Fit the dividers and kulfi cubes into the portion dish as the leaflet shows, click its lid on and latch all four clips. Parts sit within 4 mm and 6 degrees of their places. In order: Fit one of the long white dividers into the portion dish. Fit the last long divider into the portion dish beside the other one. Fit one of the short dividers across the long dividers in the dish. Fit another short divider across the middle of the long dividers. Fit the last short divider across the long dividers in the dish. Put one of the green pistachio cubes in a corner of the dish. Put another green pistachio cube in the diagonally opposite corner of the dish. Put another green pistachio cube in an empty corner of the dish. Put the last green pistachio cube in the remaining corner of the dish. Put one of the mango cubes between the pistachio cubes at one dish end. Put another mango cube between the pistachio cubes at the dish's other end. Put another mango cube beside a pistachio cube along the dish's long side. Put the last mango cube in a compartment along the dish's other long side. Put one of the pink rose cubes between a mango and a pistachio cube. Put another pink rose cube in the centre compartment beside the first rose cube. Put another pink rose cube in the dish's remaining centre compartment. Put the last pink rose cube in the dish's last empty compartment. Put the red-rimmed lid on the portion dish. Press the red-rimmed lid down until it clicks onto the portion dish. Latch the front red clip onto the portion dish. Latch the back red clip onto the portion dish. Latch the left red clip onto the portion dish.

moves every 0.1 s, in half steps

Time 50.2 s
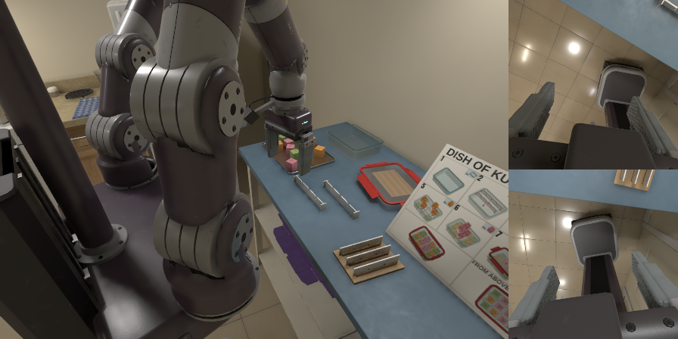C534 R514593391501600500561500421094e490494341 L475605480500600500561500421094e446505433

R500498497 L500498497500500500466
R501498490500502500500 L506502494500496500500
R506500477500506500500 L517510489500490500500
R514500455500512500500 L538524479500478500500
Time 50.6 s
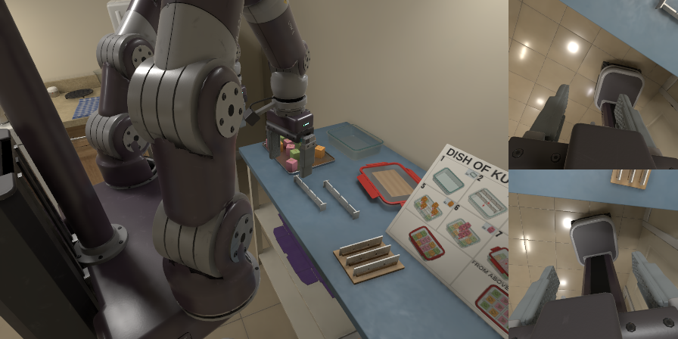C534 R515593388501600500559500419094e490493340 L477607479500600500565500424060e448506433

R523500429500516500500 L561538468500466500500
R530500411500520500500 L575546462500458500500
R533502403500524500500 L582550458501454499500
R533502400500526500500 L585552458501452499500
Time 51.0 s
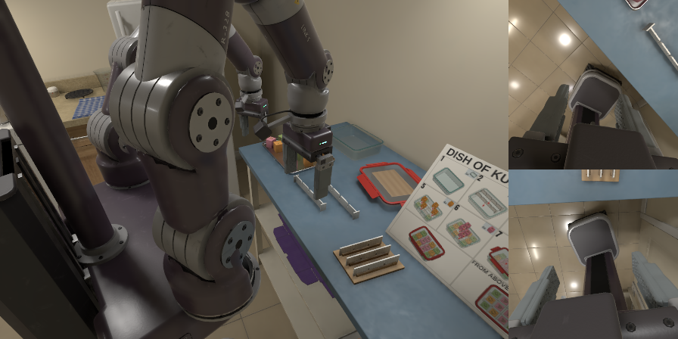C534 R521594370500600501545501411094e489491330 L494617471500600500586500449060e458512433

R532500398497526500500 L585554458501452499500
R532500398497526500500 L585554461501452499500
R533502400497524500500 L585554461501452499500
R533502400496524499500 L584554459500452497500
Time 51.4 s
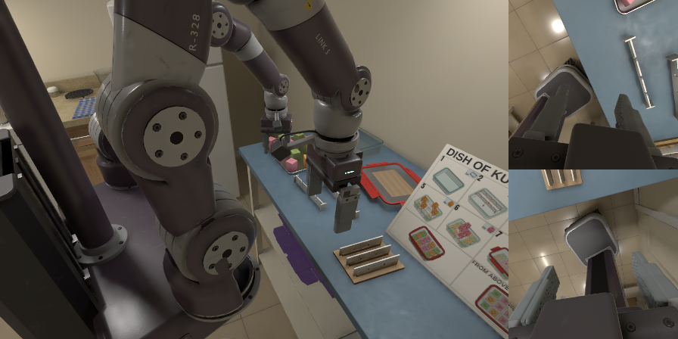C534 R529594348499600502527502404094e486490321 L512629463499600500598501483060e472523432

R533502400496526499500e499496484 L585556458500452497500
R533502400499526499500e506496489 L585556461500452497500
R532502401497524500500e513498490 L585554461501454499500
R529502412496522499500e516502490 L577548464501458499500
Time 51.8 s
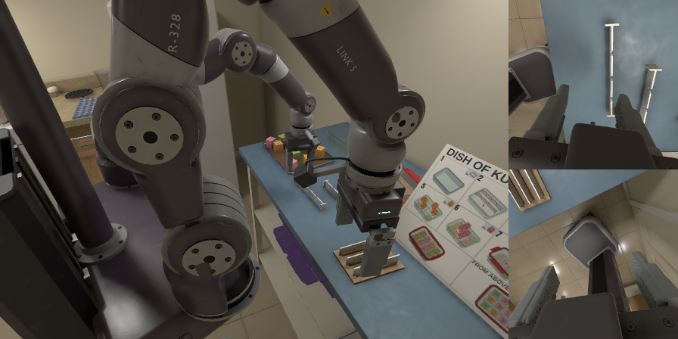C534 R536595328499600502509502400094e487489318 L531641454498600500598502518060e485537429

R524500425496518499500e517502492 L565542469500464497500
R516500445496514499500e516502493 L548530478501472496500
R507500465496508499500e511502494 L528518486501482496500
R503498480497504500500e507502499 L514508494500492497500
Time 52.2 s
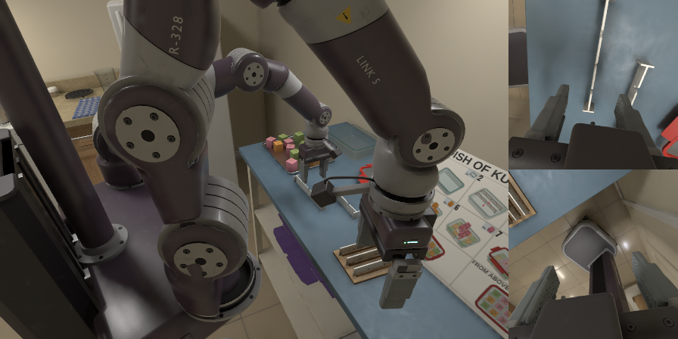C534 R539595317500600501500501400094e489490317 L540647450499600500594501535060e491548426

Re504502501
hold
R497498500499500499500
hold
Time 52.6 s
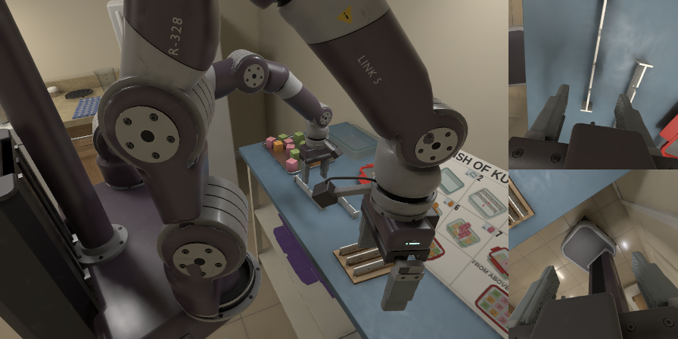C534 R539595317500600500500500400094e489490317 L541648450500600500594500535060e491549425

hold
L499498499
hold
R497498500 L497496500500498500500
L496496499
hold
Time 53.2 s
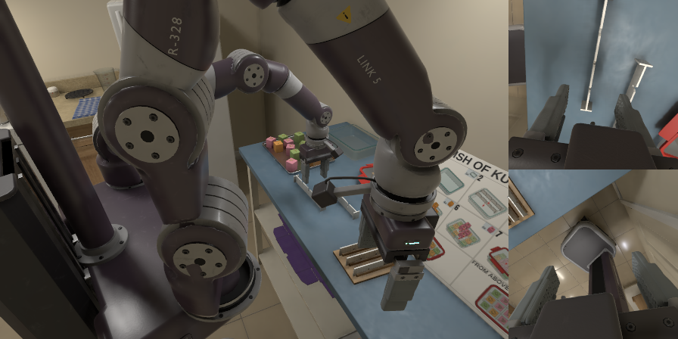C534 R539595317500600500500500400094e489490317 L541647450500600500593500536060e491548425

hold
R497498500 L499500501500500500460
L494510508
L490524516
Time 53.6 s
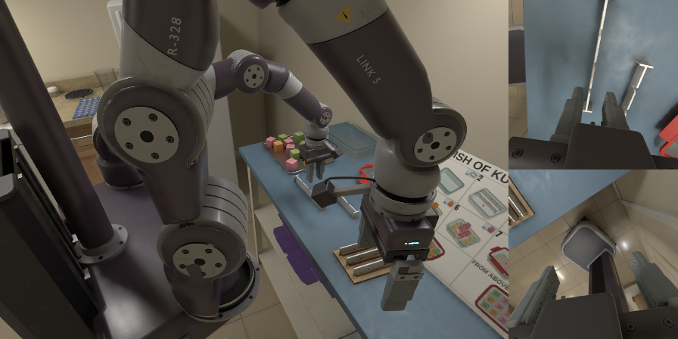C534 R539595317500600500500500400094e489490317 L540648450500600500593500536020e491549426

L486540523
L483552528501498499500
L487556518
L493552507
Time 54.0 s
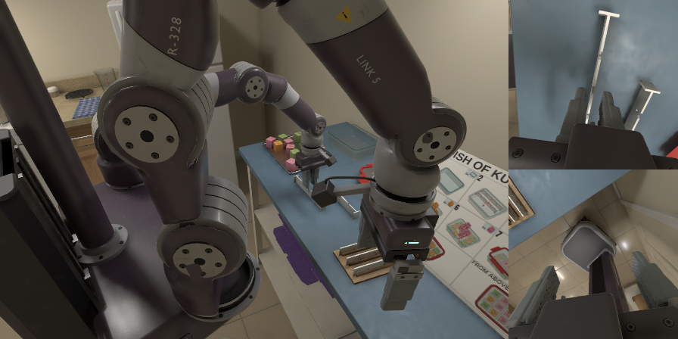C534 R539595317500600500500500400094e489490317 L538659455500600500593500537020e491558429

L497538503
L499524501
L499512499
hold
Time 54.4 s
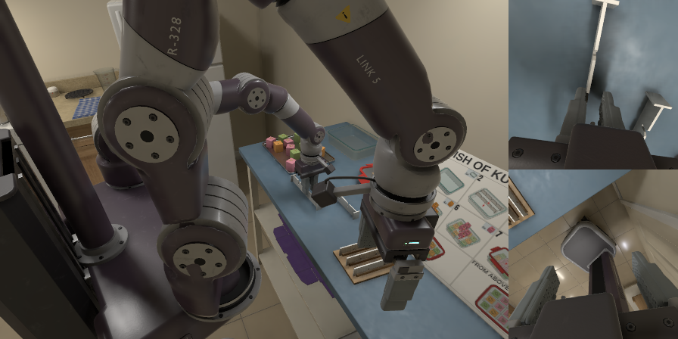C534 R539595317500600500500500400094e489490317 L538665455500600500593500537020e491564430

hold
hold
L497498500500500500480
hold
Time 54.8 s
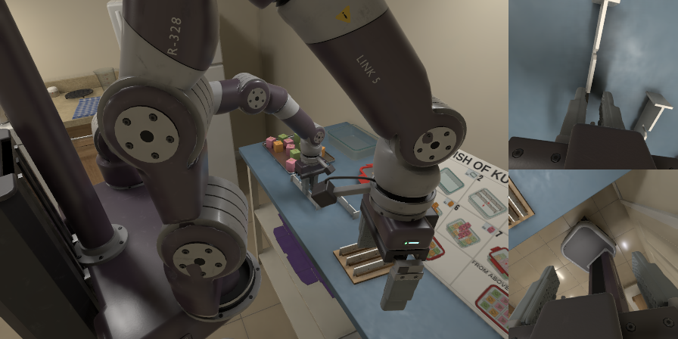C534 R539595317500600500500500400094e489490317 L538666455500600500593500537012e491564430

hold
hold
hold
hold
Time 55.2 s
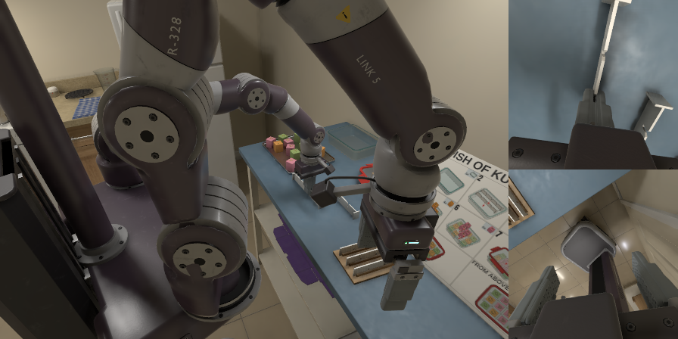C534 R539595317500600500500500400094e489490317 L538666455500600500593500537002e491564430

L499488499
L497474500
L497452500
L499436501
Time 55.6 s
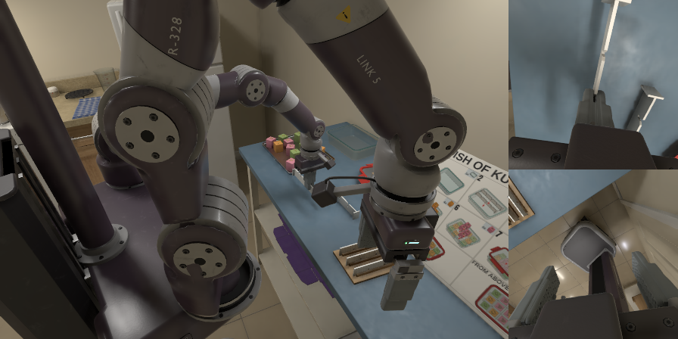C534 R539595317500600500500500400094e489490317 L538658455500600501593500537002e491559429

L500434500
L499444499
L499460499
L497476500
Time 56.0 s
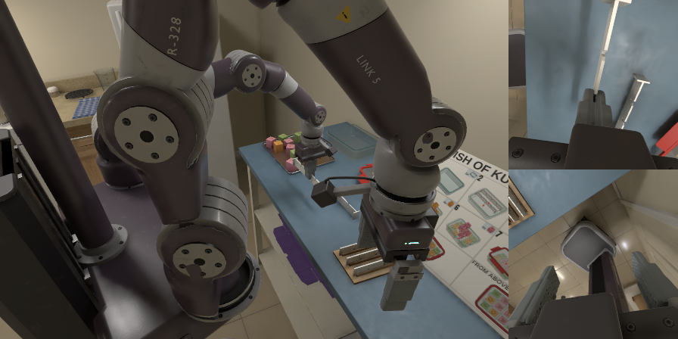C534 R539595317500600500500500400094e489490317 L538648455500600500593500537002e489549429

L499488501
hold
hold
hold
B500501498
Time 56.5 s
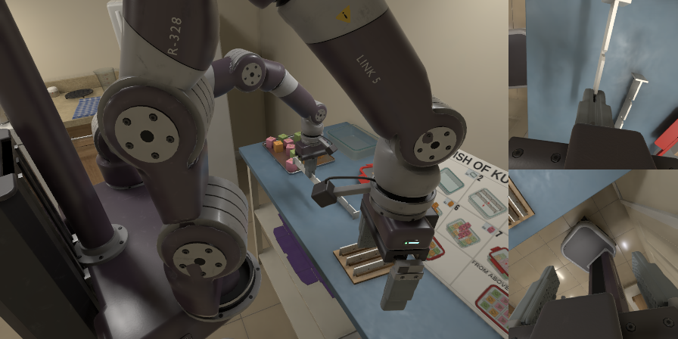C534 R539595317500600500500500400094e489490317 L538648455500600500593500537002e489549429

B500503494
B499507488
B499511481
B499514473
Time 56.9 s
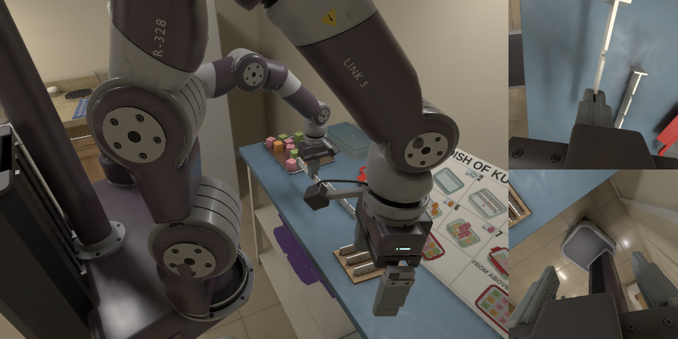C534 R536595315500600500495500400094e486490317 L540647453500600500595500533002e490549429

B499518467
L497498500 B499521461
B499524455
B498528449
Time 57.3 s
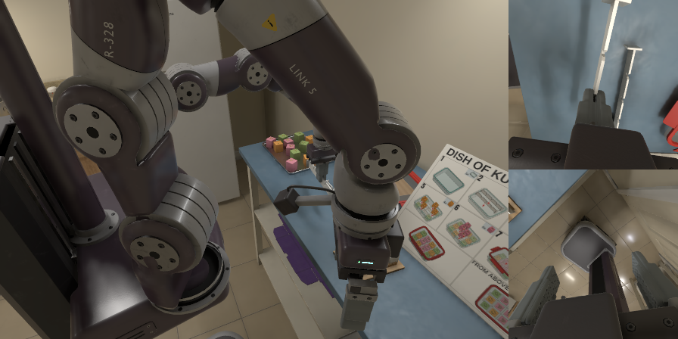C534 R525595310500600500483500401094e477490319 L547647447500600500598500521002e494549429

B498531444
B499533438
B499536434
B498538431
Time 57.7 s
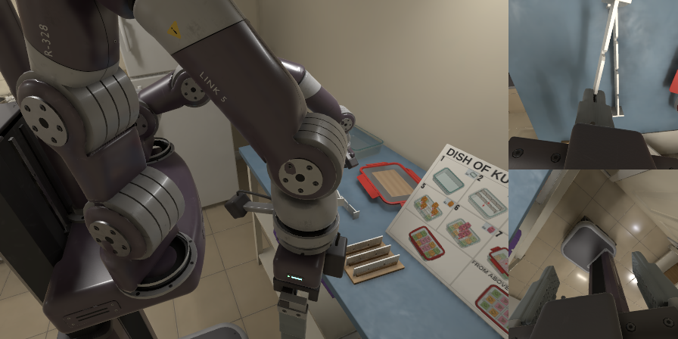C534 R508595306500600500464500407094e463490323 L555647437500600500600500502002e499549429

B499540426
B499541423
B499543420
B499544419
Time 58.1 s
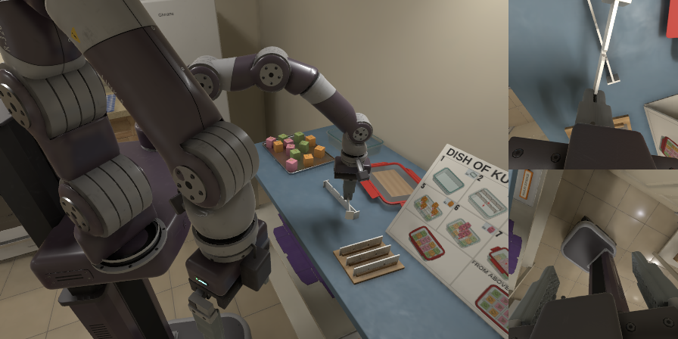C534 R486595306500600500444500417094e446490333 L562647421500600501598500478002e506549427

B499545418
B499546416
B499546415
B499546415
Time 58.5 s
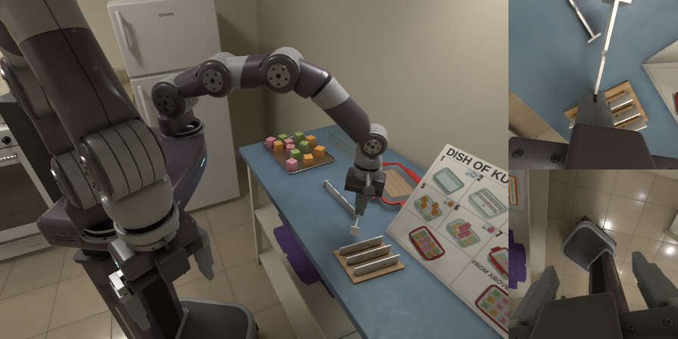C534 R463595311500600500425500434094e432490347 L566647404500600500589500454002e513549423

B499546415
B499545416
B499544419
B499543421
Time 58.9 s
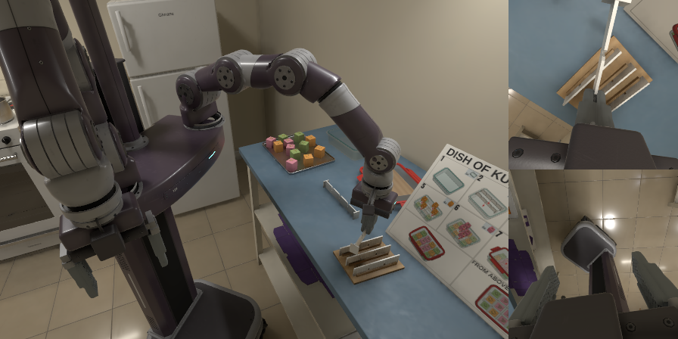C534 R442595322500600500411500455094e421490365 L565647386500600500575500434002e519549418

B499541424
B499540427
B499538431
B499535436
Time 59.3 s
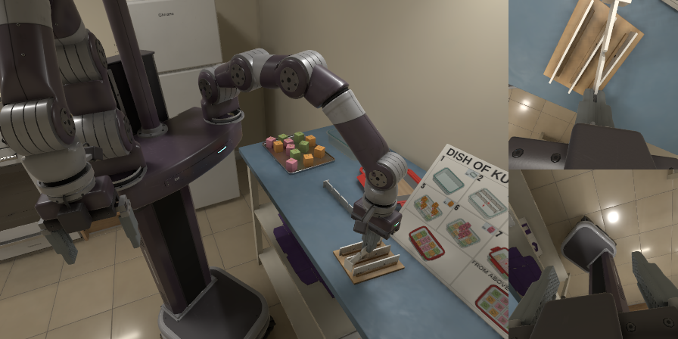C534 R427595336500600500403500475094e415490382 L561647372500600500559500419002e523549412

B498532440
B498529445
B499527451
B499524456
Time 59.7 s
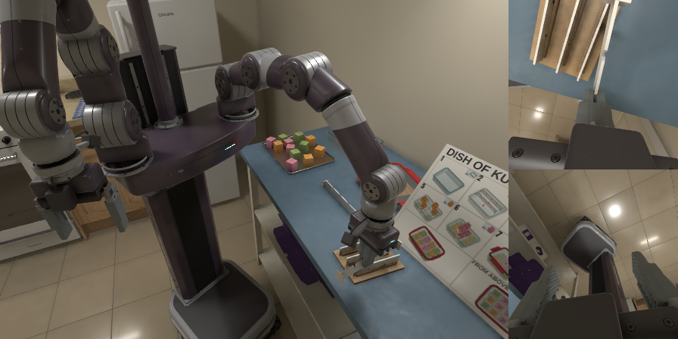C534 R418595347500600500400500491094e414490396 L556647361500600500545500411002e525549408

B499520462
B499517469
B499513476
B499509482
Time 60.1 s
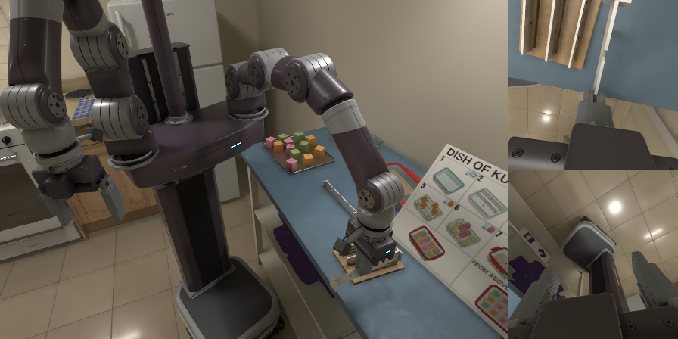C534 R414595354500600500400500500094e414490404 L552648356500600500537500407002e525549405

B499506489
hold
hold
hold
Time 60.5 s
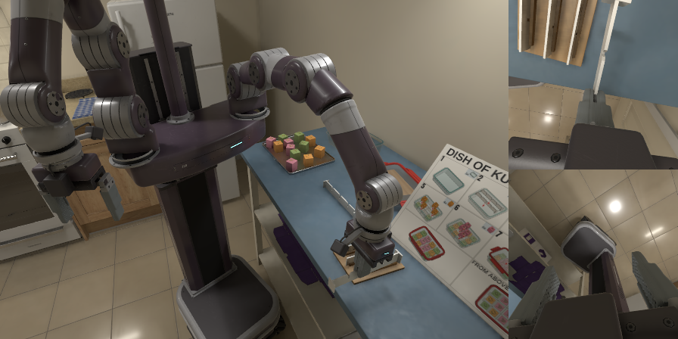C534 R413595355500600500400500501094e414490406 L552647355500600500536500407002e525549404

L502498516500504500500
L507496535500508500500
L515494565500516500500
L519494589500522500500
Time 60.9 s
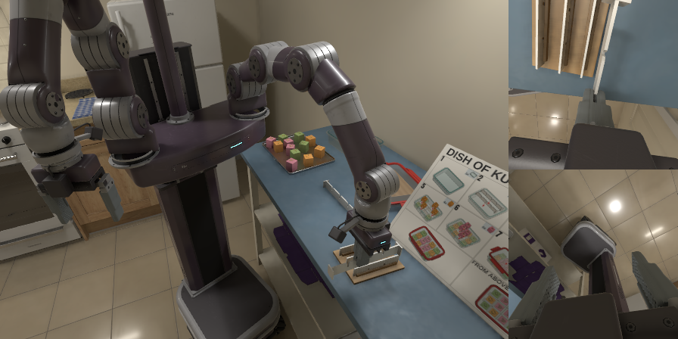C534 R413595355500600500400500501094e414490406 L554647365501600500527500404002e527544407

L523492605501524501500
L525492609501526501500
L525494609501528501500
L523494610501528501500
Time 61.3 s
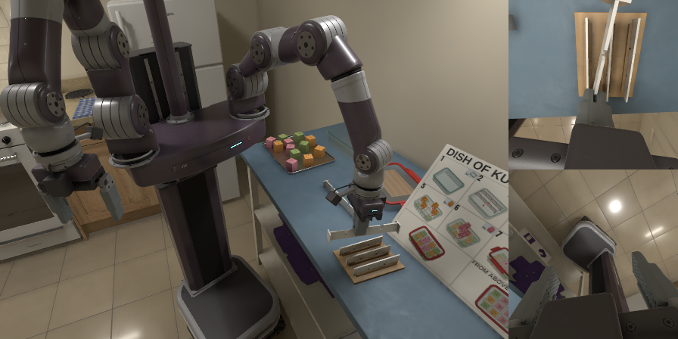C534 R413595355500600500400500501094e414490405 L559646388500600499508499400002e533533418

L523494610503526500500
L525494612501526499500
L525494612500528500500
L525494609501528501500
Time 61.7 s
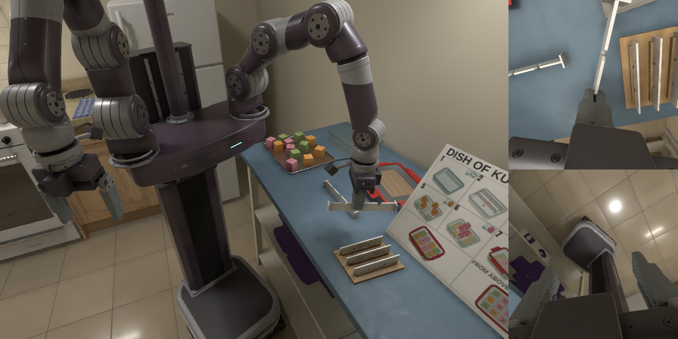C534 R413595355500600500400500501094e414490405 L565645412500600499487499401002e539527430

L525494609503526500500
L525494609503526500500
L523494610501528499500
L525494609501528499500
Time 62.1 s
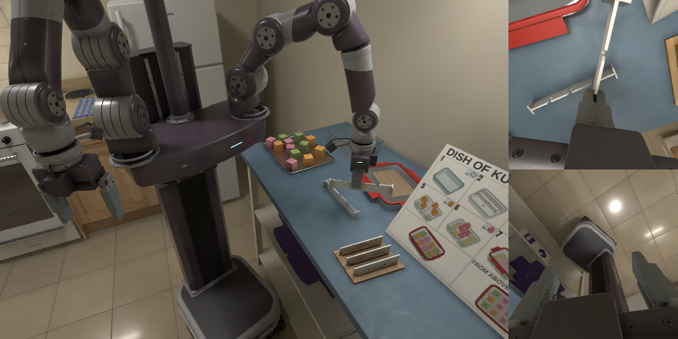C534 R413595355500600500400500501094e414490405 L570644435500600499467499406002e545523445

L525494612503528500500
L526494610503526500500
L525494609500526500500
L525494609500528500500
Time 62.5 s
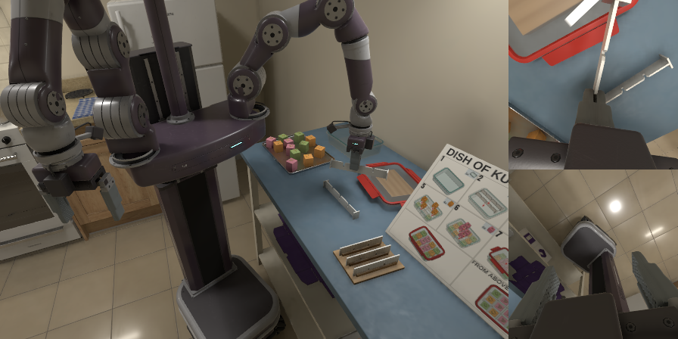C534 R413595355500600500400500501094e414490405 L576643458500600498449499414002e549522461

L526494610503528500500
L526494610503526500500
L526494610501526499500
L523494610501528499500
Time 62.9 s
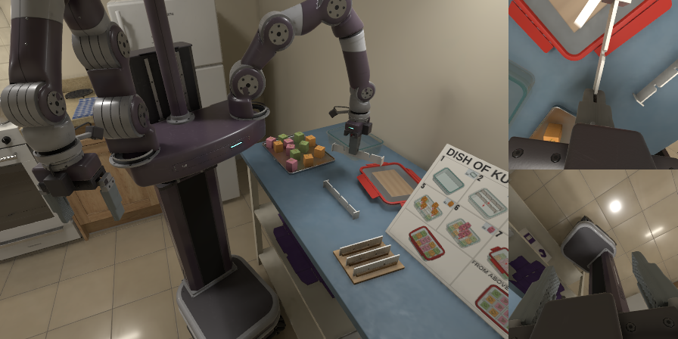C534 R413595356500600500400500501094e414490405 L581642482500600499432499426002e551523477

L525494609501528499500
L525494609503526500500
L525494609503526500500
L528494609501528499500
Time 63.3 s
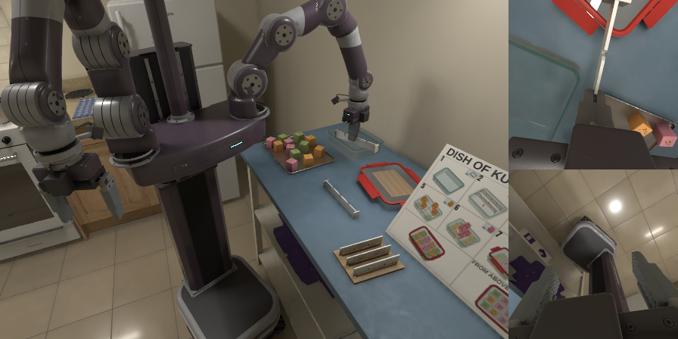C534 R413595356500600500400500501094e414490405 L587641505500600499419499442002e551526492

L526494610501528499500
L525494606501526499500
L520496593501522499500
L517498576503520500500
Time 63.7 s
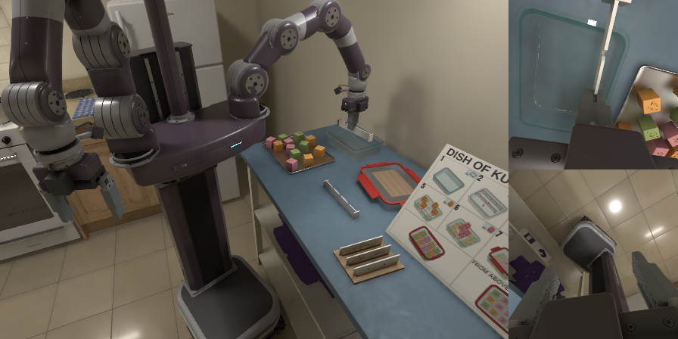C534 R413595356500600500400500501094e414490405 L592641526500600499409499458002e551532504

L513498552503514500500
L509498531501508499500
L503498514
hold
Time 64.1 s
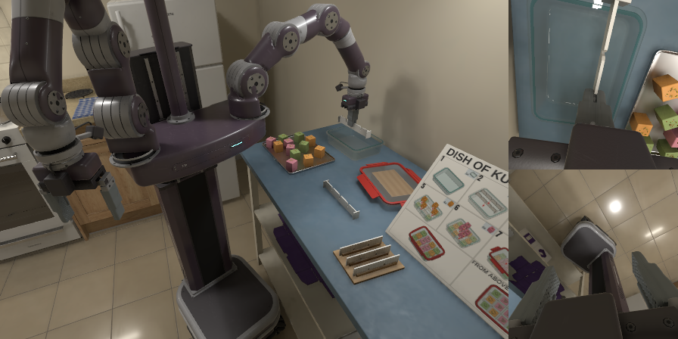C534 R413595356500600500400500501094e414490405 L593641533500600499407500463002e551535508

L499498499
hold
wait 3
L500498497
hold
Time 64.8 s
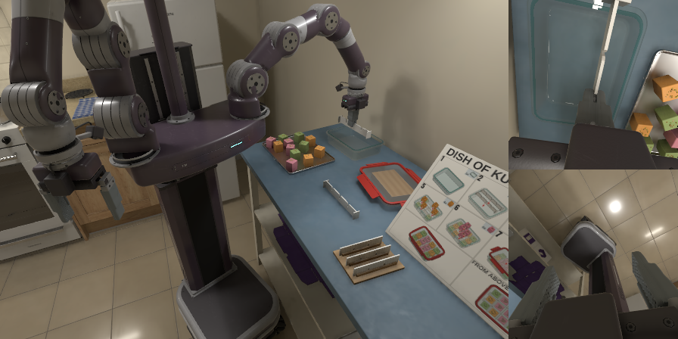C534 R413595356500600500400500501094e414490405 L594641532500600499407500463002e551535508

hold
hold
L494512506
L492526511499500499500
L493546510
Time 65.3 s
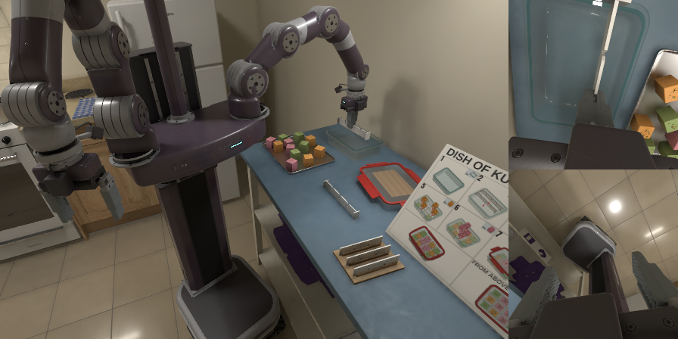C534 R413595356500600500400500501094e414490405 L593644534500600499407499463002e551537509

L494558509
L494566503
L497562500
L499550499
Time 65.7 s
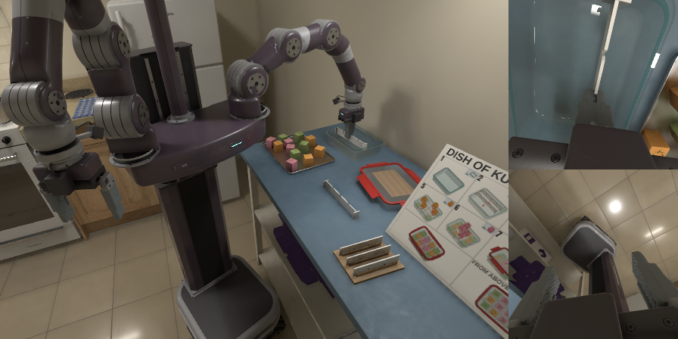C534 R413595356500600500400500501094e414490405 L592658535500600498407499463002e554548512

L499538499
L497526497
L499516499
L499508499
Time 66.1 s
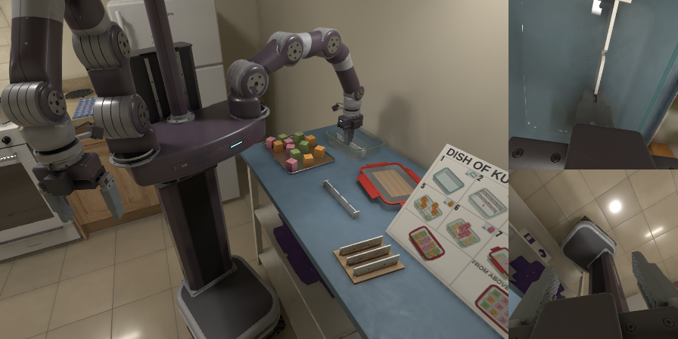C534 R413595356500600500400500501094e414490405 L592664535500600499407500463002e555553512

hold
hold
hold
L499500499499500499512
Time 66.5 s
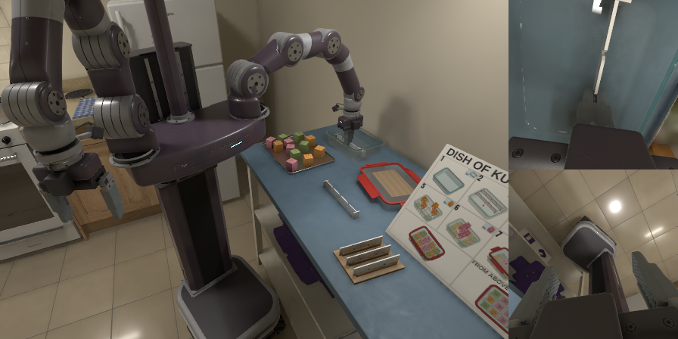C534 R413595356500600500400500501094e414490405 L592665535500600500407500463002e555554512

hold
hold
hold
hold
hold
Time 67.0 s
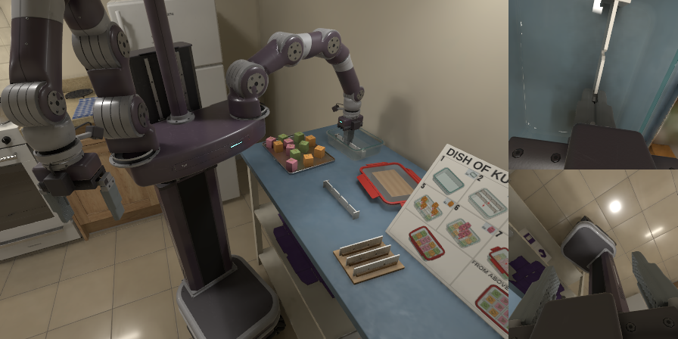C534 R413595356500600500400500501094e414490405 L592665535501600500407500463014e555554512

L499498499
hold
L497494497
L499484499
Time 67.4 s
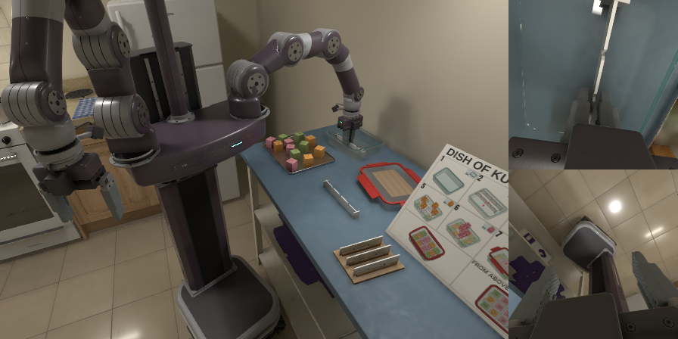C534 R413595356500600500400500501094e414490405 L592665535501600499407500463014e555553512

L499468499
L499442499
L499422496
L493426482501500501500
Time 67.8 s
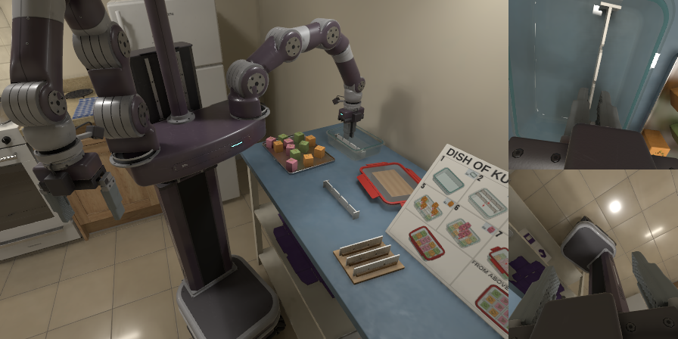C534 R413595356500600500400500501094e414490405 L592654534501600499407501463014e553544511

L486442460503500503500
L478468434506500503500
L471488413506502503540
L465498401507502504540
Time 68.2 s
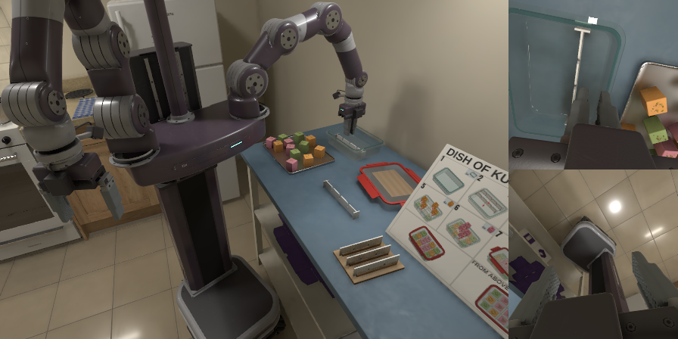C534 R413595356500600500400500501094e414490405 L588646521500600503407501463023e551533502

L465500398507502504537
L465500398507502504500
L464500400507502504500
L464500400509502503500
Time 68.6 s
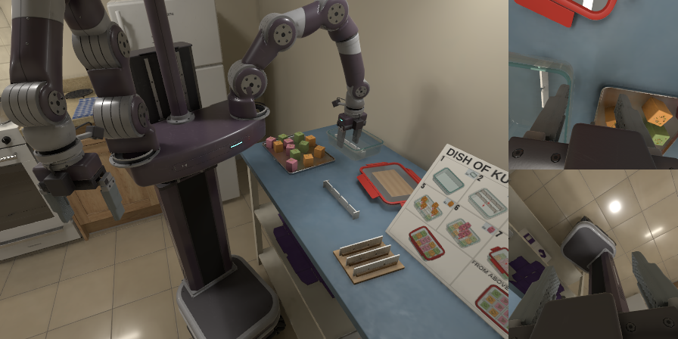C534 R413595356500600500400500501094e414490405 L581646500497600510407501464060e552528487

L467500400509502503500
L465500398509502506500
L463500398509502506500
L464500400507500504500
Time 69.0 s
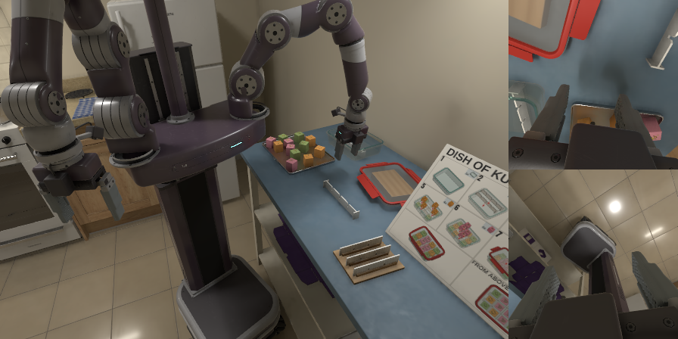C534 R413595356500600500400500501094e414490405 L574646478495598517406501466060e550526469

L465500401507500504500
Re500502500 L465500401507502504500e492502417
L467502405507502504500
L471502415504502504500
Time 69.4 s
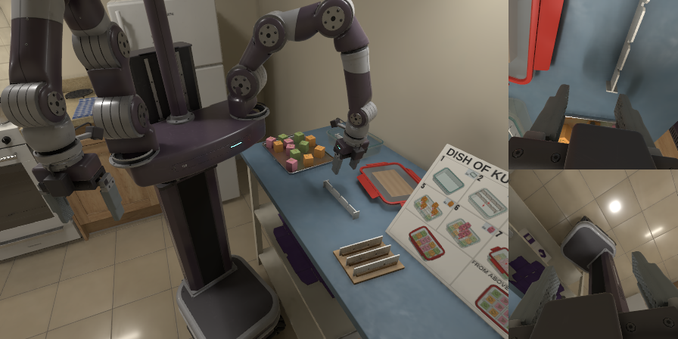C534 R413595355500600500400500501094e414490406 L567647457493597524406501467060e548527451

L477500432503500503500
L481500453501500501500
L489500472501500501500
L496500487
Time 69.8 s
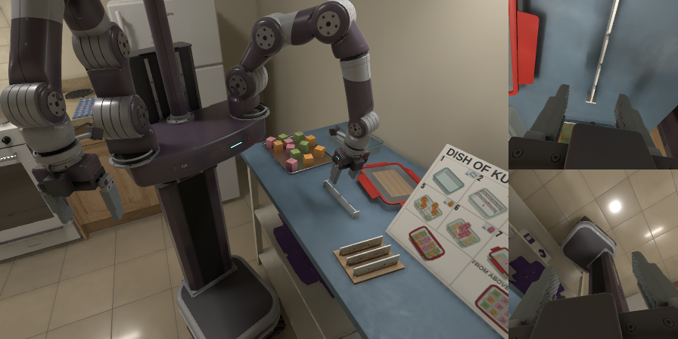C534 R413595355500600500400500501094e414490406 L563647446492596526406501467060e545528443

hold
hold
hold
hold
L497498503
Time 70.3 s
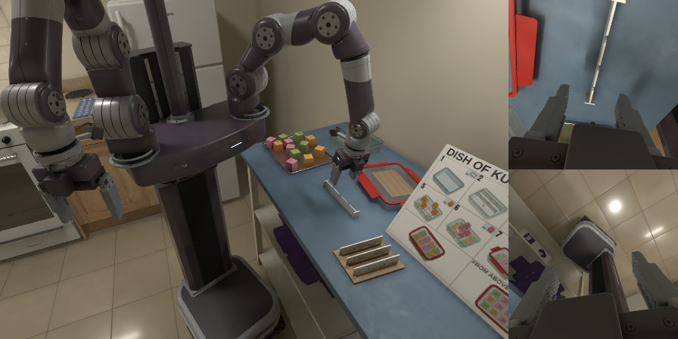C534 R413595355500600500400500501094e414490406 L563647445491596526406500467060e545528442

hold
hold
hold
L499512496500500500460
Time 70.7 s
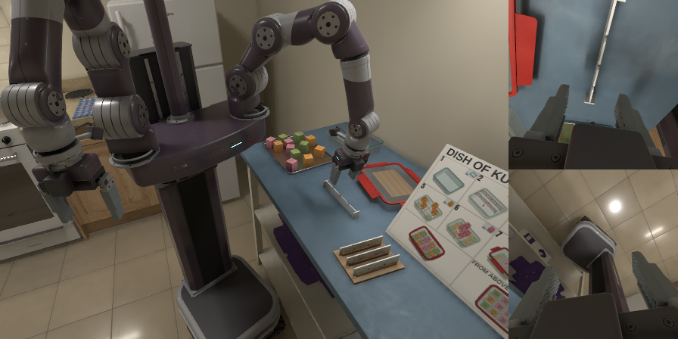C534 R413595355500600500400500501094e414490406 L563647445491596526406500467059e545528443

L499526487
L497544480500502500500
L497556477
L494558489
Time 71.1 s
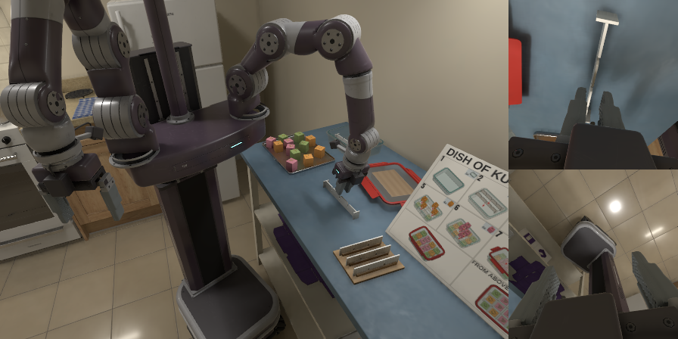C534 R413595355500600500400500501094e414490406 L563658441491596526405500468020e547536438

L493552504
L493538510
L494524509
L497510506
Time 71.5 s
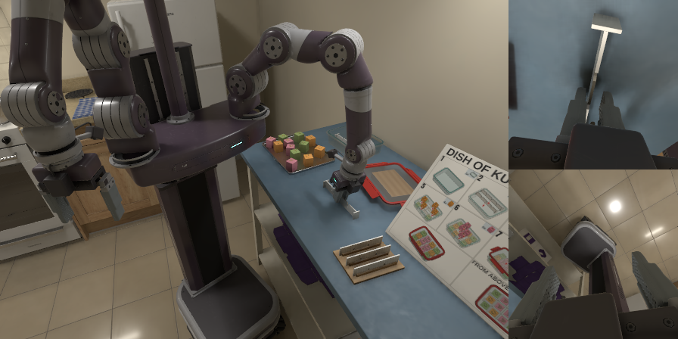C534 R413595355500600500400500501094e414490406 L562665443491596526405500468020e550544437

hold
hold
hold
L499500501500500500480
hold
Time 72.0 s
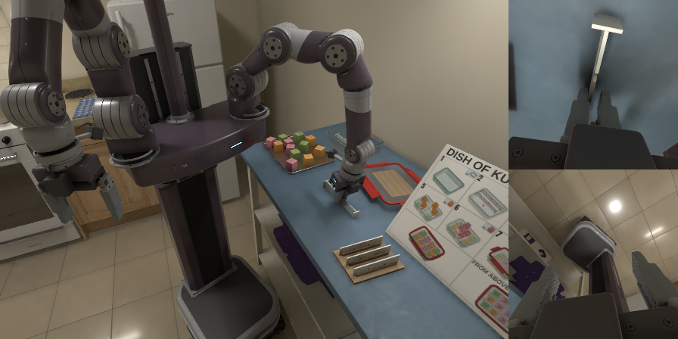C534 R413595355500600500400500501094e414490406 L562666443491596526405500468002e550544437

L500498500
hold
L499498501
hold
hold
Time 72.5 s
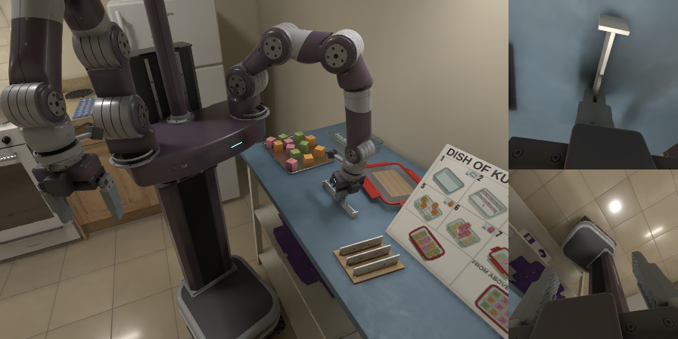C534 R413595355500600500400500501094e414490406 L562666443491596526405500468002e550544437

L500484500
L500464497
L503438494
L504422499
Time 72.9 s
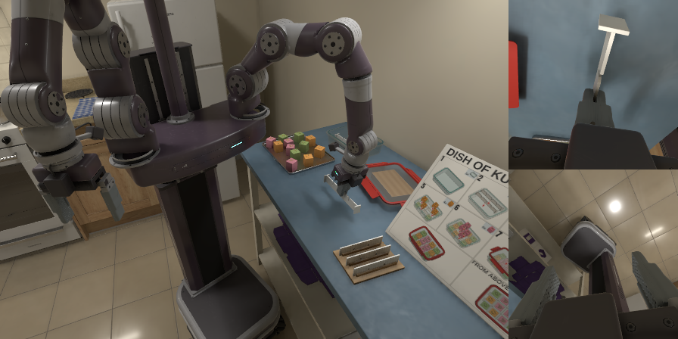C534 R413595355500600500400500501094e414490406 L562656442492596526405501468002e548538438

L513430521
L524450549
L534472576
L542484594500498500500
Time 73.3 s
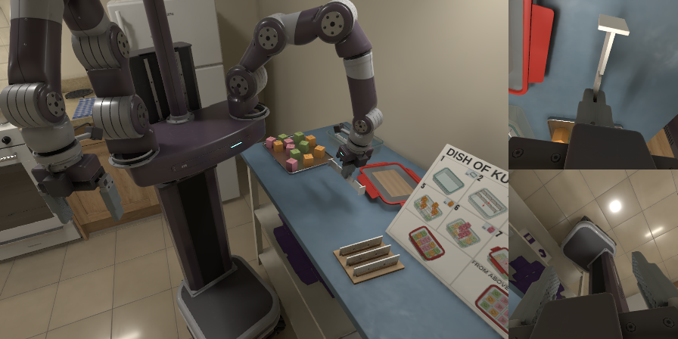C534 R413595355500600500400500501094e414490405 L568647454491596525405500468002e548528447

L545490603
L545492606501498499500
L545492606503498500500
L545490606
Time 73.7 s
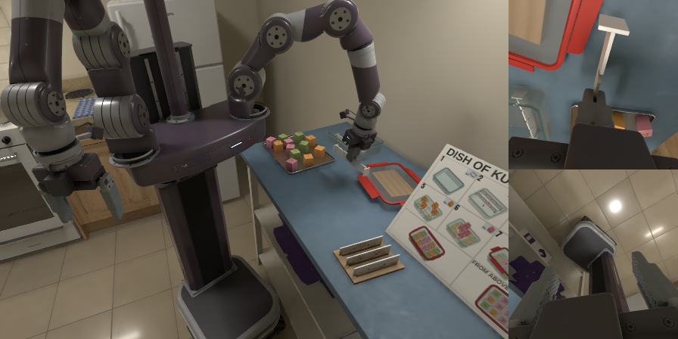C534 R413595356500600500400500501094e414490405 L578645476490596525406499466002e553528463

L545490606501498499500
L545492606
L545492606
L543490604
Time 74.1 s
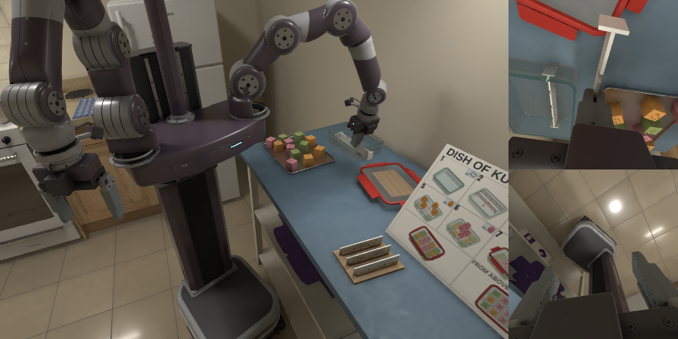C534 R413595356500600500400500501094e414490405 L588644499490596524406499465002e556530478

L545490603503498497500
L545492603
L545492606503498500500
L543492602
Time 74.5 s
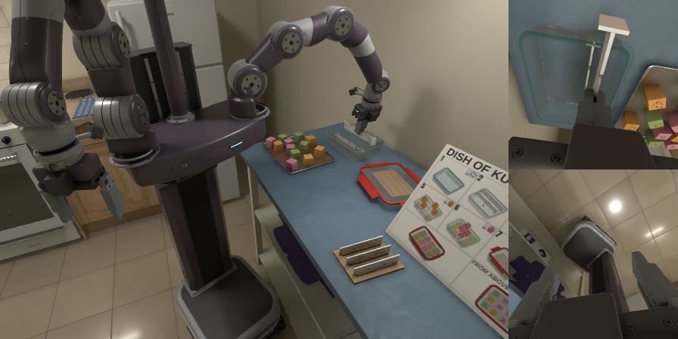C534 R413595356500600500400500501094e414490405 L598642521489596525407499463002e558536491

L537492590501498499500
L530494575
L520496551
L513498530
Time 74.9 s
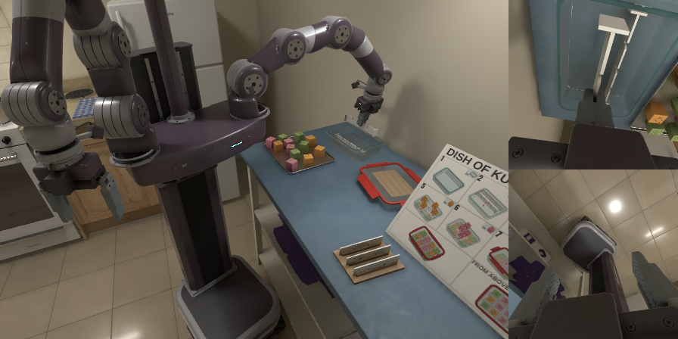C534 R413595356500600500400500501094e414490405 L604641535490596525407499463002e559543500

L506500514
hold
hold
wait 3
L499498496
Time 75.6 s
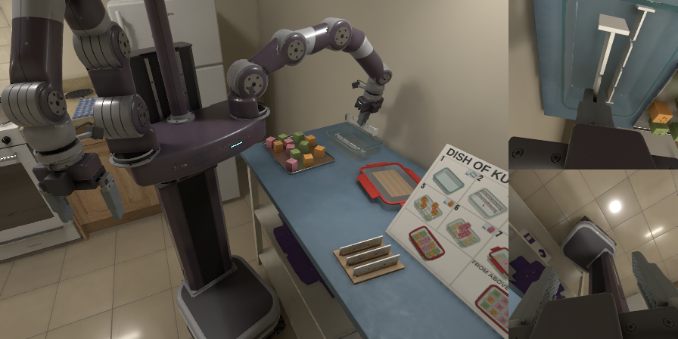C534 R413595356500600500400500501094e414490405 L604641536490596525407500463002e559545501

hold
hold
hold
L497512500
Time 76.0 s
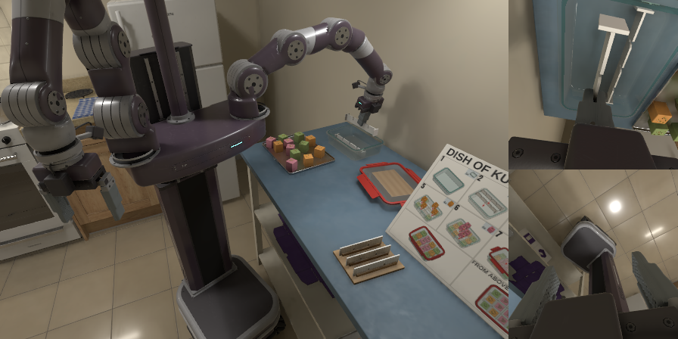C534 R413595356500600500400500501094e414490405 L604641536490596525407500463002e559545500

L497528500
L499546499
L499558499
L499562499
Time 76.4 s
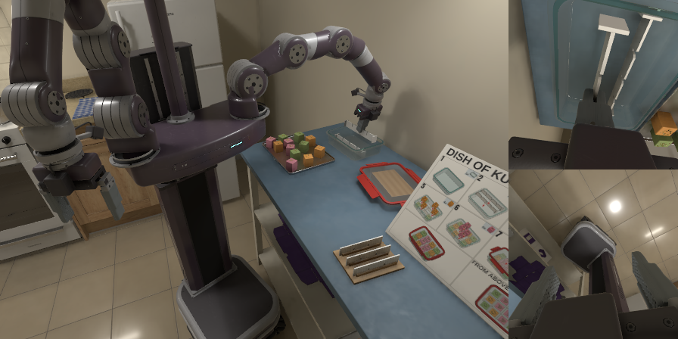C534 R413595356500600500400500501094e414490405 L604651536489596525407499463002e561552501

L497560500
L497550500
L497536500
L497522497
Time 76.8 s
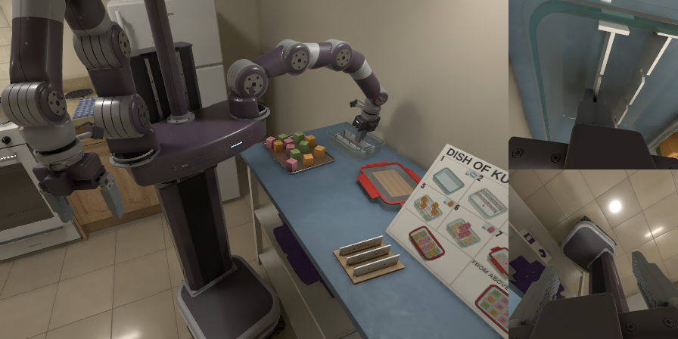C534 R413595356500600500400500501094e414490405 L604662536490596525407500463002e562562502

L499514499
L499506499
hold
hold
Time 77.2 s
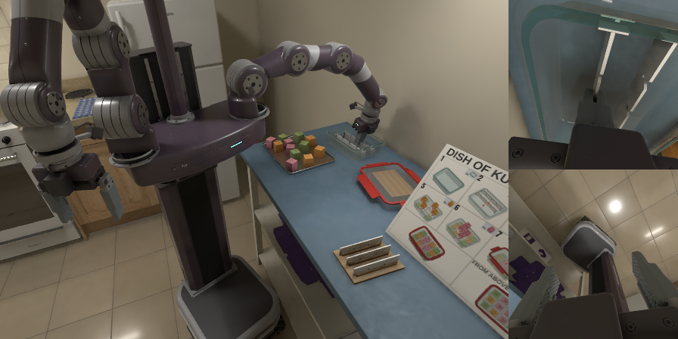C534 R413595356500600500400500501094e414490405 L604664536490596526407500463002e562563502

L500498500500500500500
hold
hold
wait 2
L496498499500500500512
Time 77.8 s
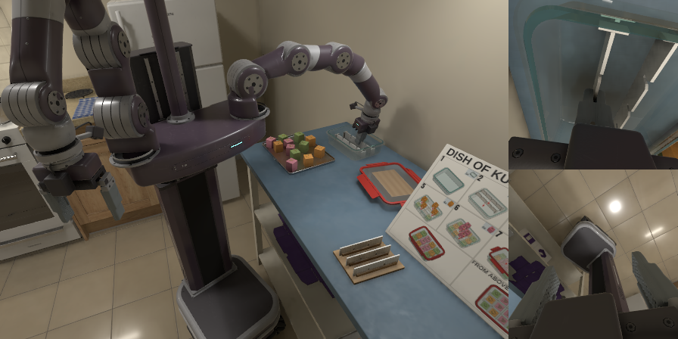C534 R413595356500600500400500501094e414490405 L605664536490596526407500463002e562563502

hold
hold
L500498500
L500494500
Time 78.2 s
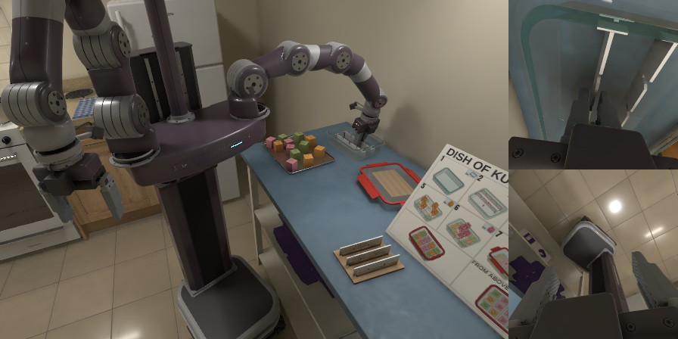C534 R413595356500600500400500501094e414490405 L604664536490596526407500463014e562563502

L499484499
L494474497
L484470493
L469474489
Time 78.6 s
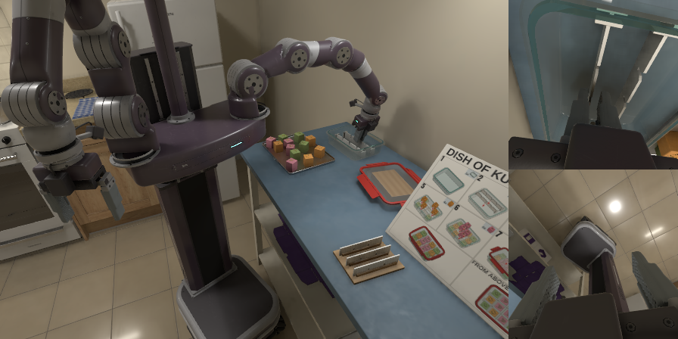C534 R413595356500600500400500501094e414490405 L603660535490596526407501463014e562558501

L449484483
L436492479
L436496479
L443498481499500501500
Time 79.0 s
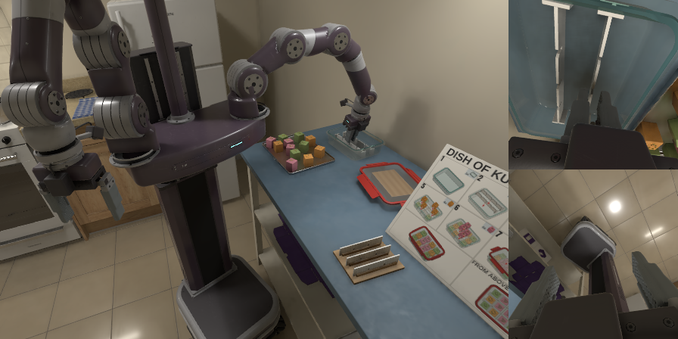C534 R413595356500600500400500501094e414490405 L591658532491596526407501463014e558548500

L456498485
L467498487
L472498489
L470500487
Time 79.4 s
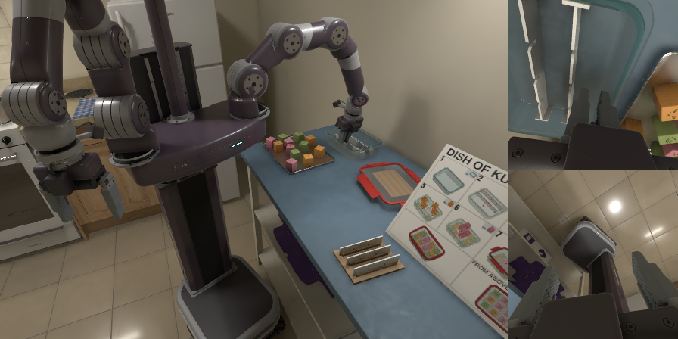C534 R413595356500600500400500501094e414490406 L584658529490596526407501463014e556544500

L473500490
L480498492
L487498496
hold
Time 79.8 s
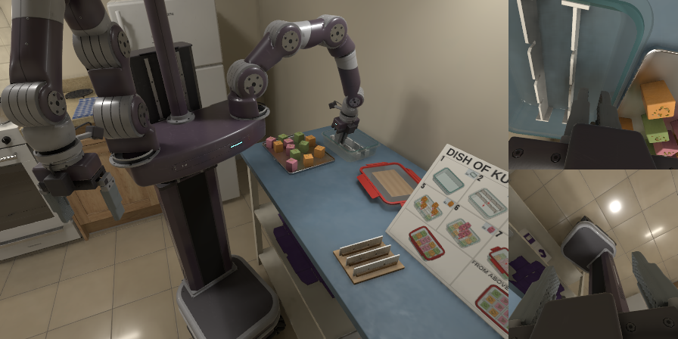C534 R413595356500600500400500501094e414490406 L580658527490596526407500463014e555542499

hold
L503488503
L509474503
L506456497499498499500
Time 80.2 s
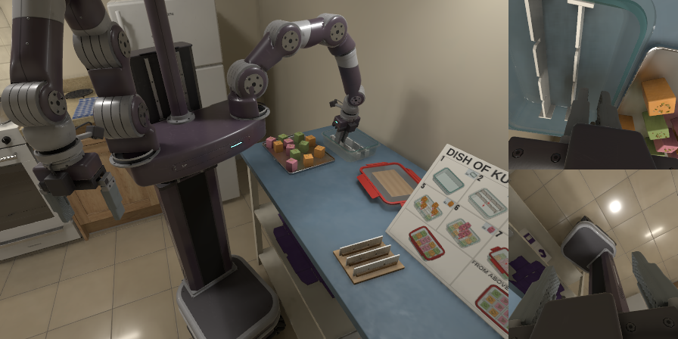C534 R413595356500600500400500501094e414490406 L581656528490596525407500463014e555541499

L501446484499494499500
L493456456499486496500
L487476425499478493540
L484490403499472493540
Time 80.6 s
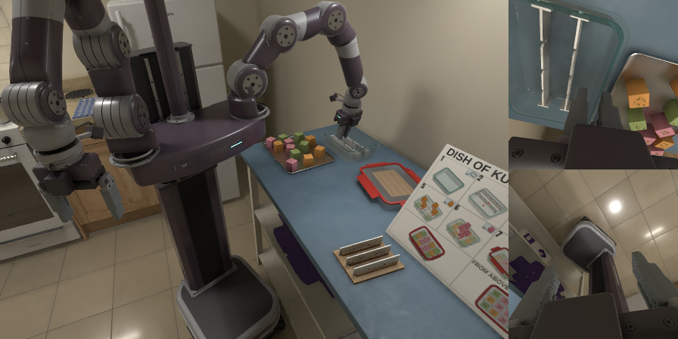C534 R413595356500600500400500501094e414490406 L580647519491597524411503454032e552532494

L481498394497470492528
L479500390497468492500
L478500388496468490500
L478502388494468492500
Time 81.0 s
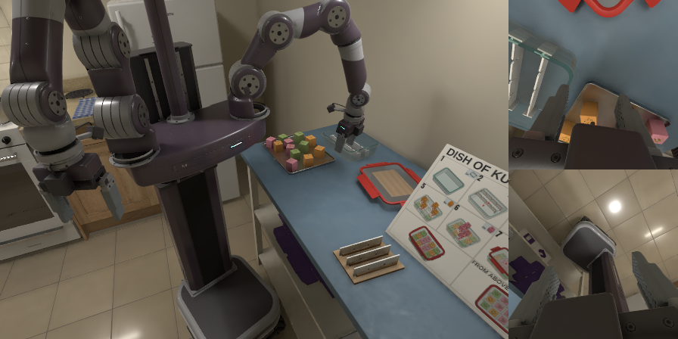C534 R413595356500600500400500501094e414490406 L577647495493598521425508435060e551529480

L478502391494466492500
L478502388496466493500
L478500388493468493500
L479500390493468493500
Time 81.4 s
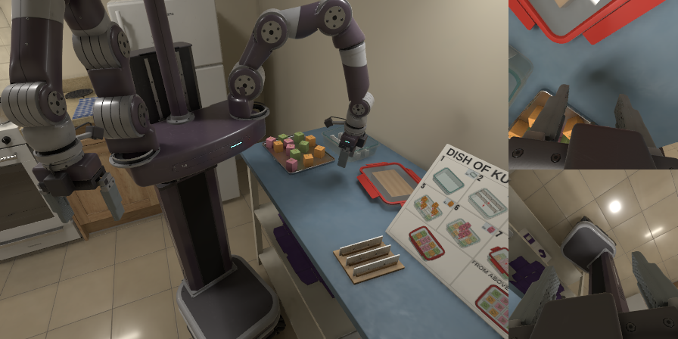C534 R413595356500600500400500501094e414490406 L572648472494598516443510418060e549527465

L479500390493466493500
L479502390494466494500
L479502390494466494500
L479502390494468494500
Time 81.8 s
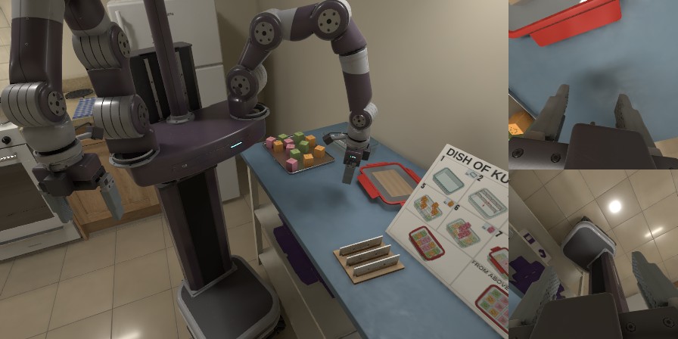C534 R413595355500600500400500501094e414490406 L568648448496599512466510406060e545527451

L479502390491468494500
L479500390491466494500
L479500390493466496500
L479500390493466496500
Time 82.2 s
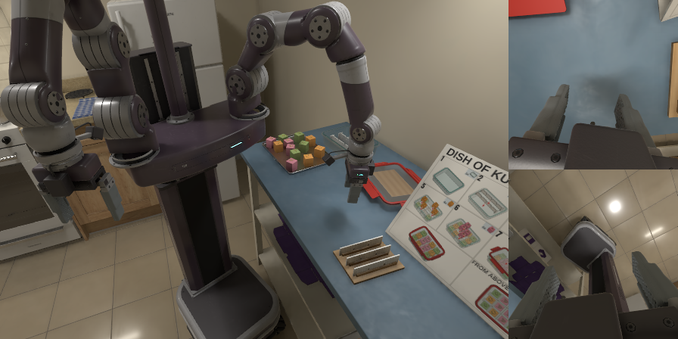C534 R413595355500600500400500501094e414490406 L564648424498600508491508401060e540529437

L481502391493468496500
L482502390493468496500
L481500394493468496500
L482500407491472497500
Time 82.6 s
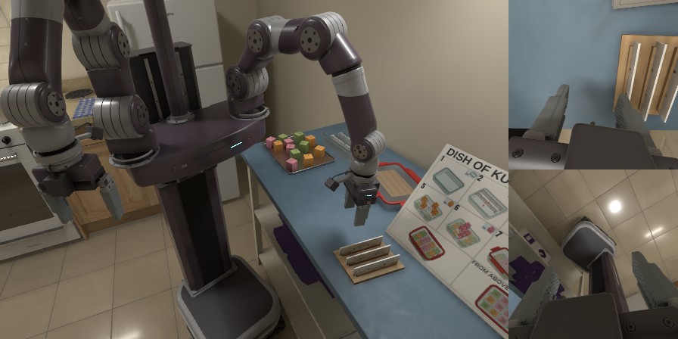C534 R413595355500600500400500501094e414490406 L560648401499600504515504401060e534533426

L485500424493476499500
L490500448496484499500
L494500469496490499500
L497498486
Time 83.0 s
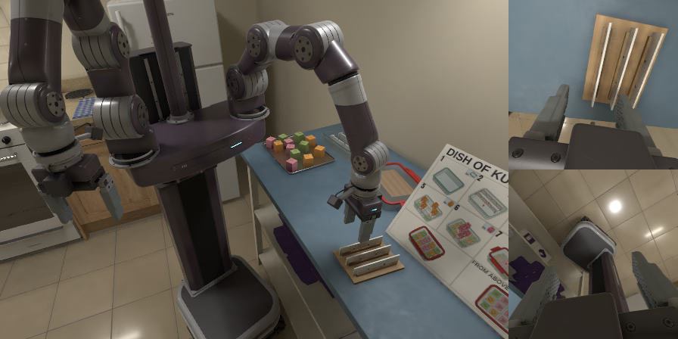C534 R413595355500600500400500501094e414490406 L558649388500600501528501404060e532536420

hold
hold
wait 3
L500500503
hold
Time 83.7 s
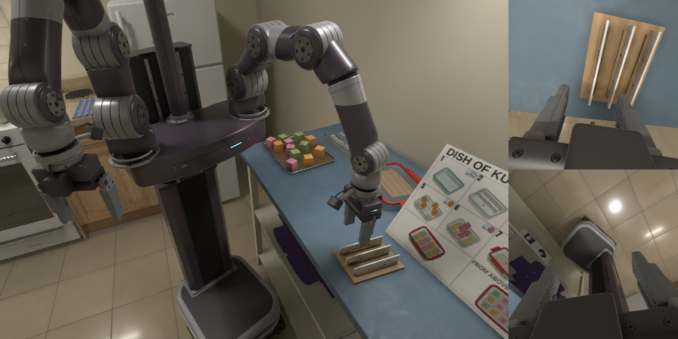C534 R413595355500600500400500501094e414490406 L558649388500600500528500404060e532536420

L500498503
hold
hold
L507508504500500500460
L514518506500500500460
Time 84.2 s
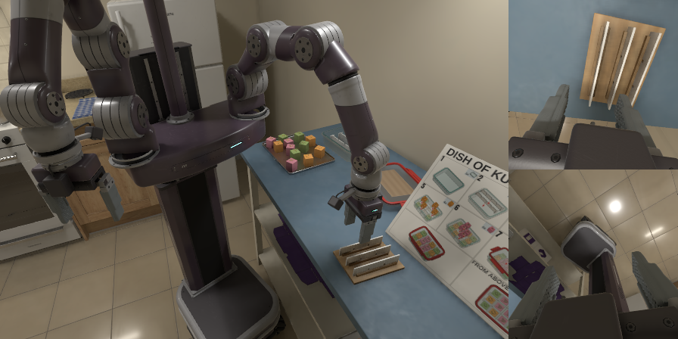C534 R413595355500600500400500501094e414490406 L559649388500600500528500404052e532537420

L523530506500502500467
L525540505
L518546504
L506544503
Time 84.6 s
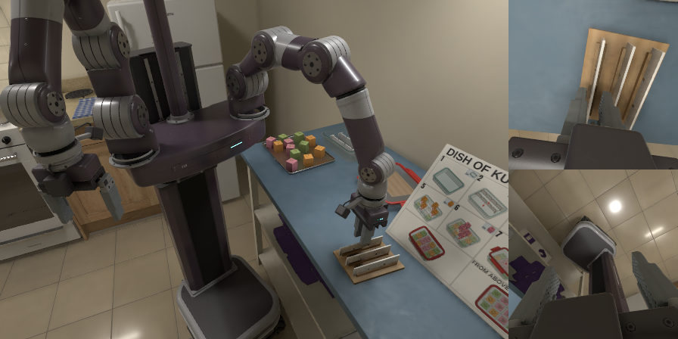C534 R413595355500600500400500501094e414490406 L564658389500600501527501404019e536545419

L500532503
L497522503
L499510501
hold
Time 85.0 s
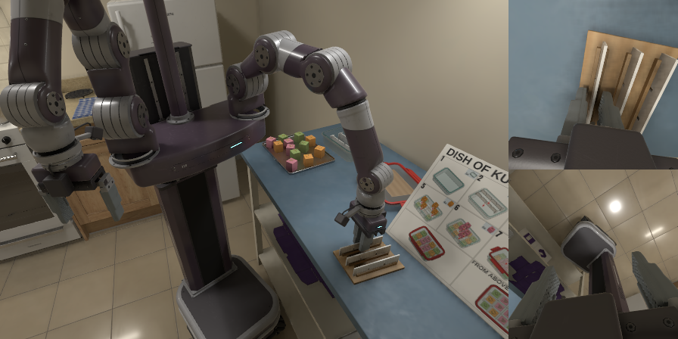C534 R413595355500600500400500501094e414490406 L564664389500600501527501404019e537549418

hold
L499498501500500500482
hold
hold
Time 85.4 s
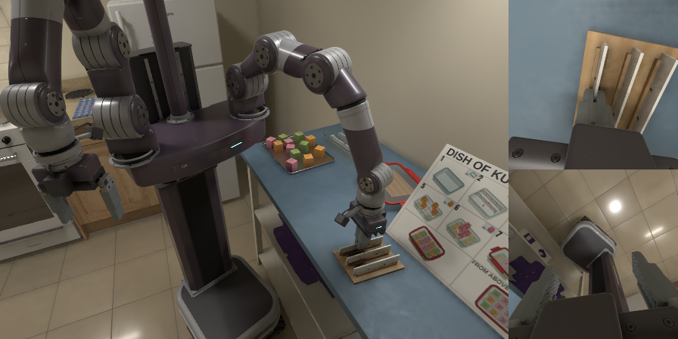C534 R413595355500600500400500501094e414490406 L564664389500600501527501404002e537549418

hold
hold
hold
L500484503
L500466503
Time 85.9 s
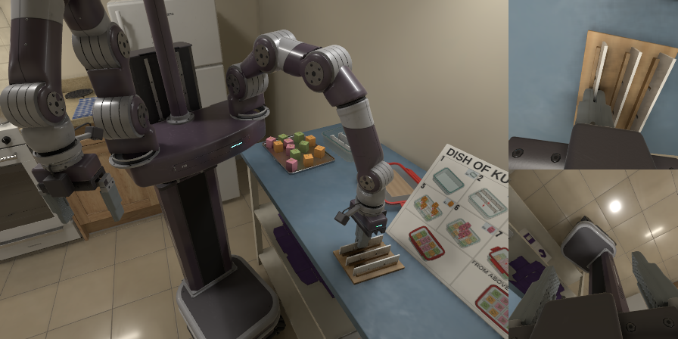C534 R413595355500600500400500501094e414490406 L564661389500600500527500404002e537548419

L500442506
L501428513
L509440537500498500500
L516462564
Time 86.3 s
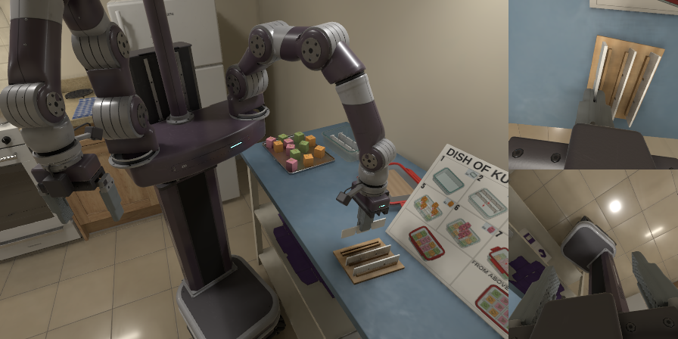C534 R413595355500600500400500501094e414490406 L565649394501600500528500404002e536537423

L522480589
L525492603501498501500
L526496607
L526498607500498500500
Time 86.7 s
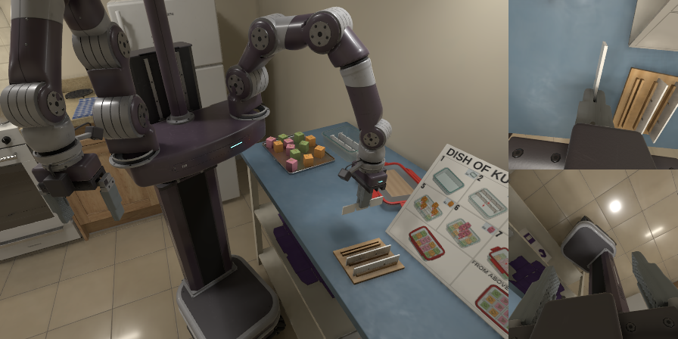C534 R413595355500600500400500501094e414490406 L571647416500600499529499404002e540531435

L526496607501496499500
L525496609503496500500
L525496606
L525498606
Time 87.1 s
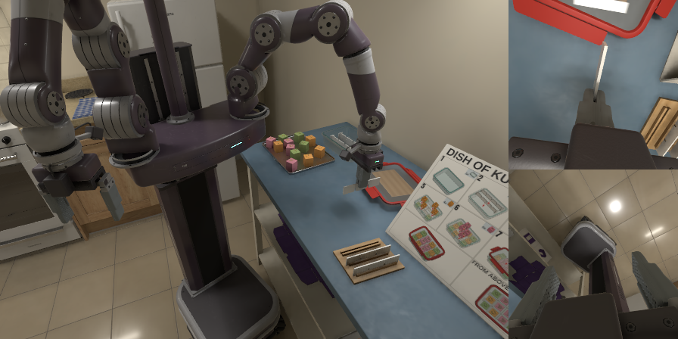C534 R413595355500600500400500501094e414490405 L576647439500600499531499405002e545529449

L525498609501498499500
L525498609501496499500
L526496607
L528496609503498500500
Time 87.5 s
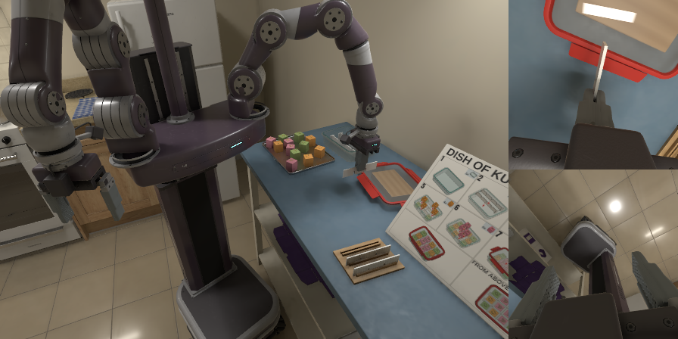C534 R413595356500600500400500501094e414490405 L582647462500600499533499405002e549528464

L528496609503496500500
L526498607
L526498607501498499500
L526496607
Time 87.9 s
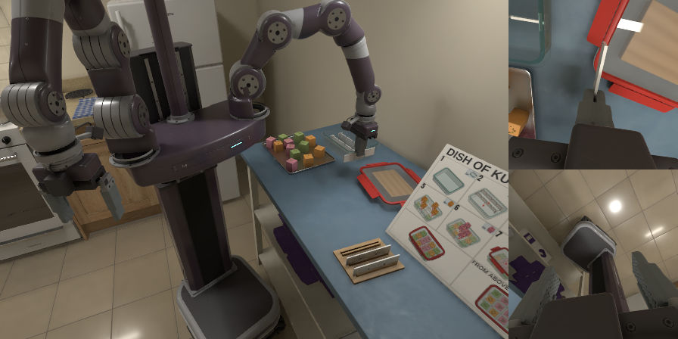C534 R413595356500600500400500501094e414490405 L588646485500600499534499406002e551530479

L525496606501498499500
L526498607503496500500
L526498607
L525498603501498499500
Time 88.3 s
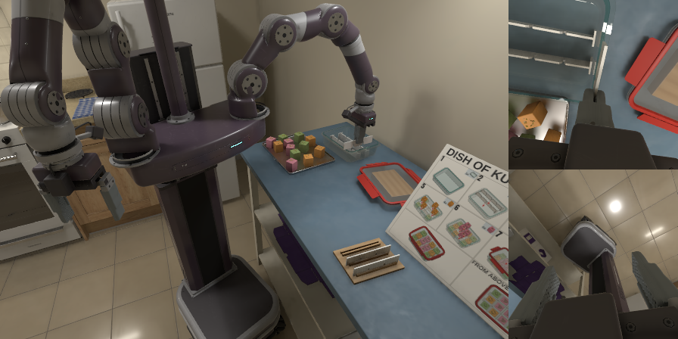C534 R413595356500600500400500501094e414490405 L594646507500600499536500407002e553534492

L522502589501498499500
L516508572
L510514547
L504514521
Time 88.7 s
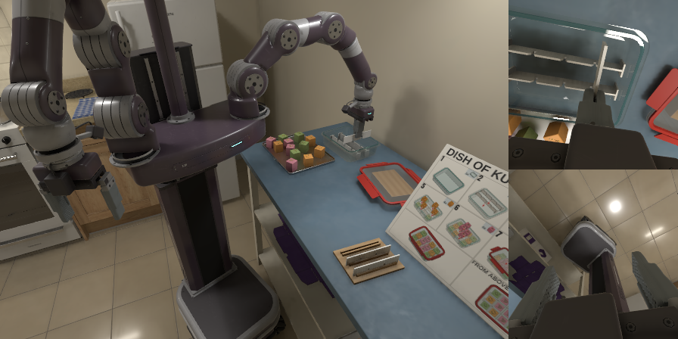C534 R413595356500600500400500501094e414490406 L597648521500600500537500407002e553540501

L501508507501498499500
hold
hold
hold
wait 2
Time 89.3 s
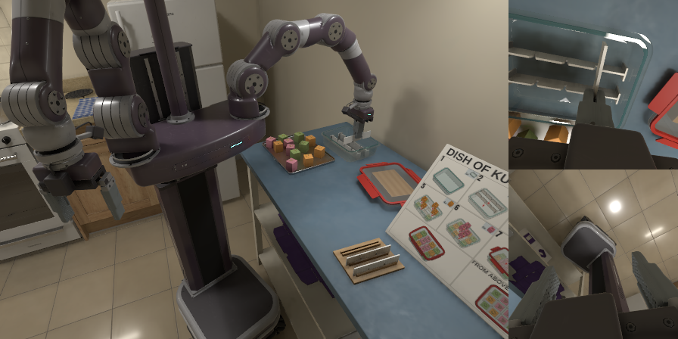C534 R413595356500600500400500501094e414490406 L597649521500600500538500407002e554542502

L497498497
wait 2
L499498499
hold
L499500499
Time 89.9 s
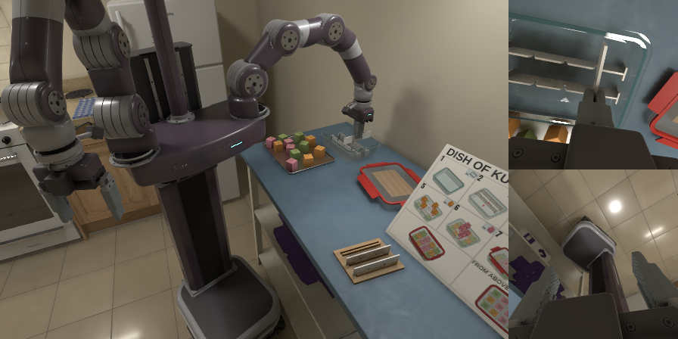C534 R413595356500600500400500501094e414490406 L597649521500600500538500407002e554541501

L499512499
L499526499
L499534499
L499534499
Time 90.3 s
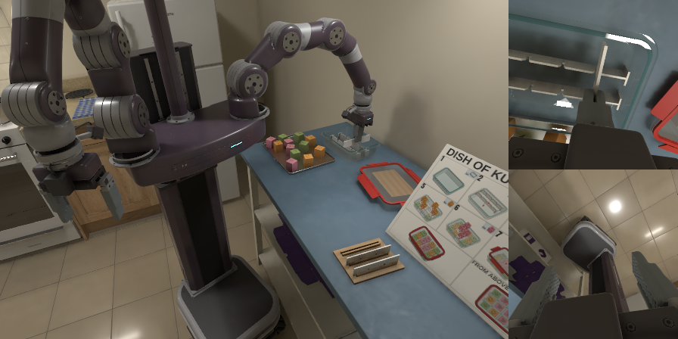C534 R413595356500600500400500501094e414490406 L597654521500600500538500407002e555546502

L499530499
L499526499
L497524497
L499522499
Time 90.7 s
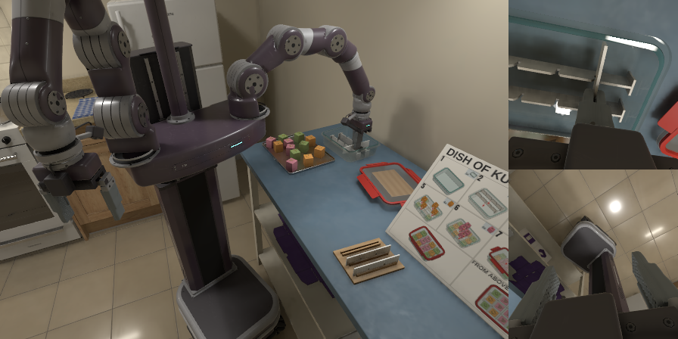C534 R413595356500600500400500501094e414490405 L597661521500600500538500407002e556551502

L499520501
L499516501
L499508499
hold
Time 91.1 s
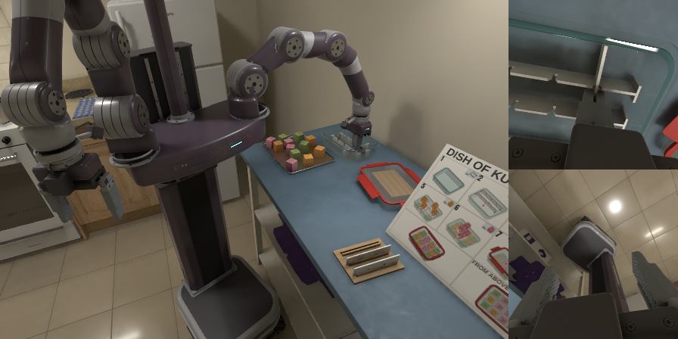C534 R413595356500600500400500501094e414490406 L597664521500600500538500407002e557554503

hold
L499504499
L500498500
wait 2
L499498499
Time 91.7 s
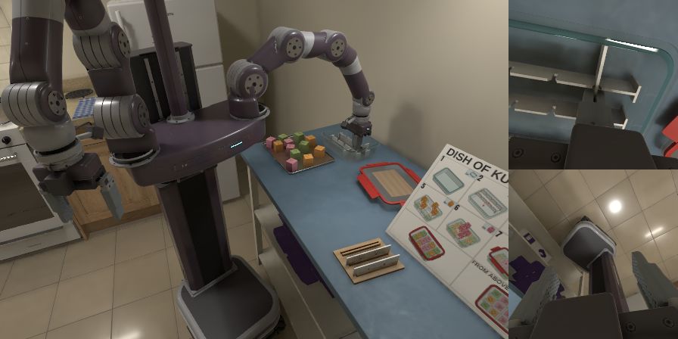C534 R413595356500600500400500501094e414490406 L597664521500600500538500407002e557554503

hold
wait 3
L497498500500500500512
hold
hold
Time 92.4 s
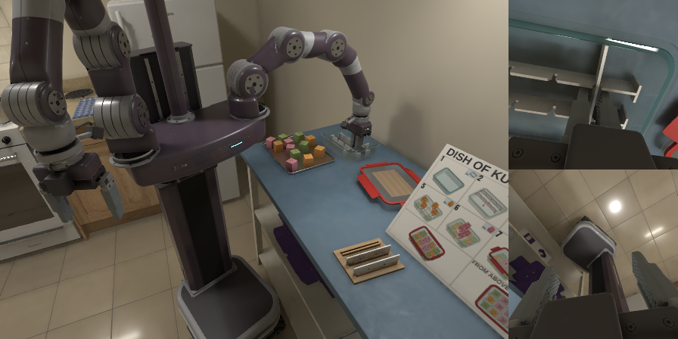C534 R413595356500600500400500501094e414490406 L597664521500600500538500407014e557554503

L499490499
L499478499
L499454499
L497428497
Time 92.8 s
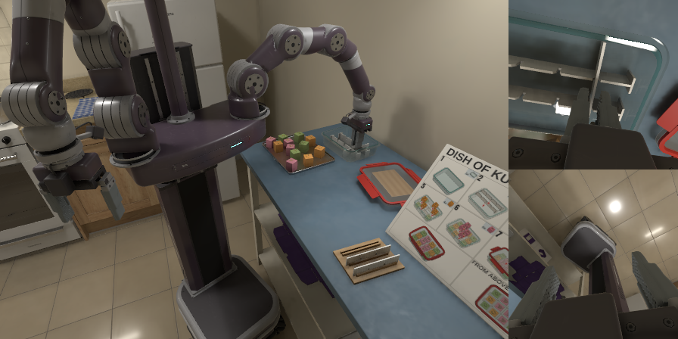C534 R413595356500600500400500501094e414490405 L597657521501600500538500407014e556549502

L494422486
L488436463500500500540
L481462436500502500540
L475484411499502501532
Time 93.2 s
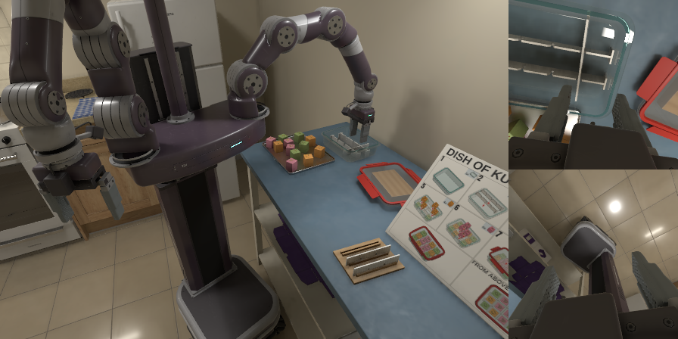C534 R413595356500600500400500501094e414490405 L595646511501600500537500407061e553537497

L472496397499504501500
L471500393
L468500393499502501500
L468500393499504501500
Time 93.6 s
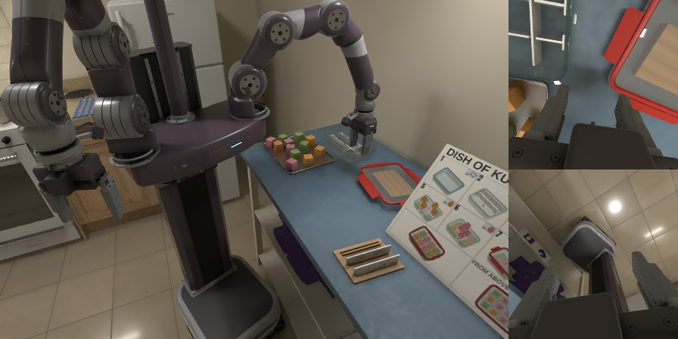C534 R413595356500600500400500501094e414490406 L589646488501600501535500406061e552531484

L468500393
L470500394499504501500
L470500394
L471502393497504500500
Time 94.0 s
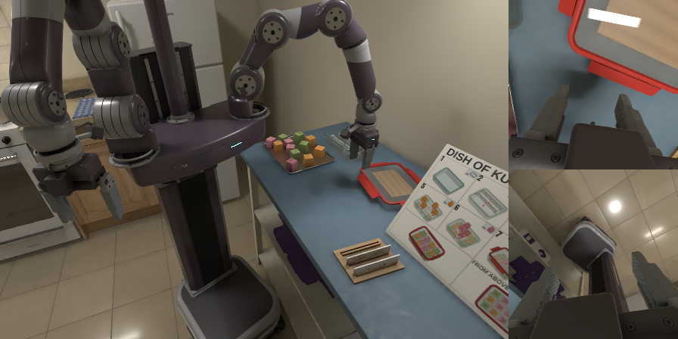C534 R413595356500600500400500501094e414490406 L583647465500600501533501406061e550528469

L470502391
L468500393499502501500
L470500394500504500500
L471500393
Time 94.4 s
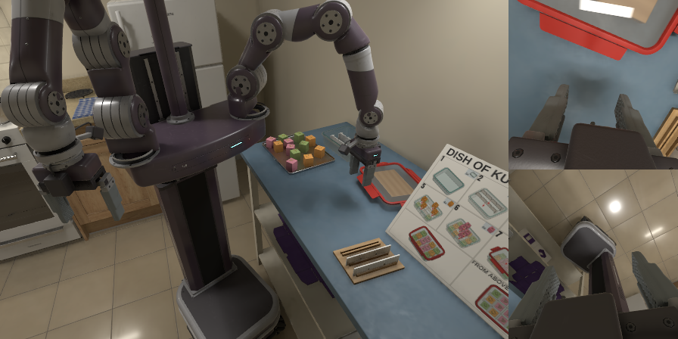C534 R413595355500600500400500501094e414490406 L576647442500600501530501405061e547528454

L471500393497504500500
L470500391
L468502393497504500500
L470502394
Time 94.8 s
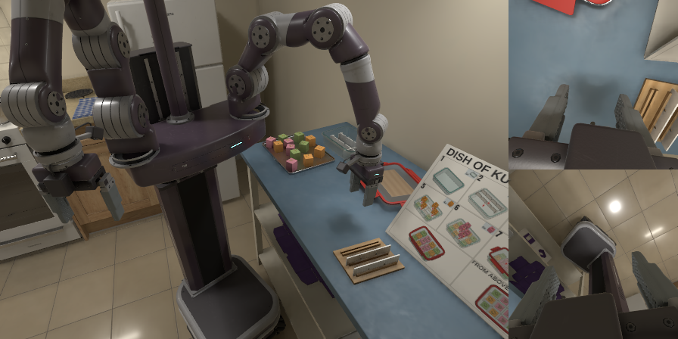C534 R413595355500600500400500501094e414490406 L570648419501600501528501404061e542530439

L472502394499502501500
L471500393499504501500
L470500394
L470502394497504500500
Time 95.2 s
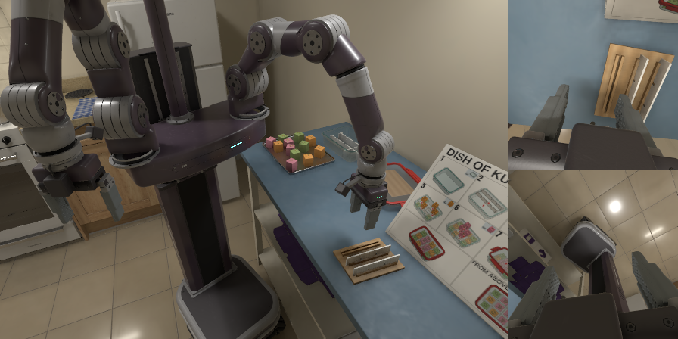C534 R413595355500600500400500501094e414490406 L564648396500600501526501404061e536534426

L474502404
L477500418497502500500
L483500441
L487500462
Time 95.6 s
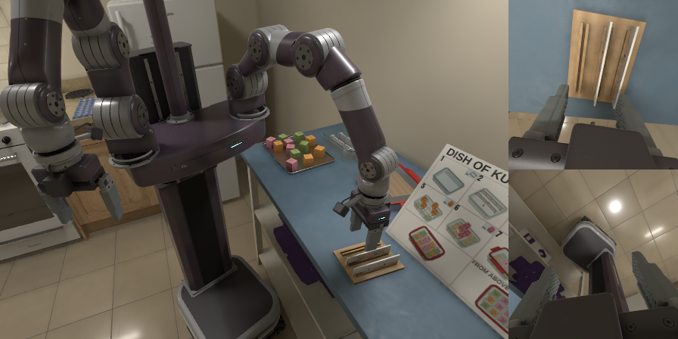C534 R413595355500600500400500501094e414490406 L560648380500600501525501403061e532539417

L494498480
L497498494
hold
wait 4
L500500503
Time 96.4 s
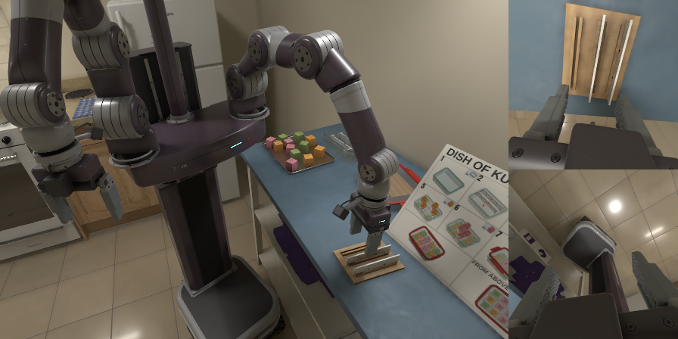C534 R413595355500600500400500501094e414490406 L559648379500600500525500403061e531540416

hold
L500498503
hold
hold
L509508506500500500460
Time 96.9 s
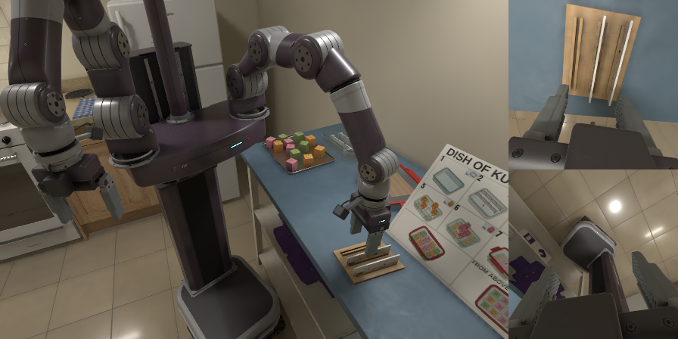C534 R413595355500600500400500501094e414490406 L560648379500600500525500403061e531540416

L518518507500498500460
L527530510500496500463
L531542511
L523548508
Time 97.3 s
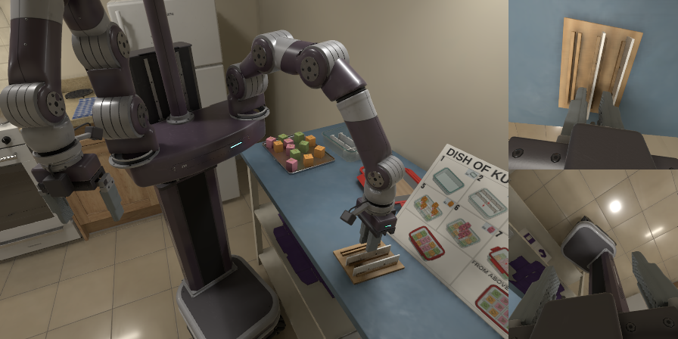C534 R413595355500600500400500501094e414490406 L565655380500600500527500404019e536547416

L507546504499498499500
L500534503
L499522501
L499510501
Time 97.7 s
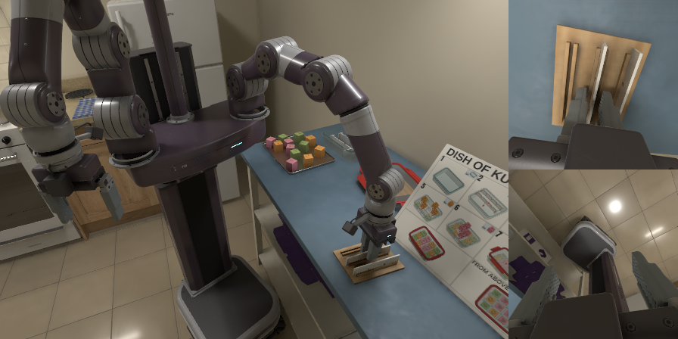C534 R413595355500600500400500501094e414490406 L566663381500600500527500404019e537553415

hold
hold
L499498501500500500482
hold
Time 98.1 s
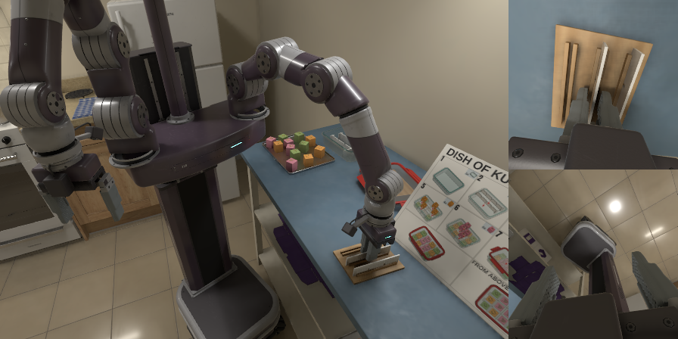C534 R413595355500600500400500501094e414490406 L566664381500600500527500404002e537554415

hold
hold
hold
hold
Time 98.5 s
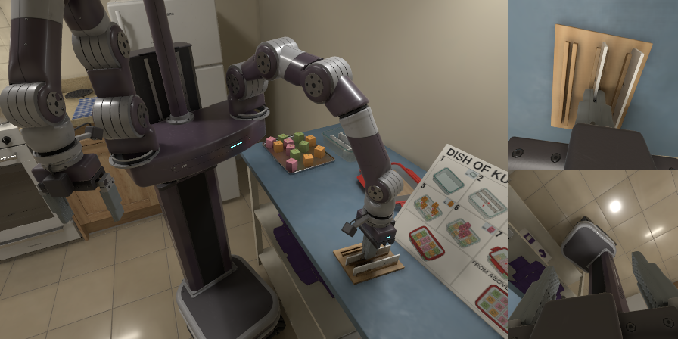C534 R413595355500600500400500501094e414490406 L566664381500600500527500404002e537554415

L501482501
L500464503
L500442506
L502428516
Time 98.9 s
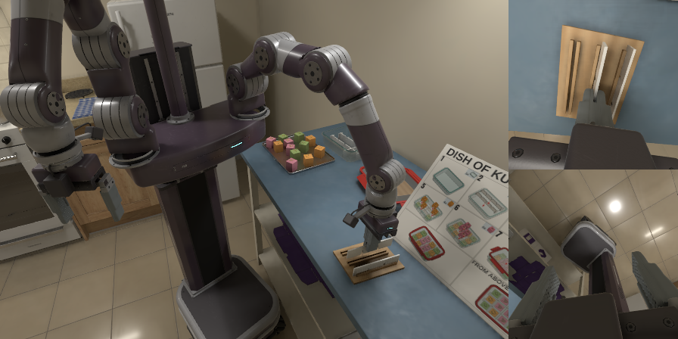C534 R413595355500600500400500501094e414490406 L566655381501600499527499404002e536548417

L506440542
L510464572
L516482595501498501500
L518492607501496501500
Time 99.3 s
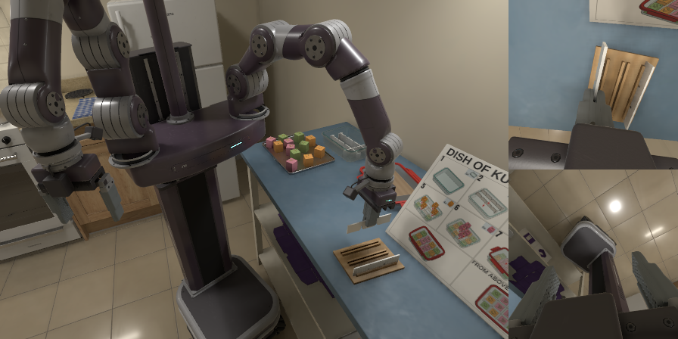C534 R413595355500600500400500501094e414490406 L569648397500600499528499404002e538536425

L518496613
L518498613
L518498613501498499500
L518496613
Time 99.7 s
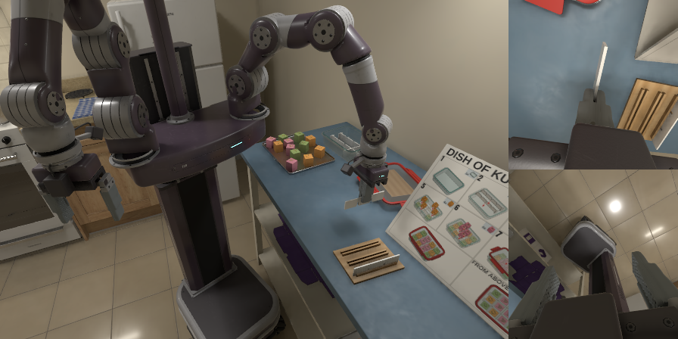C534 R413595355500600500400500501094e414490406 L573647422500600499530499405002e542531438

L518496613501498501500
L519498612501496501500
L518498613
L518498613503498500500
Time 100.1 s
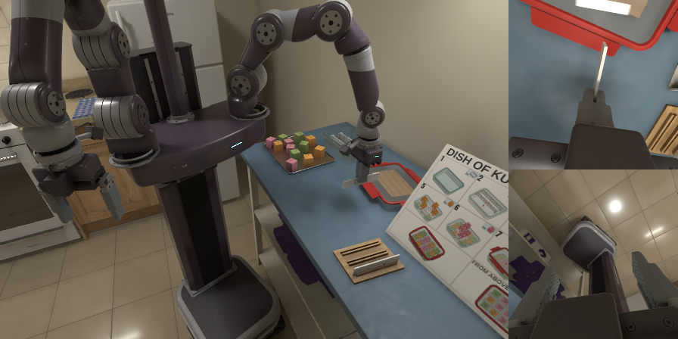C534 R413595355500600500400500501094e414490405 L578647445500600499532499405002e547528453

L518496613
L518496613501498499500
L518496613501496499500
L518498613
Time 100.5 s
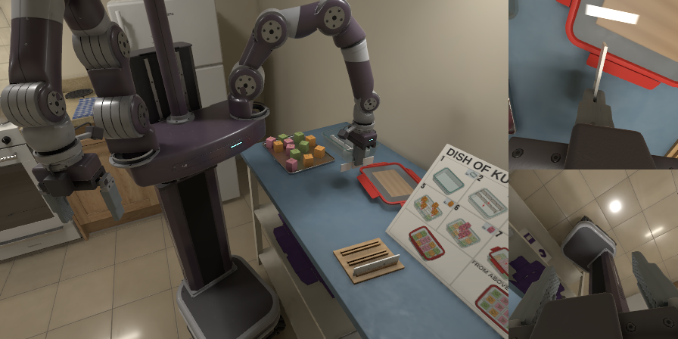C534 R413595356500600500400500501094e414490405 L582646470500600499533499406002e549528469

L519498612503498500500
L519498612503498500500
L516498612503498500500
L518496613503498500500
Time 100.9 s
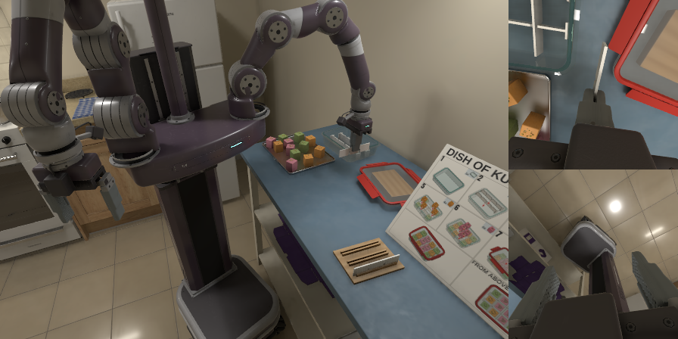C534 R413595356500600500400500501094e414490405 L586646494500600499535499406002e550530484

L519496612501498499500
L519498612501498499500
L518498613503496500500
L519498609
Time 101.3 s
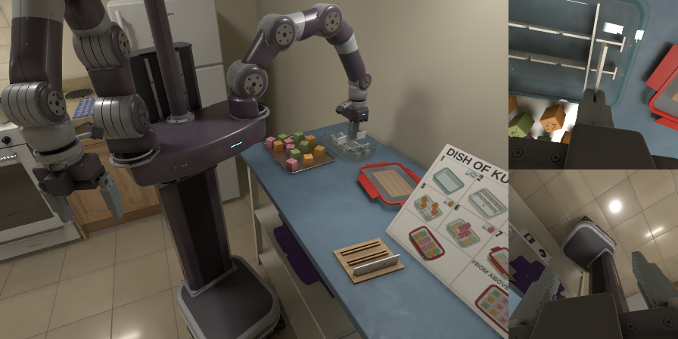C534 R413595356500600500400500501094e414490405 L590646518500600499537499407002e550534498

L518502596
L513508578501498499500
L506512548
L502516524
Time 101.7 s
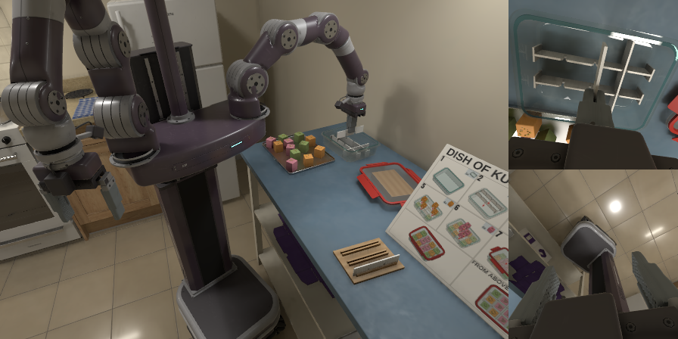C534 R413595356500600500400500501094e414490405 L593648532500600499538499407002e551541507

L500510508
hold
hold
hold
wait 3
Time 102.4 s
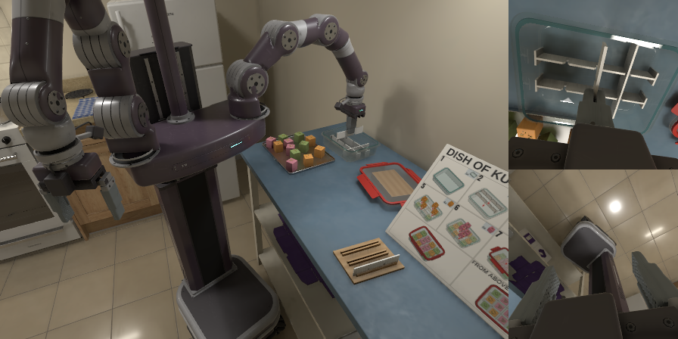C534 R413595356500600500400500501094e414490405 L593649532500600500538500407002e551542508

L499498496
hold
hold
hold
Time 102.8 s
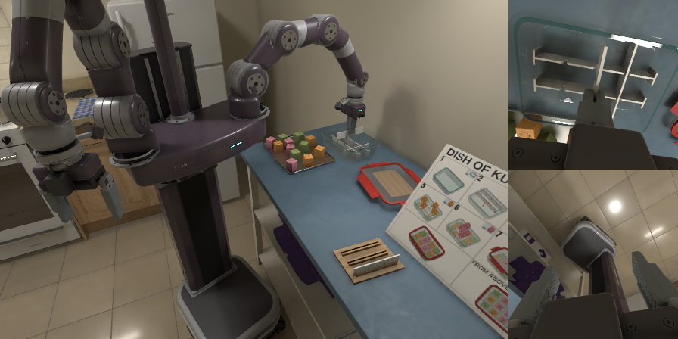C534 R413595356500600500400500501094e414490405 L593649532500600500538500407002e551542508

L499512499
L499528499
L499536499
L499534499501500499500
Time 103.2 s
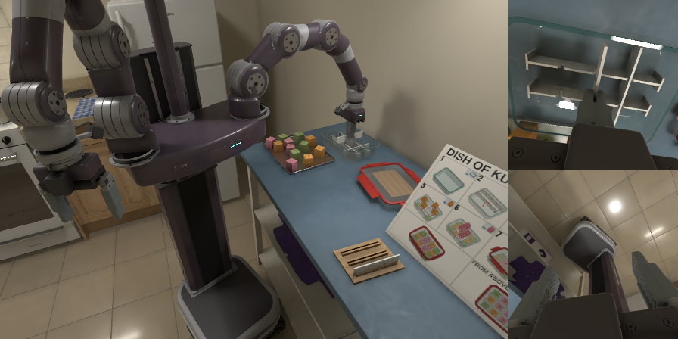C534 R413595356500600500400500501094e414490406 L593655532500600500538500407002e552546509

L497530497
L497526497
L499522499
L499524499
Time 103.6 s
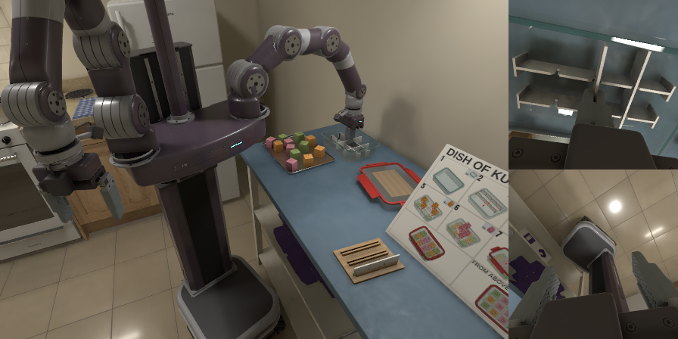C534 R413595356500600500400500501094e414490405 L593662532500600500538500407002e553551509

L500520500
L497518500
L497508500
hold
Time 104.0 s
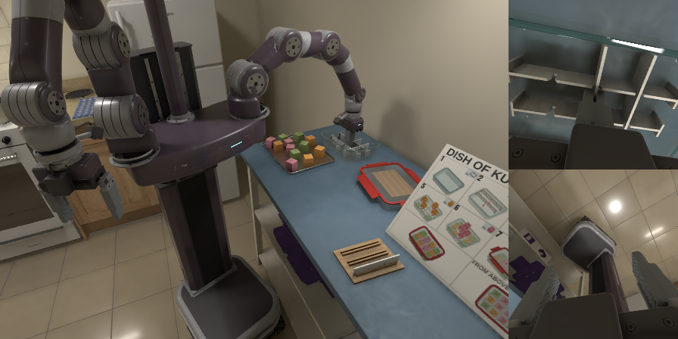C534 R413595356500600500400500501094e414490405 L593664532500600500538500407002e554554509

L499502499
hold
L500498500
hold
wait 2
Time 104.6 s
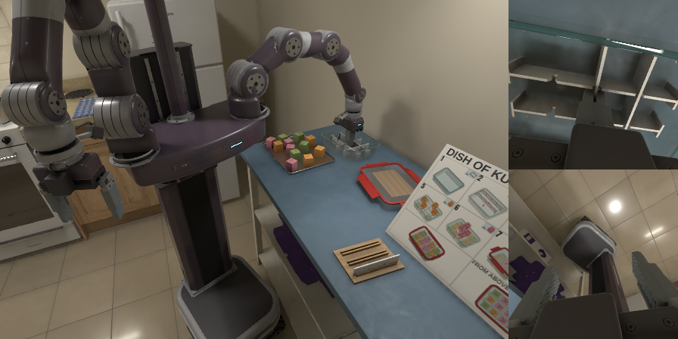C534 R413595356500600500400500501094e414490406 L593664532500600500538500407002e554554509

L497498497500500500512
hold
hold
L499486499
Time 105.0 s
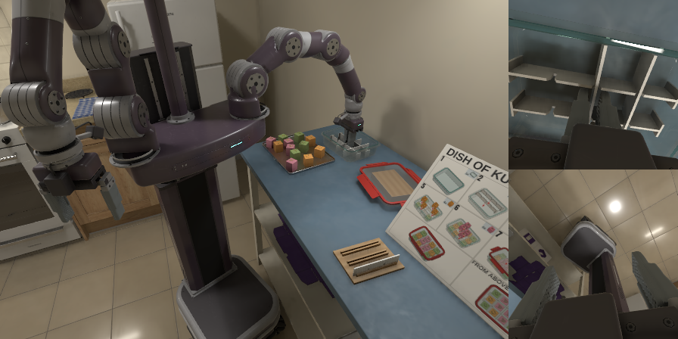C534 R413595356500600500400500501094e414490406 L593665532500600500538500407014e554554509

L499472499
L499446499
L497422497
L493422479
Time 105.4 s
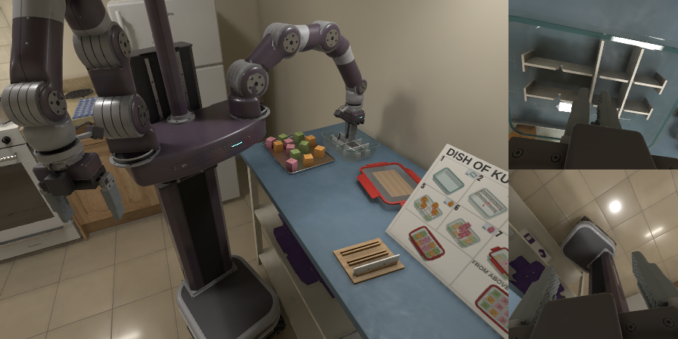C534 R413595356500600500400500501094e414490405 L593654532501600500538500407014e552545508

L490442453500500500540
L485468427499502501540
L481488403499502501540
L479498390499502501516
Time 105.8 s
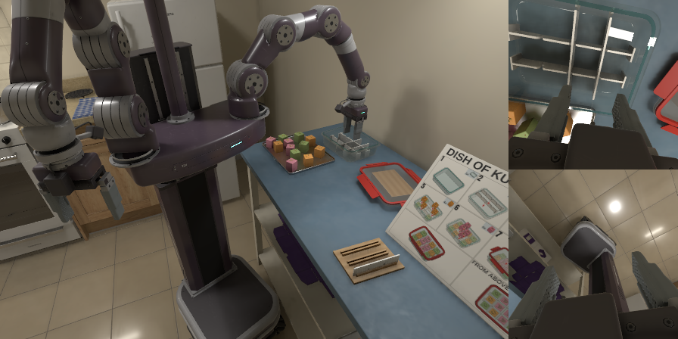C534 R413595356500600500400500501094e414490406 L590646517501600500537500407054e550535499

L477500387
L477500387499502501500
L477500387
L478500388500502500500
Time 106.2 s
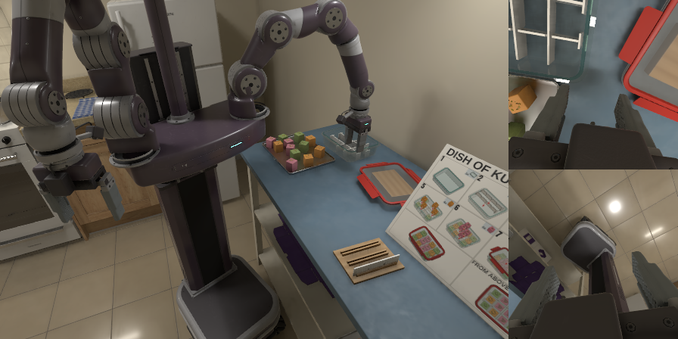C534 R413595356500600500400500501094e414490406 L586647493500600501536500407060e550530485

L475500388
L475500388497502500500
L477500387
L478500388499502501500
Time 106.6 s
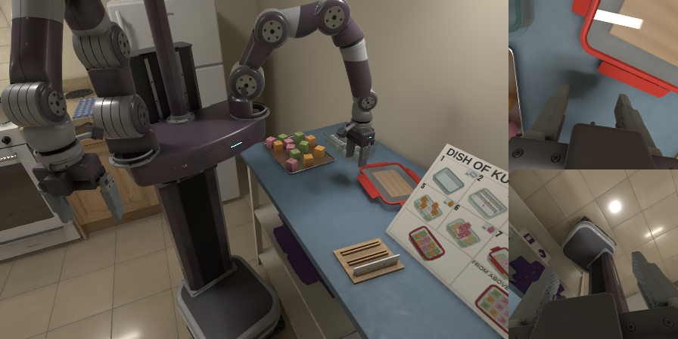C534 R413595356500600500400500501094e414490406 L581647469501600501535500406060e549528470

L477502387499502501500
L477502387
L477502390497502500500
L477500390
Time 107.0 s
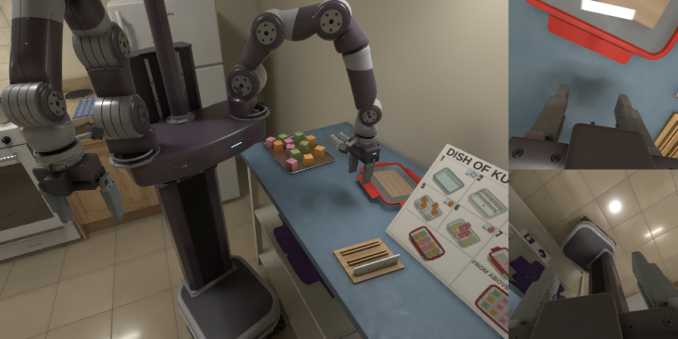C534 R413595355500600500400500501094e414490406 L577647445500600501534501406060e547528454

L477500390497502500500
L478500388
L477502387499502501500
L478502388499504501500
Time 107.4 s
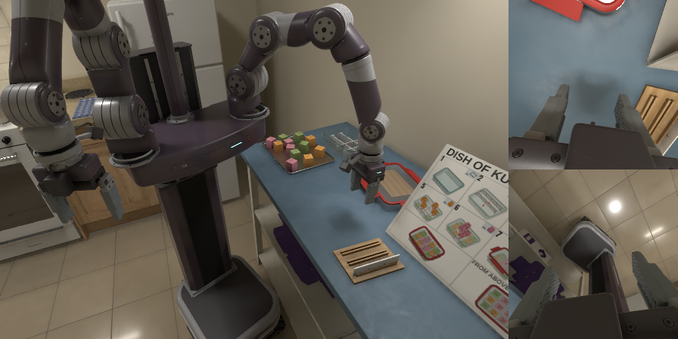C534 R413595355500600500400500501094e414490406 L572648421500600501533501406060e542531439

L478500388
L477500390
L477500390497502500500
L479502390
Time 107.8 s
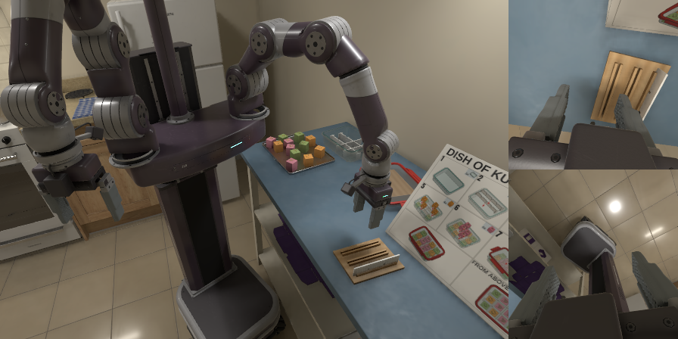C534 R413595355500600500400500501094e414490406 L567648397500600501531501405060e537536425

L478502391
L481500403499502499500
L484500417
L487500442497502500500
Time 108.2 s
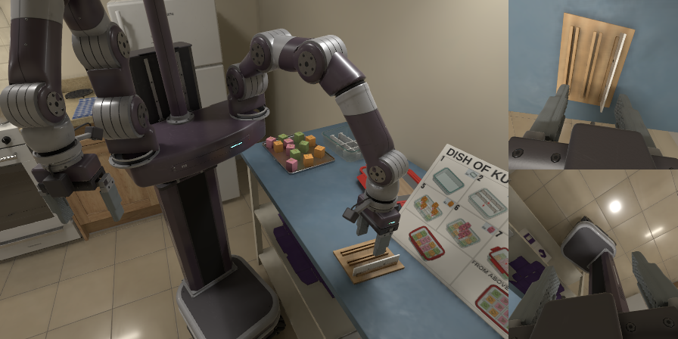C534 R413595355500600500400500501094e414490406 L563648376500600501530501405060e533543415

L491500463
L496500482
hold
hold
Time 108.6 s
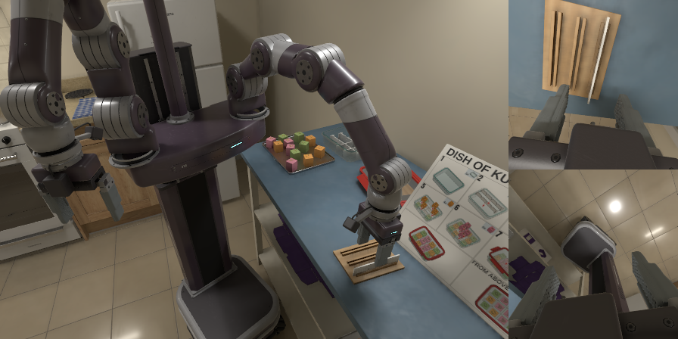C534 R413595355500600500400500501094e414490406 L562649370500600500530500404060e532546413

hold
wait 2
L501498504
hold
hold
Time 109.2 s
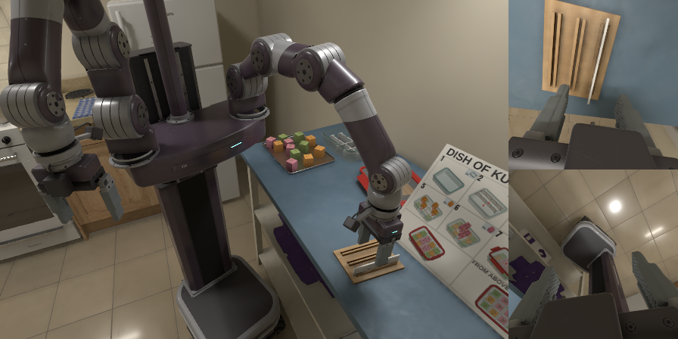C534 R413595355500600500400500501094e414490406 L563649371500600500530500404060e532546413

hold
L507506504500500500460
L516516507500502500460
L526530508500504500463
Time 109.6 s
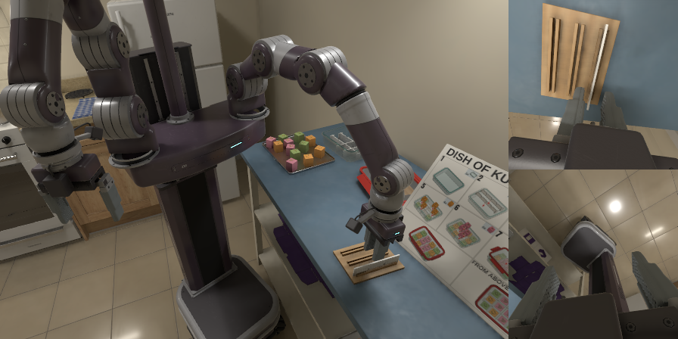C534 R413595355500600500400500501094e414490406 L565651371500600500529500404019e533548413

L530542510500504500500
L520546508
L507546504
L500536503
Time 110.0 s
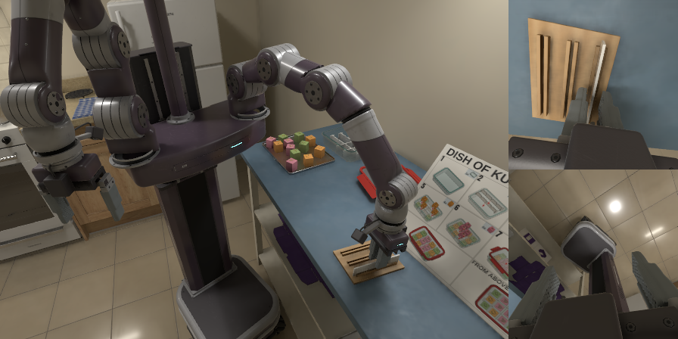C534 R413595355500600500400500501094e414490406 L569661372499600501527501404018e537557413

L499522501
L499508501
hold
hold
hold
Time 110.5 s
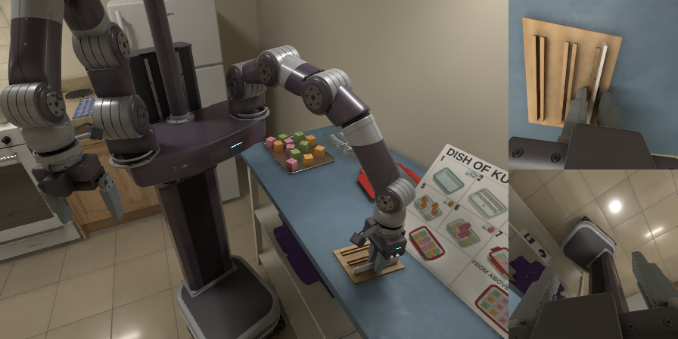C534 R413595355500600500400500501094e414490406 L568663372500600500527500404018e537560412

L499498501500500500482
hold
hold
hold
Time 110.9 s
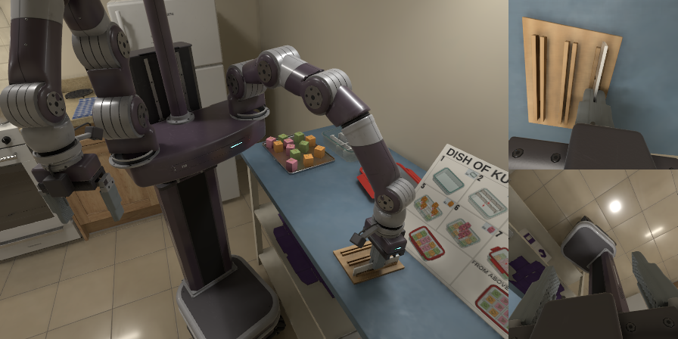C534 R413595355500600500400500501094e414490406 L568663372500600500527500404002e537560412

hold
hold
L500484503
L500466503
L500442506
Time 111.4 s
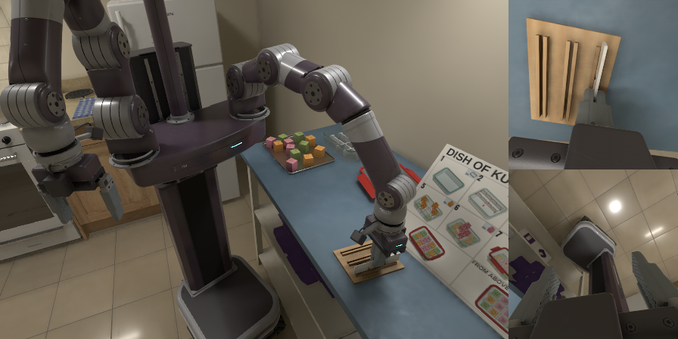C534 R413595355500600500400500501094e414490406 L569660372500600500527500404002e536556413

L500430514
L504440538
L508460566
L509480590500498500500
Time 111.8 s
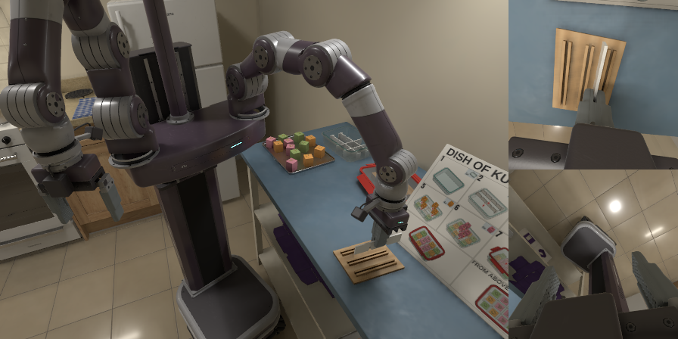C534 R413595355500600500400500501094e414490406 L569648380500600500527500404002e537543418

L509492605
L511496609501498501500
L512496610
L512496610501498501500
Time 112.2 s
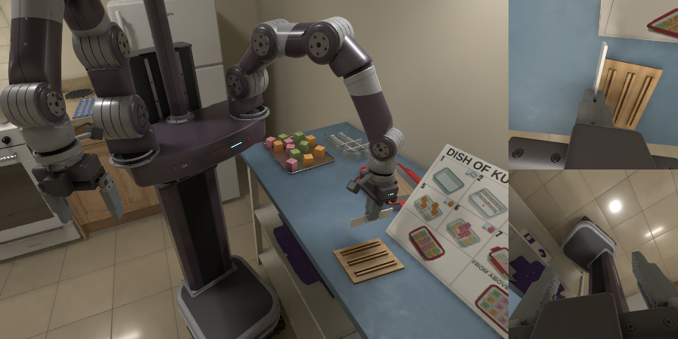C534 R413595355500600500400500501094e414490406 L572647403500600499529499404002e540535430

L512496610
L511498612501498499500
L509498610503496500500
L511496612
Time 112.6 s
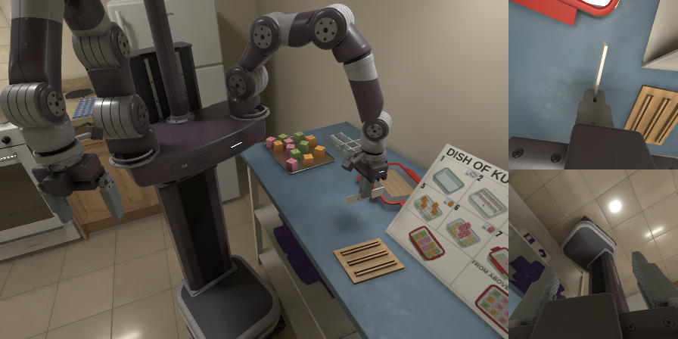C534 R413595355500600500400500501094e414490406 L575647426500600499531499405002e544530443

L512496610
L512498610501498499500
L512498610
L512496610501498499500
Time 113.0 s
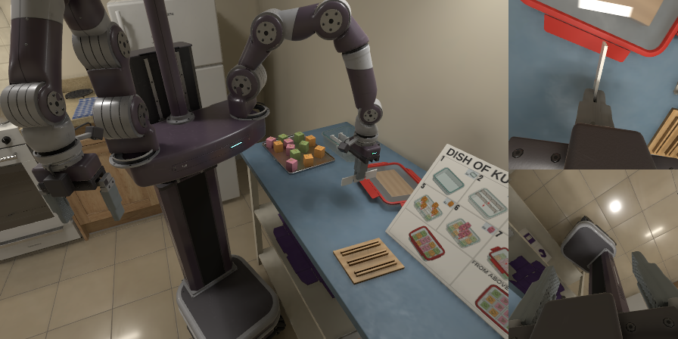C534 R413595355500600500400500501094e414490405 L578647450500600499532499405002e547528458

L509498610
L512498610503498500500
L512496610
L512496610501498501500
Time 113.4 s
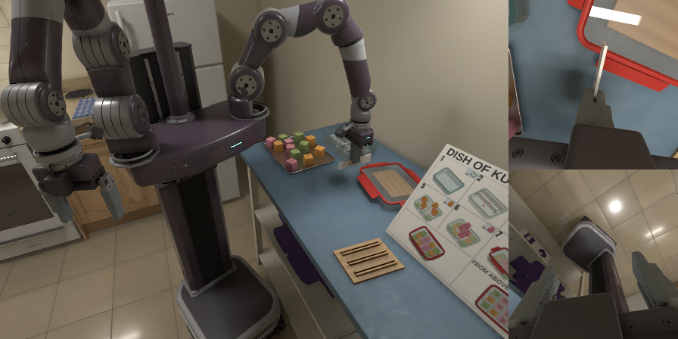C534 R413595356500600500400500501094e414490405 L580646473500600499533499406002e549527473

L512498610
L512498610503498500500
L512496610501496499500
L512498610
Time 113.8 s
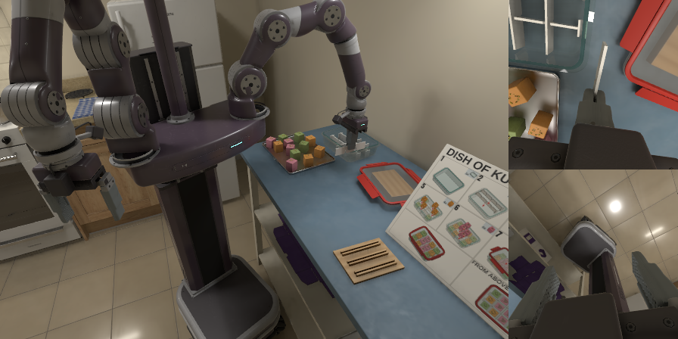C534 R413595356500600500400500501094e414490405 L583646497500600499535499406002e549529489

L512498610503498500500
L512498610503498500500
L513496609
L513496609501498499500
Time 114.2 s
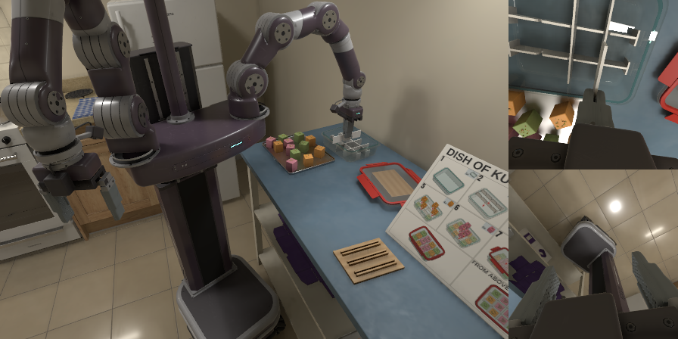C534 R413595356500600500400500501094e414490405 L586646521499600499536499407002e548534502

L511498606
L508504592503498500500
L508508575
L506512545
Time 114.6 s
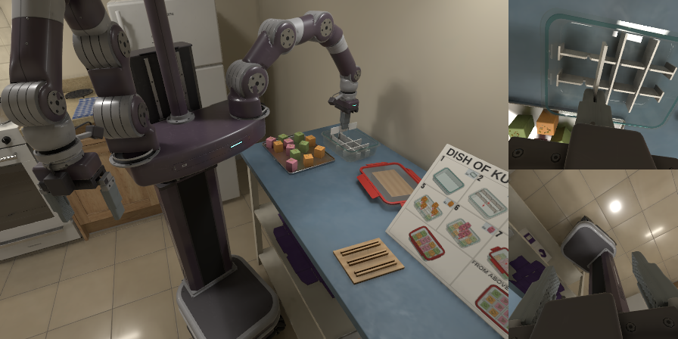C534 R413595356500600500400500501094e414490405 L588647541499600499538499407002e548541513

L503514520
L501510507
hold
hold
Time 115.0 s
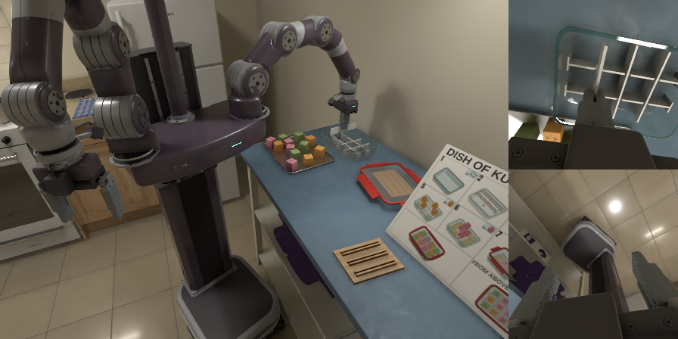C534 R413595356500600500400500501094e414490405 L588649543500600500538500407002e548544514

hold
hold
hold
L497498497
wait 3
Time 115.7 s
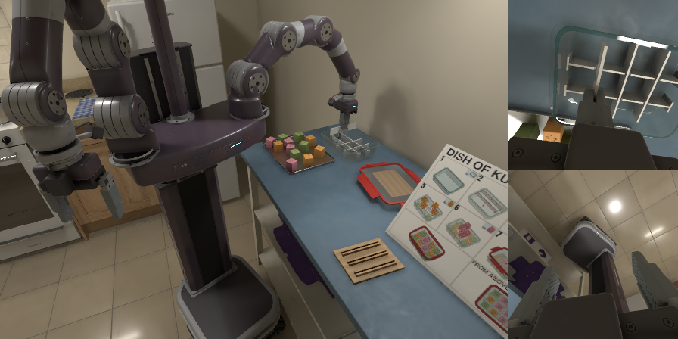C534 R413595356500600500400500501094e414490405 L588649543500600500538500407002e548544514

L499512496
L499528496501500499500
L499536496
L499534499
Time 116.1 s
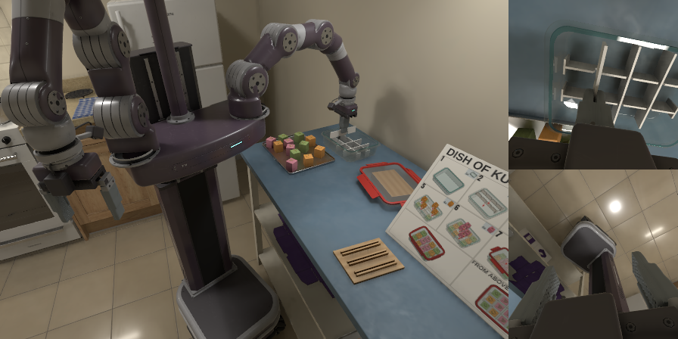C534 R413595356500600500400500501094e414490406 L588654543500600500538500407002e549547515

L497530497
L499526499
L499524499
L499522499
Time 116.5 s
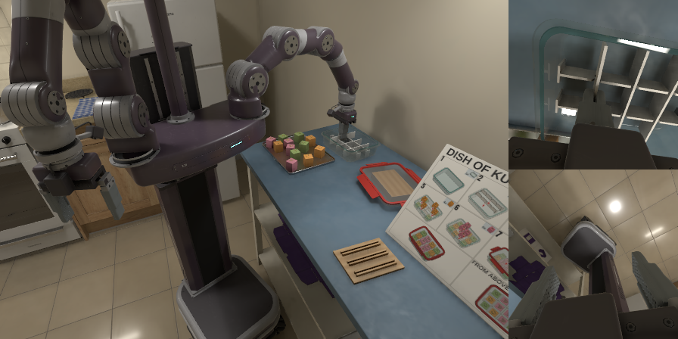C534 R413595356500600500400500501094e414490405 L588661543500600500538500407002e550553515

L499520499
L499518499
hold
L497502500
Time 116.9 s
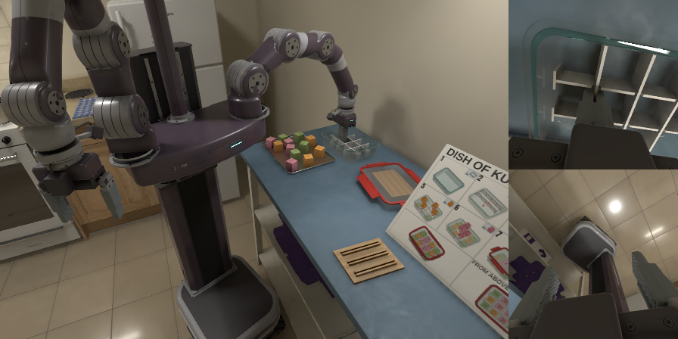C534 R413595356500600500400500501094e414490405 L588664543500600500538500407002e550556516

hold
hold
L499498499
hold
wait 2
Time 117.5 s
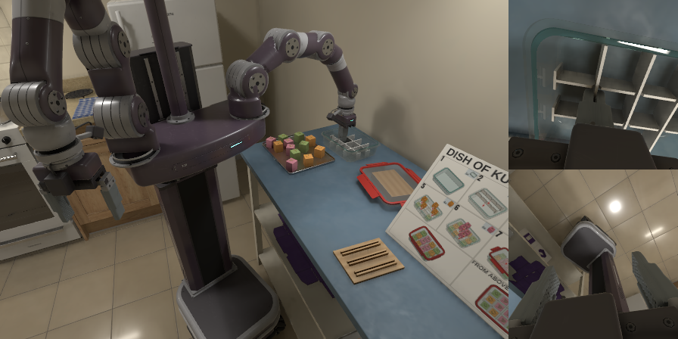C534 R413595356500600500400500501094e414490406 L588664543500600500538500407002e550556516

L499498499500500500512
hold
hold
hold
L499494499
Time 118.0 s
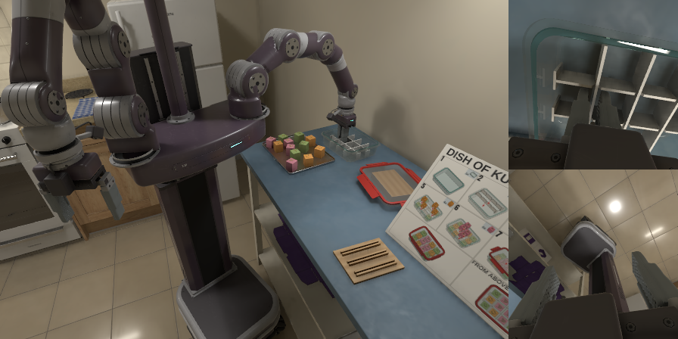C534 R413595356500600500400500501094e414490405 L588664543500600500538500407014e550556516

L499484499
L499464499
L499436499
L493418496500494500500
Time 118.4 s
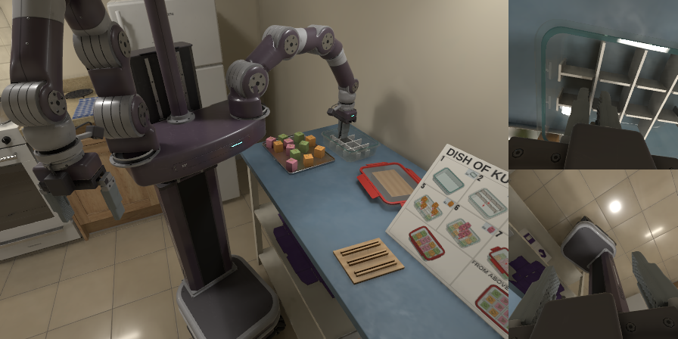C534 R413595356500600500400500501094e414490405 L588657543500600500538500407014e549549515

L479416485500484500500
L462424471500470500500
L446436455499456501500
L433446445499446501540
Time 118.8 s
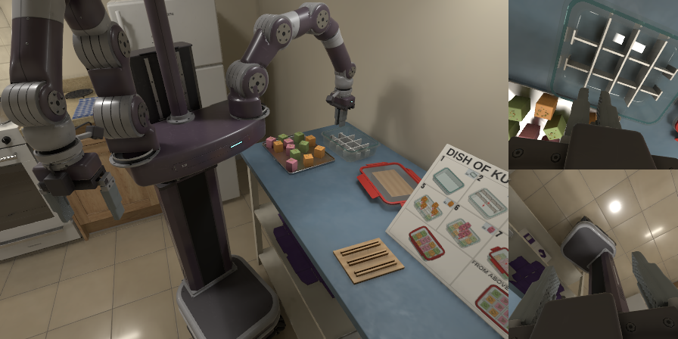C534 R413595356500600500400500501094e414490405 L581641537501600501556500417014e543532510

L427450440499442501540
L426450438499440501540
L425450440499440501540
L426452441497440503500
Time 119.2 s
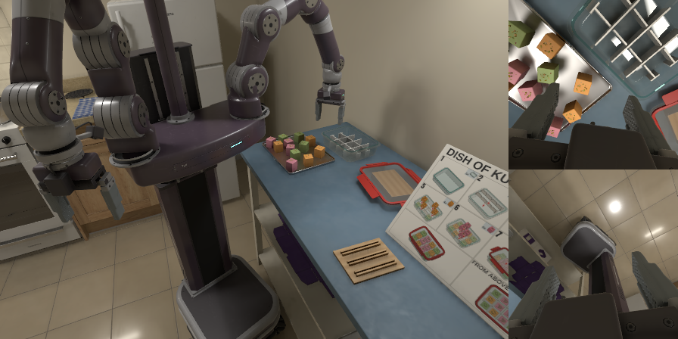C534 R413595356500600500400500501094e414490406 L566630525501600501586499449094e532516502

L427450440497440503500
L427450440499442501500
L426452441499442501500
L433456445497444503500
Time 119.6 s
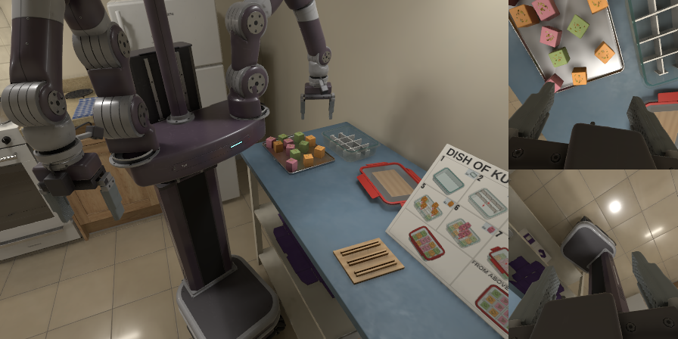C534 R413595356500600500400500501094e414490406 L550620512501600501600499491094e518504491

L445462454497454503500
L456470465499464501500
Re500502500 L470480476499476501500e477478483
L483490486499486501500
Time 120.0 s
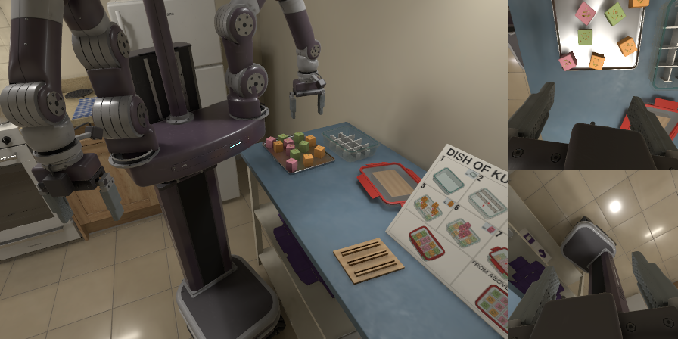C534 R413595356500600500400500501094e414490406 L540614504501600501598499518094e509498484

L494496494
hold
hold
hold
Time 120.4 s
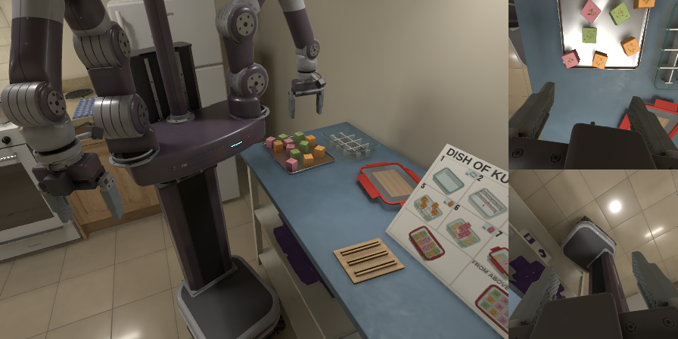C534 R413595356500600500400500501094e414490406 L540613503501600500598499521094e508497484

L500508511500510500460
L499520527500520500460
L500536551500536500460
L502550572500552500486
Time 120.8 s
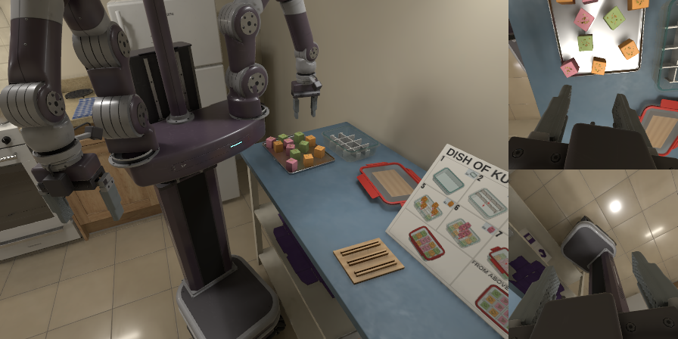C534 R413595355500600500400500501094e414490406 L540618509500600500600500506049e512500489

L501558585500562500500
L499562592503566500500
L499564592503568500500
L499562589503568500500
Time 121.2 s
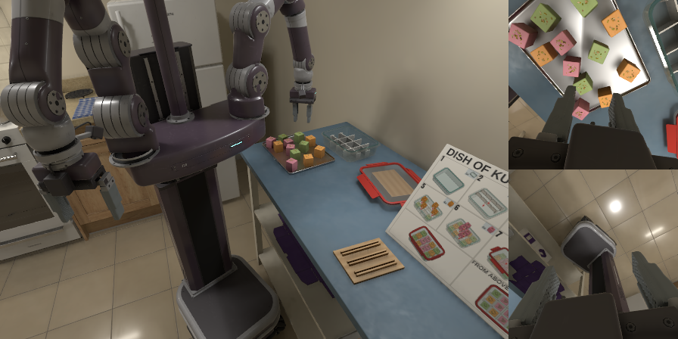C534 R413595356500600500400500501094e414490406 L540631529500600499591500459044e520511507

L499562589501568499500
L501560588501564499500
L499552578503556500500
L499542564504548499500
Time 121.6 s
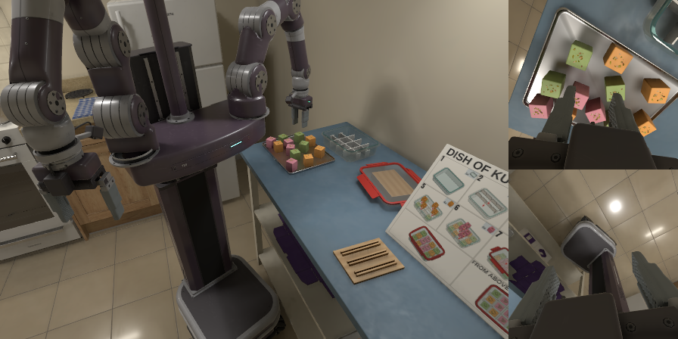C534 R413595356500600500400500501094e414490406 L540644547500600499563499422044e523525522

L499530544504534499500
L499518527503520500500
L500506511503510500500
hold
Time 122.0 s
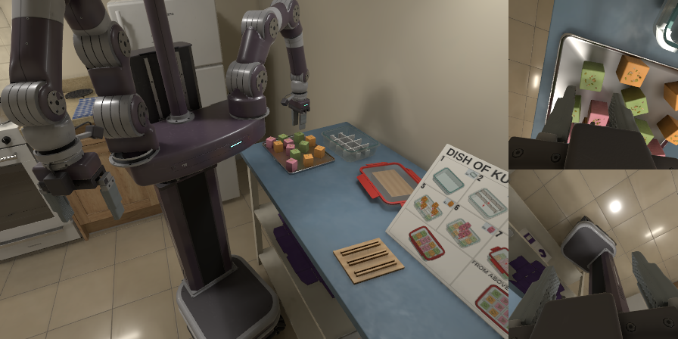C534 R413595356500600500400500501094e414490406 L540649554500600500548500412044e523531526

hold
L499510501
L499524501
L497538500
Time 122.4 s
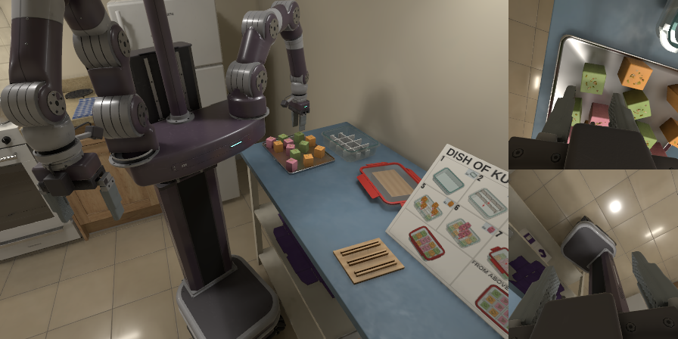C534 R413595356500600500400500501094e414490406 L540652554500600500548500412044e523533527

L497546500
L497538500
L499524499
hold
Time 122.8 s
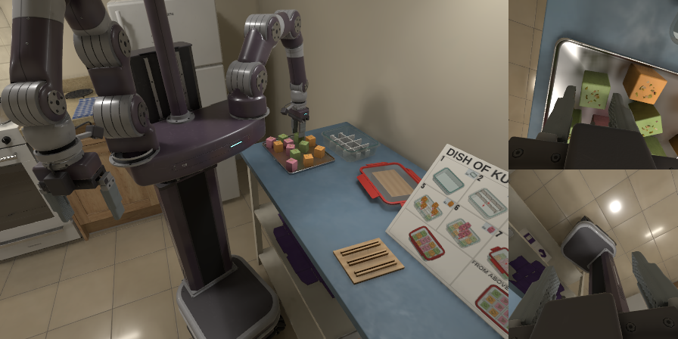C534 R413595356500600500400500501094e414490406 L540660555500600500548500412044e524540530

hold
L500498497
hold
L499498499500500500497
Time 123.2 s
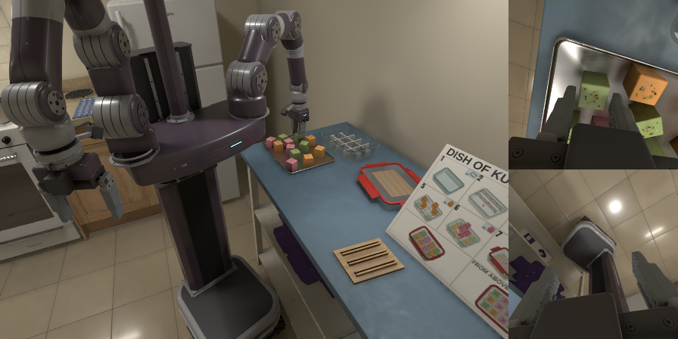C534 R413595356500600500400500501094e414490406 L540660554500600500548500412044e525540530

L499498499
hold
L500498497500500500497
hold
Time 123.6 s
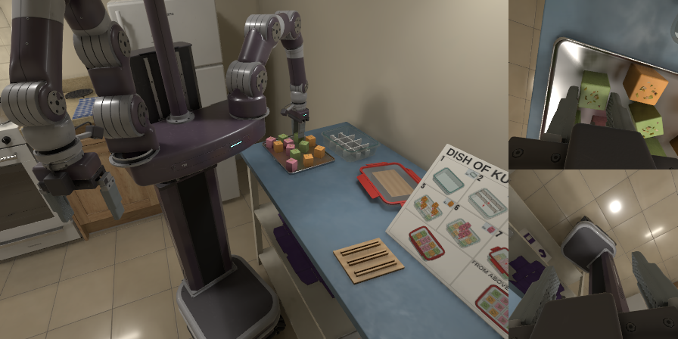C534 R413595356500600500400500501094e414490406 L540660554500600500548500412038e525540530

L500498500500500500497
hold
L499498499500500500497
hold
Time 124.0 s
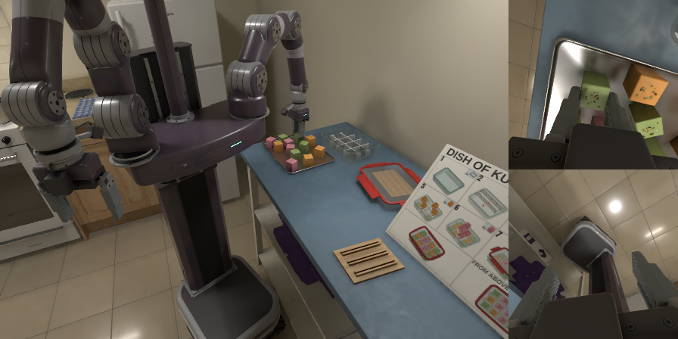C534 R413595356500600500400500501094e414490406 L540660555500600500548500412033e525540530

hold
L500498497500500500497
hold
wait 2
L499486499
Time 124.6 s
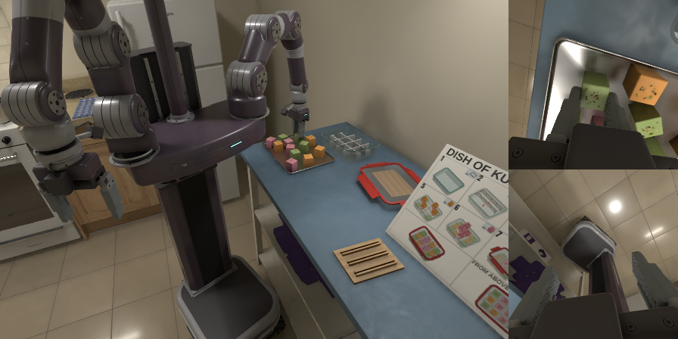C534 R413595356500600500400500501094e414490406 L540660555500600500548500412032e525540530

L499470499
L499446499
L504428499
L518428498
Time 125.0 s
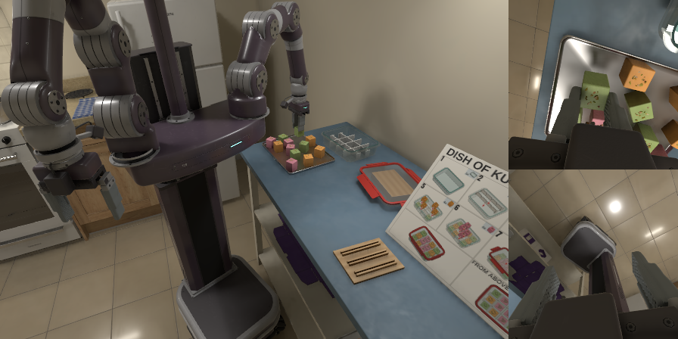C534 R413595356500600500400500501094e414490406 L540650555500600500548500412032e523531527

L537444497500502500500
L566466495500504500500
L589484495500504500500
L599496494500506500500
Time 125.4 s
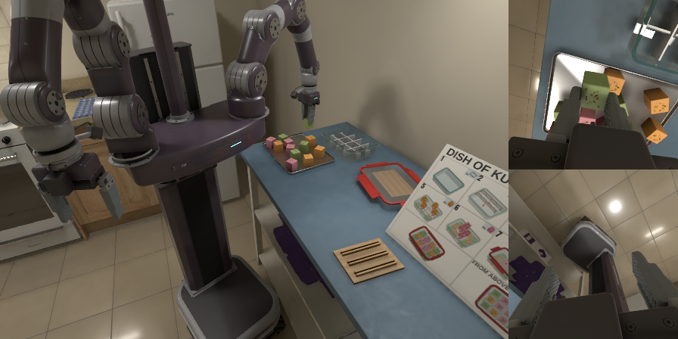C534 R413595356500600500400500501094e414490406 L553642554500600500546500411032e528528522

L602498494500506500500
L602496494499506499500
L600496495500506497500
L599496494501506499500
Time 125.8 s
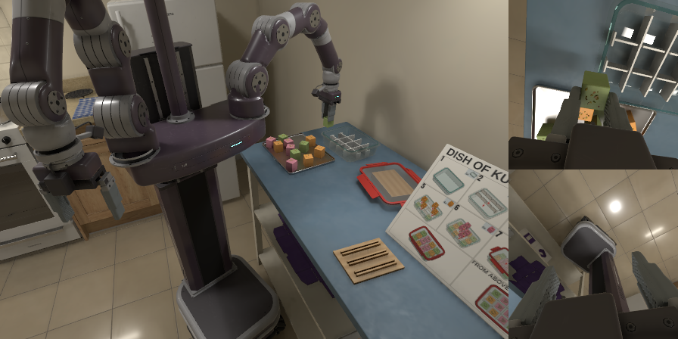C534 R413595356500600500400500501094e414490406 L575641553499600500542500409032e540535519

L596498494501506499500
L582502494
L564508495500504497500
L538514498
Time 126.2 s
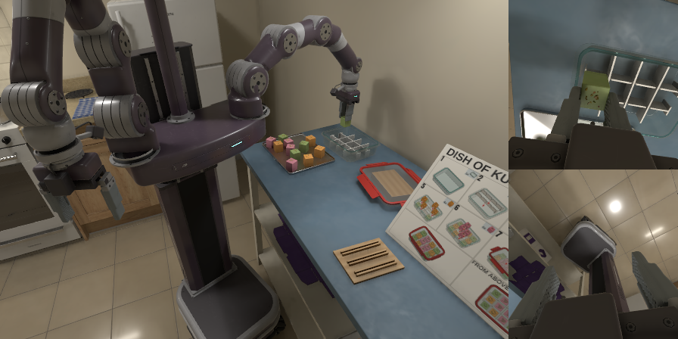C534 R413595356500600500400500501094e414490406 L593642552499600500538500408032e548545517

L517514500
L504508499
hold
hold
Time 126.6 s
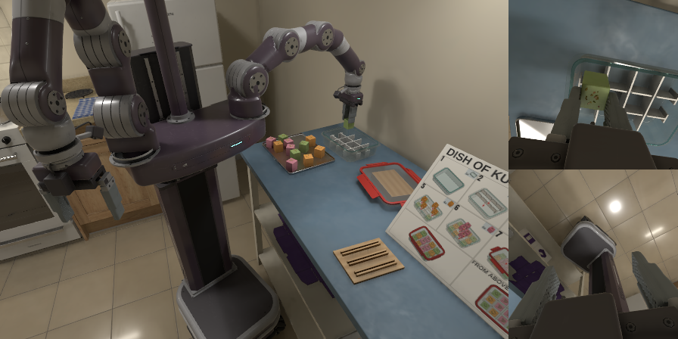C534 R413595356500600500400500501094e414490406 L595644552500600500538500407032e550548517

hold
L500512500
L499528501
L497544500
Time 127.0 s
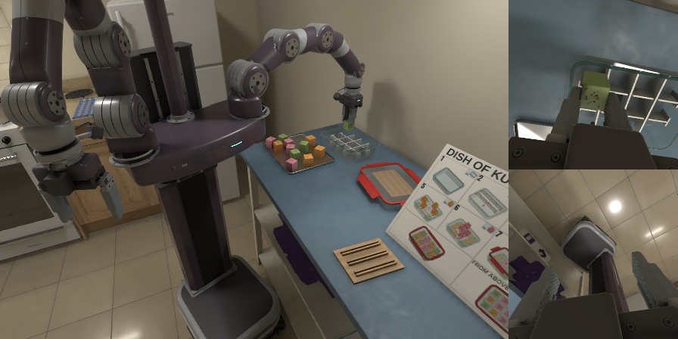C534 R413595356500600500400500501094e414490406 L595647552500600500538500407032e550551518

L499552499
L497548497
L499534499
L499522499
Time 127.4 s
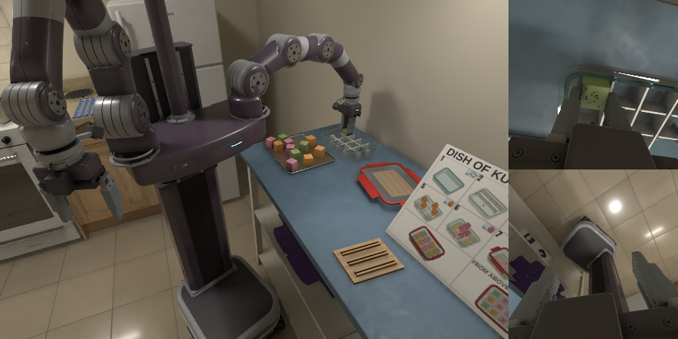C534 R413595356500600500400500501094e414490406 L595658552500600500538500407032e551559519

L497516497
hold
L499500499
hold
hold
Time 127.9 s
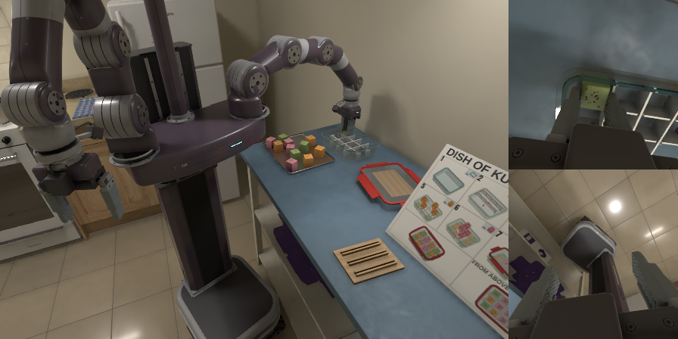C534 R413595356500600500400500501094e414490406 L595660552500600500538500407032e551561519

L499500499500500500504
hold
hold
hold
L499490499
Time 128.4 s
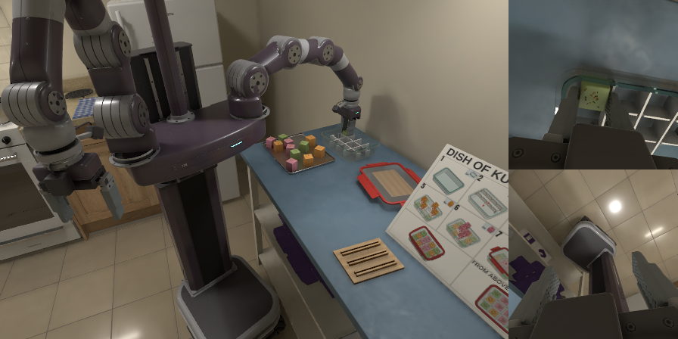C534 R413595356500600500400500501094e414490406 L595660552500600500538500407036e551561519

L499476499
L500456500
L500438500
L499438499
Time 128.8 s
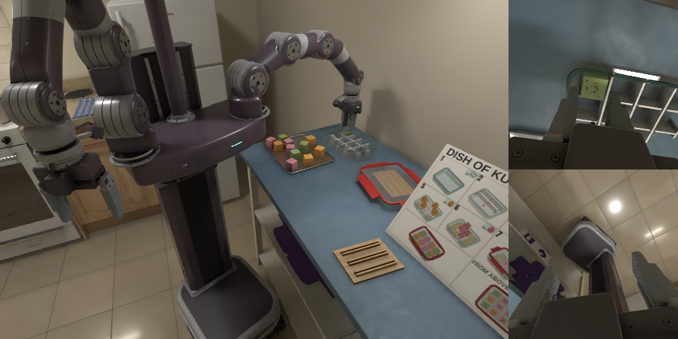C534 R413595356500600500400500501094e414490406 L595652552500600500538500407036e550554518

L499454499
L499474499
hold
hold
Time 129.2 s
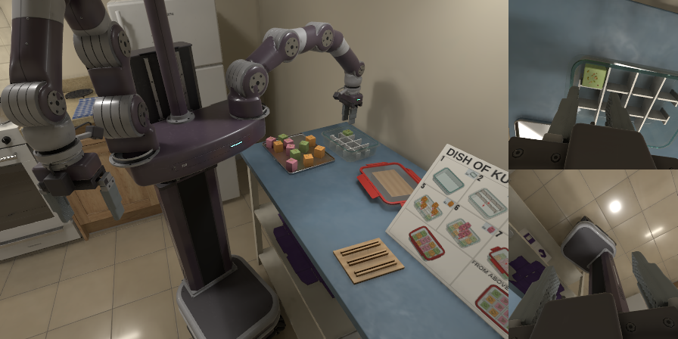C534 R413595356500600500400500501094e414490406 L595646552500600500538500407036e550549518

hold
hold
B502496505
B507485518
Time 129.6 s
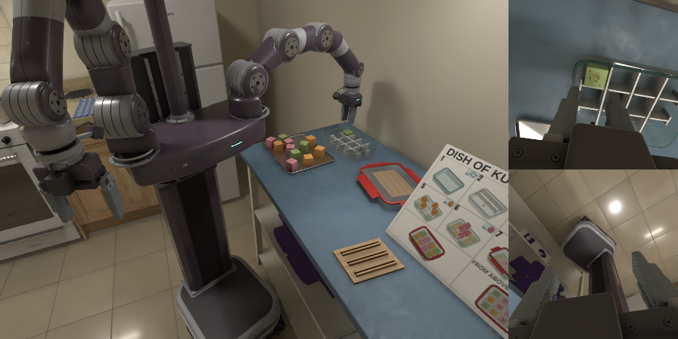C534 R414594355500600500400500500094e414490405 L594646553500600500539500408036e549549518

B514472536
B521461550
B524455557
B523456555
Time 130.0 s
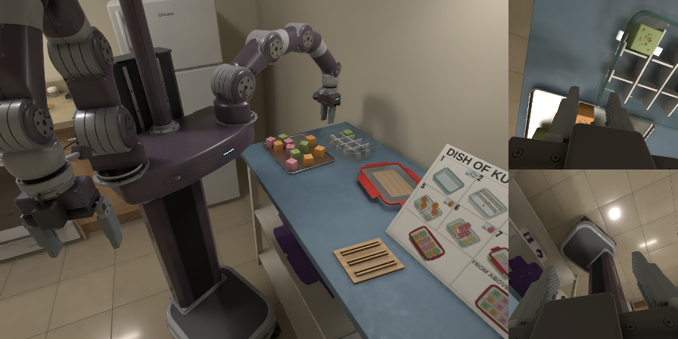C534 R421595333500600500401500485094e414490385 L569645556500600500552500415036e533548515

B519464546
B512477530
L505508511
hold
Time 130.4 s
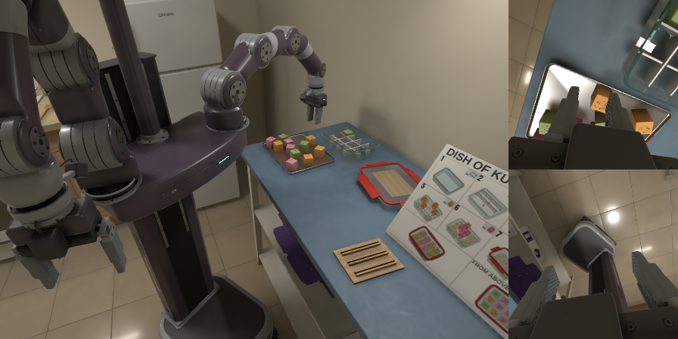C534 R427595323500600500402500478094e416490373 L558645556500600500558500419036e522550513

hold
hold
hold
hold
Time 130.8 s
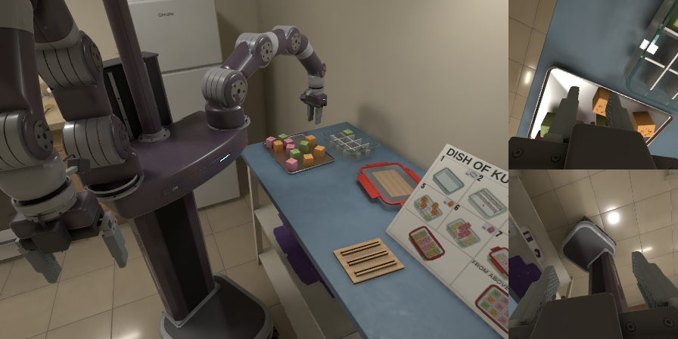C534 R426595324500600500402500478094e416490373 L558645557500600500558500419036e522549513

hold
hold
hold
hold
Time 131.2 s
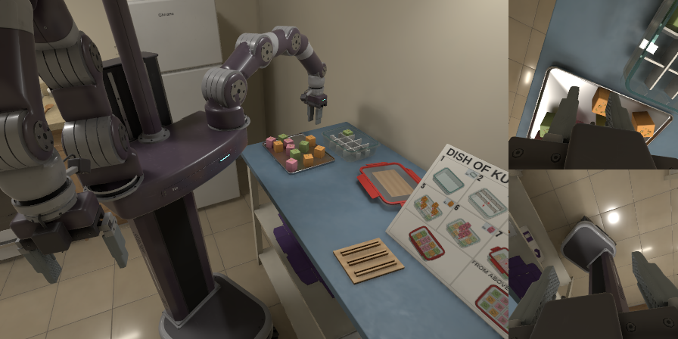C534 R427595324500600500402500478094e416490373 L558646557500600500558500419036e522549513

L493498488500496500508
L487498475500490500500
L476502458500482500500
L467504443500474500500
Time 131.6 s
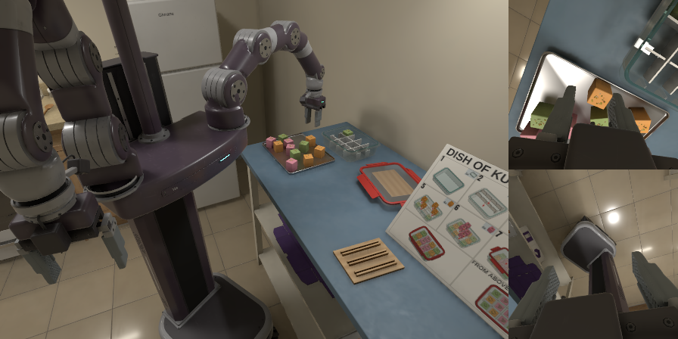C534 R427595324500600500402500478094e416490373 L555647551500600500566500425044e521545512

L460506433500470500500
L459506431500468500500
L464504438498472501500
L471502450498478501500
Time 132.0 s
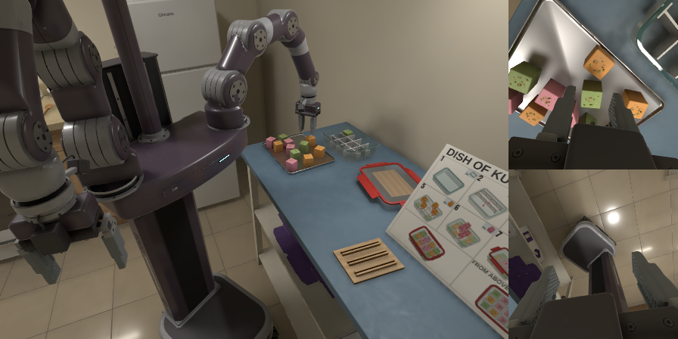C534 R427595324500600500402500478094e416490373 L547648538500600500581500441044e519537506

L481502465500484500500
L488502477500490500500
hold
hold
hold
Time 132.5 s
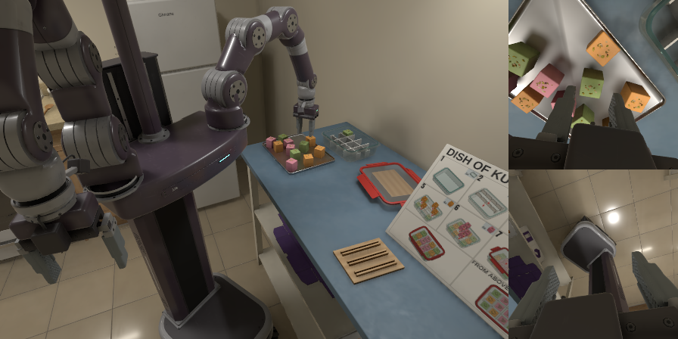C534 R427595324500600500402500478094e416490373 L545649534500600500584500446044e518534504

L497510499
L497526499
L498540501500498500500
L497546499
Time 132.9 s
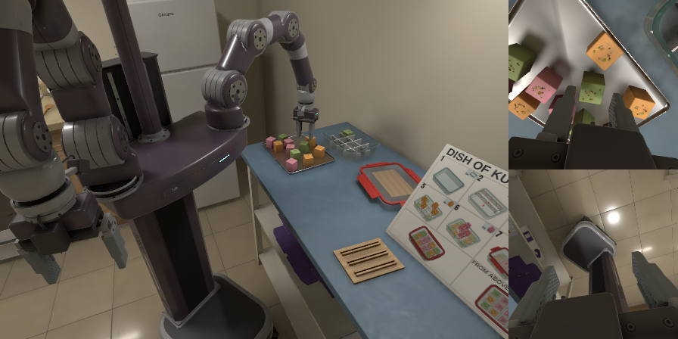C534 R427595324500600500402500478094e416490373 L545654534500600500585500447044e519539506

L497538499500500500500
L499524498
L499508498
hold
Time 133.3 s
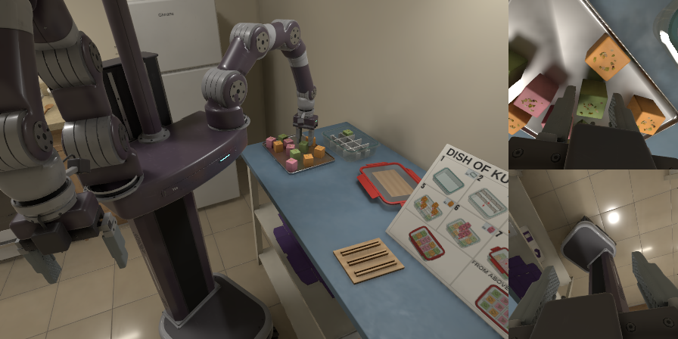C534 R427595324500600500402500478094e416490373 L545660534500600500585500447044e520544507

L499498498
hold
L500498500500500500497
L499498498500500500496
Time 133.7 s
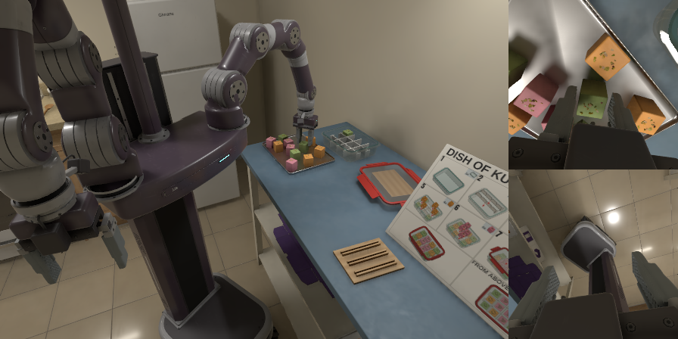C534 R427595324500600500402500478094e416490373 L545660534500600500585500447041e520544507

L499498498500500500497
hold
L499498498500500500497
hold
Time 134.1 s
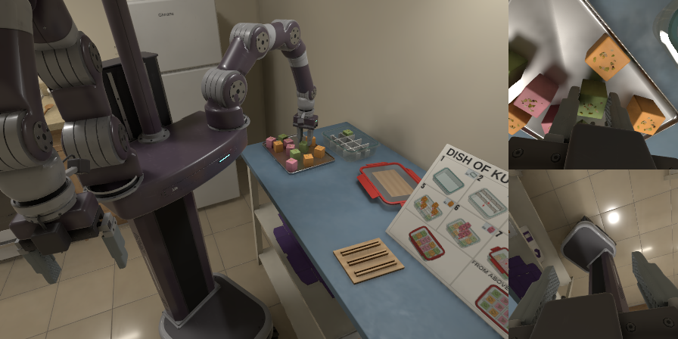C534 R427595324500600500402500478094e416490373 L545660534500600500585500447035e520544507

L497498499500500500497
hold
hold
L499498498500500500497
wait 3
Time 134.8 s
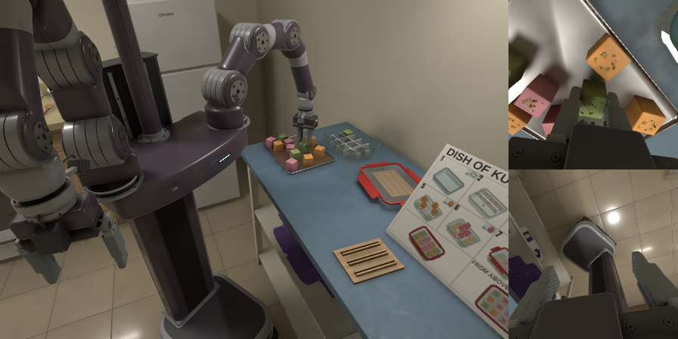C534 R427595324500600500402500478094e416490373 L544660534500600500585500447032e520544507

hold
L499482498
L499464498
L501438497
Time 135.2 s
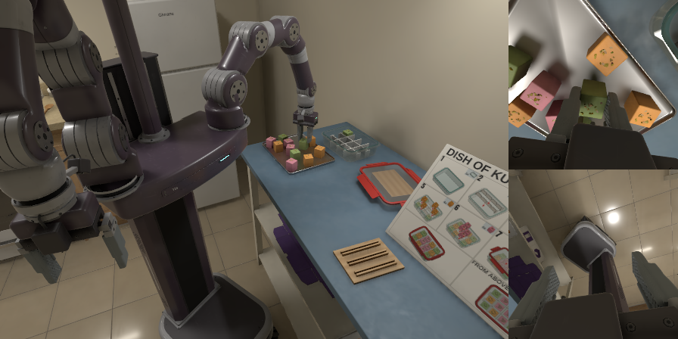C534 R427595324500600500402500478094e416490373 L544655534500600500585500447032e520541507

L507420496500502500500
L525428487500510500500
L546450476500520500500
L572474464500528500500
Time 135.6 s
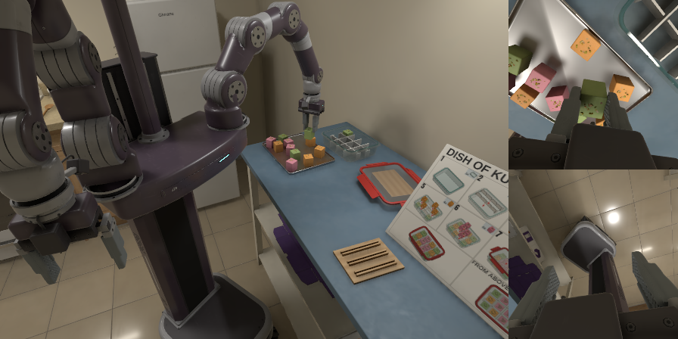C534 R426595324500600500402500478094e416490373 L552642531500600500579500438032e520531501

L589488458500534500500
L595496452498538501500
L595496452500538500500
L595496452499538498500
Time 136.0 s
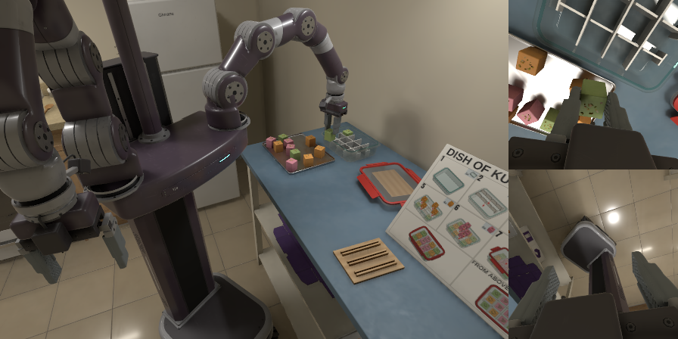C534 R427595324500600500402500478094e416490373 L573641521499600500559501419032e530535494

L592496455499536498500
L581502459499532498500
L564508467499526498500
L541514479499516498500
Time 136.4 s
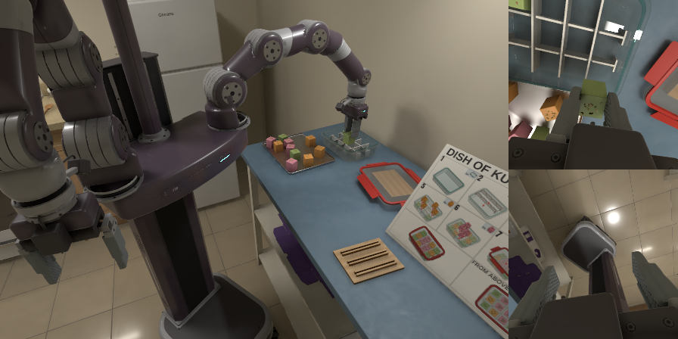C534 R427595324500600500402500478094e416490373 L589642513499600500540500408032e539543488

L520514490501508497500
L505508497501504497500
hold
L497498499
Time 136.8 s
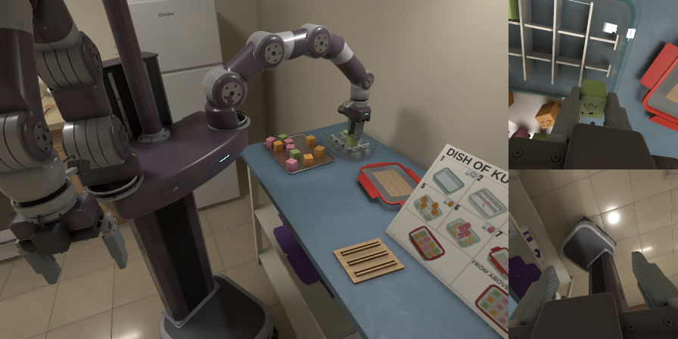C534 R427595324500600500402500478094e416490373 L590644512500600500537500407032e540546488

hold
L497500499
L500512500
L500526500
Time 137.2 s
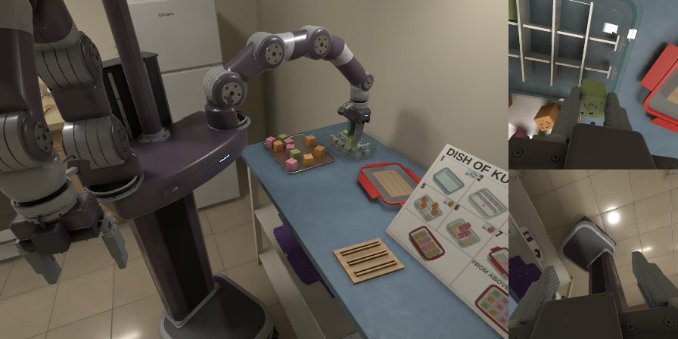C534 R427595324500600500402500478094e416490373 L591647512500600500538500407032e541547488

L499542498
L499552498
L499548498
L499534498
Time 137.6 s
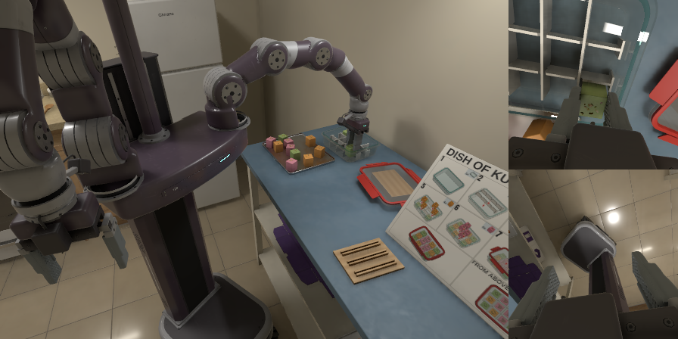C534 R427595324500600500402500478094e416490373 L591657512499600500538500407032e542556489

L497522499
L497514499
hold
hold
hold
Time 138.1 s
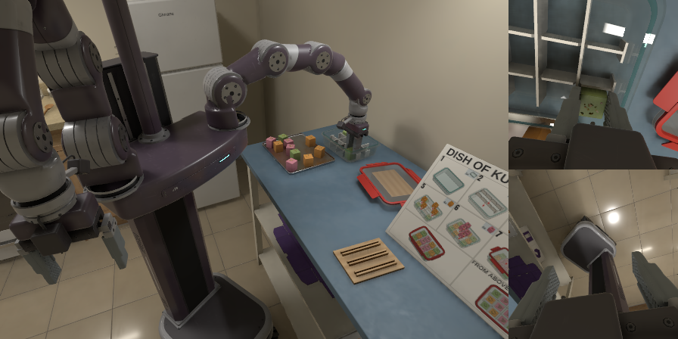C534 R427595324500600500402500478094e416490373 L591660512500600500538500407032e543559489

L497498499500500500504
hold
hold
hold
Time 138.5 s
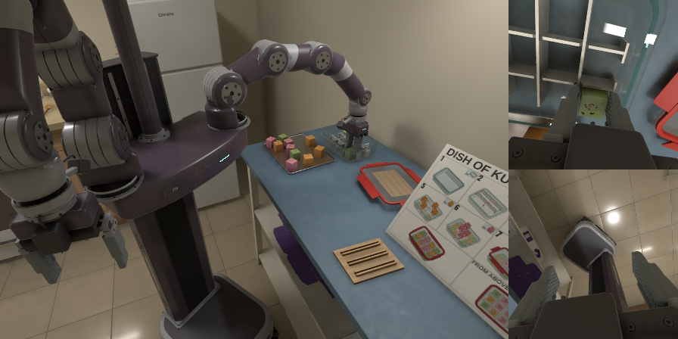C534 R427595324500600500402500478094e416490373 L591660512500600500538500407036e543559489

L498492497
L498478497
L497454499
L490434504
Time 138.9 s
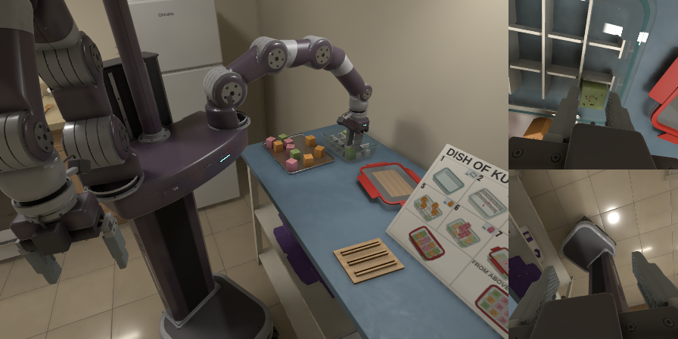C534 R427595324500600500402500478094e416490373 L591654512500600500538500407036e542555488

L475436513500496500500
L451458528500494500500
L428480543498494501504
L414494551498492501500
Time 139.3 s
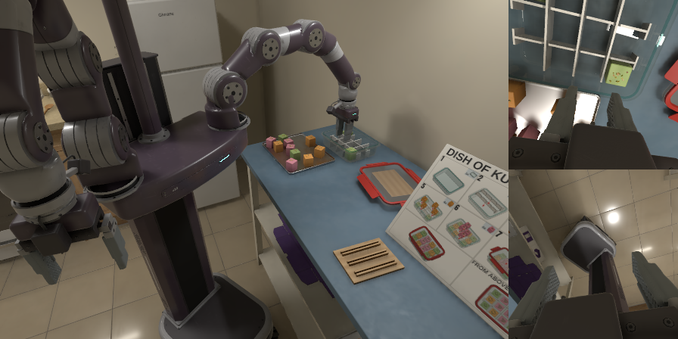C534 R427595324500600500402500478094e416490373 L579646519500600499541499409040e536543492

L407500555501490502500
L406502557501490502500
L405502555501490502500
L405502555500490500500
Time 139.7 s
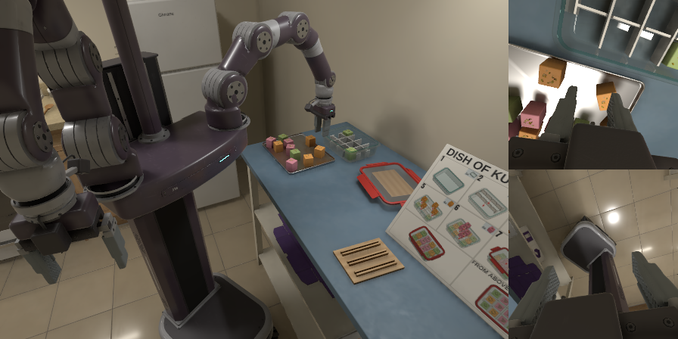C534 R427595324500600500402500478094e416490373 L559647531500600500548500412040e526538500

L406502557500492500500
L406502557501492502500
L406502557501490502500
L406504554501490502500
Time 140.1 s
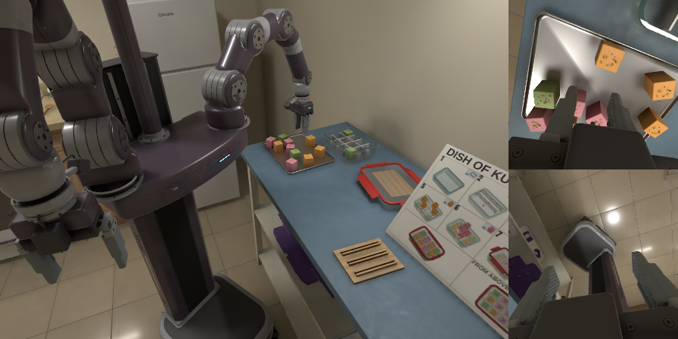C534 R427595324500600500402500478094e416490373 L539648544501600499554499416040e515536509

L415502548501492502500
L427500541501492502500
L445500532
L463500521501496502500
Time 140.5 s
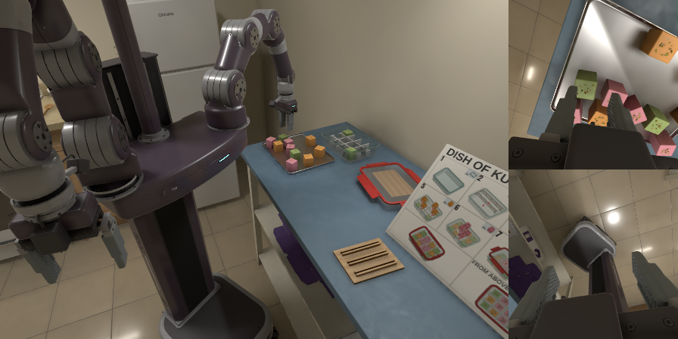C534 R426595324500600500402500478094e416490373 L525648552500600500558500418040e506536515

L481500512
hold
hold
L499498498
hold
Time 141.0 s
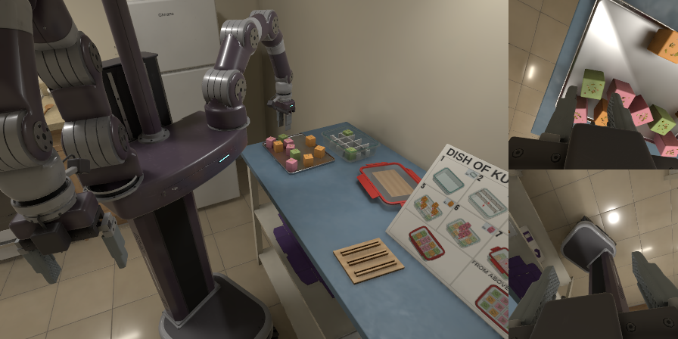C534 R427595324500600500402500478094e416490373 L523649554500600500558500419040e504537516

L498504497
L498516497
L498532497
L498544497
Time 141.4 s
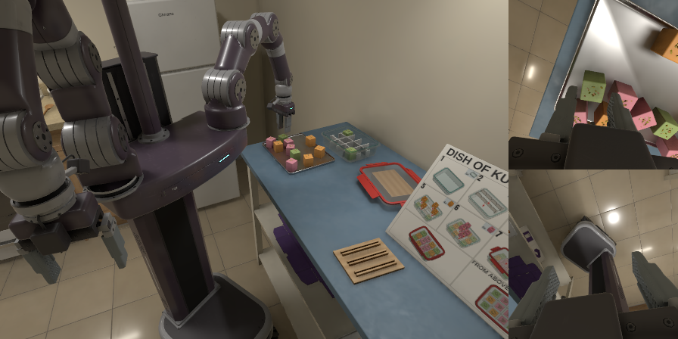C534 R426595324500600500402500478094e416490373 L523653553500600500558500419040e505540517

L499542498
L499530498
L499516498
hold
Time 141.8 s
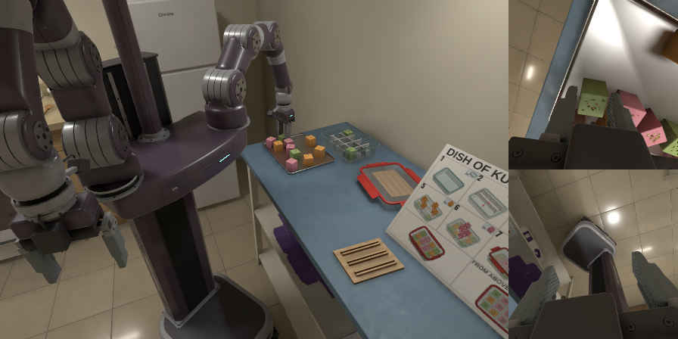C534 R427595324500600500402500478094e416490373 L523660553499600500558500419040e506545519

hold
L500498496502502499497
L501498497500502500496
L499498498500500500497
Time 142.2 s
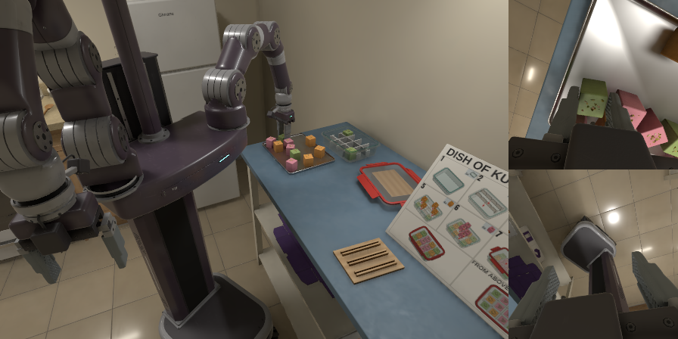C534 R426595324500600500402500478094e416490373 L523660553500600500558500418036e506545519

L499498498
L499498498500500500497
hold
hold
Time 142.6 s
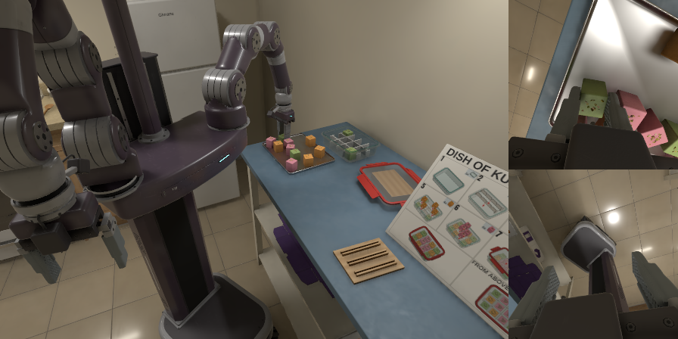C534 R426595324500600500402500478094e416490373 L523660553500600500558500418033e506545519

hold
L501482497
L501462497
L502436499
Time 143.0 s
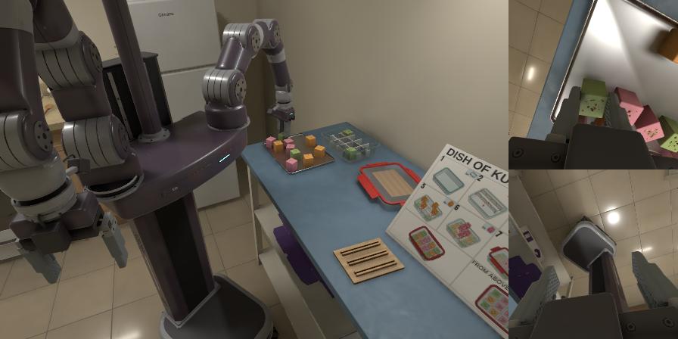C534 R427595324500600500402500478094e416490373 L523656553500600500558500418033e505542518

L508420497
L531428493500504500500
L559452489500508500500
L587476484498510501500
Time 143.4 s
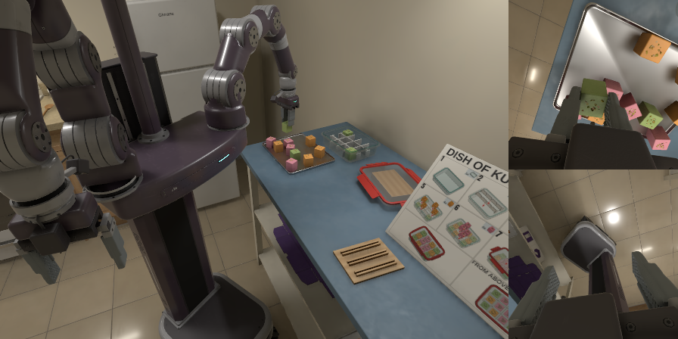C534 R426595324500600500402500478094e416490373 L530643552500600501555501417033e507533513

L604490482498512501500
L612496480500514500500
L613496481501514497500
L612496480501514497500
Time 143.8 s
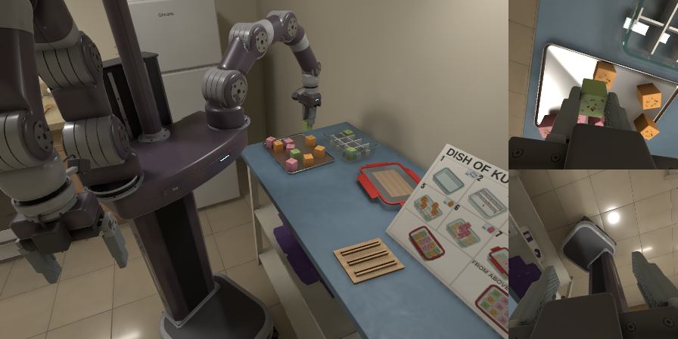C534 R427595324500600500402500478094e416490373 L553641548499600500547500412033e520539509

L608496480499514498500
L595500483499512498500
L579508486501508497500
L549514491501506497500
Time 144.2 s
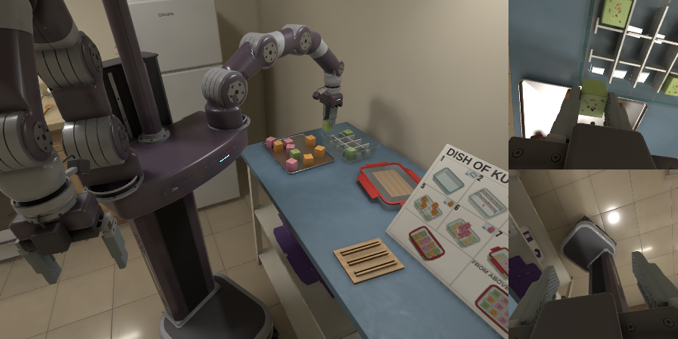C534 R427595324500600500402500478094e416490373 L574642545499600500539500408033e530549505

L523516495
L506508499
L501502497
hold
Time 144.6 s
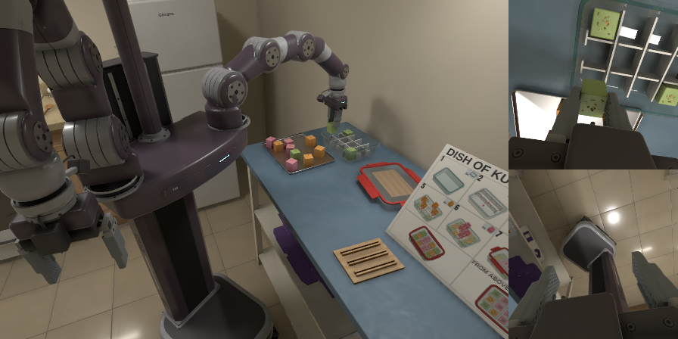C534 R427595324500600500402500478094e416490373 L577644544500600500538500408033e532553505

hold
L497512499
L496528500
L496544498
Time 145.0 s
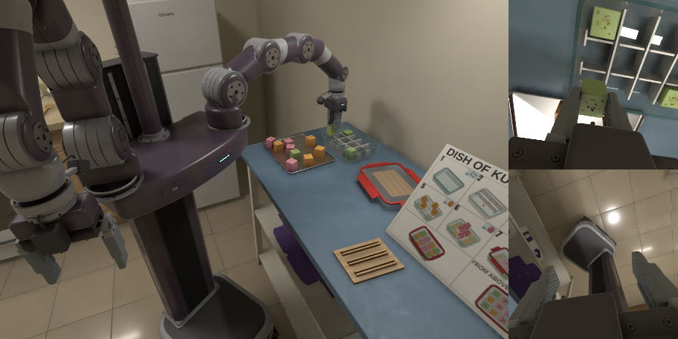C534 R427595324500600500402500478094e416490373 L577648544500600500538500408033e532555506

L496552498
L496546498
L499532498
L499522498
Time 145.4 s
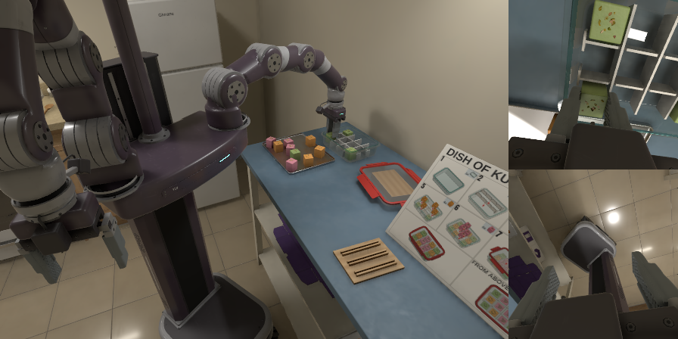C534 R427595324500600500402500478094e416490373 L577658544500600499538499408033e533563506

L500514500
L497506499
hold
hold
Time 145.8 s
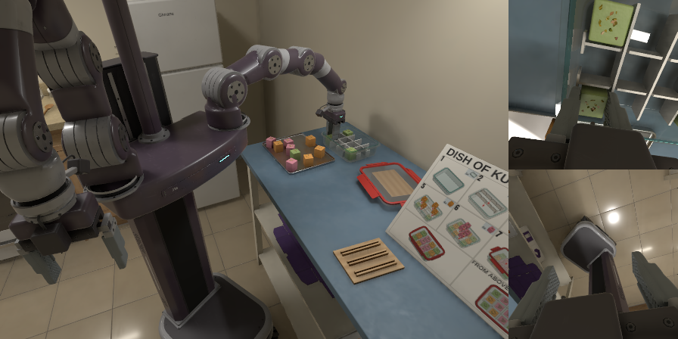C534 R427595324500600500402500478094e416490373 L577660544500600500538500408033e533565506

hold
L499498498501500502504
hold
hold
hold
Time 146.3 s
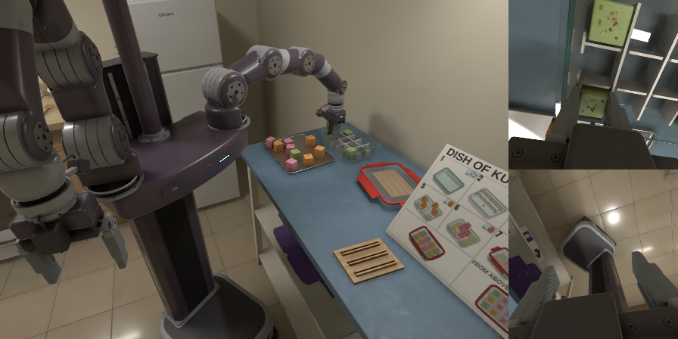C534 R427595324500600500402500478094e416490373 L577660544499600500538500408033e533565506

hold
hold
hold
hold
L500492500
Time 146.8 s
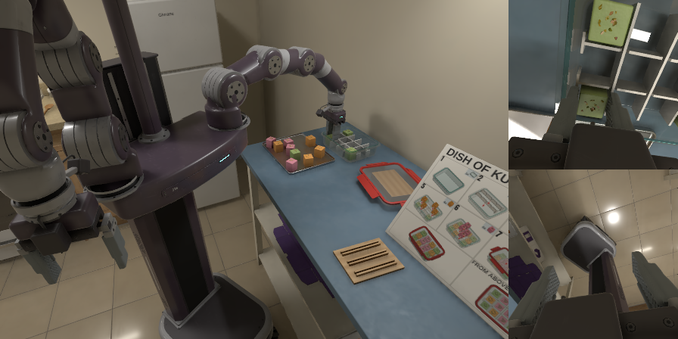C534 R427595324500600500402500478094e416490373 L577660544499600500538500408037e533565506

L500478500
L497456499499502498500
L492436495499504498500
L485436491499514498500
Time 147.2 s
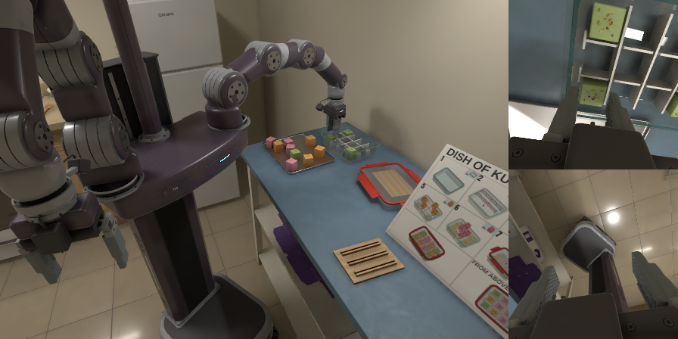C534 R427595324500600500402500478094e416490373 L577652544500600500537500407037e532557506

L471456483497528499500
L456478475494542499507
L443492469494554499500
L434500466493562497500
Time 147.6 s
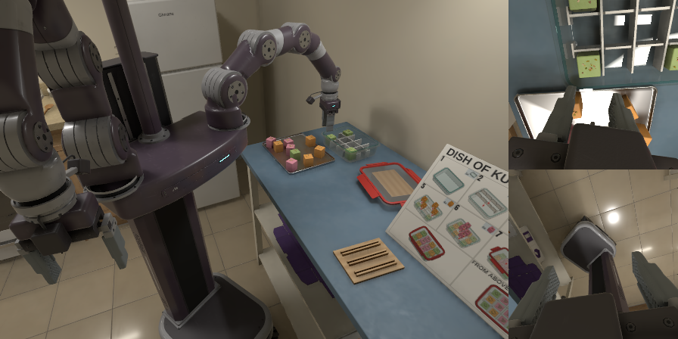C534 R427595324500600500402500478094e416490373 L568646539502600498508497400044e528545505

L433502464492564495500
L433502464494566494500
L433500461494566494500
L433500461494564494500
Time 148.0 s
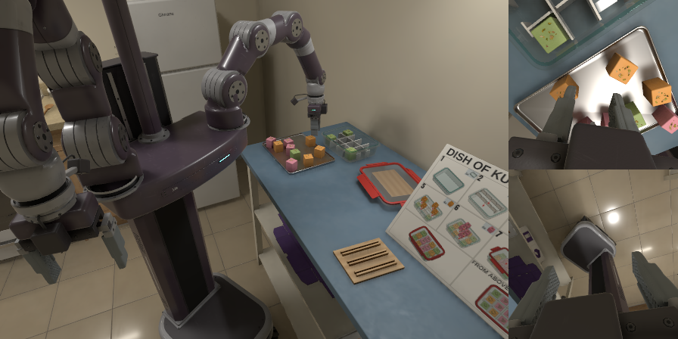C534 R427595324500600500402500478094e416490373 L554647532504600492460494409044e521537504

L432502462495564492500
L433502464495564492500
L435502463495564492500
L439502467496560490500
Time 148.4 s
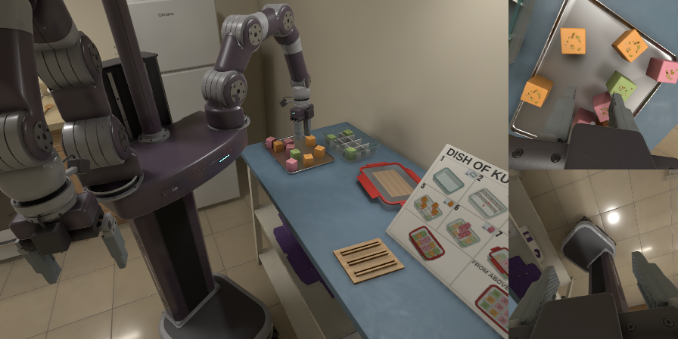C534 R427595324500600500402500478094e416490373 L540648524505599487421496438044e514532504

L450500472497550492500
L463500478499536494500
L474500485498524497500
L486500492499514498500
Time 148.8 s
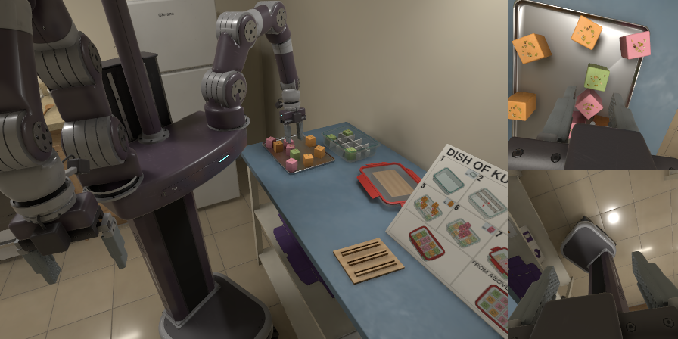C534 R426595324500600500402500478094e416490373 L531648520506599484407500464044e509530504

hold
L498498497
hold
hold
L501512497
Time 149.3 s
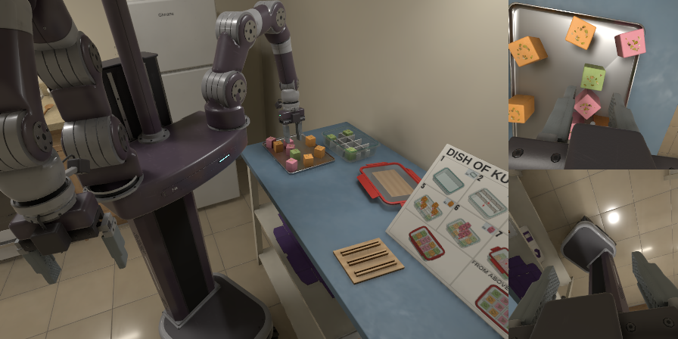C534 R427595324500600500402500478094e416490373 L530648519506599484406500466044e509530503

L503526493
L504538491
L504544491
L502538492
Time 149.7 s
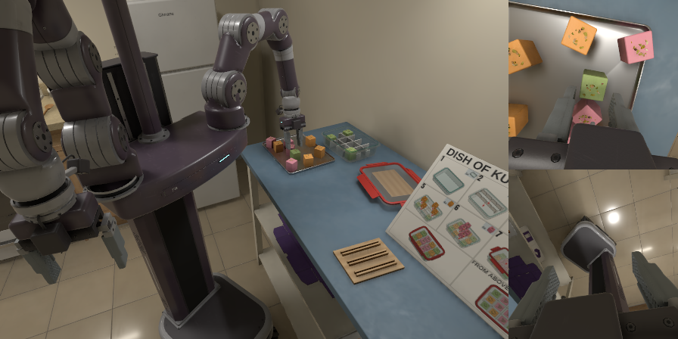C534 R427595324500600500402500478094e416490373 L531656518506599484406500466044e511536505

L499524494
L498510497
hold
hold
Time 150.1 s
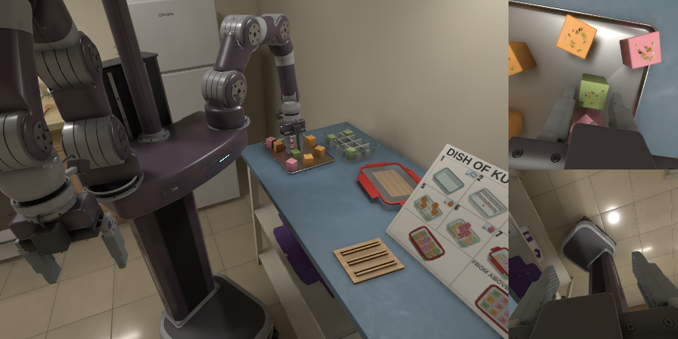C534 R427595324500600500402500478094e416490373 L531660517506599484406500466044e512539506

L502498499500500500497
L502498499500500500496
L499498498500500500497
hold
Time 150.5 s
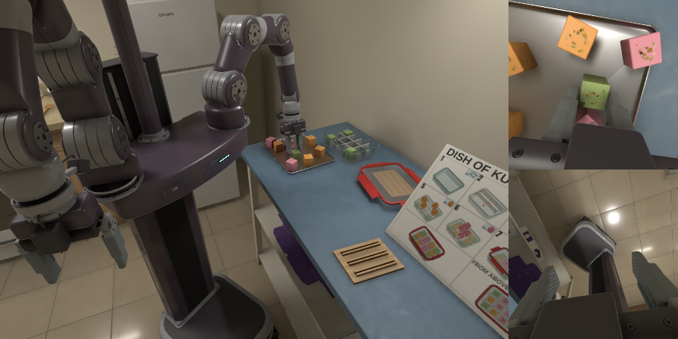C534 R427595324500600500402500478094e416490373 L531660517506599484406500466038e512539506

L499498498500500500497
hold
L500498500500500500497
hold
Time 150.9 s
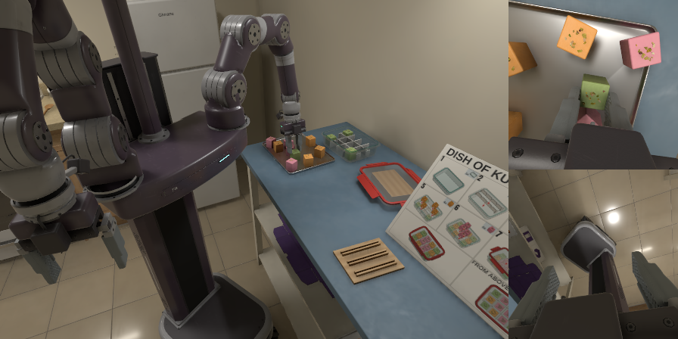C534 R427595324500600500402500478094e416490373 L531660517506598484406500466033e512539506

L499498498
hold
hold
L500484500
L499464503
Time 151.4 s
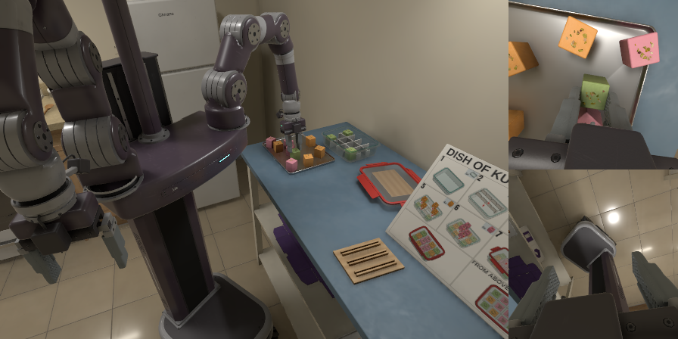C534 R427595324500600500402500478094e416490373 L532657518506599484406500466033e512538506

L499438506
L502420503500496500500
L523430502501484502500
L550454502502470503500
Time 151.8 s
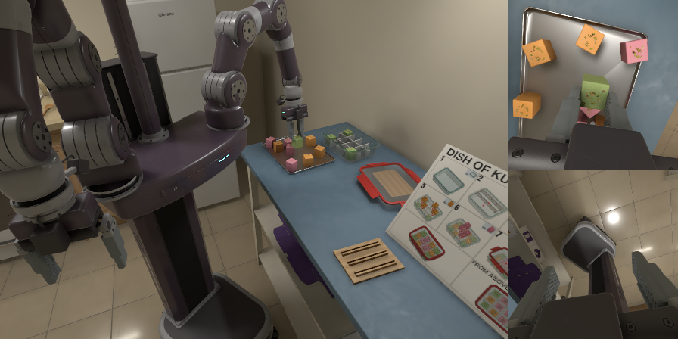C534 R426595324500600500402500478094e416490373 L535643518507599485409500458033e509527501

L581478501502452503500
L603492502503440505500
L610496499505434504500
L613496500506432501500
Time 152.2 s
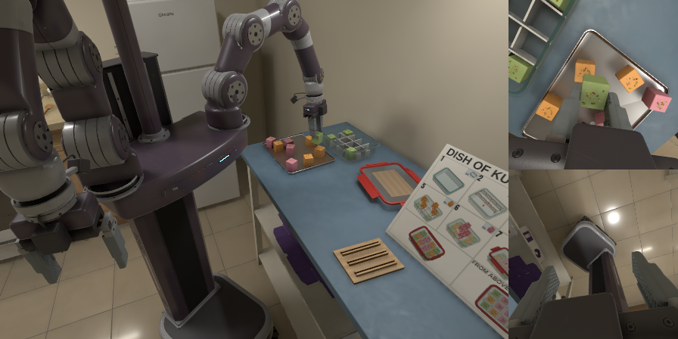C534 R427595324500600500402500478094e416490373 L557641519508599492437499422033e519528497

L613496500503432498500
L612496498502432496500
L612498498502432496500
L613498500502432496500
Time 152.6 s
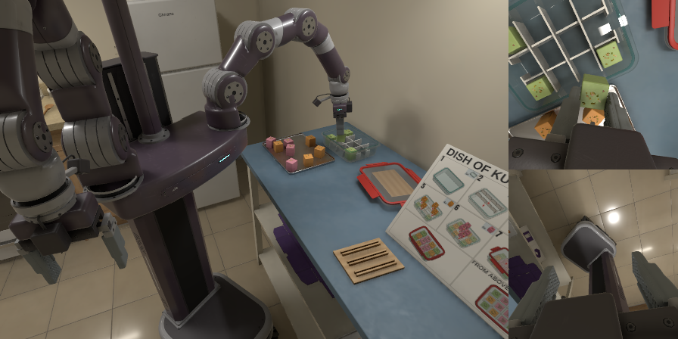C534 R427595324500600500402500478094e416490373 L581641519512599499483501402033e531535493

L613496500501432494500
L609496501502434492500
L594502500502444492500
L578506501500454493500
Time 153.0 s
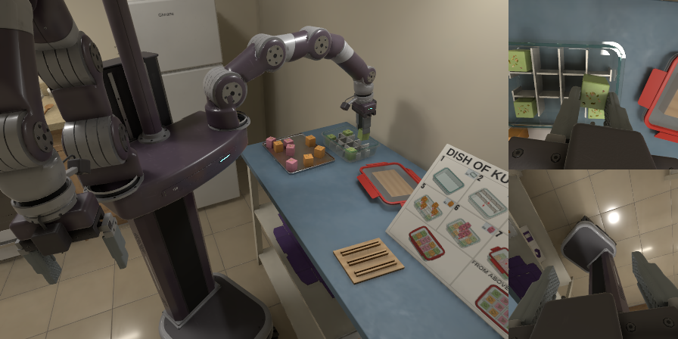C534 R427595324500600500402500478094e416490373 L604641519514599505528501404033e541548489

L548512501501470494500
L522516501501486494500
L507510500
hold
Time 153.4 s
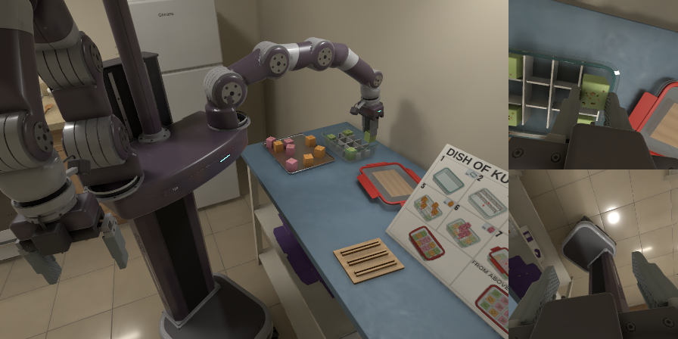C534 R427595324500600500402500478094e416490373 L609644519516598507537500407033e544556489

hold
hold
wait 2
L497496499
hold
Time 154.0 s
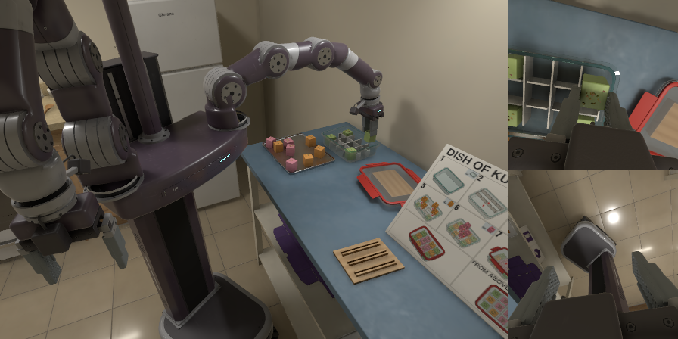C534 R427595324500600500402500478094e416490373 L609644519516598507537500407033e544556489

hold
hold
L498510501
L498526501500498500500
L498544501
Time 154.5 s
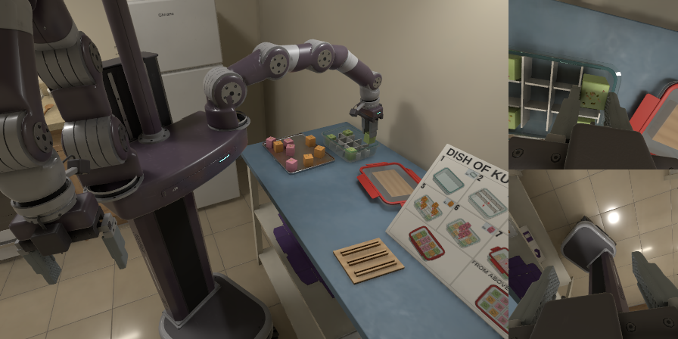C534 R427595324500600500402500478094e416490373 L609647520516598507538500407033e544559489

L498554501
L497548499
L497534499
L497522499
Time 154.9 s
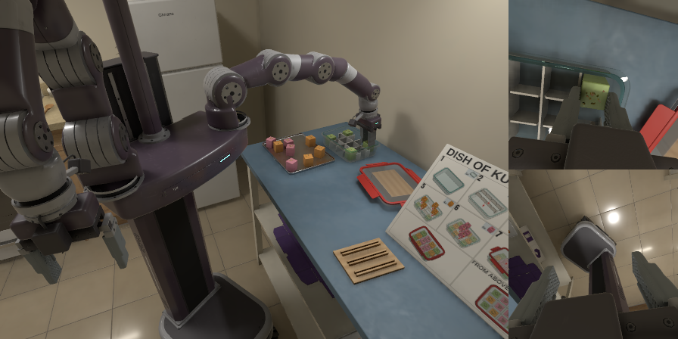C534 R427595324500600500402500478094e416490373 L609657520516599507538500408033e545568489

L497514499
hold
hold
hold
L497500499500500500504
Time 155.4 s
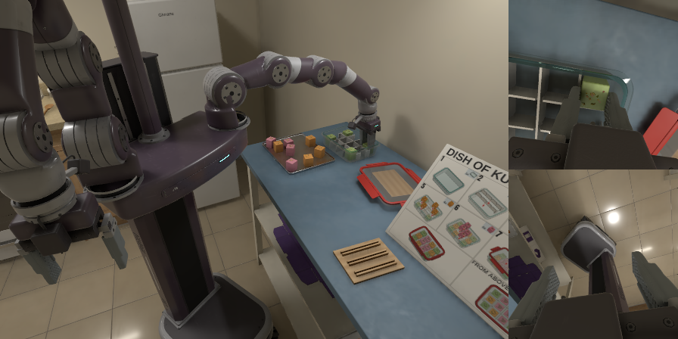C534 R427595324500600500402500478094e416490373 L609659520516598507538500408033e545570489

hold
hold
L499498498
L499490498
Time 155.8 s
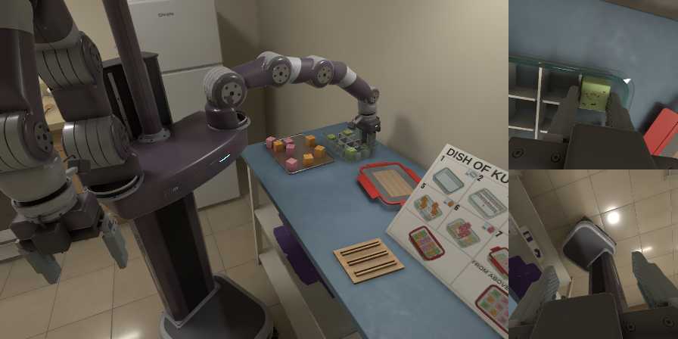C534 R427595324500600500402500478094e416490373 L609660520516598507538500408037e544570489

L499478498
L497458499
L492438503
L478436509498500501500
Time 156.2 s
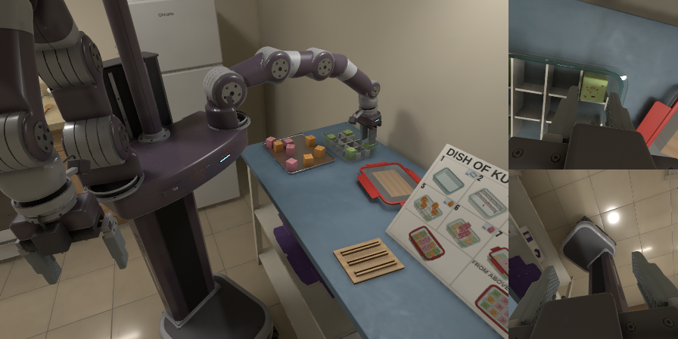C534 R427595324500600500402500478094e416490373 L608652520516598507538500407037e544562489

L456454516
L434476527498500504507
L415492537499500506500
L405500540499498506500
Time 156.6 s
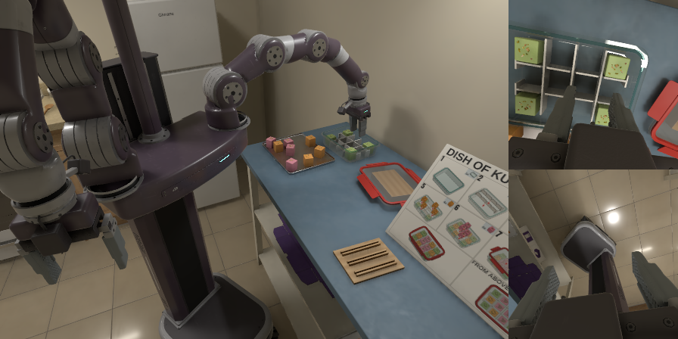C534 R427595324500600500402500478094e416490373 L596646525515599506538500407044e538549493

L401502541498498504500
L401504538496498505500
L401504538497500507500
L402504540499500506500
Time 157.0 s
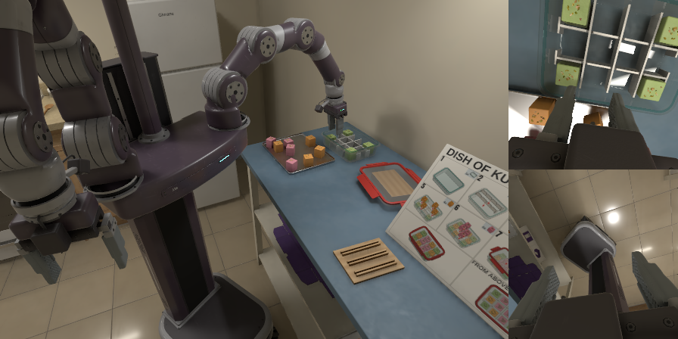C534 R427595324500600500402500478094e416490373 L575647534512599504539499408044e529542500

L405504540499498506500
L412504536499498506500
L426504529
L446502522499500503500
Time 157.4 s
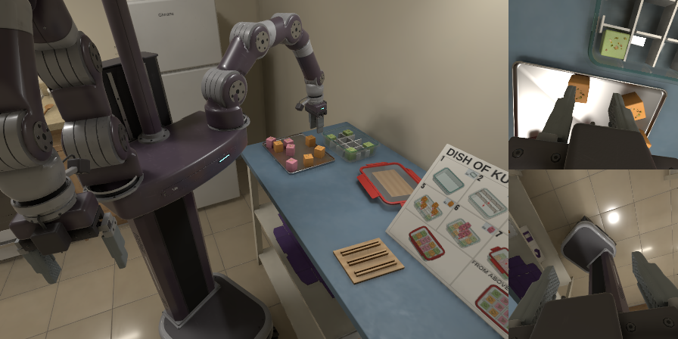C534 R427595324500600500402500478094e416490373 L557648542509599503539499408044e521539506

L464500513
L480498505
L493498500501500502500
hold
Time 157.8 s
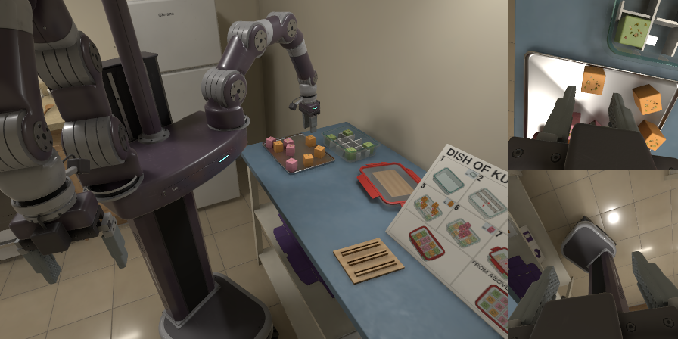C534 R427595324500600500402500478094e416490373 L552648544508600503539500408044e518538508

hold
hold
L500510500
L501526502500498500500
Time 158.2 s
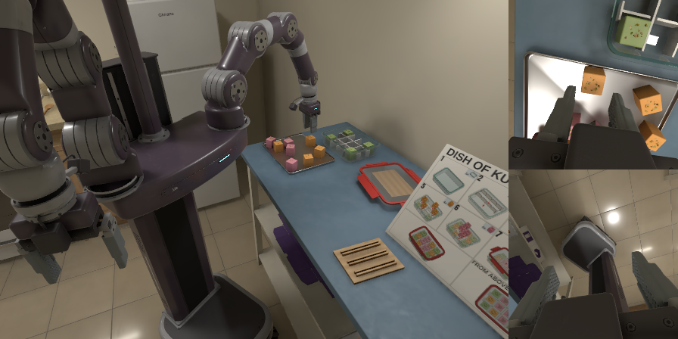C534 R427595324500600500402500478094e416490373 L552649544508600503539500408044e518539508

L501540502
L503544501
L502536499
L502524499
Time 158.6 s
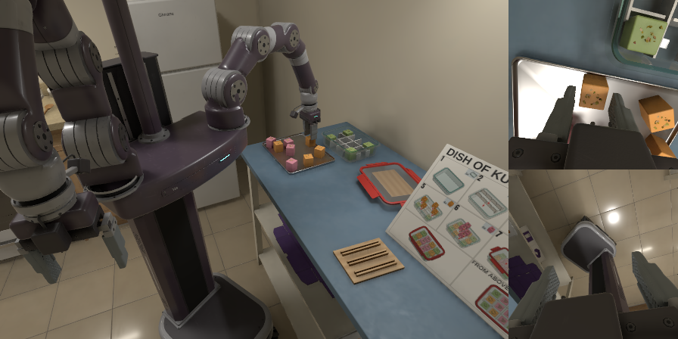C534 R427595324500600500402500478094e416490373 L553658545508600503540500408044e520547510

hold
L499500498
hold
hold
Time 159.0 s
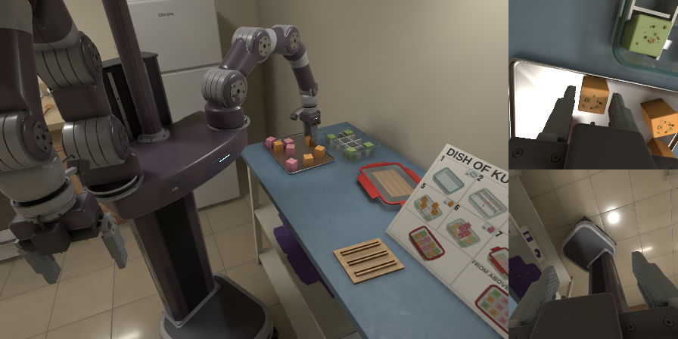C534 R427595324500600500402500478094e416490373 L553660545508600503540500408044e520548510

L499498498500500500497
L499498498500500500496
L499498498500500500497
hold
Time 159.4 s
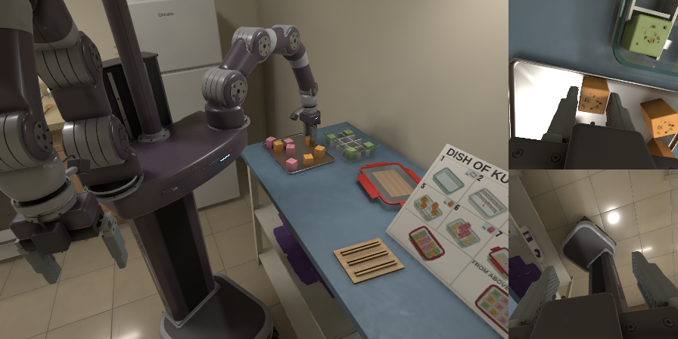C534 R427595324500600500402500478094e416490373 L553660545508600503540500408038e520548510

L499498498500500500497
hold
L499498498500500500497
hold
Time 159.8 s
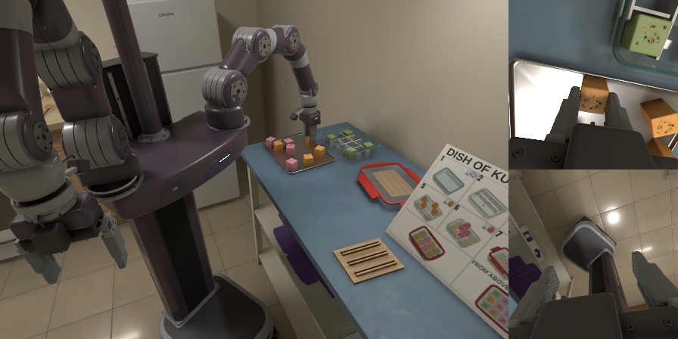C534 R427595324500600500402500478094e416490373 L553660545508600503540500408033e520548510

hold
L499498498500500500497
hold
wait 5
L499486498
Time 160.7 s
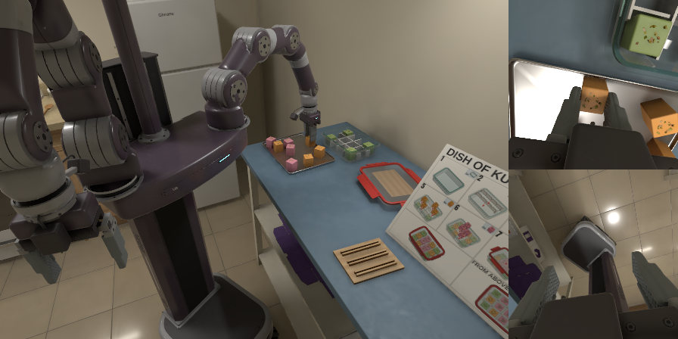C534 R427595324500600500402500478094e416490373 L553660545508600503540500408032e520548510

L499470498
L498444497
L499426494
L511430488
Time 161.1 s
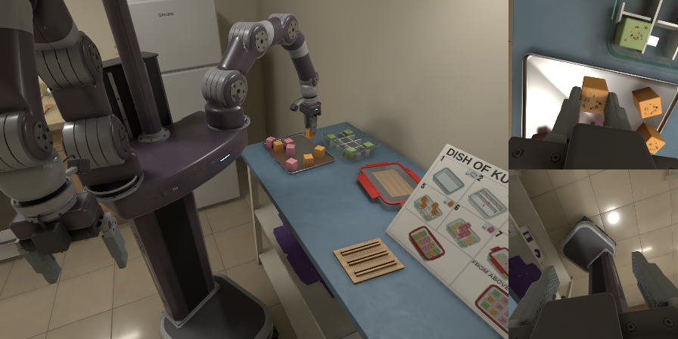C534 R427595324500600500402500478094e416490373 L553647544508600503540500408032e519540508

L529444479
L554466466
L575484453500502500500
L585494447
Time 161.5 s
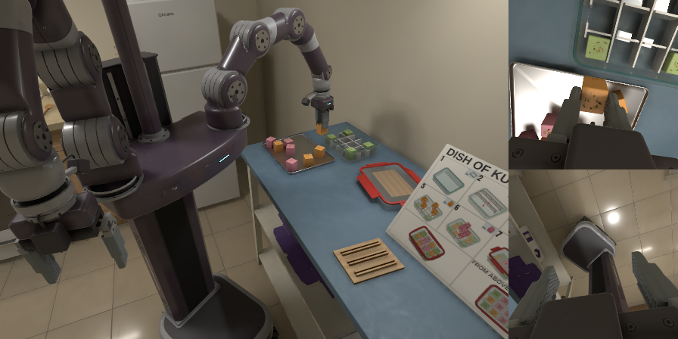C534 R427595324500600500402500478094e416490373 L566641536508600503539500408032e523535502

L585496447500502500500
L584496445
L584496445
L585496447
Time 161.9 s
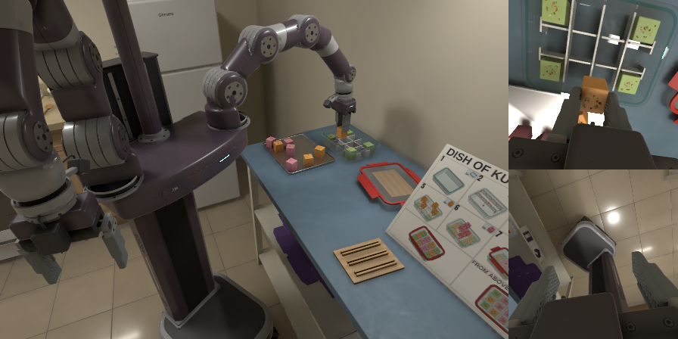C534 R427595324500600500402500478094e416490373 L584641525507600503539500408032e533540495

L581498449500502500500
L570504457
L553510467
L531512478
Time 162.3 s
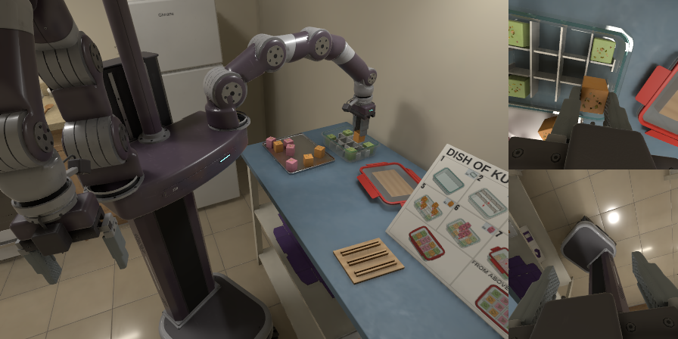C534 R427595324500600500402500478094e416490373 L599643516506600503538500408032e541549489

L514512492
L503506498
hold
L497498499
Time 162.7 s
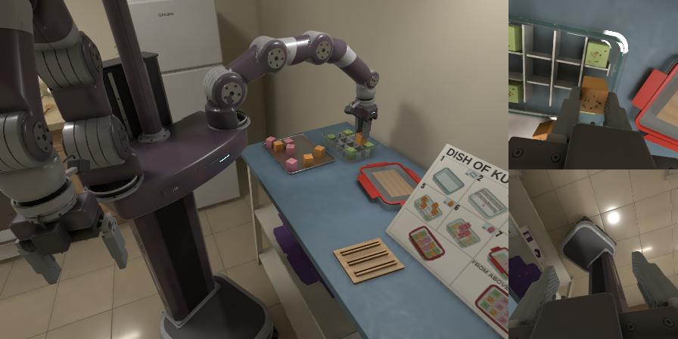C534 R427595324500600500402500478094e416490373 L600644516507600503538500408032e542551488

hold
L497500499
L497510499
L497524499501500497500
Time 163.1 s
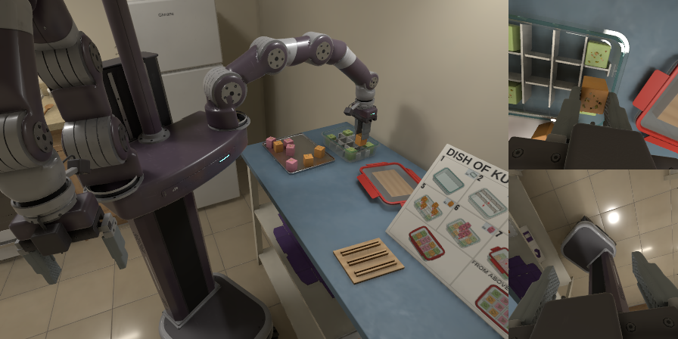C534 R427595324500600500402500478094e416490373 L600646516507600503538500408032e542552488

L497542499
L496552498
L497546499
L497532499
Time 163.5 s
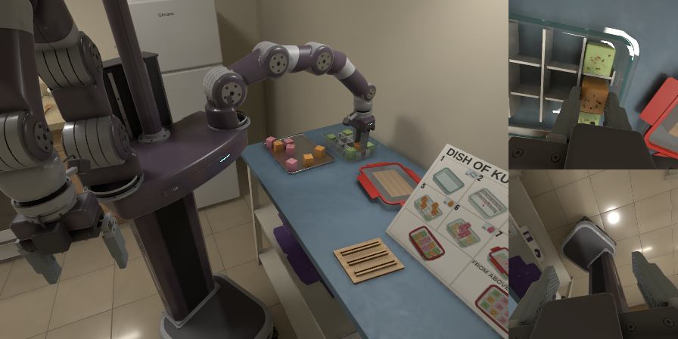C534 R427595324500600500402500478094e416490373 L599657516508600503538500408032e543560489

L497520499
L496514498
L499506498
hold
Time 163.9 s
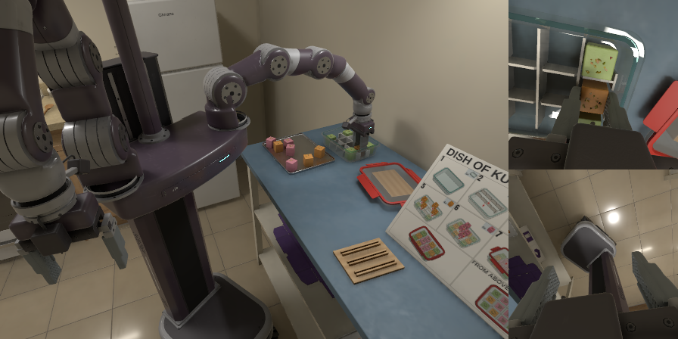C534 R427595324500600500402500478094e416490373 L599660515508600503538500408032e544563489

hold
L497498499500500500504
hold
hold
hold
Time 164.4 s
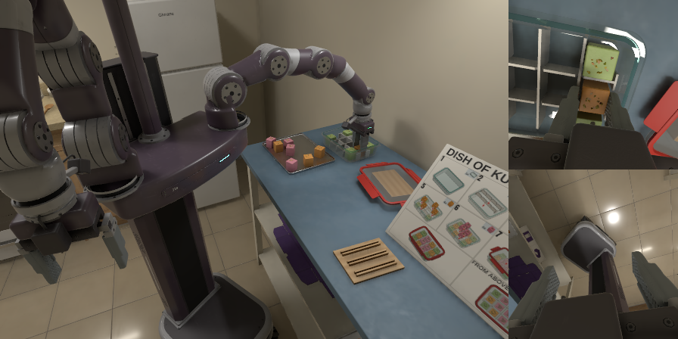C534 R427595324500600500402500478094e416490373 L599659516508600503538500408036e544563489

L499496498
L499484498
L499466498
L494444499
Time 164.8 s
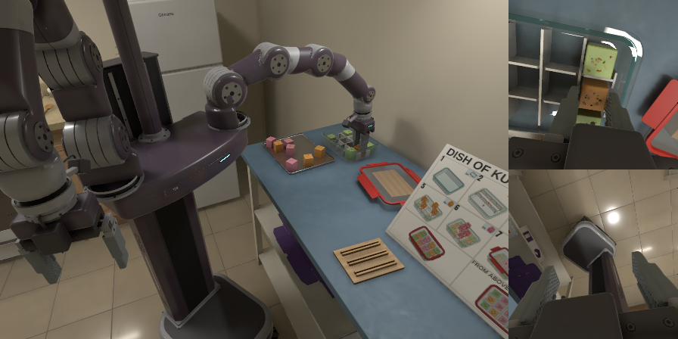C534 R427595324500600500402500478094e416490373 L600656516508600503538500408036e543560489

L483434499500496500500
L459446502500486500500
L432468505499478503508
L410488507499470503500
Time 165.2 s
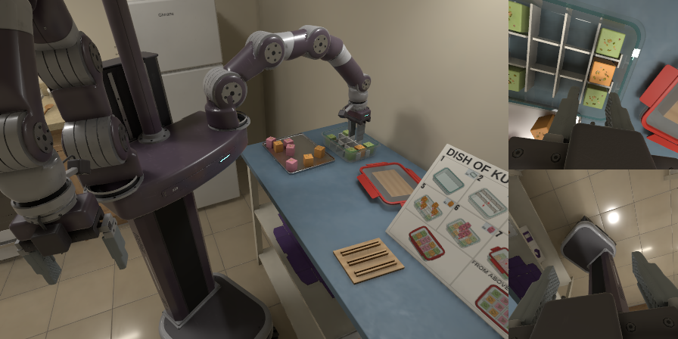C534 R427595324500600500402500478094e416490373 L591646516508600504546500411044e539546489

L395502506498466501500
L391506507500464500500
L393506506501464502500
L406504504501468502500
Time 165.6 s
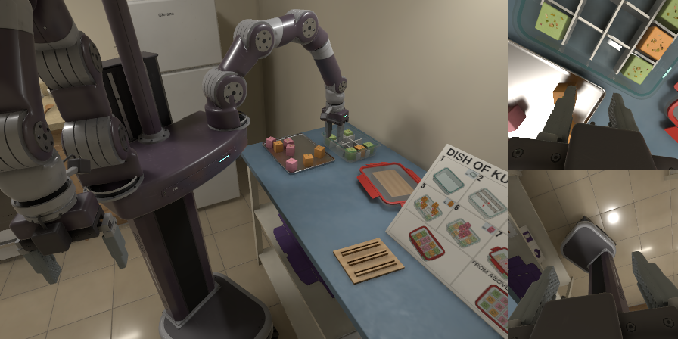C534 R427595324500600500402500478094e416490373 L569647517507600506568500426044e530535491

L424504503500474500500
L446502501499482503500
L468502501499490503500
L484500501
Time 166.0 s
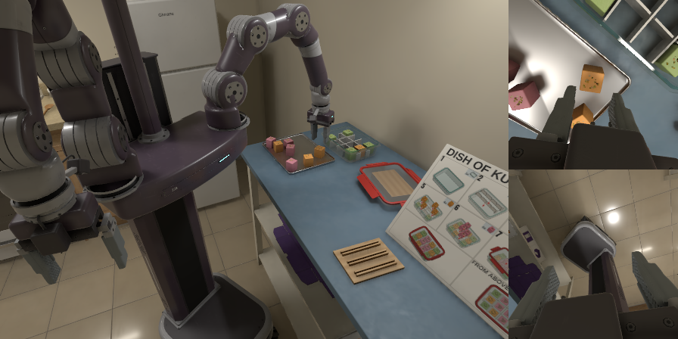C534 R427595324500600500402500478094e416490373 L557648518506600507577500437044e525532493

L494500499500498500500
L499498498
hold
L499500498
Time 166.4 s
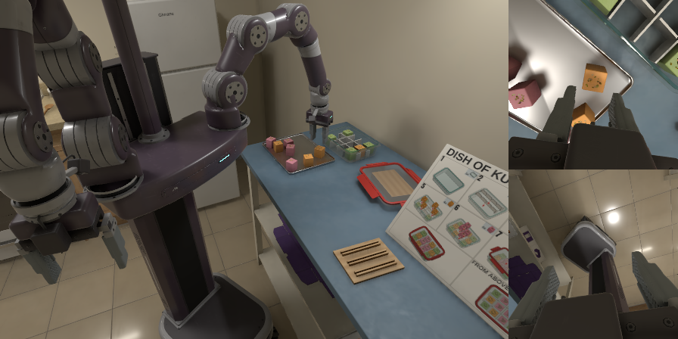C534 R427595324500600500402500478094e416490373 L557648518506600507578500437044e525532493

L500510500
L501524502
L501538502
L503546501
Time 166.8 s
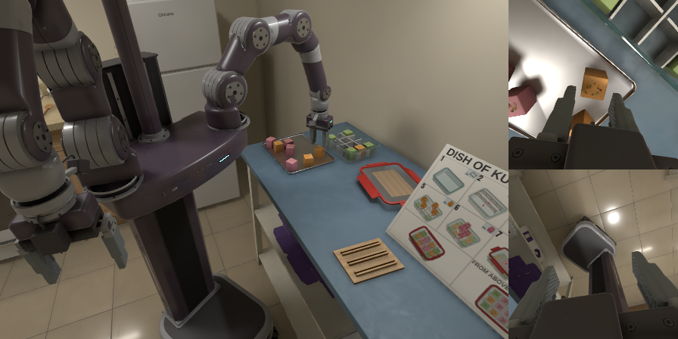C534 R427595324500600500402500478094e416490373 L557655518505600507578500437044e527536494

L501538502
L500524500
L500510500
hold
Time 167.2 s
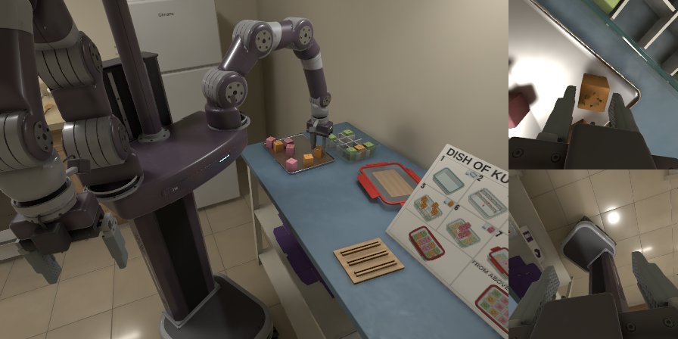C534 R427595324500600500402500478094e416490373 L558660519505600507578500437044e528542496

hold
L497496499500502500497
L497498499500502500496
L499498498500500500497
hold
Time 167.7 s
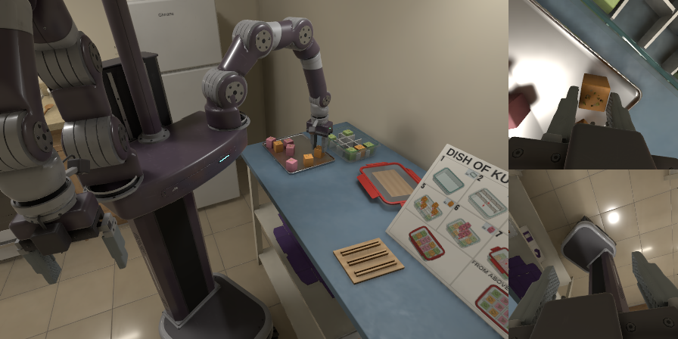C534 R427595324500600500402500478094e416490373 L558660519505600507577500437038e528542496

L499498498500500500497
hold
L497498499500500500497
hold
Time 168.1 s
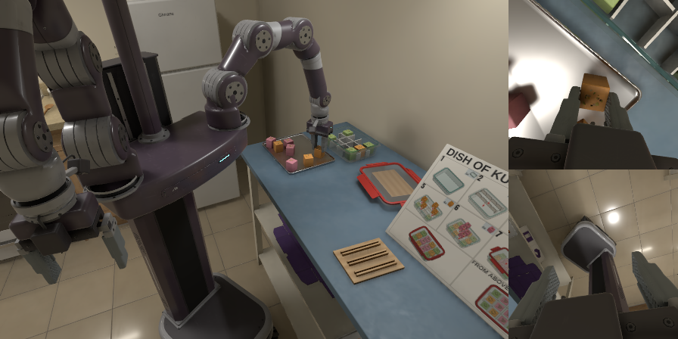C534 R427595324500600500402500478094e416490373 L558660519505600506577500437033e528542496

hold
L499498498500500500497
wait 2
L499482498
L499462498
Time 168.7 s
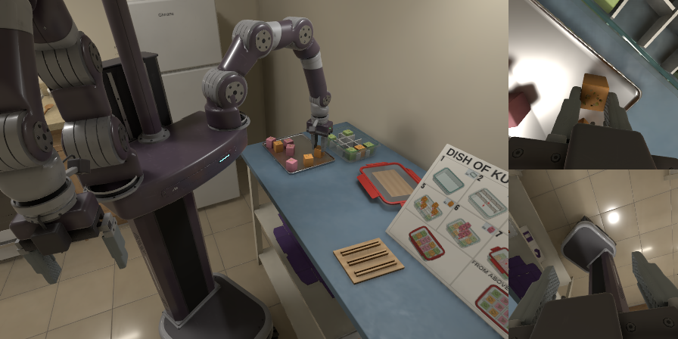C534 R427595324500600500402500478094e416490373 L558659519505600506578500437032e528540495

L499438498
L501420502500502500500
L517428520500512500500
L537452541500520500500
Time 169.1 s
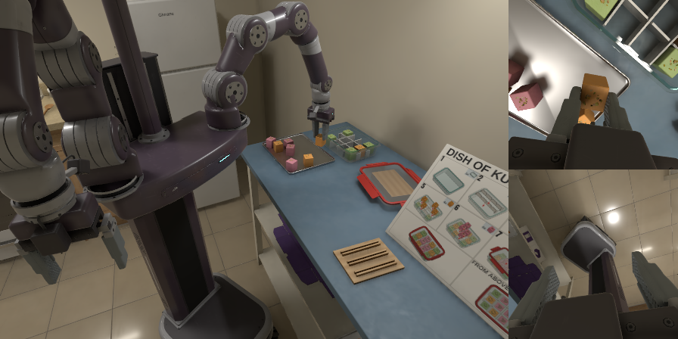C534 R426595324500600500402500478094e416490373 L559644520506600507575500434032e525530493

L558476558500528500500
L571490571498534501500
L575496578500538500500
L572496578502538499500
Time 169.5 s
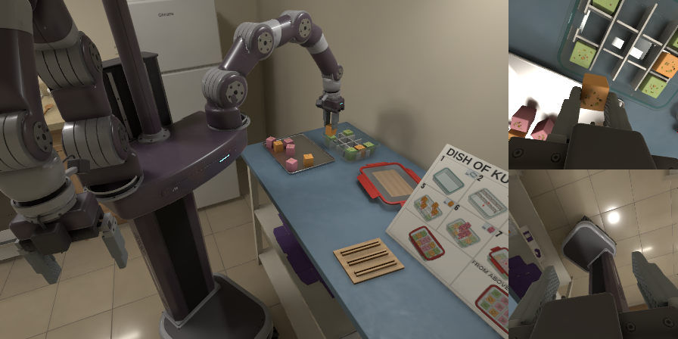C534 R427595324500600500402500478094e416490373 L574641535506600504557500418032e529539500

L563500567502534499500
L551506555502526499500
L531512535502516499500
L515516517502508496500
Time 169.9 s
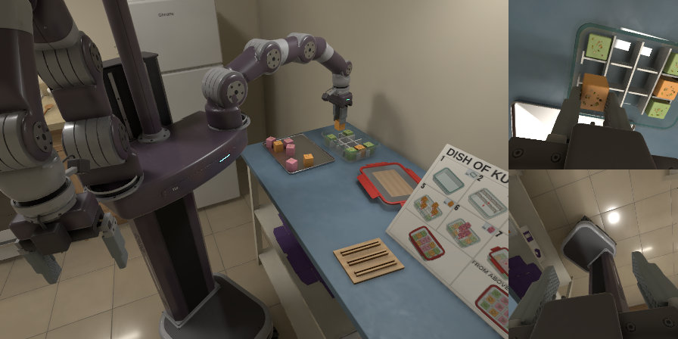C534 R427595324500600500402500478094e416490373 L585643547506600502539500408032e533556505

L506510506502504496500
hold
hold
hold
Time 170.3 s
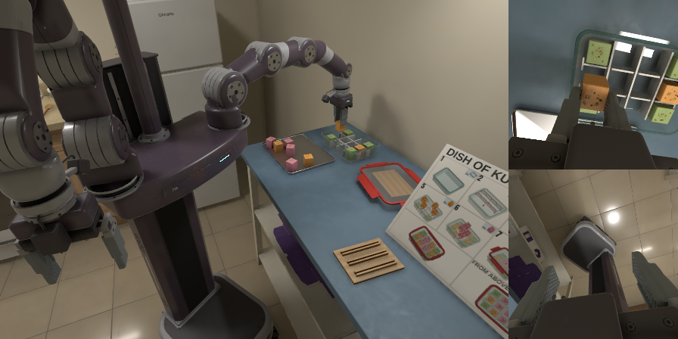C534 R427595324500600500402500478094e416490373 L585644548508600503537500407032e533558505

L497512499
L496528498
L496544498
L499552498
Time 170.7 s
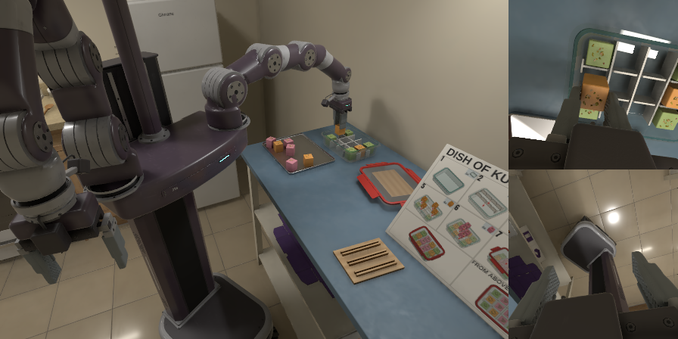C534 R427595324500600500402500478094e416490373 L585650548508600503537500407032e533562506

L499546498
L499534498
L499522498
L497514499
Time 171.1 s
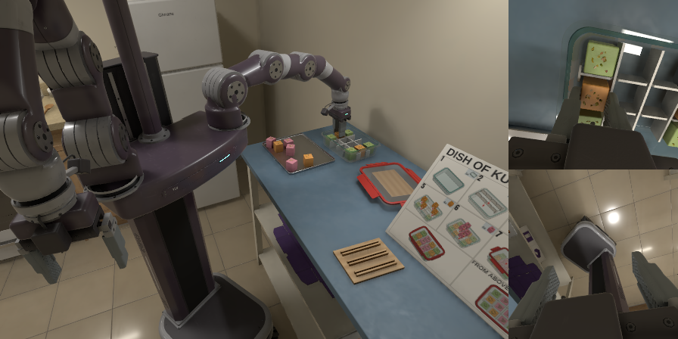C534 R427595324500600500402500478094e416490373 L585659548508600503537500407032e534570506

hold
hold
L499500498
hold
L499500498500500500504
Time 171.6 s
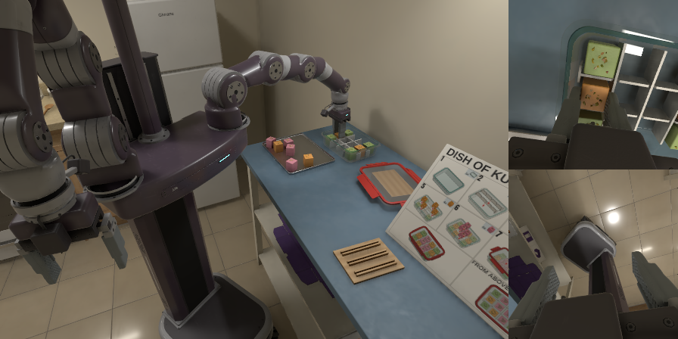C534 R427595324500600500402500478094e416490373 L585659548508600503538500407032e534571506

hold
hold
hold
L497496499
L497482499
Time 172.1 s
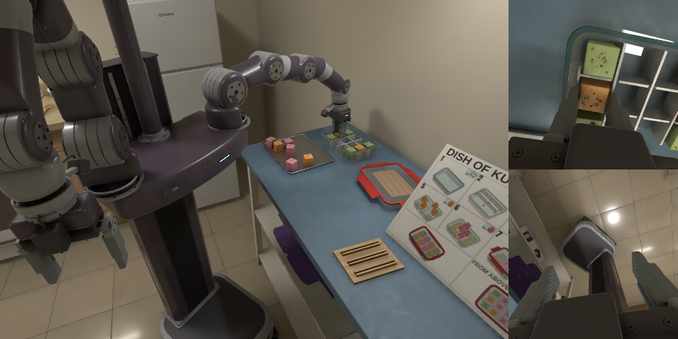C534 R427595324500600500402500478094e416490373 L585660547508600503538500407036e534571506

L497466499
L492444498
L482432497
L455446493499502503500
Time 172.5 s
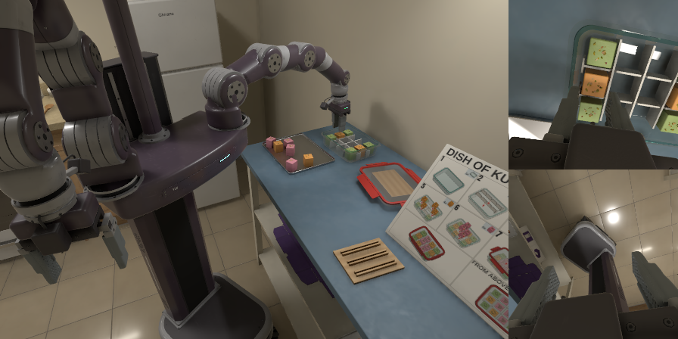C534 R427595324500600500402500478094e416490373 L584650547508600504538500407036e533559506

L428468486498502504504
L404488482498502504500
L392498482499504506500
L387502481497504507500
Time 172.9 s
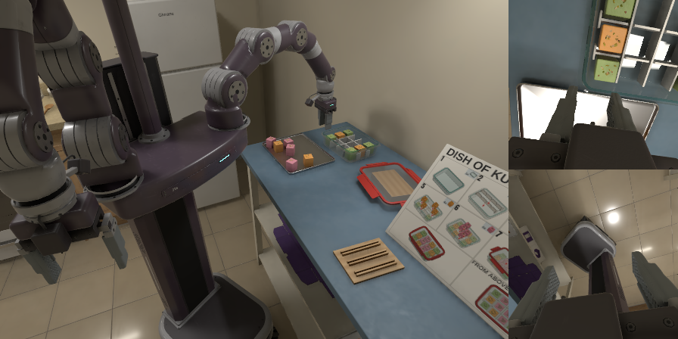C534 R427595324500600500402500478094e416490373 L565646545506600503536501407040e525543506

L386504479496504505500
L387504481496504505500
L387504481499504506500
L389504480499504506500
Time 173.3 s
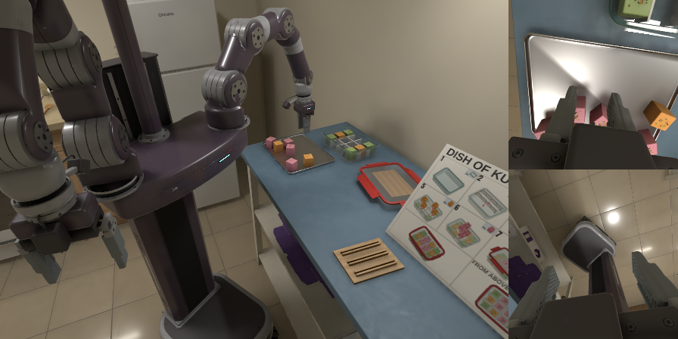C534 R427595324500600500402500478094e416490373 L541647541504600501533500405040e514534507

L391502481499504506500
L404502482499502506500
L421502486499502506500
L446502489498502504500
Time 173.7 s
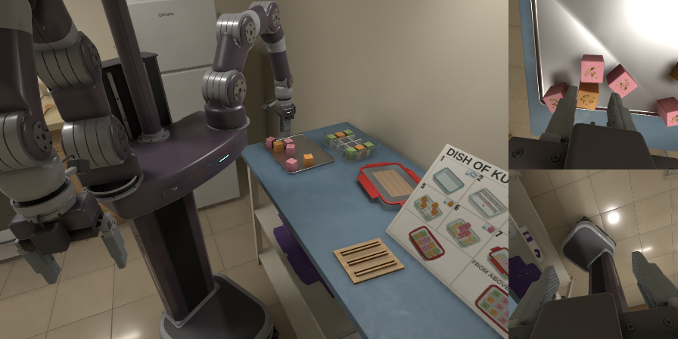C534 R426595324500600500402500478094e416490373 L521648538501600501531500405040e504530509

L467502492
L483500496
hold
hold
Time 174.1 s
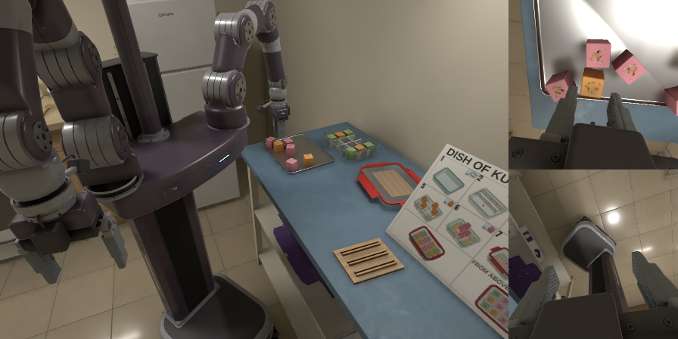C534 R426595324500600500402500478094e416490373 L516649537500600500530500405040e502529509

hold
L499510498
L497526499
L497540499
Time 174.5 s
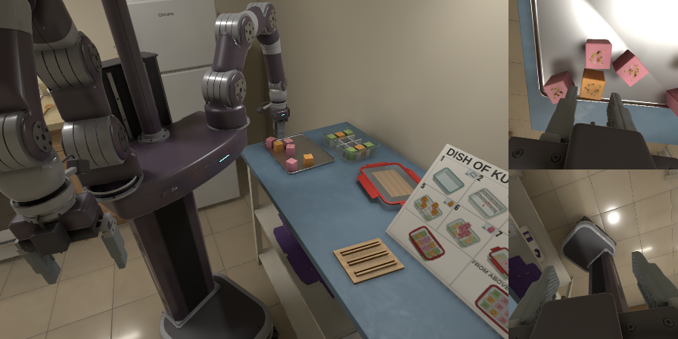C534 R426595324500600500402500478094e416490373 L516651537500600500530500405040e502532510

L499546498
L498538497
L499524498
hold
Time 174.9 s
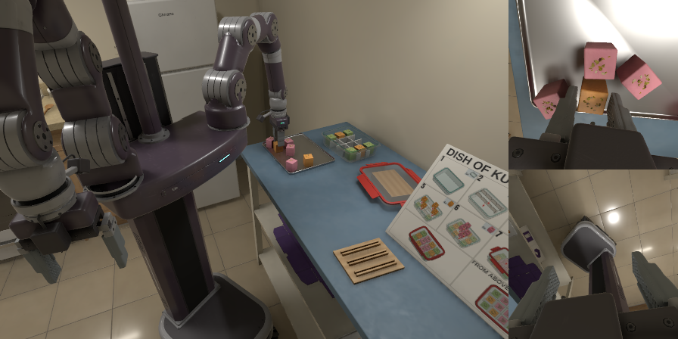C534 R427595324500600500402500478094e416490373 L516660537500600500530500405040e504539513

hold
L499498498
hold
L500498500500500500497
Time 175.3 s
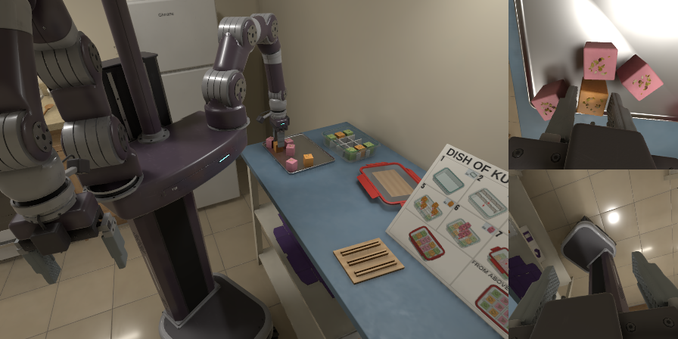C534 R426595324500600500402500478094e416490373 L516660537500600500530500405040e504539513

hold
L501498497500500500497
hold
L499498498500500500497
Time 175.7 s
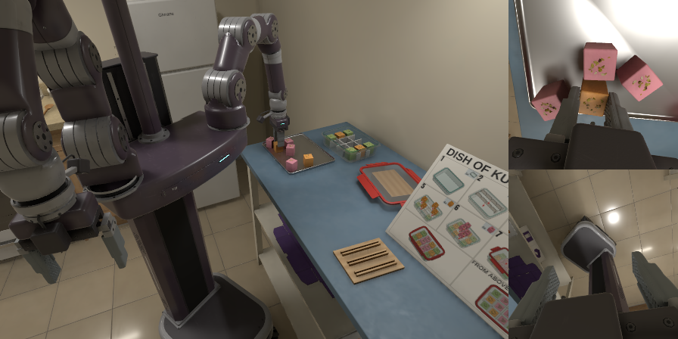C534 R426595324500600500402500478094e416490373 L516660537500600500530500405034e504539513

hold
hold
hold
L499484498
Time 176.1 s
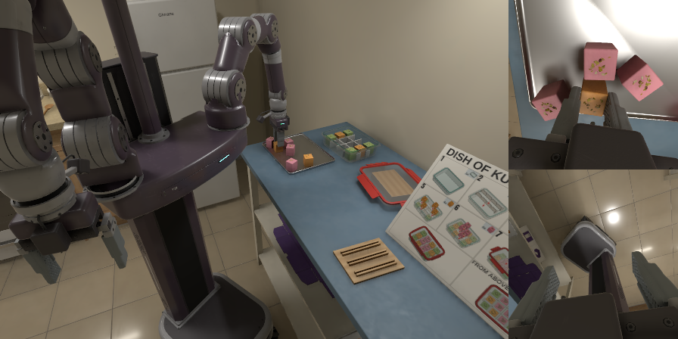C534 R427595324500600500402500478094e416490373 L516660537500600499530500405032e504539513

L501464497
L502438499
L506420499
L528430496
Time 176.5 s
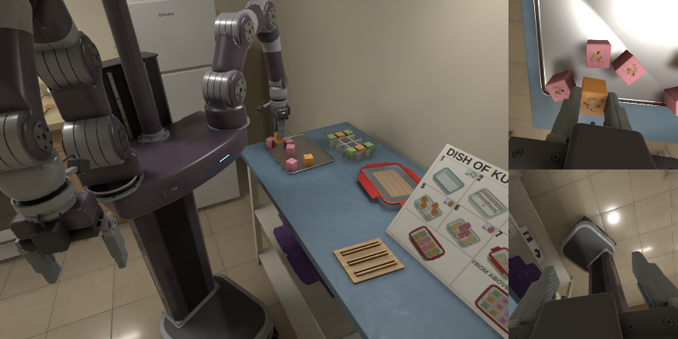C534 R426595324500600500402500478094e416490373 L517646537500600500530500405032e502529509

L555452494
L584474495501498502500
L603490495500496500500
L609496493500496500500
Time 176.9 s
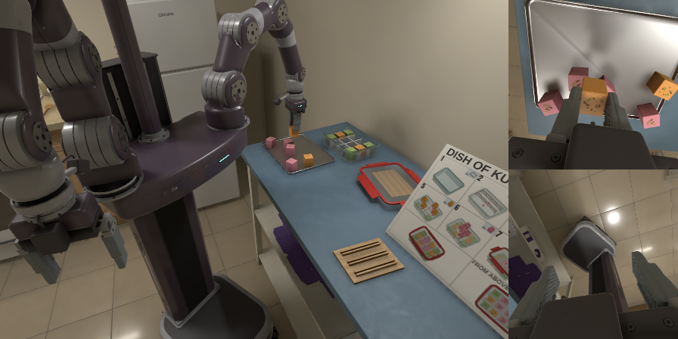C534 R427595324500600500402500478094e416490373 L536642536499600500532500405032e510527504

L611498492500496500500
L612496494499496498500
L612496494499496498500
L609496493501496497500
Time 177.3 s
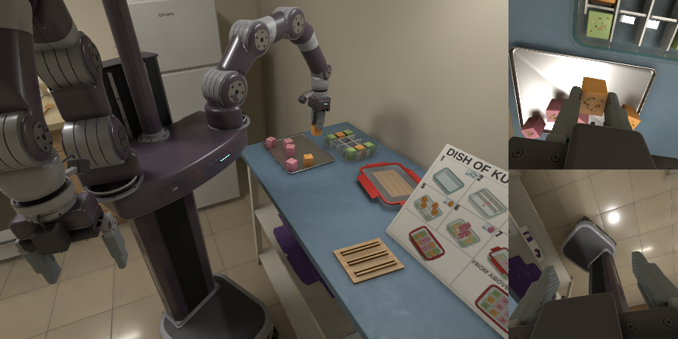C534 R427595324500600500402500478094e416490373 L560641535499600500535500406032e523535502

L608498492501496497500
L595504493502496499500
L575508496
L547512496501498497500
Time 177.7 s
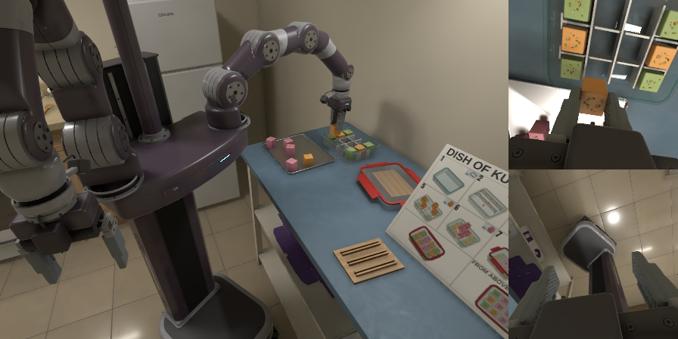C534 R427595324500600500402500478094e416490373 L579642533498600500537501407032e533545499

L522516498
L506510499
hold
hold
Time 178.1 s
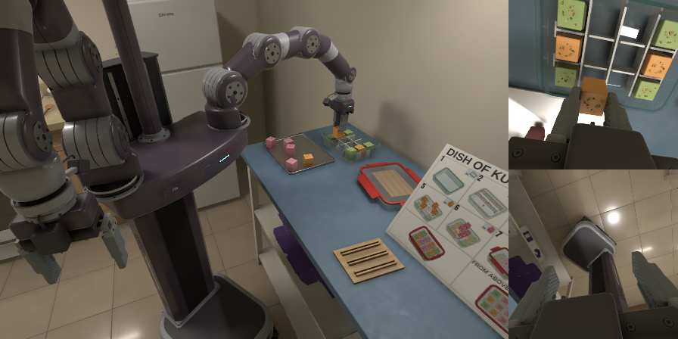C534 R427595324500600500402500478094e416490373 L581644533499600500538500407032e535549499

hold
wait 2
L498498501
L498496501
hold
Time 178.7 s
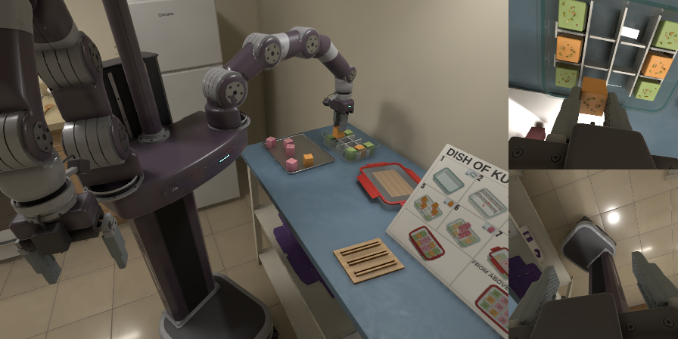C534 R427595324500600500402500478094e416490373 L581644534500600500538500407032e534549499

hold
hold
L499512498
L498528497
L498546497
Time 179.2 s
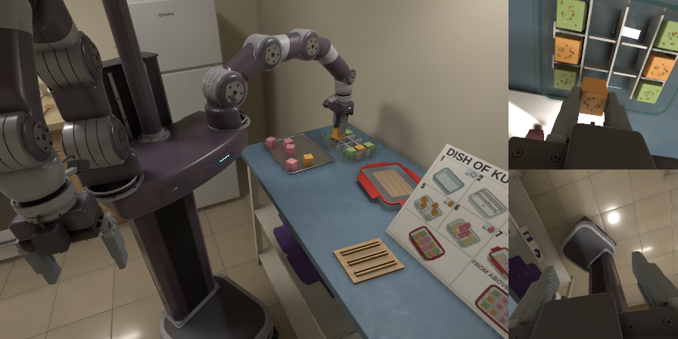C534 R427595324500600500402500478094e416490373 L581647533499600500538500407032e535551500

L499554498
L499548498
L497534499
L497522499
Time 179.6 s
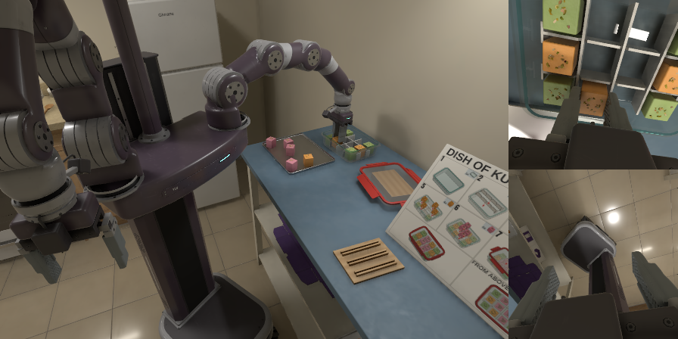C534 R427595324500600500402500478094e416490373 L581658533499600500538500407032e536560500

L497514499
L499504498
hold
hold
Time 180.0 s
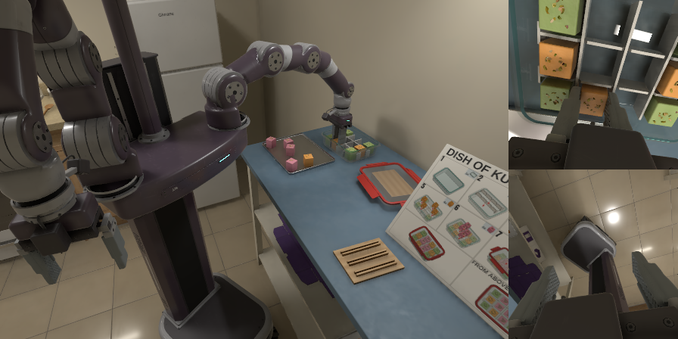C534 R427595324500600500402500478094e416490373 L581660533500600500538500407032e536561500

L499500498500500500504
hold
hold
hold
L497496499
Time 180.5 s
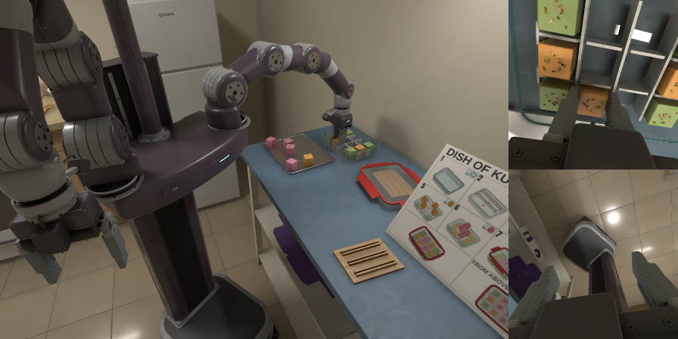C534 R427595324500600500402500478094e416490373 L581660533500600500538500407036e536562500

L497484499
L497468499
L496446498500504500500
L494434494498508501500
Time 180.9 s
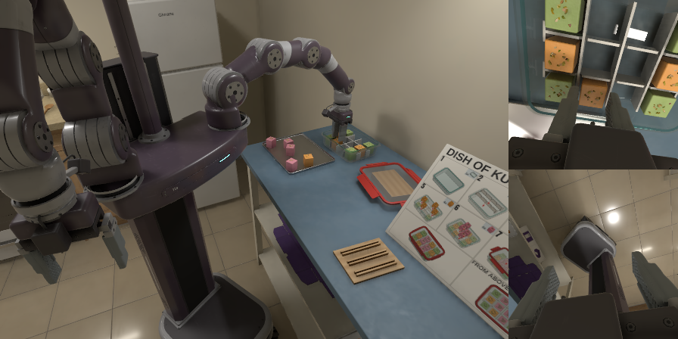C534 R427595324500600500402500478094e416490373 L581654533500600500537500407036e535556500

L486444490497520499500
L475466483497534499508
L464486476494548499500
L457496468493560500500
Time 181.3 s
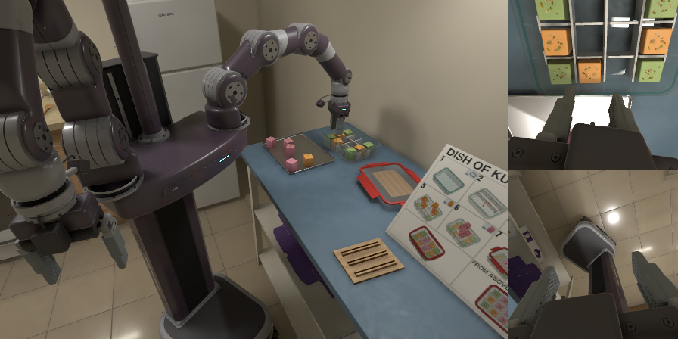C534 R427595324500600500402500478094e416490373 L576646530500600498513498401044e533545499

L453500466493566497500
L453500466493566497500
L453502466493566497500
L452502464492566495500
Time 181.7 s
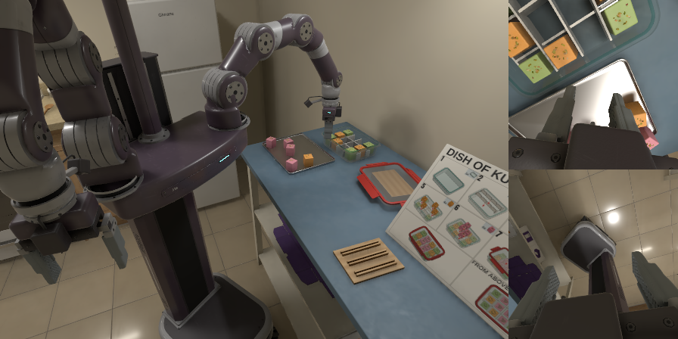C534 R427595324500600500402500478094e416490373 L566647523501600494465494407044e529539498

L452502464492566495500
L453500466494566494500
L453500466493564493500
L453502466493566493500
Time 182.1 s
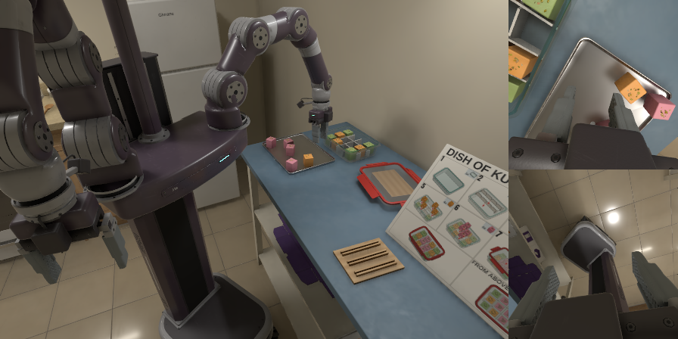C534 R427595324500600500402500478094e416490373 L556648515501599489424493435044e524534497

L453502466495566492500
L454500468495562492500
L460500471495554492500
L469500477496544493500
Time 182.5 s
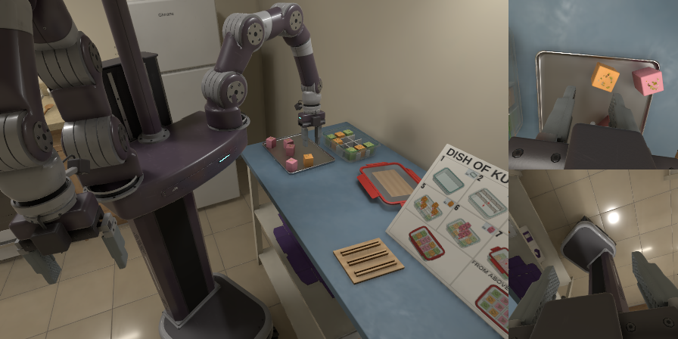C534 R427595324500600500402500478094e416490373 L547648509502599485403498476044e520531495

L478500483497532495500
L484500489498518497500
L492500495499508498500
hold
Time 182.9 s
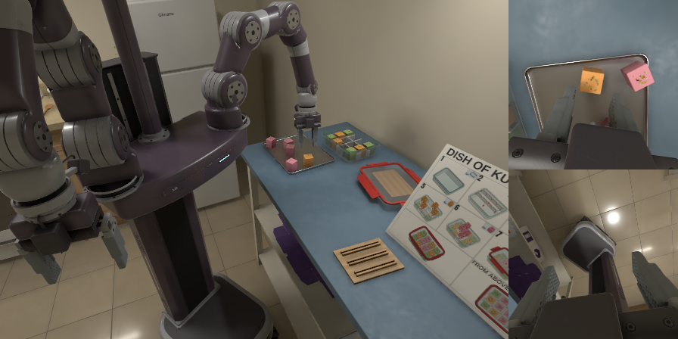C534 R427595324500600500402500478094e416490373 L543649506502599483400500492044e519531495

L499498498
hold
hold
hold
L501512497500498500500
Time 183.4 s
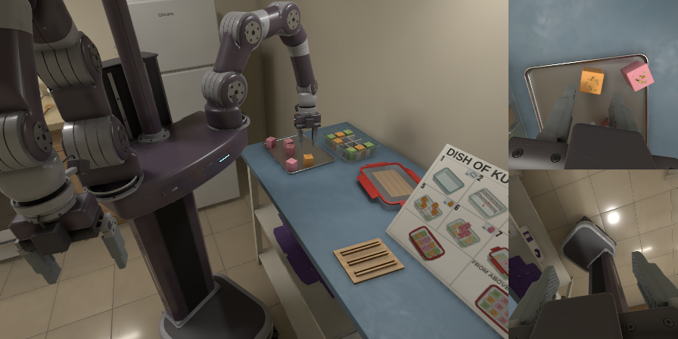C534 R427595324500600500402500478094e416490373 L543649506502599483400500492044e519530495

L503526493500496500500
L501538490500496500500
L501544490500496500500
L500536493
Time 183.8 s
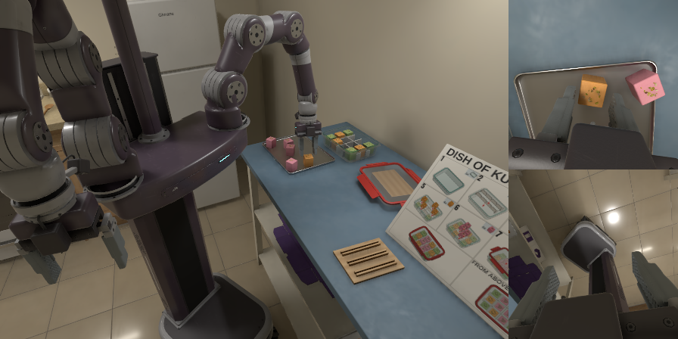C534 R427595324500600500402500478094e416490373 L544658504501598482401499489044e521537496

L501524494
L500510496
hold
hold
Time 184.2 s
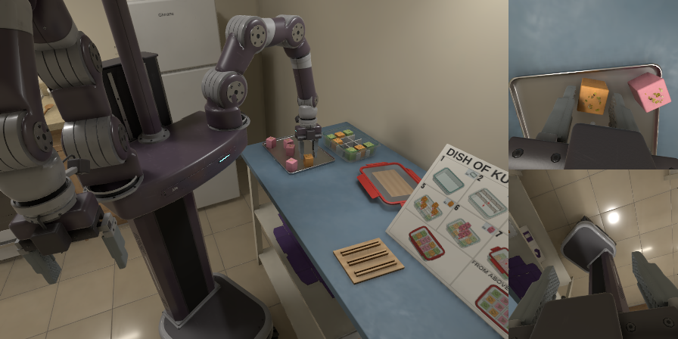C534 R427595324500600500402500478094e416490373 L544660504502598483401500489044e522540497

hold
L500498500500500500497
L500498500500500500496
L497498499500500500497
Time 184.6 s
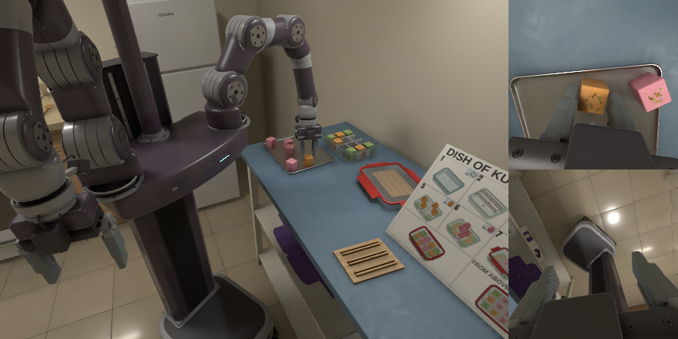C534 R427595324500600500402500478094e416490373 L544660504502598483401500489038e522540497

hold
L499498498500500500497
hold
L499498498500500500497
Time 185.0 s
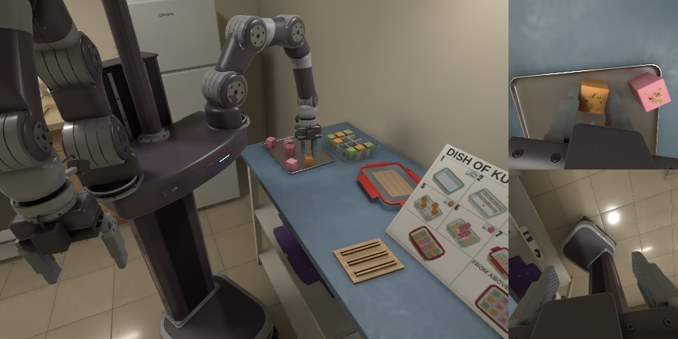C534 R427595324500600500402500478094e416490373 L544660504502598483401500489034e522540497

hold
L499498498502500499497
hold
L499498498500500500500
hold
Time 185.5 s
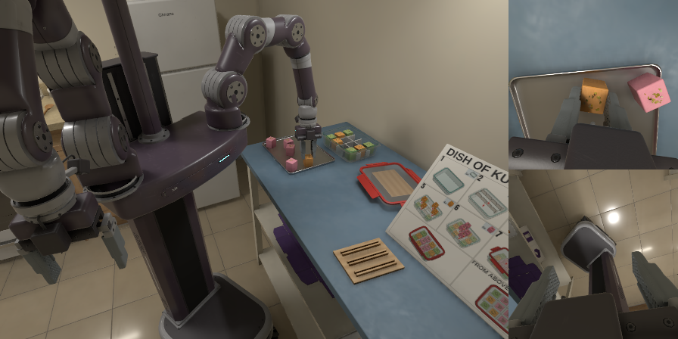C534 R427595324500600500402500478094e416490373 L544660504502599483401500489032e522539496

hold
L498484501
L499464503
L499438506
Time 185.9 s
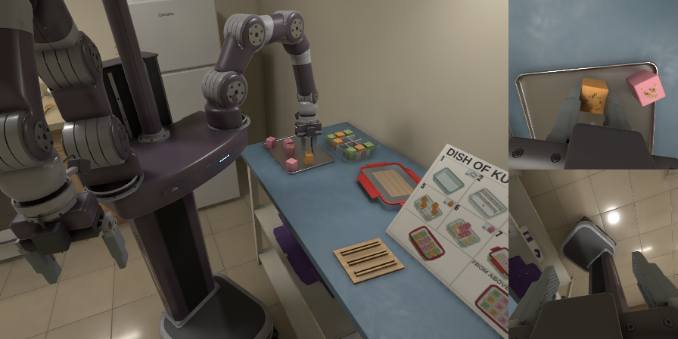C534 R427595324500600500402500478094e416490373 L544655504502599483401500489032e521537496

L503422508500496500500
L515432512501484502500
L532452518502472503500
L554474523505456504500
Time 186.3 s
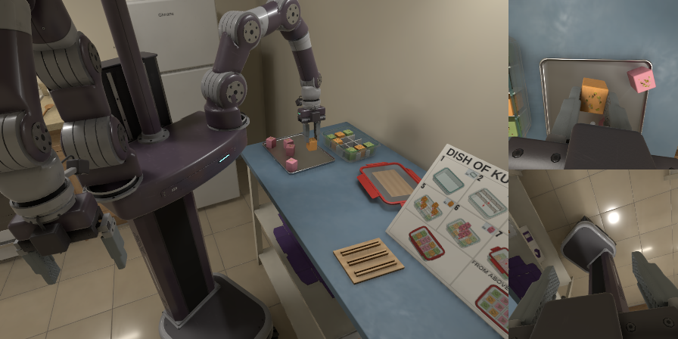C534 R426595324500600500402500478094e416490373 L549642508503599485403499474032e519527493

L569492528506442506500
L576498531505434504500
L578498531506432501500
L578496531504432500500
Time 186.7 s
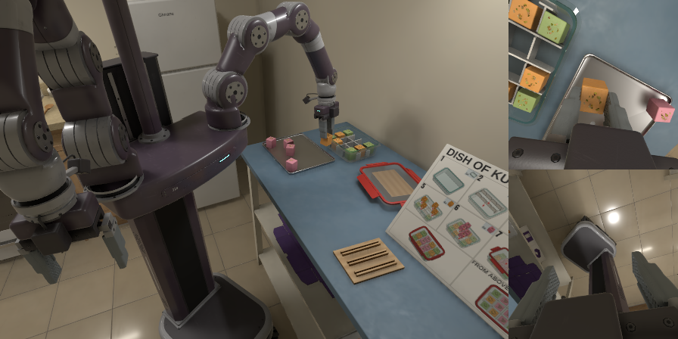C534 R427595324500600500402500478094e416490373 L566642514506599491427498431032e525531493

L577496530504432500500
L577496530503432498500
L577496530505434497500
L578496531504432495500
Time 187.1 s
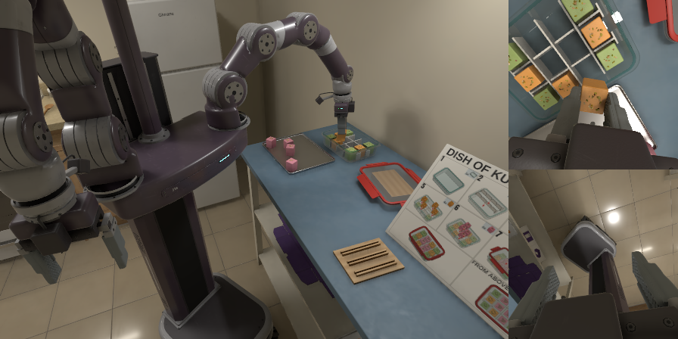C534 R427595324500600500402500478094e416490373 L583641521510599497470500405032e532538494

L577496532503432493500
L577496532502432492500
L575498529500436493500
L566502527500444493500
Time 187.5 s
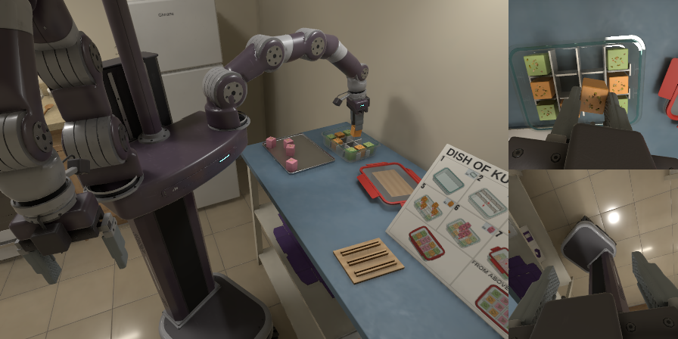C534 R427595324500600500402500478094e416490373 L599641528513599503518501402032e538550494

L554506523502452492500
L535512514500470493500
L516516507500486496500
L504510502
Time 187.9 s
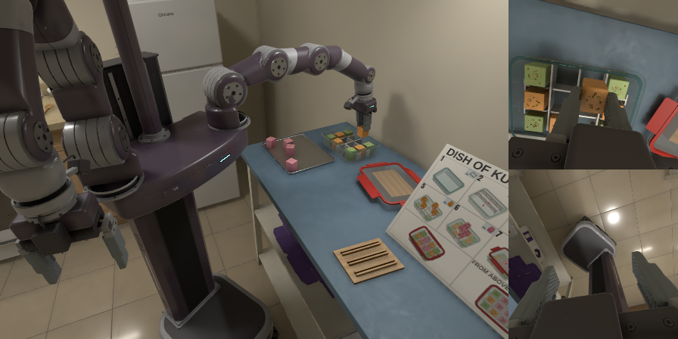C534 R427595324500600500402500478094e416490373 L606644530515599506537500407032e542561495

hold
hold
hold
L498510501502498499500
L497526502
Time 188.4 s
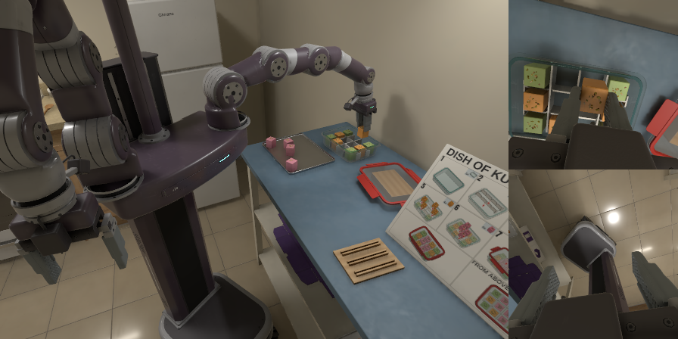C534 R427595324500600500402500478094e416490373 L606645531516599506538500407032e542562495

L496544500
L497552499
L497548499
L497536499
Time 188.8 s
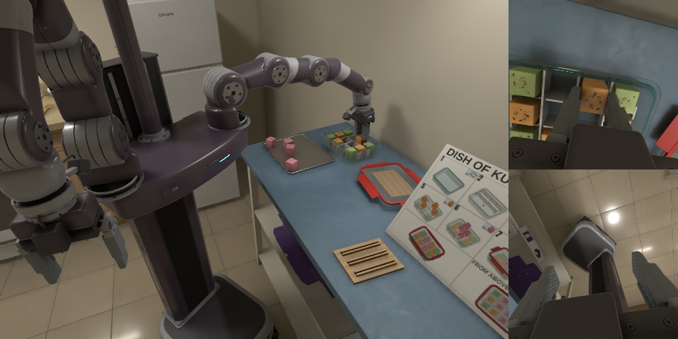C534 R427595324500600500402500478094e416490373 L606656531516599507538500407032e542572495

L497522499
L497514499
hold
hold
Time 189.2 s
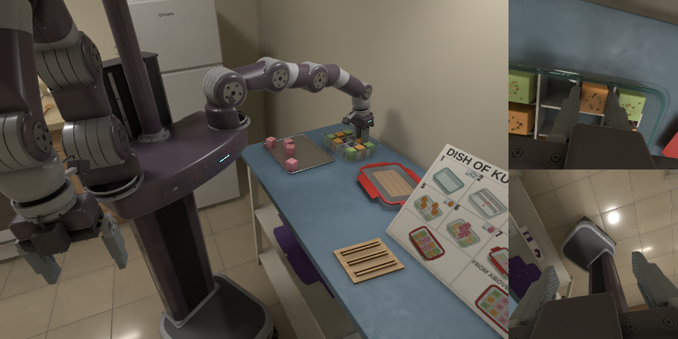C534 R427595324500600500402500478094e416490373 L606659531516598507538500407032e542576495

hold
L499502498500500500504
hold
L499496498
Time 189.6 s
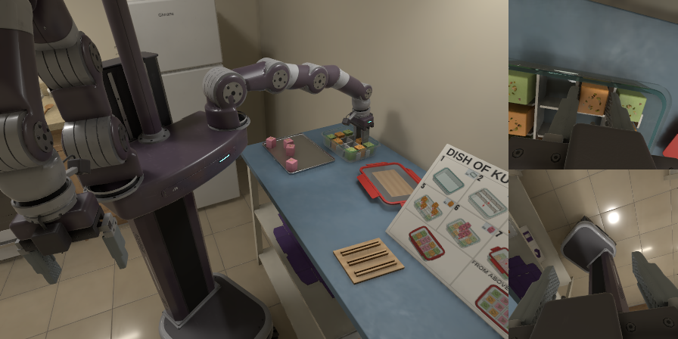C534 R427595324500600500402500478094e416490373 L606660531516599507538500407036e542577495

L497480499
L496462500
L488442500
L478430502498498501500
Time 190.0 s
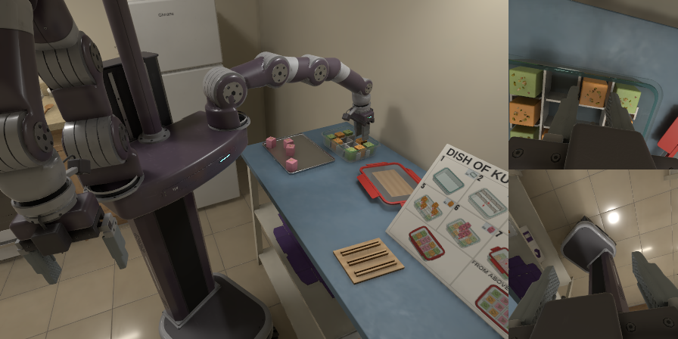C534 R427595324500600500402500478094e416490373 L605653531516598507538500407036e542568495

L449446506497494502500
L420472512496490505508
L398490514496488505500
L386498517494486506500
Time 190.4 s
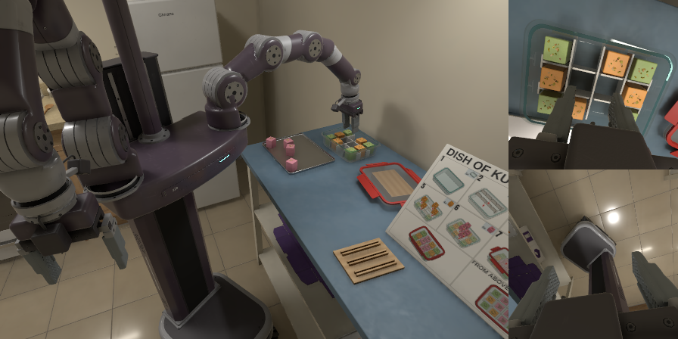C534 R427595324500600500402500478094e416490373 L590646534514599506544499410044e535550498

L381500517494486506500
L383502516495484508500
L383502516497484507500
L384502518497486507500
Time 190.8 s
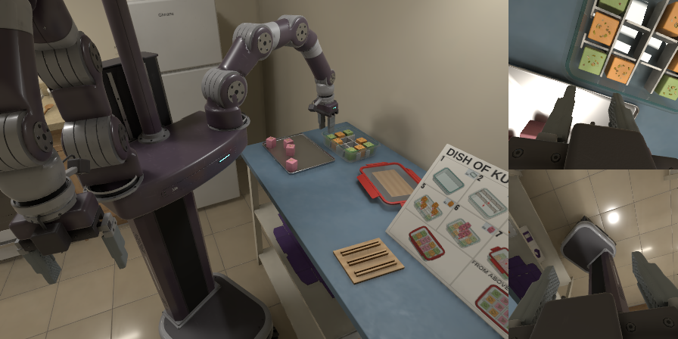C534 R427595324500600500402500478094e416490373 L565647538510599504554498416044e524539503

L384504518495486508500
L383504516495486508500
L383504516497486507500
L384502518497484507500
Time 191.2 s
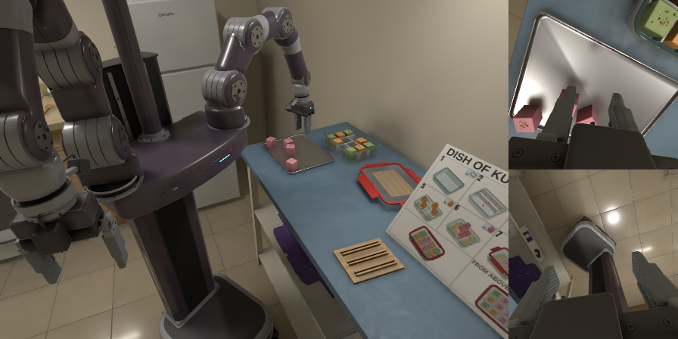C534 R427595324500600500402500478094e416490373 L540648542506600502562498422044e513534508

L386502517497484507500
L386504514497486507500
L399502516497488507500
L416502512497490507500
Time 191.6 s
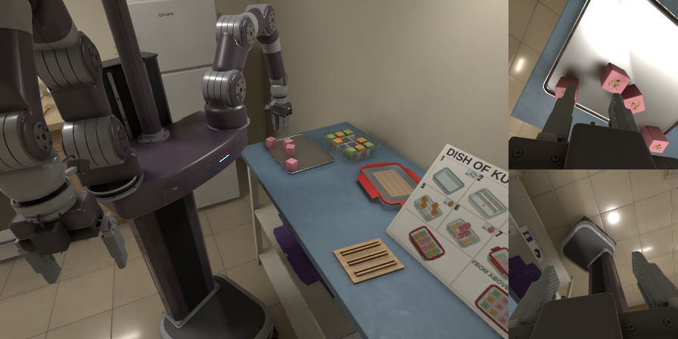C534 R426595324500600500402500478094e416490373 L517649546503600500570498429044e500532513

L441500508499492506500
L464500503
L484500501
L494500499
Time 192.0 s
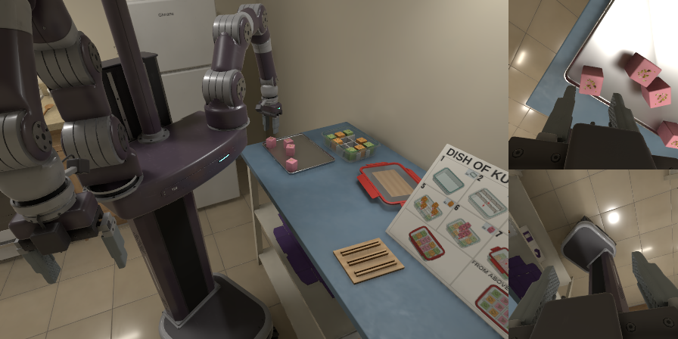C534 R426595324500600500402500478094e416490373 L508649547501600500572499431044e496532514

hold
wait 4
L501498497
hold
hold
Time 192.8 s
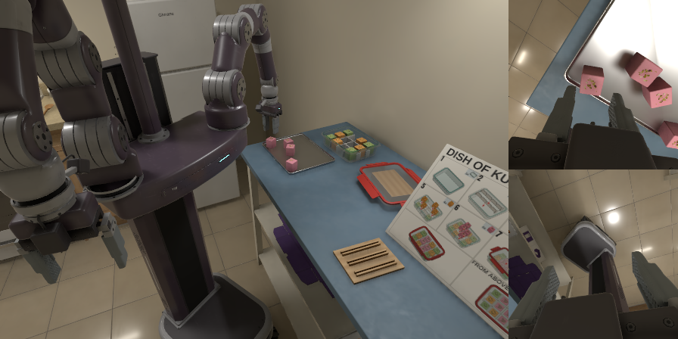C534 R426595324500600500402500478094e416490373 L508649547500600500572500431044e496532514

hold
L499510498500498500500
L497526499500496500500
L497540499
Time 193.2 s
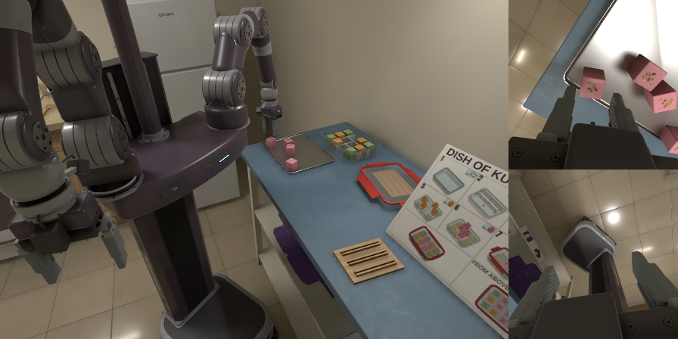C534 R426595324500600500402500478094e416490373 L508653547500600499574499432044e496534516

L497544499
L499536498502498499500
L499524498
L499510498
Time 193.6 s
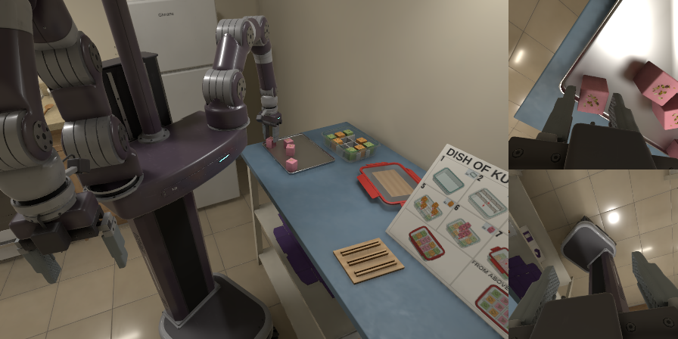C534 R426595324500600500402500478094e416490373 L508660547500600500574499433044e497541518

hold
hold
L501498497500500500497
L501498497500500500496
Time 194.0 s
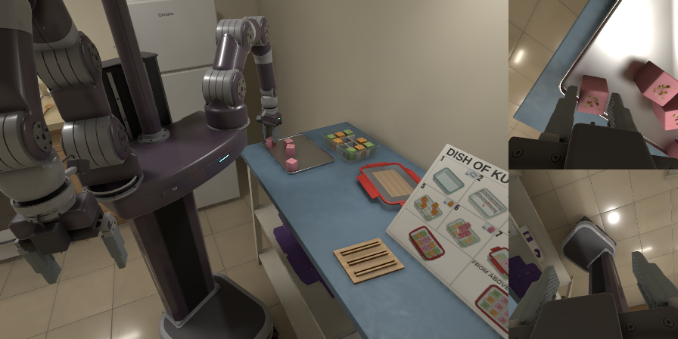C534 R426595324500600500402500478094e416490373 L508660547500600500574499433040e497541518

L499498498501500502497
hold
L501498497500500500497
hold
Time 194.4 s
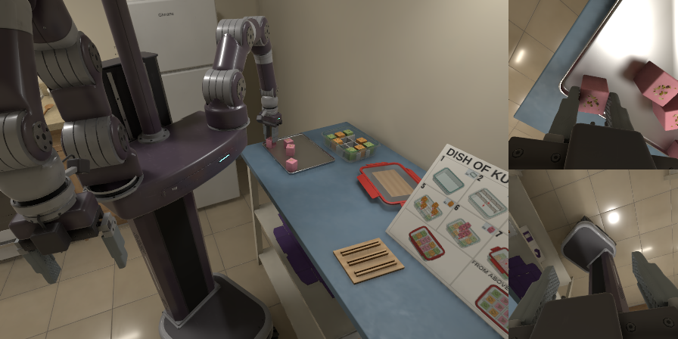C534 R426595324500600500402500478094e416490373 L508660547500600500574500433035e497541518

L499498498500500500497
hold
hold
L499500498500500500497
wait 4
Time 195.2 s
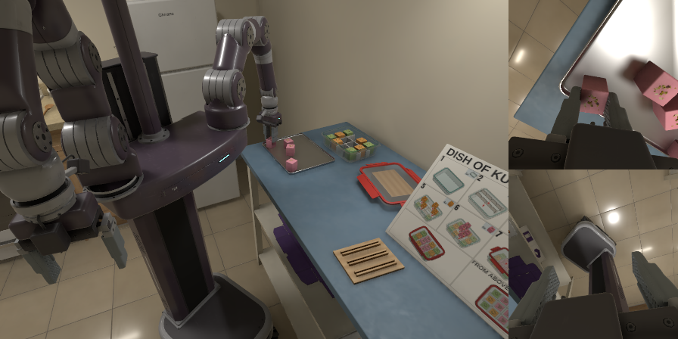C534 R426595324500600500402500478094e416490373 L508660547500600500574500433032e497541518

L501486497
L501468497
L502442499
L503426498500502500500
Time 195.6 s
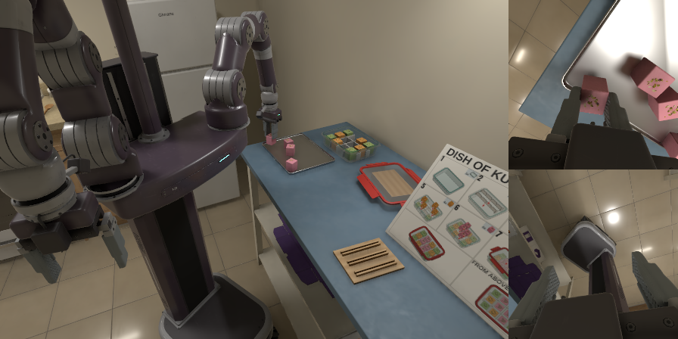C534 R427595324500600500402500478094e416490373 L508654547500600500574500433032e496535516

L519430493500504500500
L541444486500506500500
L568468477500512500500
L587488469498516501500
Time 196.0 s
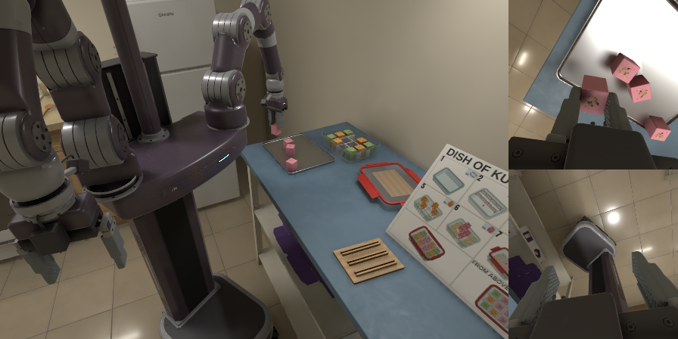C534 R426595324500600500402500478094e416490373 L516642544500600500571500429032e500527510

L598496467500516500500
L600496468499516498500
L599496466499516498500
L598498465499516498500
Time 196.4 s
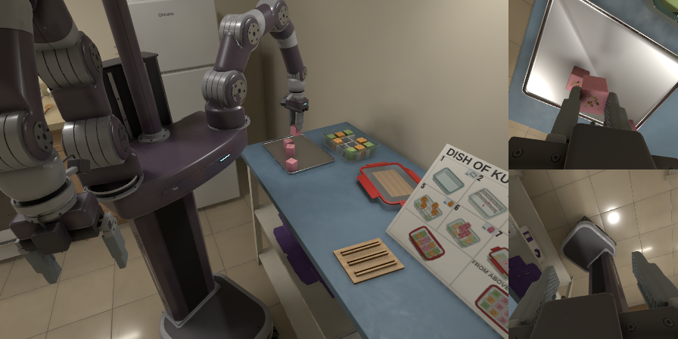C534 R427595324500600500402500478094e416490373 L538642538499600500562500421032e512529505

L599498466501518497500
L599496466501518497500
L599496466500516500500
L599498466500516500500
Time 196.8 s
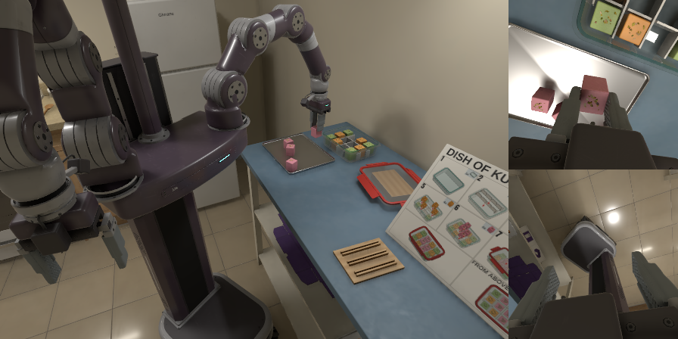C534 R427595324500600500402500478094e416490373 L559641530499600500551500414032e524534499

L599498466501518497500
L596498468501518497500
L582502473499514498500
L563508477499510498500
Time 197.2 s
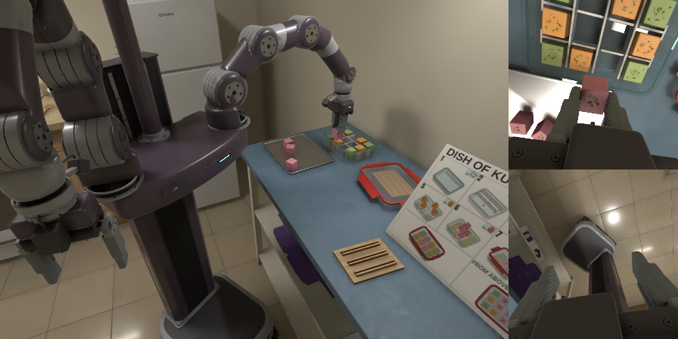C534 R427595324500600500402500478094e416490373 L579642524499600500541500409032e534542494

L539514487501506497500
L517514494501504497500
L505508497
hold
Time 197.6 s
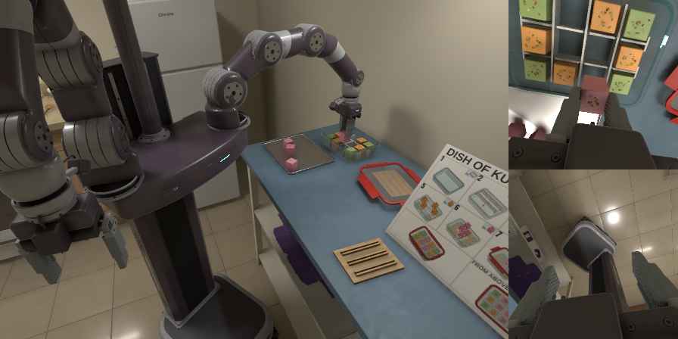C534 R427595324500600500402500478094e416490373 L585645522499600500537500407032e537547493

hold
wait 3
L496498500
hold
L497496499
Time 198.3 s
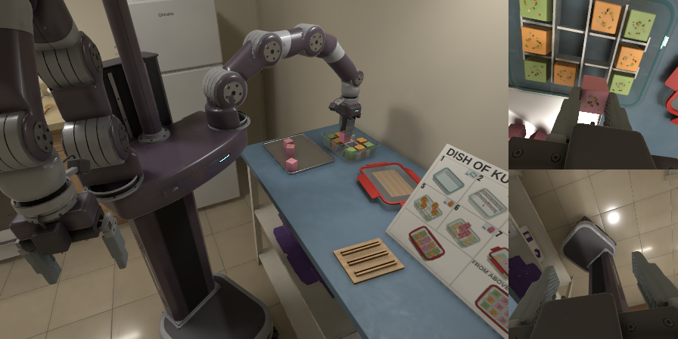C534 R427595324500600500402500478094e416490373 L585645522500600500537500407032e537546493

hold
hold
L499512498
L499528498
L498544497
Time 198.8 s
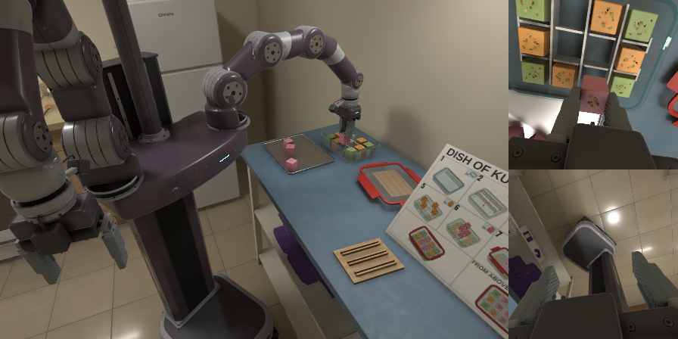C534 R427595324500600500402500478094e416490373 L585648522500600500537500407032e538549494

L499552498
L497548499
L497534499
L497520499
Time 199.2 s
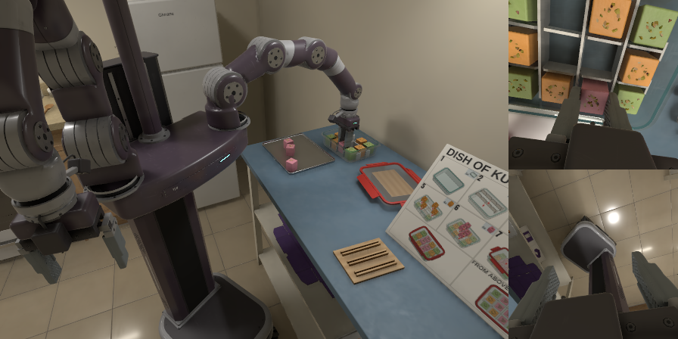C534 R427595324500600500402500478094e416490373 L585658522500600500537500407032e539557494

L496514498
L499506498
hold
hold
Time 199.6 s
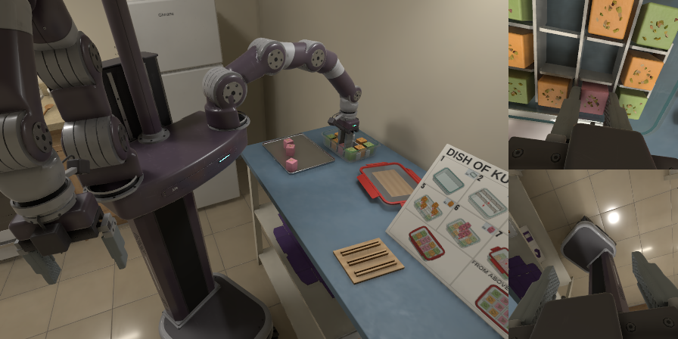C534 R427595324500600500402500478094e416490373 L585660522500600500537500407032e539559494

L497500499500500500504
hold
L499496498
L499484498
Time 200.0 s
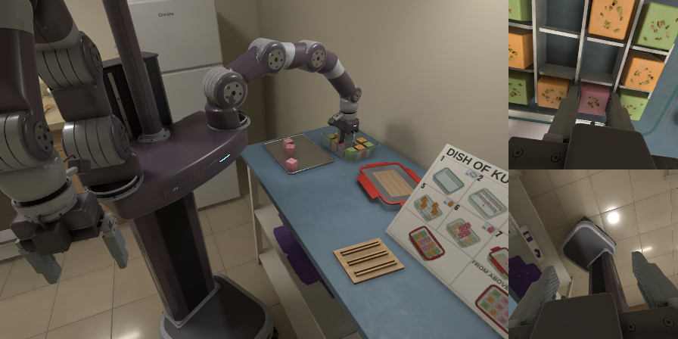C534 R427595324500600500402500478094e416490373 L585660522500600500537500407036e539559494

L497470499
L496448500
L488436503
L469444510500498500500
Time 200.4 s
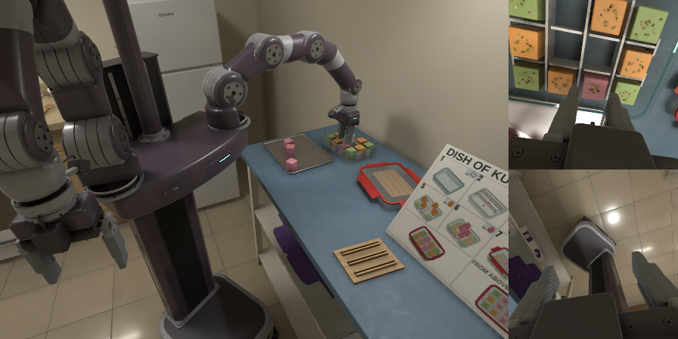C534 R427595324500600500402500478094e416490373 L584651522500600500537500407036e537550494

L447464517501496497508
L425484523501496497500
L409496528501496497500
L401502531501496497500
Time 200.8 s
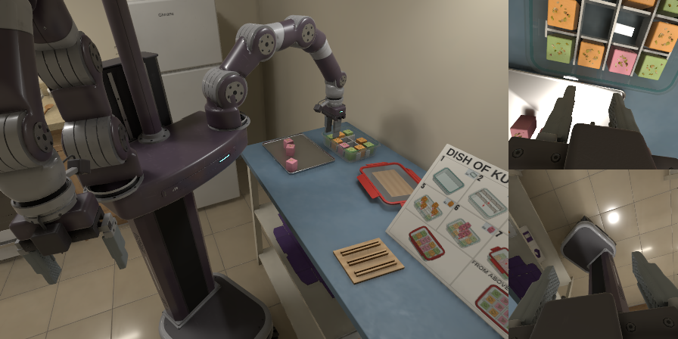C534 R427595324500600500402500478094e416490373 L569646527503600501540500408044e529540497

L401502531502496496500
L401504531
L401504531502496499500
L406502530501496497500
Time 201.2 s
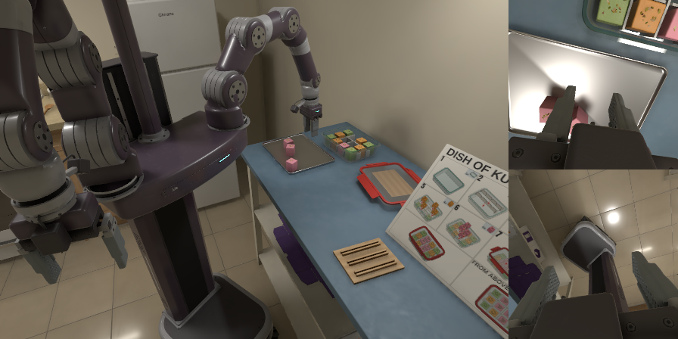C534 R427595324500600500402500478094e416490373 L548648534505600502543500409044e518534503

L409502528502496496500
L420502524
L434502520502496499500
L456500513
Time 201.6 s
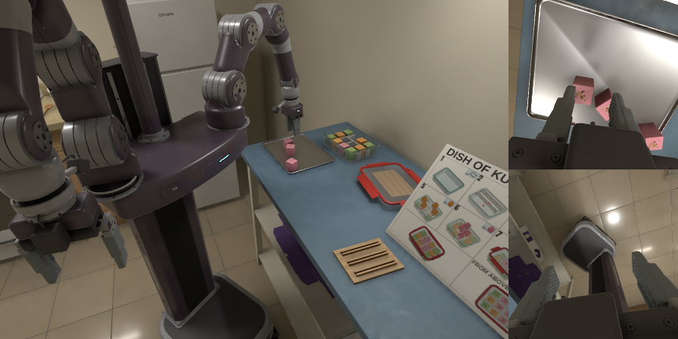C534 R426595324500600500402500478094e416490373 L531648540508600503545499411044e507532508

L474500507
hold
hold
L499498498
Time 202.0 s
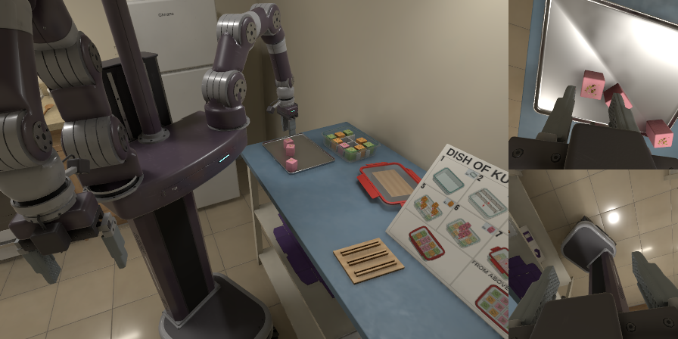C534 R427595324500600500402500478094e416490373 L528649541508600504545500411044e505532509

hold
L499500498
L500512500500502500500
L502524499
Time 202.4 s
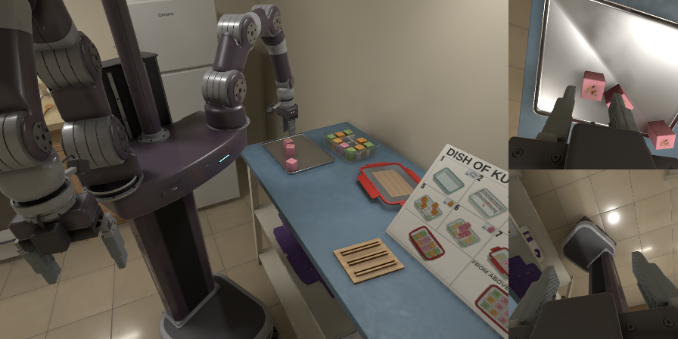C534 R426595324500600500402500478094e416490373 L528651541508600503545500411044e506533509

L504538500502502499500
L504544500502502499500
L502538499
L502524499
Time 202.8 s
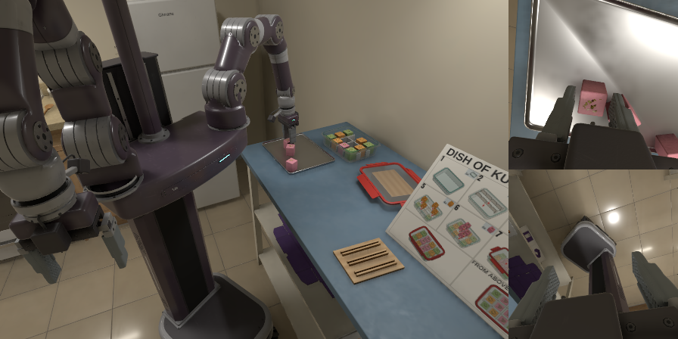C534 R427595324500600500402500478094e416490373 L529659542508600504544500410044e508540512

L499510498
hold
hold
L501498497
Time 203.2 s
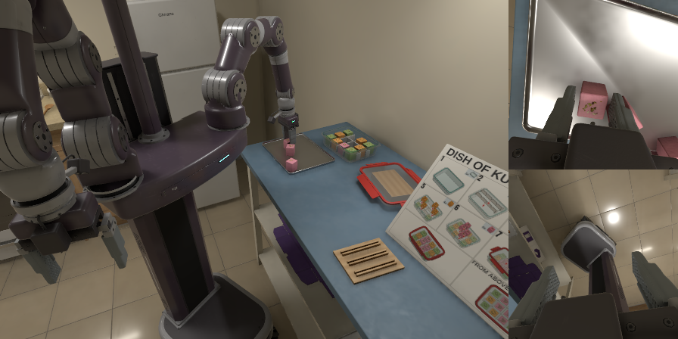C534 R426595324500600500402500478094e416490373 L529660541508600504544500410044e508541512

L501498497500500500497
hold
L499498498500500500497
hold
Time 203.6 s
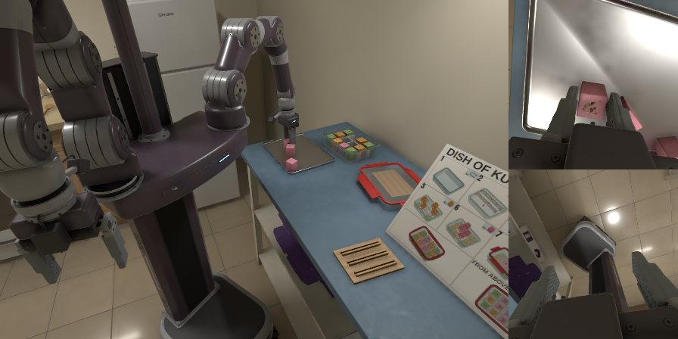C534 R427595324500600500402500478094e416490373 L529660541508600504544500410038e508541512

L499498498500500500497
hold
L499498498500500500497
hold
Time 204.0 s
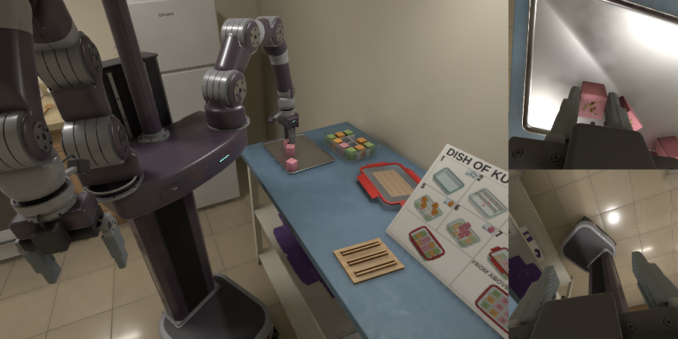C534 R427595324500600500402500478094e416490373 L529660541508600504544500410033e508541512

L499498498500500500497
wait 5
L501498497
hold
hold
hold
L499486498
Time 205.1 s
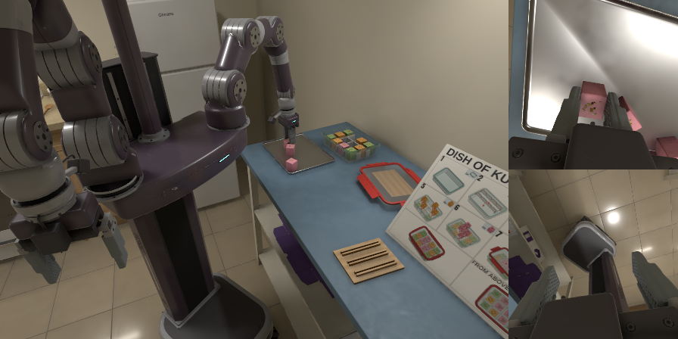C534 R427595324500600500402500478094e416490373 L529660541508600503544500410032e508541512

L499468498
L498442497
L500424496
L517430494
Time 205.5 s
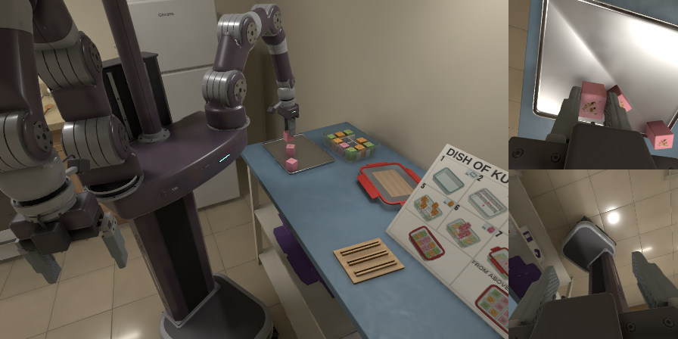C534 R426595324500600500402500478094e416490373 L529647541508600504544500410032e506532509

L541446491500502500500
L570470484
L592486481500502500500
L601496477500504500500
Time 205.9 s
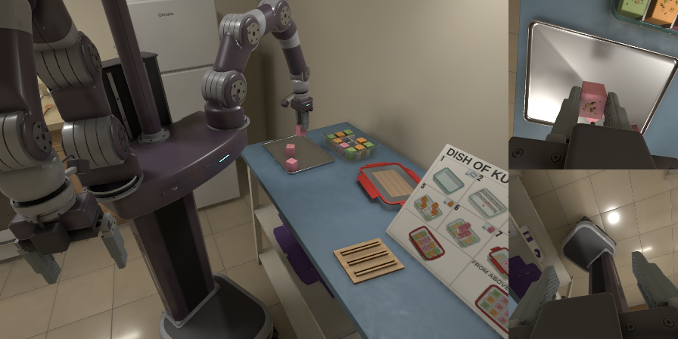C534 R427595324500600500402500478094e416490373 L545642537508600504542500409032e512529504

L604496478500504500500
L602496479
L602496479499502498500
L603498476501504497500
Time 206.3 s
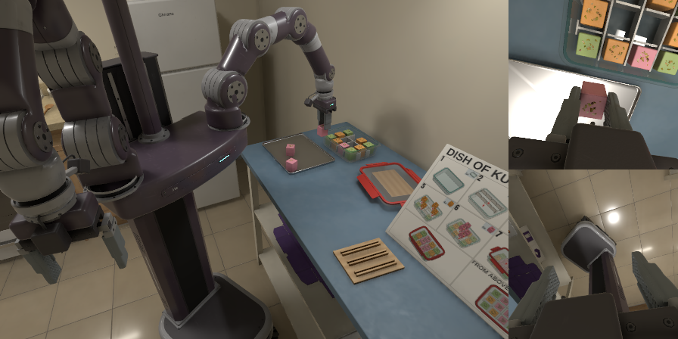C534 R427595324500600500402500478094e416490373 L568641533507600503541500409032e524535500

L603498476
L602496479501502497500
L598498479499504498500
L585502482
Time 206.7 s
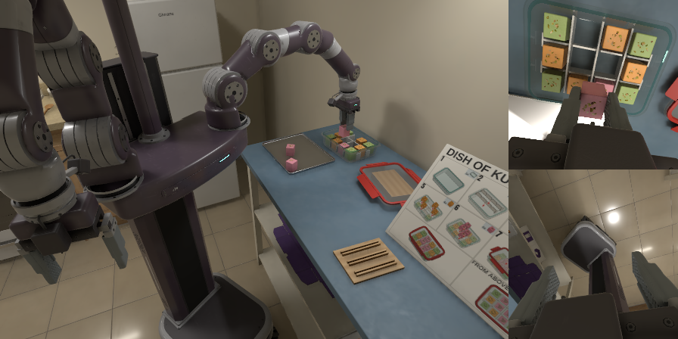C534 R427595324500600500402500478094e416490373 L589641528507600503538500408032e535545496

L567508486
L541514491
L518516496
hold
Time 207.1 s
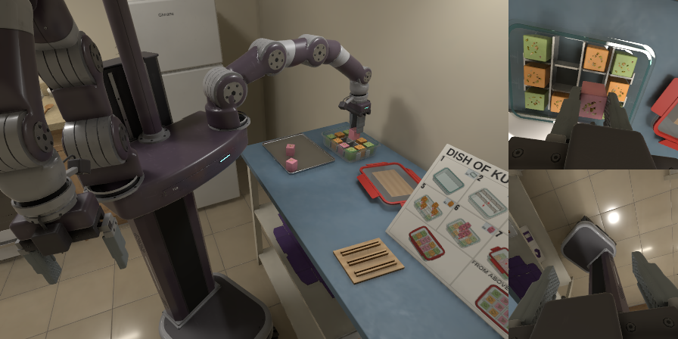C534 R427595324500600500402500478094e416490373 L597644527508600503538500408032e540554494

hold
L497498499502502499500
hold
L499498498500500500500
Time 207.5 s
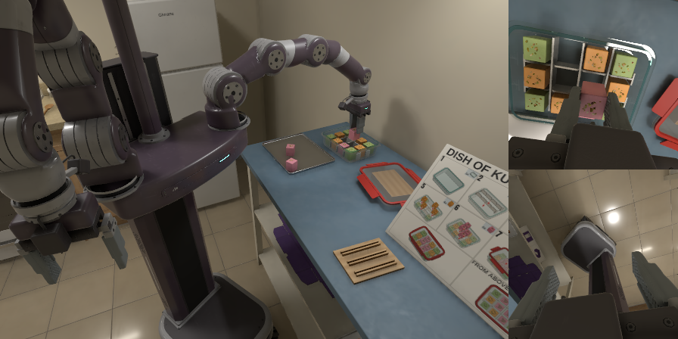C534 R427595324500600500402500478094e416490373 L597644527508600503537500407032e540555494

hold
hold
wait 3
L496496500
hold
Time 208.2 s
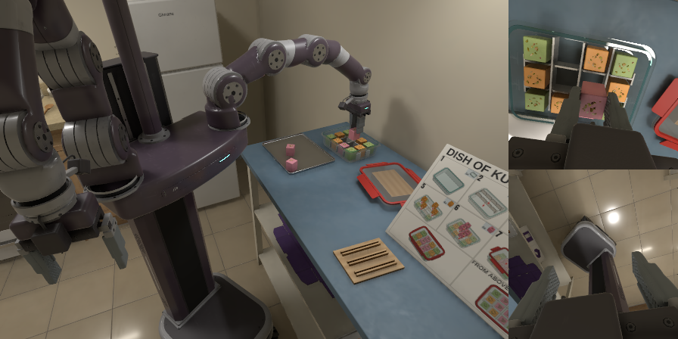C534 R427595324500600500402500478094e416490373 L597644527508600503538500407032e540555494

hold
hold
L497512499
L497528499
L497544499
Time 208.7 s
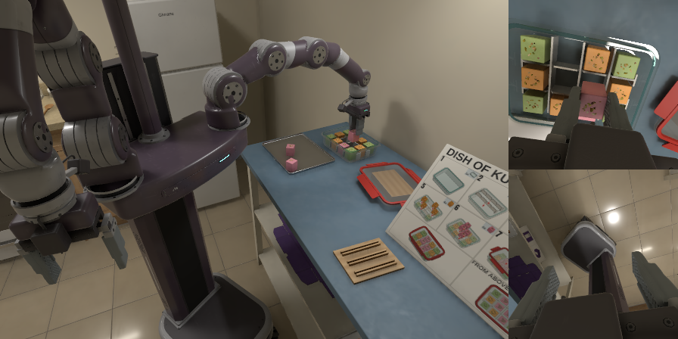C534 R427595324500600500402500478094e416490373 L597647527508600503538500407032e540557494

L497552499
L497548499
L499534498
L499522498
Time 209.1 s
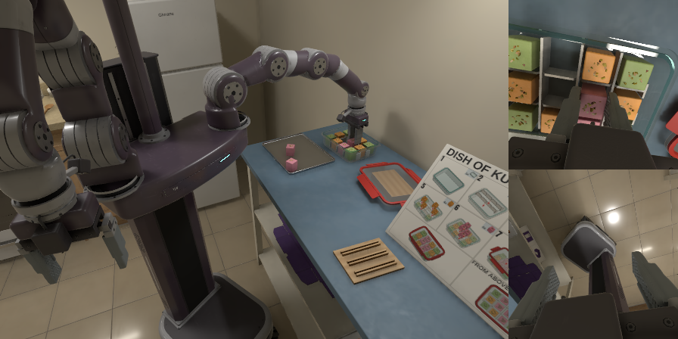C534 R427595324500600500402500478094e416490373 L597658527508600503538500407032e541566495

L497512499
L497506499
hold
hold
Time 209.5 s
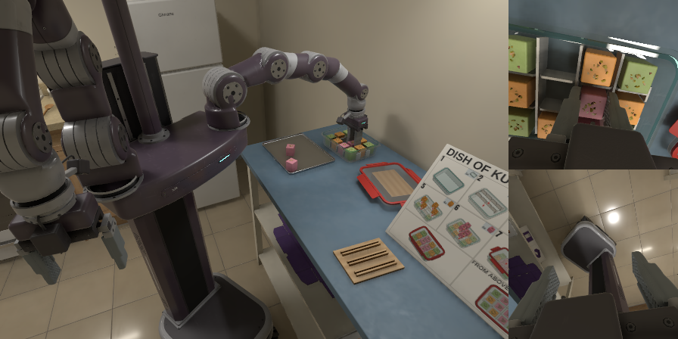C534 R427595324500600500402500478094e416490373 L597660527508600503538500407032e541567495

hold
L497500499500500500504
hold
hold
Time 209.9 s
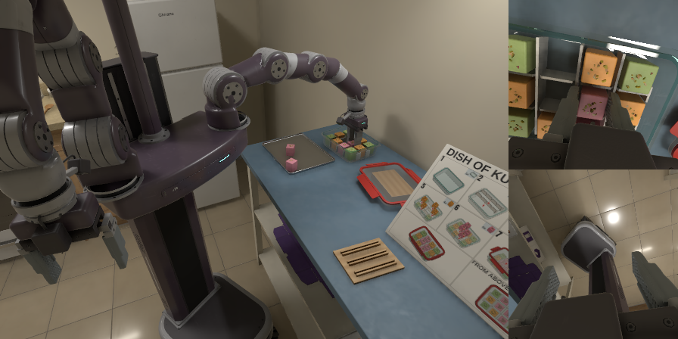C534 R427595324500600500402500478094e416490373 L597660527508600503538500407036e541567495

hold
L499488498
L499474498
L494456499
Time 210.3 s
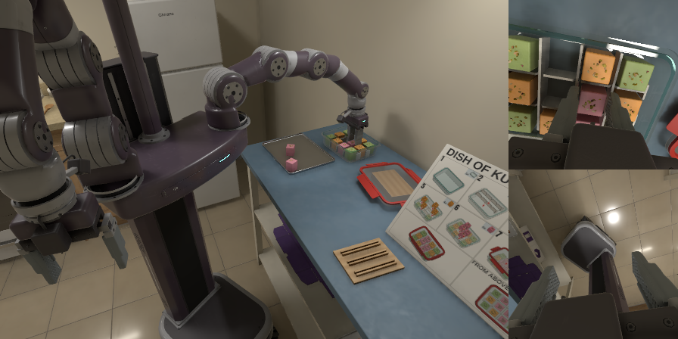C534 R427595324500600500402500478094e416490373 L597657527508600503538500407036e541565495

L488436500500502500500
L468436501498508501500
L439458500497518502500
L413482500495524503508
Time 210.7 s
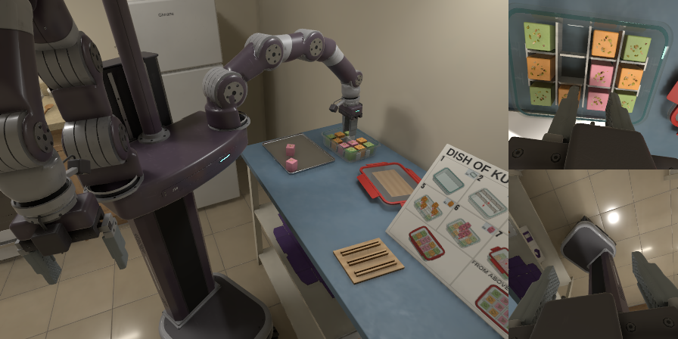C534 R427595324500600500402500478094e416490373 L588646527508600502529499404036e537550495

L395494502494528501500
L388500502494532501500
L385502501494532501500
L385504501494532501500
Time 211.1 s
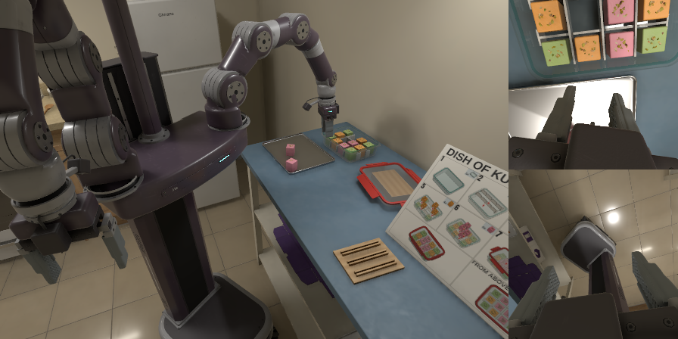C534 R427595324500600500402500478094e416490373 L564647528508600496507495400044e527539500

L385504501494532501500
L384504499494532501500
L387504500494532501500
L397504501496530500500
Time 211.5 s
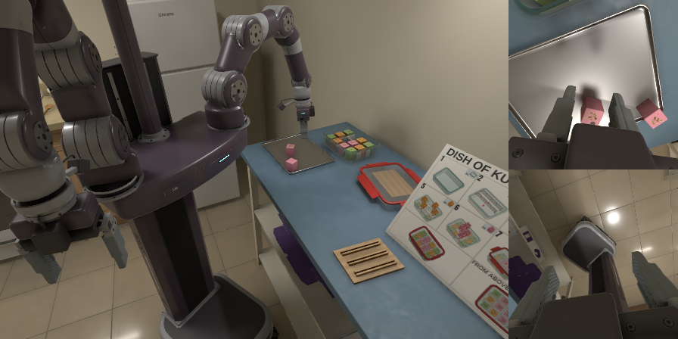C534 R427595324500600500402500478094e416490373 L540648529507599491483492402044e515533504

L410502500496526500500
L431502498496520500500
L454502498498512501500
L476500499498506501500
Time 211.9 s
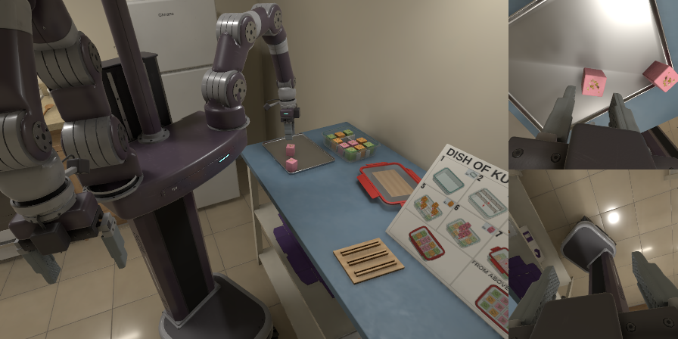C534 R426595324500600500402500478094e416490373 L528649529506599488470490405044e507532507

hold
hold
L499500498
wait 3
L501498497
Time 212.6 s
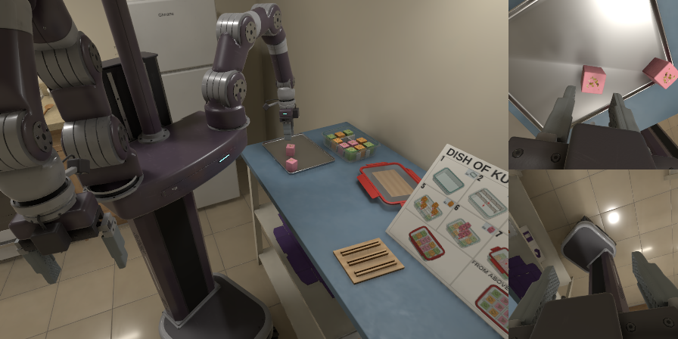C534 R426595324500600500402500478094e416490373 L527649529505599487470489405044e506532508

hold
hold
hold
L501512497500502500500
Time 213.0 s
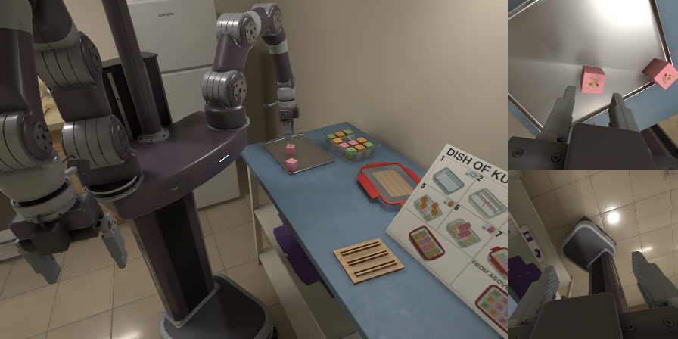C534 R427595324500600500402500478094e416490373 L527649529505599487470489405044e506532508

L501526494
L502538492
L503544493
L501538494
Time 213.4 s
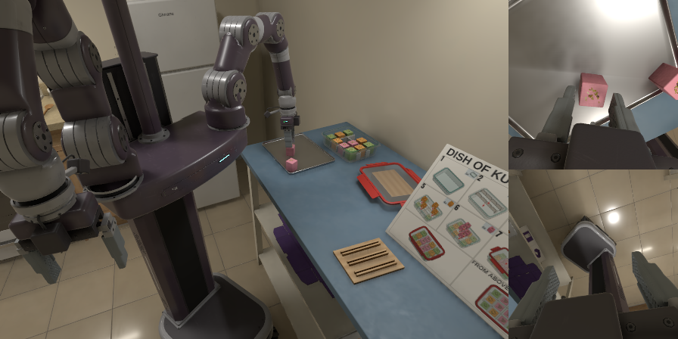C534 R427595324500600500402500478094e416490373 L528658528505599487469489406044e508538510

L501522494
L500508496
L499502498
hold
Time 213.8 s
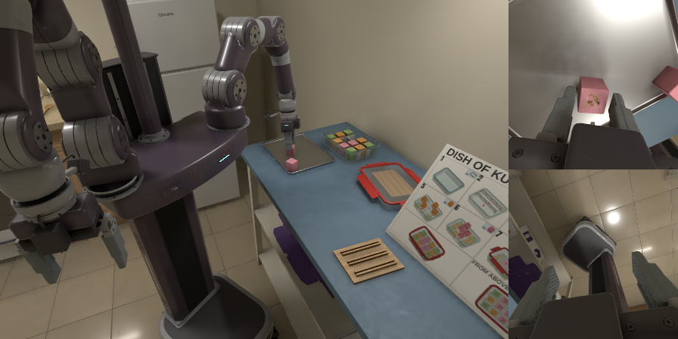C534 R427595324500600500402500478094e416490373 L528660527505599487469489405044e509541510

hold
L499496498503500501497
L499498498501500502496
L499498498500502500497
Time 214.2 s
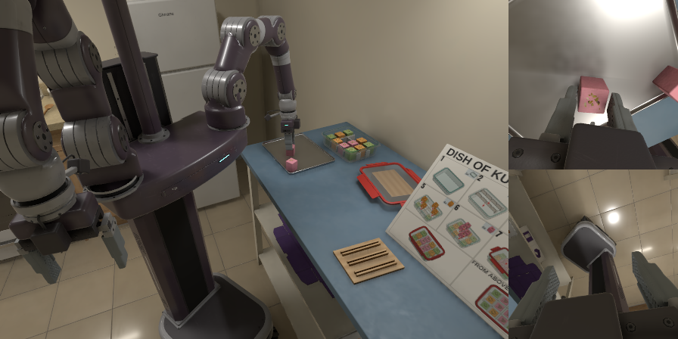C534 R427595324500600500402500478094e416490373 L528660527505599487469489405038e509541510

hold
L499498498500500500497
hold
L501498497500500500497
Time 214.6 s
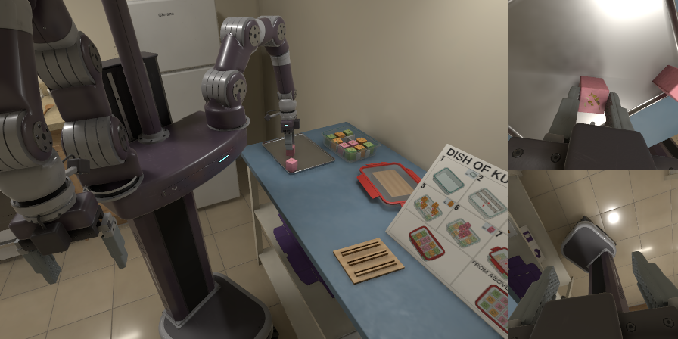C534 R427595324500600500402500478094e416490373 L528660527505599487469489406035e509541510

hold
hold
hold
L498484501
L498466501500500500497
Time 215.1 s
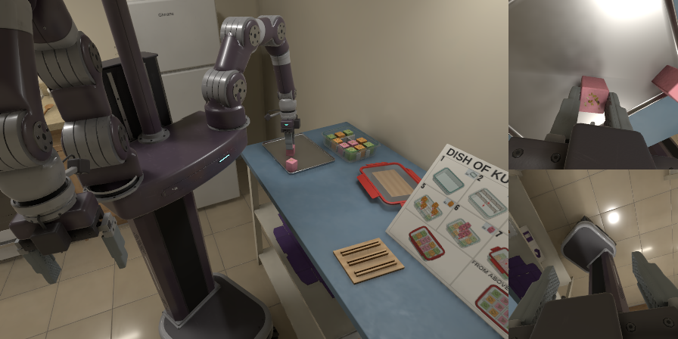C534 R427595324500600500402500478094e416490373 L528659527505599487469490406033e509540510

L499440503
L506422506500498500500
L525430506501490502500
L549450507503482501500
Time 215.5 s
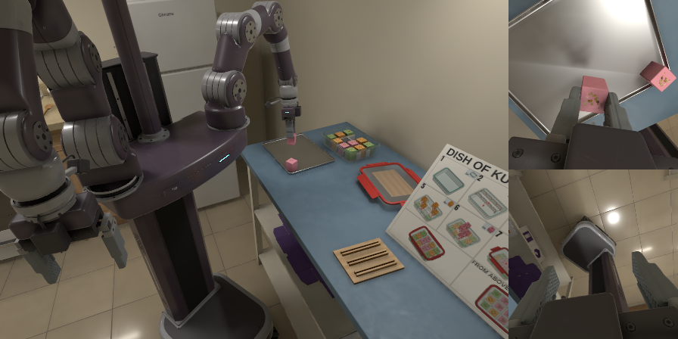C534 R426595324500600500402500478094e416490373 L530645529505599488472490405032e507529506

L578474512504476502500
L599490516506470501500
L608498515506466501500
L610498514506464501500
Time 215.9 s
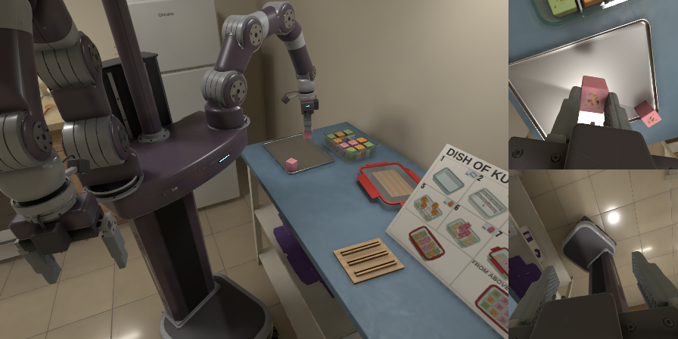C534 R427595324500600500402500478094e416490373 L550642532505600493493493400032e517532503

L609498512506464499500
L609496512508464497500
L607496513508466497500
L606498514505466497500
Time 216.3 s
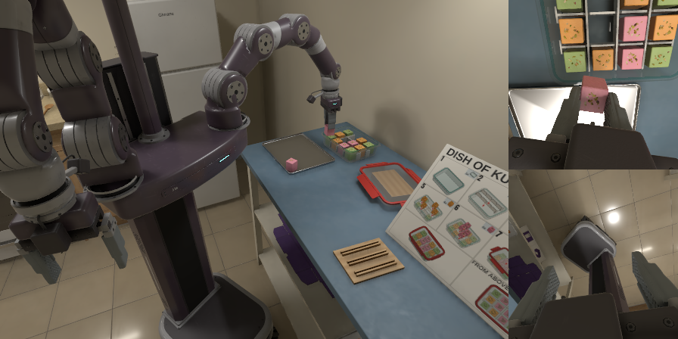C534 R427595324500600500402500478094e416490373 L574641535506600499519498402032e529541501

L593504513505470497500
L575508510505476497500
L545512505504484495500
L520514502
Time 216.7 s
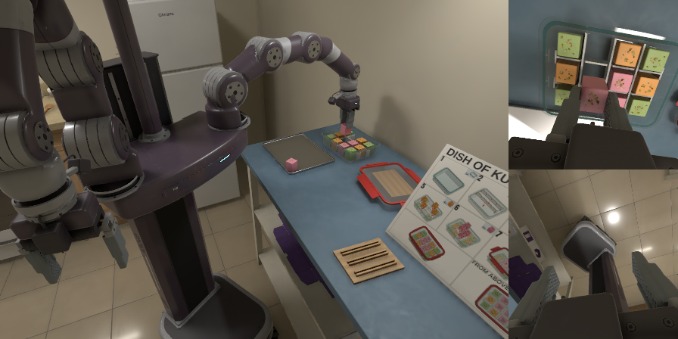C534 R427595324500600500402500478094e416490373 L590643537507600503537500407032e536554500

L506510501501498497500
hold
L498498501
hold
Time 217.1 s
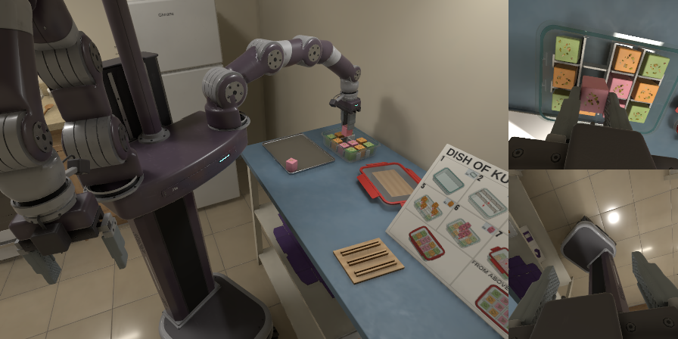C534 R427595324500600500402500478094e416490373 L591645537508600503538500407032e536556500

hold
hold
L496508498502500496500
L493524497505500492500
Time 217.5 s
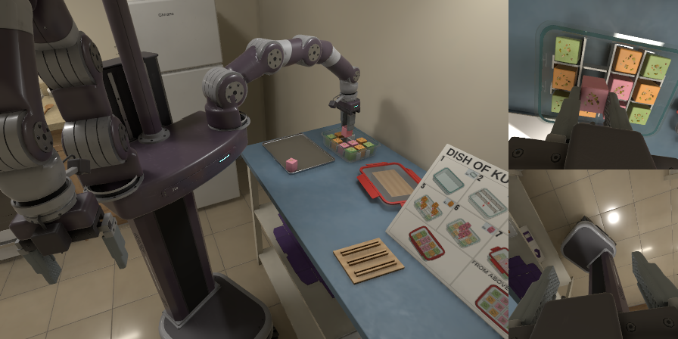C534 R427595324500600500402500478094e416490373 L591647537510599504538500407032e536555500

L493540497503500493500
L496550498
L499544498
L499532498
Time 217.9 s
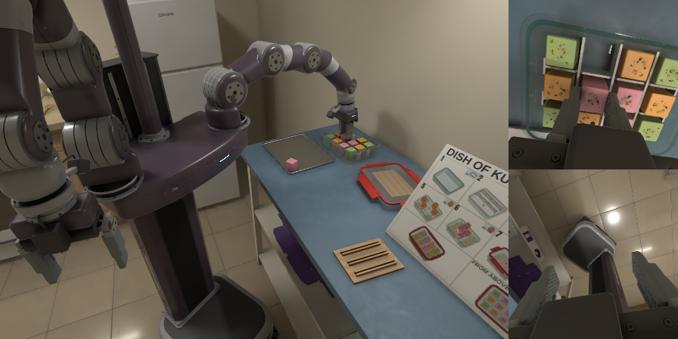C534 R427595324500600500402500478094e416490373 L590656537511599505538500407032e536561500

L499520498
L497512499
L497504499
hold
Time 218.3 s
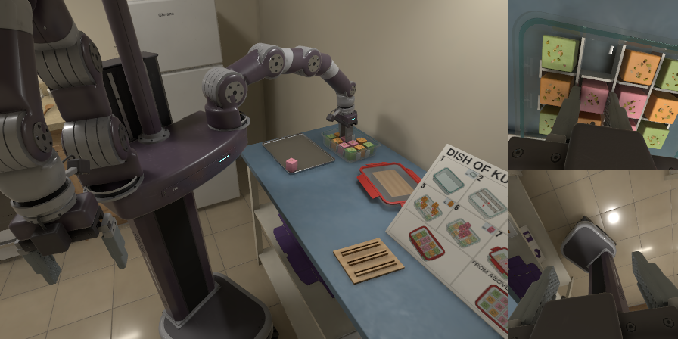C534 R427595324500600500402500478094e416490373 L590659537512599505538500407032e537564500

hold
L499500498500500500504
hold
hold
hold
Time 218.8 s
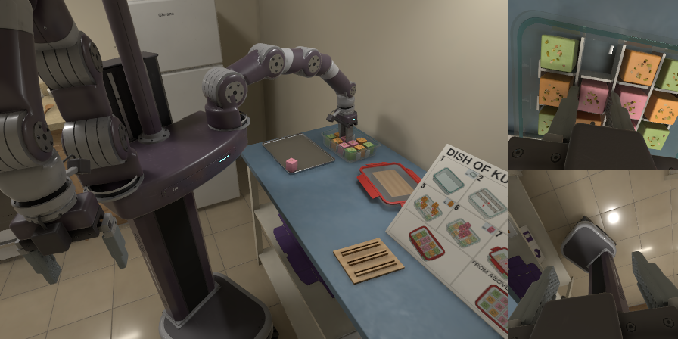C534 R427595324500600500402500478094e416490373 L590659537512599505538500407036e537564500

L497494499
L497482499
L497466499
L492446495
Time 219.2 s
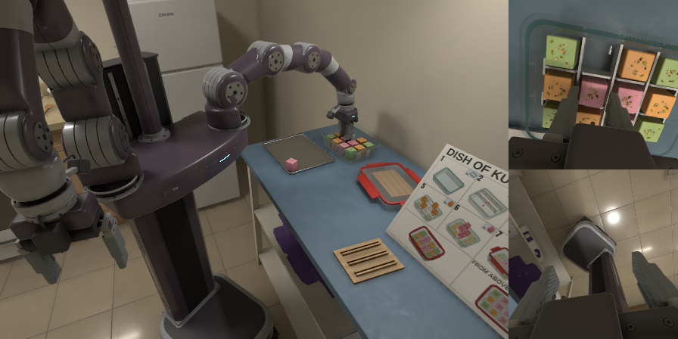C534 R427595324500600500402500478094e416490373 L590655537512599505538500407036e536561500

L484434489498498501500
L459446476494492506500
L433470461492488510508
L414490450490486514500
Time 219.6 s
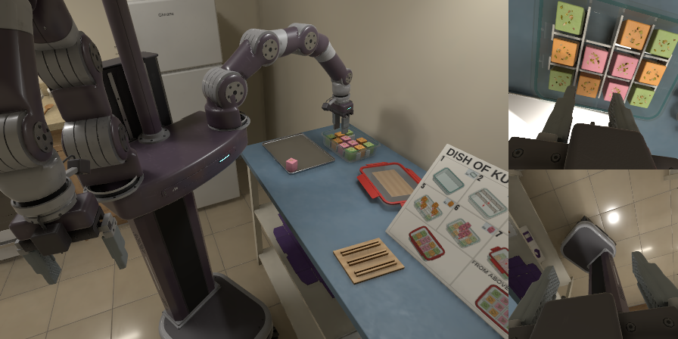C534 R427595324500600500402500478094e416490373 L580646531507600502544498410044e533546498

L402500441486484516500
L400504438487484517500
L398504439487484517500
L398504439487484517500
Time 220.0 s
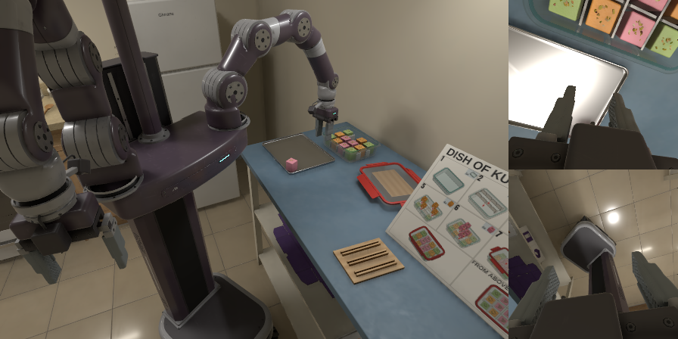C534 R427595324500600500402500478094e416490373 L559647518497600493555496416044e527536496

L397504437488482519500
L397504437490482518500
L401502439490484518500
L413502448492486517500
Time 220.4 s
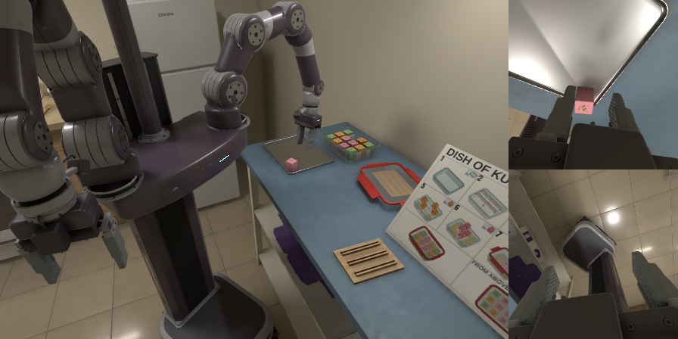C534 R427595324500600500402500478094e416490373 L538648506486598485565498424044e522531494

L429502457493490516500
L450502470495492510500
L468500480495494508500
L485498491
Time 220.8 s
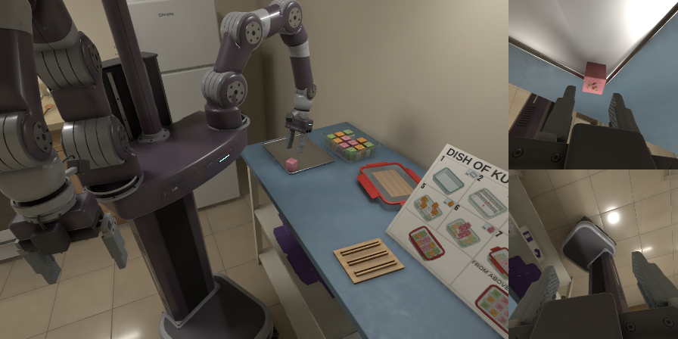C534 R427595324500600500402500478094e416490373 L529648500480596481569500428044e520529494

hold
hold
L499500498
hold
L497510495
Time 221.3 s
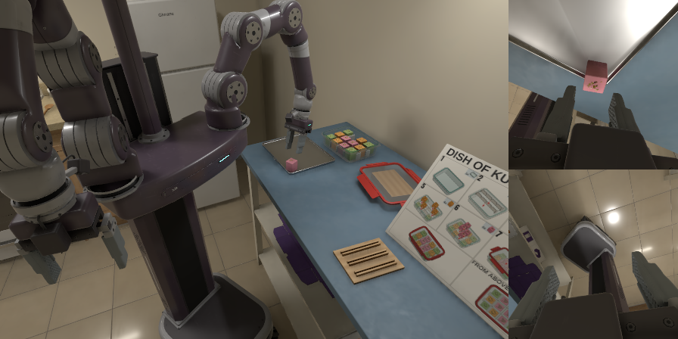C534 R427595324500600500402500478094e416490373 L528649500480596481569500428044e520529494

L495524492500502500500
L493538488
L493544488
L493536493
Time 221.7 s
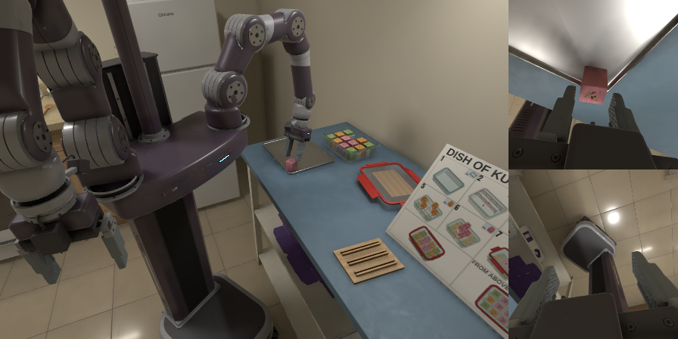C534 R427595324500600500402500478094e416490373 L527657498480596481569500427044e522535495

L494522494
L495510496
hold
hold
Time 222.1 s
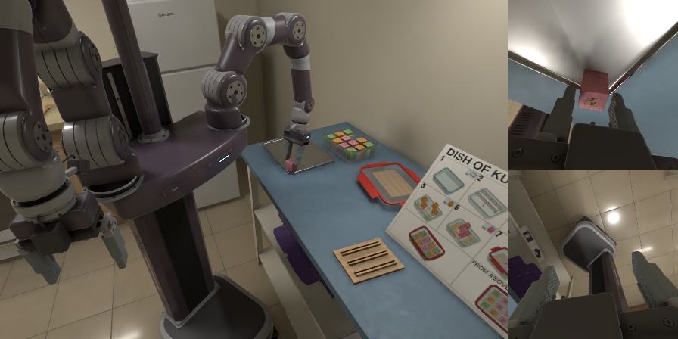C534 R427595324500600500402500478094e416490373 L526660497480596481569500427044e523538496

L499498498502500499497
L499498498502500499496
L499498498500500500497
hold
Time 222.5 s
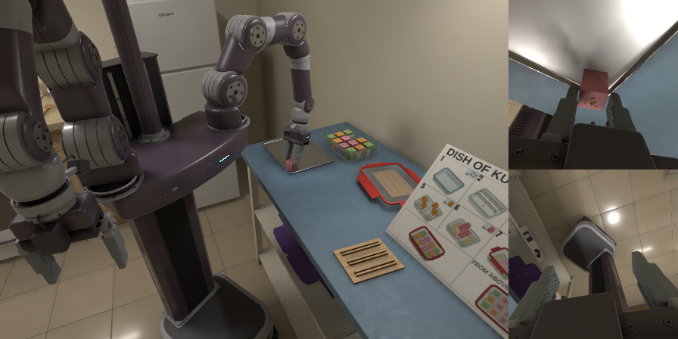C534 R427595324500600500402500478094e416490373 L526660497480596481569500427038e523538496

L500498500500500500497
hold
L499498498500500500497
hold
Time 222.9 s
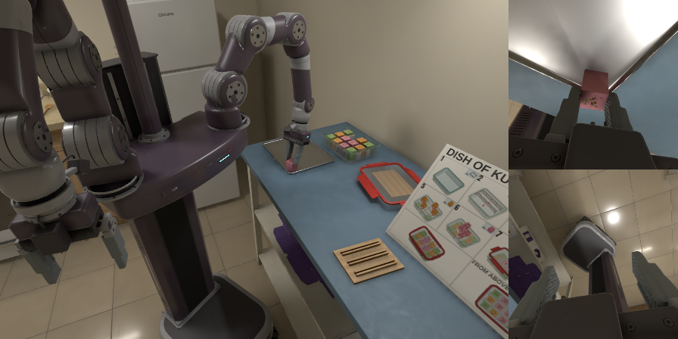C534 R427595324500600500402500478094e416490373 L527659497480596481569500427033e523538496

L499498498500500500497
hold
hold
L501484502
L502466503
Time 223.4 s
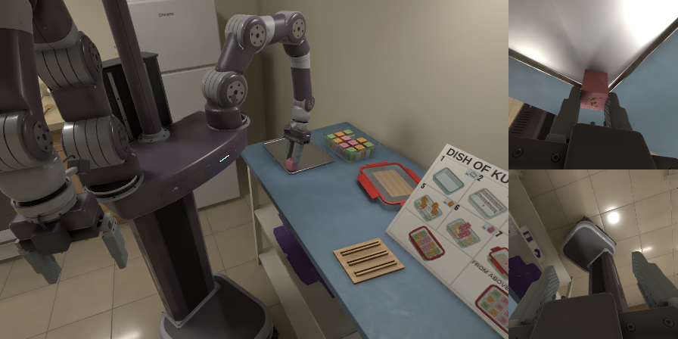C534 R427595324500600500402500478094e416490373 L527657497480596481569500427032e523537495

L506442506
L510426508500496500500
L517432513504486500500
L528450518508474502500
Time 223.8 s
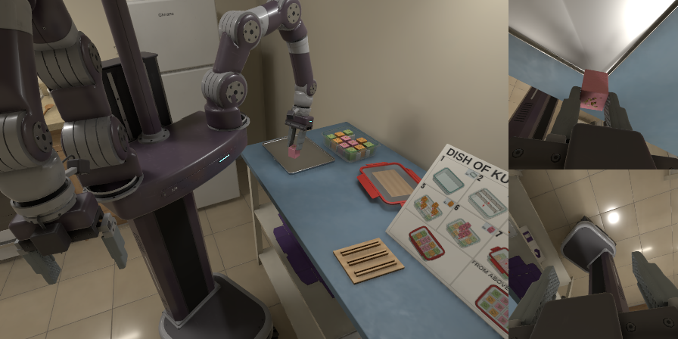C534 R426595324500600500402500478094e416490373 L530644500482597482574502432032e519526492

L542474526511458503500
L552492531514446500500
L558498532516440499500
L559498534515436498500
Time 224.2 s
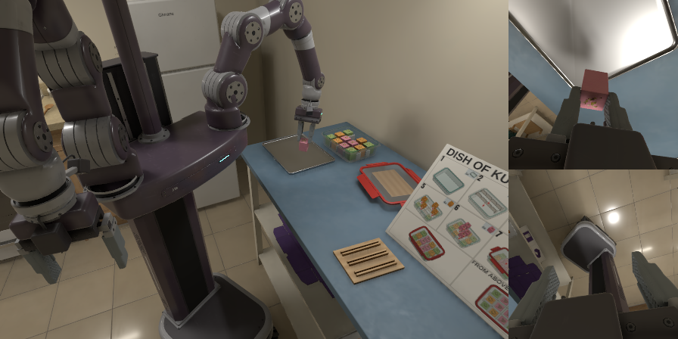C534 R427595324500600500402500478094e416490373 L542642507487598486594508468032e520526492

L559498534514434496500
L559498534514436496500
L559498534514436496500
L559498534511436495500
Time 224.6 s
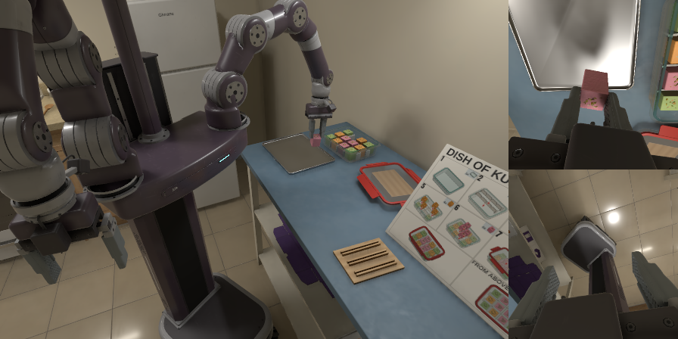C534 R427595324500600500402500478094e416490373 L554642514495600491598506517032e524529494

L559498534509434492500
L559496534509434492500
L557496535508434490500
L559496534505434490500
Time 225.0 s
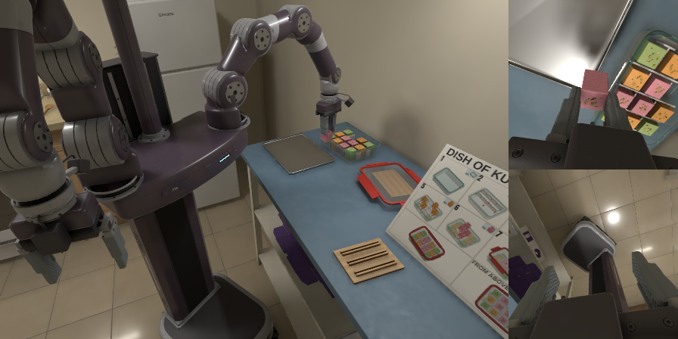C534 R427595324500600500402500478094e416490373 L568641522504600496578499563032e527533495

L559498534505434490500
L559496534505436490500
L559496534501436487500
L559496534500434486500
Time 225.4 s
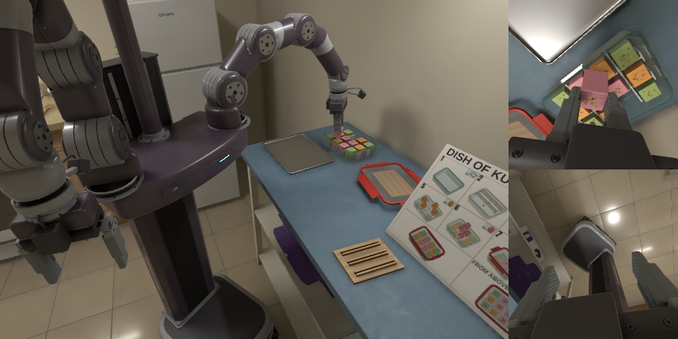C534 R427595324500600500402500478094e416490373 L581641530512599501539494592032e531539497

L557496535500434486500
L559496534499436487500
L559496534498436485500
L556496533497438483500
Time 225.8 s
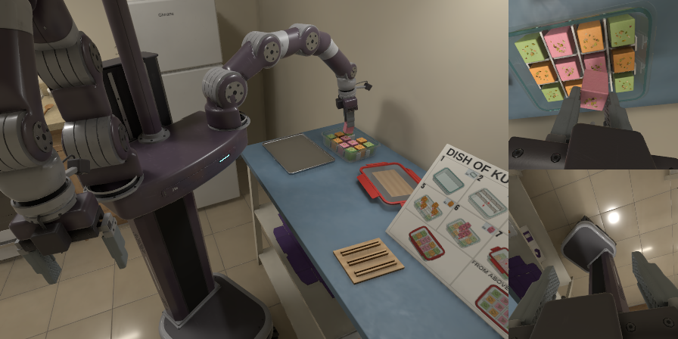C534 R427595324500600500402500478094e416490373 L594641537520598507491495599032e534547499

L549500529495446484500
L538506523496456486500
L524512516497472492500
L511516507500486496500
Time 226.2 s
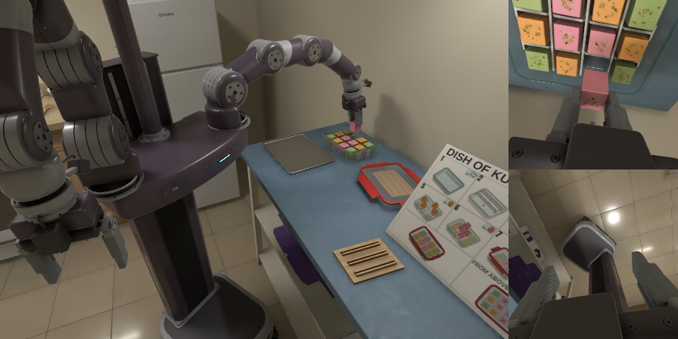C534 R427595324500600500402500478094e416490373 L601643542524597510463500593032e537555500

L504510502
hold
hold
hold
hold
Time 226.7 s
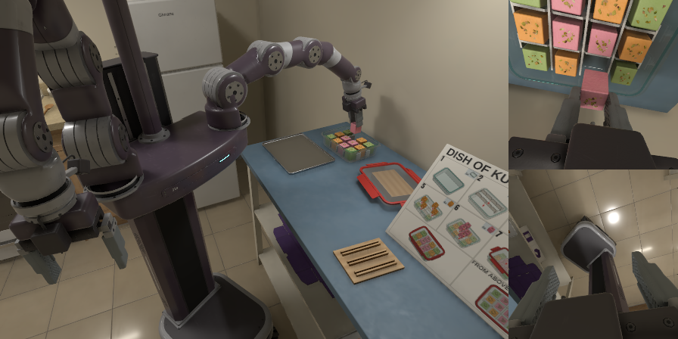C534 R427595324500600500402500478094e416490373 L602644542525596510462500593032e537557500

L497512499
L496528498
L496544498
L497552499
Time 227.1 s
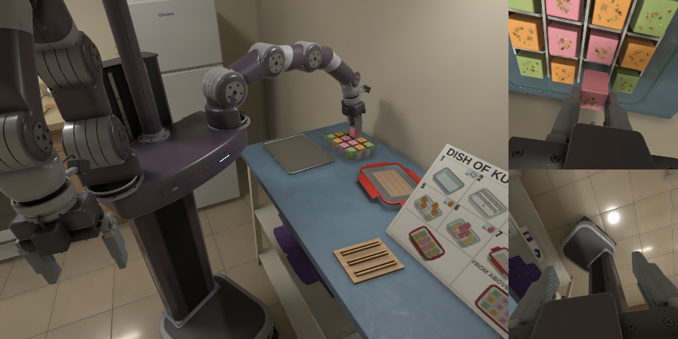C534 R427595324500600500402500478094e416490373 L601650542525596510462500593032e537562500

L497546499
L497532499
L497520499
L497514499
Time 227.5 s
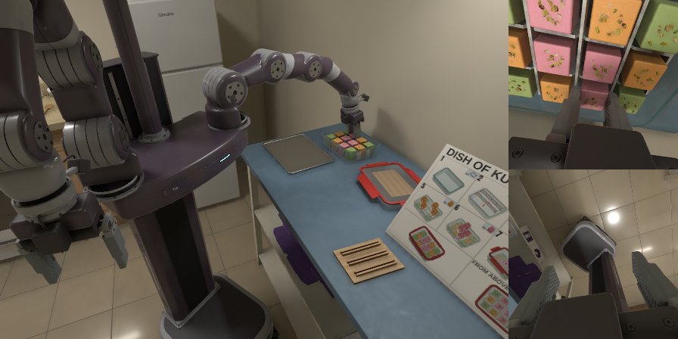C534 R427595324500600500402500478094e416490373 L601658542525596510462500593032e537569501

L499506498
hold
hold
L500498500
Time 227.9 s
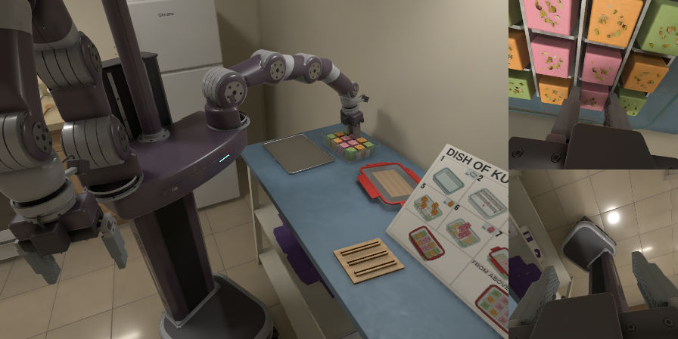C534 R427595324500600500402500478094e416490373 L601659542525596511462500593032e537570501

hold
hold
hold
L496498498500500500504
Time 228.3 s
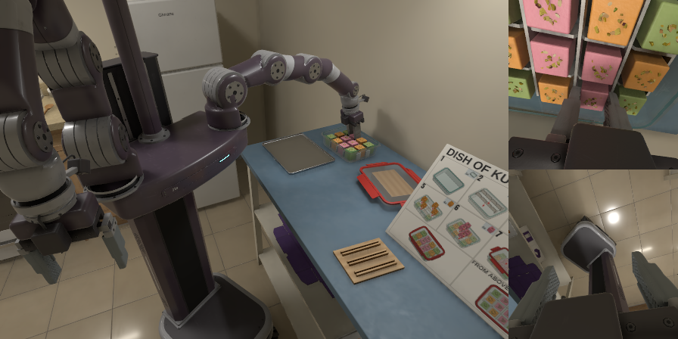C534 R427595324500600500402500478094e416490373 L601659542525596510462500593032e538570501

hold
hold
hold
hold
L499488498
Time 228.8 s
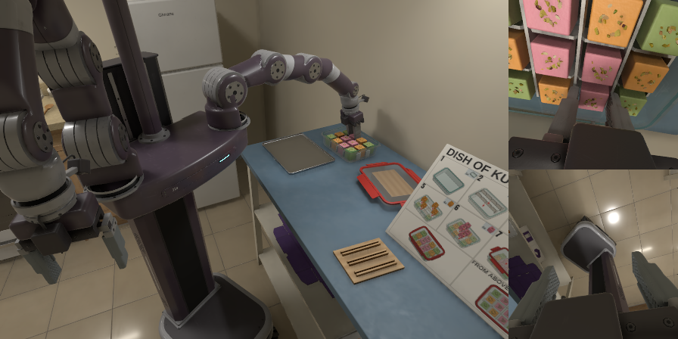C534 R427595324500600500402500478094e416490373 L601659542525596510462500593036e537570501

L498474497
L496452493499500498500
L495432489496498498500
L493440469491494496500
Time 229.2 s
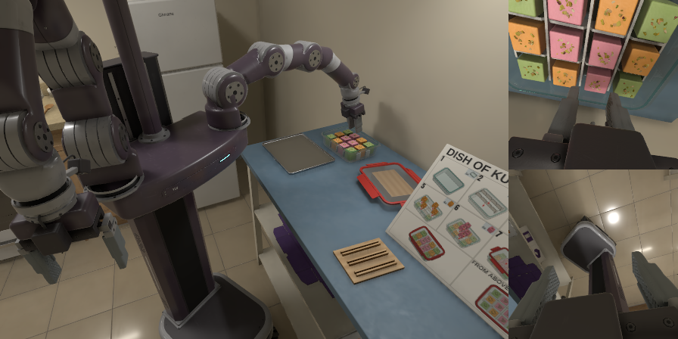C534 R427595324500600500402500478094e416490373 L601648540527596509461502592036e537560500

L488462444484488493497
L484484421475484490500
L482494403469482489500
L480500397467480488500
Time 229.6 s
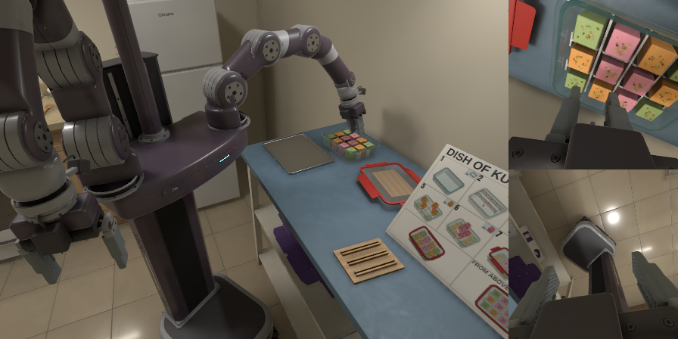C534 R427595324500600500402500478094e416490373 L598645522534594496451522584033e535547496

L478502396467480488500
L476506397466482491500
L477510399464482492500
L476518404464482492500
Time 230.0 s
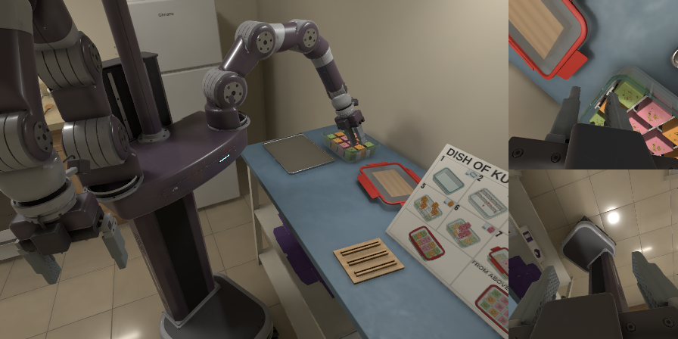C534 R427595324500600500402500478094e416490373 L593647501542588479442544568033e532543491

L475526414465482493500
L475532430468484494500
L480534449474486495500
L485530465479490497500
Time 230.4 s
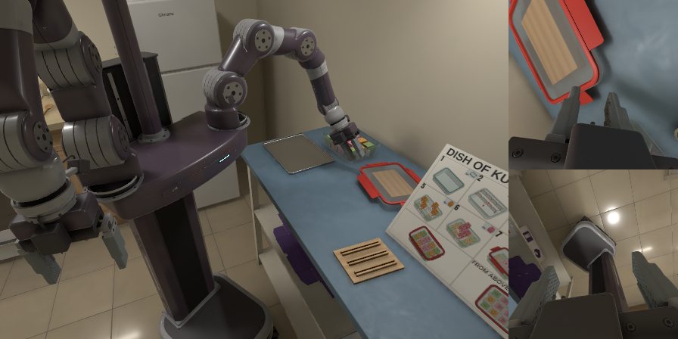C534 R427595324500600500402500478094e416490373 L589655488549581466437559550033e530548489

L491518478487496499500
L494508490494498499500
hold
hold
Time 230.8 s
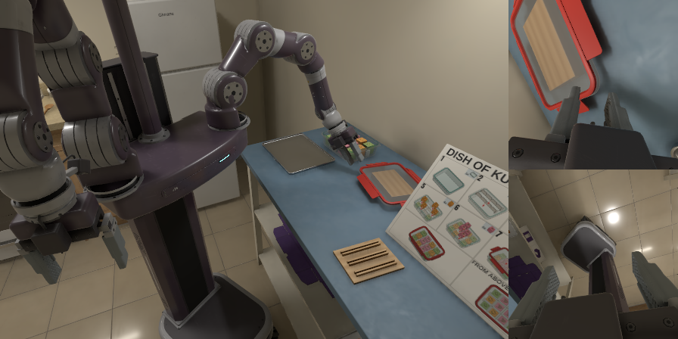C534 R427595324500600500402500478094e416490373 L588657486550579463437562547033e530551490

L505506492500502500500
L510518486500504500500
L514524484
L517526485500502500500
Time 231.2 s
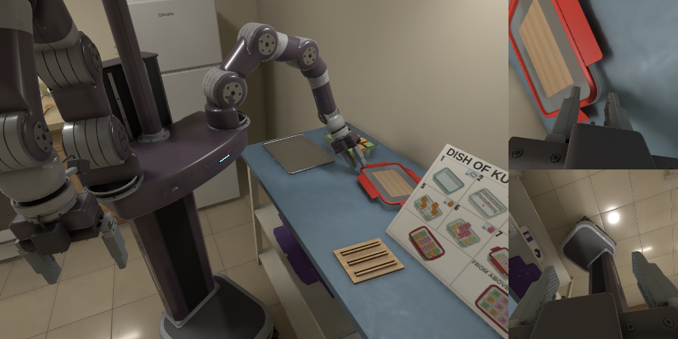C534 R427595324500600500402500478094e416490373 L591661483549579462437562548033e532555489

L513522487
L509516492
L504506495
hold
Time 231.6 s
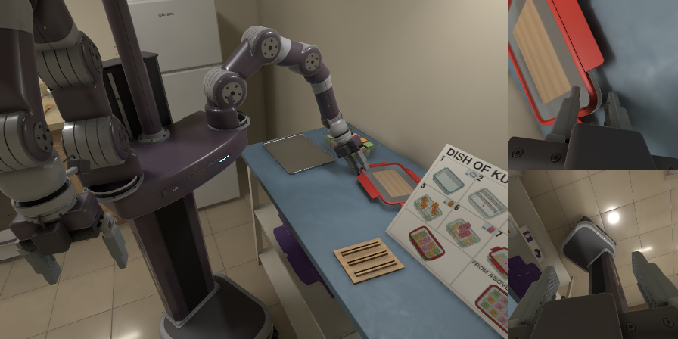C534 R427595324500600500402500478094e416490373 L593664482548579462438562548033e534559488

hold
hold
L498498501500500500467
hold
hold
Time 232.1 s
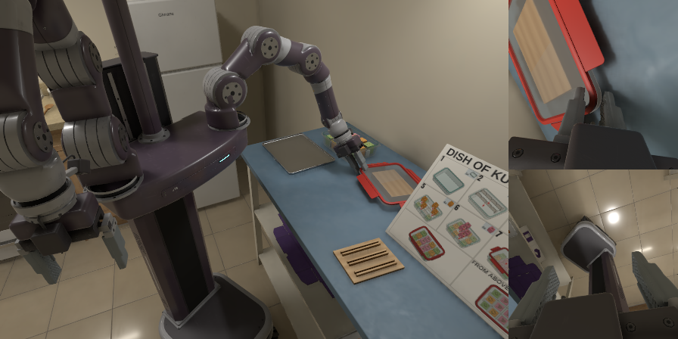C534 R427595324500600500402500478094e416490373 L593664482548579462438562548022e534559488

hold
hold
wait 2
L497482499
L497462499
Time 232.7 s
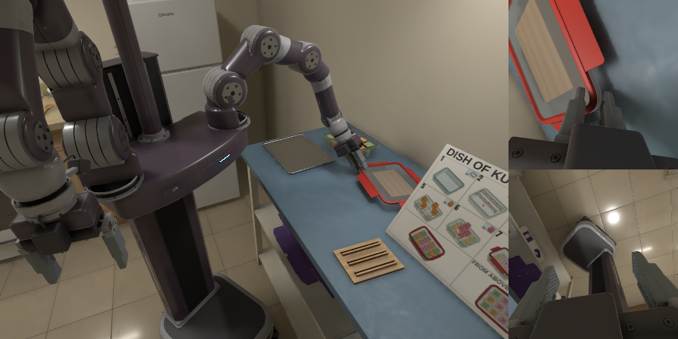C534 R427595324500600500402500478094e416490373 L593662482548579463437561548022e534558488

L498434504
L493416516499498498500
L483420544499494498500
L472440572498492501500
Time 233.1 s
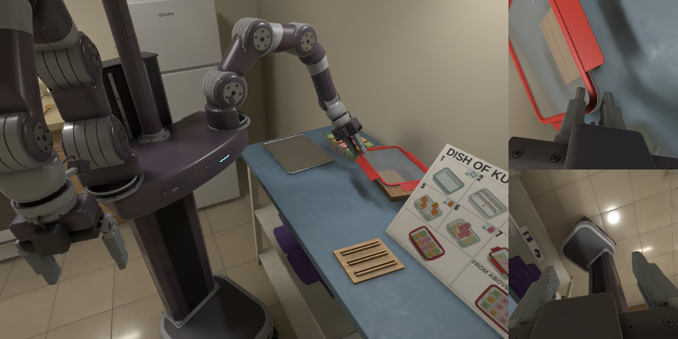C534 R427595324500600500402500478094e416490373 L590647489550579464436561547022e530545489

L463458592498490501500
L460470603499488498500
L458480606500488500500
L458488606500488500500
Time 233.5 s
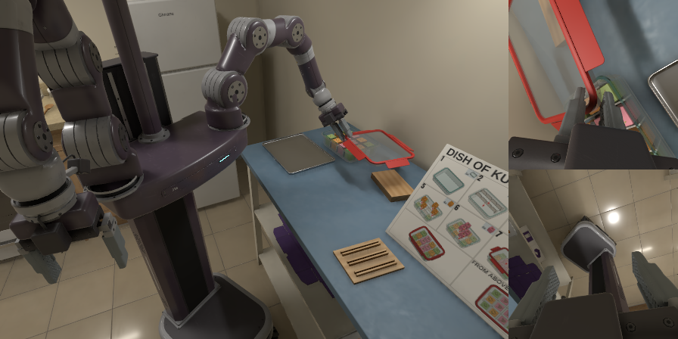C534 R427595324500600500402500478094e416490373 L582641511552579468433561541022e522540500

L459492608500488500500
L458498606500486500500
L458504606500486500500
L459508604501488497500
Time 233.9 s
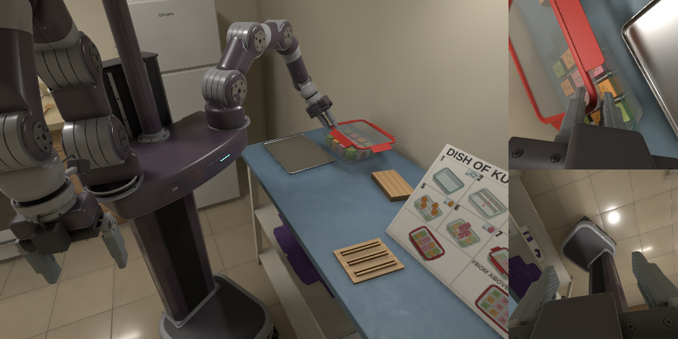C534 R427595324500600500402500478094e416490373 L573642534555579472429561534022e515544511

L465510591501490497500
L471514575500490500500
L480516548500492500500
L489516524
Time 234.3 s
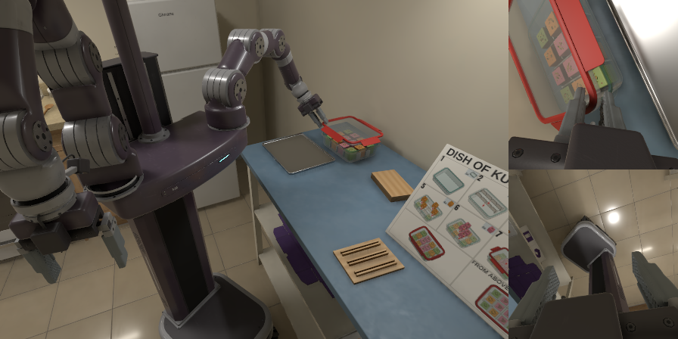C534 R426595324500600500402500478094e416490373 L567645548557579475427562530022e510551519

L497508507
hold
hold
L499510498499498498500
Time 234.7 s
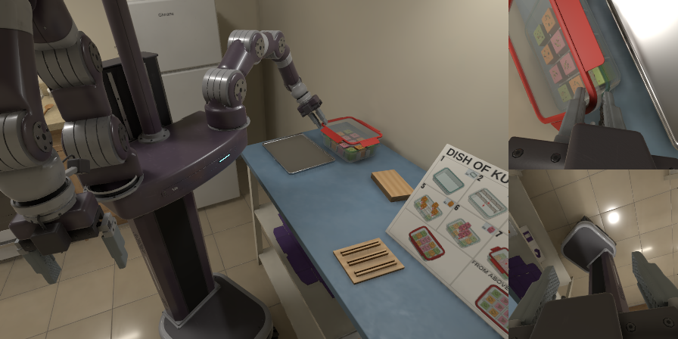C534 R427595324500600500402500478094e416490373 L567646548557579476427562530022e510553519

Re499500498 L499522498e497526499
L499530498499498498500
L500530500501496497500
L500524500
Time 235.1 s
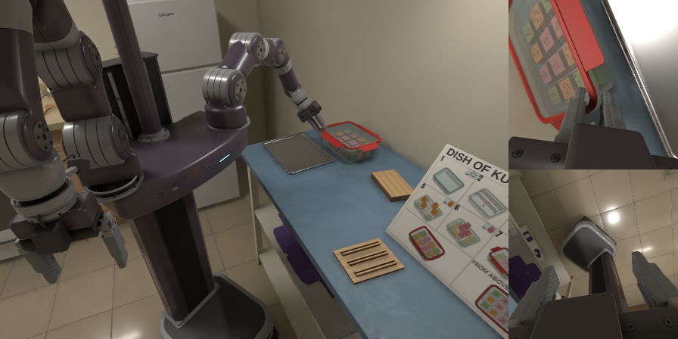C534 R427595324500600500402500478094e416490373 L567653548558578477427562528022e510559520

L499516498
L498512497
L501508497
L500504500
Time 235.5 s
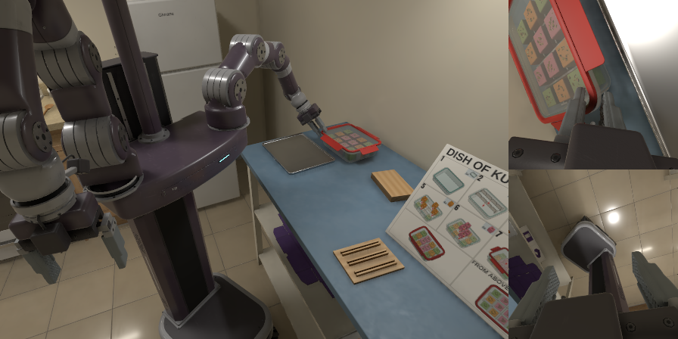C534 R426595324500600500402500478094e416490373 L567656548558578477428563529022e510562520

hold
hold
hold
L500498500500500500500
hold
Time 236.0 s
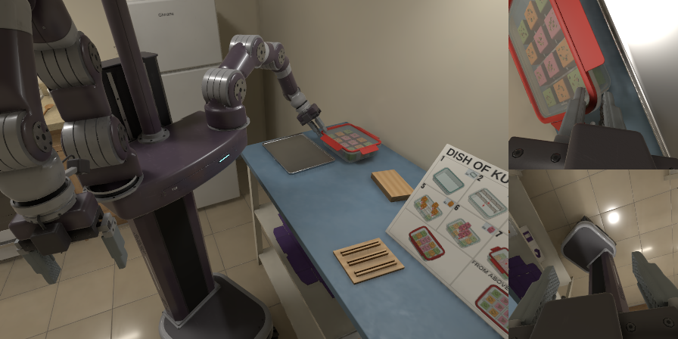C534 R426595324500600500402500478094e416490373 L567656548559577476428563529022e509562520

hold
hold
L499498498
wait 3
L499498498500500500511
hold
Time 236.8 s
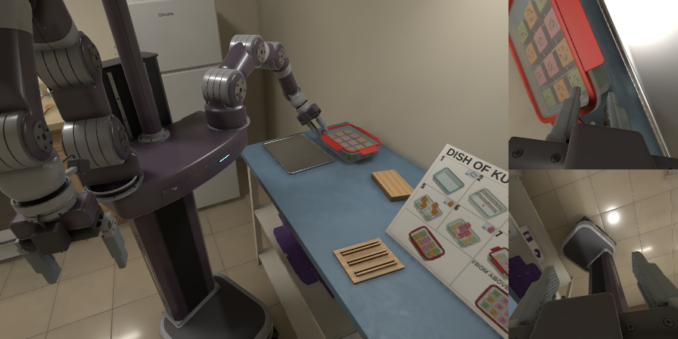C534 R427595324500600500402500478094e416490373 L567656549559577476428563529033e509562520

hold
hold
L499496498
L496486500501500502500
L487472501
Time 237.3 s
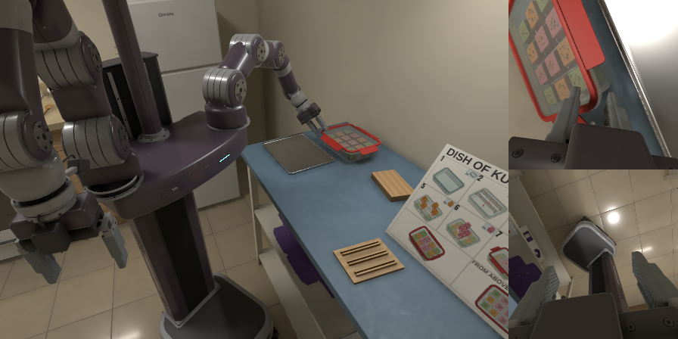C534 R427595324500600500402500478094e416490373 L567654549558578477428563529033e509561520

L474452500504504502500
L458442493509512504500
L443456477521524503500
L431474461529538505500
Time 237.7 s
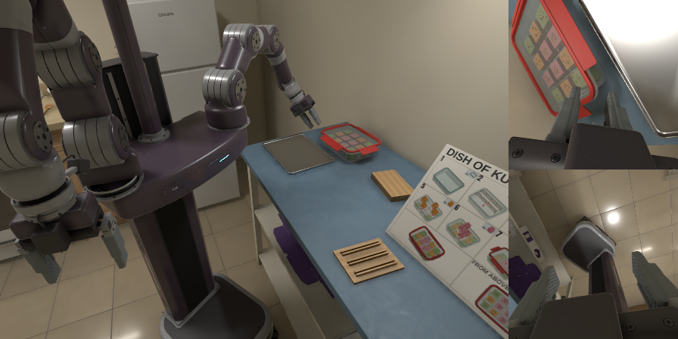C534 R426595324500600500402500478094e416490373 L556645546554582479431557545033e505548518

L422486450533546508500
L421490448533548508500
L431492454529544508500
L445494461521538508500
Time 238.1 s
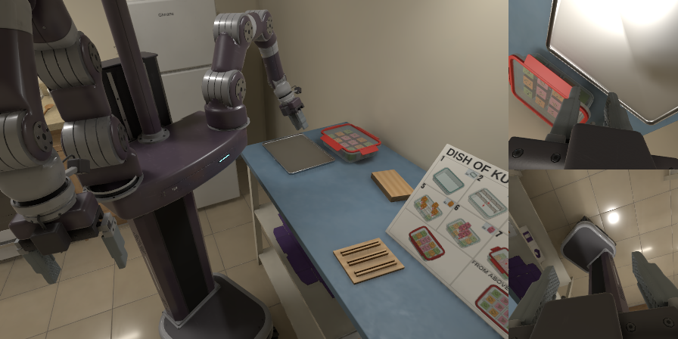C534 R426595324500600500402500478094e416490373 L541643536543589483448539576033e500536511

L461496472513526506500
L476498484508516505500
L490500492
L497500495
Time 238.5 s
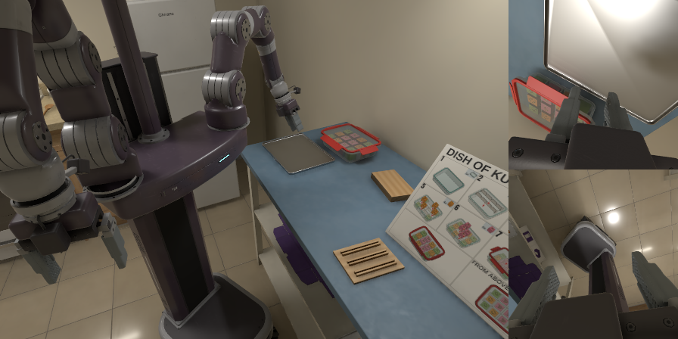C534 R426595324500600500402500478094e416490373 L537643534540590484455534583033e498533509

hold
hold
B500501499
B498504491
B494511478
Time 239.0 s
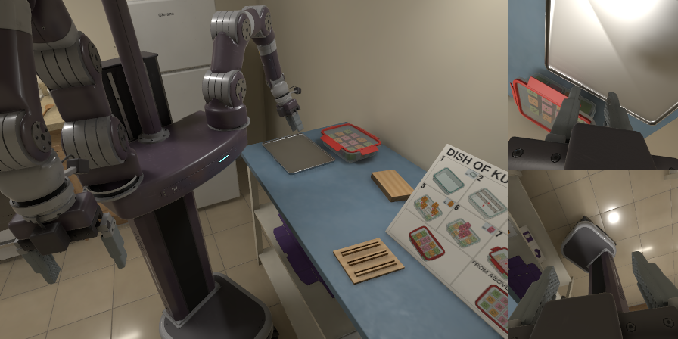C534 R426595324500600500402500479094e415490374 L538642533539591484456534583033e499533509

B490519464
B487526451
B484532441
B483536433
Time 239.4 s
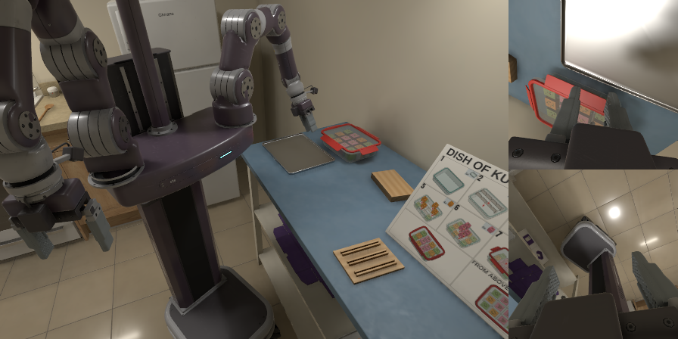C534 R414595338500600500400500493094e411490388 L554642529537590478468534588033e512533510

B482538429
B482538428
B482537429
B484535435
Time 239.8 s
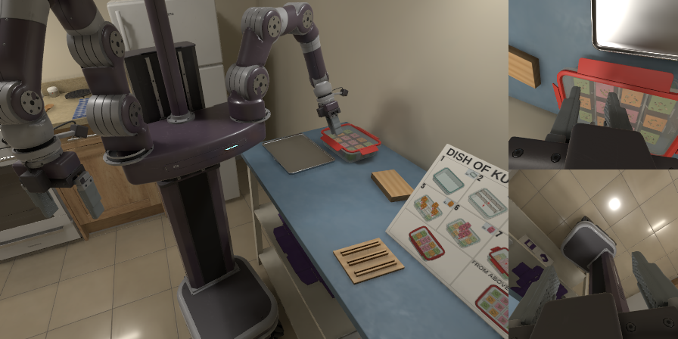C534 R401595362500600500401500514094e408490411 L578643518531591471488534593033e533533508

B486530443
B488524454
B491517468
B495509483
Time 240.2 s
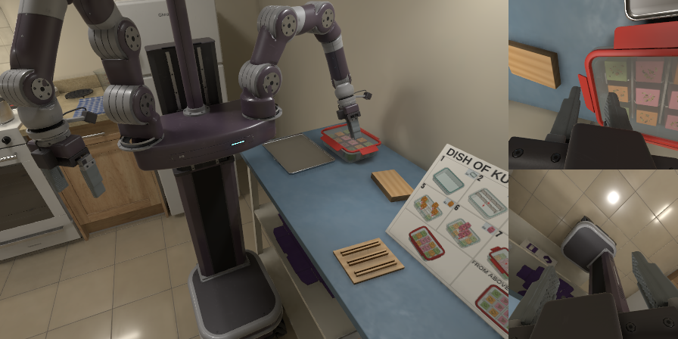C534 R395595379500600500404500528094e408490426 L593643508526591467501534594033e546533505

hold
hold
hold
hold
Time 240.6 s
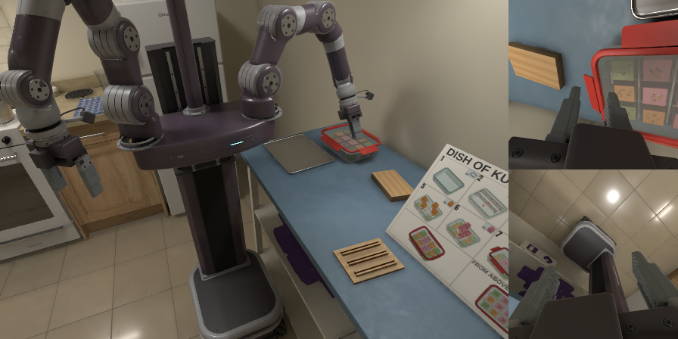C534 R394595379500600500404500529094e408490427 L593642507526591467502534594033e547533504

hold
hold
hold
hold
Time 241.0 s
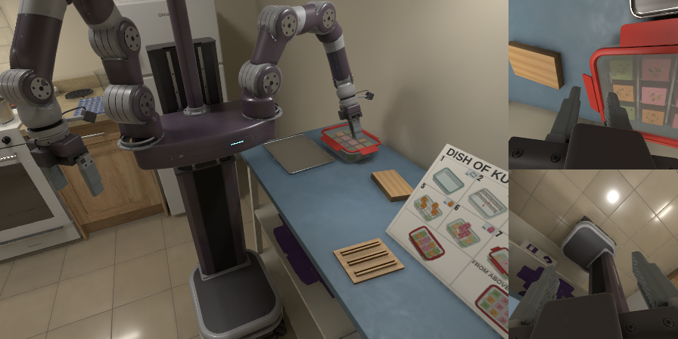C534 R394595379500600500404500529094e408490427 L593642507526590467502534594033e547533504

hold
hold
L500498504504508500467
L501496512510518499500
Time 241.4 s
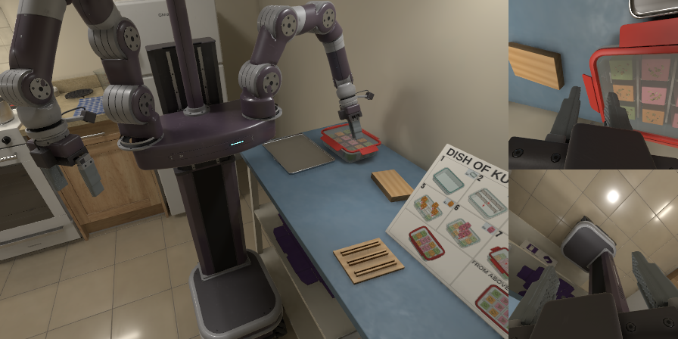C534 R394595379500600500404500529094e408490427 L593642507526591467504533594028e547533504

L502494522518534496500
L503494531525546495500
L503492536529556497500
L502492538530560500500
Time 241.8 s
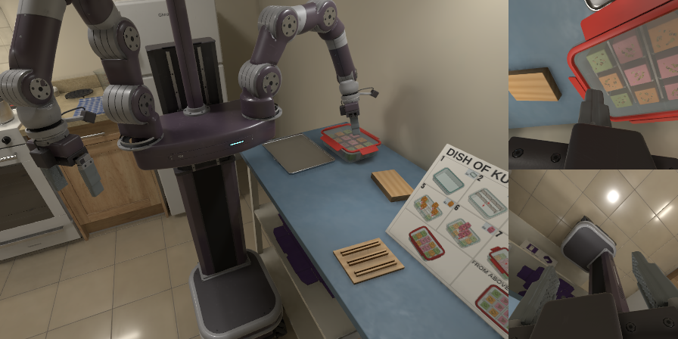C534 R394595379500600500404500529094e409490427 L593641514519595476535517592000e548531504

L504490539529562502500
L504490539528562504500
L502492538524562506500
L502490538523560508500
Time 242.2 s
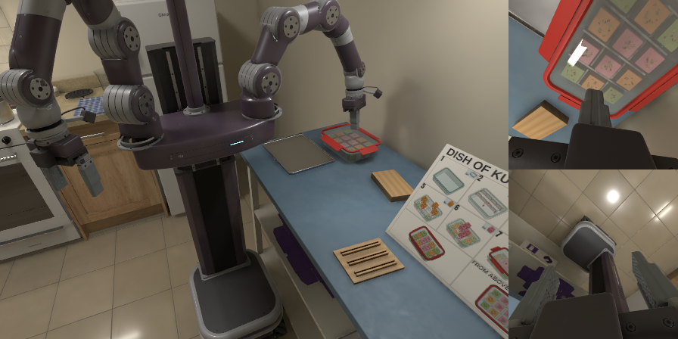C534 R394595379500600500404500529094e409490427 L594639522508599489573502568000e551531503

L502490533519552508500
L504492527514544508500
L503496520511530506500
L501498510507518504500
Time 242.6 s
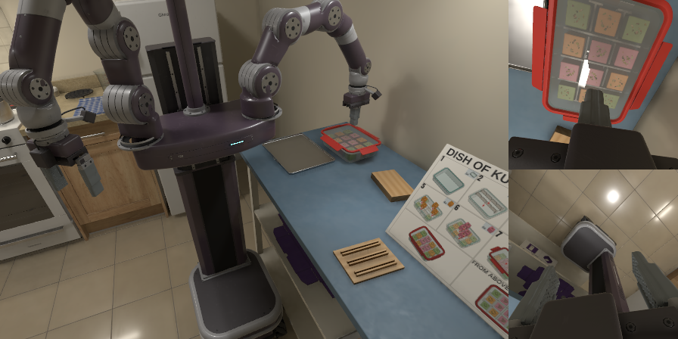C534 R394595379500600500404500529094e409490427 L594637529501600498591500541000e552532503

L501498503504508502500
hold
hold
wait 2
L503502499
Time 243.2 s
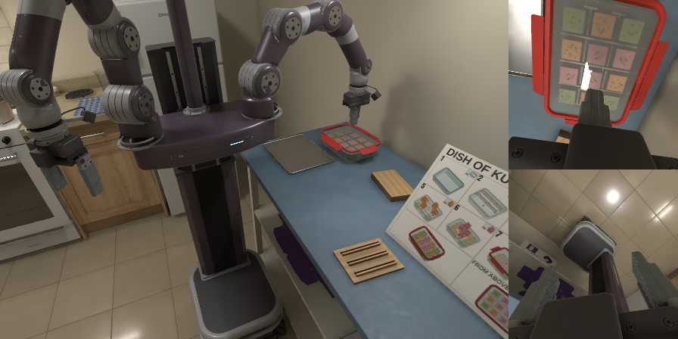C534 R394595379500600500404500529094e409490427 L594637529500600500593500537000e552531503

L505502498
L505502498
hold
hold
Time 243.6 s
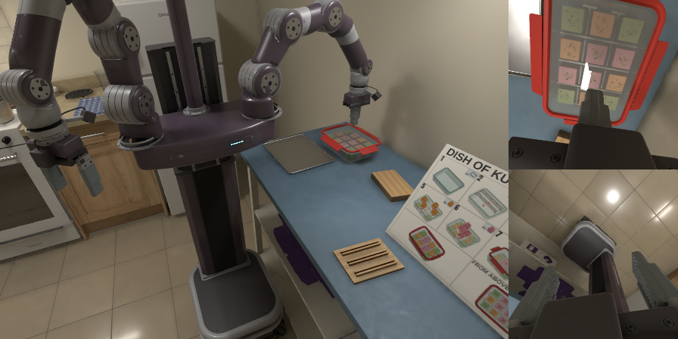C534 R394595379500600500404500529094e409490427 L594638529500600500593500537000e553532503

L499516502
L499534506500502500500
L497554510
L495566513
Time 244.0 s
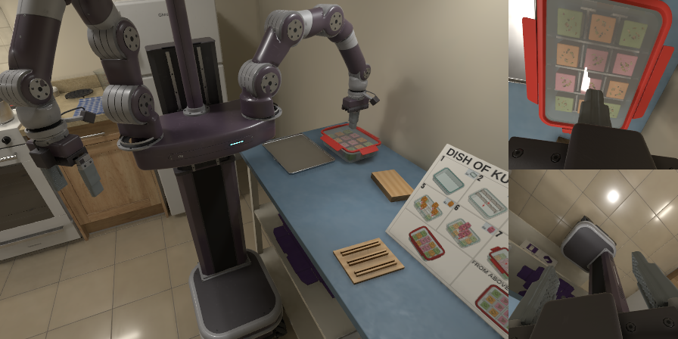C534 R394595379500600500404500529094e409490427 L594644531500600500593500536000e554537505

L497560510502500501500
L500544504
L502530501
L500520500
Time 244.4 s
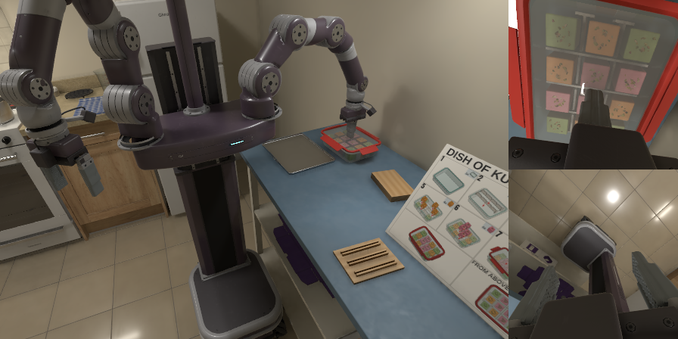C534 R394595379500600500404500529094e409490427 L593654532500600500593500536000e556544507

L501518498
L500522500
hold
hold
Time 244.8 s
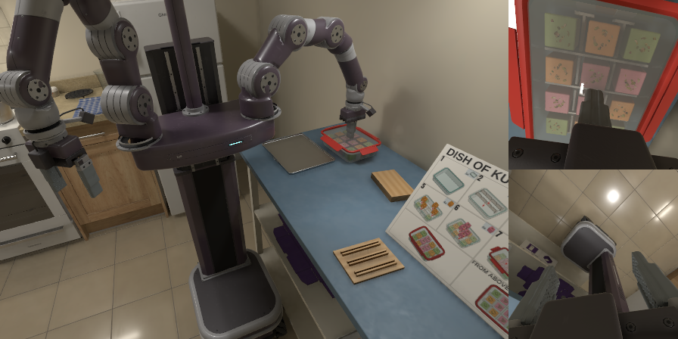C534 R393595379500600500404500529094e409490427 L593654532501600500593499536000e557545508

L500508500
L502494501
L508476502
L519462506501500498500
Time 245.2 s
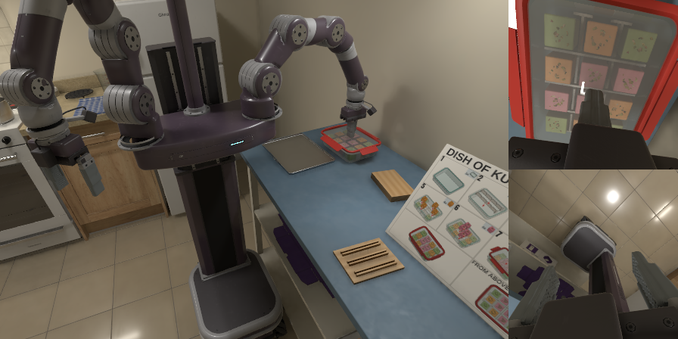C534 R394595379500600500404500529094e409490427 L594652533500600500593500536000e556543507

L542474514502500496500
L571492525503500495500
L586506531503500495500
L587508533503500495500
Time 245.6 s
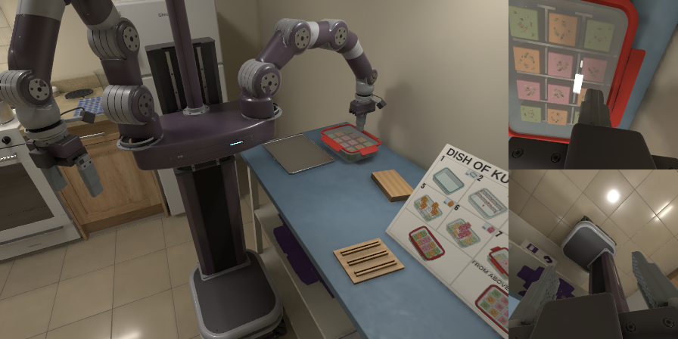C534 R394595379500600500404500529094e409490427 L607649538503600502593496536000e560548508

L568514526501500494500
L546520516501500494500
L524528506
L507532499
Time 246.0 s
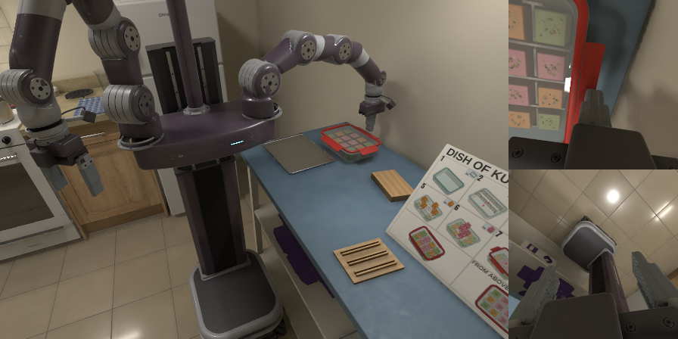C534 R394595379500600500404500529094e409490427 L617653542506600502593494537000e564560510

L496528495
L493518496
L496498498
L500478500
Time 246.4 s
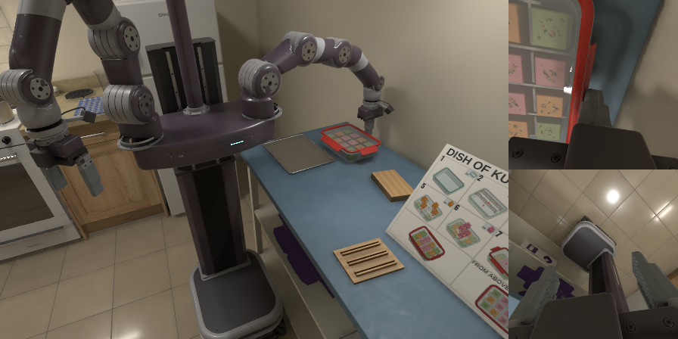C534 R394595379500600500404500529094e409490427 L616657541506600502593493536000e564561510

L497464505
L483464514
L457478529501500503500
L433492543499500506500
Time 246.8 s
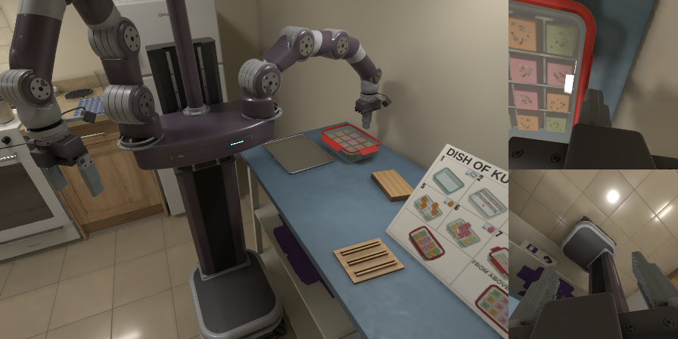C534 R394595379500600500404500529094e409490427 L611650545506600503593493536000e561554512

L417500553497500505500
L409502558497500505500
L410500556499500506500
L415500552499500506500
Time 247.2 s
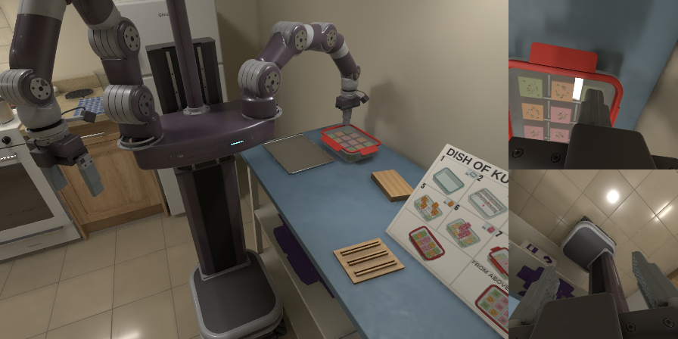C534 R394595379500600500404500529094e409490427 L592650557503600501593497536000e552549520

L431506542499500506500
L450514530
L474526513
L493536501
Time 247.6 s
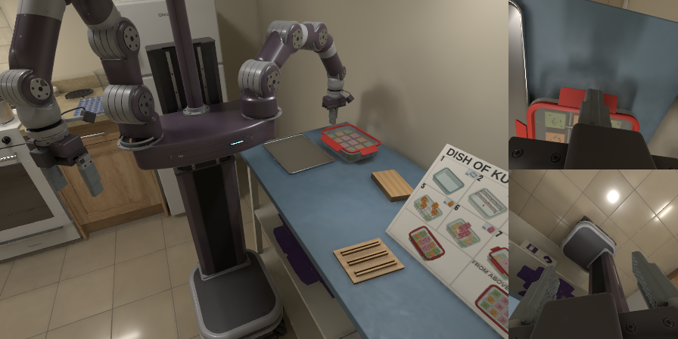C534 R394595379500600500404500529094e409490427 L581653564501600500593500536000e547550525

L504532493
L506520489
L504496493
L501474498
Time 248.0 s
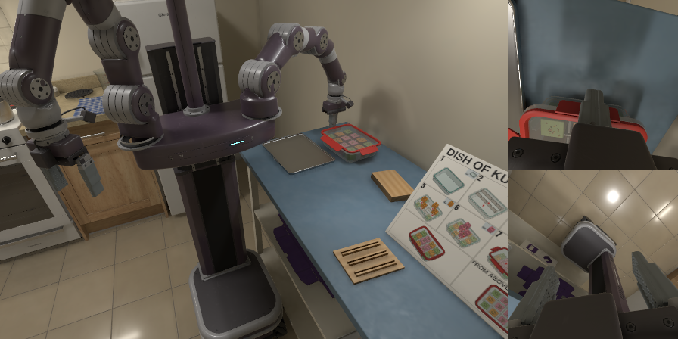C534 R394595379500600500404500529094e409490427 L581657563500600500593500536000e548553524

L498462492
L494464478
L486478449
L478492420
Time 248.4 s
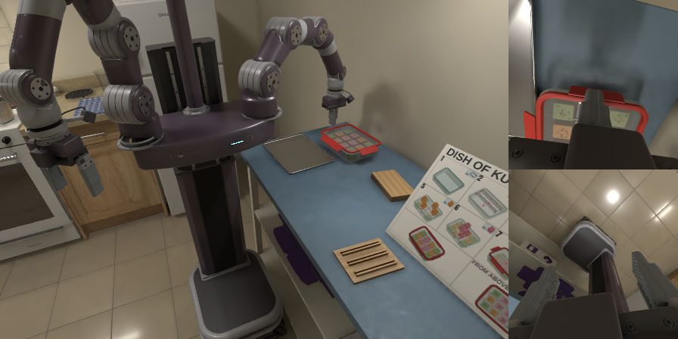C534 R394595379500600500404500529094e409490427 L579650558501600501593499536000e546544521

L471498402
L470500395
L470500395e494464449
L472500401e493472451
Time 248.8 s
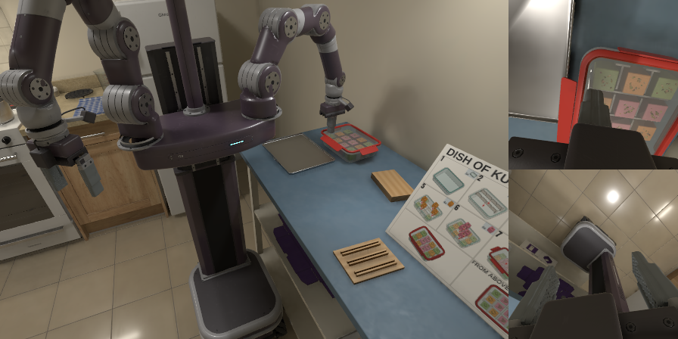C534 R394595379500600500404500529094e409490427 L573650536501600501593499536000e545534511

L476506419e496484461
L485514440
L495528468
L504536488
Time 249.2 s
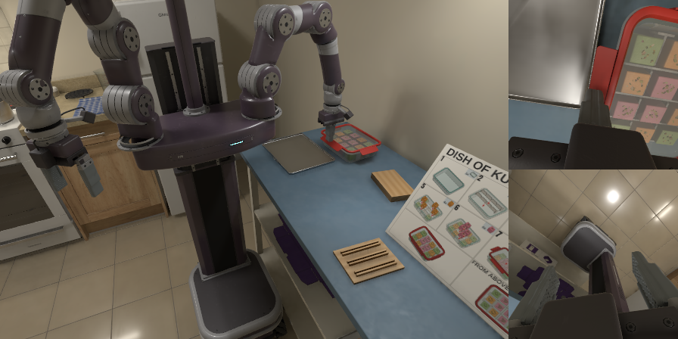C534 R393595379500600500404500529094e409490427 L569653523500600501593499536000e545533505

L509532500
L512522502
L509512500
L504504500
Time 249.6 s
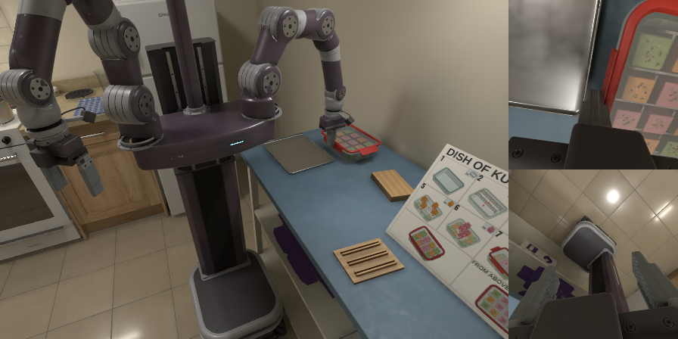C534 R394595379500600500404500529094e409490427 L570658523500600500593500537000e548538506

hold
hold
L501484498
L499470497
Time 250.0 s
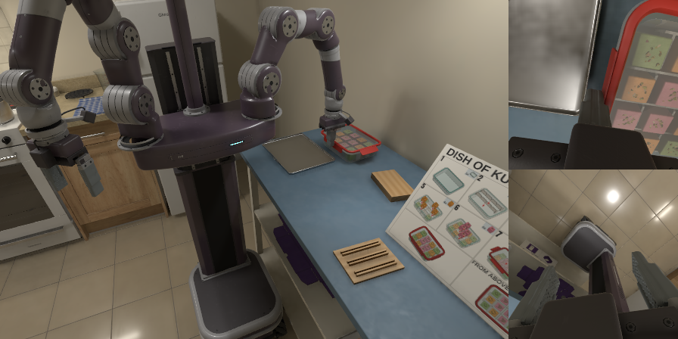C534 R394595379500600500404500529094e409490427 L570657523500600500593500536000e547537505

L507462492
L518466483
L547480468
L572494455
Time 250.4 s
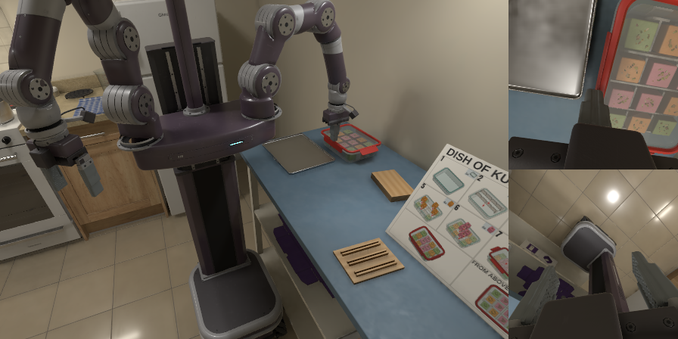C534 R393595379500600500404500529094e409490427 L575650519500600501593499536000e548532501

L589500446
L596502441
L596502441
L590502444
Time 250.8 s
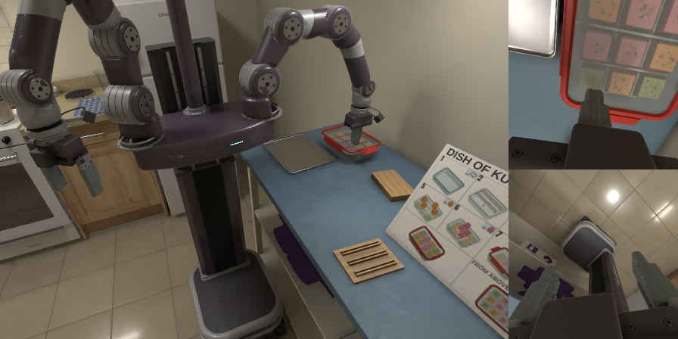C534 R394595379500600500404500529094e409490427 L594650507499600501593500536000e558536493

L572506455
L554514468
L529526484
L510534499
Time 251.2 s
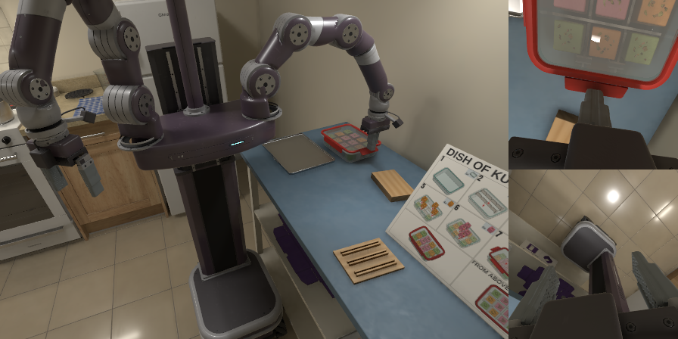C534 R394595379500600500404500529094e409490427 L605653500500600500593500537000e564542488

L501532507
L498524508
L499514506
hold
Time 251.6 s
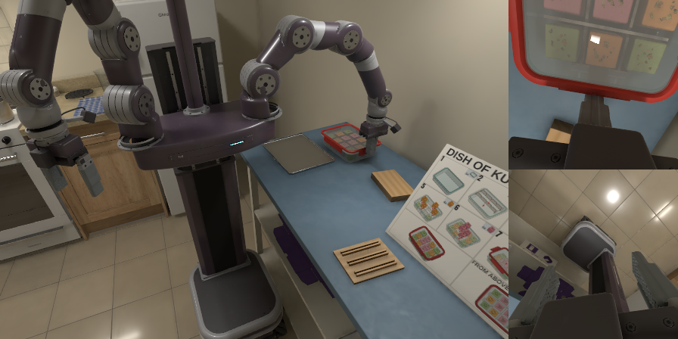C534 R394595379500600500404500529094e409490427 L605658502500600500593500536000e565546489

hold
hold
L502486501
L502464501500500500540
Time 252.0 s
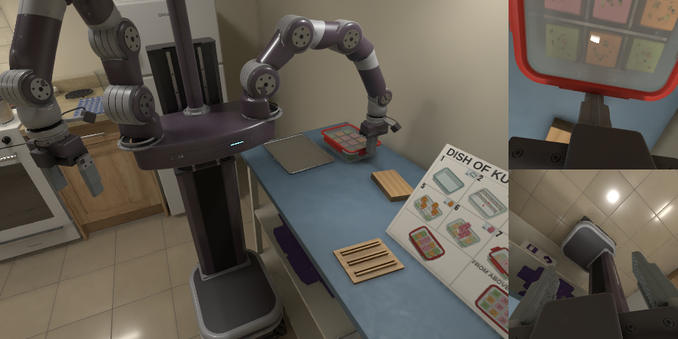C534 R394595379500600500404500529094e409490427 L605656502500600500593500536000e564545489

L499434511505500496540
L493414526507500490540
L490404540509500487540
L487404550510500485540
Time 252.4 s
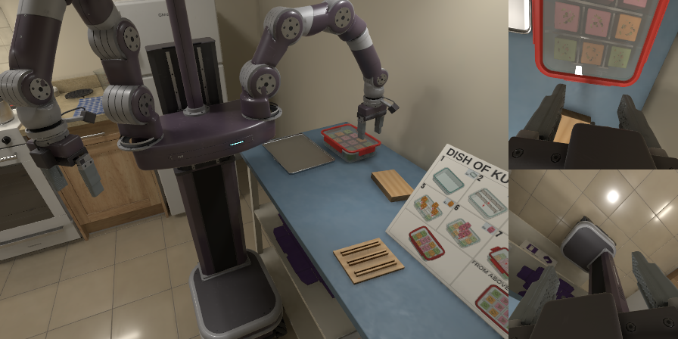C534 R394595379500600500404500529094e409490427 L603637508509599506593490536080e557531489

L488416551509500487526
L491430543508500489500
L494452528507500492500
L498470517505500496500
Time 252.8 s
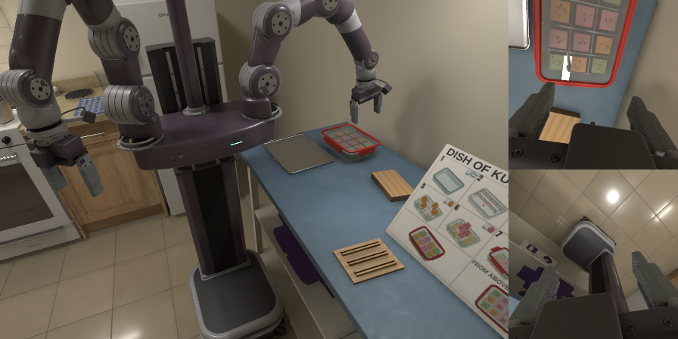C534 R394595379500600500404500529094e409490427 L601624516517598511591480535094e547520490

L501486507
hold
hold
hold
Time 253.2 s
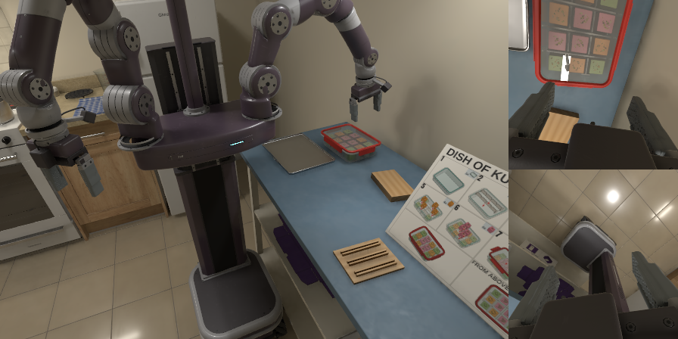C534 R394595379500600500404500529094e409490427 L601623517518598512591479535094e546519490

hold
hold
hold
hold
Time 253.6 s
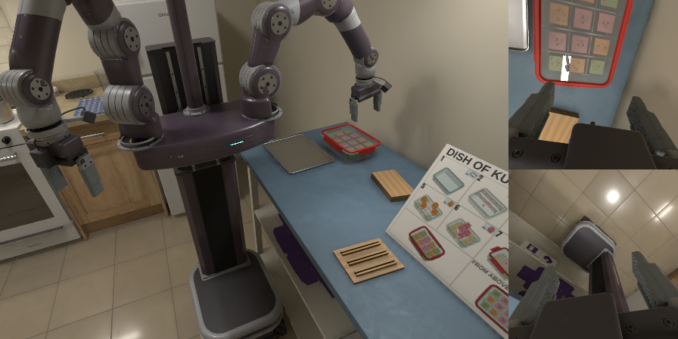C534 R394595379500600500404500529094e409490427 L601623517517598512591480535094e546519490

done
